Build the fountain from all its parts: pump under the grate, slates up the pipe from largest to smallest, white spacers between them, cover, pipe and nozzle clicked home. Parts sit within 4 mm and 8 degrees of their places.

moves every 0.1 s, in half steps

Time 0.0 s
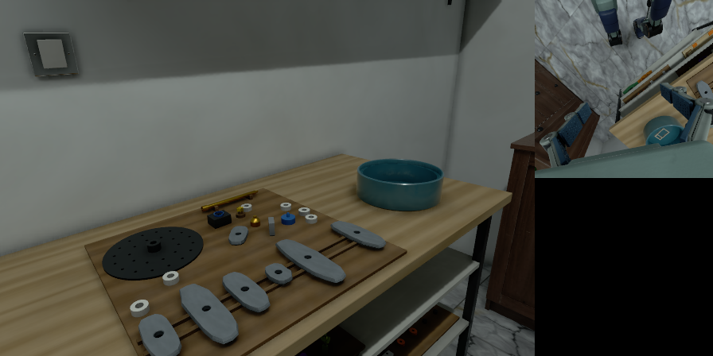C520 R632536381500600499402500480138e618410316

hold
B502502504
B508506516
B516513531
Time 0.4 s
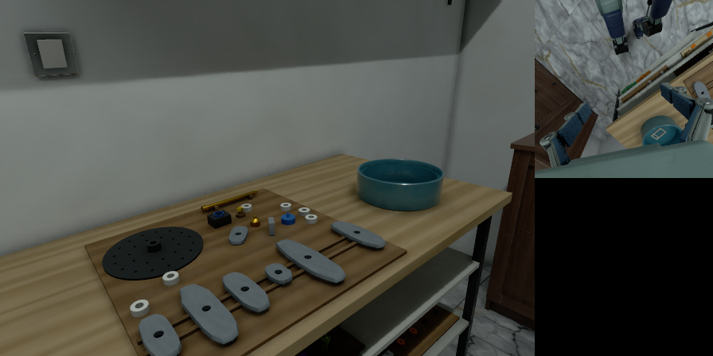C520 R629536382500600499403500478138e616410317

B523519546
B528525557
B532528566
B534530570
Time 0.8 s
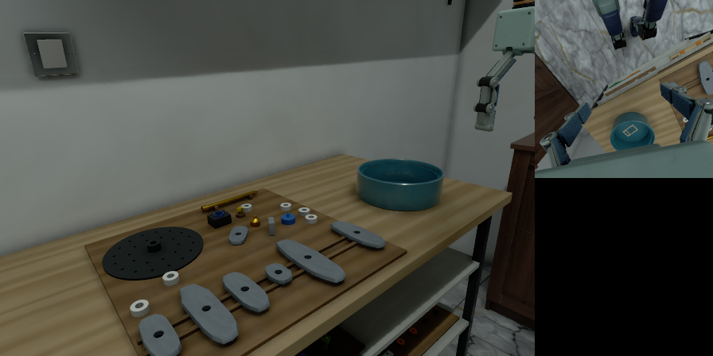C520 R602536392500600499407500462138e600410325

B534531571
B533529567
B530526561
B524521551
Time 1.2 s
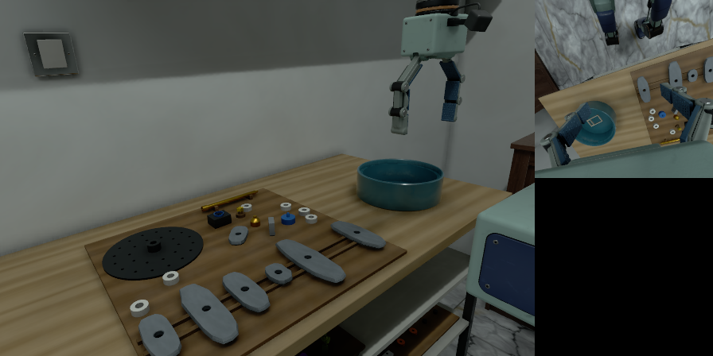C520 R563537398501600499418500442138e578410332

B518516538
B511509522
hold
hold
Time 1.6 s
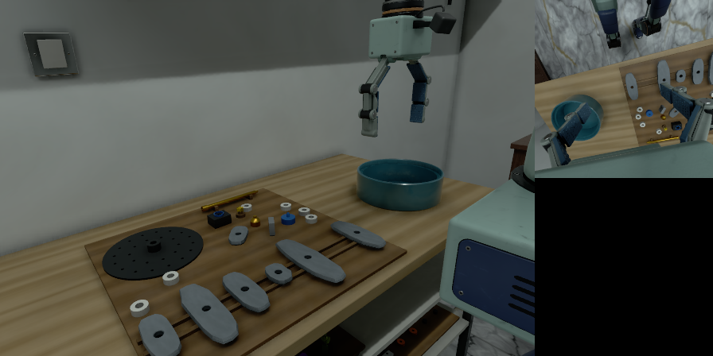C520 R553536398501600499422500438138e570410334

hold
hold
hold
R487498511500498500460
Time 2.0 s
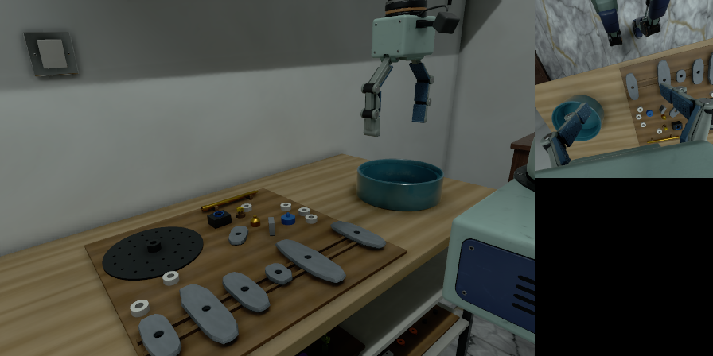C520 R553536398501600499422500438138e570410333

R472498525500496500460
R449508537500490500460
R432520541500480500460
R418536540500468500460
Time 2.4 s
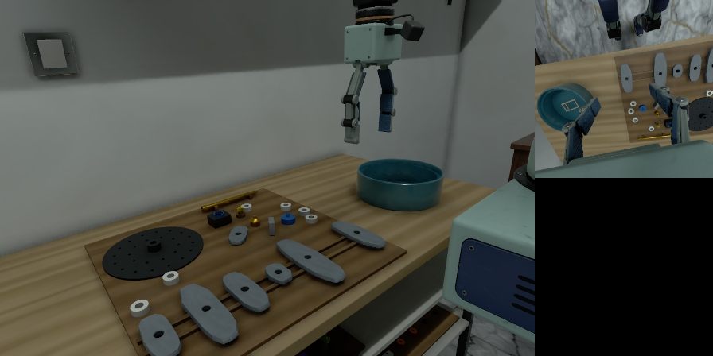C520 R541539406501600499429500429098e565412342

R409548537502460500460
R407558531502454502460
R408562525502450502469
R412568523502448502500
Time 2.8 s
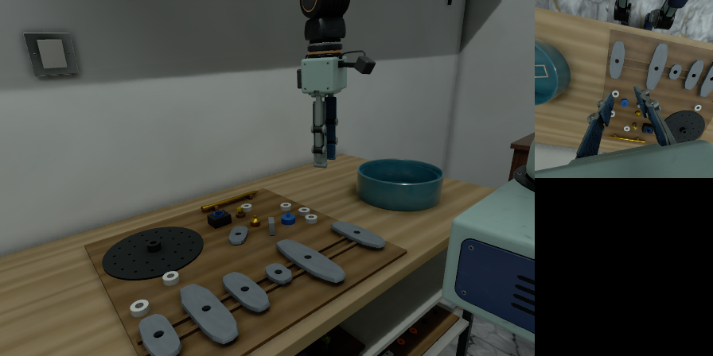C520 R521552413501600499458500409045e554419357

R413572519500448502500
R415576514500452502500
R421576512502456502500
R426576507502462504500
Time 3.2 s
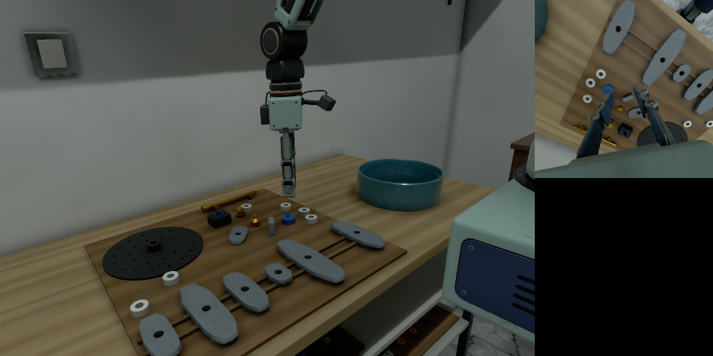C520 R503569416501600499493499400045e542431371

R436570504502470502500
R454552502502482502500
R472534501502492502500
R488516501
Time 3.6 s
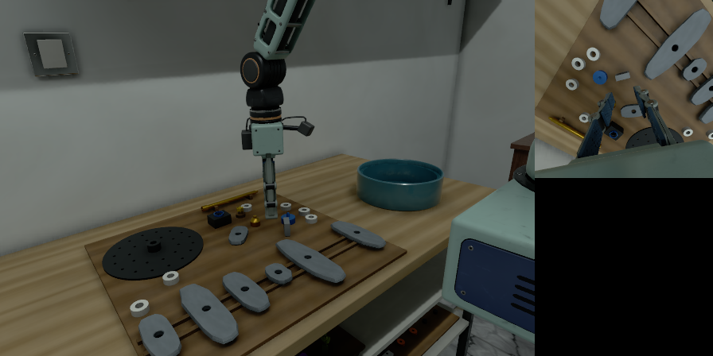C520 R495579417501600500504500400045e534441377

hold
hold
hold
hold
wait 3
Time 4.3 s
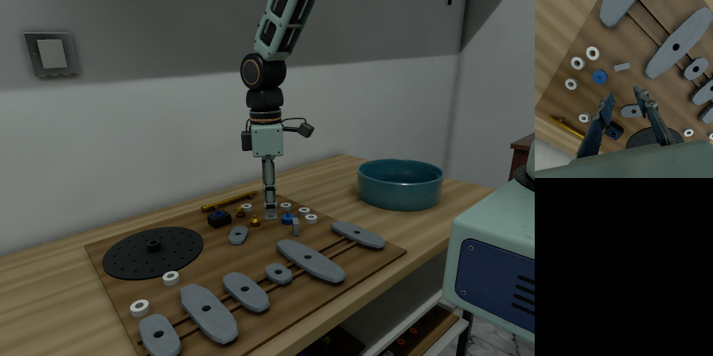C520 R495579417500600500504500400045e534441377

R514488499
R530480497
R546488496500502500500
R554502495
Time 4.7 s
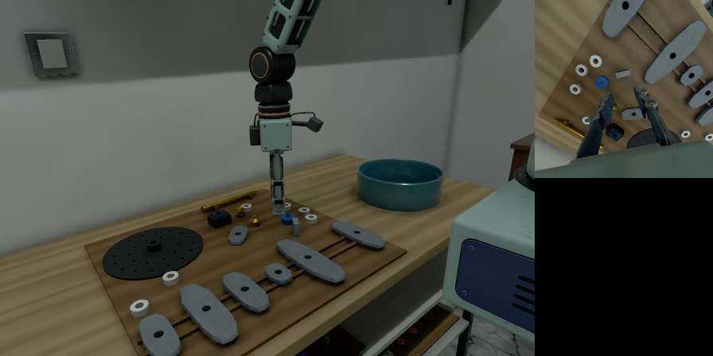C520 R500577416500600501504501400045e538438376

R550512495498502500500
R538514496
R520510498
hold
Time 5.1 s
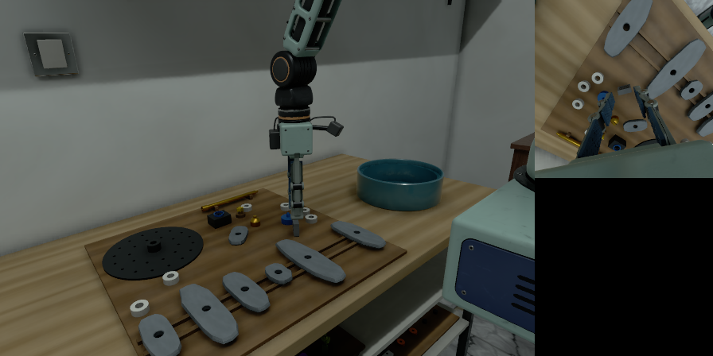C520 R508579415500600500503500400045e542437377

hold
hold
hold
R500516498
R500532496
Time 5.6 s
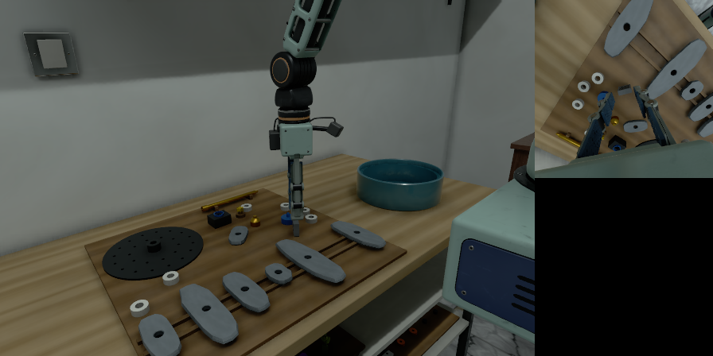C520 R509579415500600500503500400045e541437378

R500536496500502500500
R500530498500502500483
R500516500
R500506500
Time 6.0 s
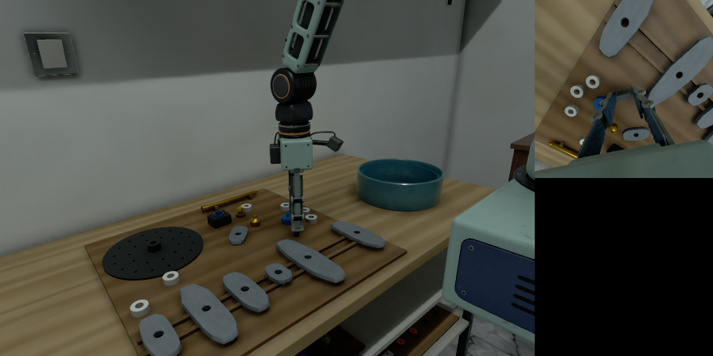C520 R509587415500600499502499400032e539441380

hold
R500498502
R507486509500502500496
R514470523500506500500
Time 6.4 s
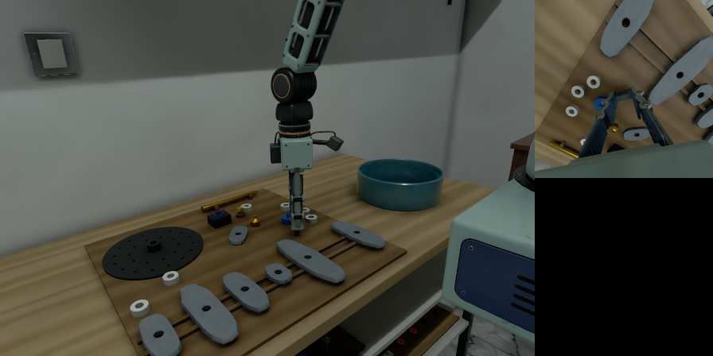C520 R509585415500600500502500400031e540441380

R528452541500522502500
R542442558498538504500
R557440567499554508500
R567446570499564508500
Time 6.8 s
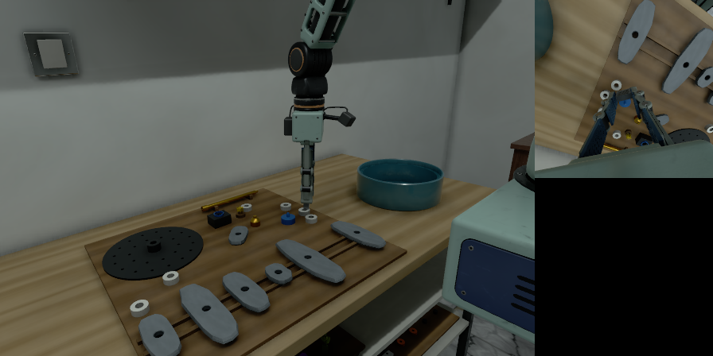C520 R518574427497600500475499403031e549435379

R571456567501570508500
R573464565503572508500
R572474561503572508500
R572480559505572508500
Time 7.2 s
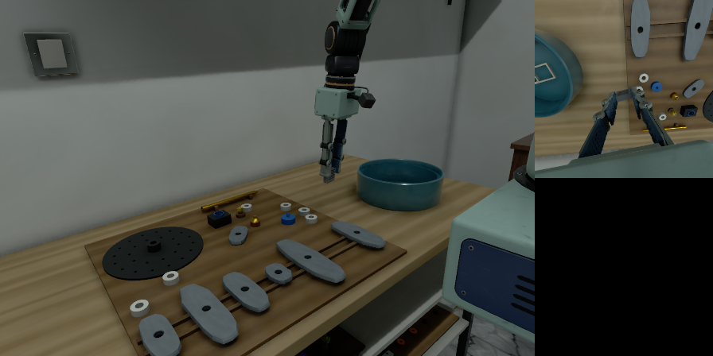C520 R532566439492600504434497425031e557432379

R574488557505572508500
R574494555507570505500
R576500553507570505500
R577506551508572503500
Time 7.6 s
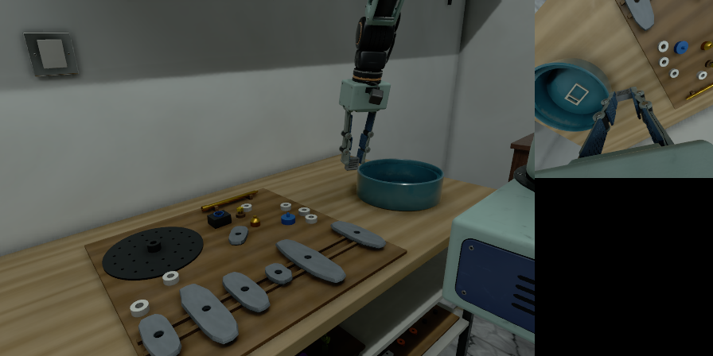C520 R548564452491599512404495471031e561433381

R581512550508572503500
R583520552510572503500
R589532550510572501500
R591542545508568499500
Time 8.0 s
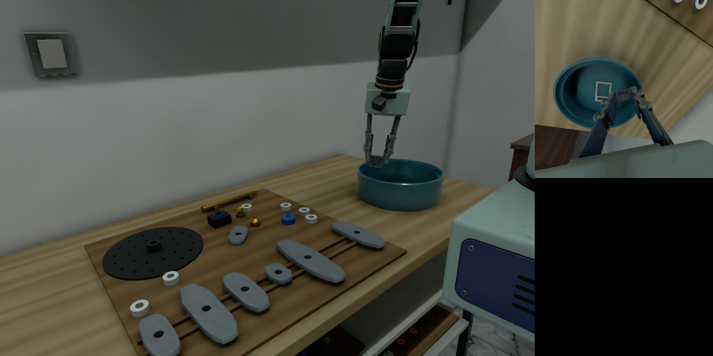C520 R566567462498598522403493525031e560438386

R584550540508560497500
R576554533506548497500
R554546523504530498500
R533532511504514500500
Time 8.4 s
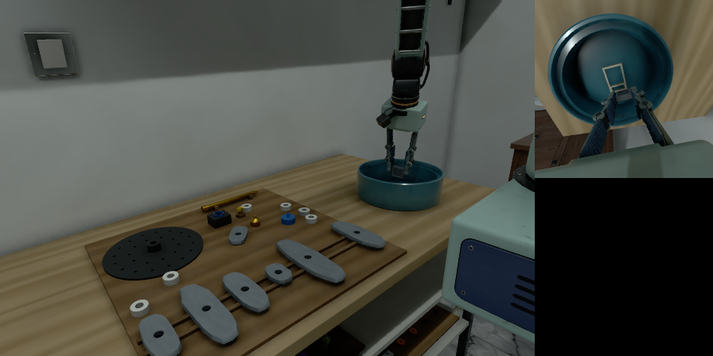C520 R585579471510597524422492563031e559449394

R516514502502506500500
hold
R500500500
hold
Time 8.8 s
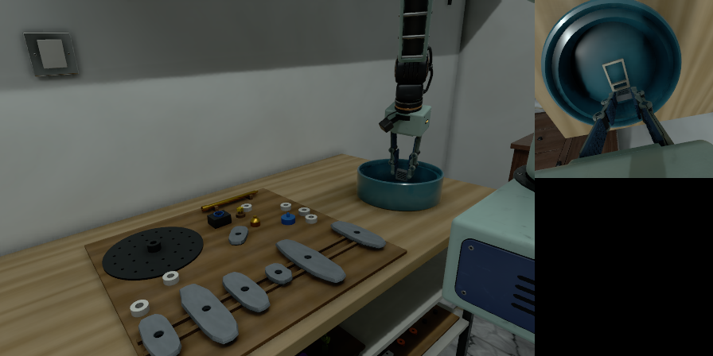C520 R587581471510596525424491565031e560450395

R500502500
R499512494
R499522490
R499520492
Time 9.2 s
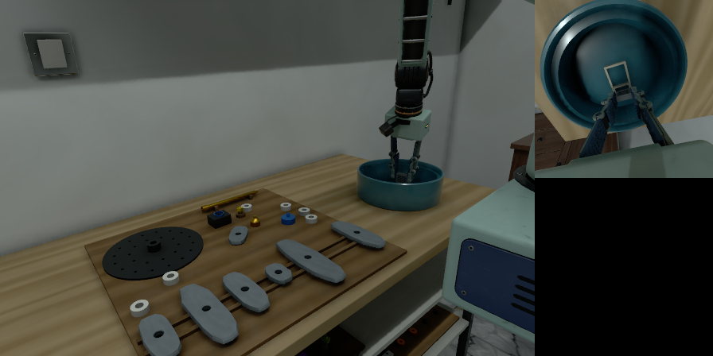C520 R587584470510596525424492565031e560451396

R500514496
R500508496496500500500
R500504496490500503500
R500502504477498508500
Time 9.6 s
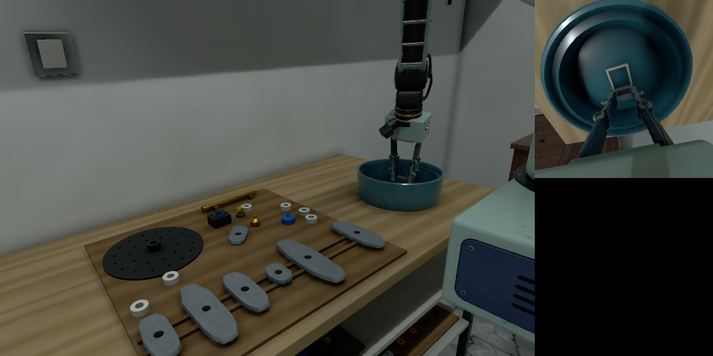C520 R587585470509598520424494565031e560453397

R505504510467498513500
R505508510471500513500
R505510508481500510500
hold
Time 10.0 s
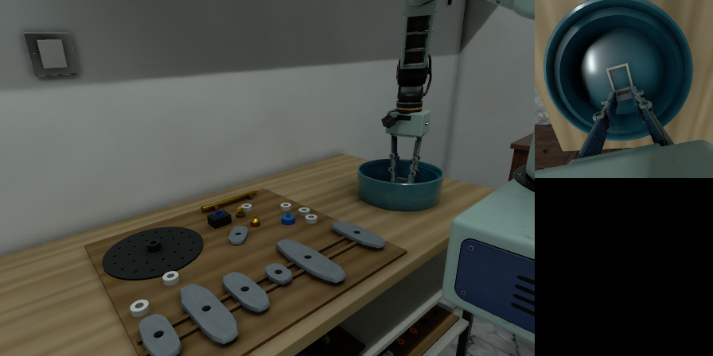C520 R588587471500600500424500565031e566464403

R502504502498500502500
hold
hold
R500504500502500498510
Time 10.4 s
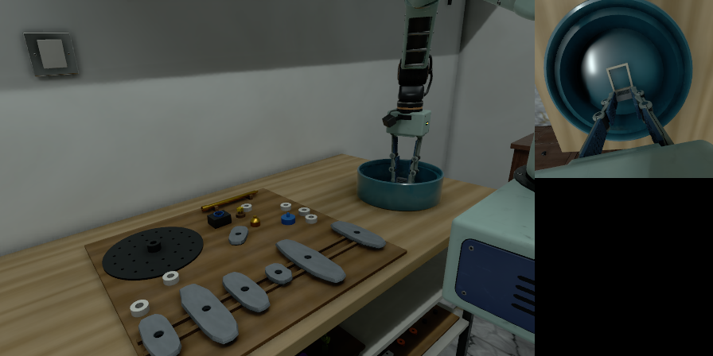C520 R588587472500600499424500565031e567465404

hold
R500504500500500500500
hold
R498496500
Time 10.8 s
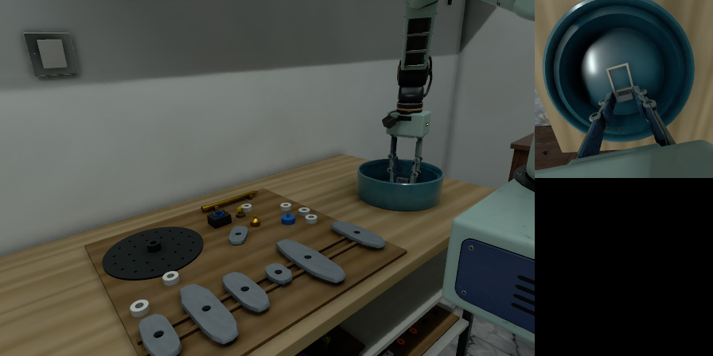C520 R588587471500600499424500565041e567465404

R489484493
R478468482500498500489
R459448470500492500500
R438434460500486500500
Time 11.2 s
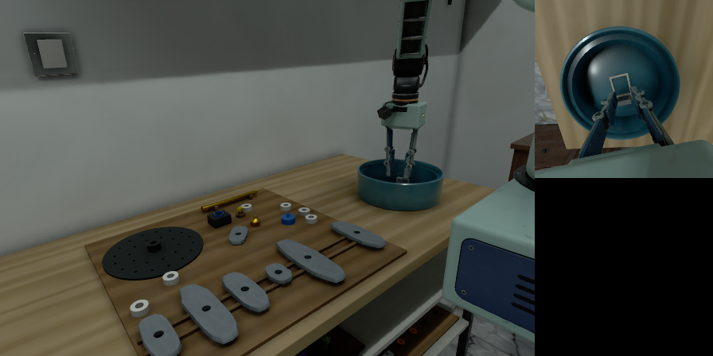C520 R581579467500600500422500562030e563458400

R415436456500482500500
R401444457500480500500e445444449
R392456460498476500500
R388466463498474498500
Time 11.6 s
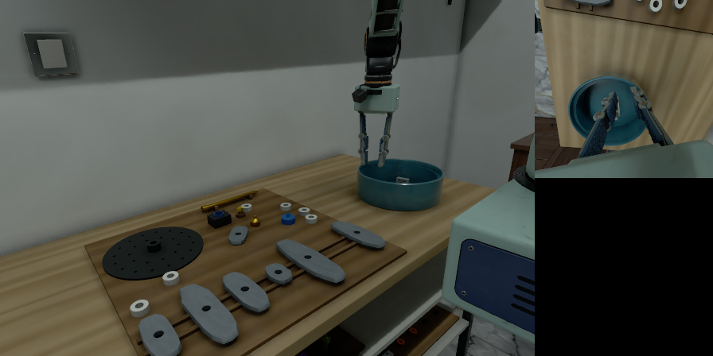C520 R562568459500600501414499551030e552445389

R384476467498472500500
R380482470498472500500
R381490471498472500500
R379496474500470500500
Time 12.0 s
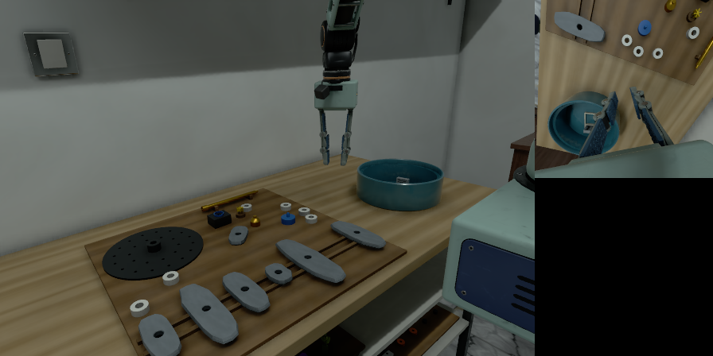C520 R533564452500600500404500529030e542441382

R379502474500470500500
R379508476500470500500
R381514475500472502500
R381520477500474502500
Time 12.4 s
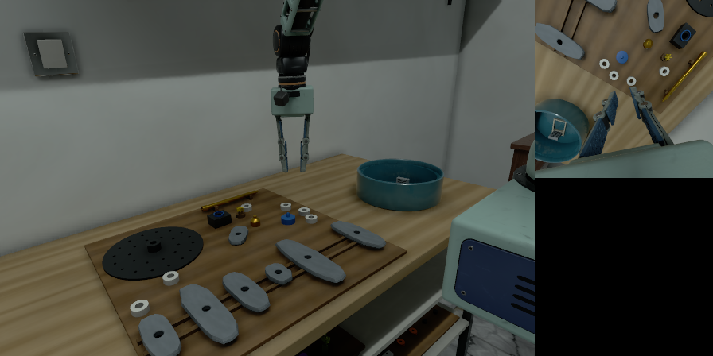C520 R510565447501600500400501509030e532444379

R381528477500476502500
R383536479500476500500
R394542480500480500500
R408546481500484502500
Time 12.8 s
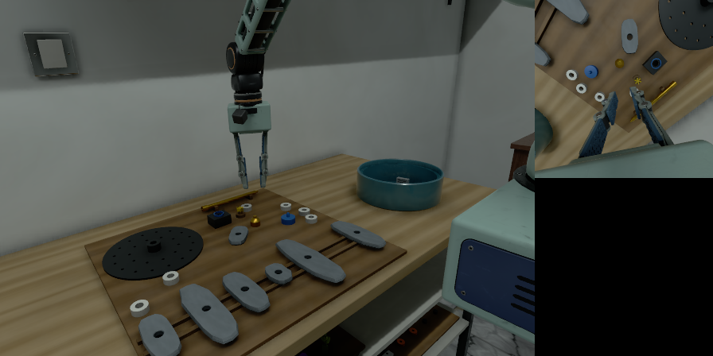C520 R483574443501600500400501491030e521455378

R434540484500490502500
R459528490
R482514498
R494504499500500502500
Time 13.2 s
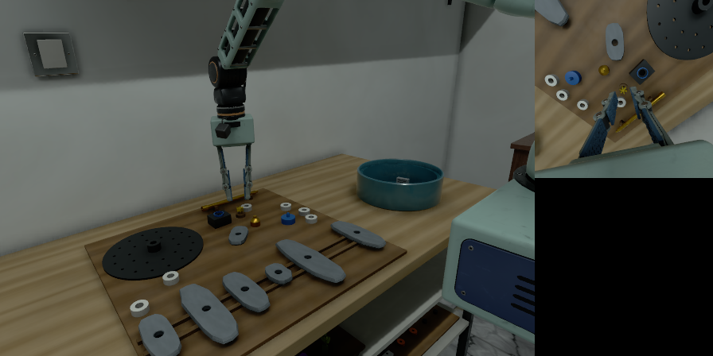C520 R475580441501600500401501487030e516462378

hold
hold
R502516502
R504532500
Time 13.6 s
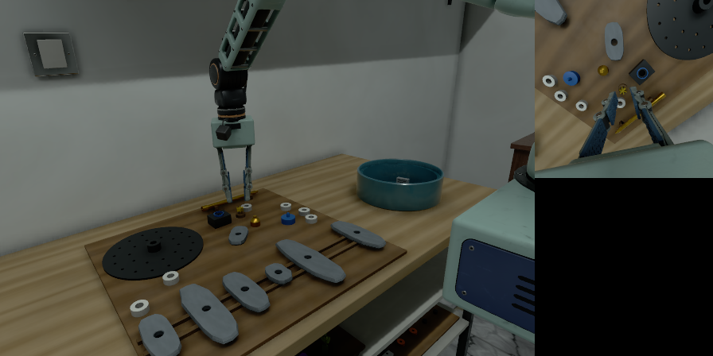C520 R475582441500600500401500487030e516463379

R504538498
R504530500500500500483
R502516500
hold
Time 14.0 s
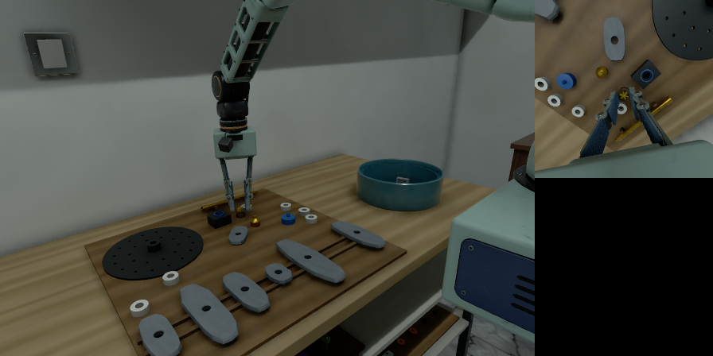C520 R476587441500600500401500487019e515466380

hold
R500500500
hold
R500498500500500500496
R498486498502498500500
R493472493504494502500
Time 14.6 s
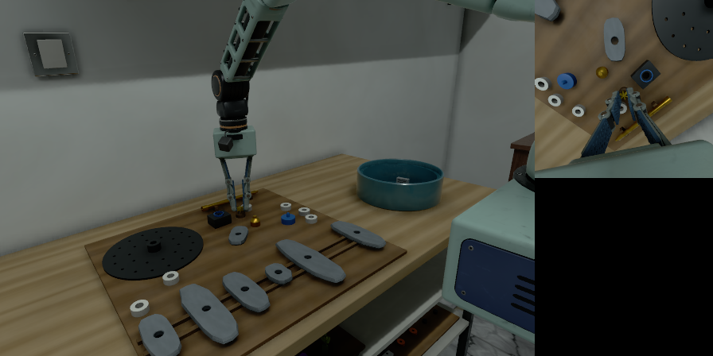C520 R476586440500600500401500487016e515465379

R482460484512482503500
R473458474523470506500
R464466465527464507500
R460476462523466506500
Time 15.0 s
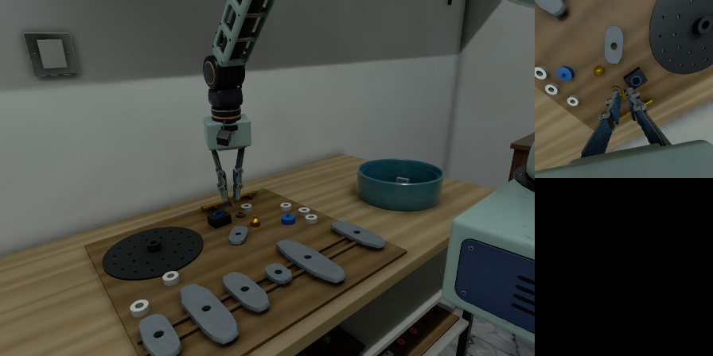C520 R471578436496599512404499471016e515453370

R465488467517474504500
R475496474510484503500
R487500487504494504500
R496502496500498502500
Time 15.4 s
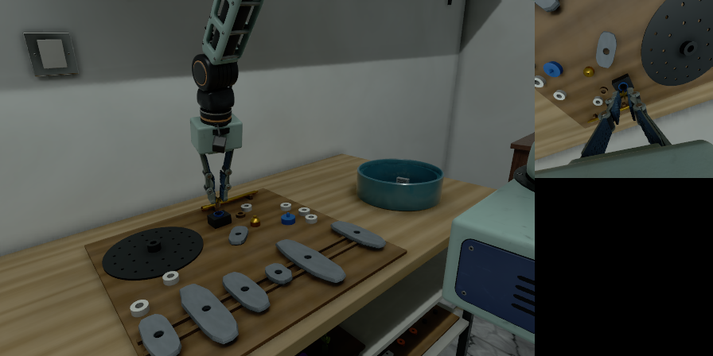C520 R464576430489597522411500455016e513449364

hold
hold
R502512500
R504524500
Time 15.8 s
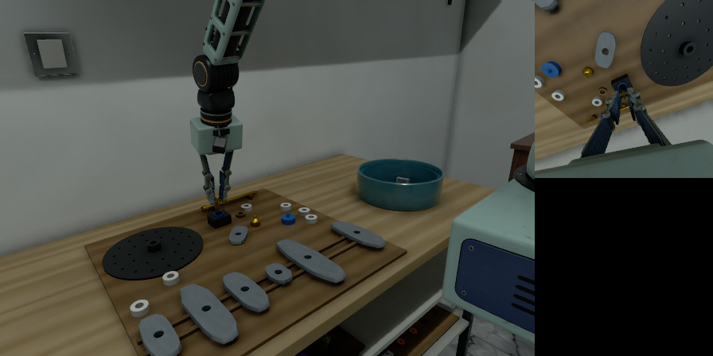C520 R464577430489597521411500455016e514449365

R504524500
R502516500
R500510500498500498500
R500506500491500495500
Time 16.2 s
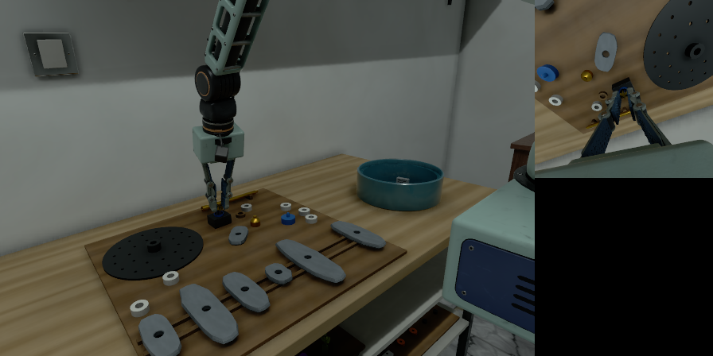C520 R465581430489597521411500455016e513452366

R498504504483500492500
R495504509477500488500
R495510509475500488500
R495512507479500490500
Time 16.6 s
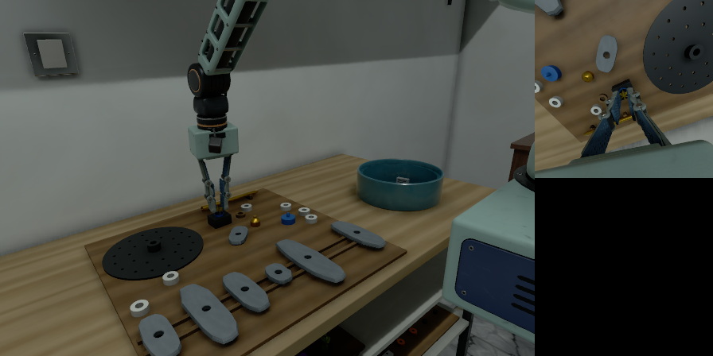C520 R464582431498600505411500455016e512460373

R498512504487500495500
R500508502
hold
R500500500
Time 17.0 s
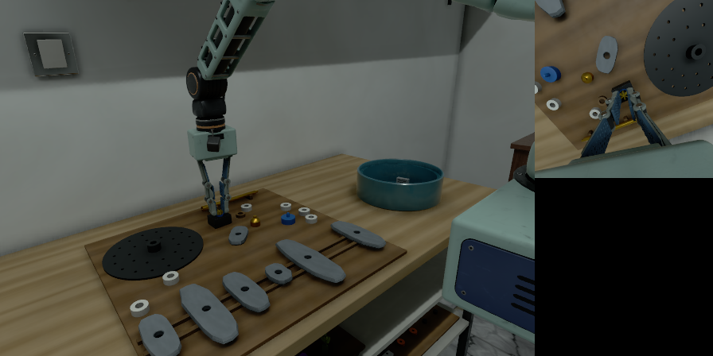C520 R464584432500600500411499455016e512465376

hold
hold
R500500500500500500510
hold
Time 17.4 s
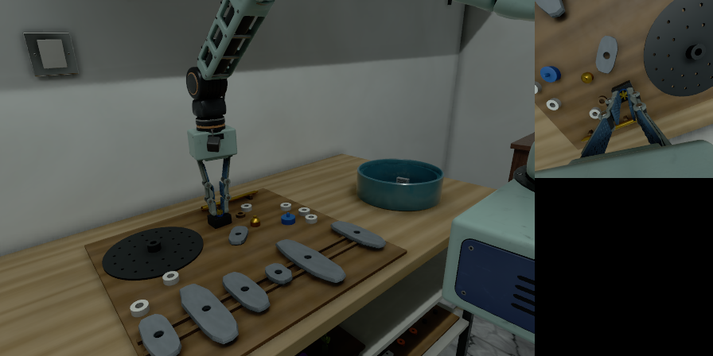C520 R464584432500600500411499455018e512465376

hold
hold
R508496495
R523490486
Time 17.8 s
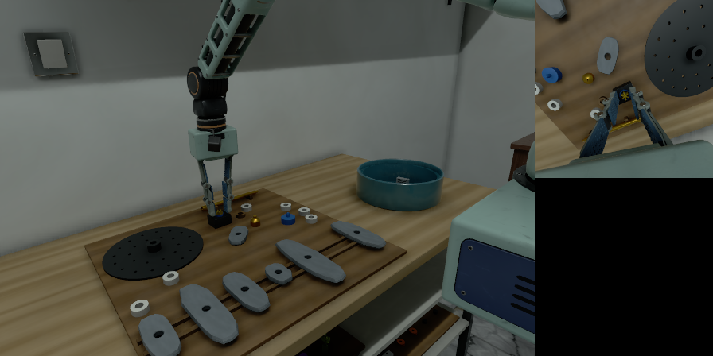C520 R465584431500600500411499455026e512464376

R546480481500498500494
R573474483502496500500
R598474492500494498500
R613480501500492498500
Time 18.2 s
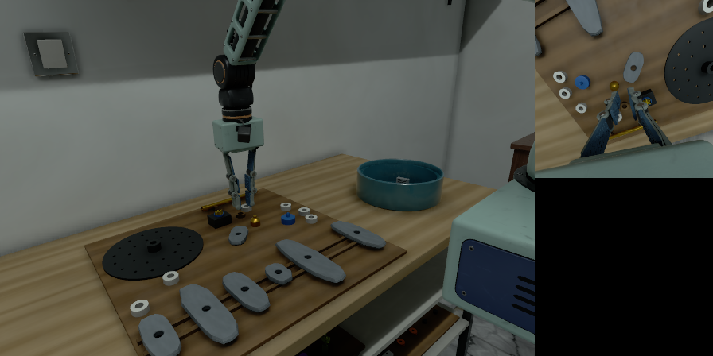C520 R482578428500600500412500452020e520451374

R613490507500492500500
R601502508500492500500
R579512508
R557516504498498498500
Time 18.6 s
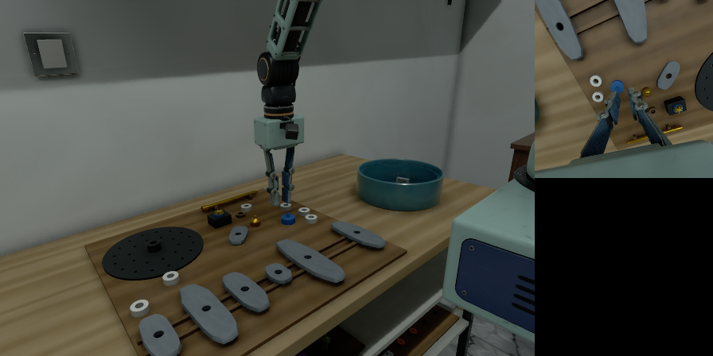C520 R503579429499600500415499448020e531444377

R534512503
R514506501
hold
hold
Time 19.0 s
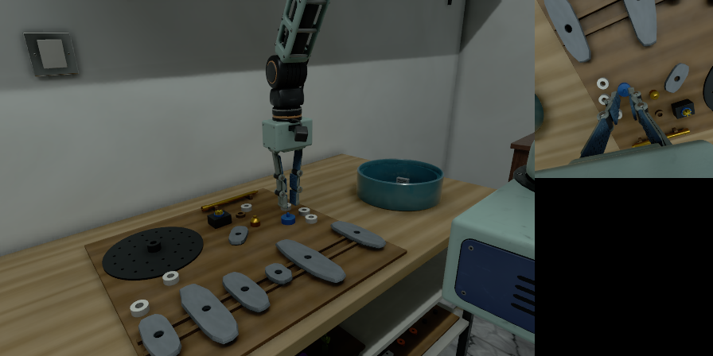C520 R505581429499600500415499448020e533444379

hold
R498516502
R498532502
R498536500
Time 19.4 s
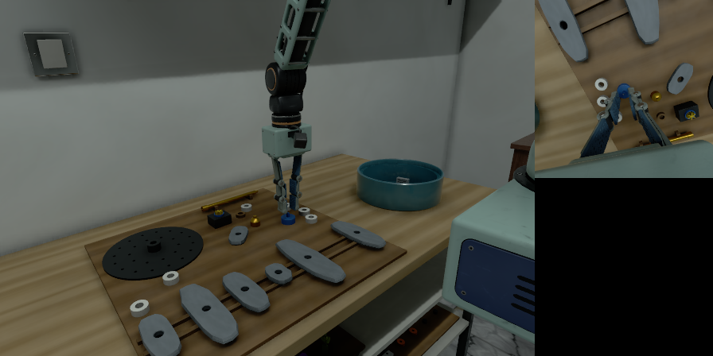C520 R505585429500600500415500448020e532446380

R498530498500500500480
R500516500
hold
R500500500
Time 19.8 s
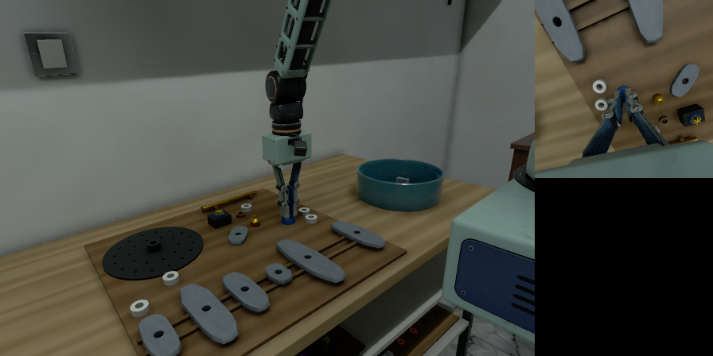C520 R505588429500600500415500448007e531448381

hold
hold
R498496500
R488484499e488492485
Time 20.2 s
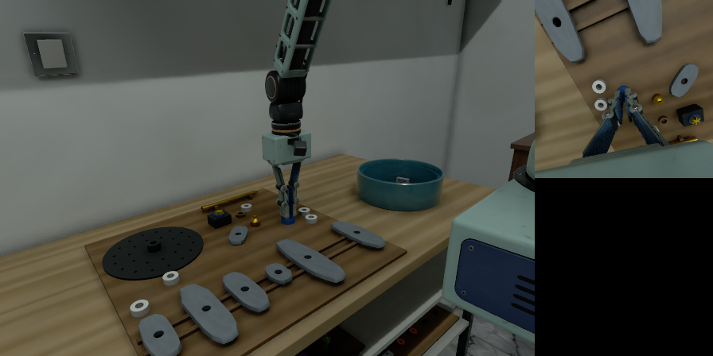C520 R505587429500600500415500448006e531448381

R474468501502500500500e486486477
R450454499508502503500
R425448497513504507500
R403454497517508510500
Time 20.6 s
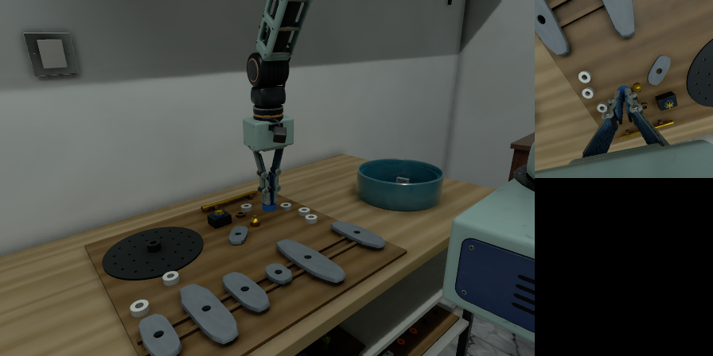C520 R492577429496600507414500450006e527444374

R391470499519510512500
R389488499519508510500
R397500498517506508500
R425506497511504507500
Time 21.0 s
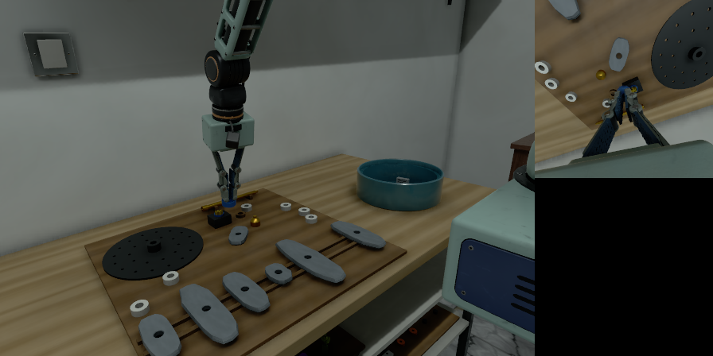C520 R469575429491598520411501455006e516446365

R452506499
R478504500502500502500
hold
hold
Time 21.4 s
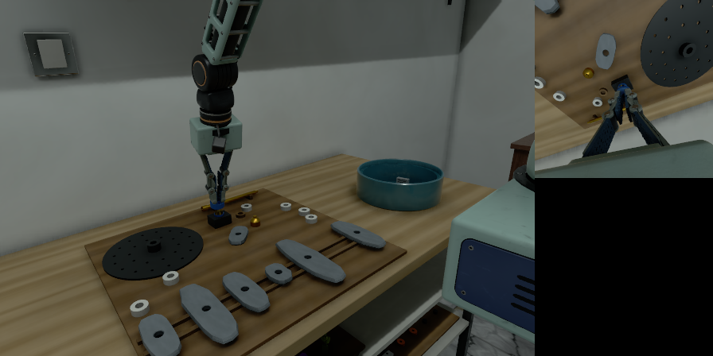C520 R464576429490597522411500455006e513449363

hold
R504510500
R504520500
R504524500
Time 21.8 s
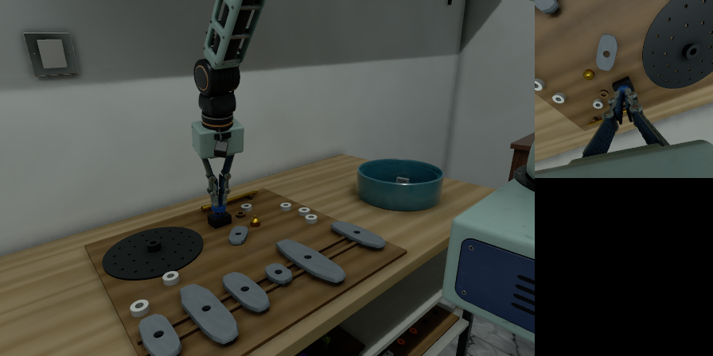C520 R465579429489597522411500455006e513449364

R500522500
R498512502
R496504504496500498500
R495502509479500490500
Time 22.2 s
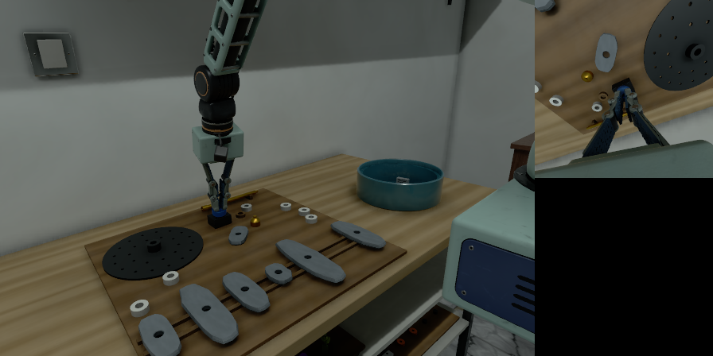C520 R465581430490597521411500455006e512452366

R491504515462500482500
R495510513466500483500
R500516504483500492500
R502522498
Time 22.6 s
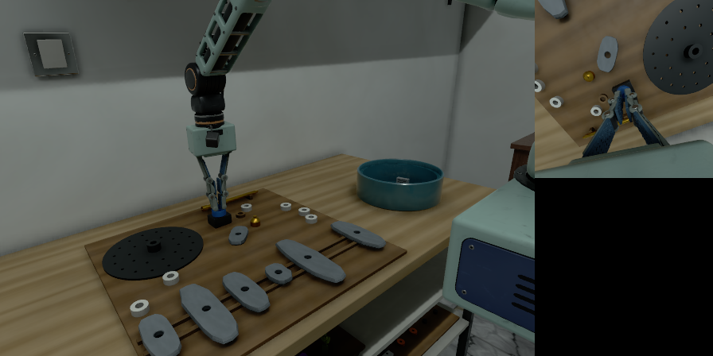C520 R464582432500600500411500455006e511465375

R502532496
R502540496498500498500
R504546496
R504550496
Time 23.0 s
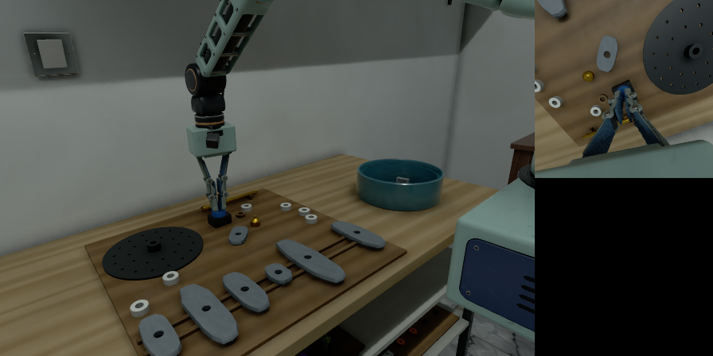C520 R464582432500600500411500455006e511466376

hold
hold
R504544496
R502528498
R502510500500500500500
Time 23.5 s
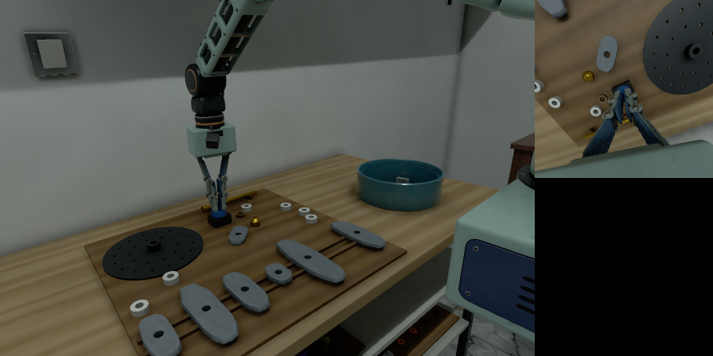C520 R464582432500600500411500455006e511466376

R500500500
R500490500
R500482500
R502478500
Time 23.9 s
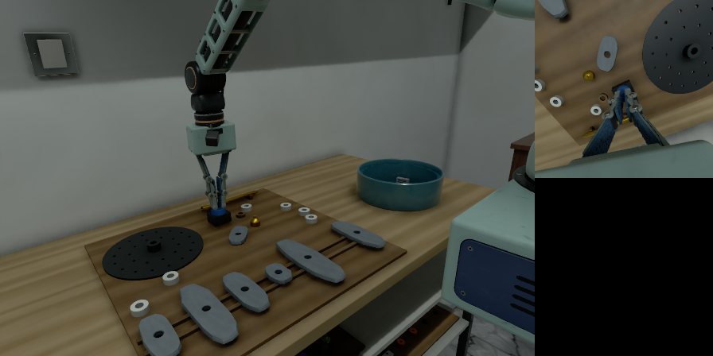C520 R464581432500600500411500455006e512463375

hold
R500496500
hold
R500498500
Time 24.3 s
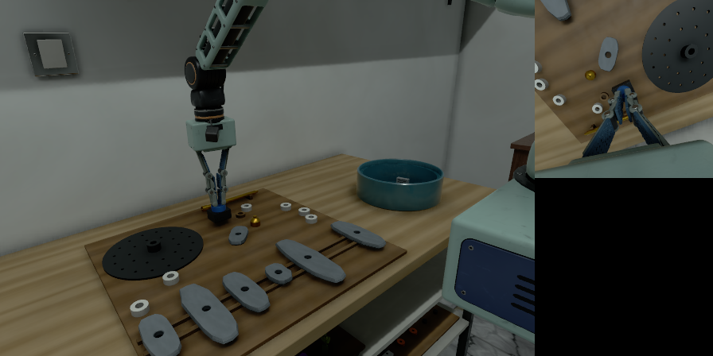C520 R464579432500600500411500455006e512462375

R502496502
R515488505
R531478509
R558466516500498500500
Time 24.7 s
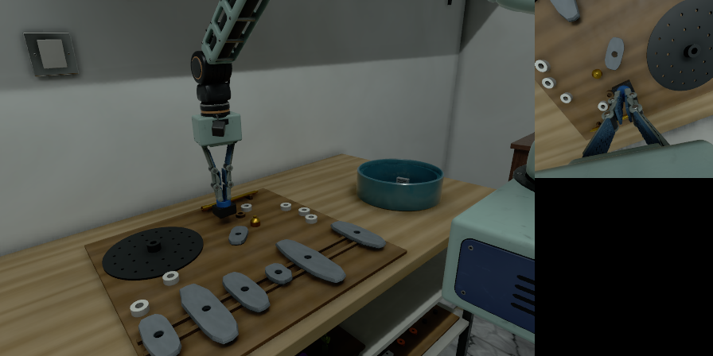C520 R467577433500600500411500455006e514459375

R583460524502496500500
R601460528502496500500
R607462530502496498500
R610466531502494498500
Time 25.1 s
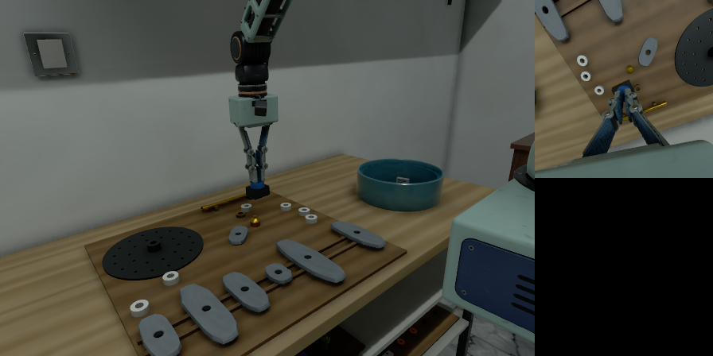C520 R488568439499600502412500453006e526447376

R612468531502494498500
R612470531502494500500
R612472531504494500500
R614476533504494498500
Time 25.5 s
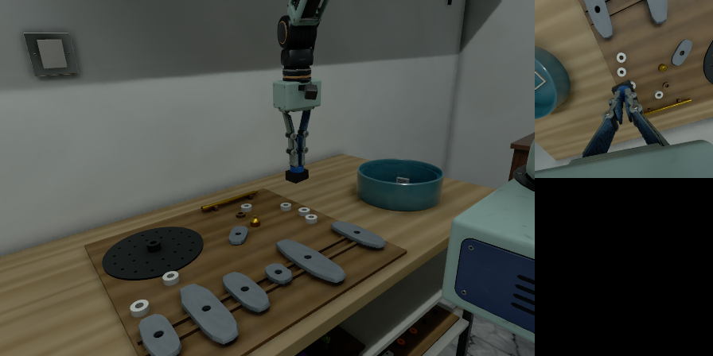C520 R512562445499600504414501448006e539438377

R612480531504494498500
R612484531504494500500
R614486531504494500500
R614490533504494500500
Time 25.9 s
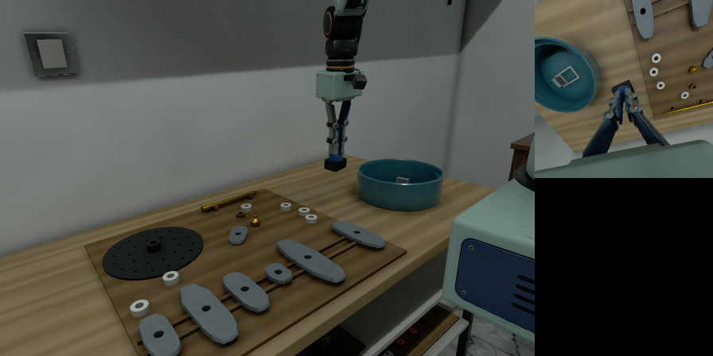C520 R540557452499600507417503444006e552434379

R614494533504494498500
R614502533504494498500e548504517
R614510533504494500500e550510521
R612524531504494500500e553518529
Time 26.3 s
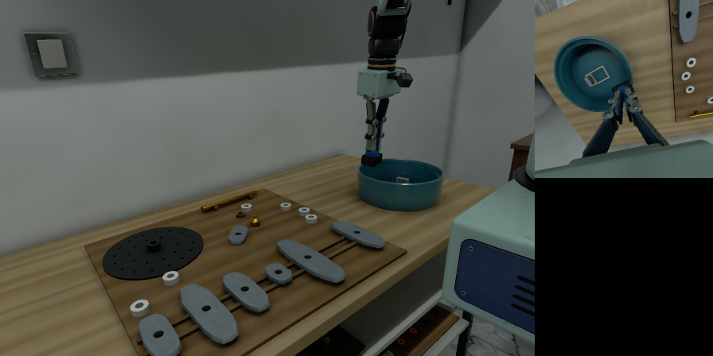C520 R565559459499600509420504440006e564434383

R605538530504494500500e553526533
R585558524
R560570516502498500500
R533560509
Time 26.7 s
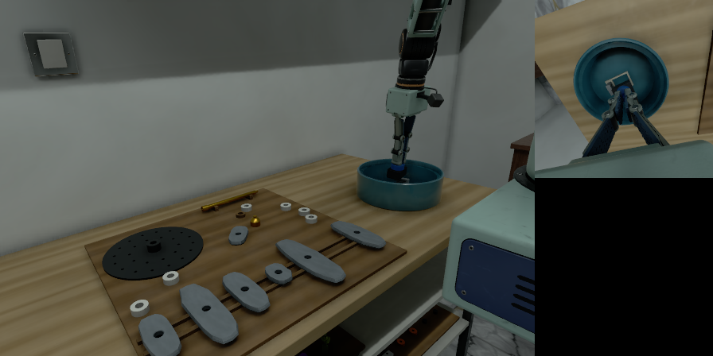C520 R582572464498599510422505438006e574442391

R515542505
R504520502
hold
R500500500
hold
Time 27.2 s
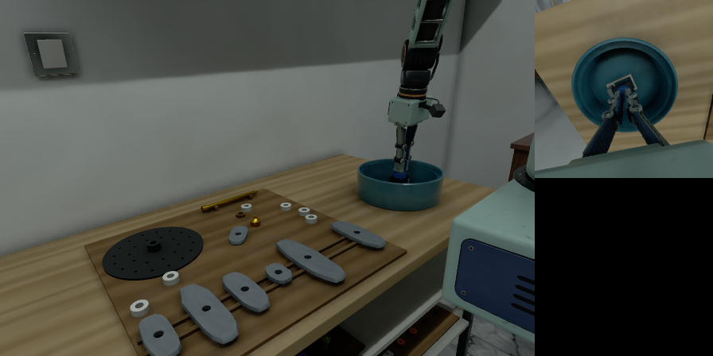C520 R583576464498599511422505438006e576445393

hold
R500510500
R500520498
R500522500
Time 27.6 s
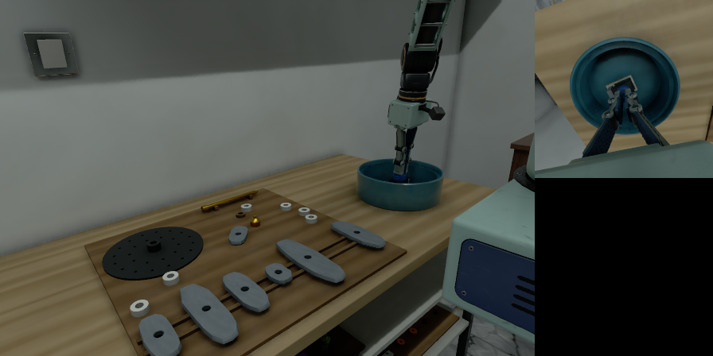C520 R583578464498599511422505438006e576447394

R500516498
R500508496
R500502496496500500500
R500502500490500497500
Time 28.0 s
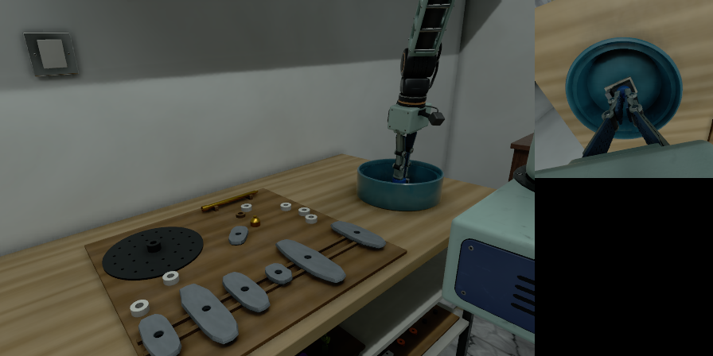C520 R583580464498599510422505438006e576448395

R501506506483500496500
R499510506486500497500
R500512504492500499500
R500508502
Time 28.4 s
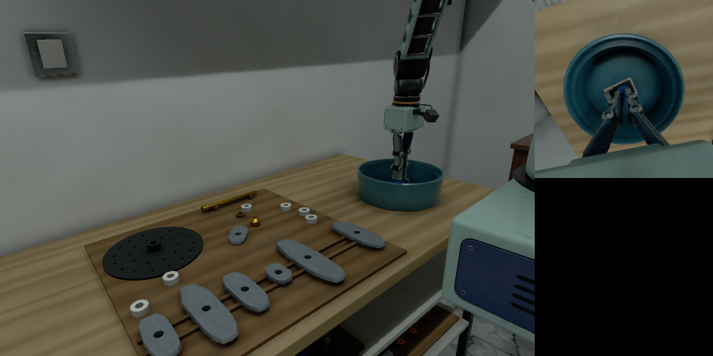C520 R583582465500600500422500438006e574454399

hold
hold
R500502500500500500510
hold
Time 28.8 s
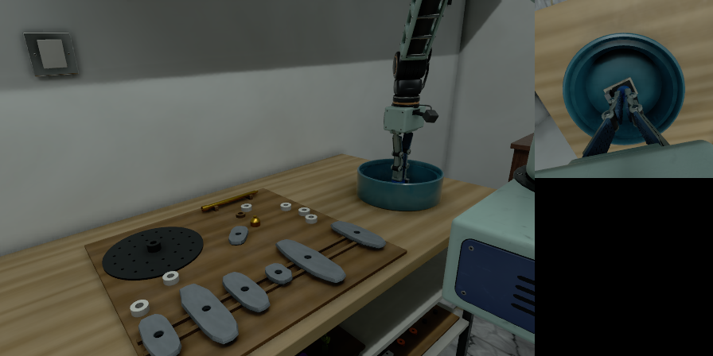C520 R583582465500600500422500438008e574454399

hold
hold
R494494505
R485480512500502500500
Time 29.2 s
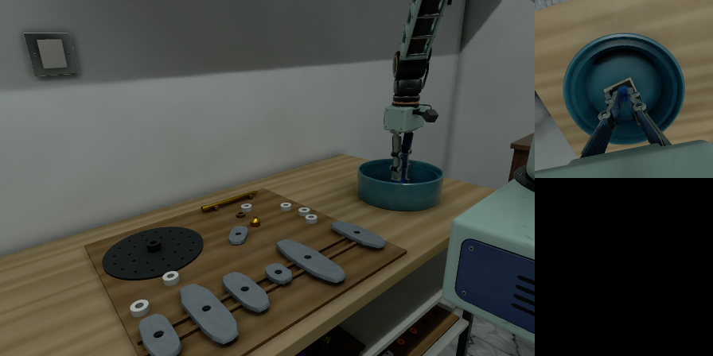C520 R583582465500600500422500438016e574454399

R464460520500510500505
R436446526496520500500
R412446525494530499500
R393458516492538499500
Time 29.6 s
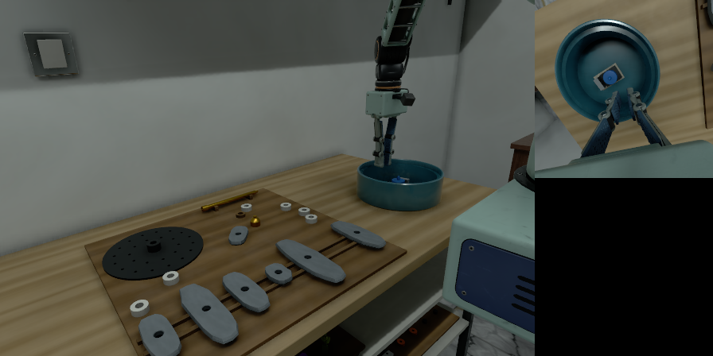C520 R570572470500600497414499450016e566454398

R382472508490546501500
R377484500490550503500
R379494494490552503500
R374502488490556505500
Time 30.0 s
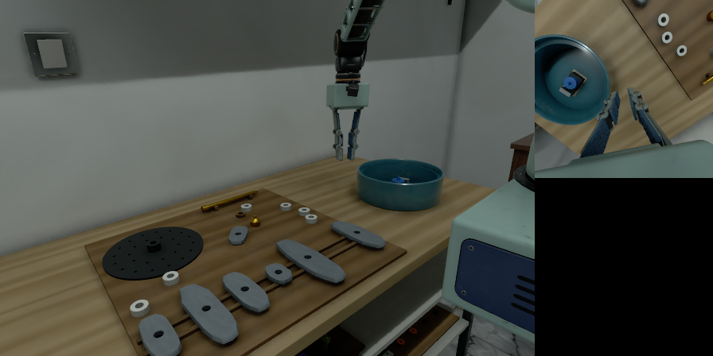C520 R544567471497600491401496484021e553459399

R376508486491558507500
R378512484491558507500
R378516482491558509500
R380520482493556509500
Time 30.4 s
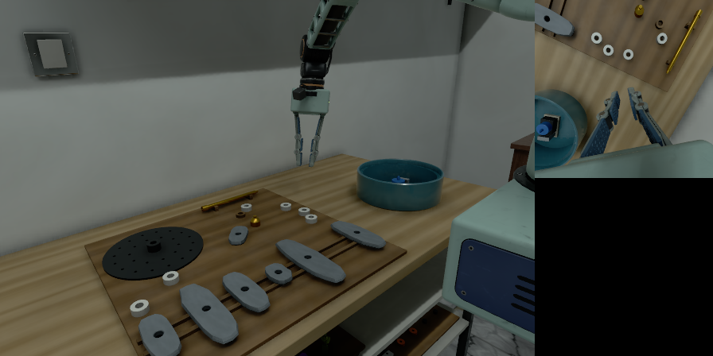C520 R520569468490599487403493523021e542465398

R379524480493556511500
R381526479495554511500
R381528477495550511500
R385530477497544508500
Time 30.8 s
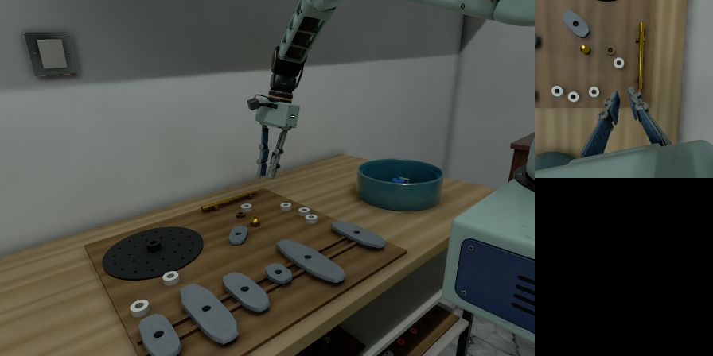C520 R490575464477597490424489564021e532470395

R404528481499534508500
R424524485499524506500
R445520489498516504500
R457516492500508504500
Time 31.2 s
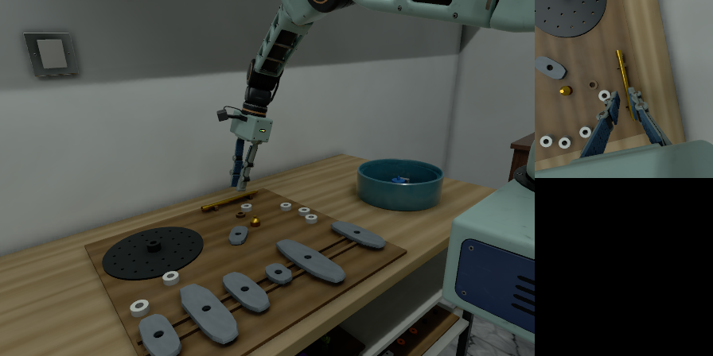C520 R474581460473596494437487577021e525475392

R473512495502504502500
R488506497
R498500500
hold
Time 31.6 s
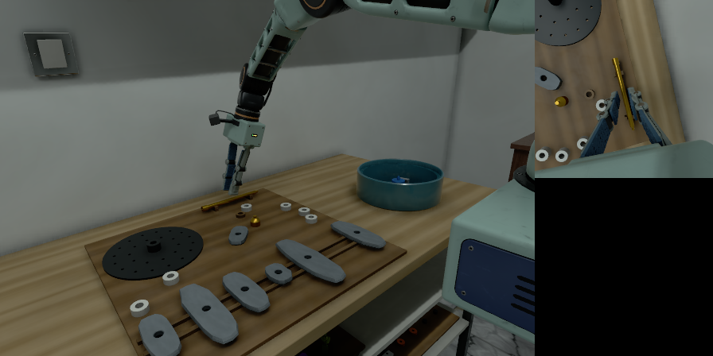C520 R469583459472596495440486579021e523477392

hold
R500518504
R503534506
R501540506498498500500
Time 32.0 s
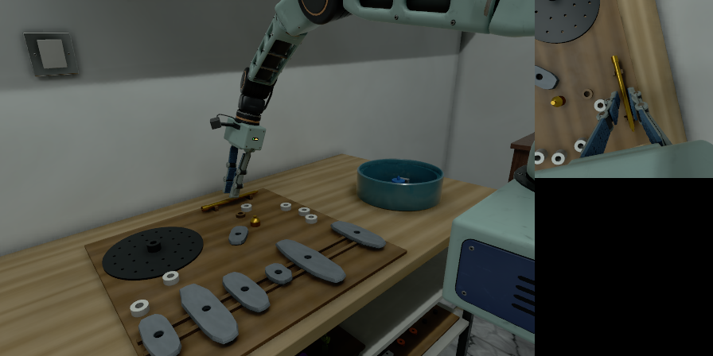C520 R469586460472596495440486579021e524480393

R498530504500498500479
R500518502
hold
hold
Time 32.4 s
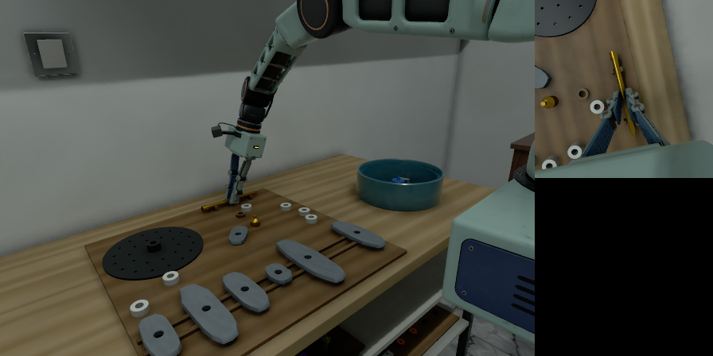C520 R469591461472596495439486578011e524484394

hold
hold
R500496500
R510482501
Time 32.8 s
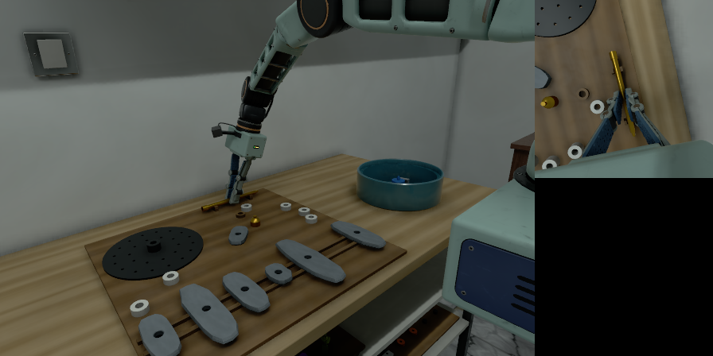C520 R469590461472596495439486578010e524483394

R524464502502500498500
R546442501507502487500e493430471
R566426502514504479500
R585424502519506470500
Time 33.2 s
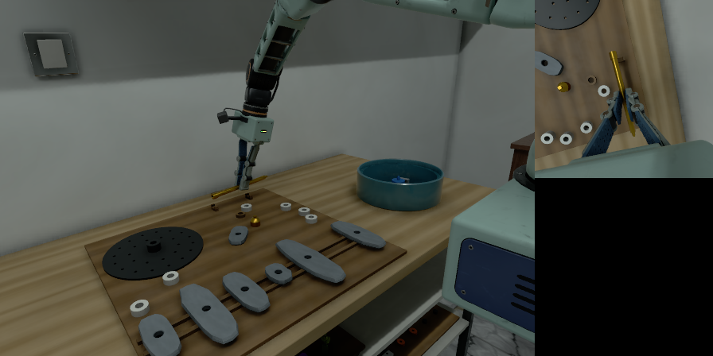C520 R478579461479598501439486578010e523469388

R601430502522506462500
R607438504526506457500
R607446504526506455500
R607456504526508453500
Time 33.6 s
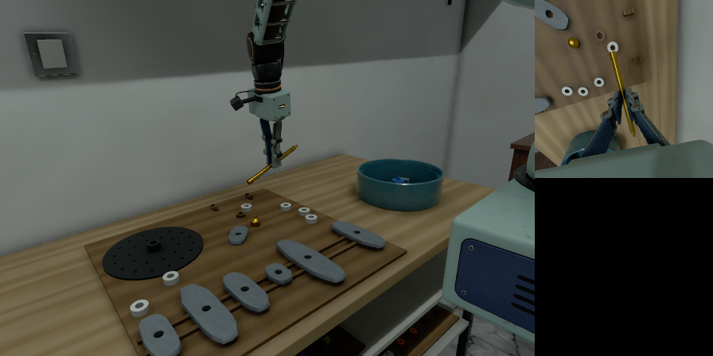C520 R498566461504598517439488579010e517454374

R605464506528508455500
R607468506528508455500
R609472503528508453500
R609476505528508453500
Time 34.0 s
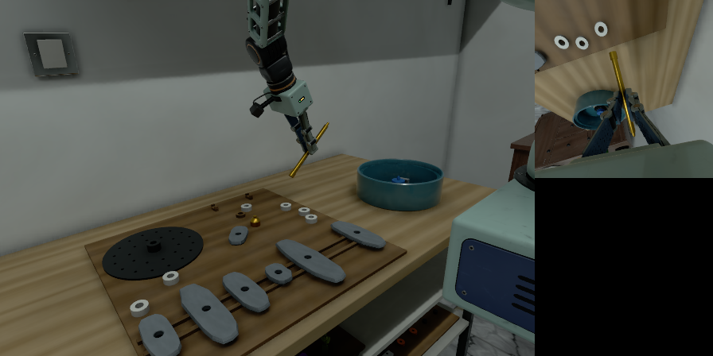C520 R524558462539584536441493580010e506456360

R609480505528508453500
R613484505526508453500
R617486505526508453500
R621492506526506455500
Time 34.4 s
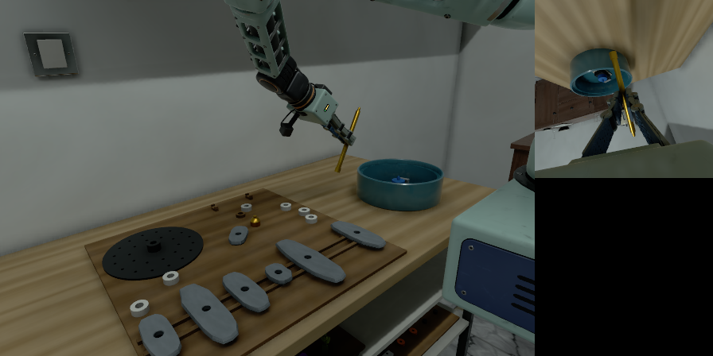C520 R545554463563562546443497582010e494472352

R623500506524506457500
R617510505520506462500
R607520504517504470500
R578522500512502481500
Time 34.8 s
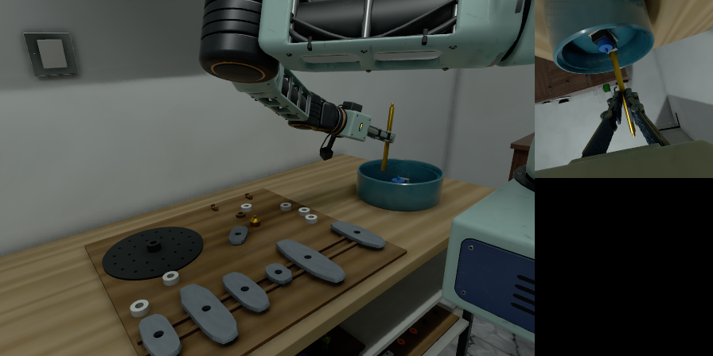C520 R573555464580531551447500585010e490499352

R550520501505502489500
R524512500
hold
hold
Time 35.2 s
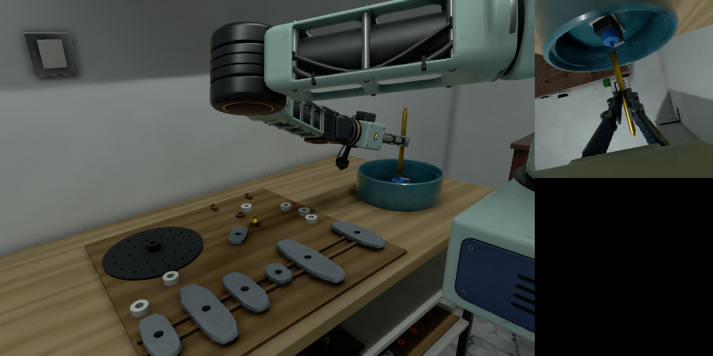C520 R580558464582526551447500585010e491507353

hold
hold
hold
R500500504
R501500506
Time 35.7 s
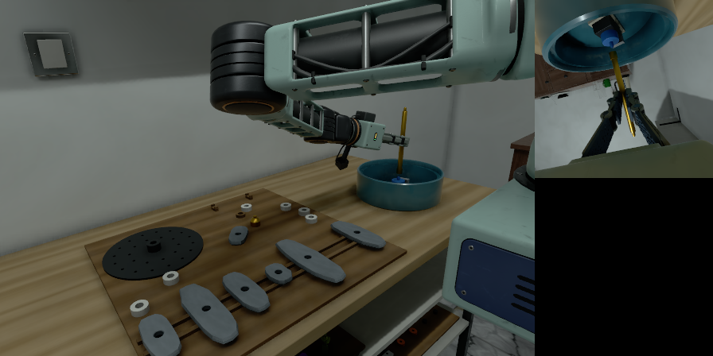C520 R580558464582526551447500585010e491507353

R501504506
R500510502
R500512500
R500510500
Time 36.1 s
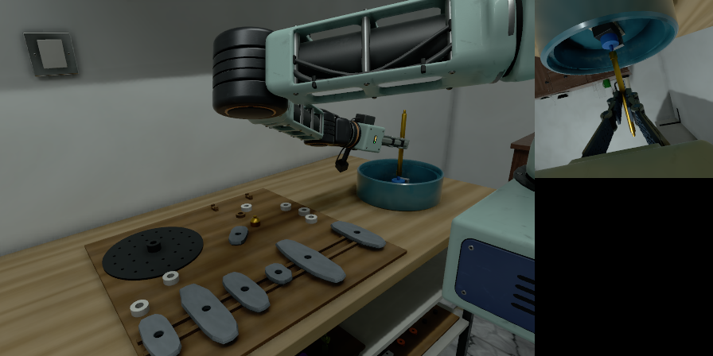C520 R580559465582526551447500585010e491508354

R500508500
R500508500
R500508500
R500510500
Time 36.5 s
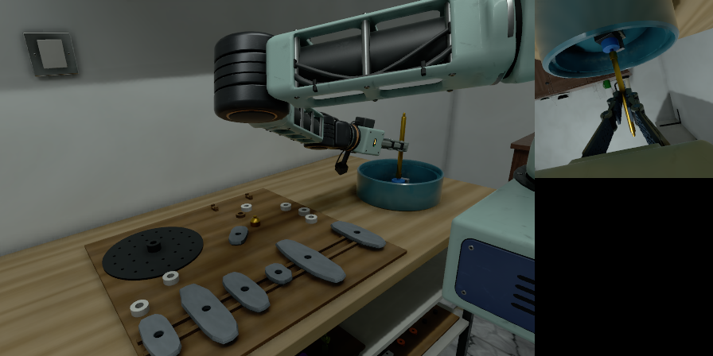C520 R580561465582526551447500585010e491509354

R500516498
R500520498498500502500
R500524500
R500532500494498505500
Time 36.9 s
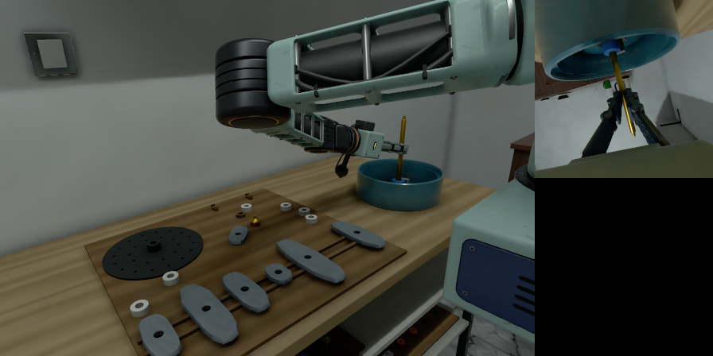C520 R580563464582526551447500585010e492511354

R500538500
R500544500492500505500
R500544500
hold
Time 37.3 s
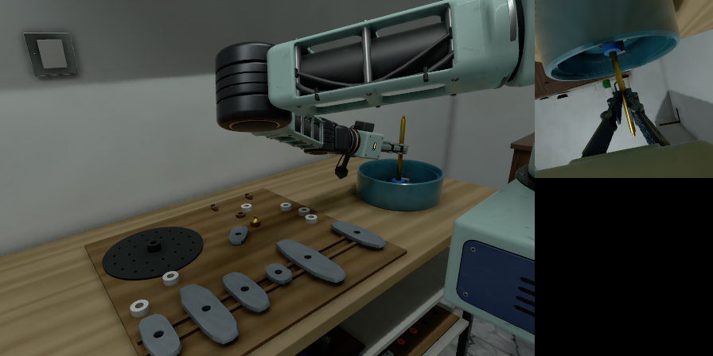C520 R580563464582525551447500585010e492512354

hold
R502526500494500505500
R502510502498500504500
R502500502
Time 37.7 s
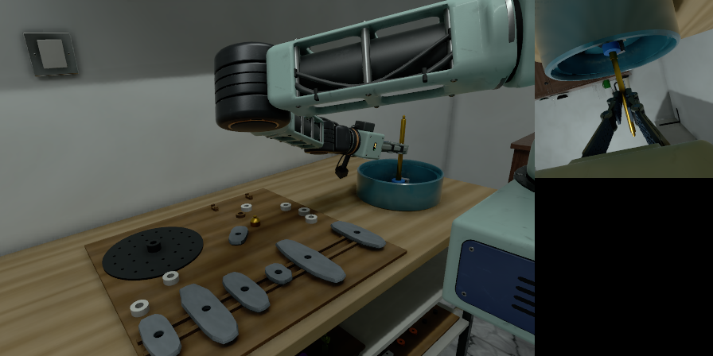C520 R580563464582526551447500585010e491512353

R502492502498500502500
R500492500
hold
hold
R500498500
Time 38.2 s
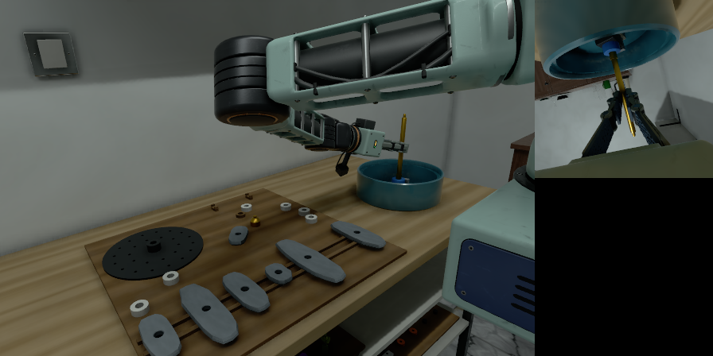C520 R580562465582526551447500585010e491510354

hold
hold
hold
R500506500
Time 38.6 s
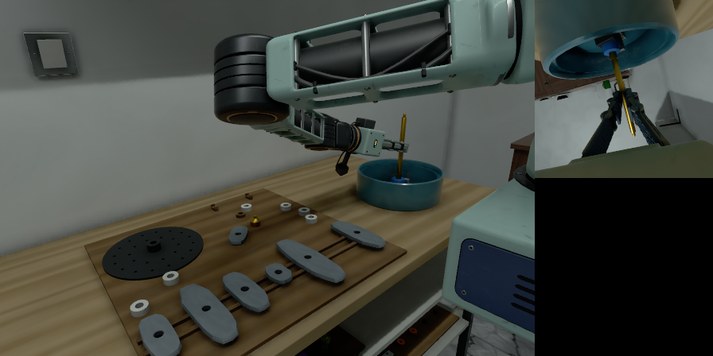C520 R580562465582526551447500585010e491510354

R500512500
R500512500
R498510498
R500506500
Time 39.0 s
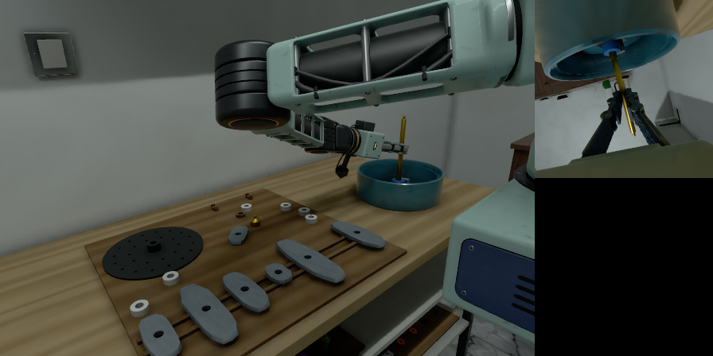C520 R580563464582525551447500585010e491512354

R500502500498500502516
R500500500
hold
R500500500500500500500
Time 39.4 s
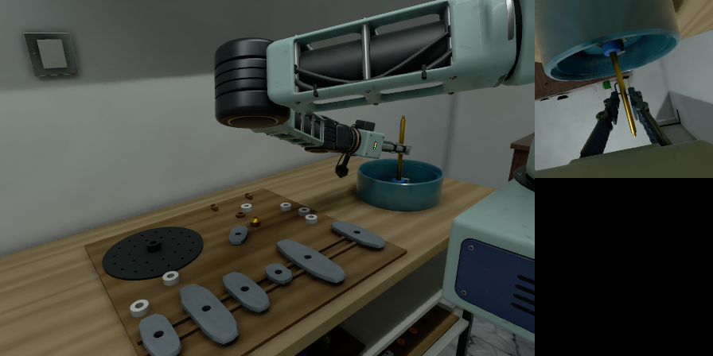C520 R580563464582526551447500585027e491511354

R498500498
R481498492
R460496480498498502515
R428498467493494509500
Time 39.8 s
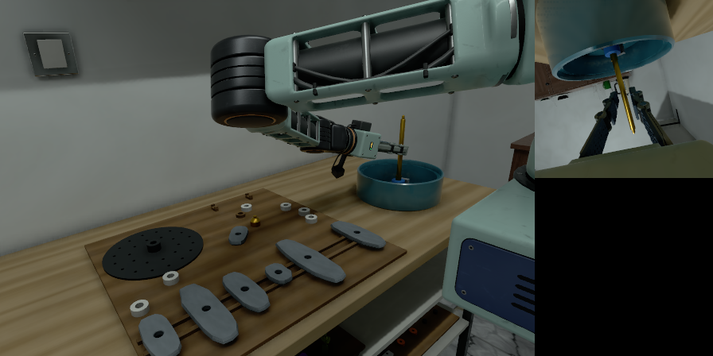C520 R576562462581527552446500584027e490510351

R405500455490492517500
R391504450484488522500
R386506449480484524500
R382508447478480526500
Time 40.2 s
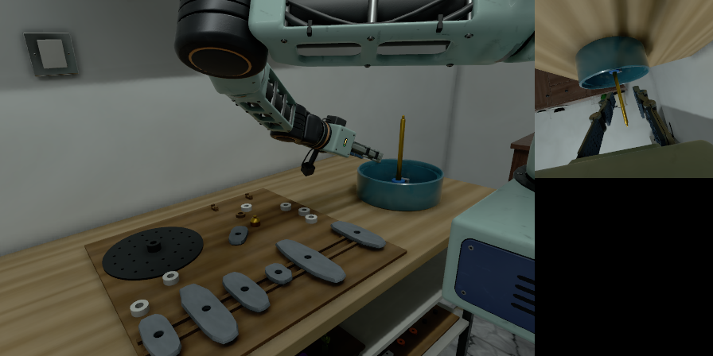C520 R553563452571544555439500579041e486491338

R381508449478478526500
R381508449478474524500
R384508449476472522500
R382510449476468518500
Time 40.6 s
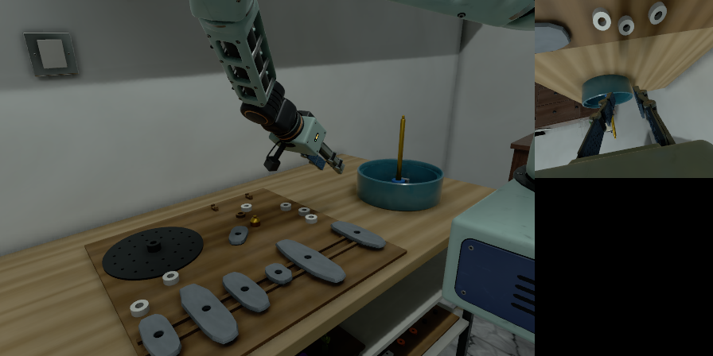C520 R527565441550565558425500566041e490469329

R382510449475466516500
R382512449475464516500
R382510449477462514500
R383512451479458510500
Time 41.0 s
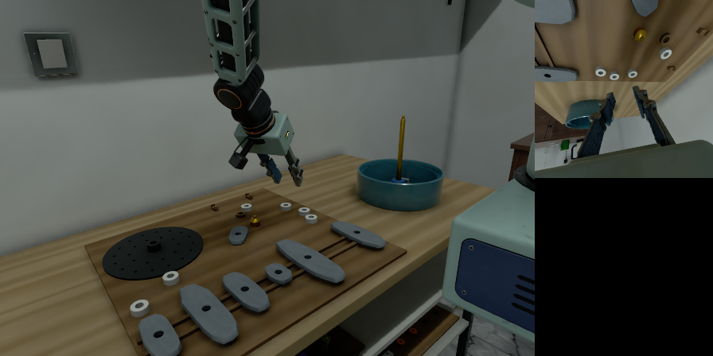C520 R502568430526579555410500543041e497453328

R383514451481456508500
R385514451482456506500
R384514449484456504500
R384516449488456501500
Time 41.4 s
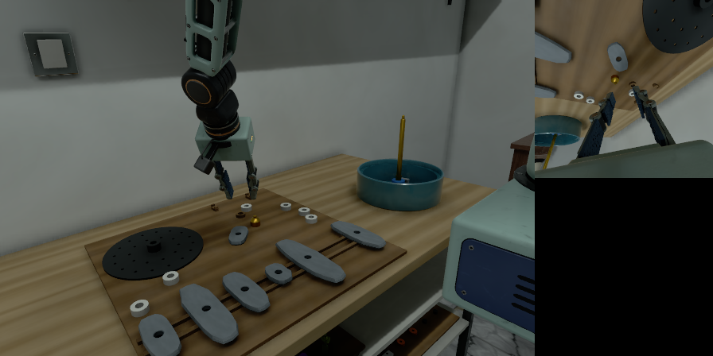C520 R476571419506587549401500511041e501447331

R384518449490456501500
R384520449492456501500
R387524451494460501500
R393528452496464500500
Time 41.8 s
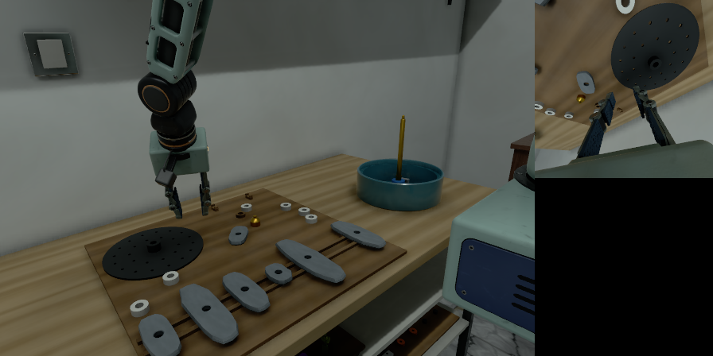C520 R451575409491590544402501479041e500450333

R403530457498470502500
R429528469500480502500
R456522480500490502500
R479512490
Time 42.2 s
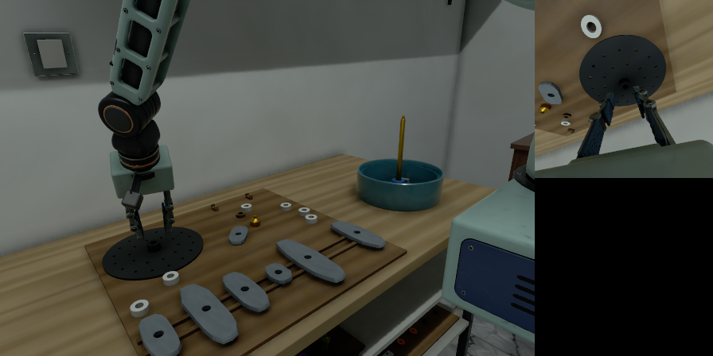C520 R434581402485590541407501464041e495457334

hold
hold
R502500500
R502504500
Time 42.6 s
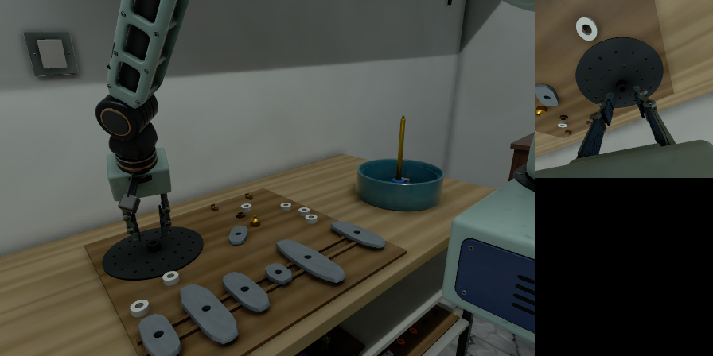C520 R434582401484590541407500463041e495458334

R500516502
R501532506
R501536506
R500530502500498500460
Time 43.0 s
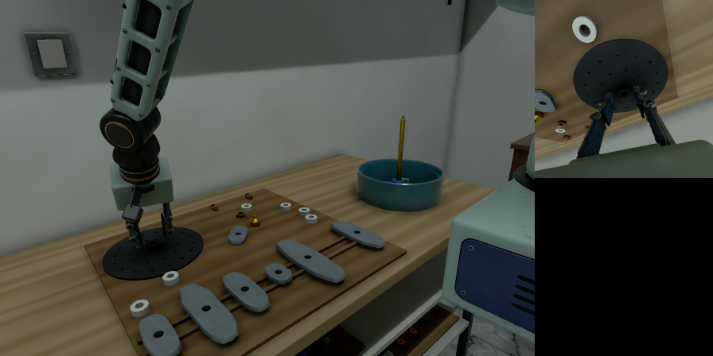C520 R434587402484590541407500463041e493462335

R502516500
R502504500500500500500
R500500500
hold
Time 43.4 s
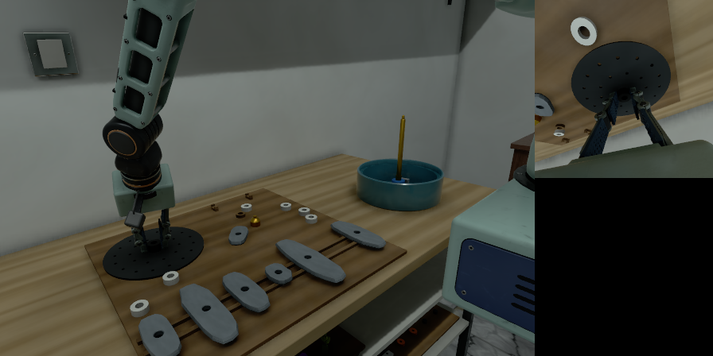C520 R434589402484590541407500463026e493463335

hold
R502498502
R513482505
R525462512500502500500
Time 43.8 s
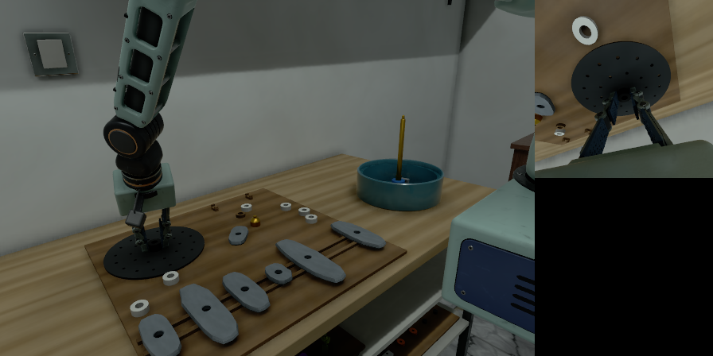C520 R435588402484590541407500463026e494462335

R546438522500508500500
R567426530500514500500e543428510
R582420536500518500500e551424511
R590424539500520498500e551432505
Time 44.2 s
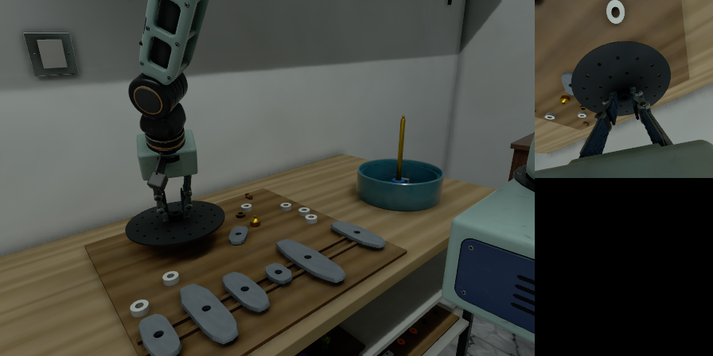C520 R448573408487590542404499471026e502447336

R597428543500522498500e551438503
R599432545500524498500
R603436544500526498500
R605440546500528500500
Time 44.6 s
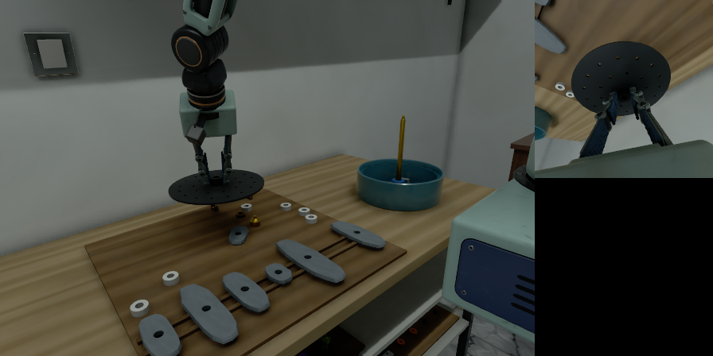C520 R470558417495590544401500488026e514434337

R607444546500530500500
R607446546500530498500
R607450548500530498500
R609454548500528498500
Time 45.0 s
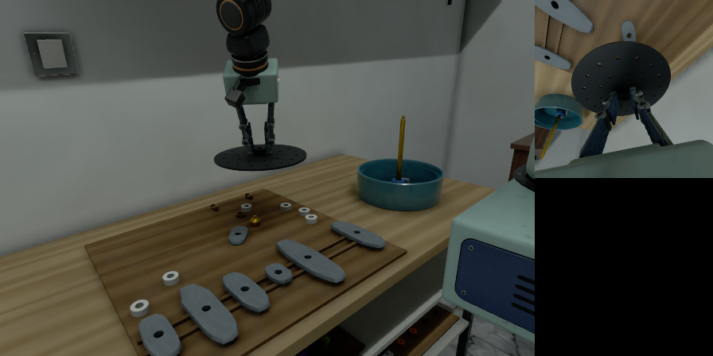C520 R494546427504590543401500511026e524426339

R609456550500528500500
R611460549500530500500
R613464549502530498500
R613466549502530498500
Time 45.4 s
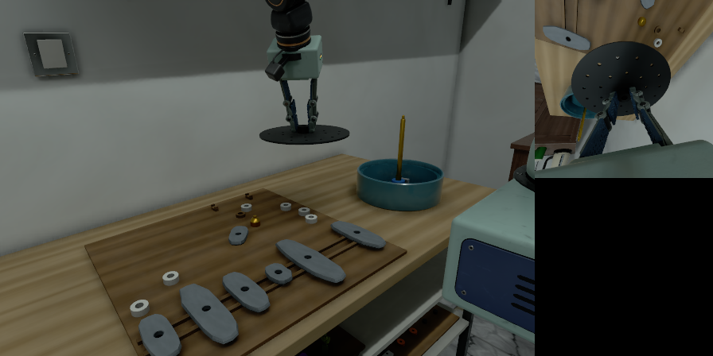C520 R515538436512590541405499530026e533422342

R611470549500528500500
R616474551500528500500
R618480551500526498500
R616484551502524498500
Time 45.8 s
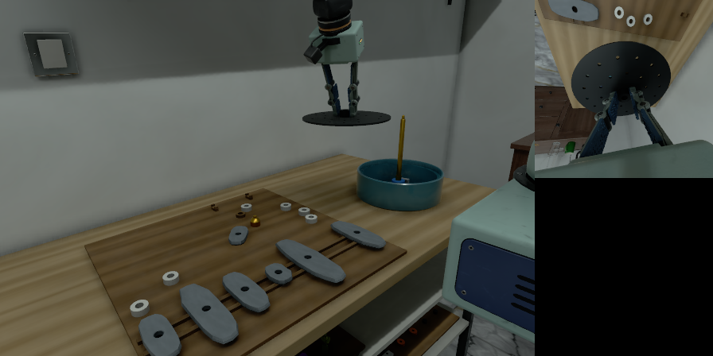C520 R540532447521590538413500549026e539421349

R618492551502524498500
R618496551502522500500
R611504547500518500500
R599508543500514500500
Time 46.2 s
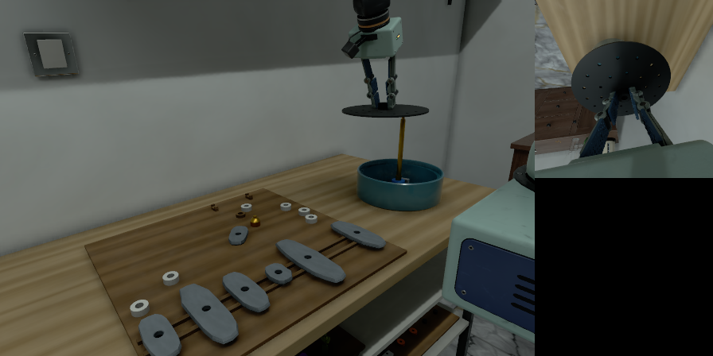C520 R569531458528590533424500565026e543424359

R576510535502510498500
R550508521
R523504510502502500500
hold
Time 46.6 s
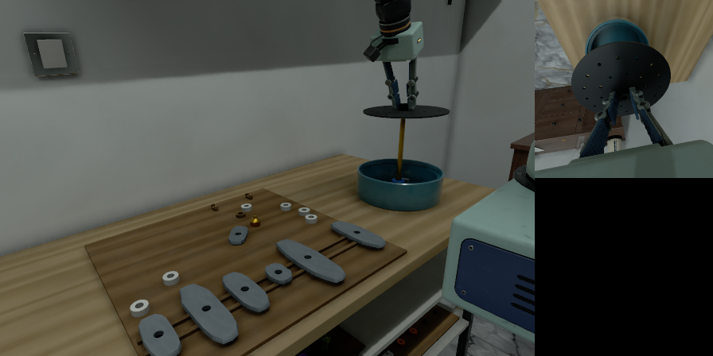C520 R581533464530590532427500568026e547426366

hold
hold
hold
hold
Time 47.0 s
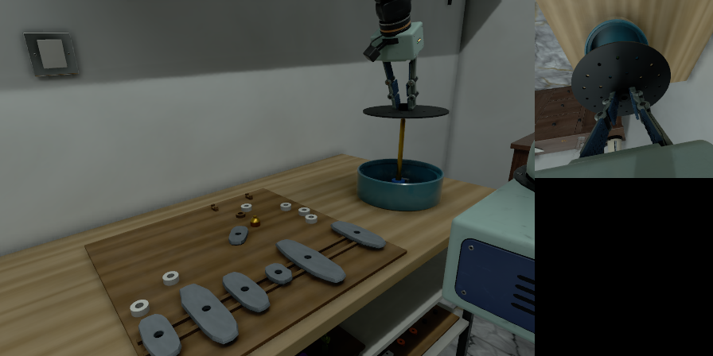C520 R581533464530590532427500568026e546426366

R504500504483500514500
R511502509469500529500
R515508515462500538500
R511512511464500538500
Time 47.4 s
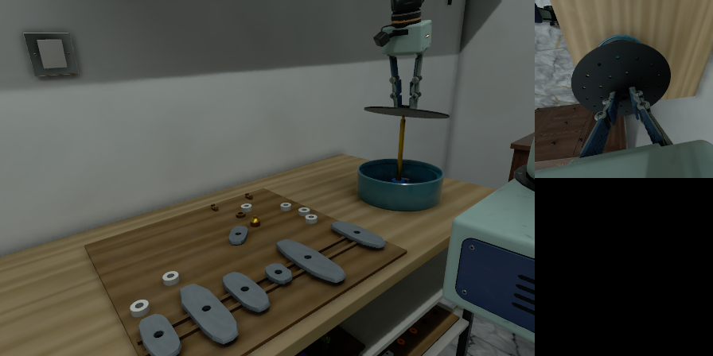C520 R583534465510599510428500569026e557430376

R505512508478498524500
R504512504493498509500
R502510502
R502508502
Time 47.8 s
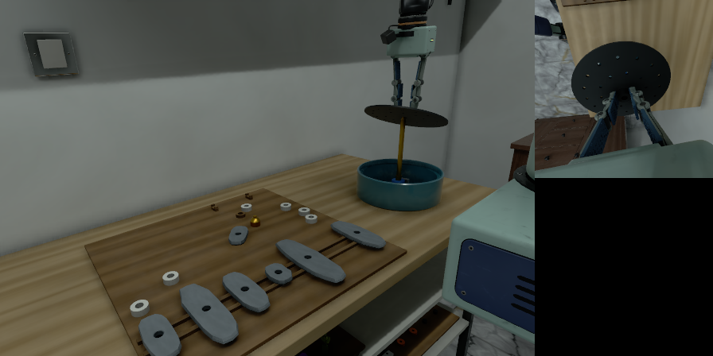C520 R584537466502600504427499568026e563435384

R500508500504500496500
R498506496511500491500
R491504493520502482500
R489504487530502473500
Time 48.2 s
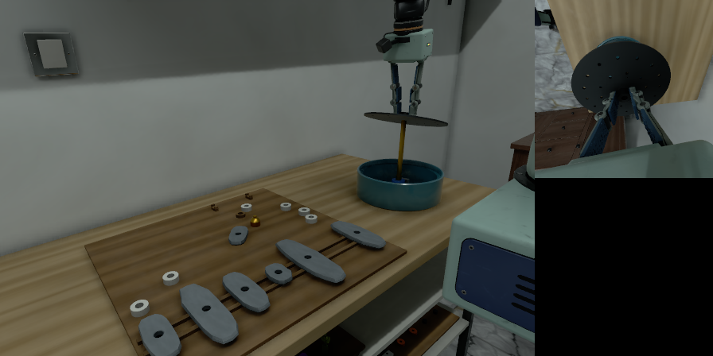C520 R583539465512598514427499569026e559432379

R489510487533500469500
R489516489531500471500
R493528495518500482500
R498542498505500493500
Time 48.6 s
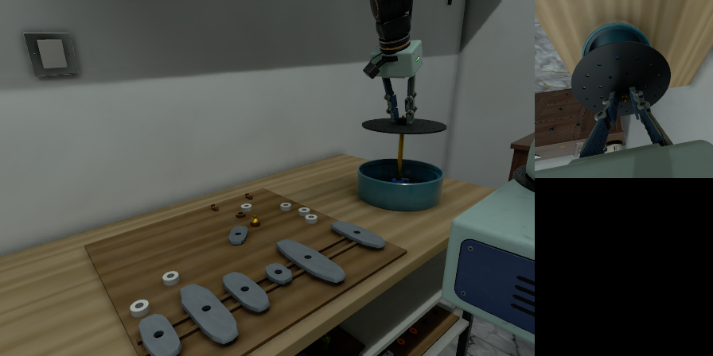C520 R581542464528590532427499568026e546429370

R502566502
R500580502500500500500
R498586500502500498500
R500582498
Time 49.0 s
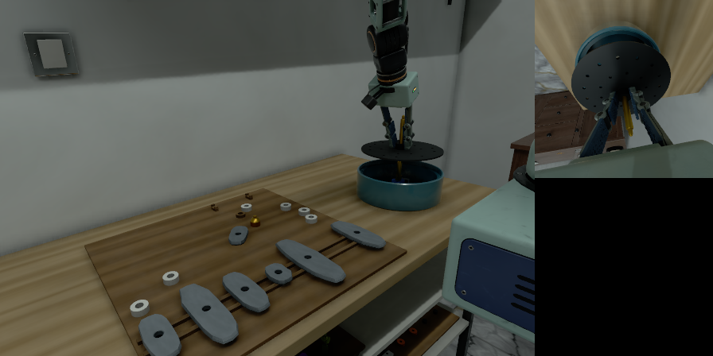C520 R581559464530590532427499568026e542437378

R500568498
R500548500
R498524498
hold
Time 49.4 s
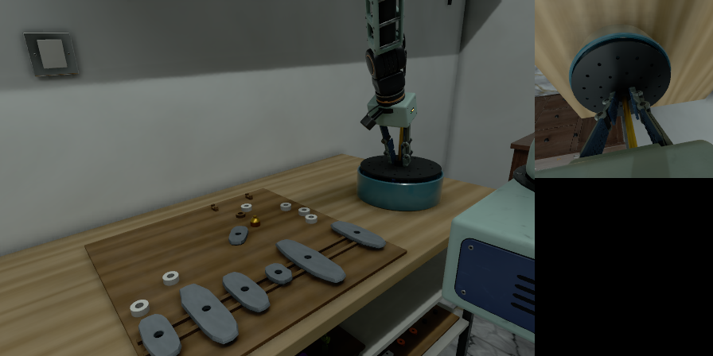C520 R581570464530590533427499568026e541443383

hold
R502498500
hold
R500502500
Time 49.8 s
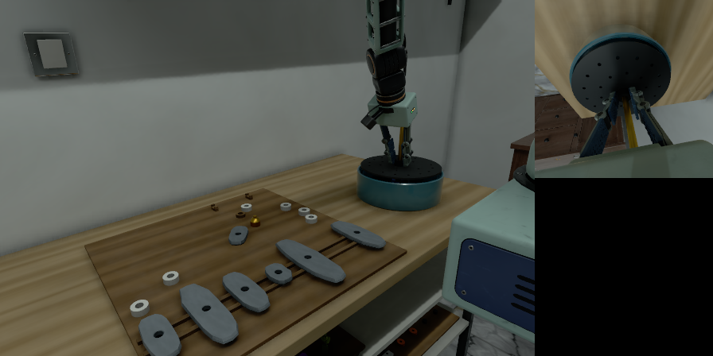C520 R581570464530590533427499568026e541443383

R498506502
R498512502
R500518500
R500520500
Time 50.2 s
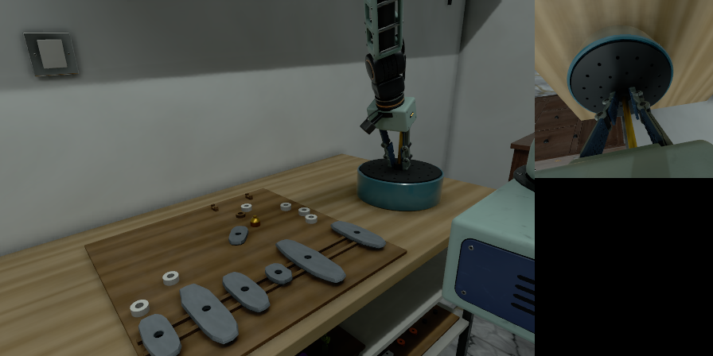C520 R581573464530590532427499568026e541445385

R500520500
R500516500
R500510500
hold
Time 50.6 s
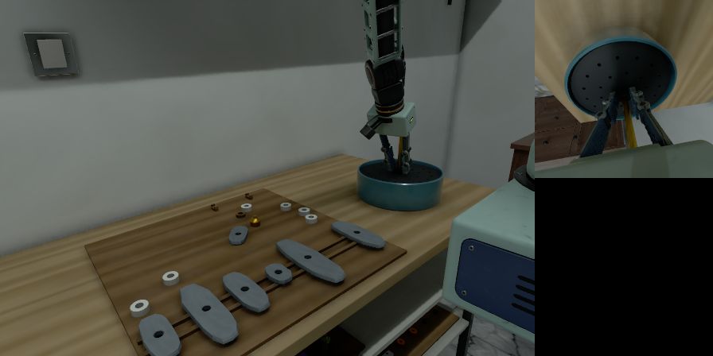C520 R581576464530590533427499568026e540447386

hold
R498504500500500500511
hold
hold
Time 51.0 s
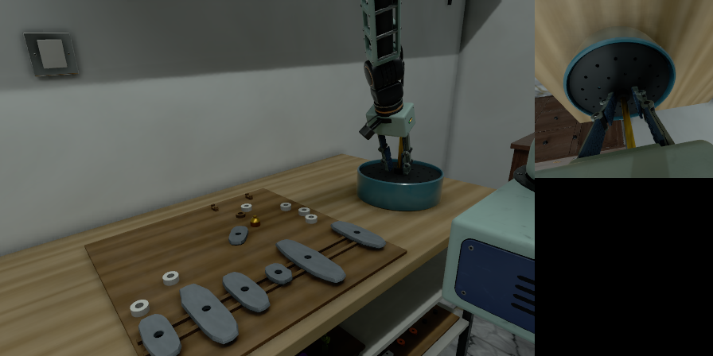C520 R581576464530589533427499568036e540447386

hold
R497500494
R488494483
R473484468496496504527
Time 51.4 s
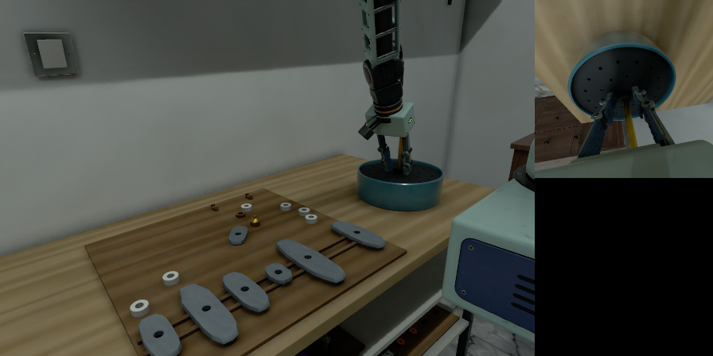C520 R579575462530590533427499568037e539446385

R453474450491490509500
R439470434483484514500
R428472423476478518500
R426478417470472519500
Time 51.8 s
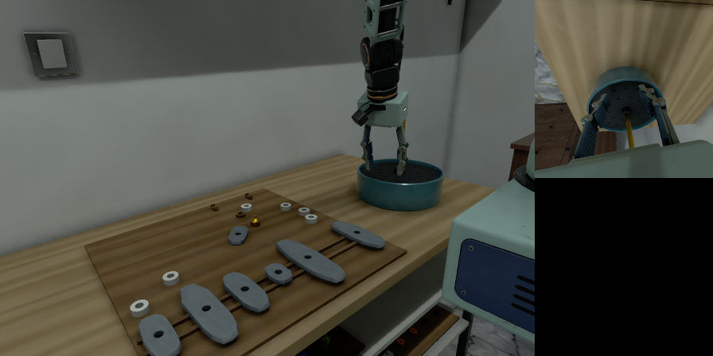C520 R565569447515596523418499558064e545434377

R423484413468464517500
R421488411467458515500
R421494409467452513500
R421500411469448511500
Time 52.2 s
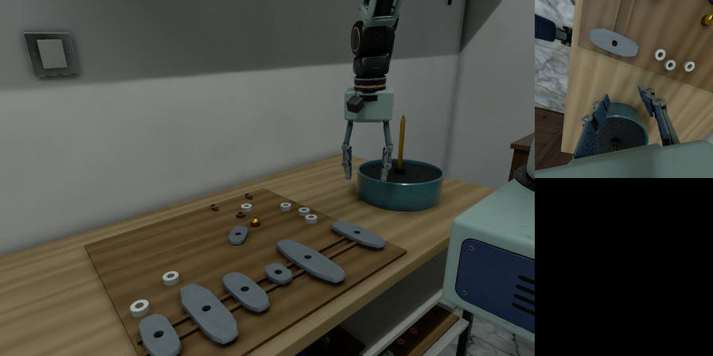C520 R548567428501600502404500528064e554428372

R421506411471442507500
R421510411474438503500
R421516413478436498500
R423522413484436498500
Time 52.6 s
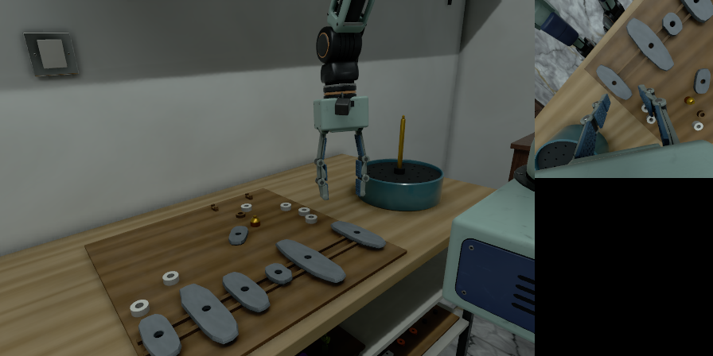C520 R530570409504599485402501482064e550429372

R425530415488438497500
R428534417492440499500
R434538426496450498500
R446538439498462500500
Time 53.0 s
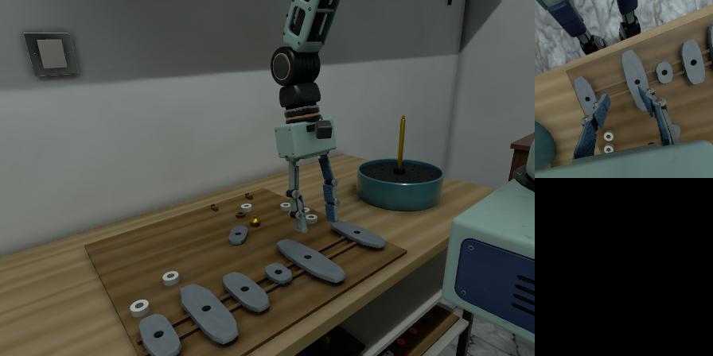C520 R515577392512598483418501443064e539432370

R461534456498476500500
R475524474500488500500
R489510489
hold
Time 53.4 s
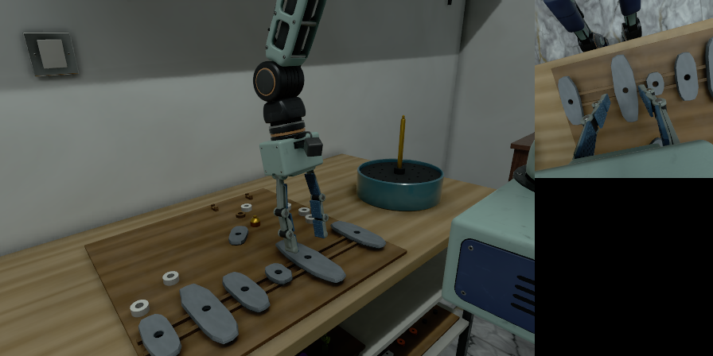C520 R511581387514598484423501437064e533436370

hold
hold
R500518496498502502500
R501532492
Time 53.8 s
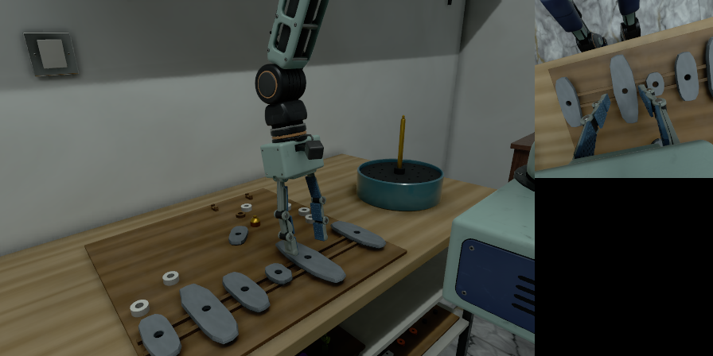C520 R511584387513598484422500437064e533436371

R503536492500502500500
R502530496502502500460
R502518498500502500460
R500504500500500500460
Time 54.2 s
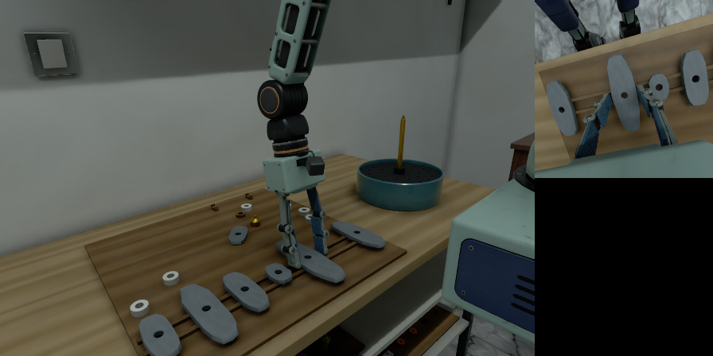C520 R511589386513598484421500438054e530440373

R498500500500500500460
R498500498500500500490
R500500500500500500490
R502498502500500500490
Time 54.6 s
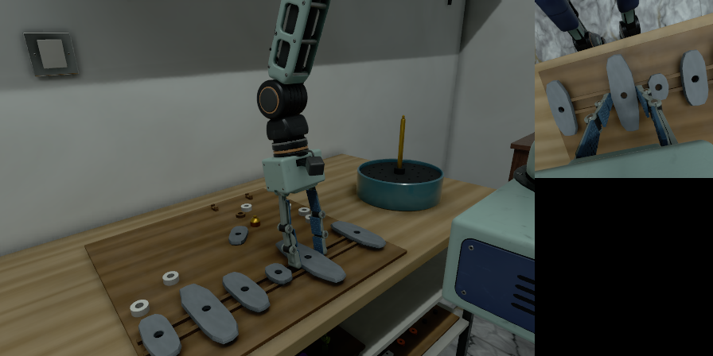C520 R511589386513598484421500438054e530440373

R509486509
R520472518500504500500
R540454534502512502500
R555442549504520504500
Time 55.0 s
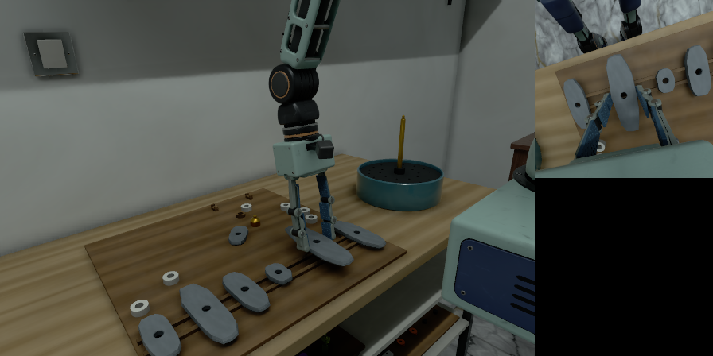C520 R517582391511598484418500443054e536436372

R566436560506528503500
R571436565508534503500
R573436567508540503500
R575436569510544503500
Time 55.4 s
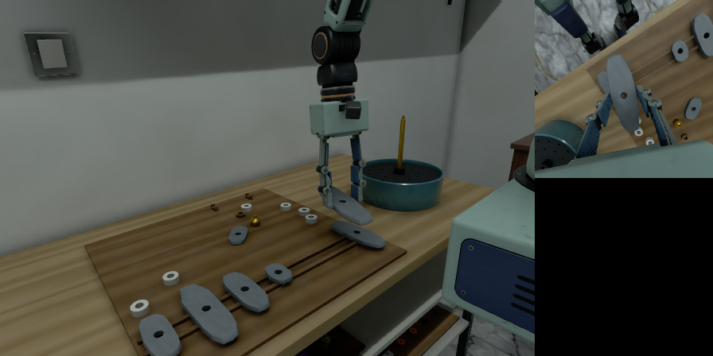C520 R533567405504599488405500468053e550426369

R575440569512544503500
R575442569512546501500
R573444569512548501500
R575444571514550501500
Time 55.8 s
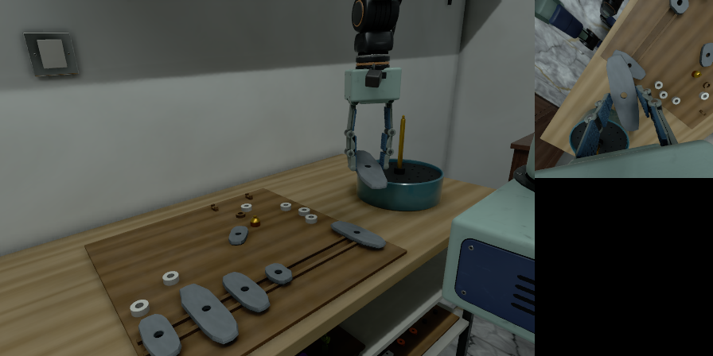C520 R549555420500600497400500503053e560421364

R577444573514548499500
R577446573512548497500
R577448573512546495500
R579450571512544495500
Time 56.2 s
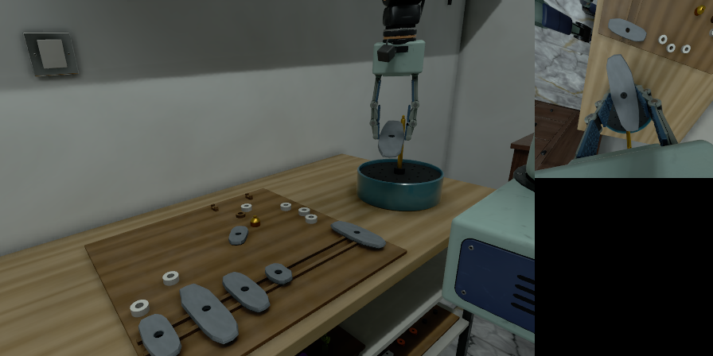C520 R564545434502600505406500534053e564419362

R581454572512542495500
R581458572510538495500
R577466571508532495500
R571476563506524495500
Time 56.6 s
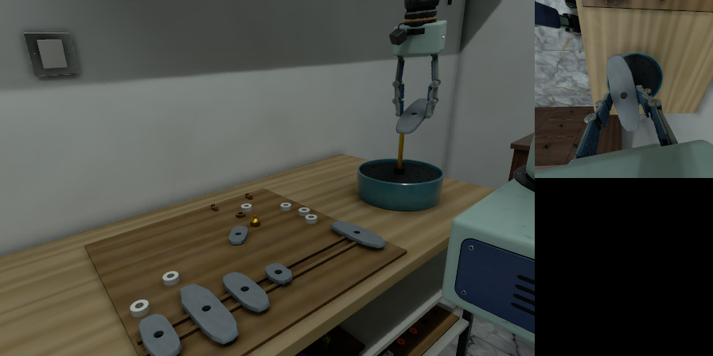C520 R584535451508599510421500562053e566422367

R553488549506516495500
R535496533
R515498515
R504498504
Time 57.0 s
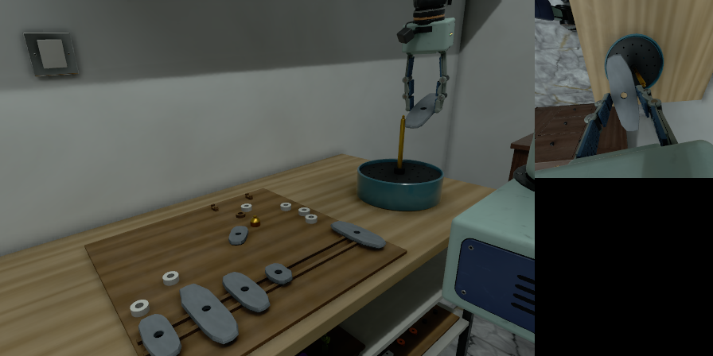C520 R591534457510599512424500565053e567425372

hold
hold
R498500500500502500500
hold
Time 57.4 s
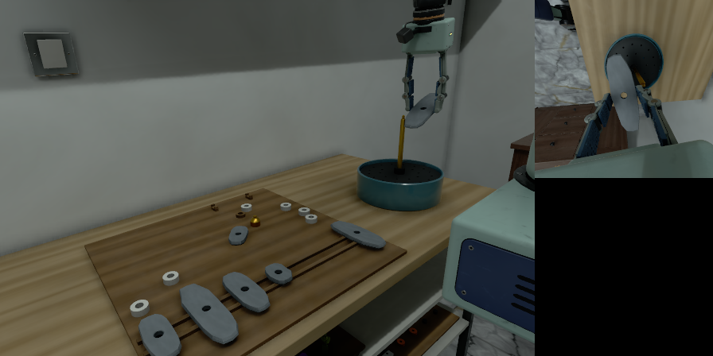C520 R591534457510599512425500566053e567425372

R494500503
R487500509
R474502519
R463504528
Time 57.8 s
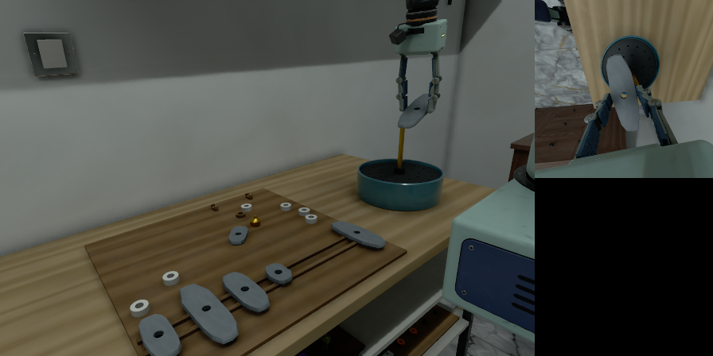C520 R588535459510599512425500566053e566426373

R463504528
R472504523
R483508514
R492514505
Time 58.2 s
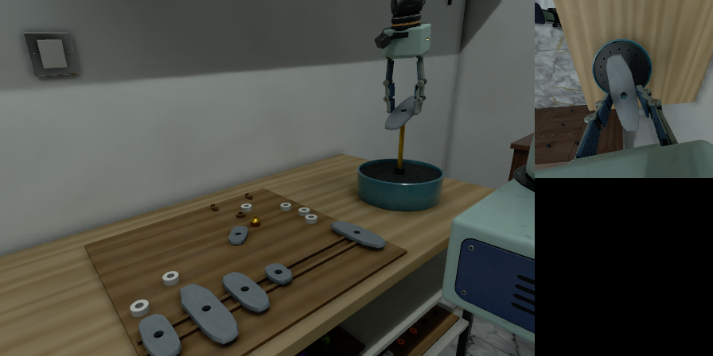C520 R582536464511599511425500566053e563429377

R498516498
R500516496
R500510498498500502500
R500506502495500507500
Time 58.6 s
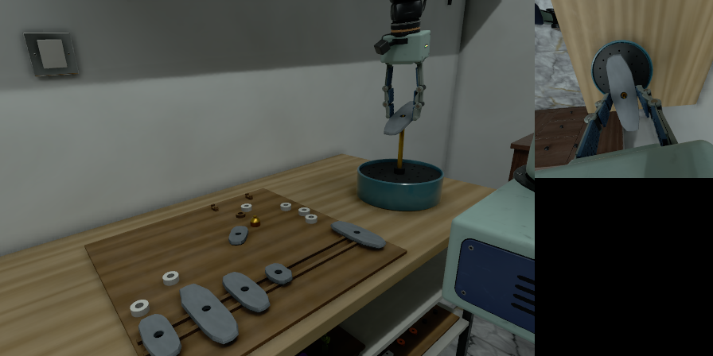C520 R581540464509599511425500566053e563430378

R505504506485500514500
R509504507476500520500
R509506509470498525500
R507510509470498527500
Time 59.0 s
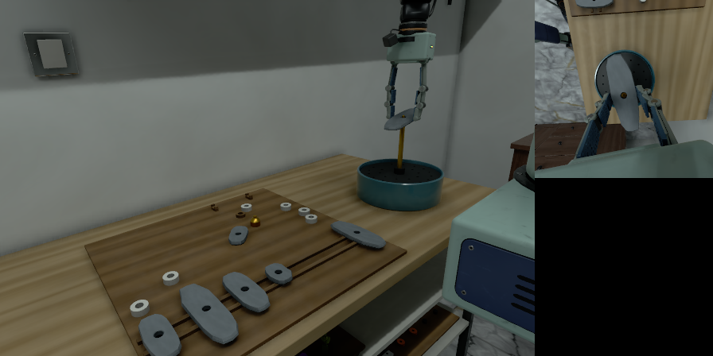C520 R583541466493599492424500566053e570439388

R507518505476500520500
R502526502
R498540500498500502500
R498558498
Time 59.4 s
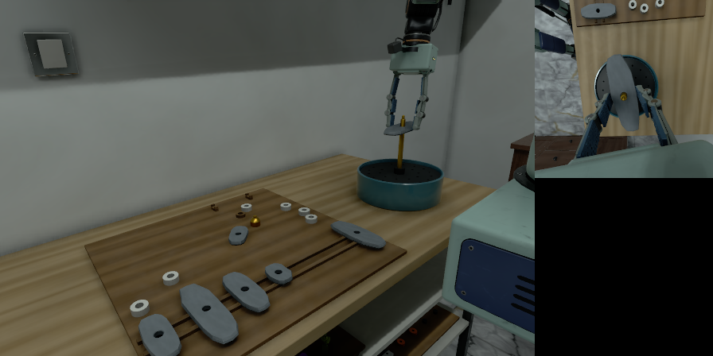C520 R583548466486598484425500566053e576449396

R502572500
R502574500
R500570500
R500568500
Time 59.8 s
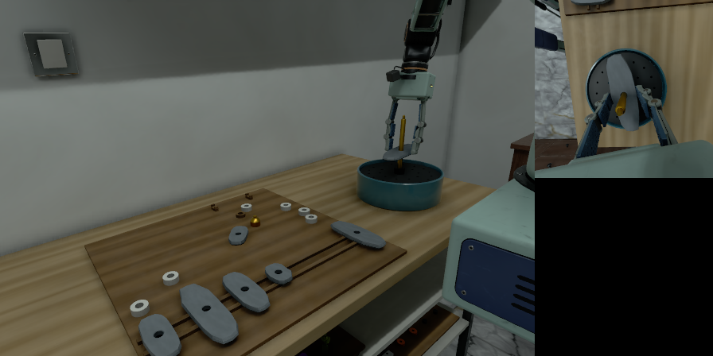C520 R583565466486598484425500566053e576455400

R500556502
R500540500
R500522500
hold
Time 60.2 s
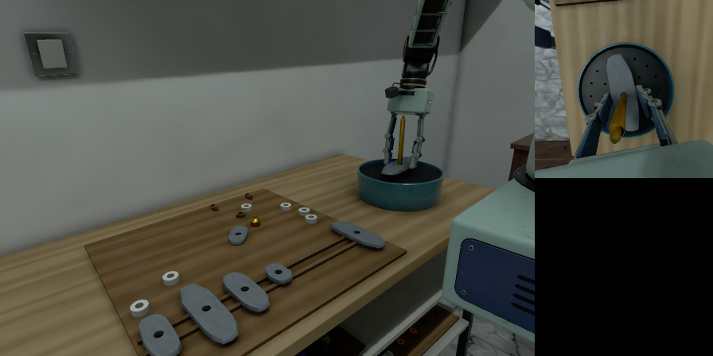C520 R583572466486598484425500566053e576460402

R500500500
hold
hold
R500500500500500500510
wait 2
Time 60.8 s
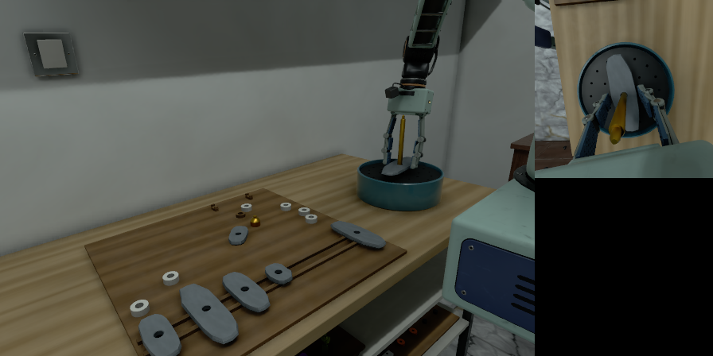C520 R583572466486598484425500566064e576460402

hold
R503492506
R510476515
R517454530502496500477
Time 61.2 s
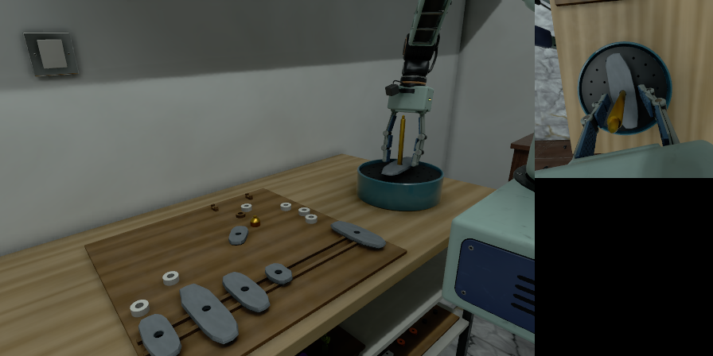C520 R584570468486598484424500566064e577461402

R523430546502490498500
R521418552502484498500
R509422549504482498500
R490434537504482498500
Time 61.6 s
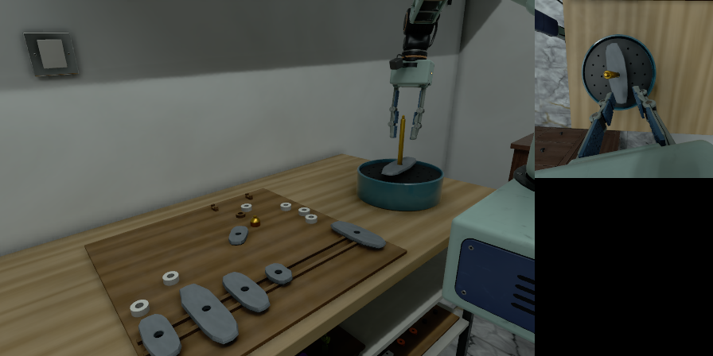C520 R588554478489598485418500558041e580465404

R468446525504482498500
R447468509504480498500
R427490491504478498500
R411512475506476497500
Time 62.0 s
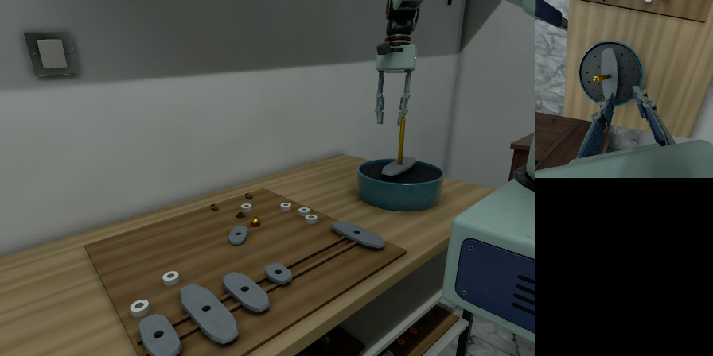C520 R577546481493599486411500545041e574463403

R402530461506472497500
R399542450506468497500
R400550445508466497500
R404552445508468499500
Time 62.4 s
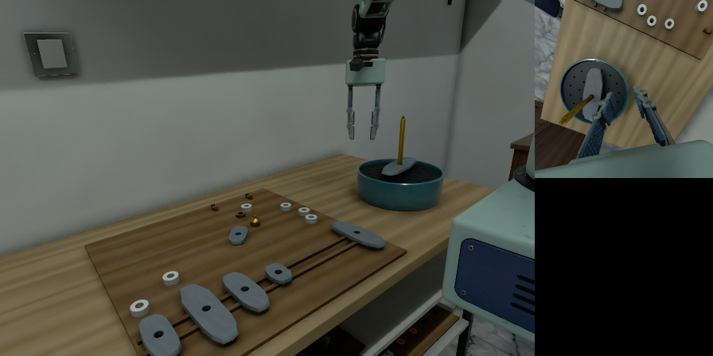C520 R556555471498600491403500522041e560451396

R408554443506468499500
R412558442506468499500
R412560440508470499500
R416560438506474501500
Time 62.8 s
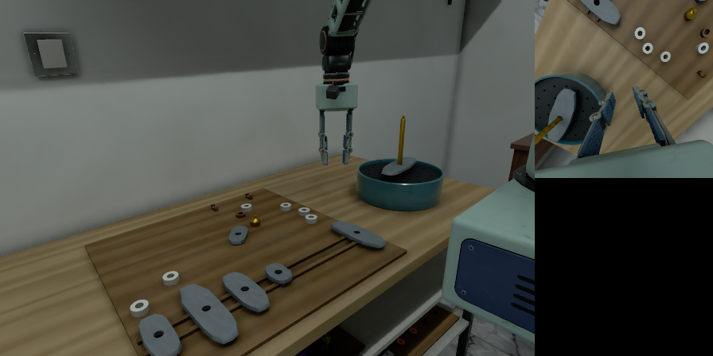C520 R536568458501600496400500499041e550447390

R417560436506476501500
R426556439504478502500
R440546444502484502500
R459536454502490500500
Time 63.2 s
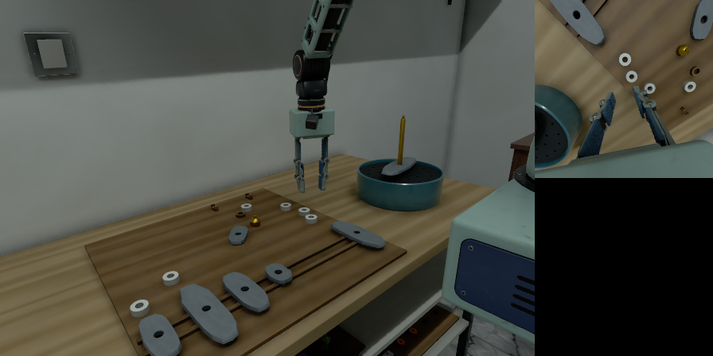C520 R521579446500600499401500484041e542447387

R472526463502494500500
R482516476
R493506491
R500500498
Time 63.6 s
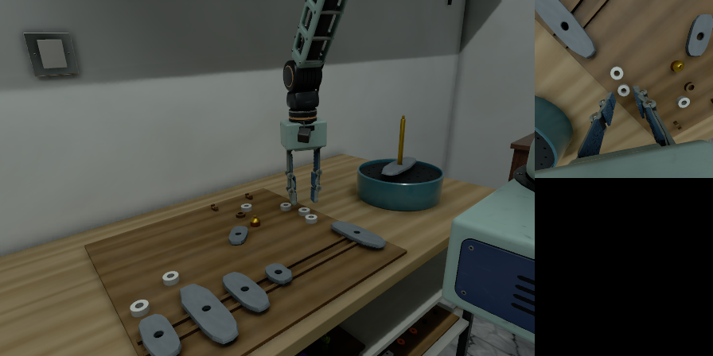C520 R515584440500600500402500480041e538448385

hold
hold
R500516500
R500532500
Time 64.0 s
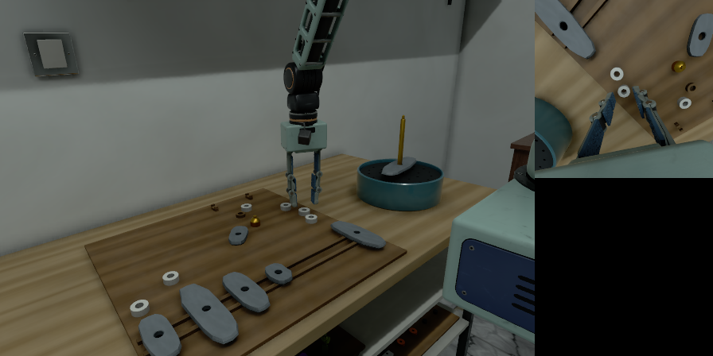C520 R516586439500600500402500480041e538448386

R500538500
R500530500500498500460
R500516500
hold
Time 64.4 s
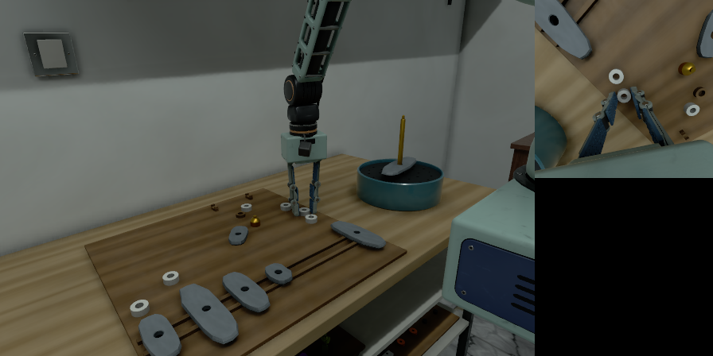C520 R516591439500600500402500479032e537452388

hold
hold
hold
R502496502
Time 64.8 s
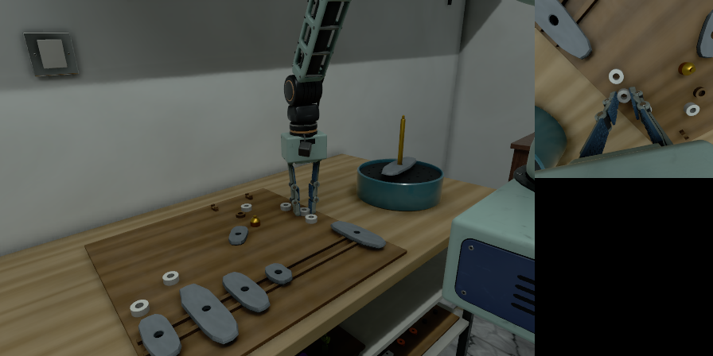C520 R516591439500600500402500479026e537452388

R513482505
R525464508502502502500
R544440516506506501500
R562420522508510501500
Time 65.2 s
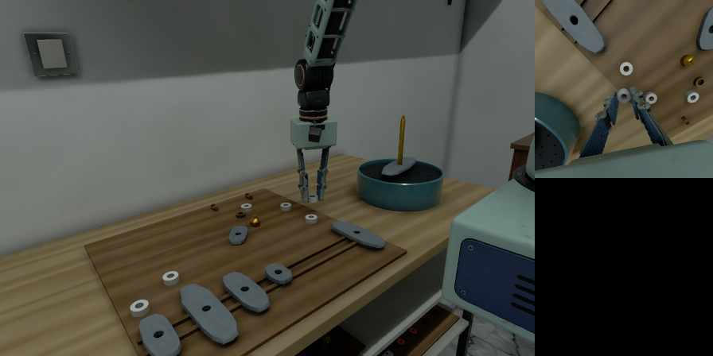C520 R523581442499600503402500482026e541446386

R573412527512512501500
R579410528514514503500
R584408532518516502500
R587410532518518500500
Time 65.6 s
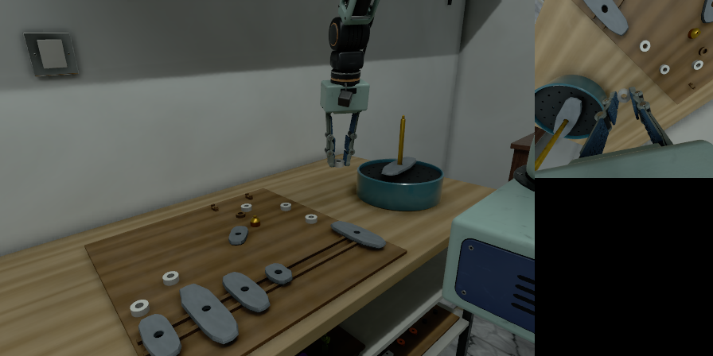C520 R538563447498599514400499492026e553432377

R586416532518518500500
R588418534518518498500
R596422535518518498500
R596428537518516498500
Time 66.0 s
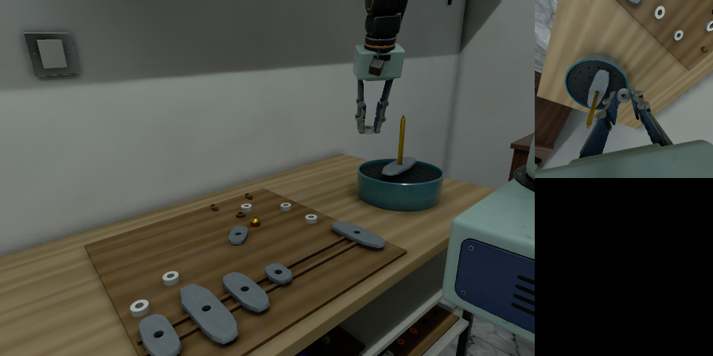C520 R560543455502596529400500507026e561422367

R596442537516514498500
R592454535512512499500
R573474527508506497500
R550490519504504498500
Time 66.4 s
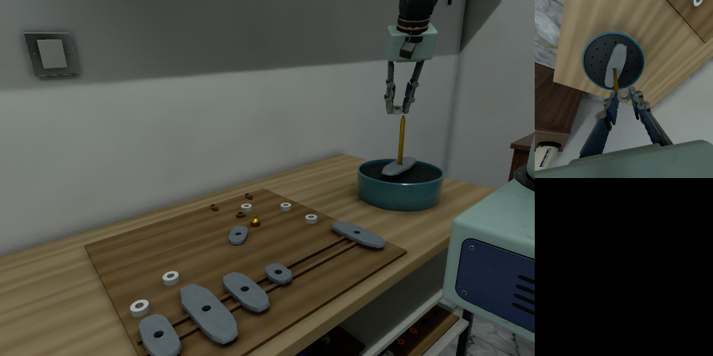C520 R577535461504593536401500513026e568420364

R523498510
hold
R500500500502500500500
hold
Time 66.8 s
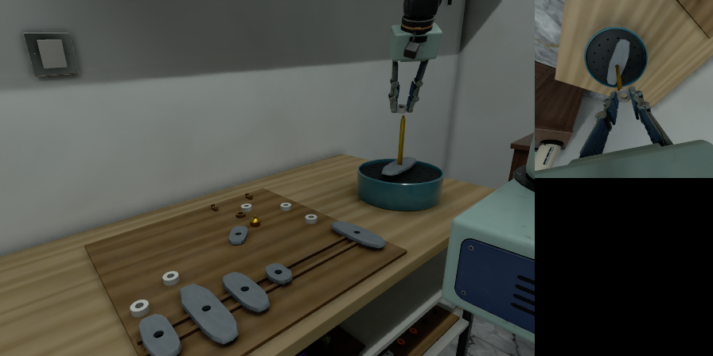C520 R580535463505593537401500514026e569420364

hold
R508506501
R516512502
R512518503
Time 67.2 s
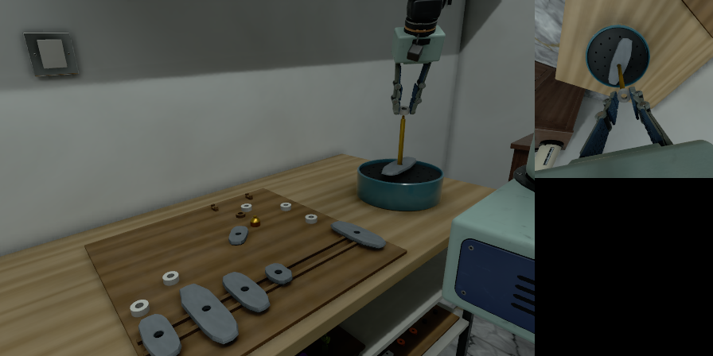C520 R582537463505593537401500514026e569420365

R504520502
R500518498
R500514496
R500510500494500501500
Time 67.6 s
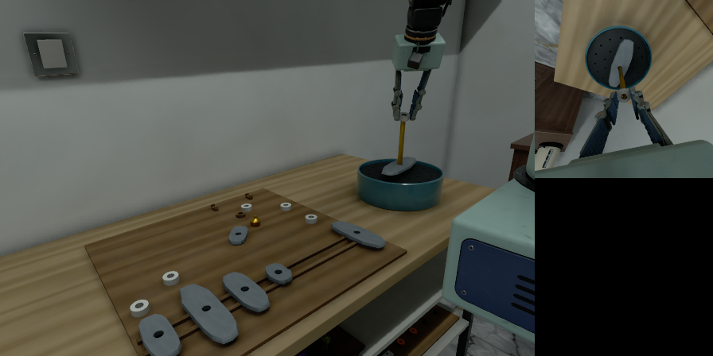C520 R582540462505593537401500514026e570421367

R500506504486500501500
R501504508474500503500
R501504510464500505500
R501508510460500506500
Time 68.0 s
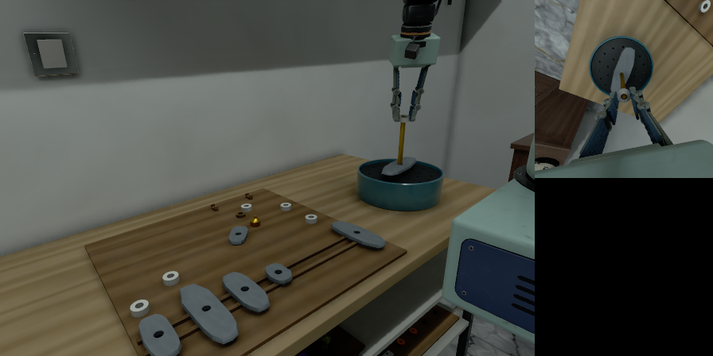C520 R582541464502599516401500514026e570427375

R501514510462498506500
R500528504476498504500
R500544500
R500564500500500500500
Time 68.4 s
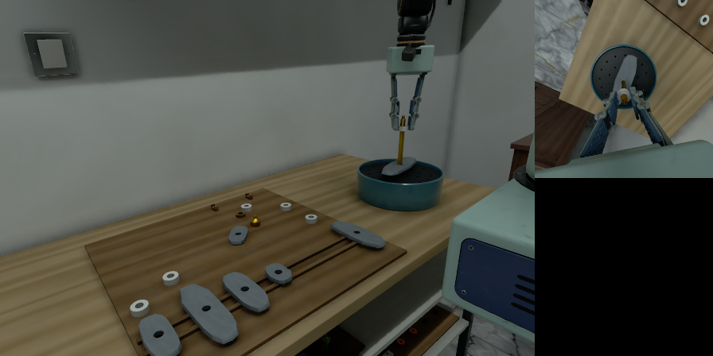C520 R582549465500600501401500514026e572437386

R500580500500500500500
R500588500498500500500
R500582500
R500562500
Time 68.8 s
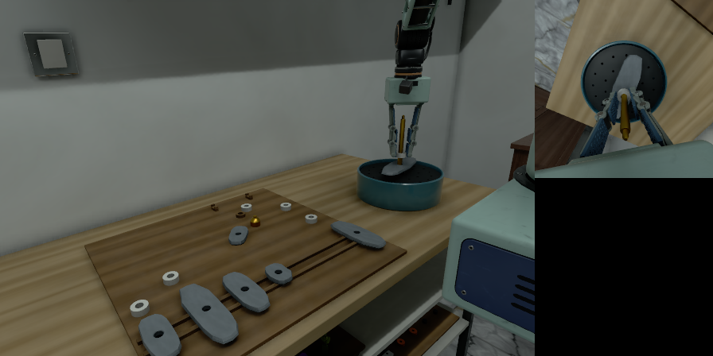C520 R582567465500600500401500514026e572445393

R500542500
R500520500
hold
hold
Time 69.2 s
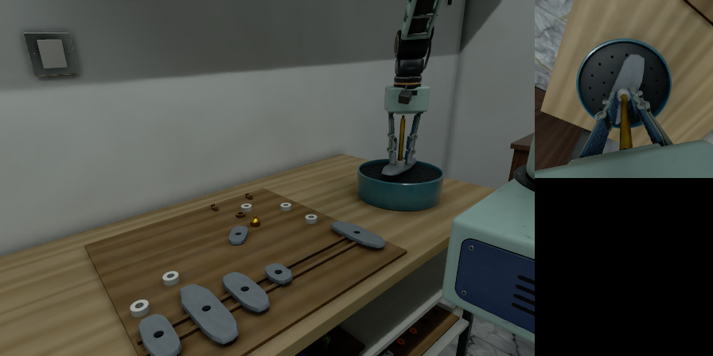C520 R582570465500600501401500514026e572448395

R500502500498502500511
hold
R500500502500500500500
hold
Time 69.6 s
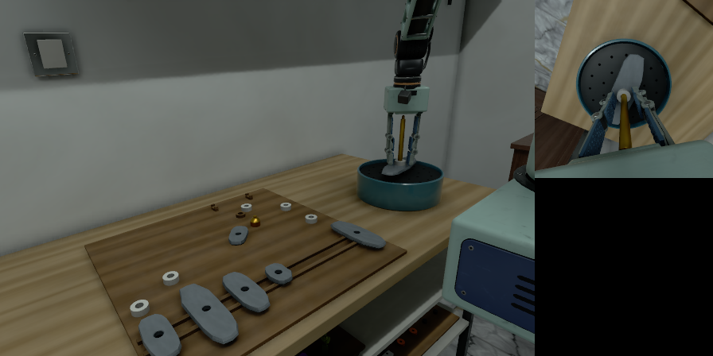C520 R582571465500600500401500514037e572448395

R497496490
R491490473
R475484450500496500526
R457484426500492500500
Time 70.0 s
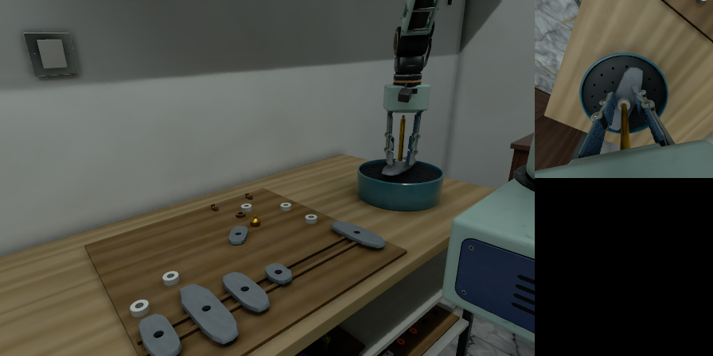C520 R579568457500600500401500512039e571443392

R439486410498488500500
R428490405498486498500
R420496405496484498500
R417502408496482500500
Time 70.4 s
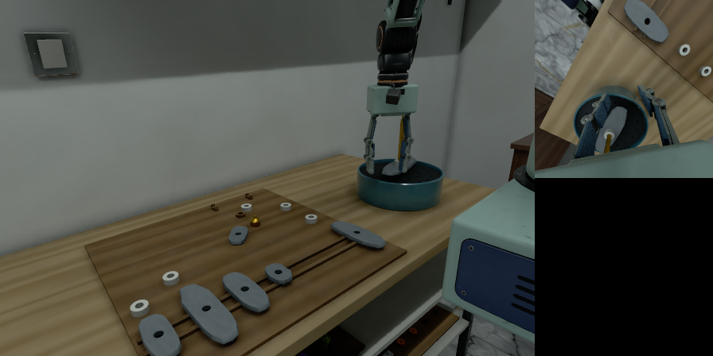C520 R562567437500600499400500501063e563432380

R415504410496482500500
R413506410496480500500
R411508412496480500500
R411508414494480501500
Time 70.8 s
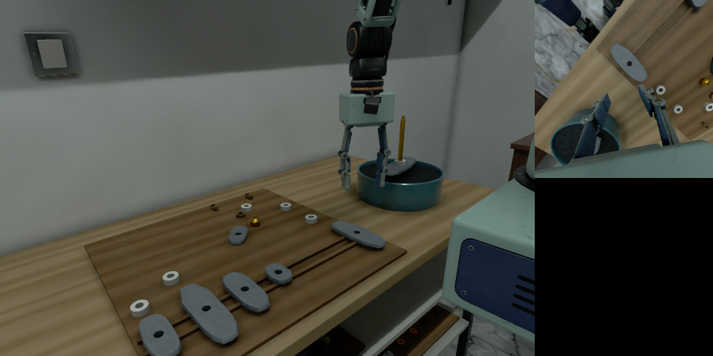C520 R543568418501600497401500486063e556426371

R409510414494480501500
R409510416496478500500
R409512416496478498500
R407512417496478498500
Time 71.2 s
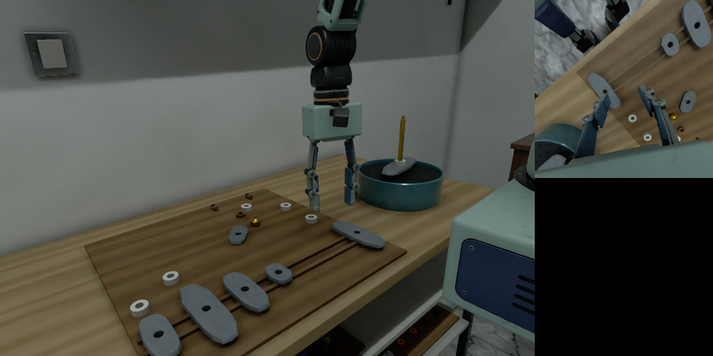C520 R526570402502600495404501472063e546425364

R408514419496478500500
R407514417496478500500
R407516417496480500500
R406516419498480500500
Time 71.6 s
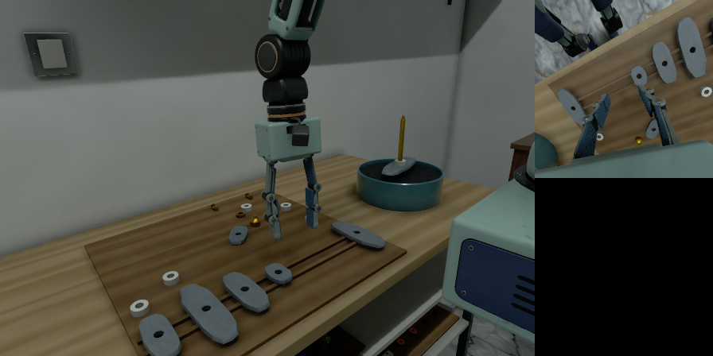C520 R503574382504600493410501455063e534427358

R406516419498480500500
R406516419496482500500
R410518424496486500500
R414520426498486500500
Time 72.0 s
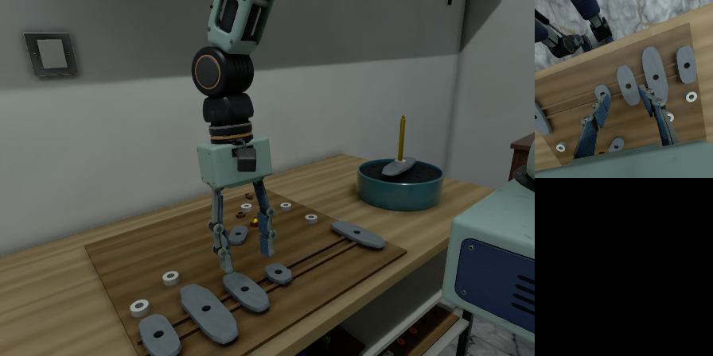C520 R483577365506599492417501444063e522432351

R423518435498488500500
R441514452498492500500
R458512466498496502500
R469510473
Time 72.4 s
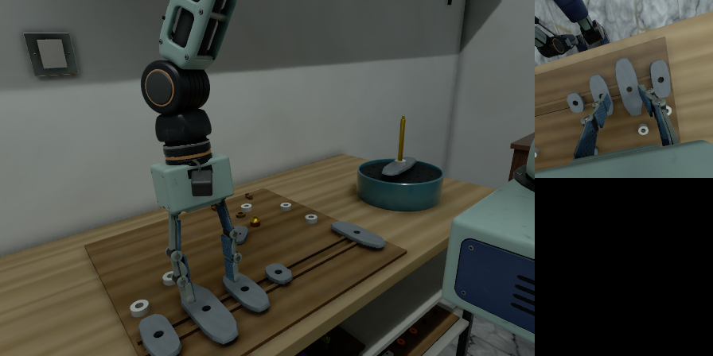C520 R471581355507599492420500440063e513438346

R478508482500498502500
R489504493
hold
hold
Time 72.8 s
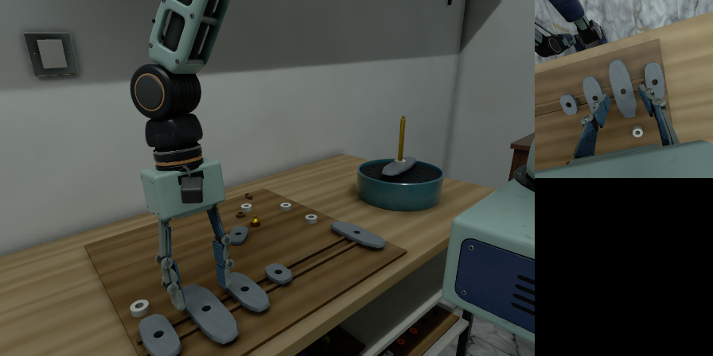C520 R468581354506599492421500439063e511439345

R502516500500500500496
R504532500
R504536500
R502528502500500500460
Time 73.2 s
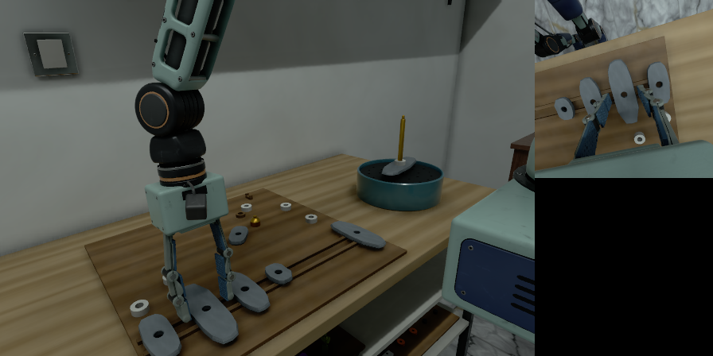C520 R469587354507599492421500439057e509442346

R500516502500500500460
R500506500500500500460
R500502500500500500490
R500502500500500500490
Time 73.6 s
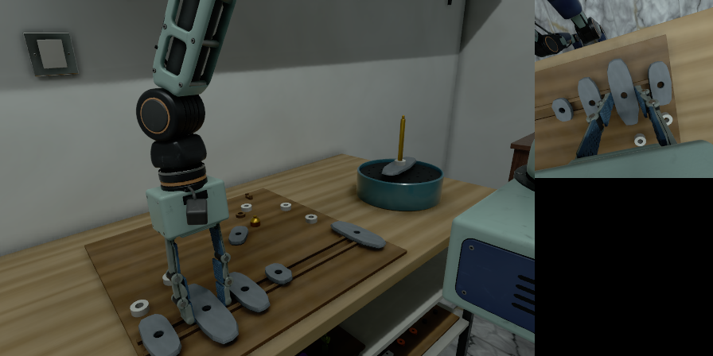C520 R469589354507599492421500439048e508443346

R500502500500500500490
R500500500
R504484504
R513464513500502502500
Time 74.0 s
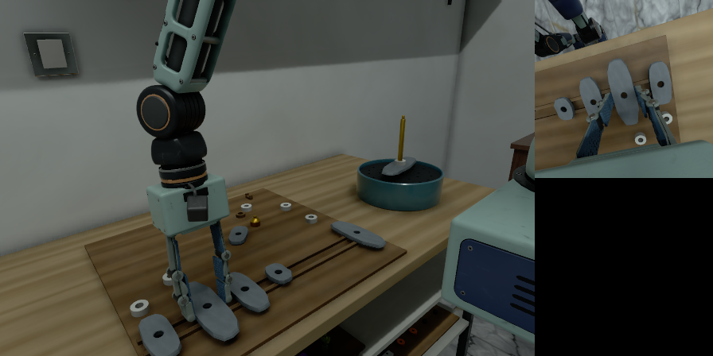C520 R469588354507599492421500439048e509442346

R529440531502504502500
R545428548502506502500
R559428565504508502500
R568436576506510503500
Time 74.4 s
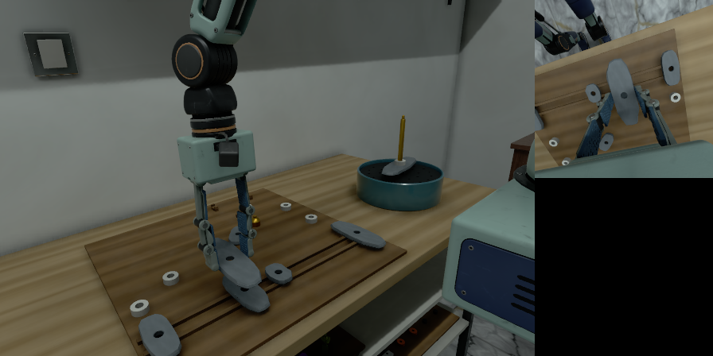C520 R480572366503600494418500443048e521431347

R572442579506510503500
R576446581506510503500
R579452585506512503500
R577456585508512503500
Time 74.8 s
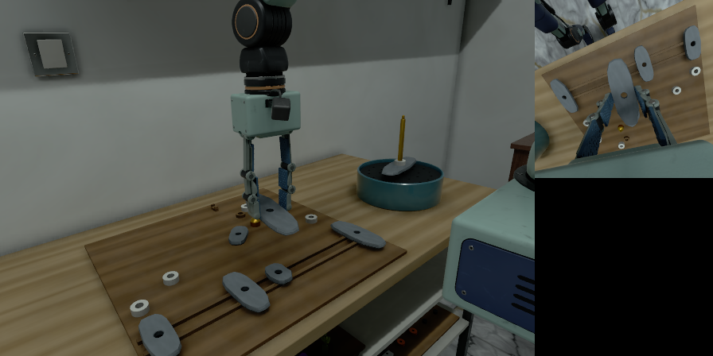C520 R497560384499600499413499451048e537422349

R577458585508512501500
R579458585510512501500
R579462587510514503500
R579462589510514503500
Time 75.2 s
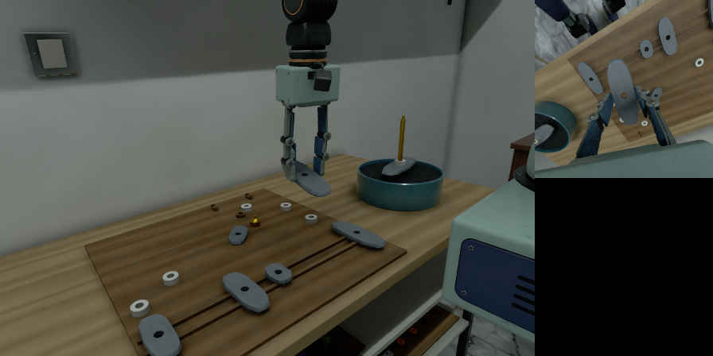C520 R515552402497600506409500459048e549417349

R579464587508514503500
R581464587510514503500
R581466589510514503500
R581468589510514503500
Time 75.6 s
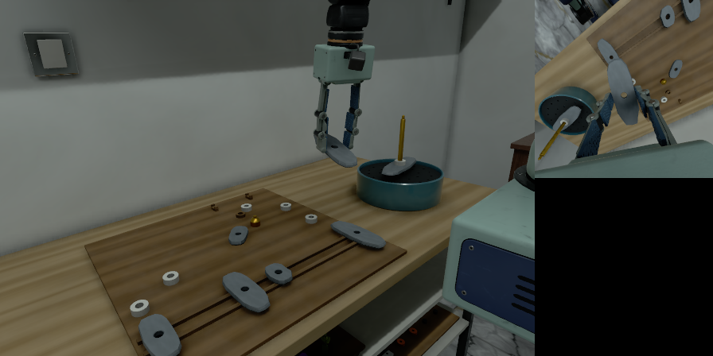C520 R532544421495599513405499469048e557415350

R581468589510512501500
R581470587510512501500
R581470587510512501500
R581472589508510501500
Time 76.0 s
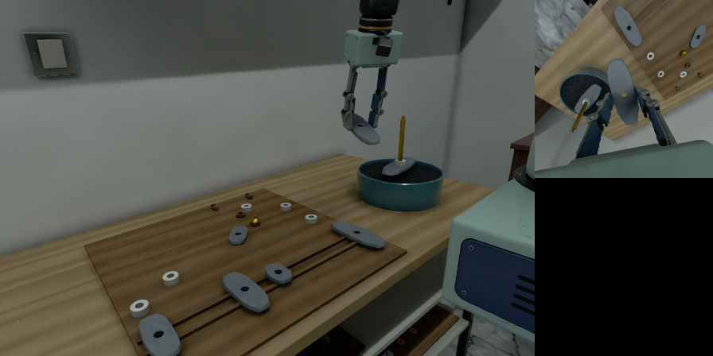C520 R550538440495598520403500477048e562416355

R581472589508510501500
R576476583508510501500
R565480570506508499500
R554484557506506499500
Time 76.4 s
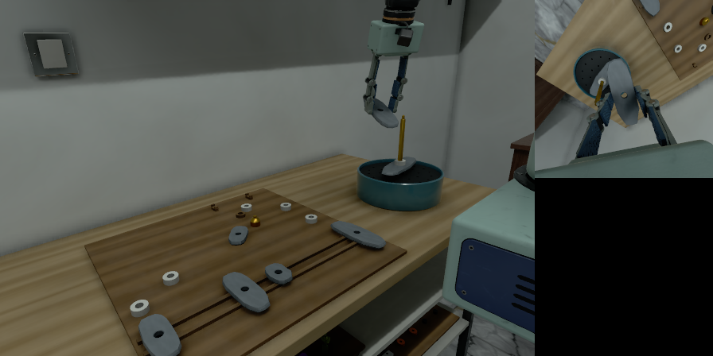C520 R565533455496597523401500483048e566420363

R541490544
R529494531
R514496517
hold
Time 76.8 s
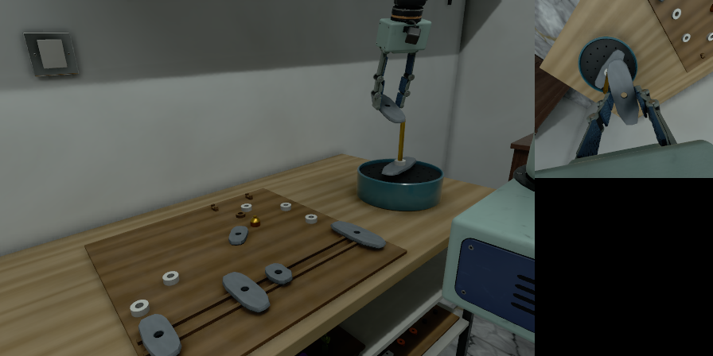C520 R571532462496597525401500484048e569422367

hold
hold
R512504501
R526508503
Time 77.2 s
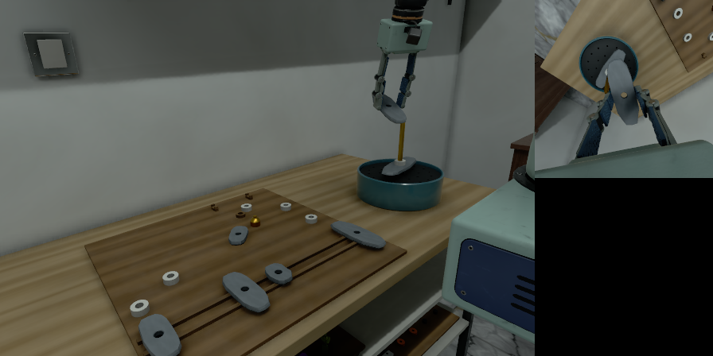C520 R573533462496597525401500484048e569422367

R541512506
R547514507
R541512506
R528510503
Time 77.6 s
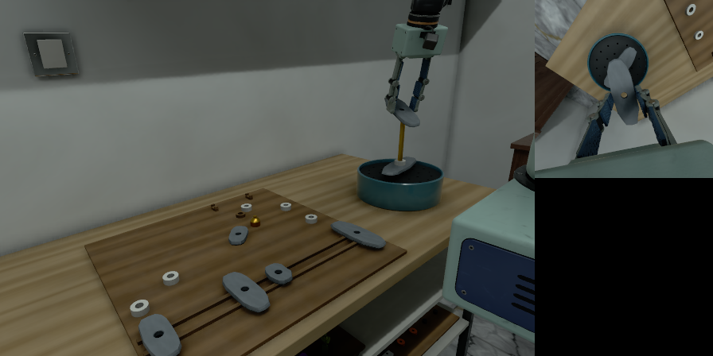C520 R582535464496597525401500484048e572423370

R516514500
R506518499
R500518498
R500514496
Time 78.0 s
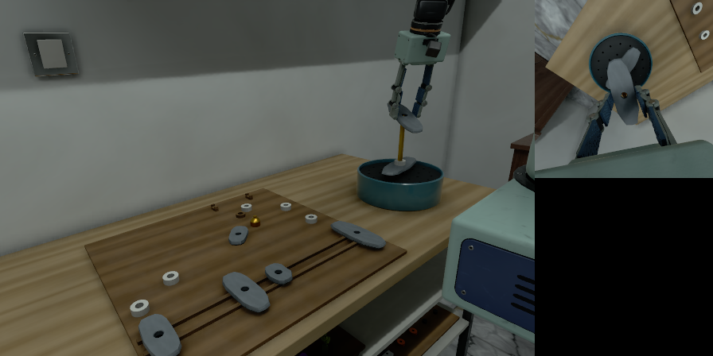C520 R583539463496597525401500484048e573425372

R500508498496500498500
R500504504488500497500
R497504510476500496500
R497506510465500495500
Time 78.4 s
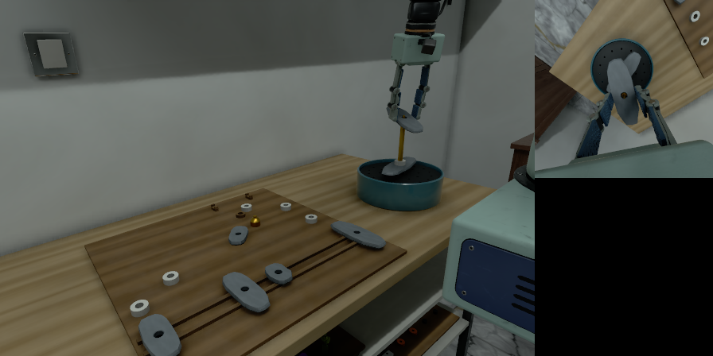C520 R583540464498599512401500484048e572428377

R499508510459500494500
R499512508463500494500
R498524504478500496500
R500538502
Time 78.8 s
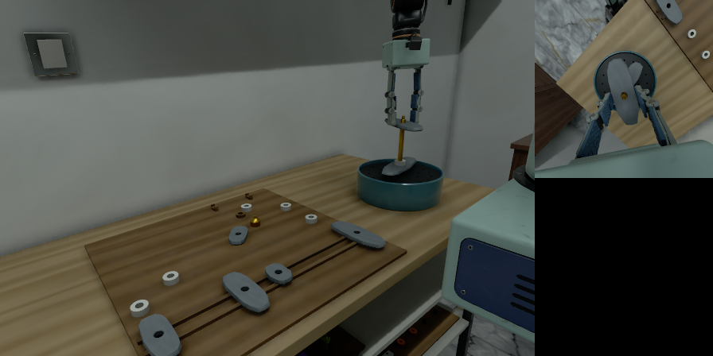C520 R583545466502599489401500484048e570443391

R500558500
R500572500
R500578500
R500572500
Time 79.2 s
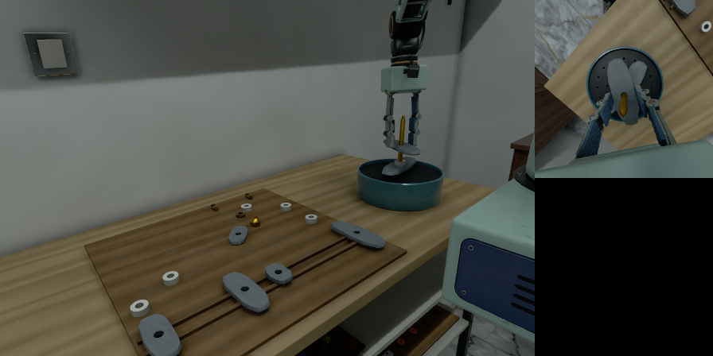C520 R582561466501599489401500484048e570449396

R500556500
R500538500
R500518500
hold
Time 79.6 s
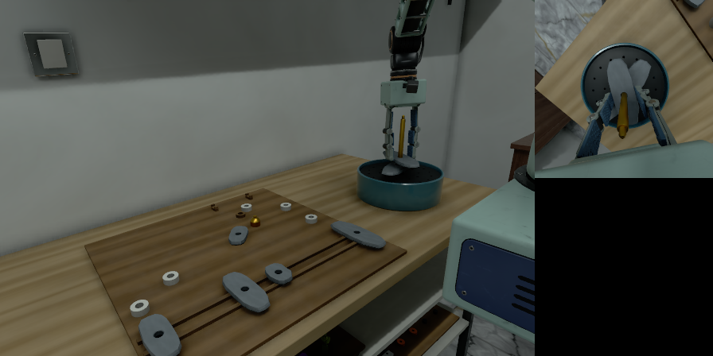C520 R583567466501599490401500484048e570453398

hold
R498506500500500500511
hold
hold
R500498500
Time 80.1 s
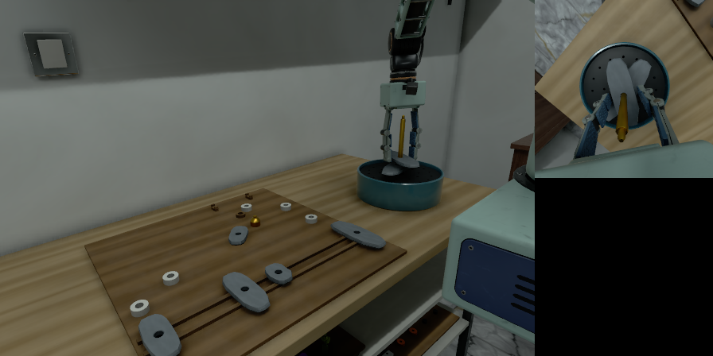C520 R582568466501599490401500484059e570453398

R499490508
R492480521
R477470528500498500481
R457462530502494500500
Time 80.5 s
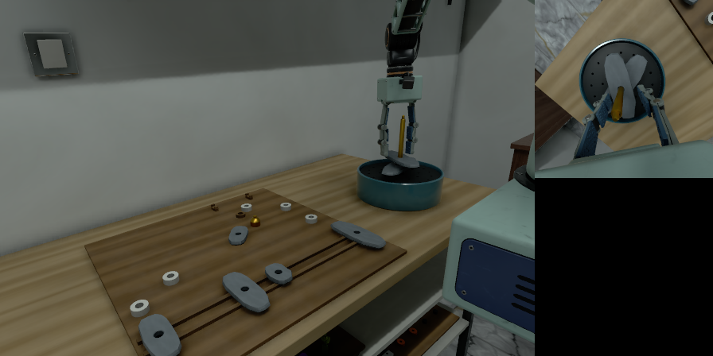C520 R580564470501599490401500484059e570454399

R437468518502492500500
R419482498502490500500
R409500475504486500500
R403514453504484502500
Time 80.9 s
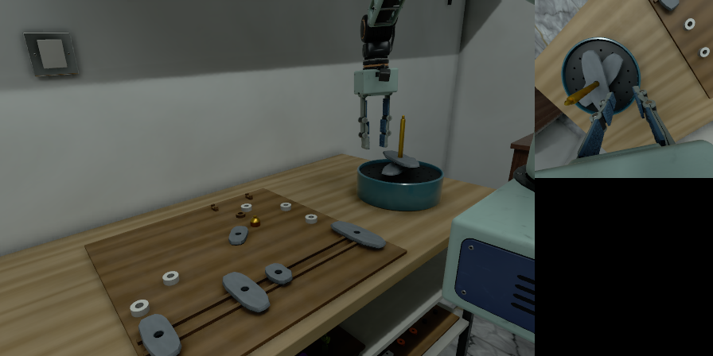C520 R566560471502600492403500477040e562451396

R404524439504482502500
R409532435504482502500
R411538428504482502500
R416540426504482502500
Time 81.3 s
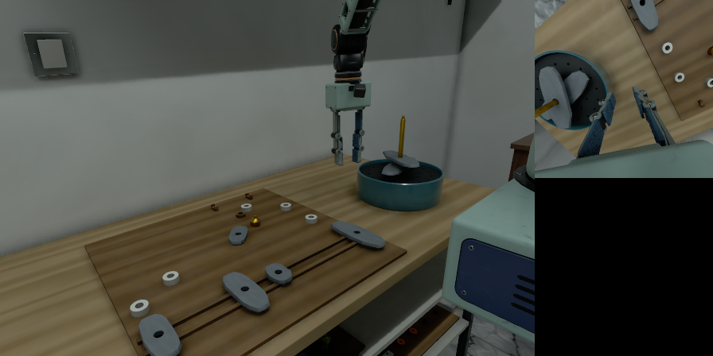C520 R543567456502600496407500463040e552444389

R422542425504482504500
R422546423504482504500
R430548424502484502500
R438546426502488502500
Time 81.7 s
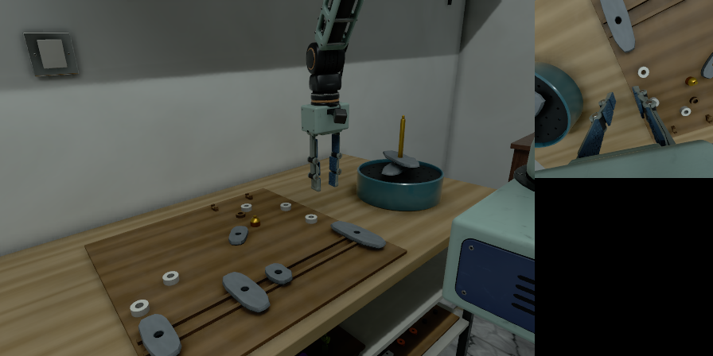C520 R527577439501600499413500451040e544441383

R454540438500492502500
R470528457500496502500
R482518476
R493508491
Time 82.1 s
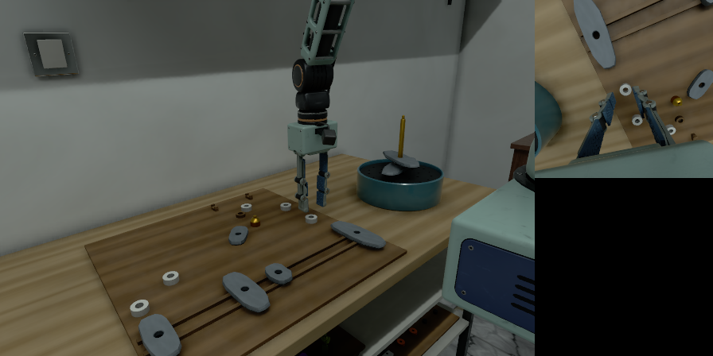C520 R519583429500600500415500448040e539442381

hold
hold
R500516500
R498532498
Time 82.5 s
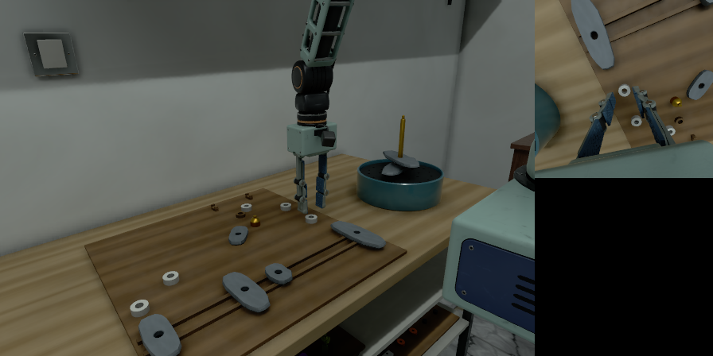C520 R519585429500600500415500448040e539443382

R498536498
R500528500500500500460
R502516500
R500506500
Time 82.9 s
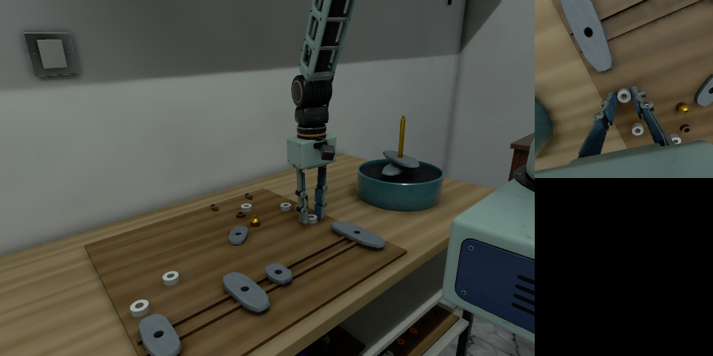C520 R519591429500600500415500448028e538447385

hold
hold
hold
R502498502
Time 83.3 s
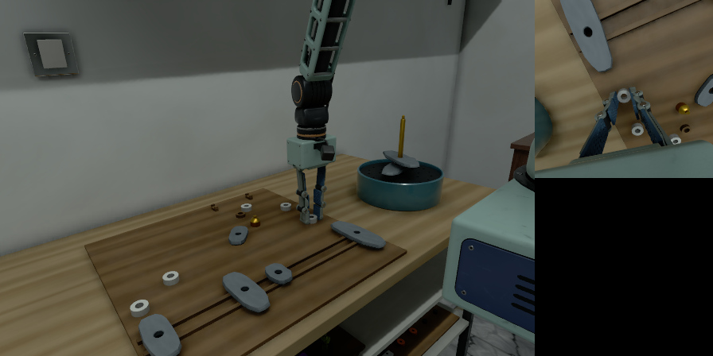C520 R519591429500600500415500448026e538447385

R511484505
R523464514502502500500
R545438524506508503500
R559418532509516505500
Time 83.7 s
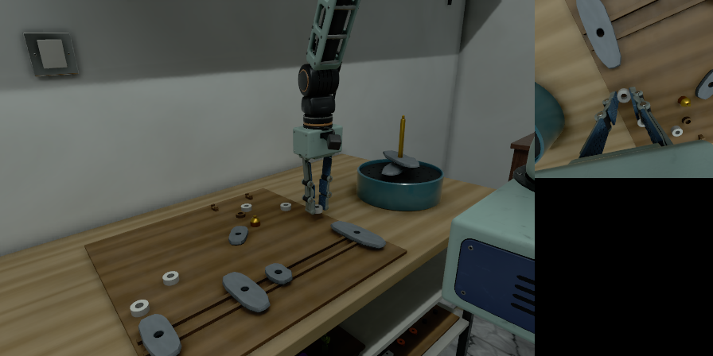C520 R524583432499600502414500450026e542441382

R570410539511522507500
R577408543513526507500
R579410545515528507500
R583410546517530504500
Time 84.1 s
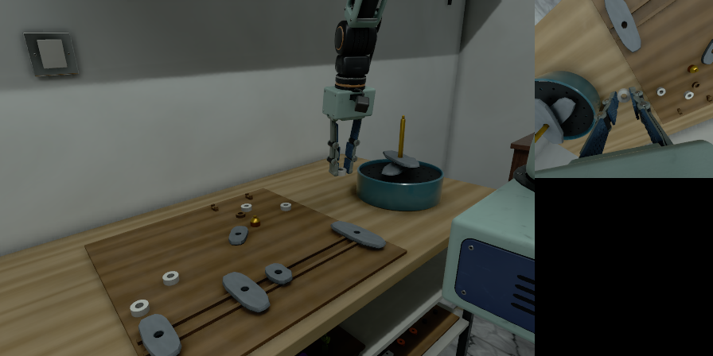C520 R540563441495599513406499467026e555428374

R585414546518532504500
R585418548520532504500
R587424550518530502500
R589428550516528500500
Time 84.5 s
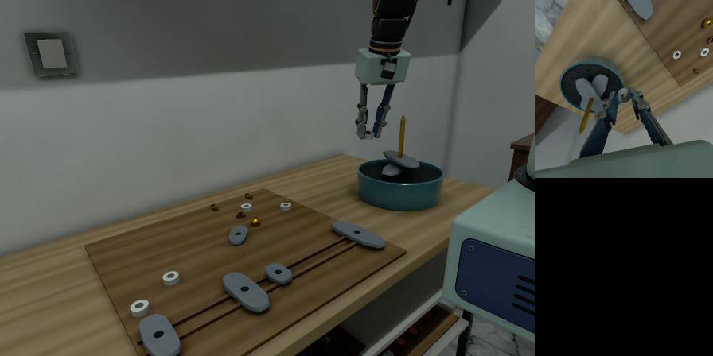C520 R559545451497596528401499490026e563421364

R591440551516524498500
R589454550514520499500
R570474539508512499500
R547490526504506500500
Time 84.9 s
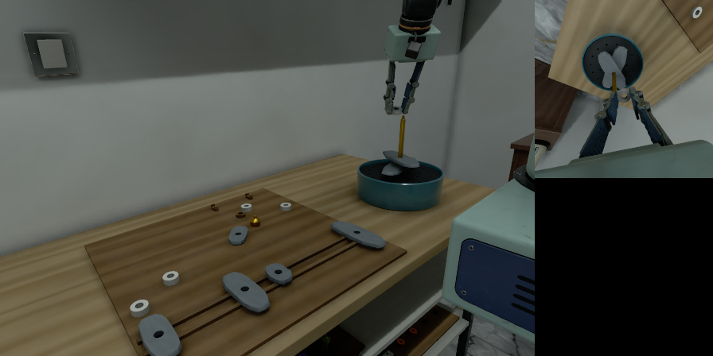C520 R576535460501593536400500504026e568419363

R521498512
R506500503
hold
hold
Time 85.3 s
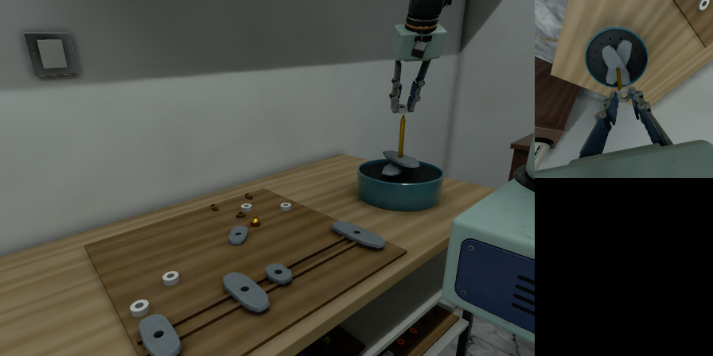C520 R580535462502593537400500505026e569420364

hold
hold
R506504503
R515510507
R513518505
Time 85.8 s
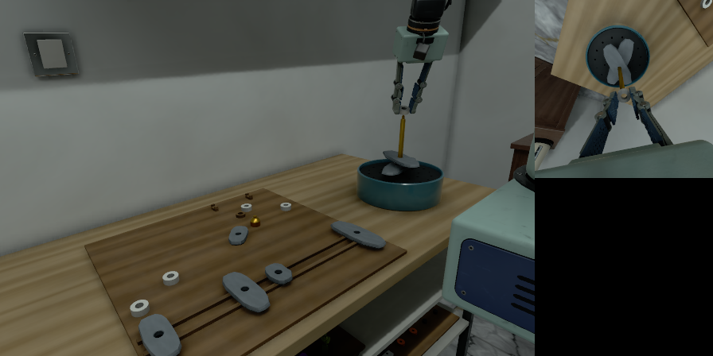C520 R582536463502593537400500506026e569420365

R504522500
R500518496
R500514496
R500508502494500501500
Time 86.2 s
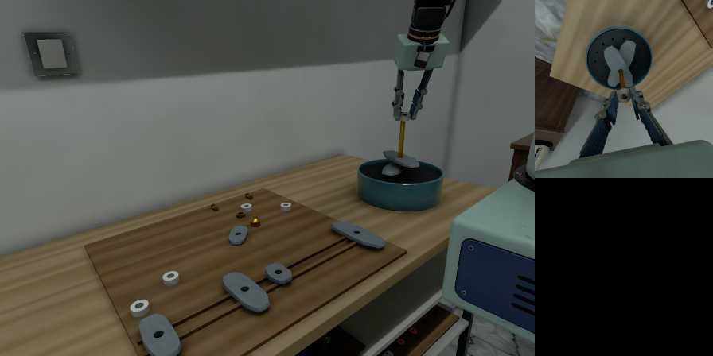C520 R582540462502593537400500505026e570421367

R500506504486500501500
R499506508474500501500
R501506510466500501500
R501508510460500502500
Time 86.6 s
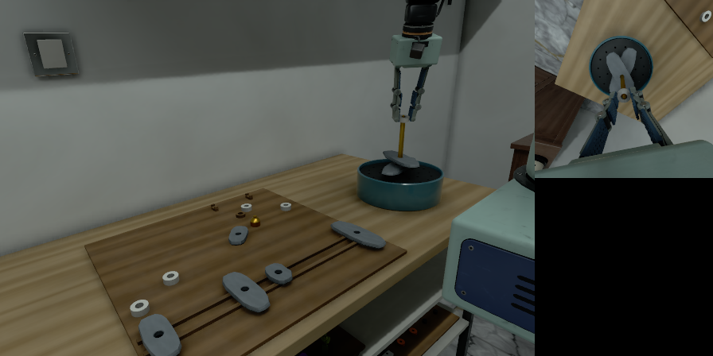C520 R582541464501598520400500505026e569427375

R501512508462500502500
R501522506476500500500
R498536502492500501500
R500554498
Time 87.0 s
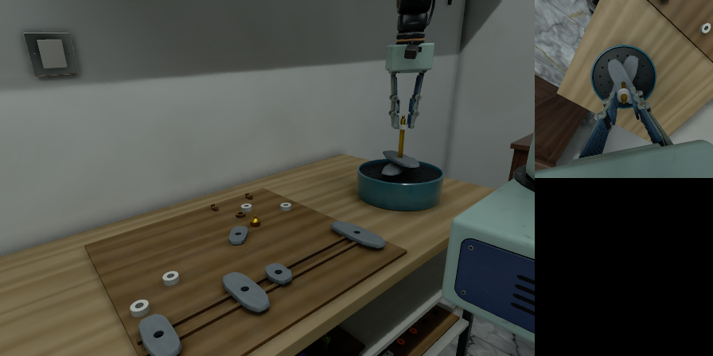C520 R582547465500600501400500506026e569437386

R500568500500500500500
R500572502498500500500
R500568502
R500552500
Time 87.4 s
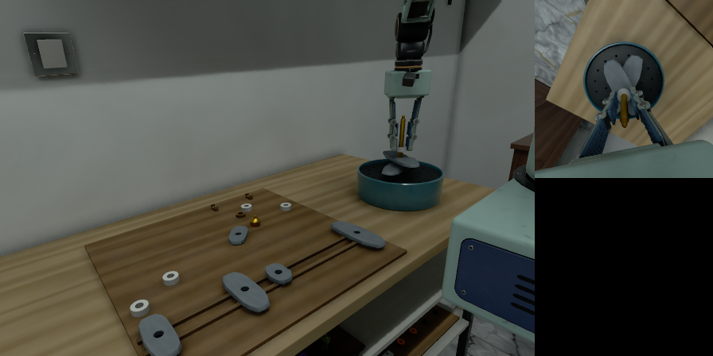C520 R583562465500600500400500506026e569444392

R498534500
R498516500
hold
hold
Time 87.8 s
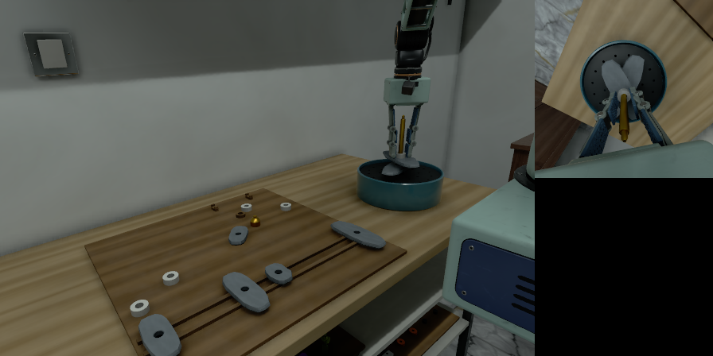C520 R582565465500600501400500506026e569446393

R500502500498500500510
hold
hold
hold
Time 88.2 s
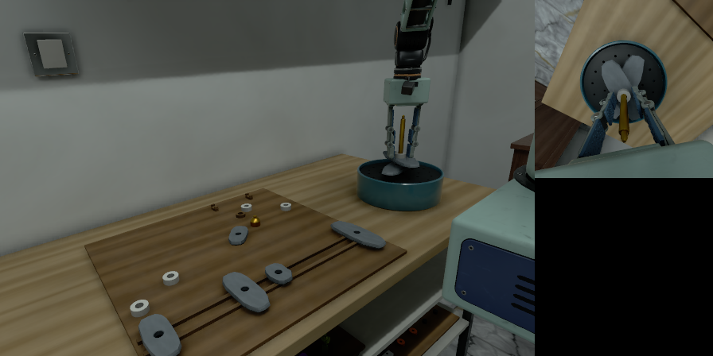C520 R582566465500600500400500506037e569446394

R499496490
R496488476500498500500
R486480455500494500525
R471476432498488500500
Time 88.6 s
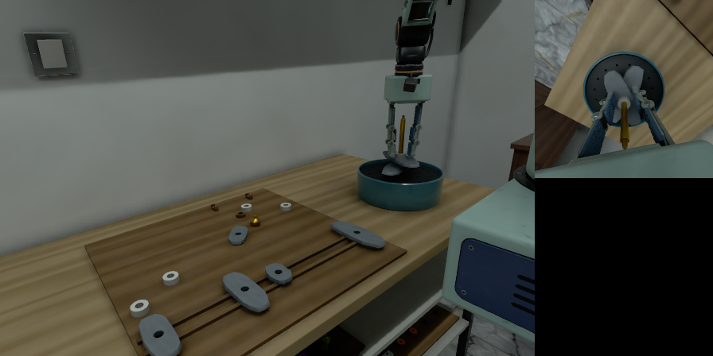C520 R581563460500600500400500504037e569441390

R454478416498480500500
R441484409496472498500
R433496408494466499500
R427508413492464499500
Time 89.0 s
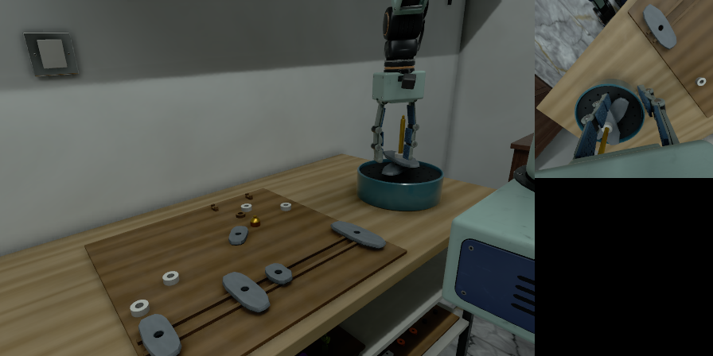C520 R567560439501600497402500480062e564430378

R425520415492462499500
R426532419494462499500
R428544421494464497500
R432550424494466497500
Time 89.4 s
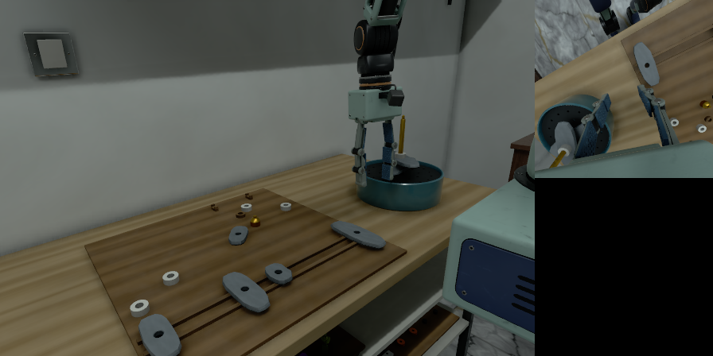C520 R551568421504600493411501454062e557428373

R439556428496470498500
R447560435496474500500
R459552450496482500500
R472538465498492500500
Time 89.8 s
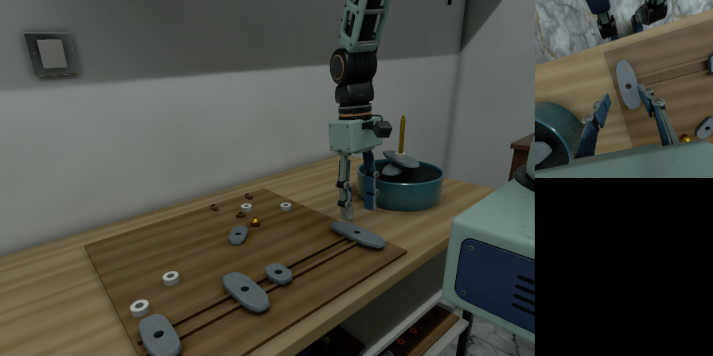C520 R540580409506599492420500440062e549431375

R486522479500498500500
R495508492
hold
hold
hold
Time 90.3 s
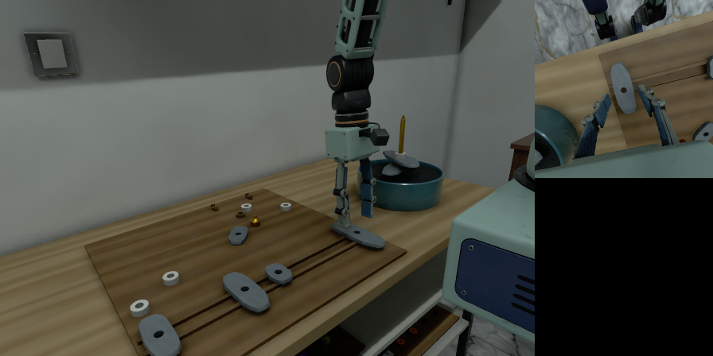C520 R539581407506599492420500439062e547433376

R502516498
R504532496
R504536496
R502530498500502500460
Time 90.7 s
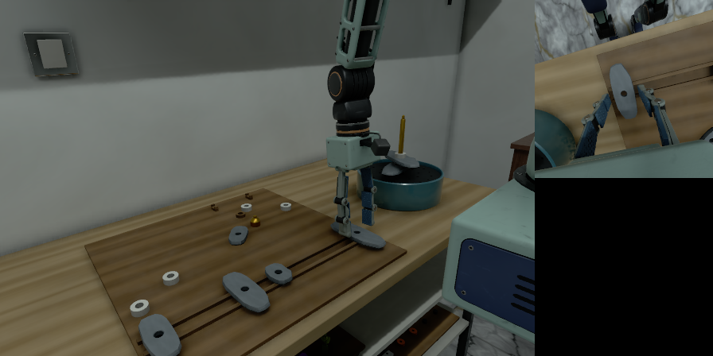C520 R540587406506599492420500439062e546436379

R502516500500502500460
R500504500500500500460
R500500500500500500460
R500500500500500500490
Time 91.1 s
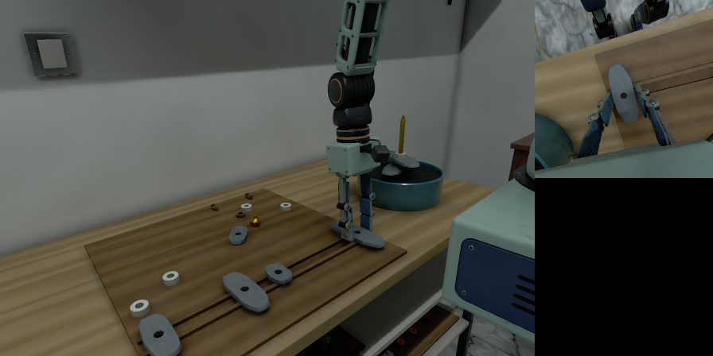C520 R540589406506599492420500440048e545438380

R500500500500500500490
R502498502500500500490
R507484509
R514466519502498502500
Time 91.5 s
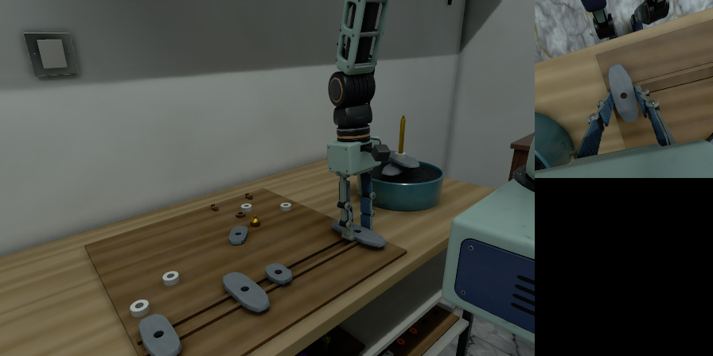C520 R540588407506599492420500440047e546437380

R527442533504494504500
R537424545507490505500
R544412556509488507500
R546410560511484509500
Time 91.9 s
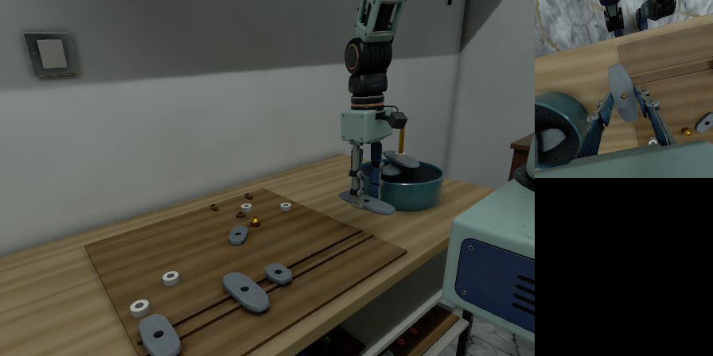C520 R548572416502600497424500435047e558427373

R550410563513482511500
R551412565513480513500
R551414567514480515500
R553418567512480515500
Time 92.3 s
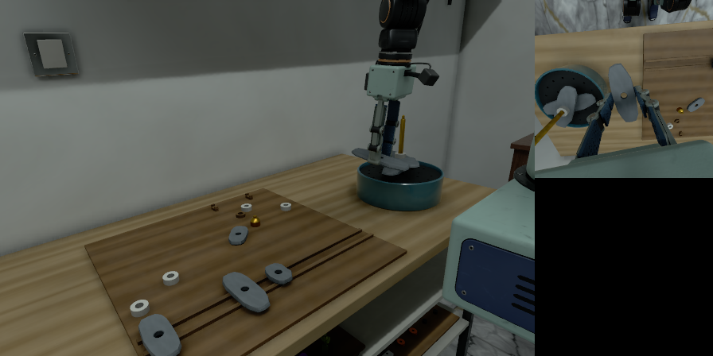C520 R558553430492600506435500424047e572420365

R557420571511480513500
R558428575511482513500
R558440575509486511500
R553456569507488509500
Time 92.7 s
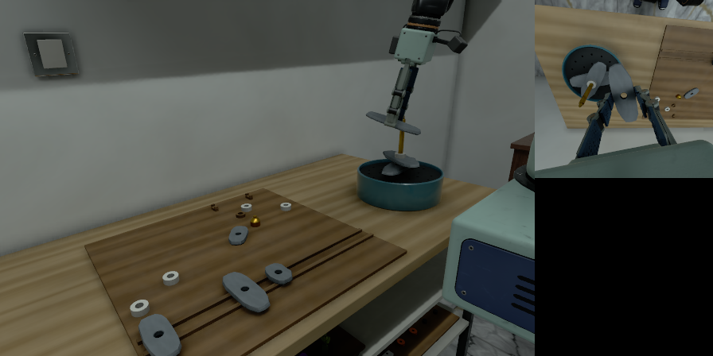C520 R571538446481598512445499416047e582420364

R542476556505492506500
R530492537
R514498517502500500500
hold
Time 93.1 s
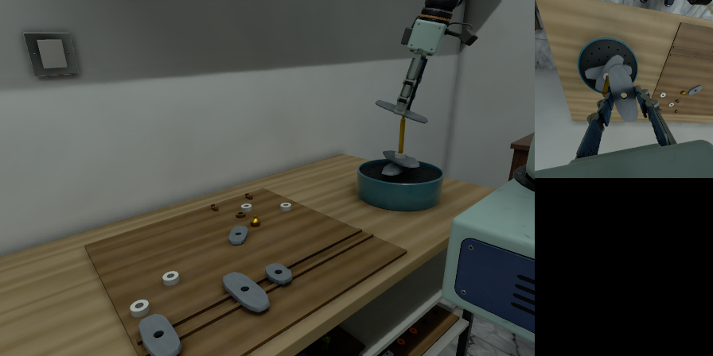C520 R578534455478597513448499414047e587423369

hold
R498500500
hold
hold
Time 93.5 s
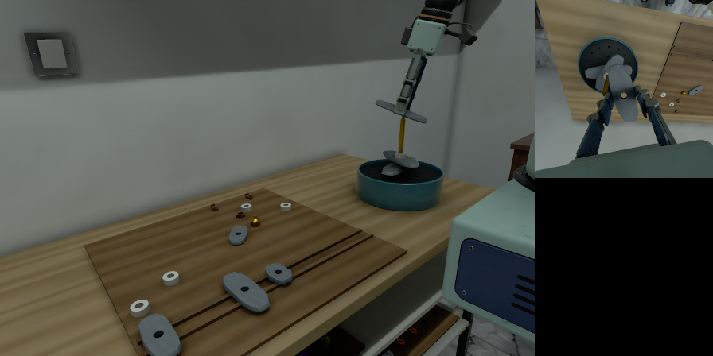C520 R578534455478597513448500414047e587423369

R507500509
R514502521
R521504534
R524506540
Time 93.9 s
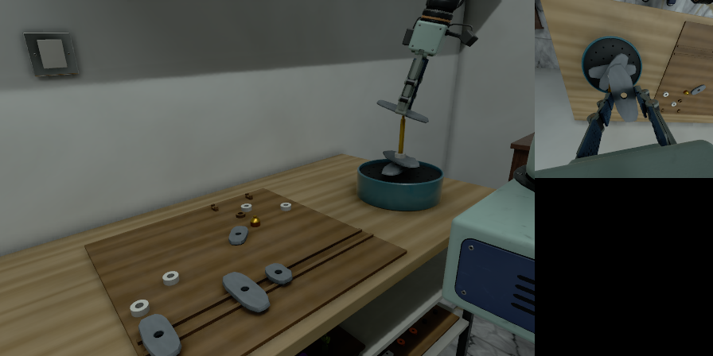C520 R580535459478597513448500414047e588426372

R521504534
R516504523
R509510511
R504518504
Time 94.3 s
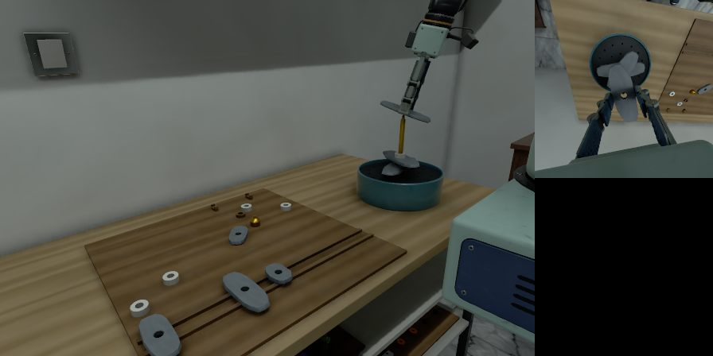C520 R584536464478597513448500414047e590430377

R502518500
R502512498
R500508498498500496500
R496506500493500489500
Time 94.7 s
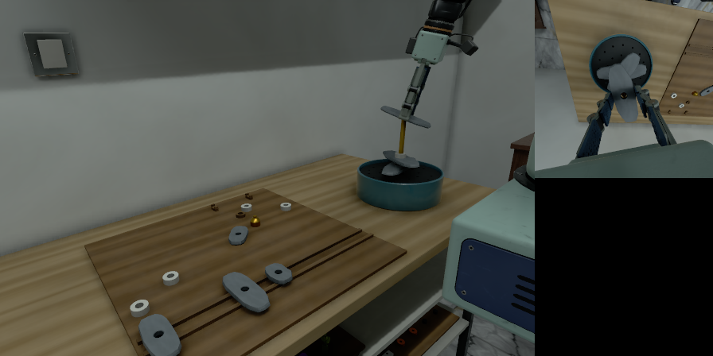C520 R584540464478597513448500414047e590431378

R492504505488500479500
R488504505483500470500
R488506505480500464500
R490512505481500466500
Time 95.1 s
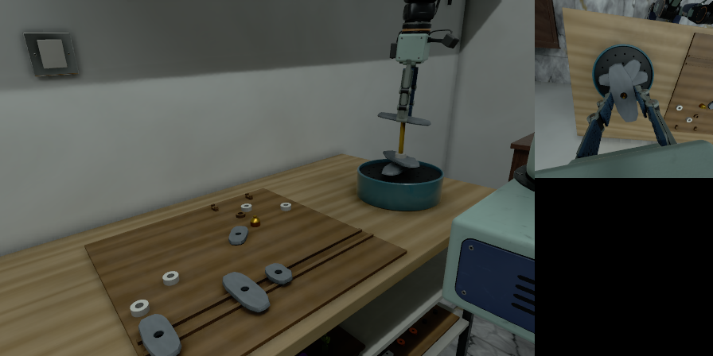C520 R583541465500600500448500414047e579435384

R494522503488500479500
R500532500495500492500
R502546500
R500560500
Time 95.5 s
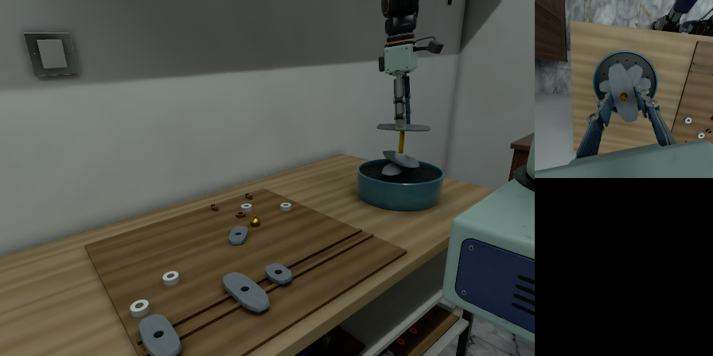C520 R582548466509599494448500414047e575441390

R498566500
R498560500
R498544500
R500528500
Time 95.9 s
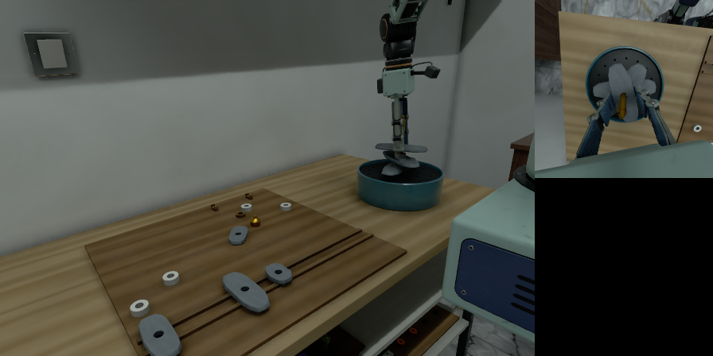C520 R582561466509599494448500414047e574446394

R500512500
R500504500
hold
hold
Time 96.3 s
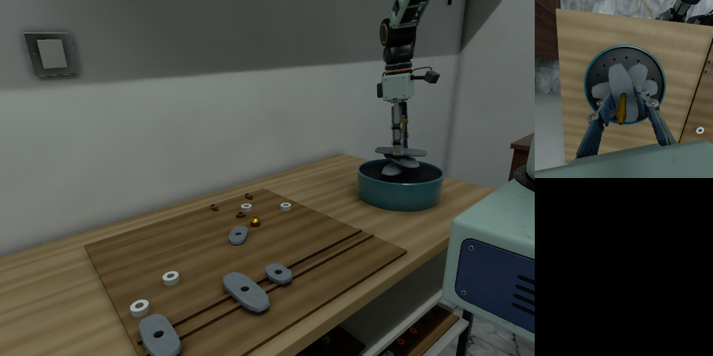C520 R582563466509599495448500414047e574447394

R500500498500500500510
hold
R500500500
hold
R498498500
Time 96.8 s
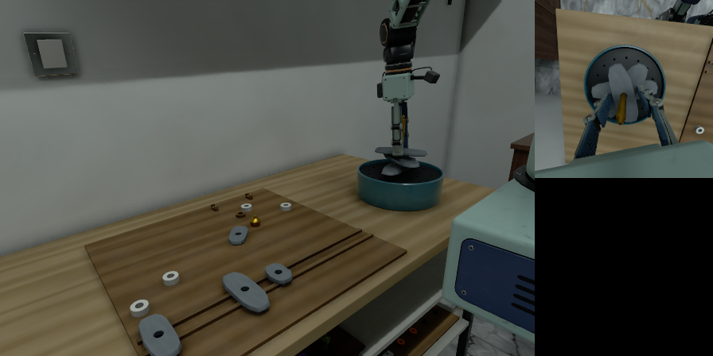C520 R582563466509599495448500414057e574446394

R486484503
R469472507500502500483
R436468506500504502500
R409472499500508504500
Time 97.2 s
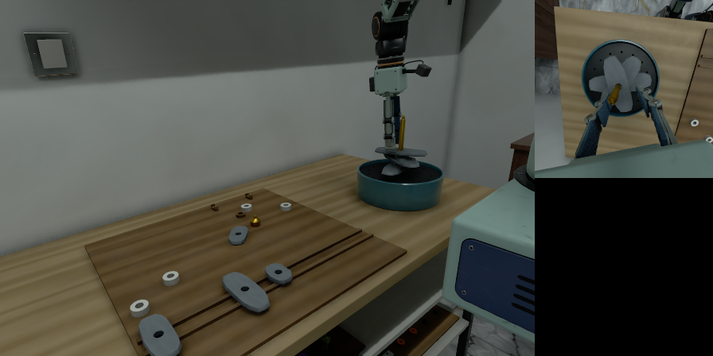C520 R575558467508599495447500415050e571445393

R390490489502510504500
R383510477502512504500
R383528471502514504500
R386536469502516504500
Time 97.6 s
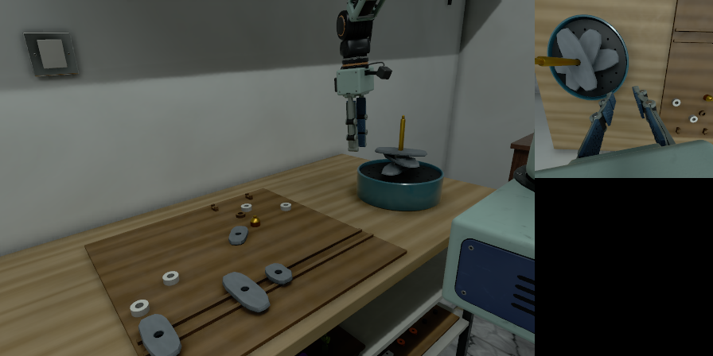C520 R553558464506600496441500419040e560444391

R390546465503516506500
R392550462505516506500
R394556460505514506500
R398556462502512504500
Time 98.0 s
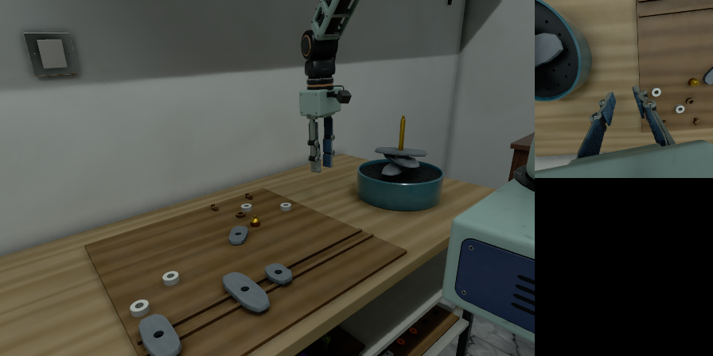C520 R529568456503600498431500427040e548447390

R404558465502512504500
R413558468502510504500
R435546476
R460530486500502502500
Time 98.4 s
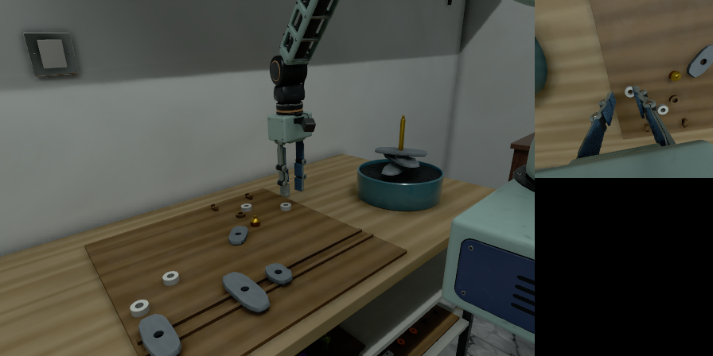C520 R508582448501600500426500433040e537454389

R483514496
R496504498
hold
hold
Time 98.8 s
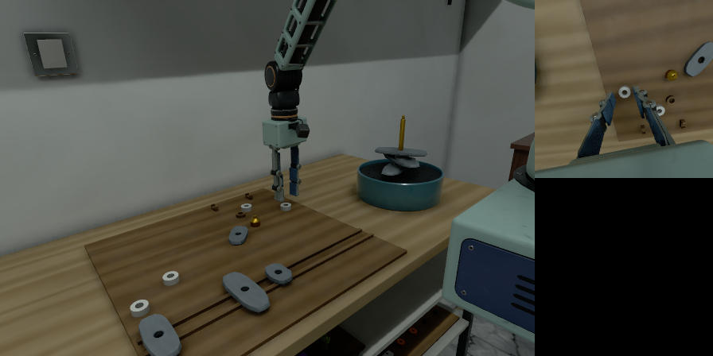C520 R505583448500600500425500433040e536455389

R498516500
R496532502
R496536502
R496530502502500500460
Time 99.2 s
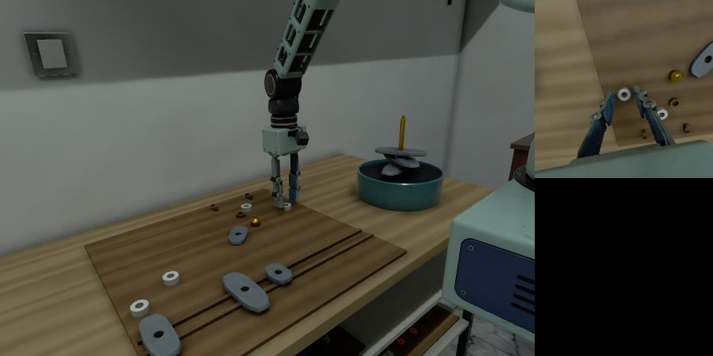C520 R505589448500600499426500433040e535459391

R498518500
hold
hold
hold
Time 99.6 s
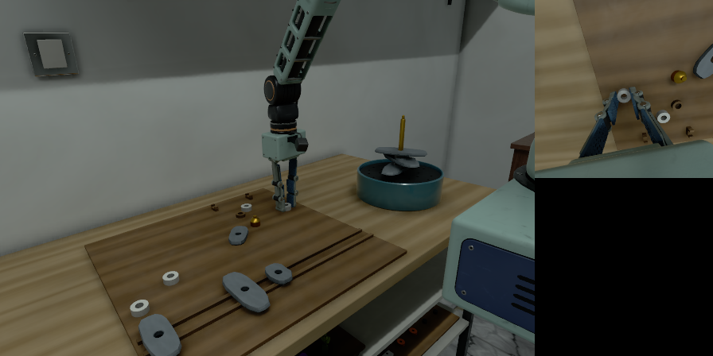C520 R505591448500600500426500433027e534460391

hold
R502496502
R512484503
R524468504500502502500e513472493
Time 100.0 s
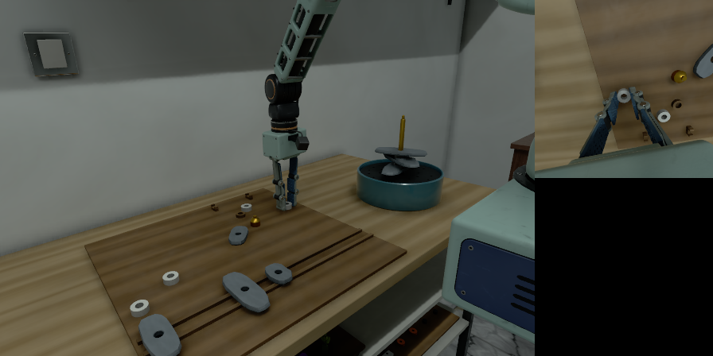C520 R505590448500600500426501433026e535459391

R545446510502508504500
R564430514505514506500
R576422517507520507500
R582420516509524507500
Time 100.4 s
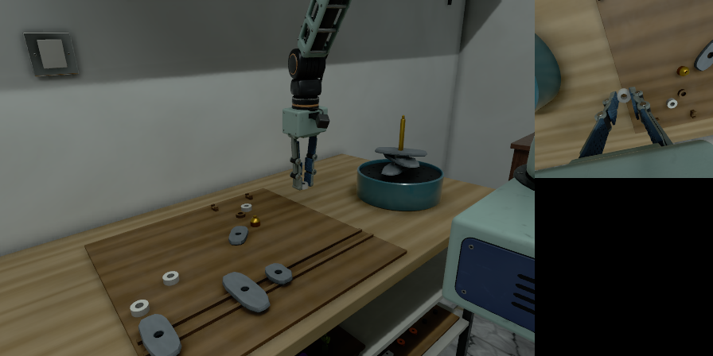C520 R518576451496600505419499441026e544446387

R584420518513528507500
R588422517513530507500
R590424519515532507500
R592426521515532507500
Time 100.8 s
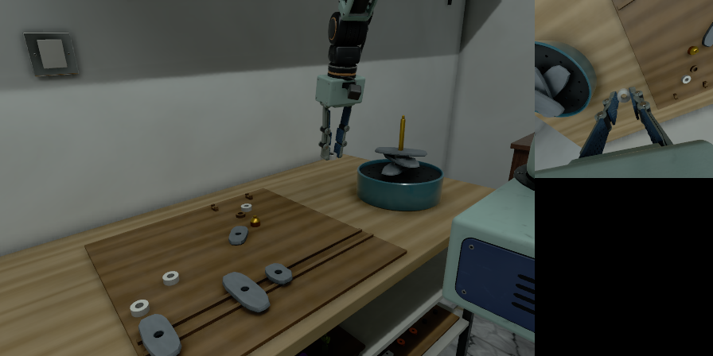C520 R535560454493599515409500458026e556431378

R594428519515532505500
R596432519514530503500
R596436521514528503500
R599440522514526503500
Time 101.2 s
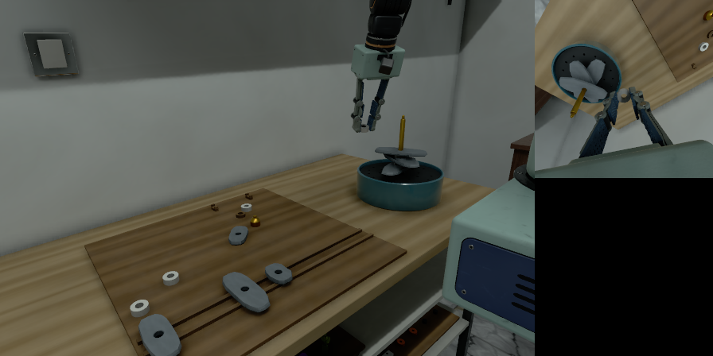C520 R558543459494595529402500483026e565423368

R599452522512522501500
R592466519510518499500
R570480515506512499500
R545492510
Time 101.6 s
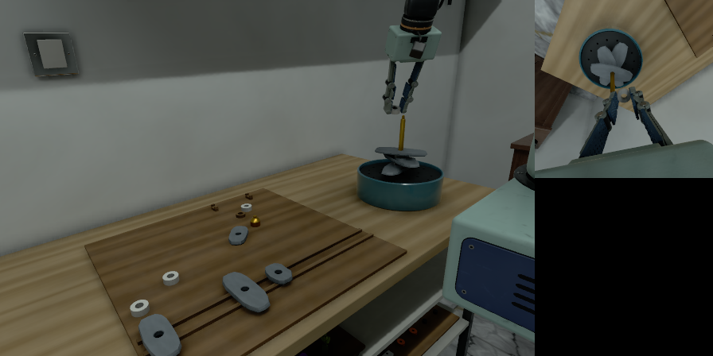C520 R577535463498593537400500496026e571420365

R522500504502502500500
R506502501
hold
hold
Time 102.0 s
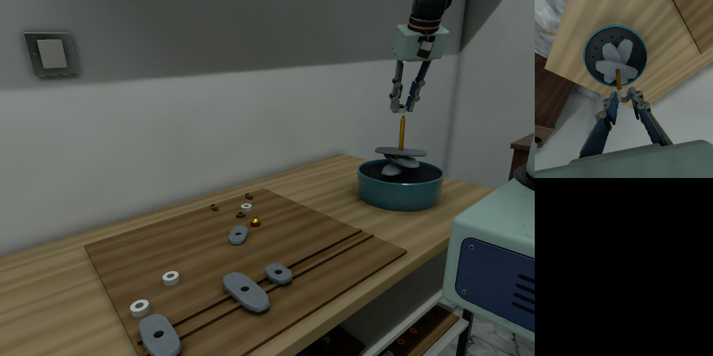C520 R580535463499593538400500497026e572420365

R500500500
hold
R504502500
R512508499
R514514499
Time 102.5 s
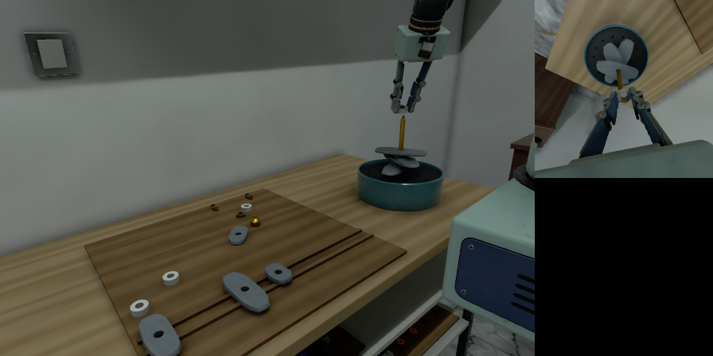C520 R581535463499593538400500497026e573420365

R508520499
R502520498
R500516496
R500510498496500498500
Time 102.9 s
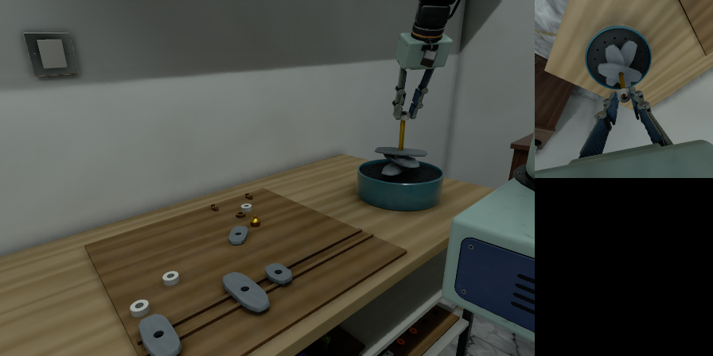C520 R582539463498593537400500497026e573421367

R500508502492500499500
R501506508482500500500
R499506510468500499500
R499506510460500498500
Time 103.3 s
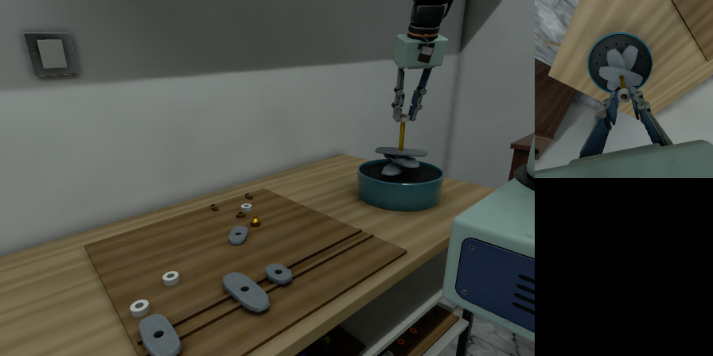C520 R582541464499597524400500497026e572426374

R499510510460500498500
R501520506470500499500
R500534502484500500500
R500552500
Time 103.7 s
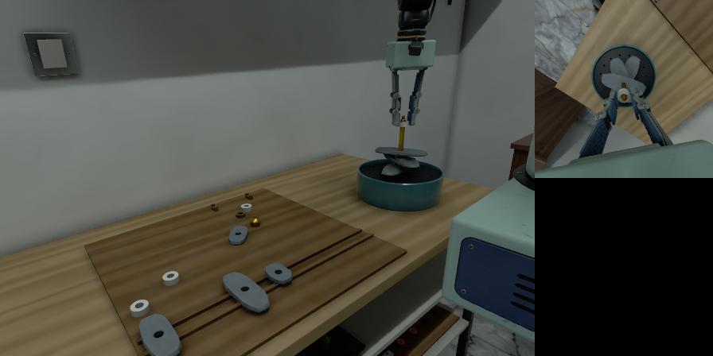C520 R583544465500600502400500497026e570437386

R498570500500500500500
R500570500
R500552500500500500500
R500530500
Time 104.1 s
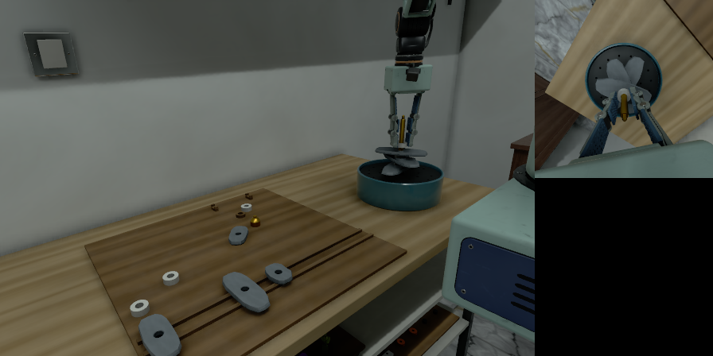C520 R582559465500600500400500497026e571442391

R500512500500500500500
R500502500
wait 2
R500502500500500500511
hold
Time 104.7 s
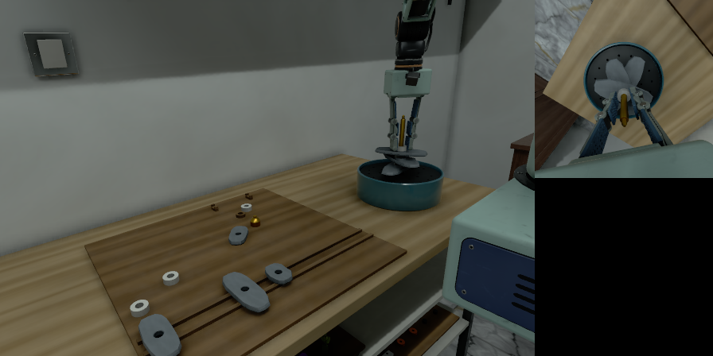C520 R582560465500600500400500497027e570443392

hold
hold
R499496490
R495488470
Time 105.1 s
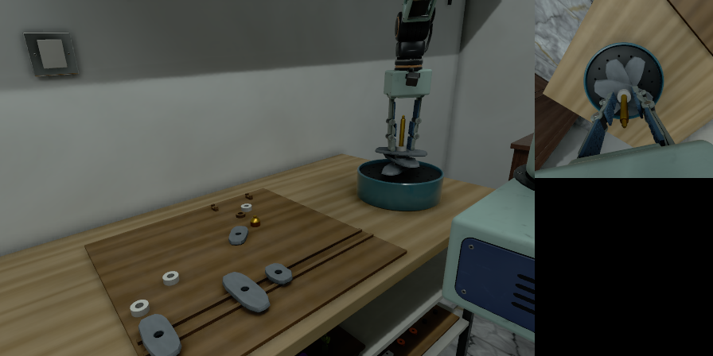C520 R582561465500600500400500497037e570442391

R481484446500496500521
R462484419498492500500
R442488403498488500500
R430494398496486498500
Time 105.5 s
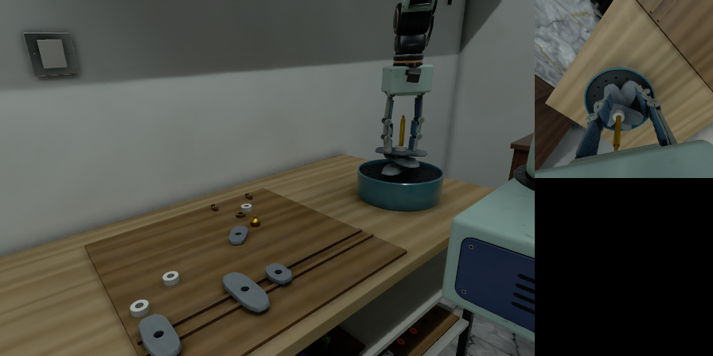C520 R574557448500600500400500492057e567431380

R422500399496484498500
R416506406496484500500
R413510408496482500500
R413514410496480498500
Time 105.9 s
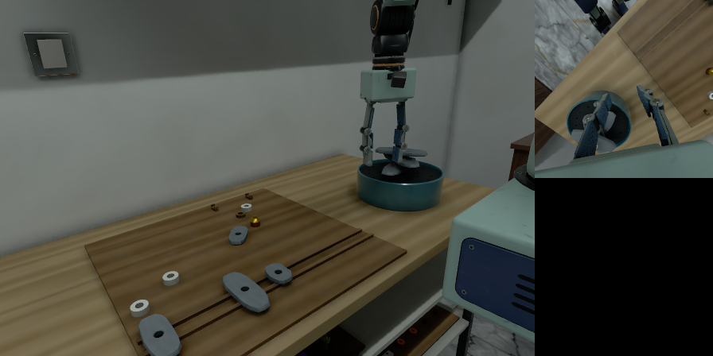C520 R556558427501600498402500479058e560423369

R409516410494480499500
R409518412494480501500
R409518414496480500500
R407520415496480498500
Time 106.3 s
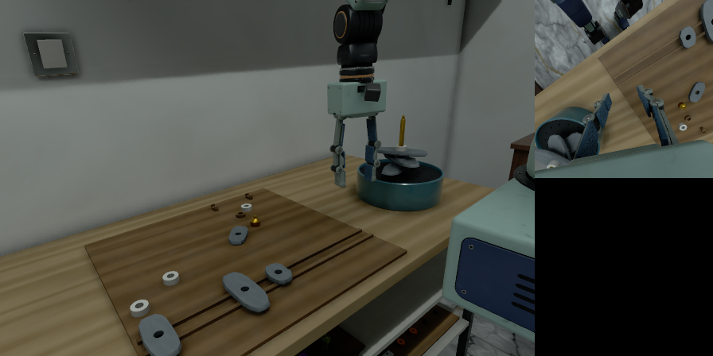C520 R536562408502600496407500464058e553421361

R405522415496480498500
R405526417496480500500
R405528417496480500500
R406528419496482500500
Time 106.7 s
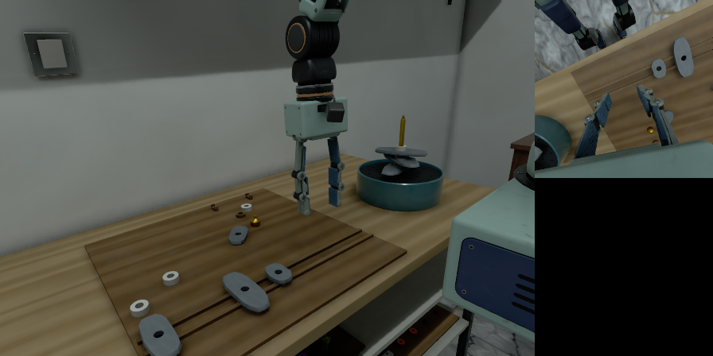C520 R518567392504600494412501452058e541423357

R404530419496484500500
R406532421496484500500
R410536422496484500500
R417540428498488500500
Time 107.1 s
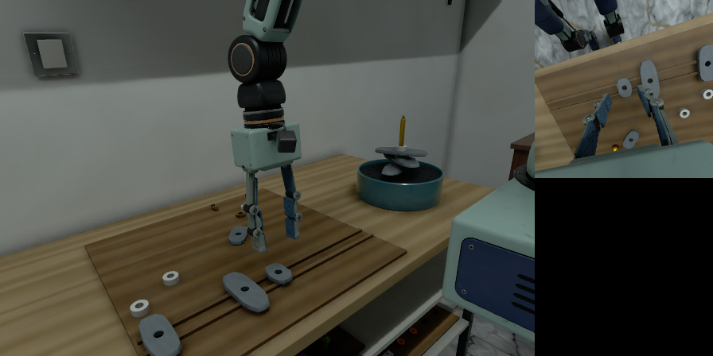C520 R495575373506600492420500440058e527429353

R432538440498492500500
R454530458
R476518478500498502500
R491508491500498502500
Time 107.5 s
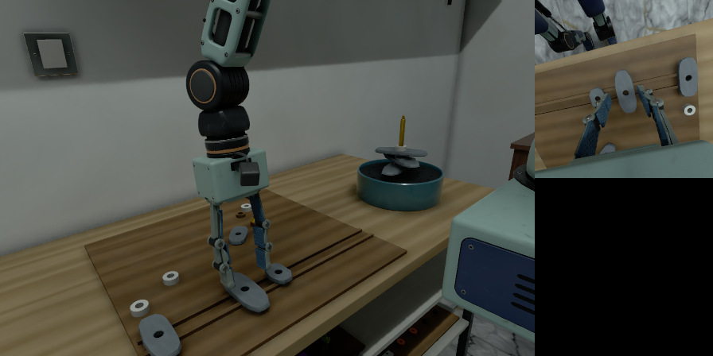C520 R484581364507599492423501436058e518435350

hold
hold
hold
R498516504500504500500
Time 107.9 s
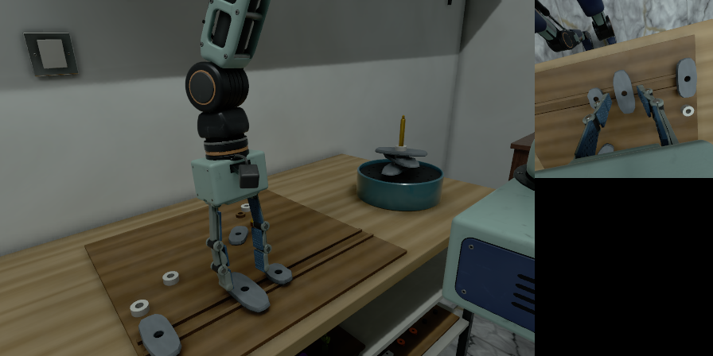C520 R484581363507599492423500436058e518435350

R497532506500506500500
R498536504
R500528502500504500460
R500516500500502500460
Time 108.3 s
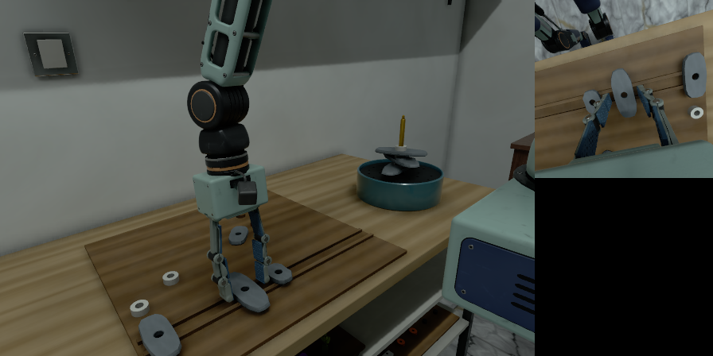C520 R483588364507599492421500439057e514440353

R500506500500500500460
R500500500500500500460
R500500500500500500490
R500500500500500500490
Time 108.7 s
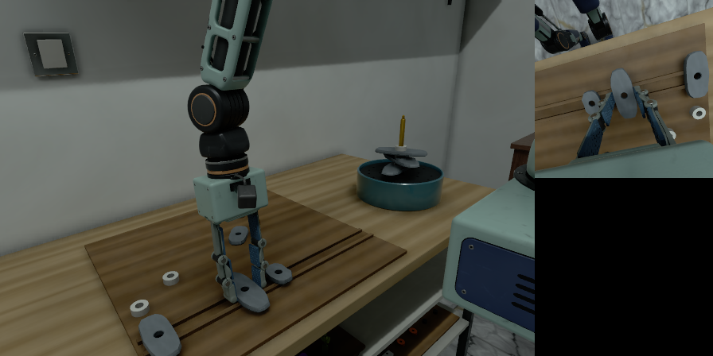C520 R483589364507599492421500439044e514440353

R500498502500500500490
R507484505
R515466515500502502500
R533448531502512502500
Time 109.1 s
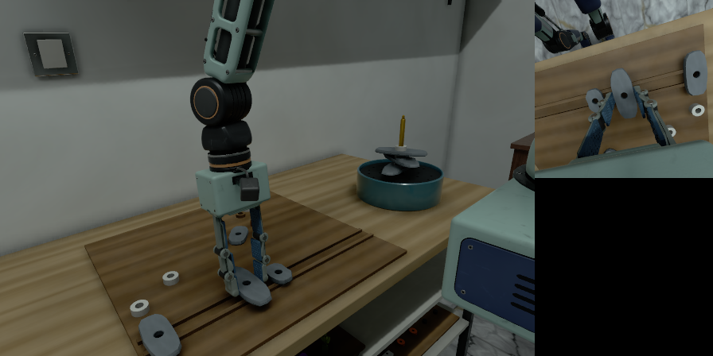C520 R485585366506599492420500440043e517437353

R551436549504524502500
R566434562504532502500
R573440569504538504500
R575444573506542503500
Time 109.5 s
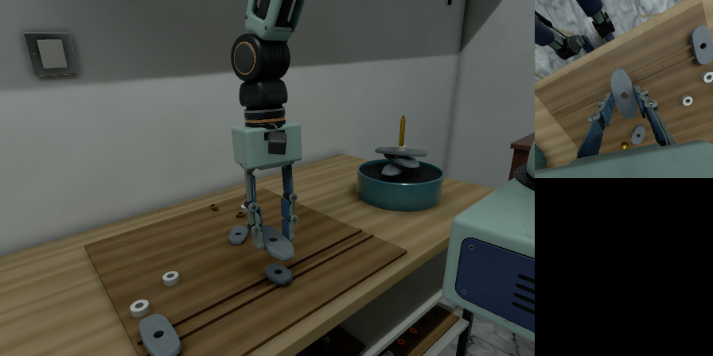C520 R496573376503600494410500455043e531426353

R578446577508546501500
R580450575510548499500
R580452577510550499500
R582454576510552499500
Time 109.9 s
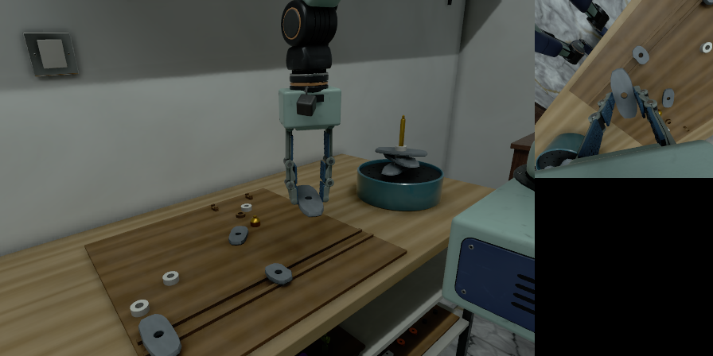C520 R515561394500600501400500494043e544419350

R580456579510552499500
R580458579510554497500
R580460579512554495500
R582460578512554495500
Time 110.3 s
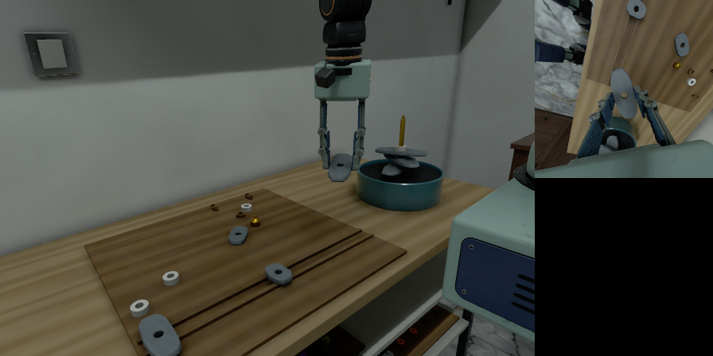C520 R531552409502600507405500530043e550416349

R582460578510554495500
R584464578509552493500
R584466580509552491500
R582466578507550491500
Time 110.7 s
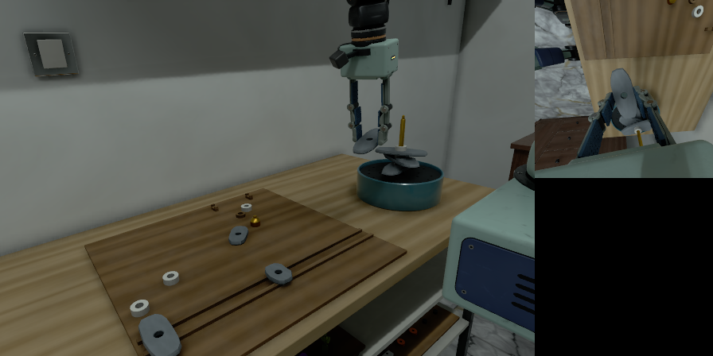C520 R552543428511599512427500569043e550418352

R582468580507546493500
R586470580505542493500
R586474578505540491500
R580480575505534493500
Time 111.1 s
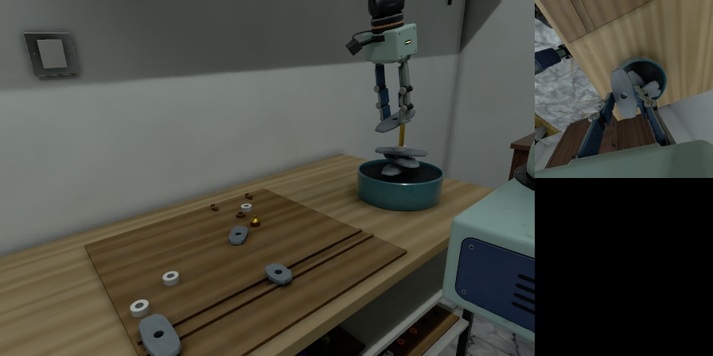C520 R571536445520597510454501589043e548423363

R571486569504526496500
R555492553502516496500
R536498535502508498500
R515500515
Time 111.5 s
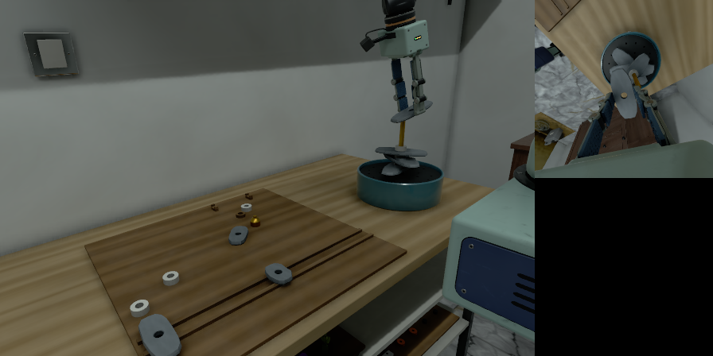C520 R583535457524597507467501595043e549430373

hold
R498500500502500498500
hold
R498500500500500500500
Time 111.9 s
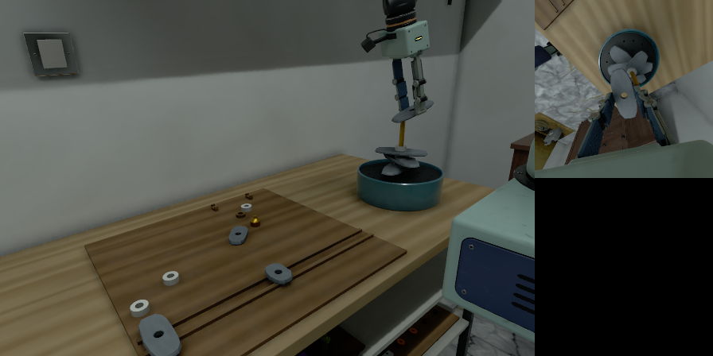C520 R583535457525596509468500595043e549430373

R500500502
R495502515
R489504529
R485506536
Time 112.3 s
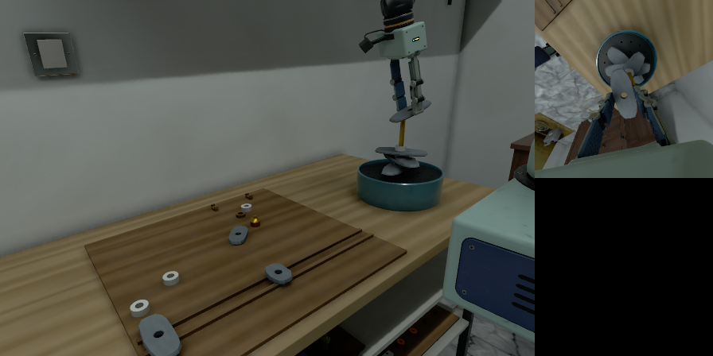C520 R582535461524597508468500595043e548432376

R487506531
R494512519
R498518504
R498518498
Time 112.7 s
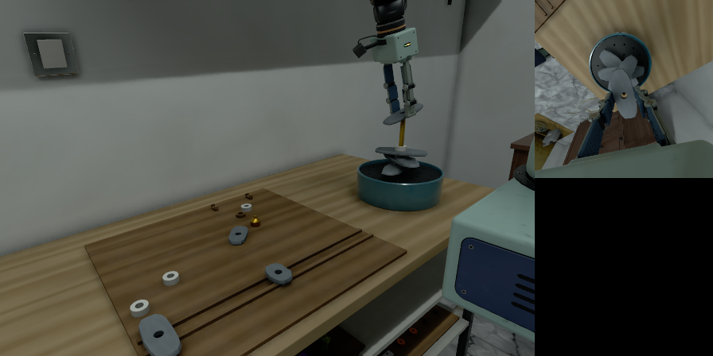C520 R581537465525597508468500595043e548436380

R496514498
R498508500499500506500
R502506502495500513500
R508504503490500525500
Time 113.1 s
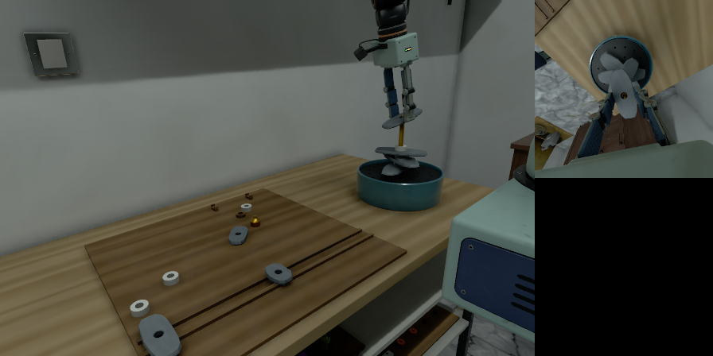C520 R581540465520598507468500595043e550436381

R512504503487500533500
R513504505488500539500
R511510505490500537500
R506522503492500523500
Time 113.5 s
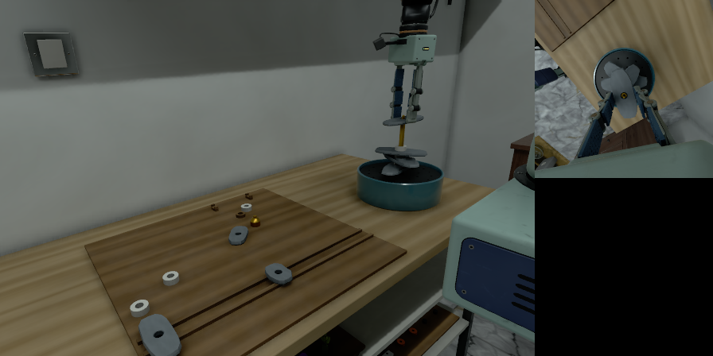C520 R582541466497600499468500595043e565440388

R502536500497500508500
R498552500
R500562500
R500554502
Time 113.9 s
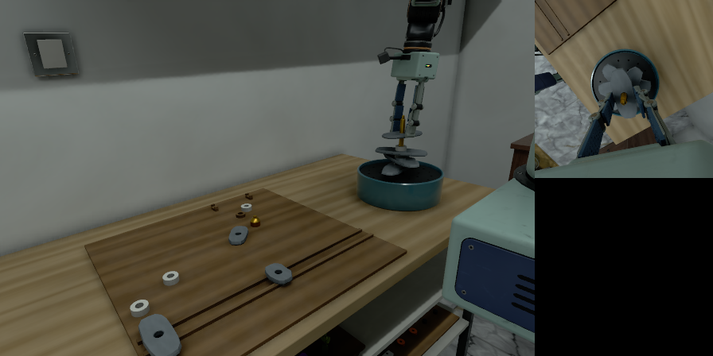C520 R583552466490599496468500595043e567445393

R500536500
R500516500
hold
hold
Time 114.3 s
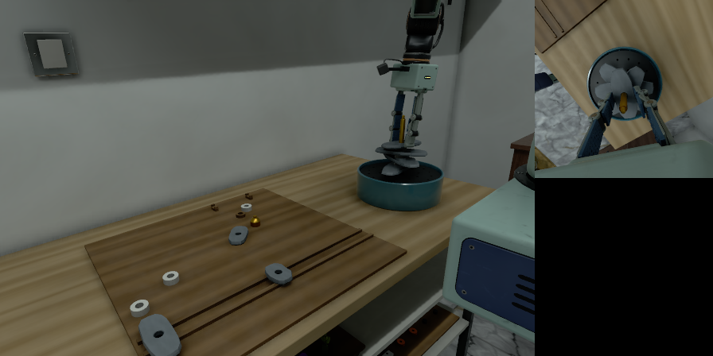C520 R583557466490599496468500595043e567447394

R500502500500500500510
hold
hold
hold
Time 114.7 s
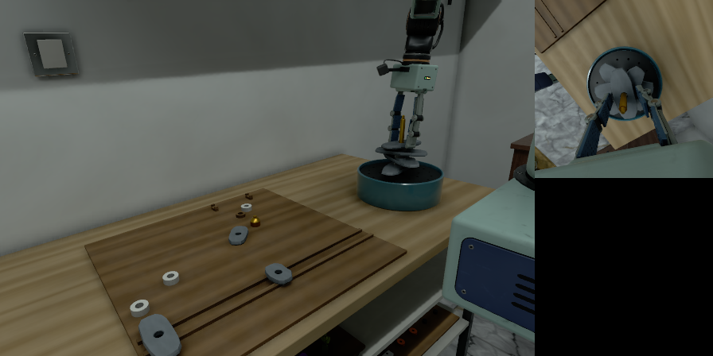C520 R583558466490599496468500595054e567447394

R492492497
R477480494500498500500
R452470487500490498487
R422468482502478498500
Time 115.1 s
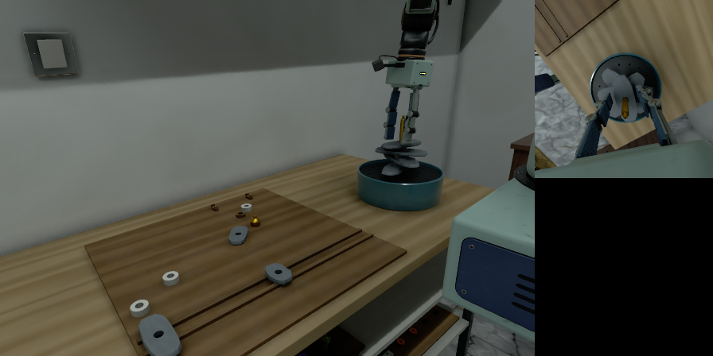C520 R578554464490599496465500594051e564444391

R396476480502464498500
R383490479502454498500
R379506480502448496500
R381518479502446496500
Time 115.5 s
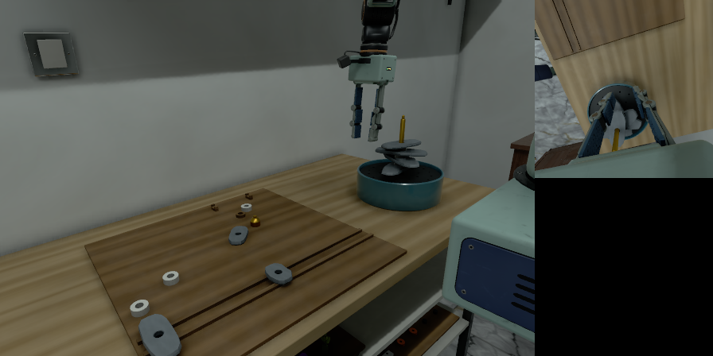C520 R554551460494600495437500577041e554440386

R382526481502442498500
R382532483502438498500
R382536483504436500500
R384542483504436500500
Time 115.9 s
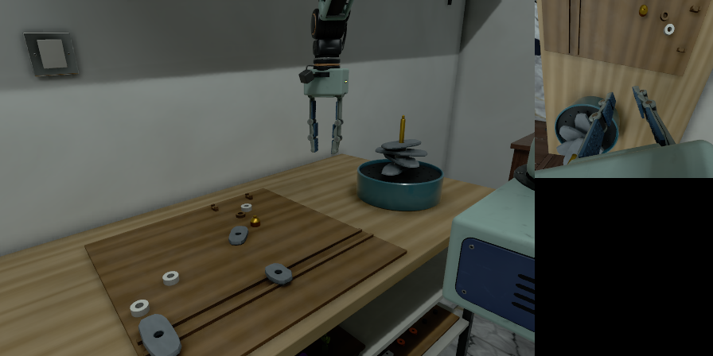C520 R527558457498600495409500540041e543444385

R388544485504438500500
R386548485504440500500
R388550485504444502500
R390554485504446502500
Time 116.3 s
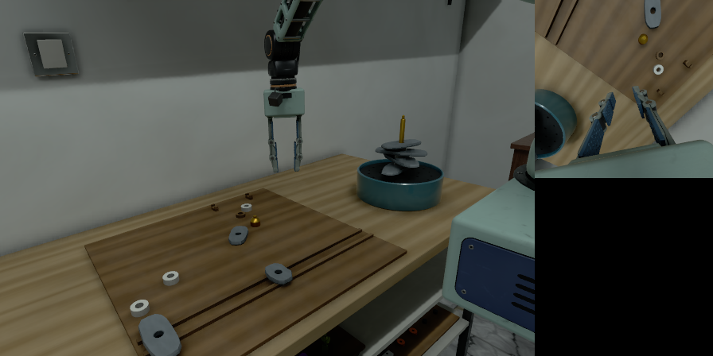C520 R506567454501600497400501501041e533453386

R396554486504452502500
R402556485504460502500
R423550489504474502500
R447538493502486502500
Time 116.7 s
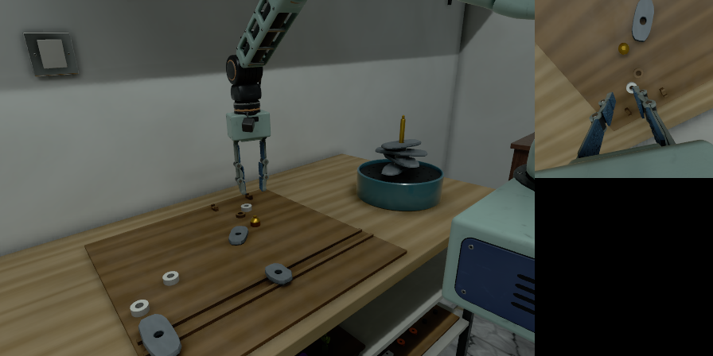C520 R482580451501600499406501466041e523466387

R472522499502494502500
R490508499500498502500
hold
hold
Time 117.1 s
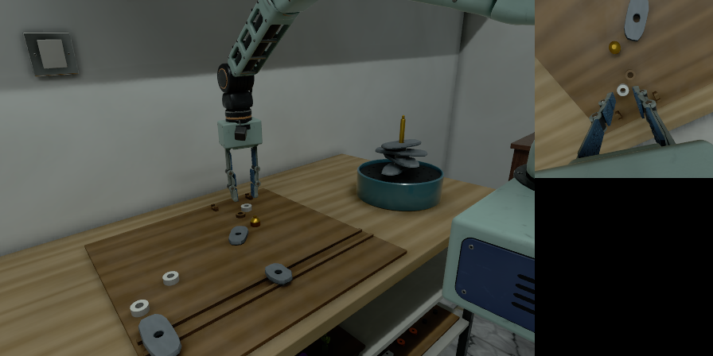C520 R478583450500600500407500463041e521470387

R502516500
R504532498
R504538498
R502528500500500500460
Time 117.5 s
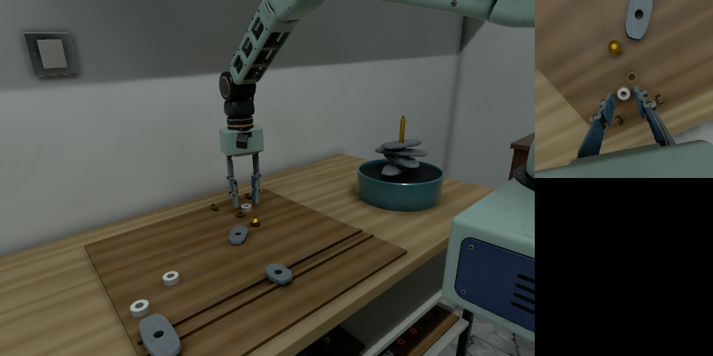C520 R479588450500600500407500463041e521472388

R502516500
R500506500
hold
hold
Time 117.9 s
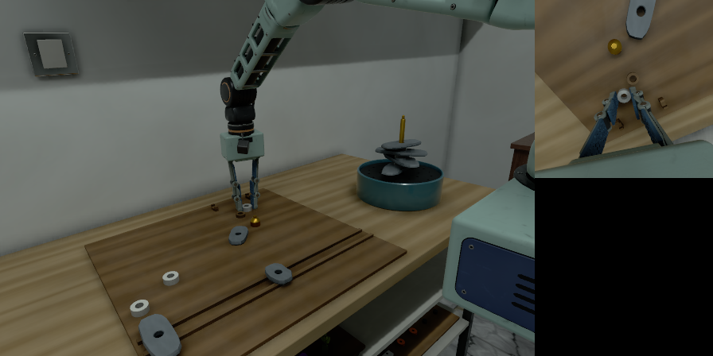C520 R479591450500600500407500463027e521474389

hold
R502496500
R514484503
R531468505502502502500
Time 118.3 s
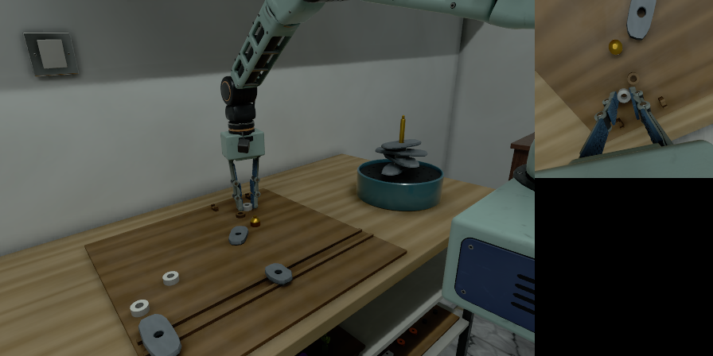C520 R480590450500600500407500463026e521472389

R557450506504506502500
R577436511506508501500e538416482
R594428513508512503500e546410477
R602428514510516503500
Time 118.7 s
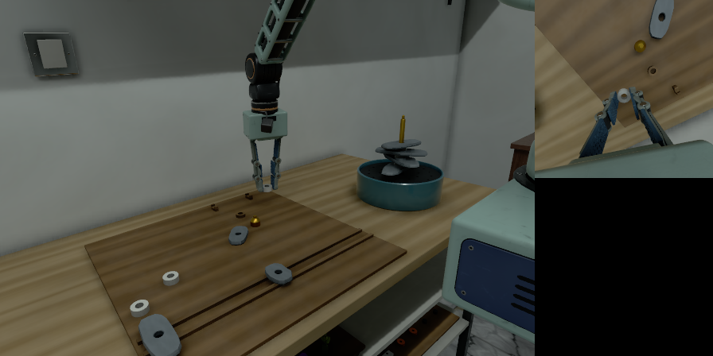C520 R496577452498600505405499469026e530454385

R604430514510518501500
R606432514510518501500
R606434514512520501500
R608434516514520501500
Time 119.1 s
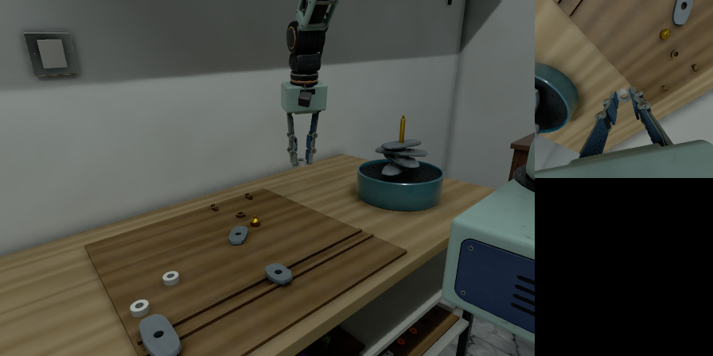C520 R516563454497599513402500480026e542438378

R608436516514520501500
R608440516514520501500
R610440515514520501500
R612442515514520499500
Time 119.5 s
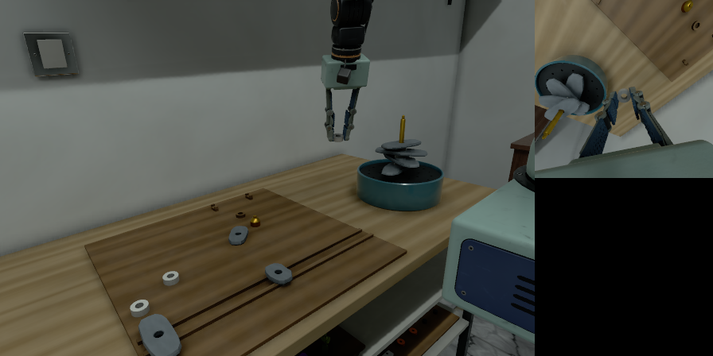C520 R539550458499597525400500496026e553427370

R614446517512520499500
R612450517512518499500
R612460515510514499500
R604468514508510497500
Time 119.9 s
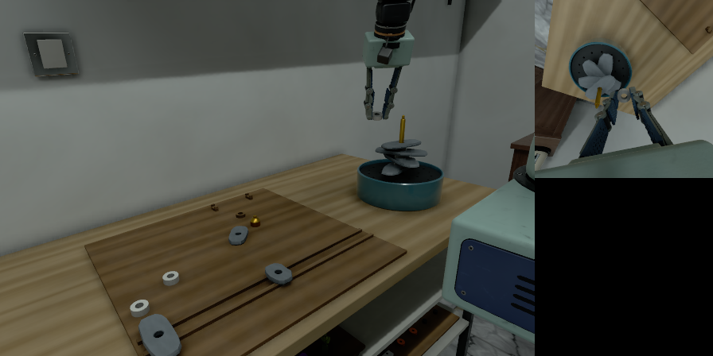C520 R564538461503594534400500509026e562421364

R579484510506508497500
R553494507
R526500503
hold
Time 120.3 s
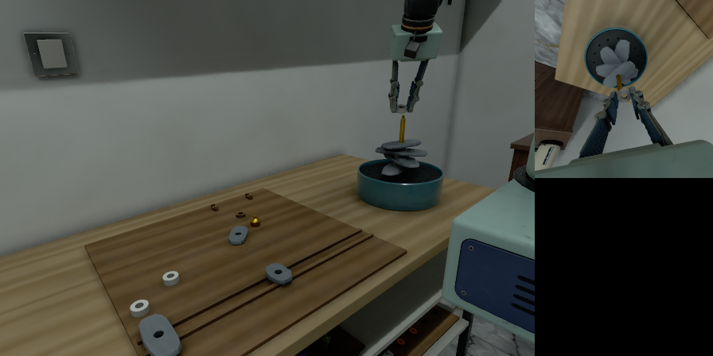C520 R580535462505593537401500514026e567420364

hold
hold
hold
hold
R508506501
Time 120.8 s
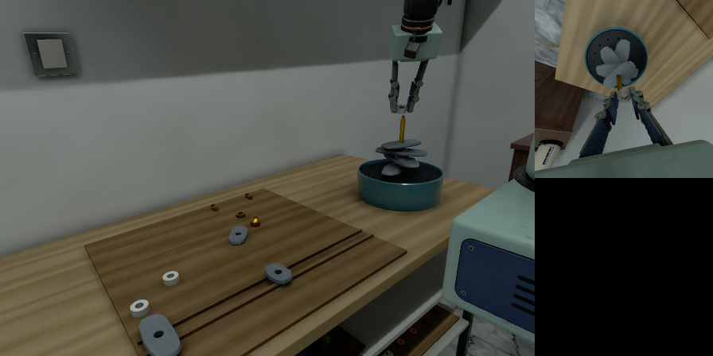C520 R580535463505593537401500514026e566420364

R517510504
R515516505
R504520502
R500518496
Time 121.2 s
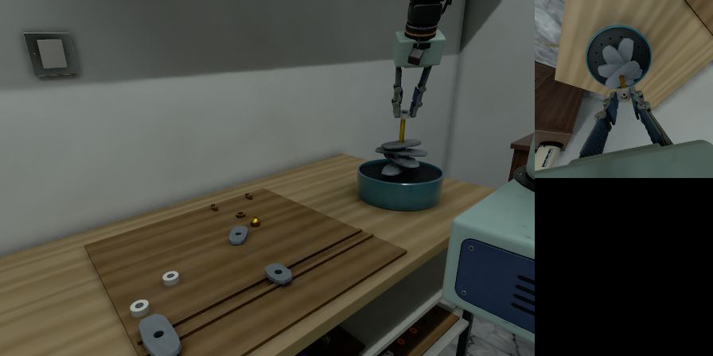C520 R582539463505593537401500514026e568422367

R500514496
R500510500496500500500
R500506504486500501500
R501504508474500505500
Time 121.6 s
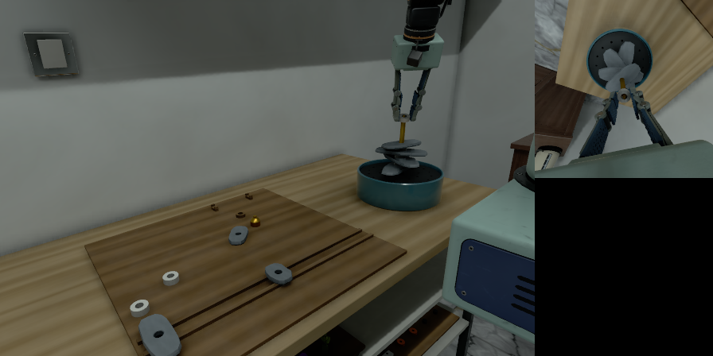C520 R582541463505594533401500514026e567423369

R501504510464500505500
R501508510460500506500
R501512510462500506500
R501522506476500504500
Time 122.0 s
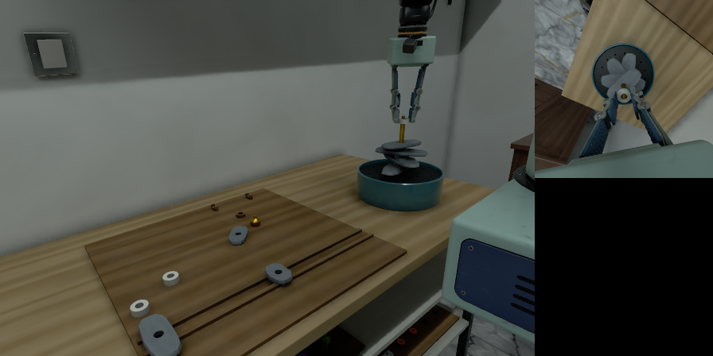C520 R583543465500600503401500514026e569434383

R500532500
R500544498498500500500
R500552500
R500548502
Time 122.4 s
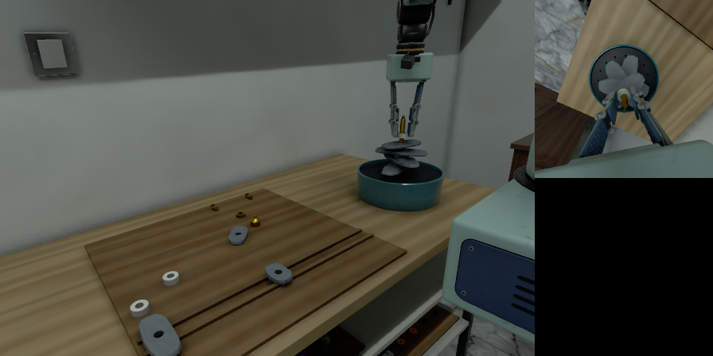C520 R583553465500600500401500514026e569440388

R500530502500500500500
R500514498
hold
hold
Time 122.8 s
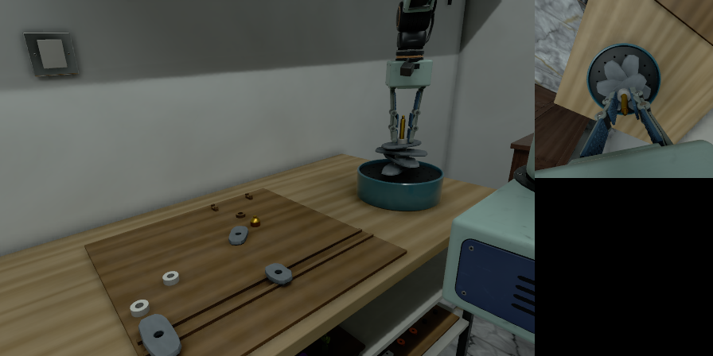C520 R583555465500600500401500514026e569441390

R500502500500500500510
hold
hold
hold
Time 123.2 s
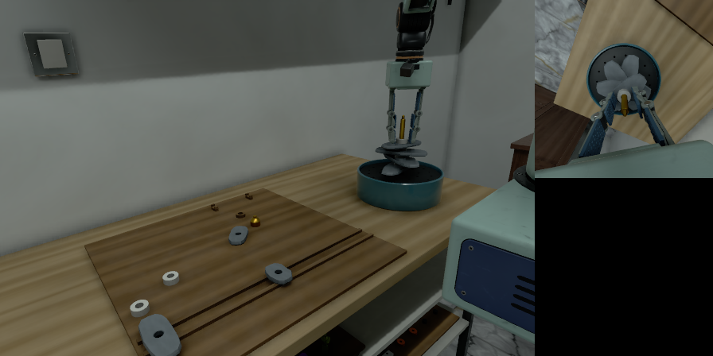C520 R583556465500600500401500514037e569441390

R497496490
R489492473
R475488446500496500520
R454488422500492500500
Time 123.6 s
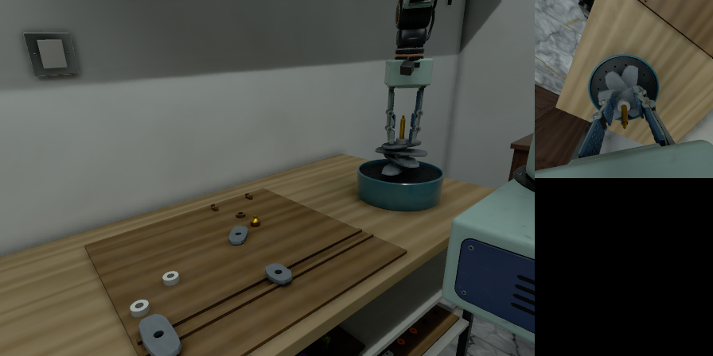C520 R579554457500600500401499512043e568436386

R435492408500490500500
R424500401498488498500
R418506404498486498500
R414510406498486500500
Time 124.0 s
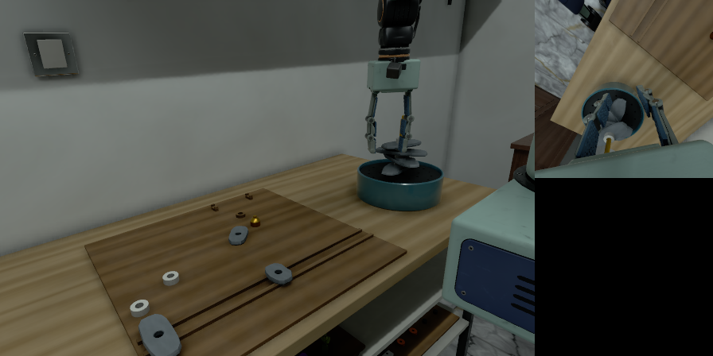C520 R564554439500600501400500504057e562426372

R413512408498484500500
R413514410498482500500
R413518410498482500500
R411518410498482500500
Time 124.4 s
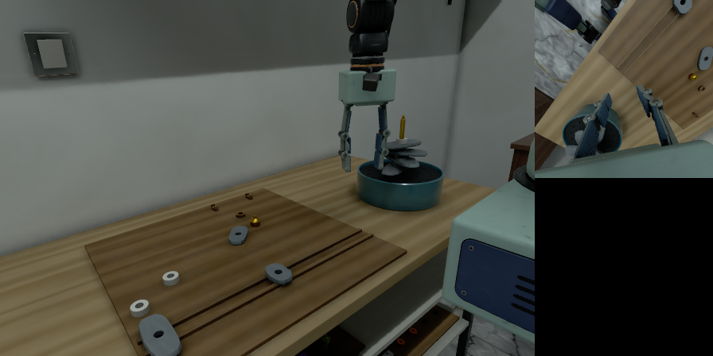C520 R542557416501600501401501490057e556421361

R409518414498482502500
R409520414498482502500
R407522415498482500500
R407522415500482500500
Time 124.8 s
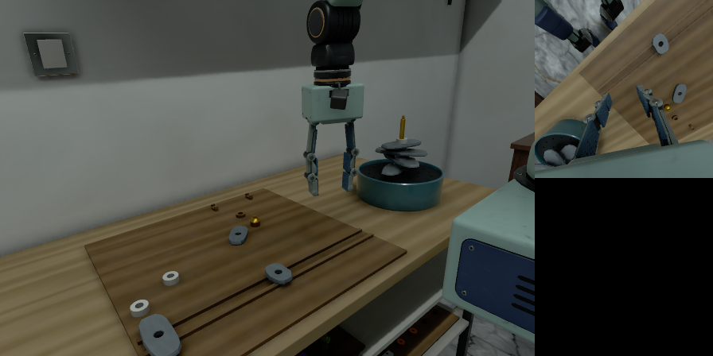C520 R522562398501600500403501476057e548419355

R407522415500480502500
R407522415498480502500
R407524415498482500500
R405526417498482500500
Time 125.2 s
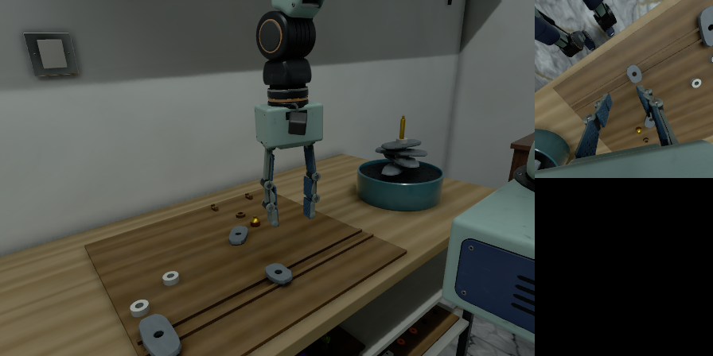C520 R502567380501600500407501462057e537422349

R405526417498482502500
R405526417498482502500
R408526419500484502500
R405526417500484502500
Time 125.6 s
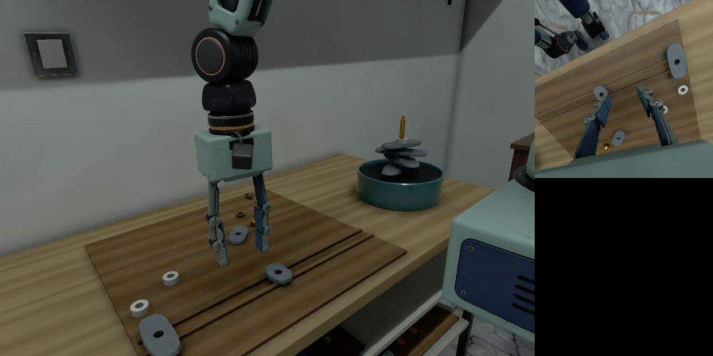C520 R481573362501600500413501451057e524427342

R408526419498486502500
R410528422498486502500
R421526431500488502500
R436522446500492500500
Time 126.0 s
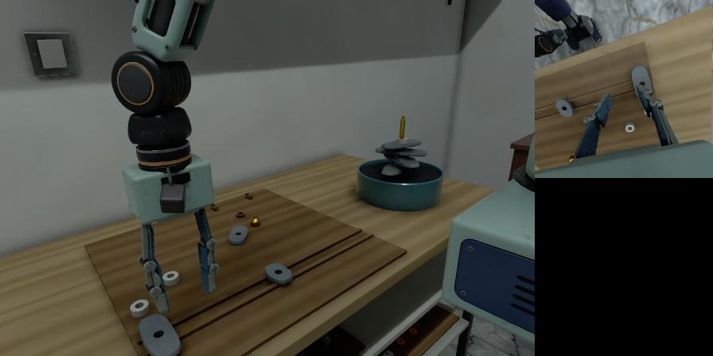C520 R462579346501600500418501442057e512435334

R452518459
R465516471498498502500
R478510480
R489504491
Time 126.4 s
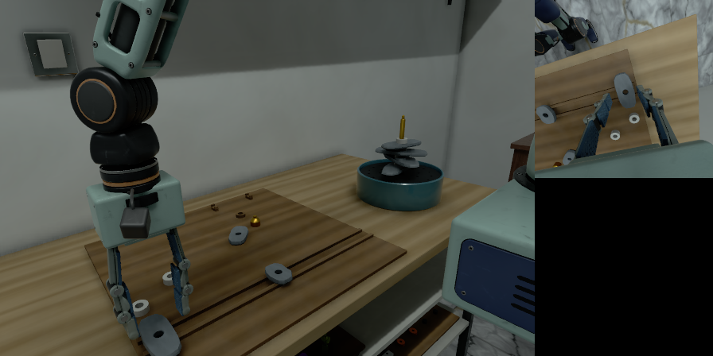C520 R455582341500600500419500441057e507440331

R498500498
hold
hold
R498516502500498500500
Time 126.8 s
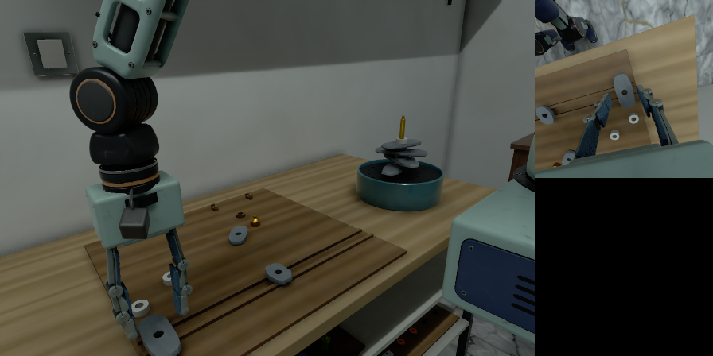C520 R455582341500600500419500441057e507440331

R496532504500496500500
R496538504
R496530502500498500460
R498516500500500502460
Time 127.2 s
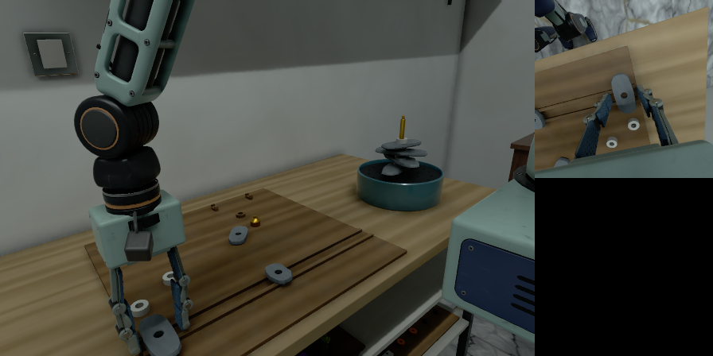C520 R455589341500600500420500439054e503445332

R500504500500500502460
R500498500500500500460
R498500500500500500490
R500500500500500500490
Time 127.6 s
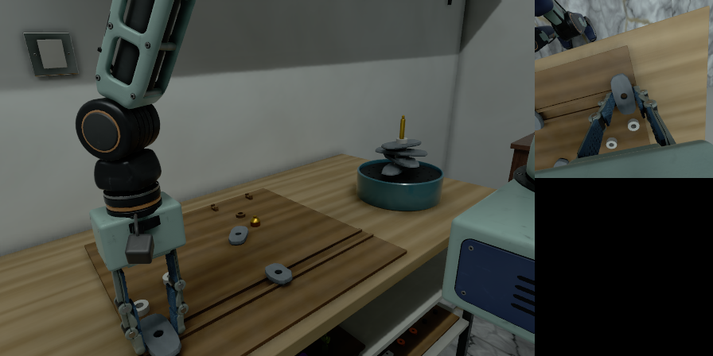C520 R455589341500600500420500440043e503446332

R502498502500500500490
R511490513
R525480530502502500500
R547470554502506502500
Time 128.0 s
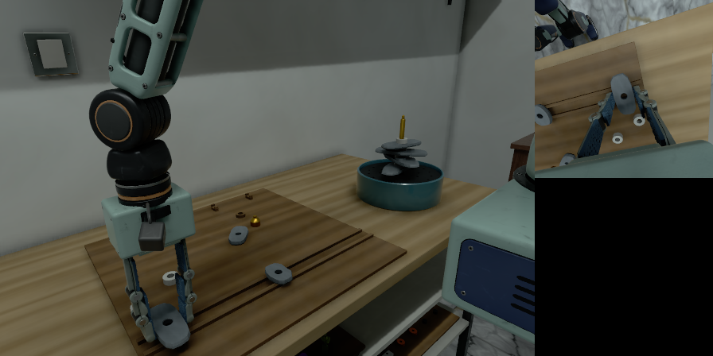C520 R457587344500600500420500440042e505443334

R563462572502510502500
R574458583504514502500
R579458587506518501500
R579460589506520501500
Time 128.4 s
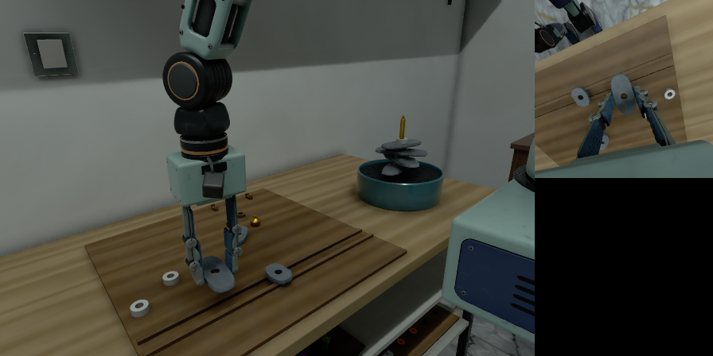C520 R475577364497600504413499450042e516433340

R579462589506520501500
R579462591508522501500
R579460589508522503500
R579460589508524503500
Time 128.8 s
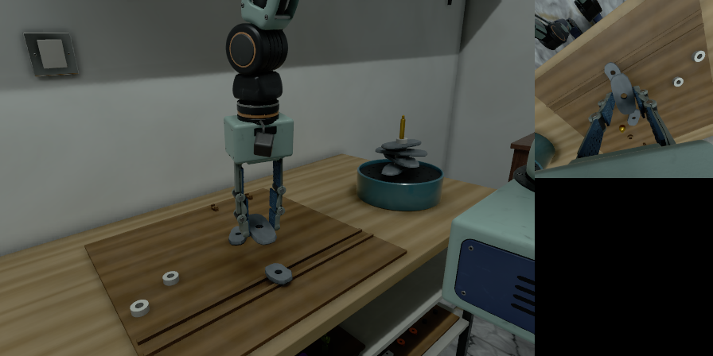C520 R492569383495599510406499465042e529425345

R579462589508524501500
R579462591510524501500
R581462591510526501500
R581462591510526501500
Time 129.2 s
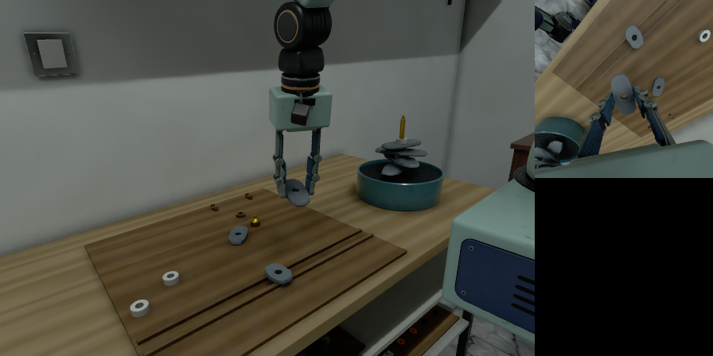C520 R510560402496599517401499483042e540420347

R581464591510526499500
R579464591510526499500
R579462591510526499500
R581462589510524499500
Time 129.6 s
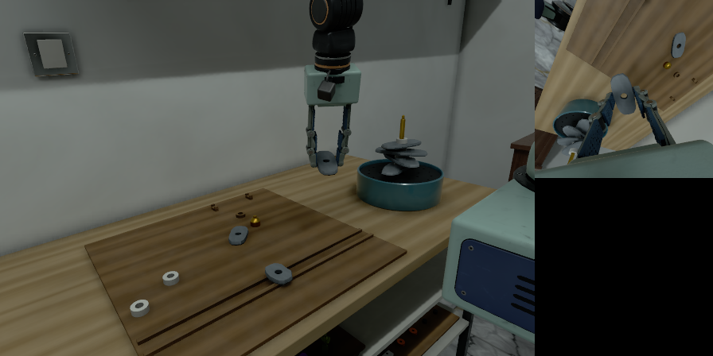C520 R528552422500597524400500503042e547418350

R581462589510524499500
R581464589508524499500
R579466589508522497500
R581466591510520497500
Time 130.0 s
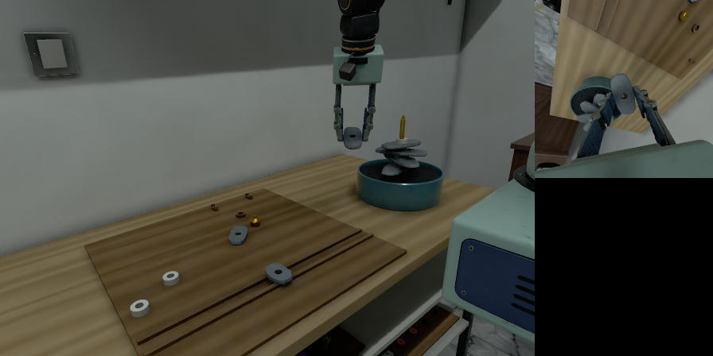C520 R546545441506596529402500520042e551419355

R581464589510520497500
R579464587508518497500
R577468585506516497500
R563476572506512499500
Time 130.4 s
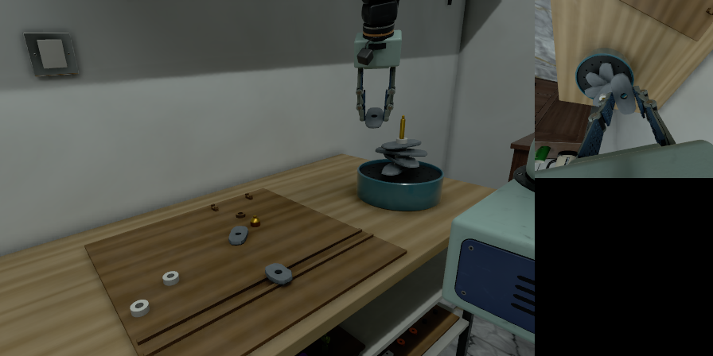C520 R563538459511594532405500532042e554422363

R552480557506510499500
R538484540
R527490530502502498500
R514496517
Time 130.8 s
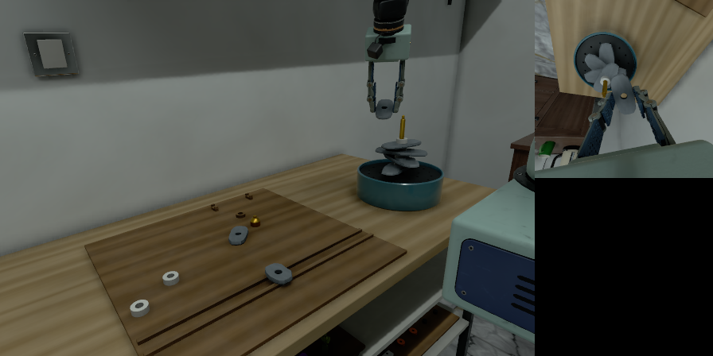C520 R571535468513593533407500536042e556424368

hold
hold
hold
hold
hold
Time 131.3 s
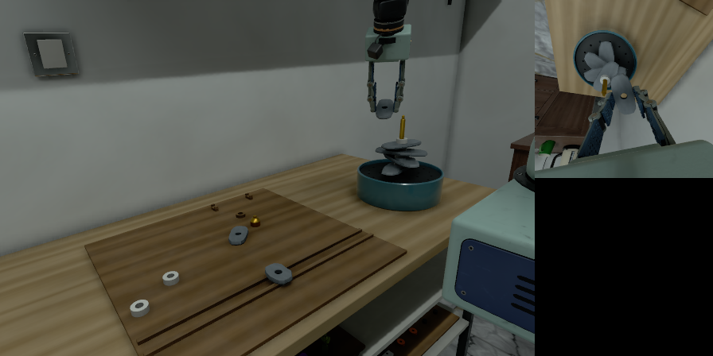C520 R571535468513593533407500536042e556425369

R512500495
R525502490
R539504484
R545506484
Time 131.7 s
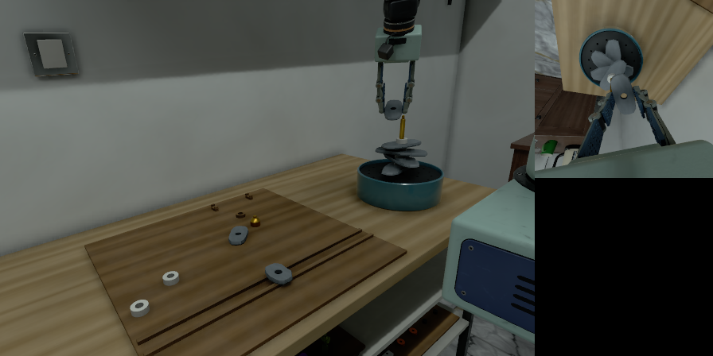C520 R577536465513593533407500536042e558424368

R539504486
R527504489
R513512493500502500500
R504518498
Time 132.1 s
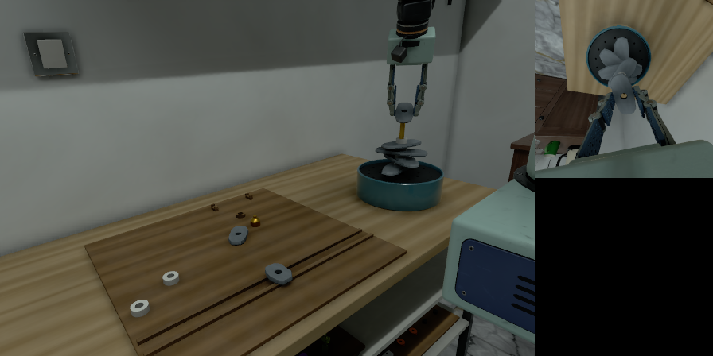C520 R582538463513593533407500536042e561423367

R498518498
R498514498
R500508500494500503500
R502506502488500505500
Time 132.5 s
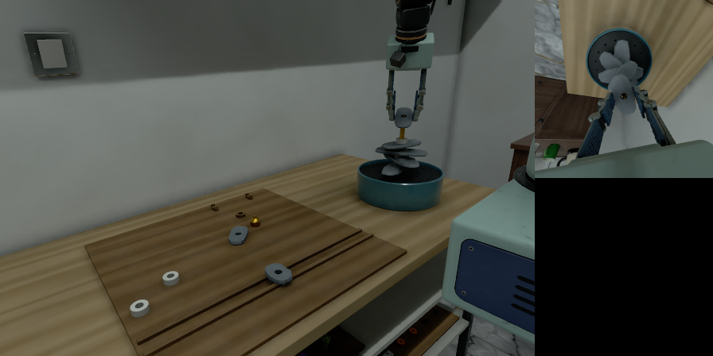C520 R582540463512594532407500536042e561424369

R503504508477500508500
R503504510467498513500
R505506510461498516500
R505510508463500516500
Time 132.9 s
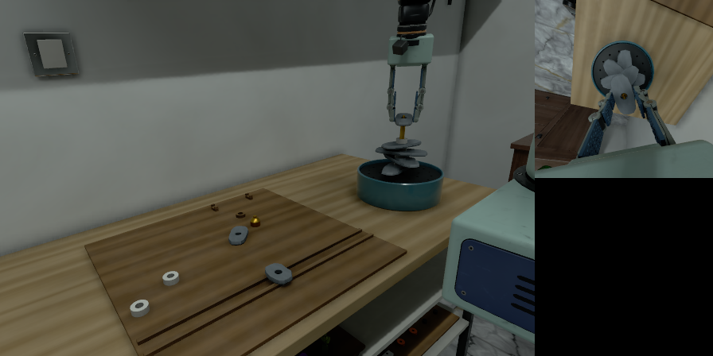C520 R583541465502600506407500536042e566432380

R500518504479500508500
R500526502
R498534498
R500542500
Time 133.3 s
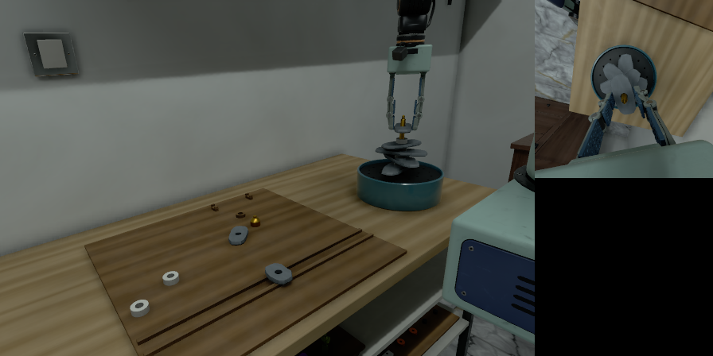C520 R582547465500600500407500536042e568438387

R500536500
R500524500
R500512500
hold
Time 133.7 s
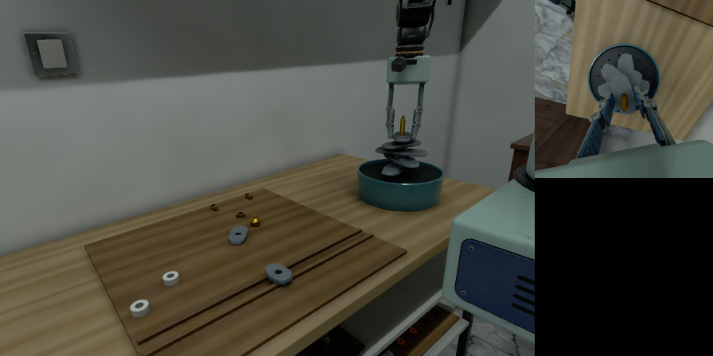C520 R582553465500600500407500536042e568440389

hold
R500500500500500500510
hold
hold
hold
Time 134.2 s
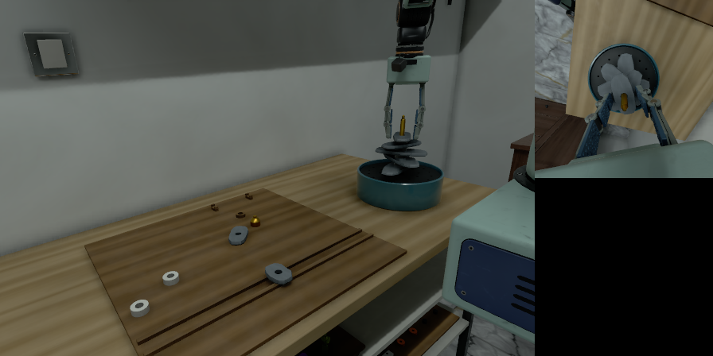C520 R582553465500600500407500536053e568440389

R500498498
R493486487
R481470472500498500488
R459460450500490500500
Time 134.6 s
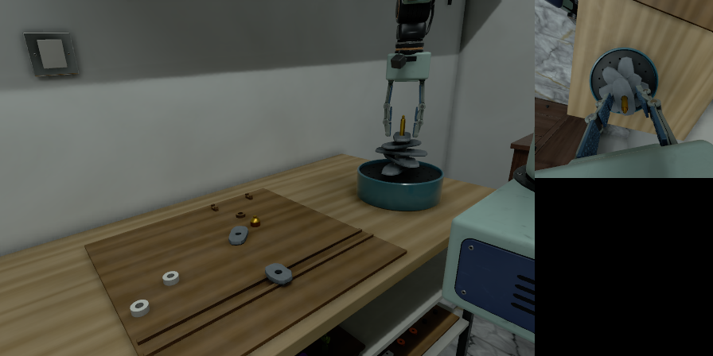C520 R581550463500600500406500535051e567437386

R437460432500484500500
R416470424498478500500
R406486421498474500500
R402500423498470498500
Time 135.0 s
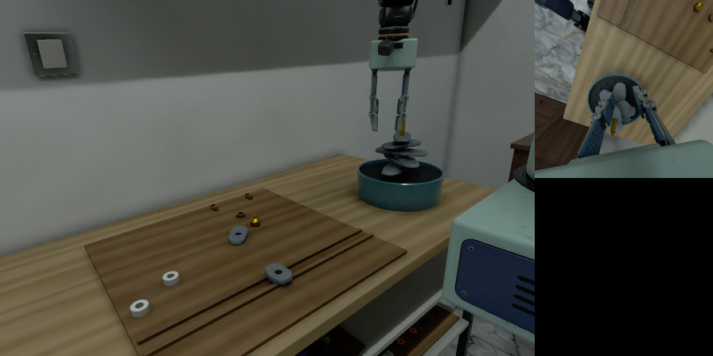C520 R564543447500600501402500520041e562426372

R398508426498468500500
R397516430498466500500
R395522430500466500500
R395524432500464500500
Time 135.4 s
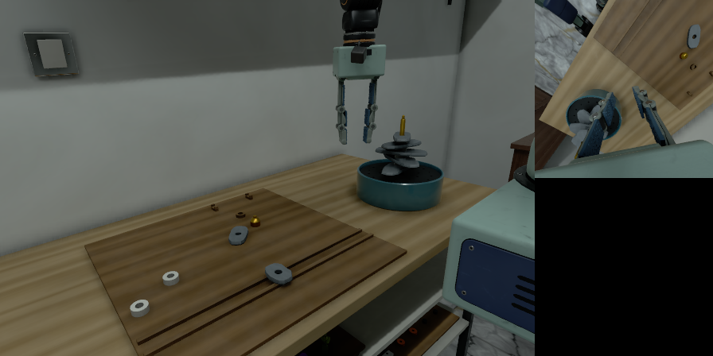C520 R541546431500600501400500495041e555422363

R397526432498464500500
R397530434498462500500
R397534436500462502500
R395536436500462502500
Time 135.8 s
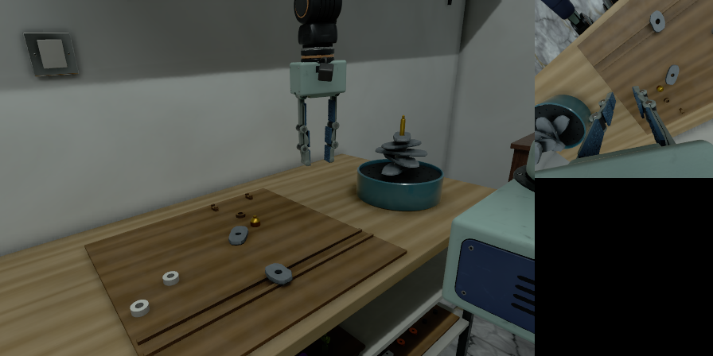C520 R521552419500600500405501470041e548422360

R397536438498462500500
R396538440498462500500
R398540440500464502500
R398540440500464502500
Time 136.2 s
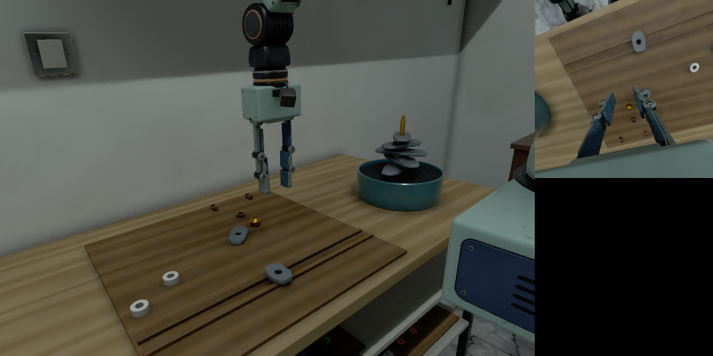C520 R498560405501600500417500444041e536427360

R398542440500466502500
R396544442500468502500
R398544442500468500500
R398546442500470500500
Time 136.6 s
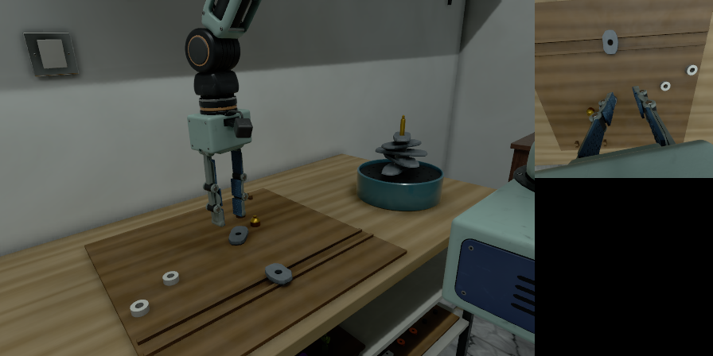C520 R473571391501600500437500423041e522436359

R400548443500472502500
R413544450500478502500
R428536459500484502500
R447528469500492502500
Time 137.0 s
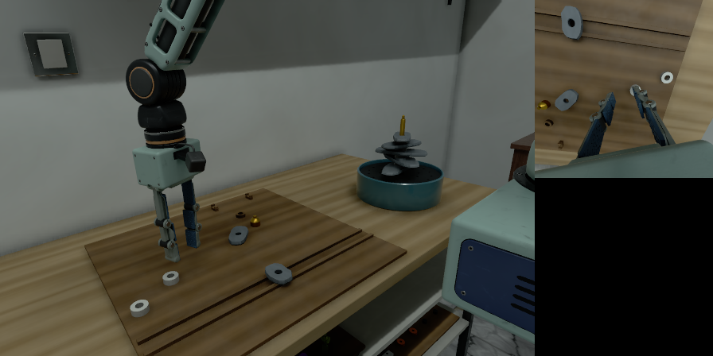C520 R455580381501600500450501414041e510447356

R464520477500496502500
R481510490
hold
R500500502
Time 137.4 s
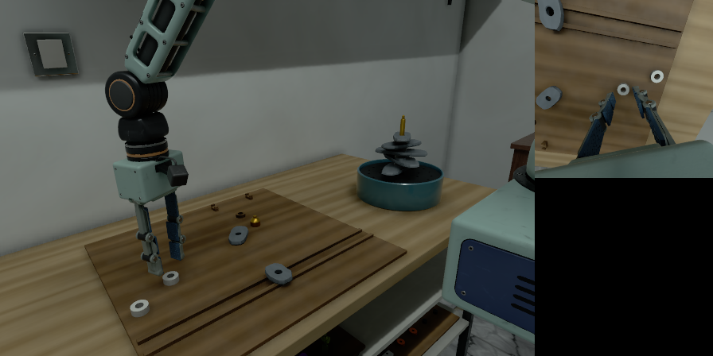C520 R448583377500600500452501412041e506451355

hold
R500502500
R502516500
R504532498
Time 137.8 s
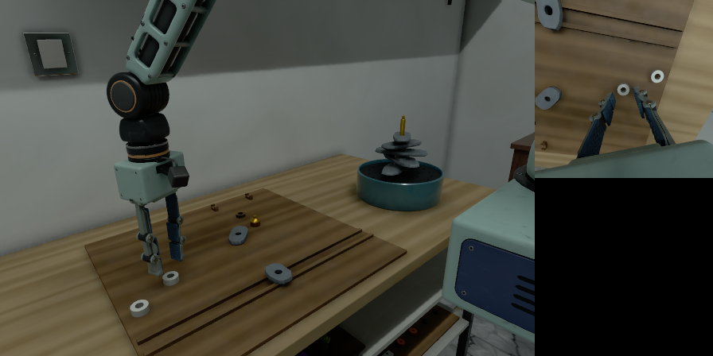C520 R448585377500600500452500412041e506452355

R504536498
R502528500500500500460
R502516500
hold
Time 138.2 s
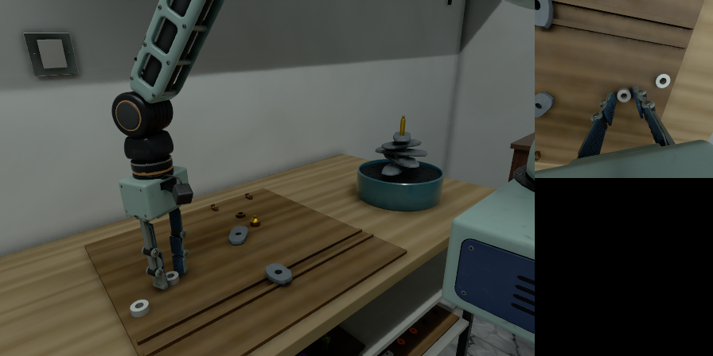C520 R449591377500600500452500412033e504455356

hold
hold
hold
R502498502
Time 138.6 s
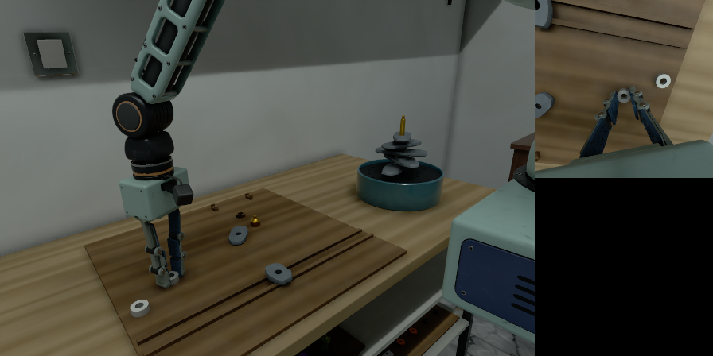C520 R449591377500600500452500412025e504455356

R515490509
R530478521500502502500
R554466537500506502500
R575458549502512504500
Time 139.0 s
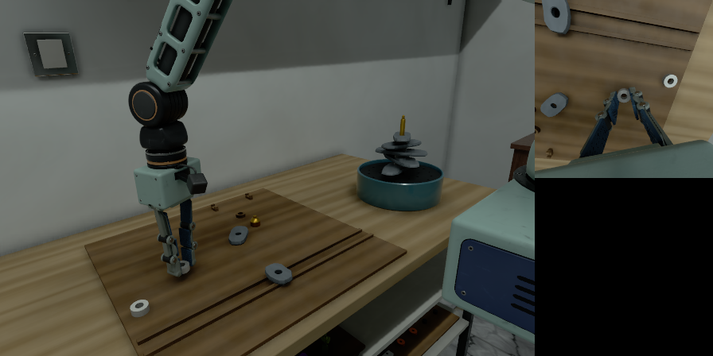C520 R454588380499600500451500413025e509449358

R588454558502516504500
R594452561502520504500
R595452565504522504500
R595454563505524506500
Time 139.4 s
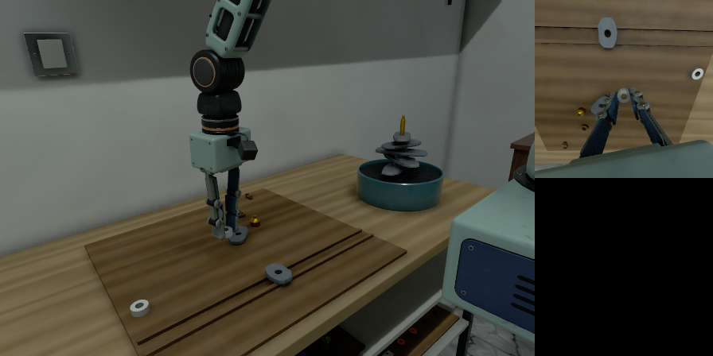C520 R476576394495600504439500421025e524436361

R595454563505526506500
R597454565507528505500
R595456565507528505500
R595456563506528503500
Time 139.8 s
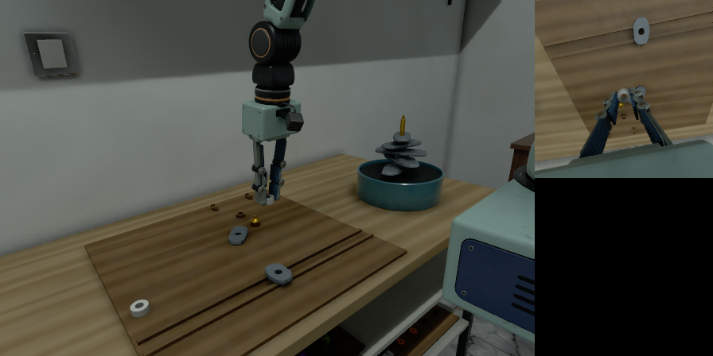C520 R497566408491599510424499435025e539427362

R597456565508530503500
R597458565509530505500
R597458565509530505500
R599458567508530503500
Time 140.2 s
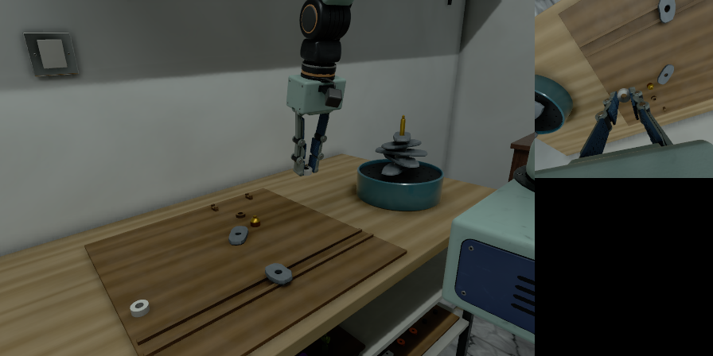C520 R518557422490598518411499454025e552420359

R597458565510528503500
R597458565510528501500
R597460565508528501500
R599462565508528501500
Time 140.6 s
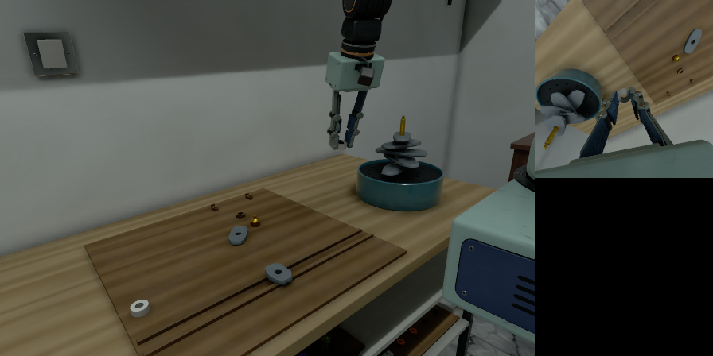C520 R539547436493596526403500474025e561418357

R599462565510526501500
R601462566510526501500
R599464567508524501500
R599468567508522499500
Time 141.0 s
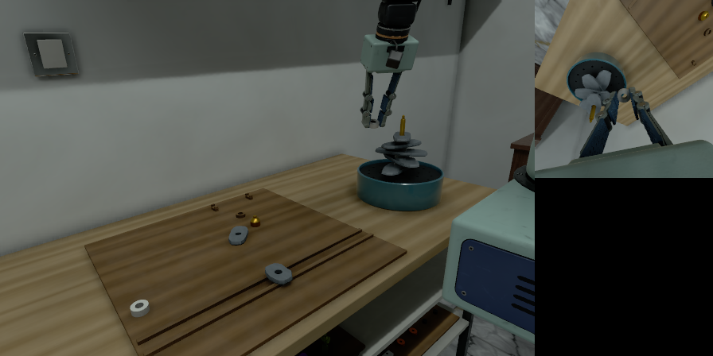C520 R561539450497594533400499493025e567417358

R597474563508520499500
R588480556506516499500
R567490544504510500500
R543496530
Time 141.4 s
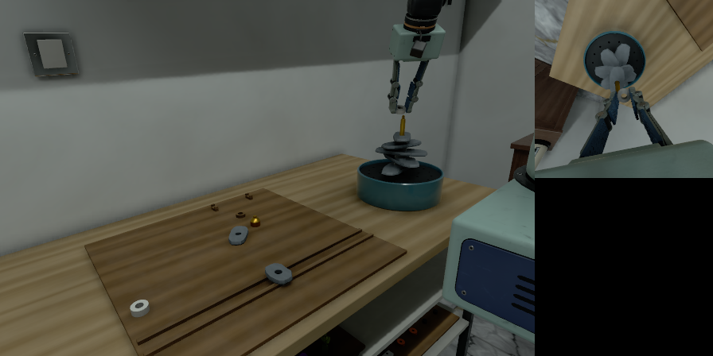C520 R580535462501593537400499505025e572420364

R519500514502502498500
hold
hold
hold
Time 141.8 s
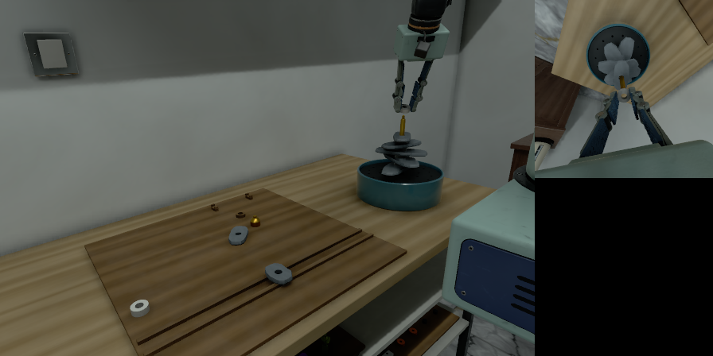C520 R582535463502593537400500506025e572420365

R500500500
R500508498
R500522498
R500528496
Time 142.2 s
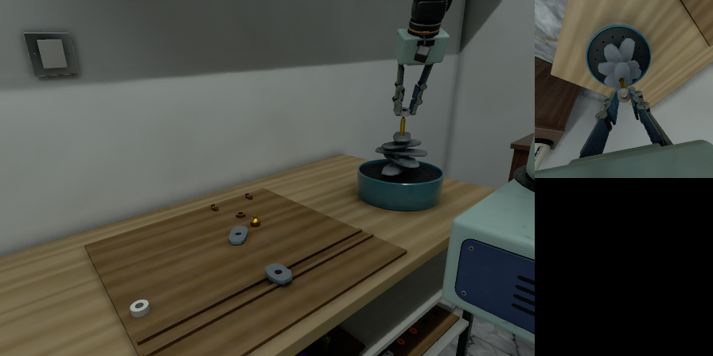C520 R582537463502593537400500506025e572421366

R500522496
R500512498498500500500
R500506502492500501500
R501506506480500502500
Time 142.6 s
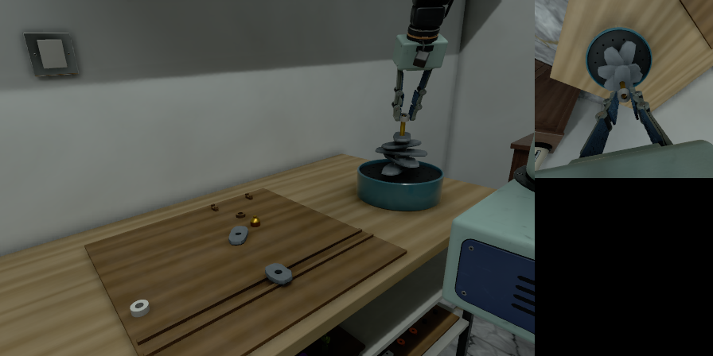C520 R582540463502594533400500506025e572422368

R501506508468500501500
R501506510462500502500
R499508510460498502500
R501518508468500501500
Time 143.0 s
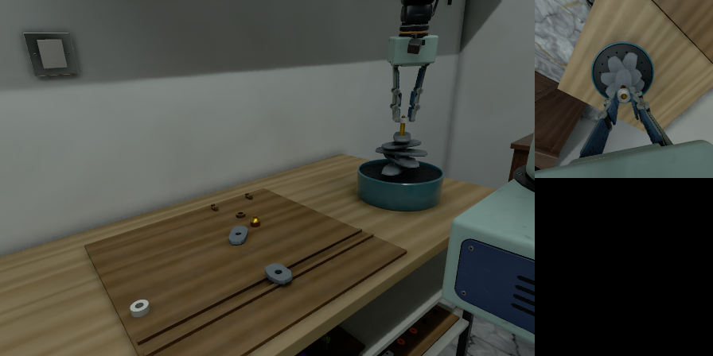C520 R582542465500600506400500505025e572432381

R500532504482500502500
R500538500494500501500
R500536500
R498526500
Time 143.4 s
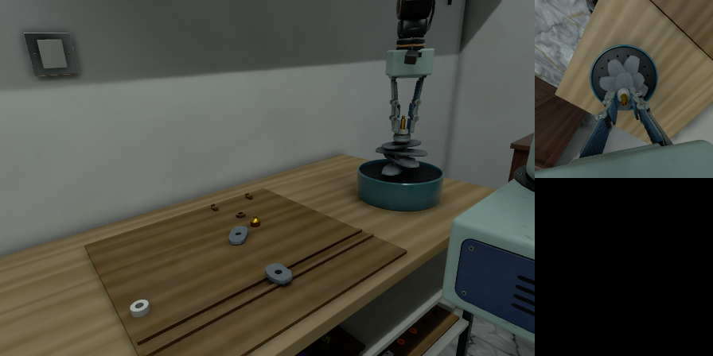C520 R583550465500600500400500505025e572438388

R498512500
hold
hold
hold
R500502500500500500512
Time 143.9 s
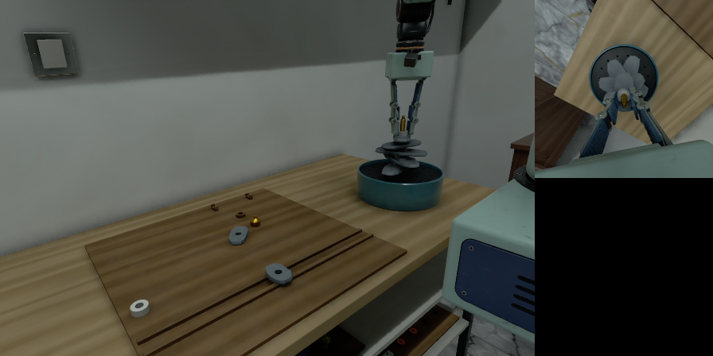C520 R582550465500600500400500505025e572439388

hold
hold
hold
R500498496
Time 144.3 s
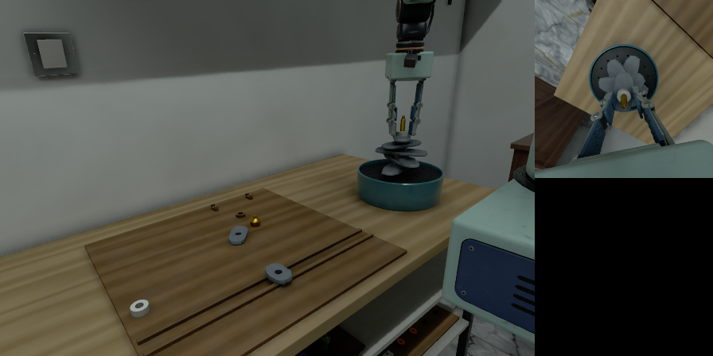C520 R582551465500600500400500505037e572439388

R494492482
R486484463500500500516
R462480441
R436484426
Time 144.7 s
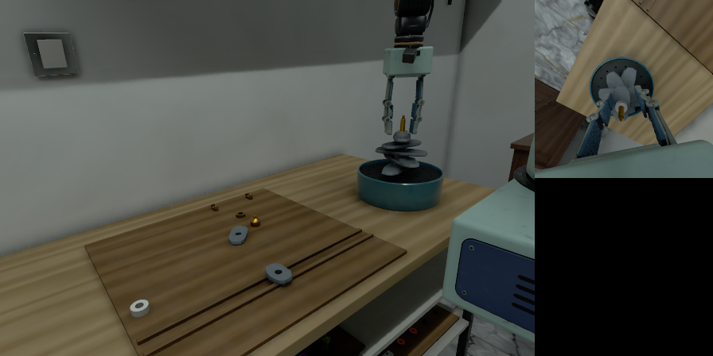C520 R576547456500600501400500506053e570433382

R412492424
R401502431498500500500
R392512442
R386518449
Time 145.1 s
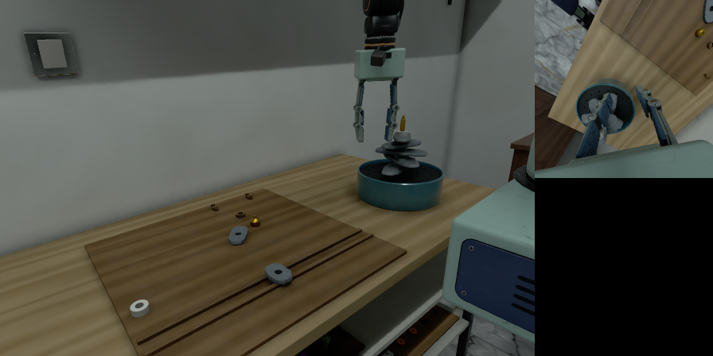C520 R554548442500600501400500506053e562426372

R385522453498502500500
R387526455
R385532459
R386536461
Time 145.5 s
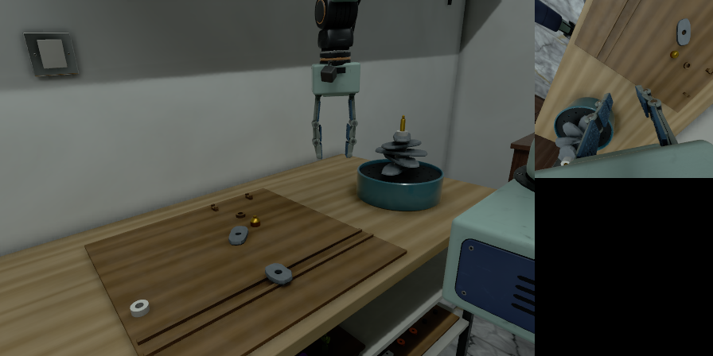C520 R529555432501600500400501506053e550426369

R388538463
R388542463500502502500
R388546465
R392548466
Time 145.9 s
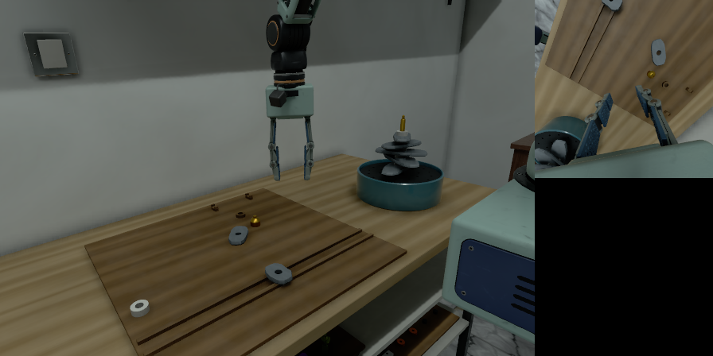C520 R505564425501600500400501507053e537432369

R394554466
R396560466
R406562467500500502500
R416560468
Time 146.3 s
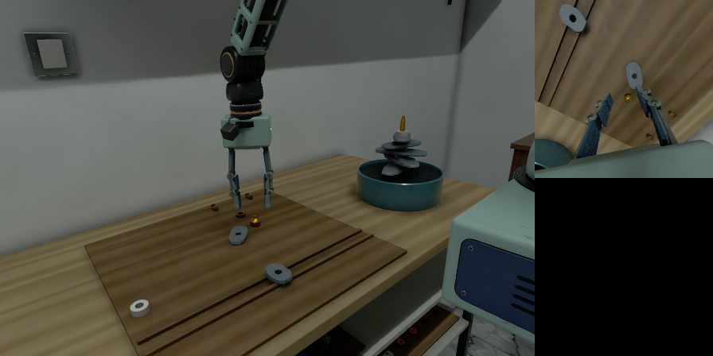C520 R483577418501600500400501508053e523443369

R441548476
R462534484
R483516494
hold
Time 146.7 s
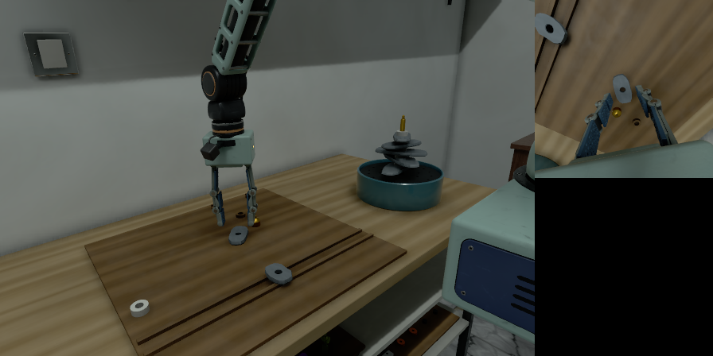C520 R476583415500600500400500507053e516450369

hold
R504516498498502500500
R504532496
R502536496
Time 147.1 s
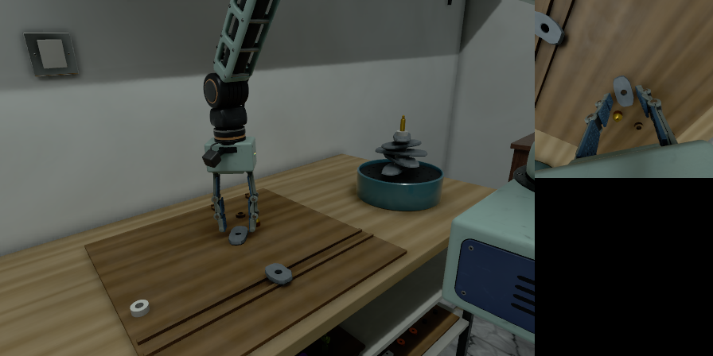C520 R476588414500600500400500508053e515452370

R500528496500500502460
R500516498502500502460
R502506500500500500460
R500500500500500500460
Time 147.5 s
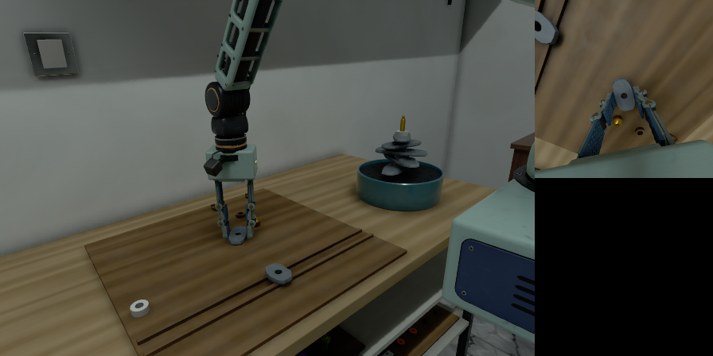C520 R476591414500600500400500508039e514454371

R500500500500500500490
R500500500500500500490
R500498500500500500490
R502480500
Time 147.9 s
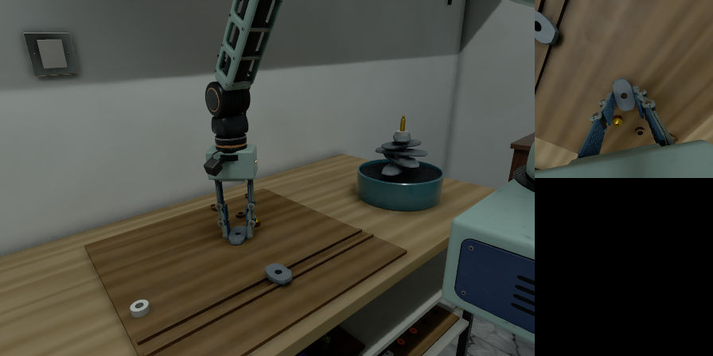C520 R476591414500600500400500508039e515454371

R504458502
R513430507504496500500
R523408512506492499500
R540396518506488499500
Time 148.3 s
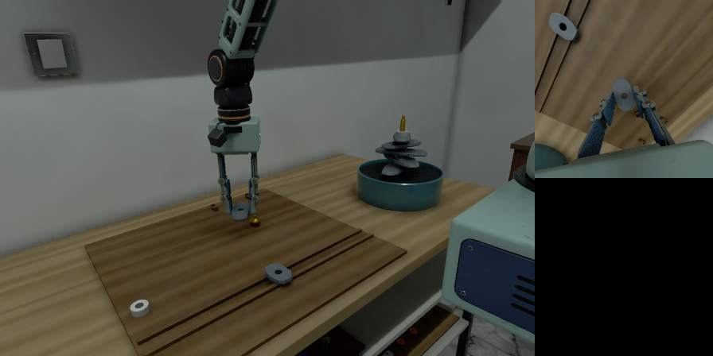C520 R480574416499600503400499504039e520444366

R557396525508486497500
R569408531508486499500
R578416537510484499500
R586428542510482499500
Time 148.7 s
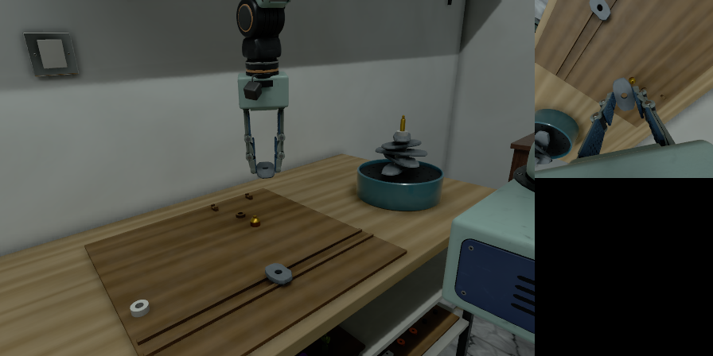C520 R496554423498599510400499492039e534429360

R593436545510482499500
R597446547512482499500
R599452549512482501500
R601458548512482501500
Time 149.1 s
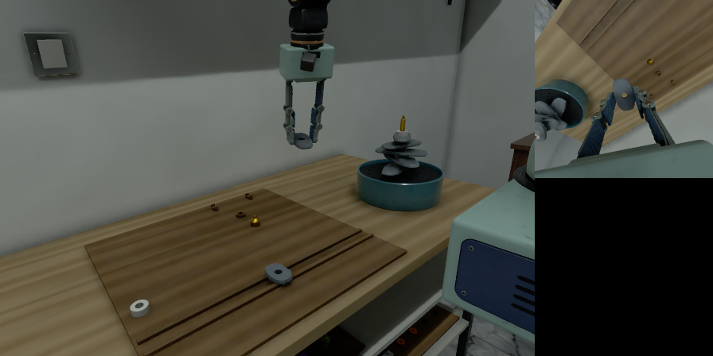C520 R517542433495598518402499478039e548420357

R605462550512482501500
R605468548510482503500
R608472552510482503500
R608478552510484501500
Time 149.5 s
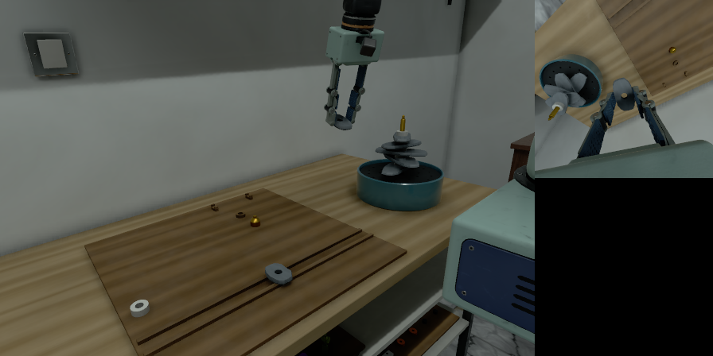C520 R538536442490597524406499467039e562417356

R608480552510484501500
R608484552510484503500
R607488550510486503500
R597492545508490501500
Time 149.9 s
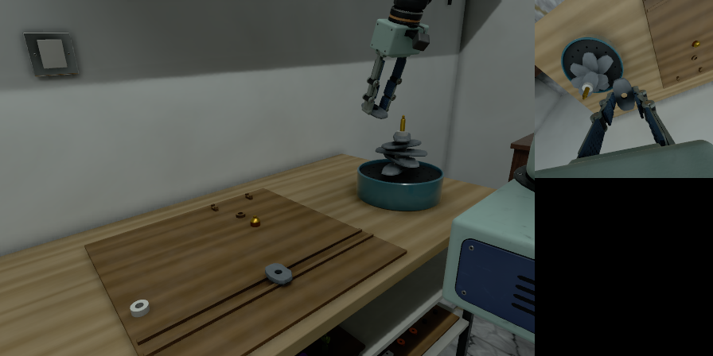C520 R561533453485594530410500456039e573417359

R584494538506492501500
R563498530504494500500
R542500522502496500500
R519500510
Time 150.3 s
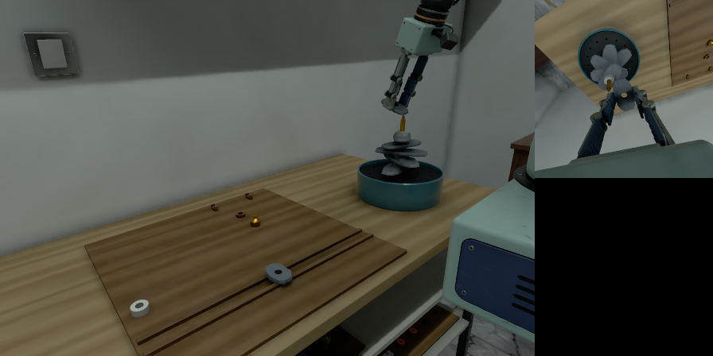C520 R576532460483593531412500452039e580419363

R506500501
hold
hold
R515508507
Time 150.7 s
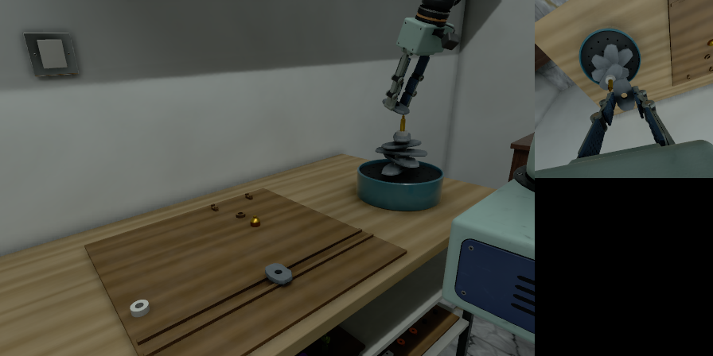C520 R576532460483593531412500452039e580420363

R530516515
R534518519
R530518515
R519518508
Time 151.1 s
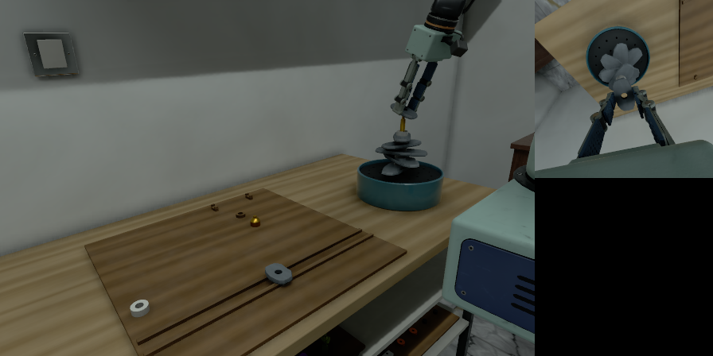C520 R583537463483593531412500452039e583422368

R506520501
R502518498
R502514496
R500510500496500498500
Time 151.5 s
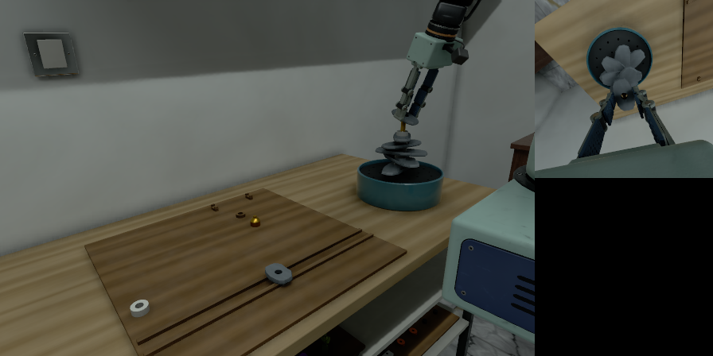C520 R584540463483593531412500452039e584424369

R496506504487500495500
R495506507477500488500
R493506509470500481500
R493506509466500477500
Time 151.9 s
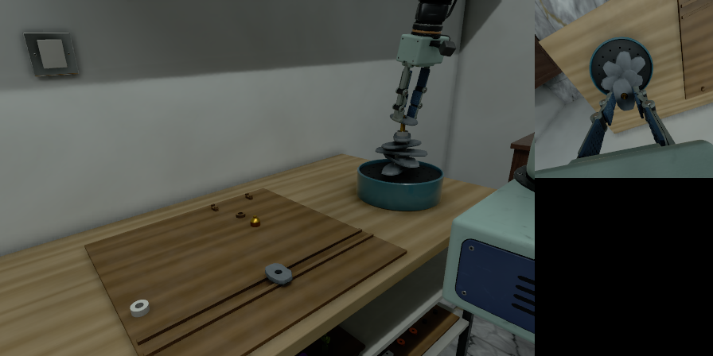C520 R583541464493599513413500452039e578428377

R495510509466500479500
R498518504479500488500
R500524502
R500524500
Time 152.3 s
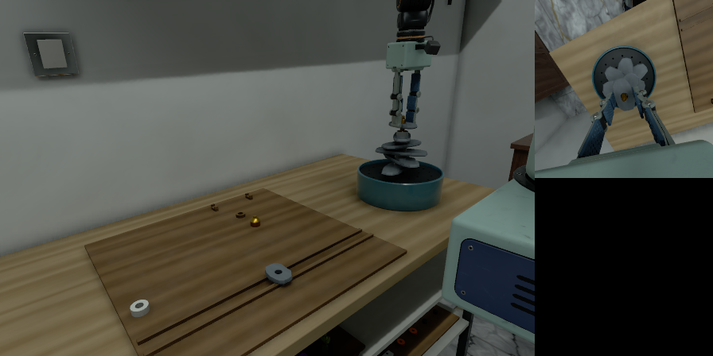C520 R583545465500600500412500452039e573437386

R500522500
R498514500
hold
hold
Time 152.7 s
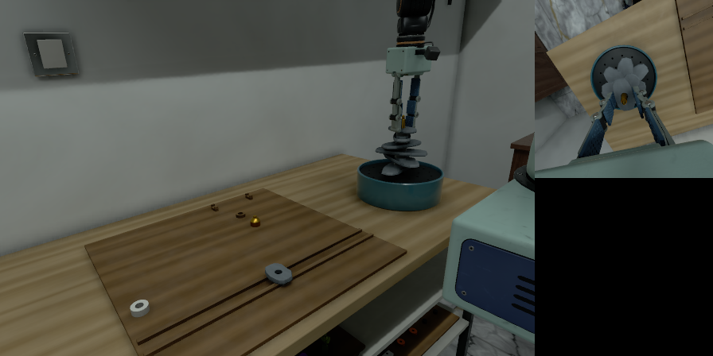C520 R583547465500600500412500452039e573438387

R500502500500500500510
hold
hold
hold
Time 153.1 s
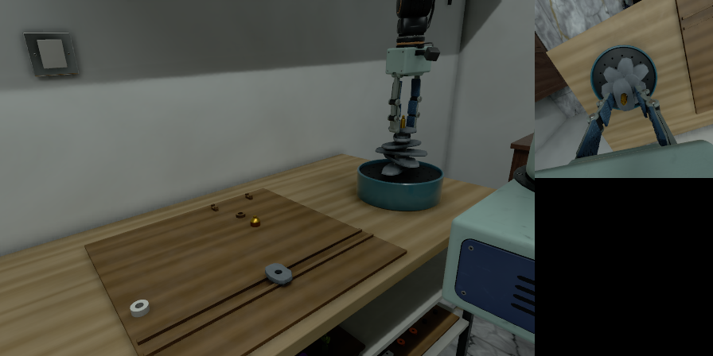C520 R583548465500600500412500452049e573438387

R503494492
R506486477
R503476451500498500492
R494468422500494500500
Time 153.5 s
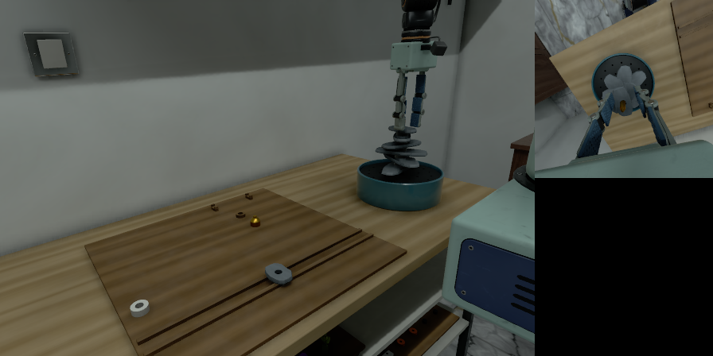C520 R583544458500600500413500451041e574433382

R473470404500490500500
R448482401500486500500
R426494405498484500500
R415502414498484500500
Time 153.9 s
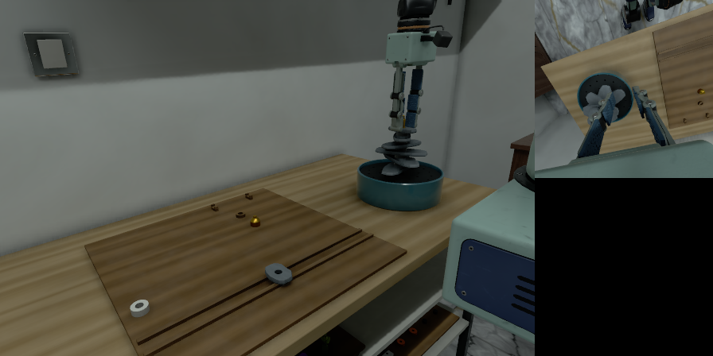C520 R573541439500600501418500443041e571421366

R410510420498484500500
R404516425498482500500
R403518429498482500500
R401520431498482500500
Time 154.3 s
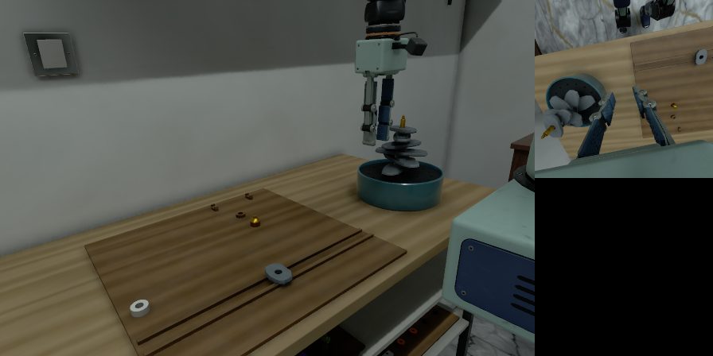C520 R550544421500600501427501432041e565416356

R399522434498480500500
R397524438498480500500
R398526440498480500500
R398528440498480502500
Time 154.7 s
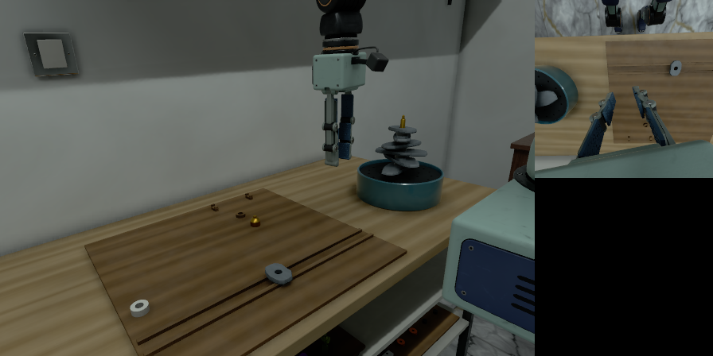C520 R527550407501600500439500421041e558416353

R398528442500480502500
R396530442500478502500
R396532444500478502500
R396532444498480502500
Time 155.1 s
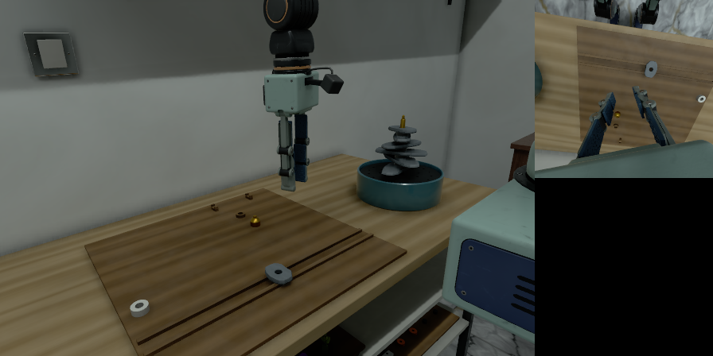C520 R504556395500600500452500412041e548419354

R396532444498480500500
R396534446500480500500
R396536444500480502500
R398536446500482502500
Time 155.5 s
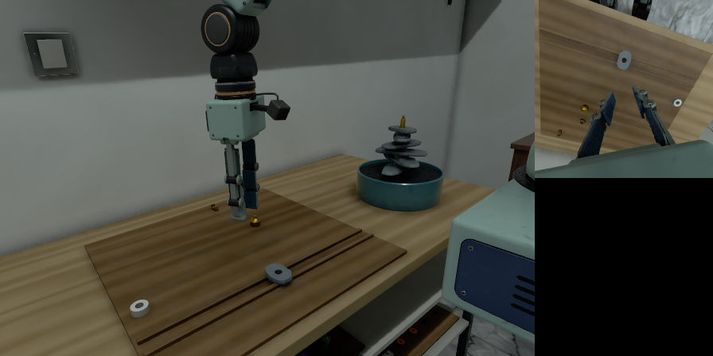C520 R482564383501600500466500406041e533426355

R400536445500482502500
R398538444500484502500
R400540443500484502500
R402542443500484502500
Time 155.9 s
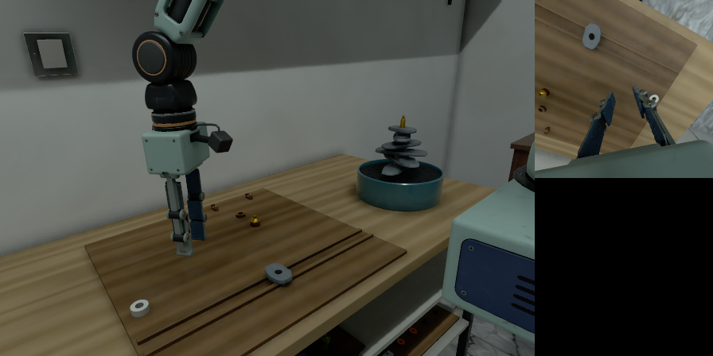C520 R459573371501600500478500402041e518437353

R410544444500488502500
R418544444500490502500
R439538452500492502500
R462528464
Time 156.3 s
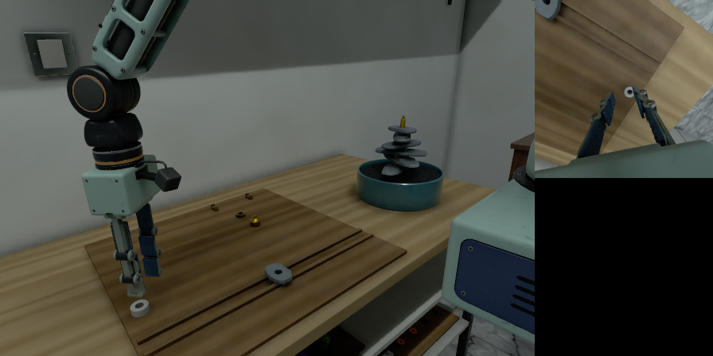C520 R444582360501600500485501401041e505449349

R480516478498498502500
R493508491
R500502500500500502500
hold
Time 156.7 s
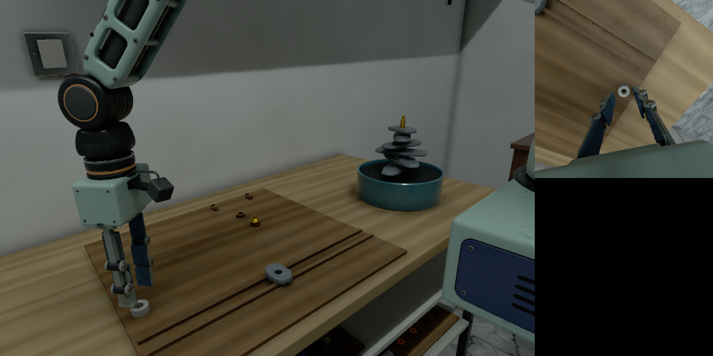C520 R442583358500600500485500401041e503451348

hold
R498516500
R498532500
R498536500
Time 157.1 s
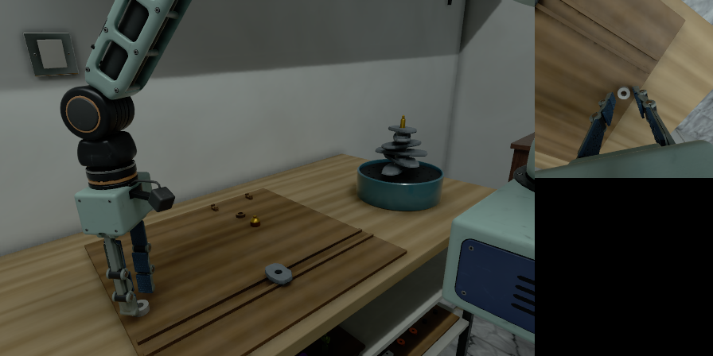C520 R442588358500600500485500401041e502453348

R498528502500500500460
R500516502
R500506500
hold
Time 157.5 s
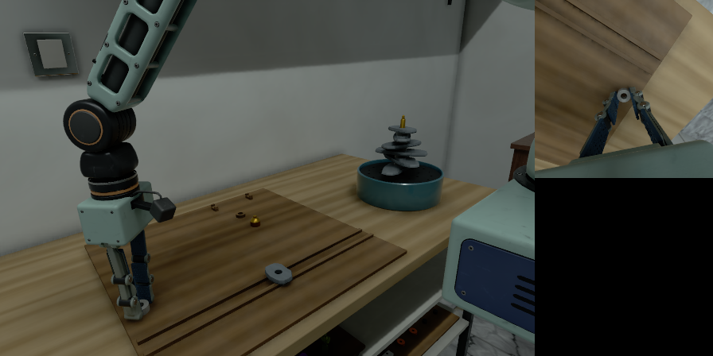C520 R442591358500600500485500401026e500456349

hold
hold
R502498502
R513486509
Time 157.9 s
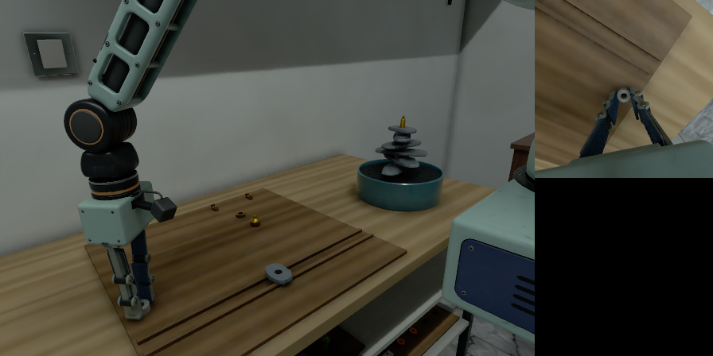C520 R442590359500600500485500401025e500455349

R526472522500502502500
R550458539500508502500
R572450557500514504500
R585448566500520504500
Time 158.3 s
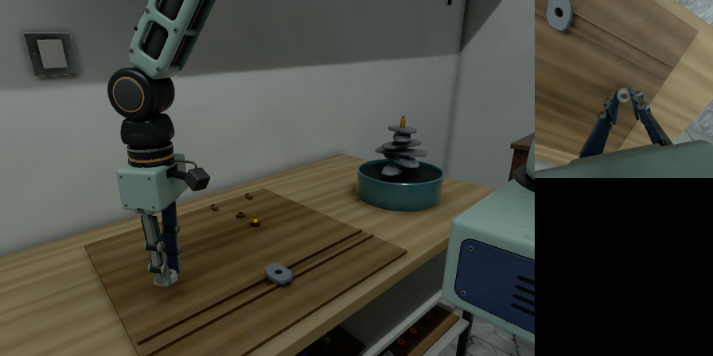C520 R454581368497600501478500402025e509445352

R591452569500524504500
R593456571503526506500
R594456573503528506500
R594458575503528506500
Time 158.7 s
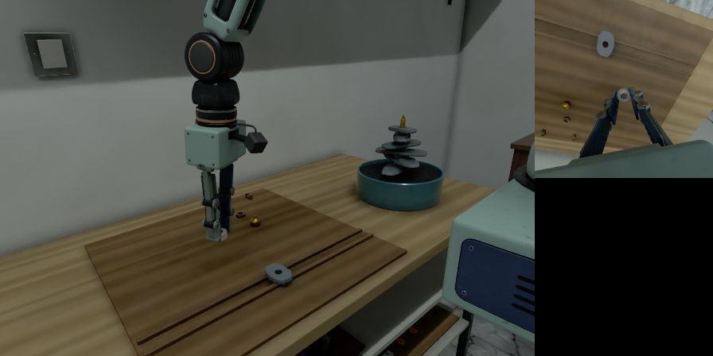C520 R472572381493600503461500408025e526432356

R594460575503530506500
R596462575505532506500
R598462575505534506500
R594464575505534506500
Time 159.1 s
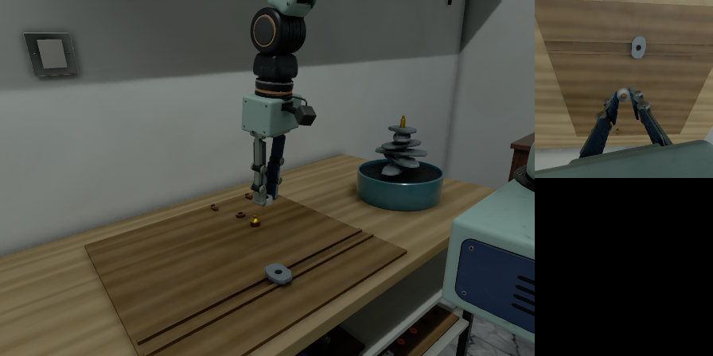C520 R493563397488599508440500420025e542423357

R596464575507534505500
R596464575507534505500
R596464575507534505500
R598464577509534505500
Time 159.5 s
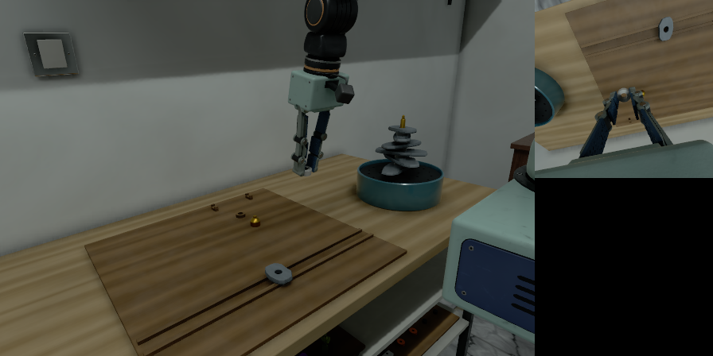C520 R517554416486598517420499440025e554418356

R598466575508534503500
R598466575508534503500
R596466577508534503500
R596468575508532503500
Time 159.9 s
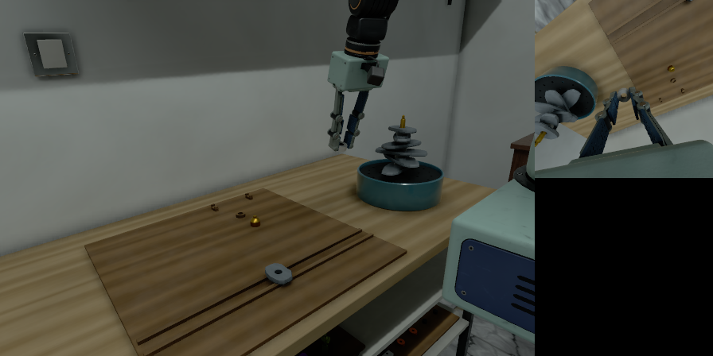C520 R536548430488596525408499460025e563416355

R598468575508530501500
R598468575508528501500
R598468577508528501500
R598470577508526501500
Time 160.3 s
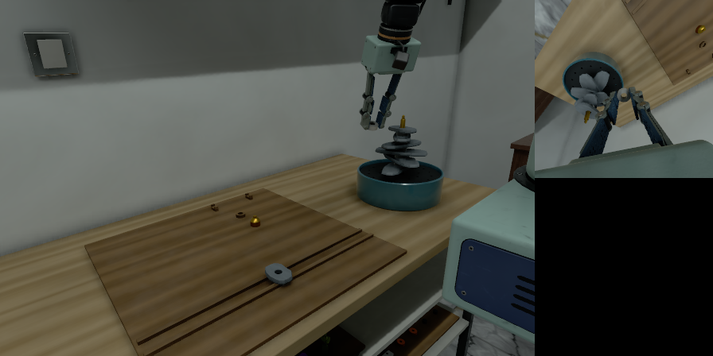C520 R557541446493594532402499481025e568417357

R593472571508522499500
R580478560506518499500
R565482550504514500500
R548488538504508500500
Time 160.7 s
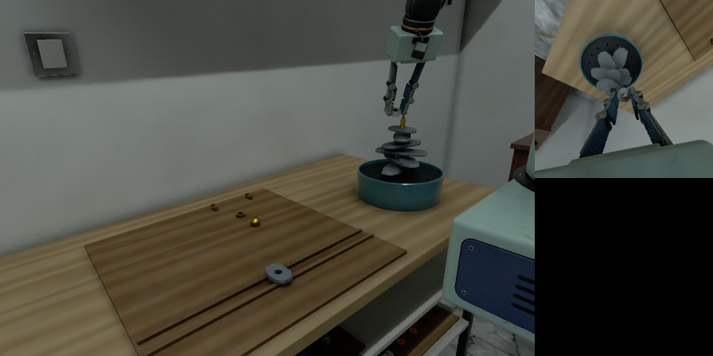C520 R577535461498593536400499495025e572419363

R535492527
R517496514502502498500
hold
R498500500
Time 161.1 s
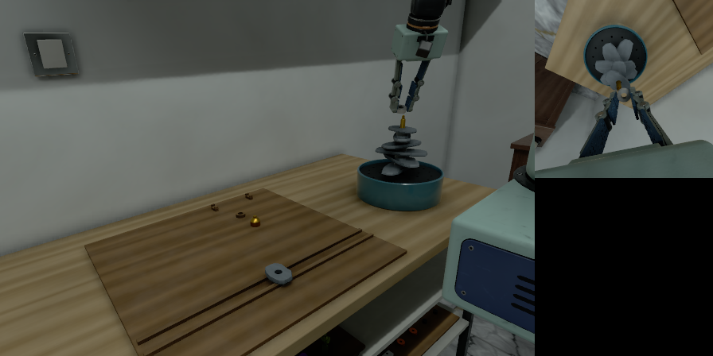C520 R580535463499593537400500497025e573420365

hold
R504502500
R510506499
R516510500
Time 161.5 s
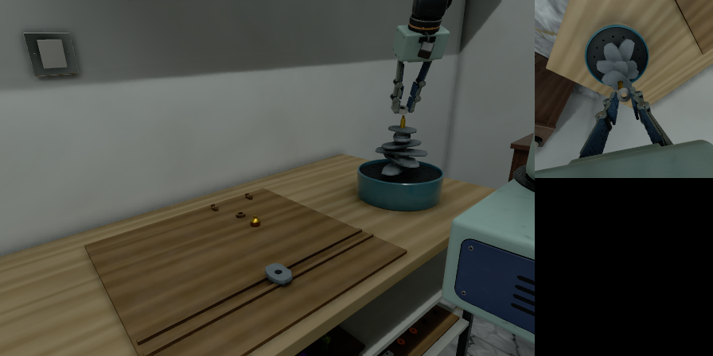C520 R582536463499593537400500497025e574420365

R512516501500500502500
R504520500
R502518496
R500514496
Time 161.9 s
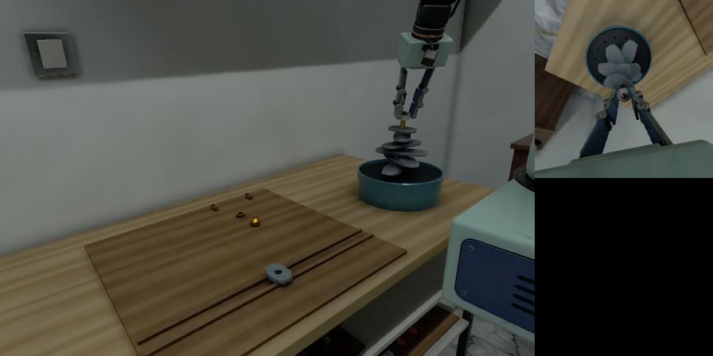C520 R583539463498593537400500497025e575421367

R500510500494500499500
R498506504486500499500
R499506508474500499500
R499506510464500498500
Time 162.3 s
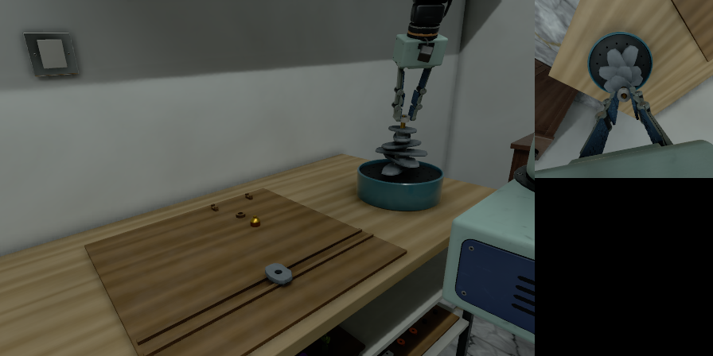C520 R583541464499597523400500497025e574424372

R499508510460500498500
R499512510464500500500
R501514506476500498500
R502514502490500499500
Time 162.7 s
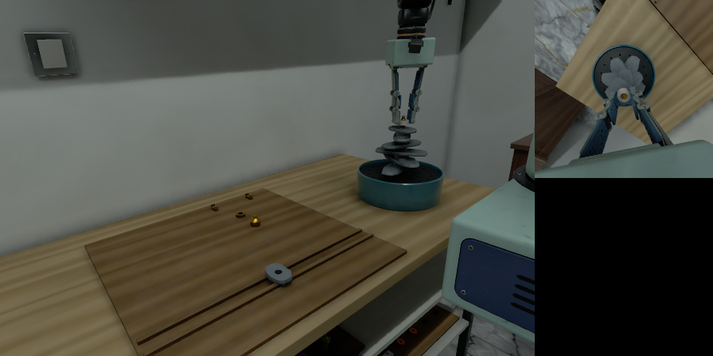C520 R583543466500600501400500497025e573436385

R500514498498500500500
R500514498
hold
hold
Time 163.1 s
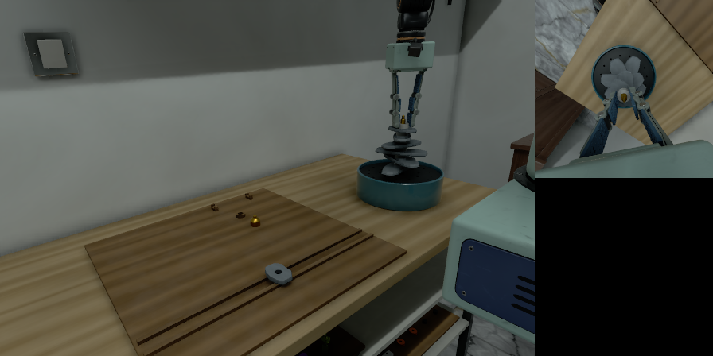C520 R583545465500600500400500497025e573437386

R500504502500500500511
hold
hold
hold
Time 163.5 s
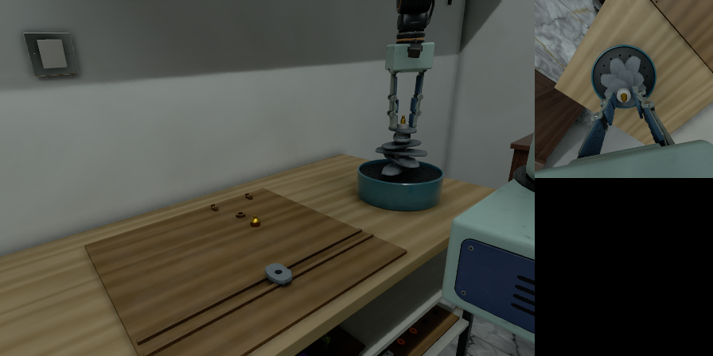C520 R583546466500600500400500497037e573437387

R498498496
R496494480
R490488457500498500516
R473488428498494500500
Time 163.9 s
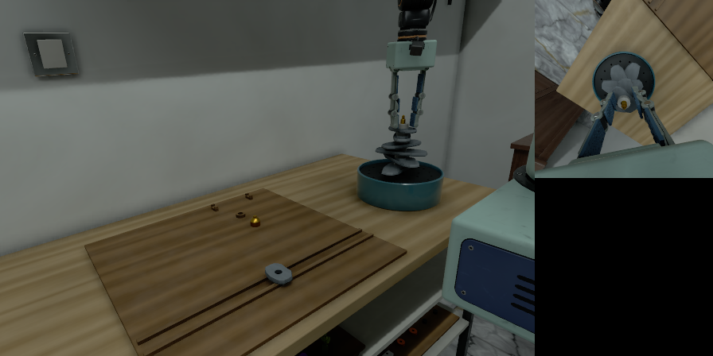C520 R581544459500600500400500496040e572434383

R453496408498492500500
R438508400498488500500
R428518399496486498500
R420524403494484499500
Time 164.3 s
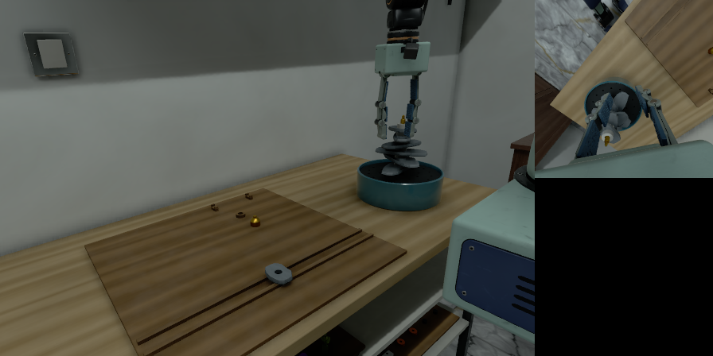C520 R566546438500600499401500486053e568423370

R417530408494484501500
R415534410496484500500
R413536414496482498500
R411538414494480499500
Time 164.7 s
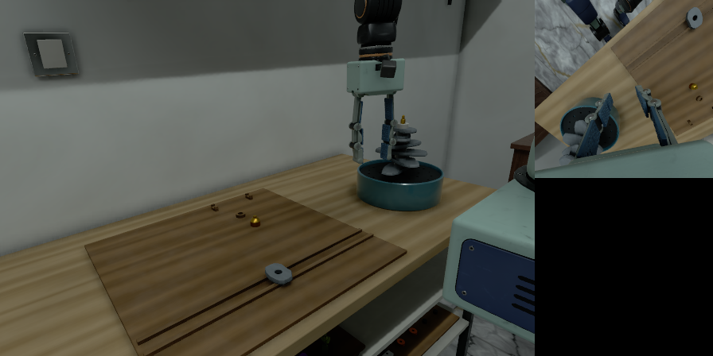C520 R547554418502600496404501473053e561420362

R412540418494482501500
R412542420496482500500
R410544418496482500500
R408546421496482500500
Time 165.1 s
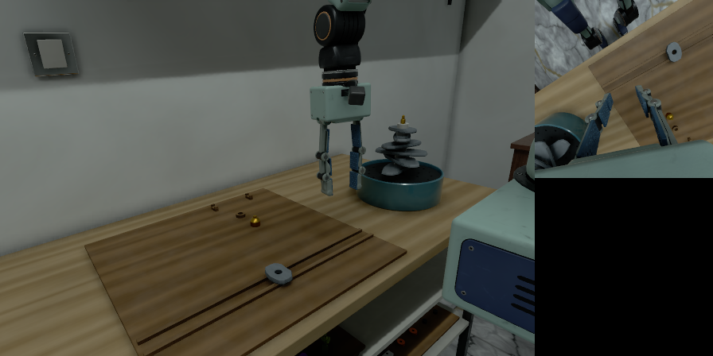C520 R528563401503600494408500460053e552421360

R410546424496482500500
R410548422496484498500
R412548422496486498500
R417548430498488500500
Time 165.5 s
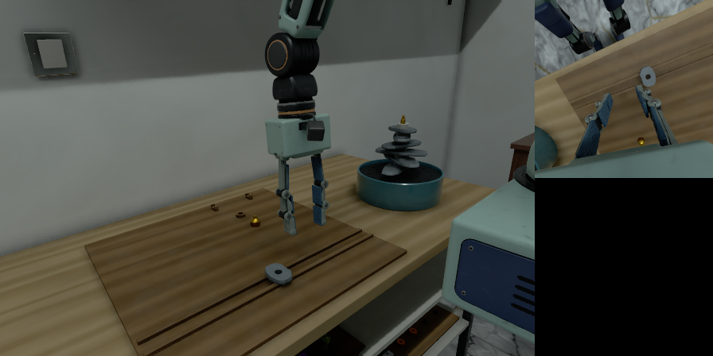C520 R511572386506600492413501451053e538426360

R426546439498490502500
R443538453498494502500
R465528469
R483512486
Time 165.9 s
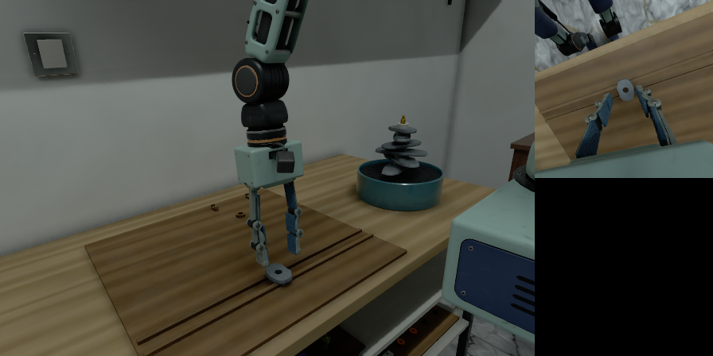C520 R498581375506599491416500446053e527433359

hold
hold
hold
R500518500500496500500
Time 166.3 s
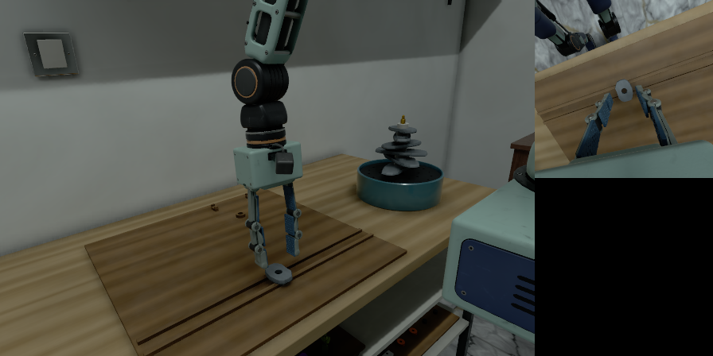C520 R497581375505599491416500446053e527433359

R500534498500494500500
R500536498
R500528498500498500460
R500516498500498500460
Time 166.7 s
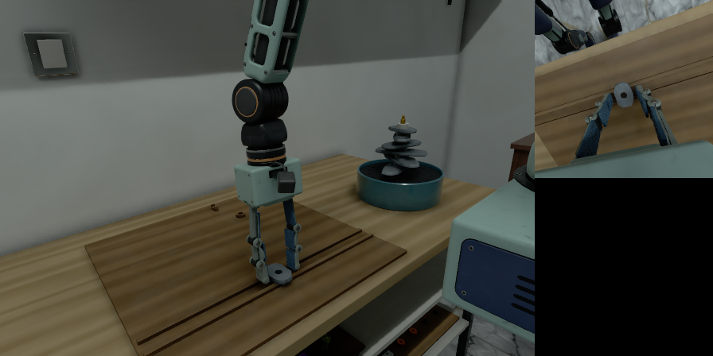C520 R497589375506599491417500444049e523438362

R500506500500500500460
R502500500500500500460
R502500500500500500490
R500500500500500500490
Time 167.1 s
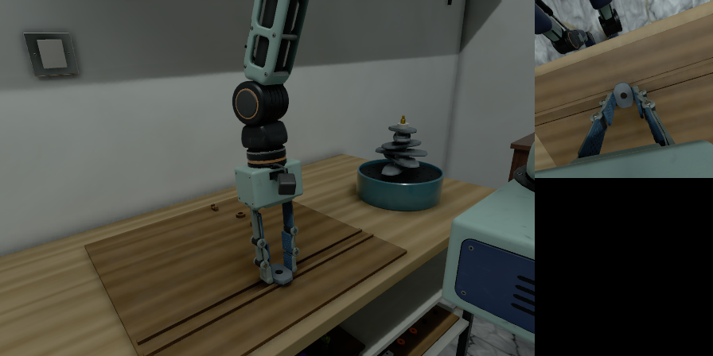C520 R497589375506599491417500444038e522438362

R500498502500500500490
R507486509
R518470520500504500500
R536452535502518502500
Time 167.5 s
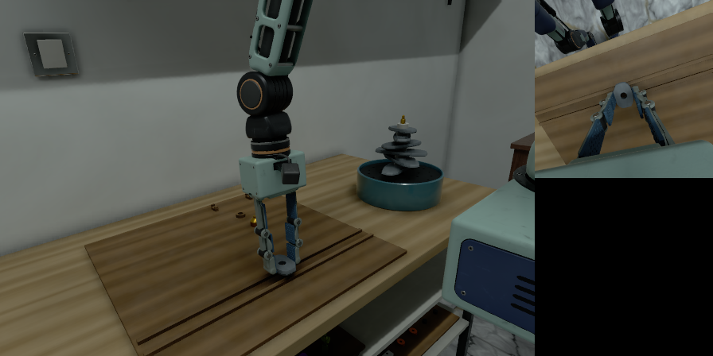C520 R500585378505599491416500446038e525436362

R549440551504532504500
R560432562506546503500
R567434570506554501500
R567438572508560501500
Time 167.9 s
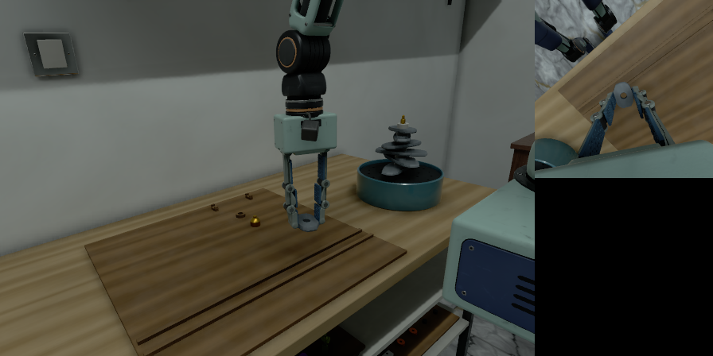C520 R514570391500600495402499480038e539425360

R569440574510566499500
R569444572510568499500
R569446572510570497500
R569448574512572495500
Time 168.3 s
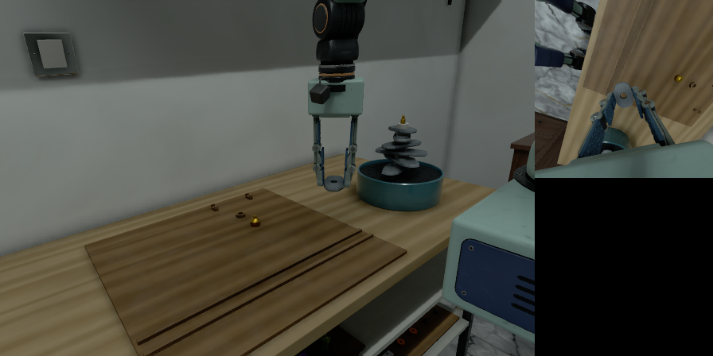C520 R529558407501600503405500532038e548419354

R567450572512572495500
R567452572509570493500
R569454574509570491500
R571456573507570491500
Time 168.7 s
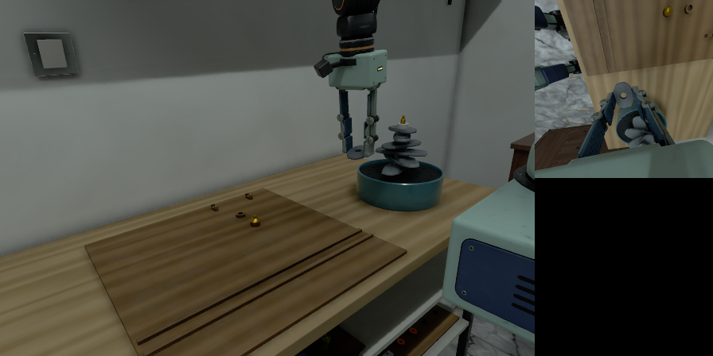C520 R544547423509599507435500576038e549418352

R571456573507572491500
R576456577505570489500
R576456579503568488500
R576460579503564490500
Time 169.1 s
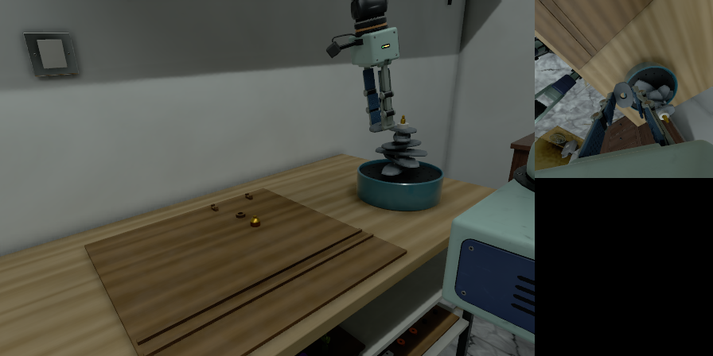C520 R561537439519598502482501598038e545423360

R576466579503558490500
R574474575501548492500
R567482568501538494500
R551490551502522496500
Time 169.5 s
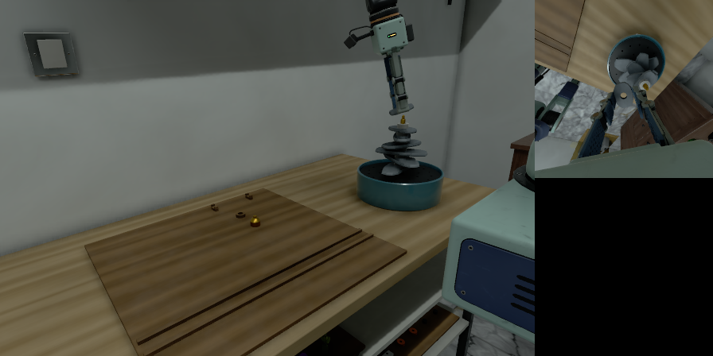C520 R576532455525597495516501599038e544433375

R534496535502510498500
R516500517502504498500
hold
hold
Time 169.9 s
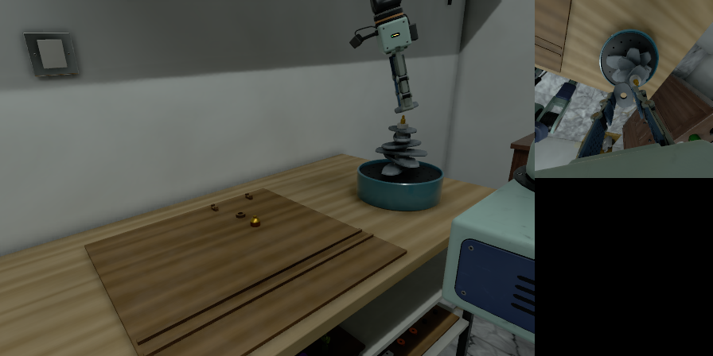C520 R579532458525597495519500598038e545437379

hold
hold
R504508518
R507514535
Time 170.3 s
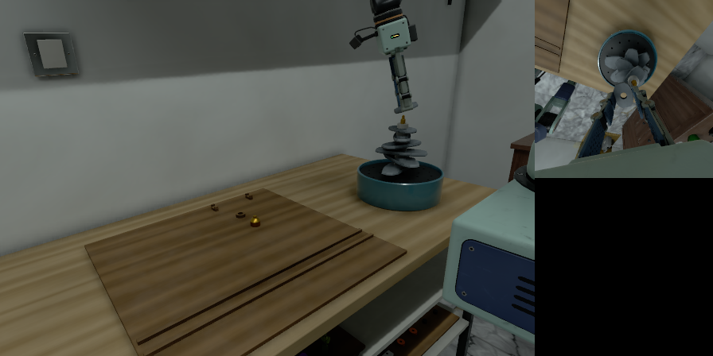C520 R580533460526597495519500598038e545438380

R508518541
R505518536
R502520520
R501520508
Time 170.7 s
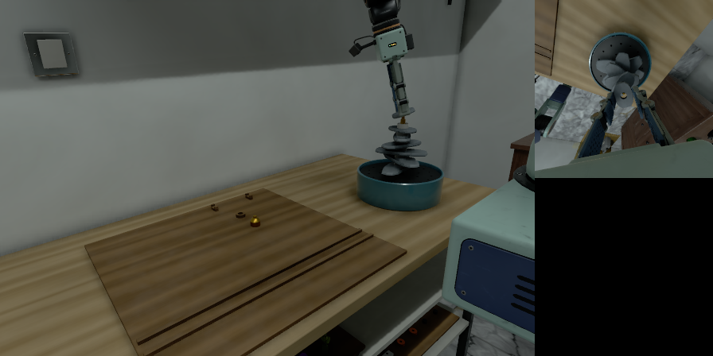C520 R581537466525597495519500598038e547444387

R496516502
R496512500500500502500
R500510500501500506500
R504506500503500514500
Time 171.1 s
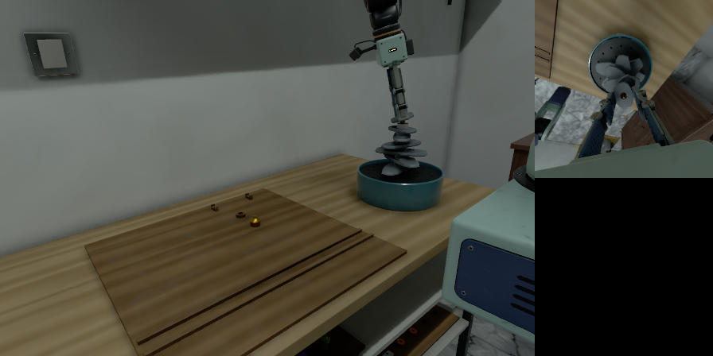C520 R581540466523597496519500598038e547445388

R508504497505500526500
R510504497505500536500
R512506499508500539500
R510506499508500537500
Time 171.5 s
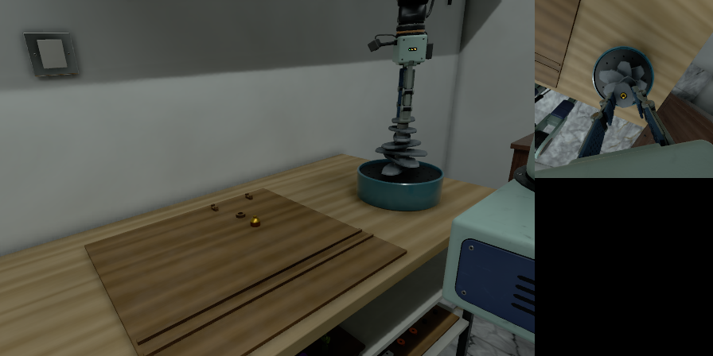C520 R583541466497600501519500598038e559440387

R504506500504500524500
R500506502
R498504502500500500500
hold
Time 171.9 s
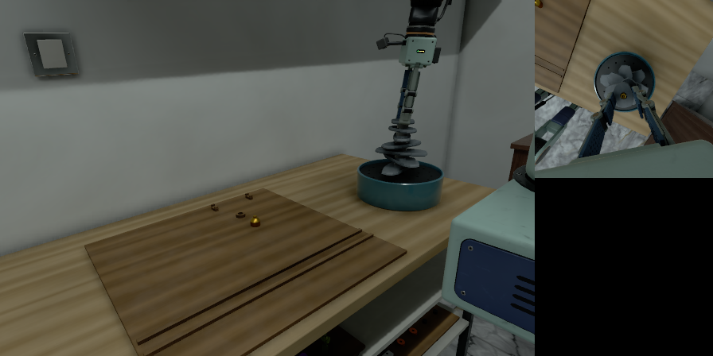C520 R583542466490599502519500598038e564439387

hold
R500500500500500500511
hold
hold
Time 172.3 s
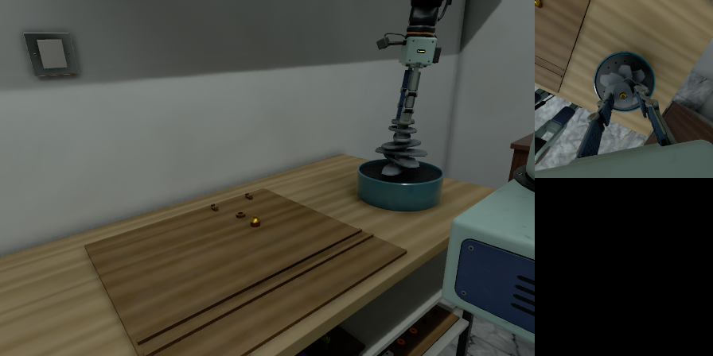C520 R583542466490599502519500598047e564439388

hold
hold
R488498499
R468492499500496500488
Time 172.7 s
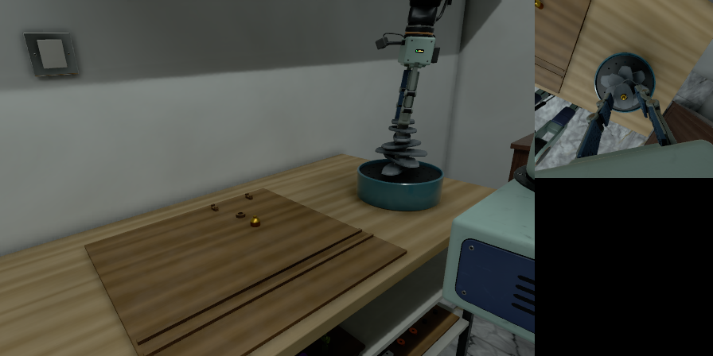C520 R582542466490599502519500598049e564439387

R439492492500486500500
R410498481500472498500
R392508468500456496500
R386518461500444496500
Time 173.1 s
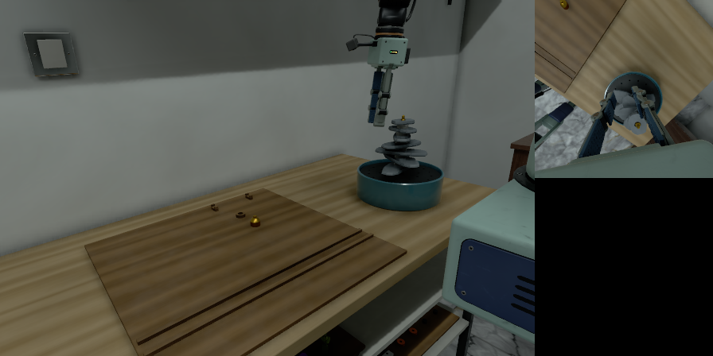C520 R561543461491600499493500600037e557436383

R387526457502438498500
R389534453502432498500
R393538450502428496500
R393542452502424496500
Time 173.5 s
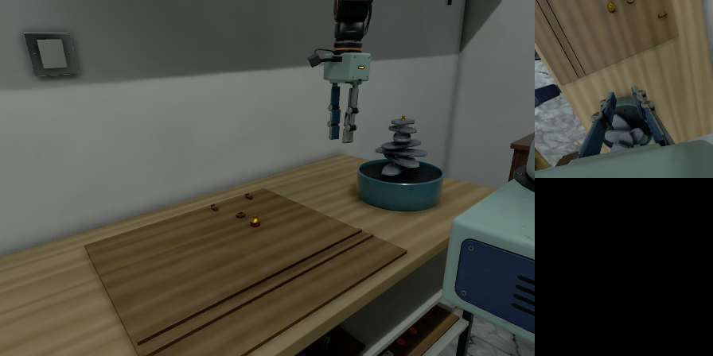C520 R537550451495600497444500583037e548435379

R395544452502424498500
R399548452504424498500
R401552451504426498500
R399558452504428498500
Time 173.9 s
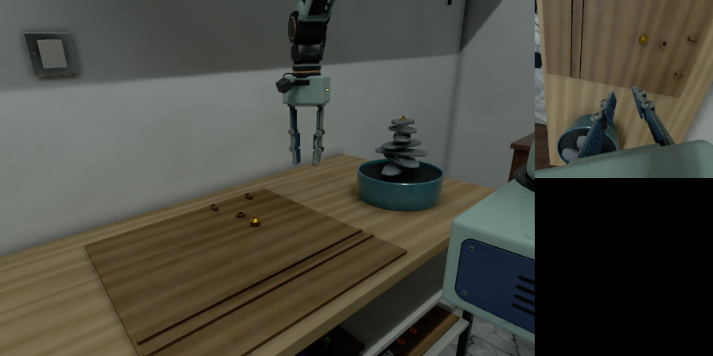C520 R515561441499600497408500539037e540437377

R401562453504430500500
R403564453504434500500
R409566457502442502500
R416566462502454502500
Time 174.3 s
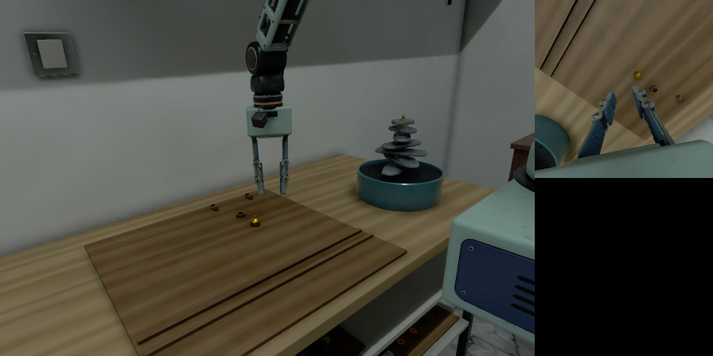C520 R494576432500600499400500492037e530445377

R435558470502468502500
R454542480502482502500
R477522490500492502500
R490508497
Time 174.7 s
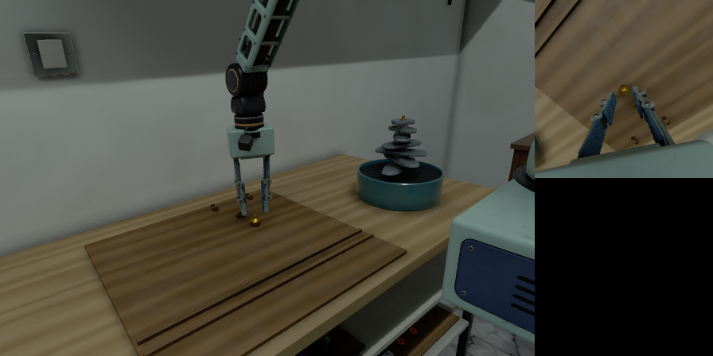C520 R485583428500600500402500479037e523451378

hold
hold
R502502500
R502516500
R502530498
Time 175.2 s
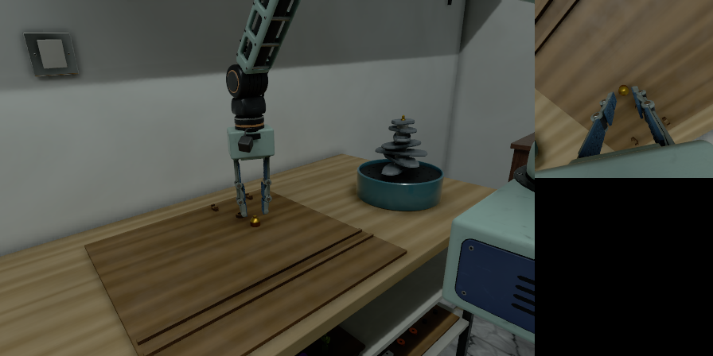C520 R485585428500600500402500479037e523452378

R502536498
R500530500502500500463
R500516500
hold
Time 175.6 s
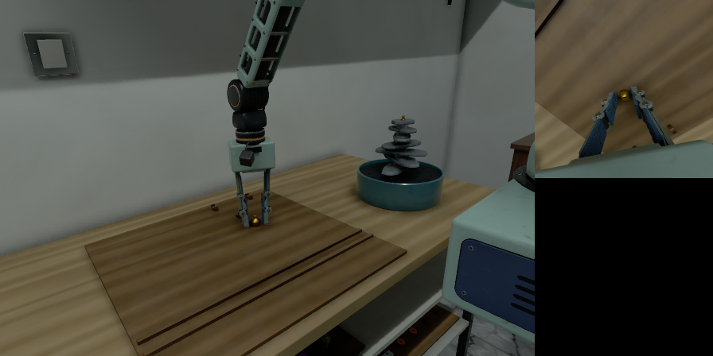C520 R486591428500600500402500479027e522456380

hold
R500500500
hold
R502498502
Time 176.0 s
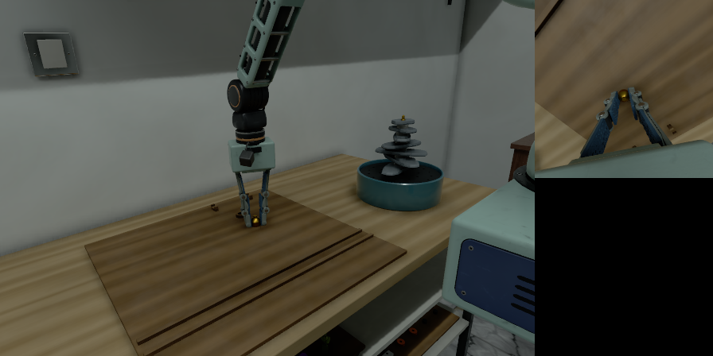C520 R486591428500600500402500479022e522456380

R507486511
R516470523500502500500
R534450537500504500500
R551434547498508500500
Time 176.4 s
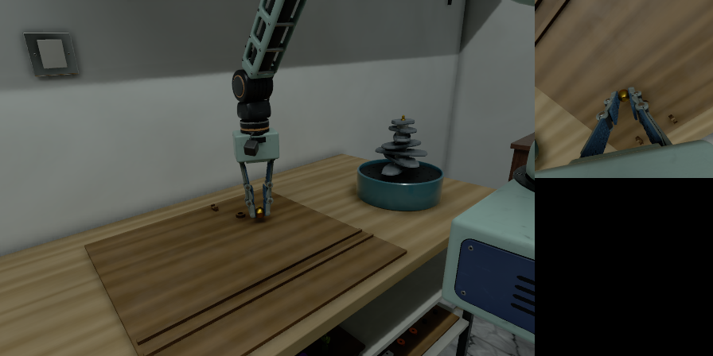C520 R488587431500600500402500480021e525452380

R567426552498512500500
R575426551500514500500
R583428548500514498500
R585430546500516498500
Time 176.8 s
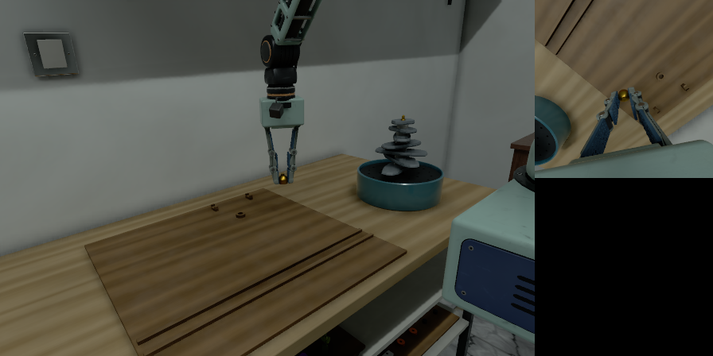C520 R505569443500600500400500491021e536444381

R587434544500518500500
R591436543500518500500
R594438541500518498500
R594440541500518498500
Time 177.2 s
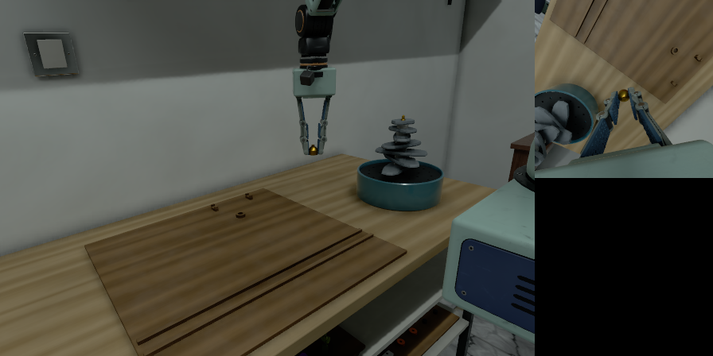C520 R523556451499600500400499503021e547437380

R596444539500518500500
R598446539500518500500
R602450538500518500500
R604452536500516500500
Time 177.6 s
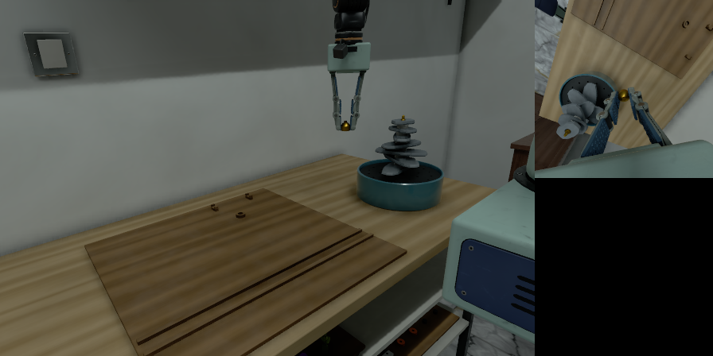C520 R544544459499600500401499517021e556434381

R608460532500516498500
R609466529500514498500
R605478526500512500500
R598488521500510500500
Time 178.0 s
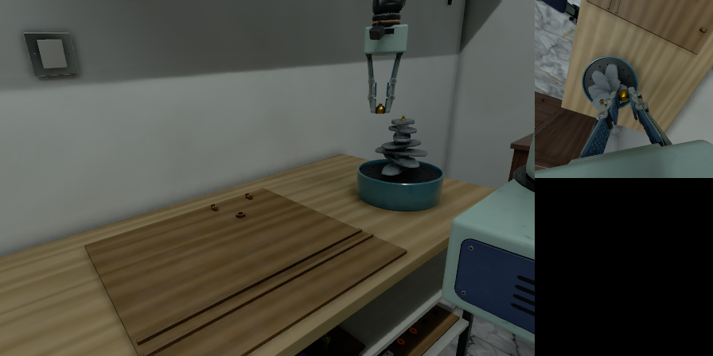C520 R570535467499600500404499528021e566435384

R576496513
R547502505502502498500
R522504502
hold
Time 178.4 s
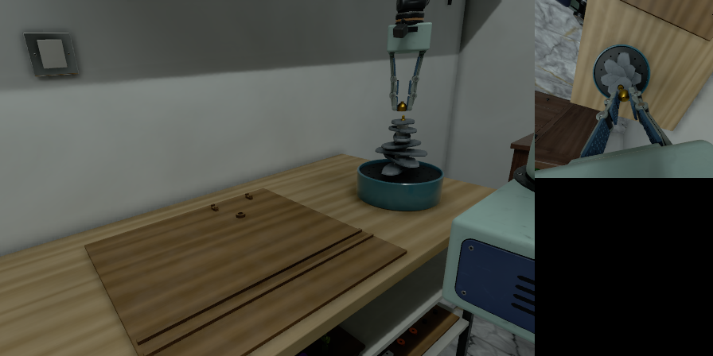C520 R582535468500600500405500531021e570436385

hold
hold
hold
R501506488
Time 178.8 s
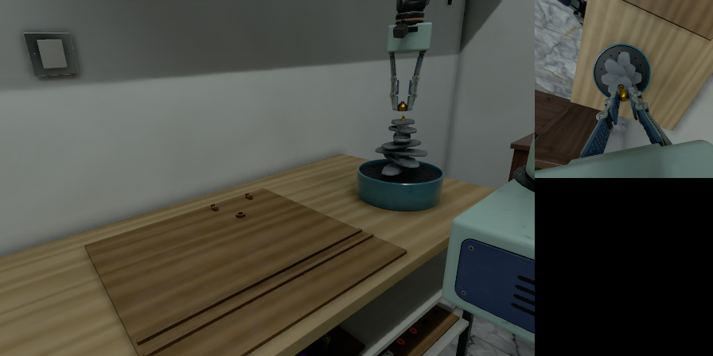C520 R582535468500600500405500531021e570436385

R502514480
R502518484
R500522496
R500524500498500500500
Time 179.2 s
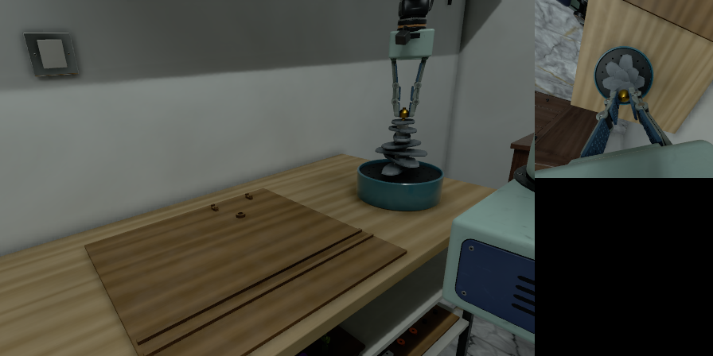C520 R582539465500600501405500531021e570435384

R500526500
R500528500
R500528498496502500500
R500530498
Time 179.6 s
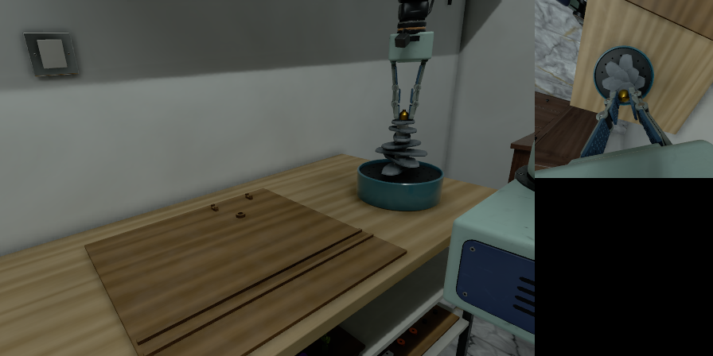C520 R583540466500600500405500531021e570436385

R500530498496500500500
hold
hold
R500516498498500500500
R500504498
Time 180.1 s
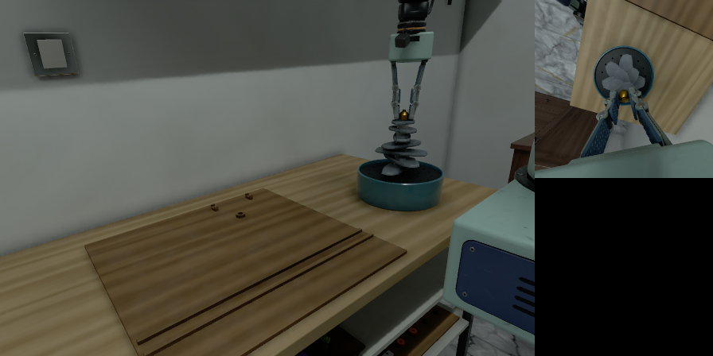C520 R583540465500600500405500531021e570436385

R500496498
R500490500500500500500
hold
R500494500
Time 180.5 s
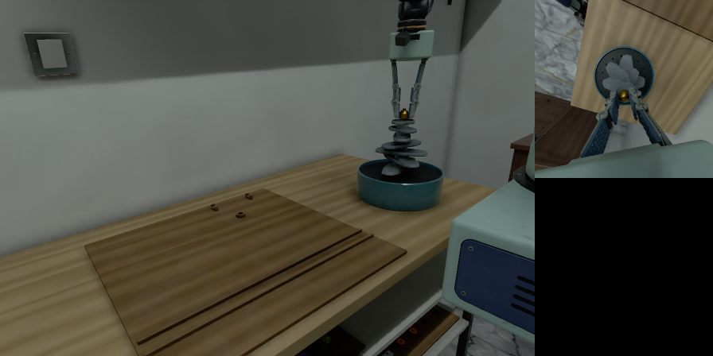C520 R583539465500600500405500531021e570436385

hold
hold
R500502500
R500510500
R500516500
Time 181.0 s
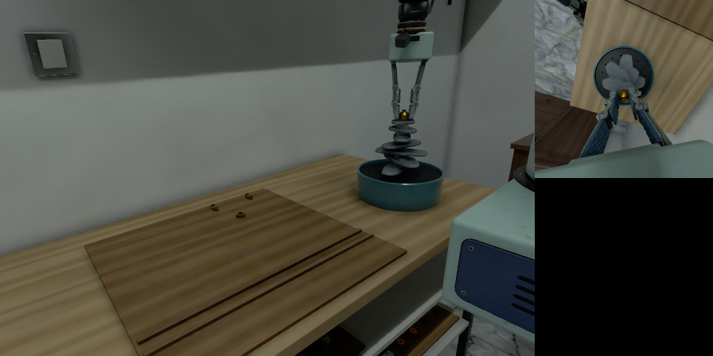C520 R583540466500600500405500531021e570436385

R500516498498500500500
R500510498
R500504498498500500511
R500502498
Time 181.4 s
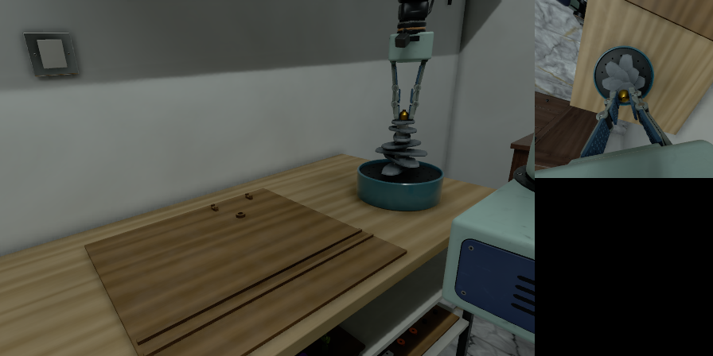C520 R583540466500600500405500531022e570436385

hold
hold
R500498500
R500486500
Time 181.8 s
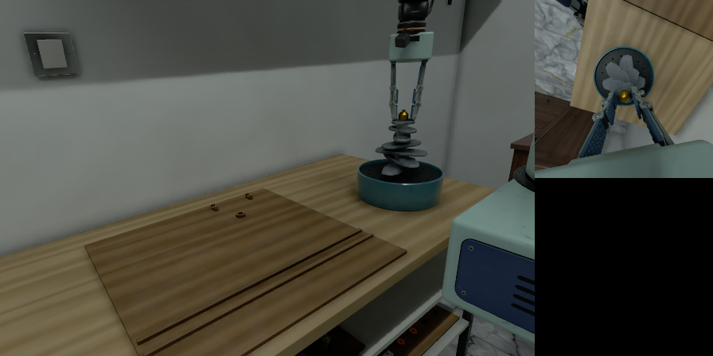C520 R582540465500600500405500531033e570436385

R500470498500500500540
R499452490500500500540
R498442478500500500540
R497448450500500500540
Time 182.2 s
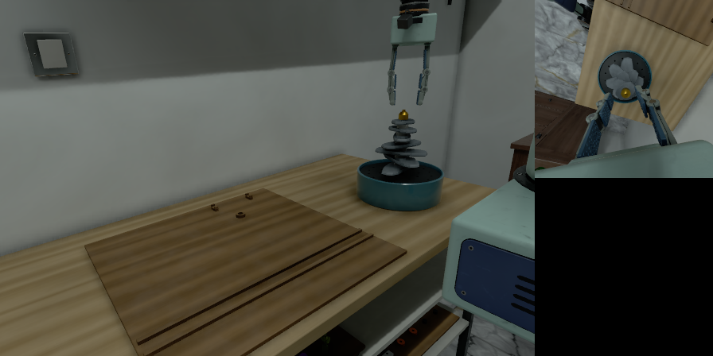C520 R582529462500600500405500531057e570432381

R497456428500500500540
R498464422500500500540
R499470430498500500540
R499478448498500500540
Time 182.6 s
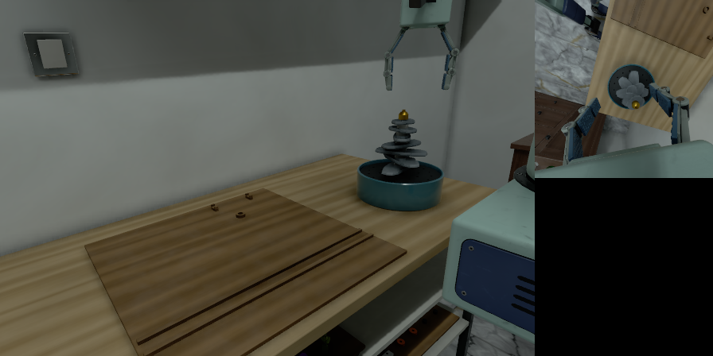C520 R581522446500600501405500531113e570421365

R499486466498500500532
R498494484
R500498496
hold
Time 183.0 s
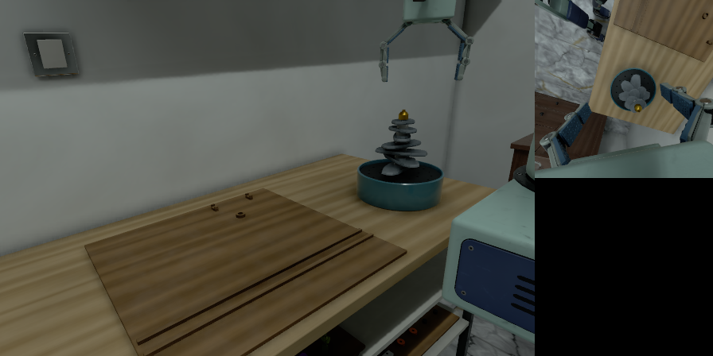C520 R581520443500600500405500531138e570418361

hold
hold
hold
hold
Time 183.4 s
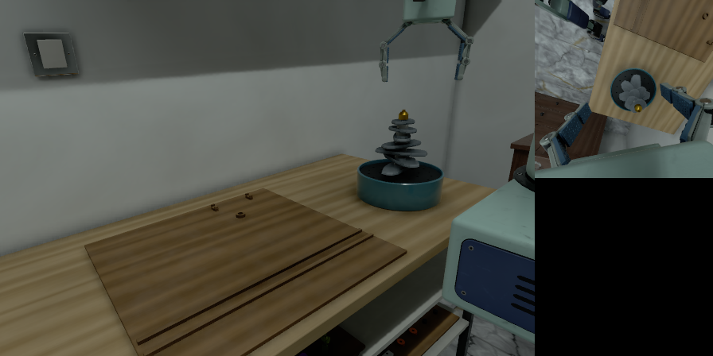C520 R581520443500600500405500531138e570418361

hold
hold
hold
hold
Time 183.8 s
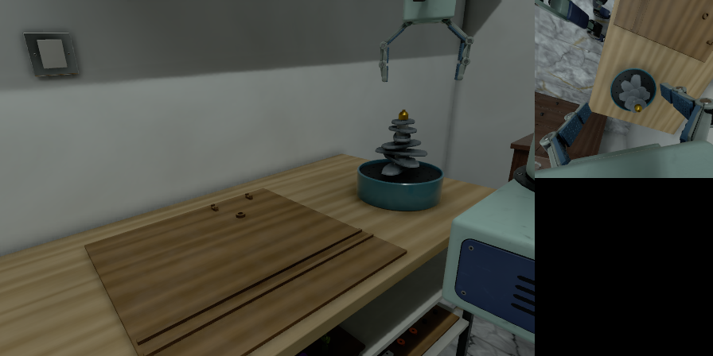C520 R581520443500600500405500531138e570418361

done
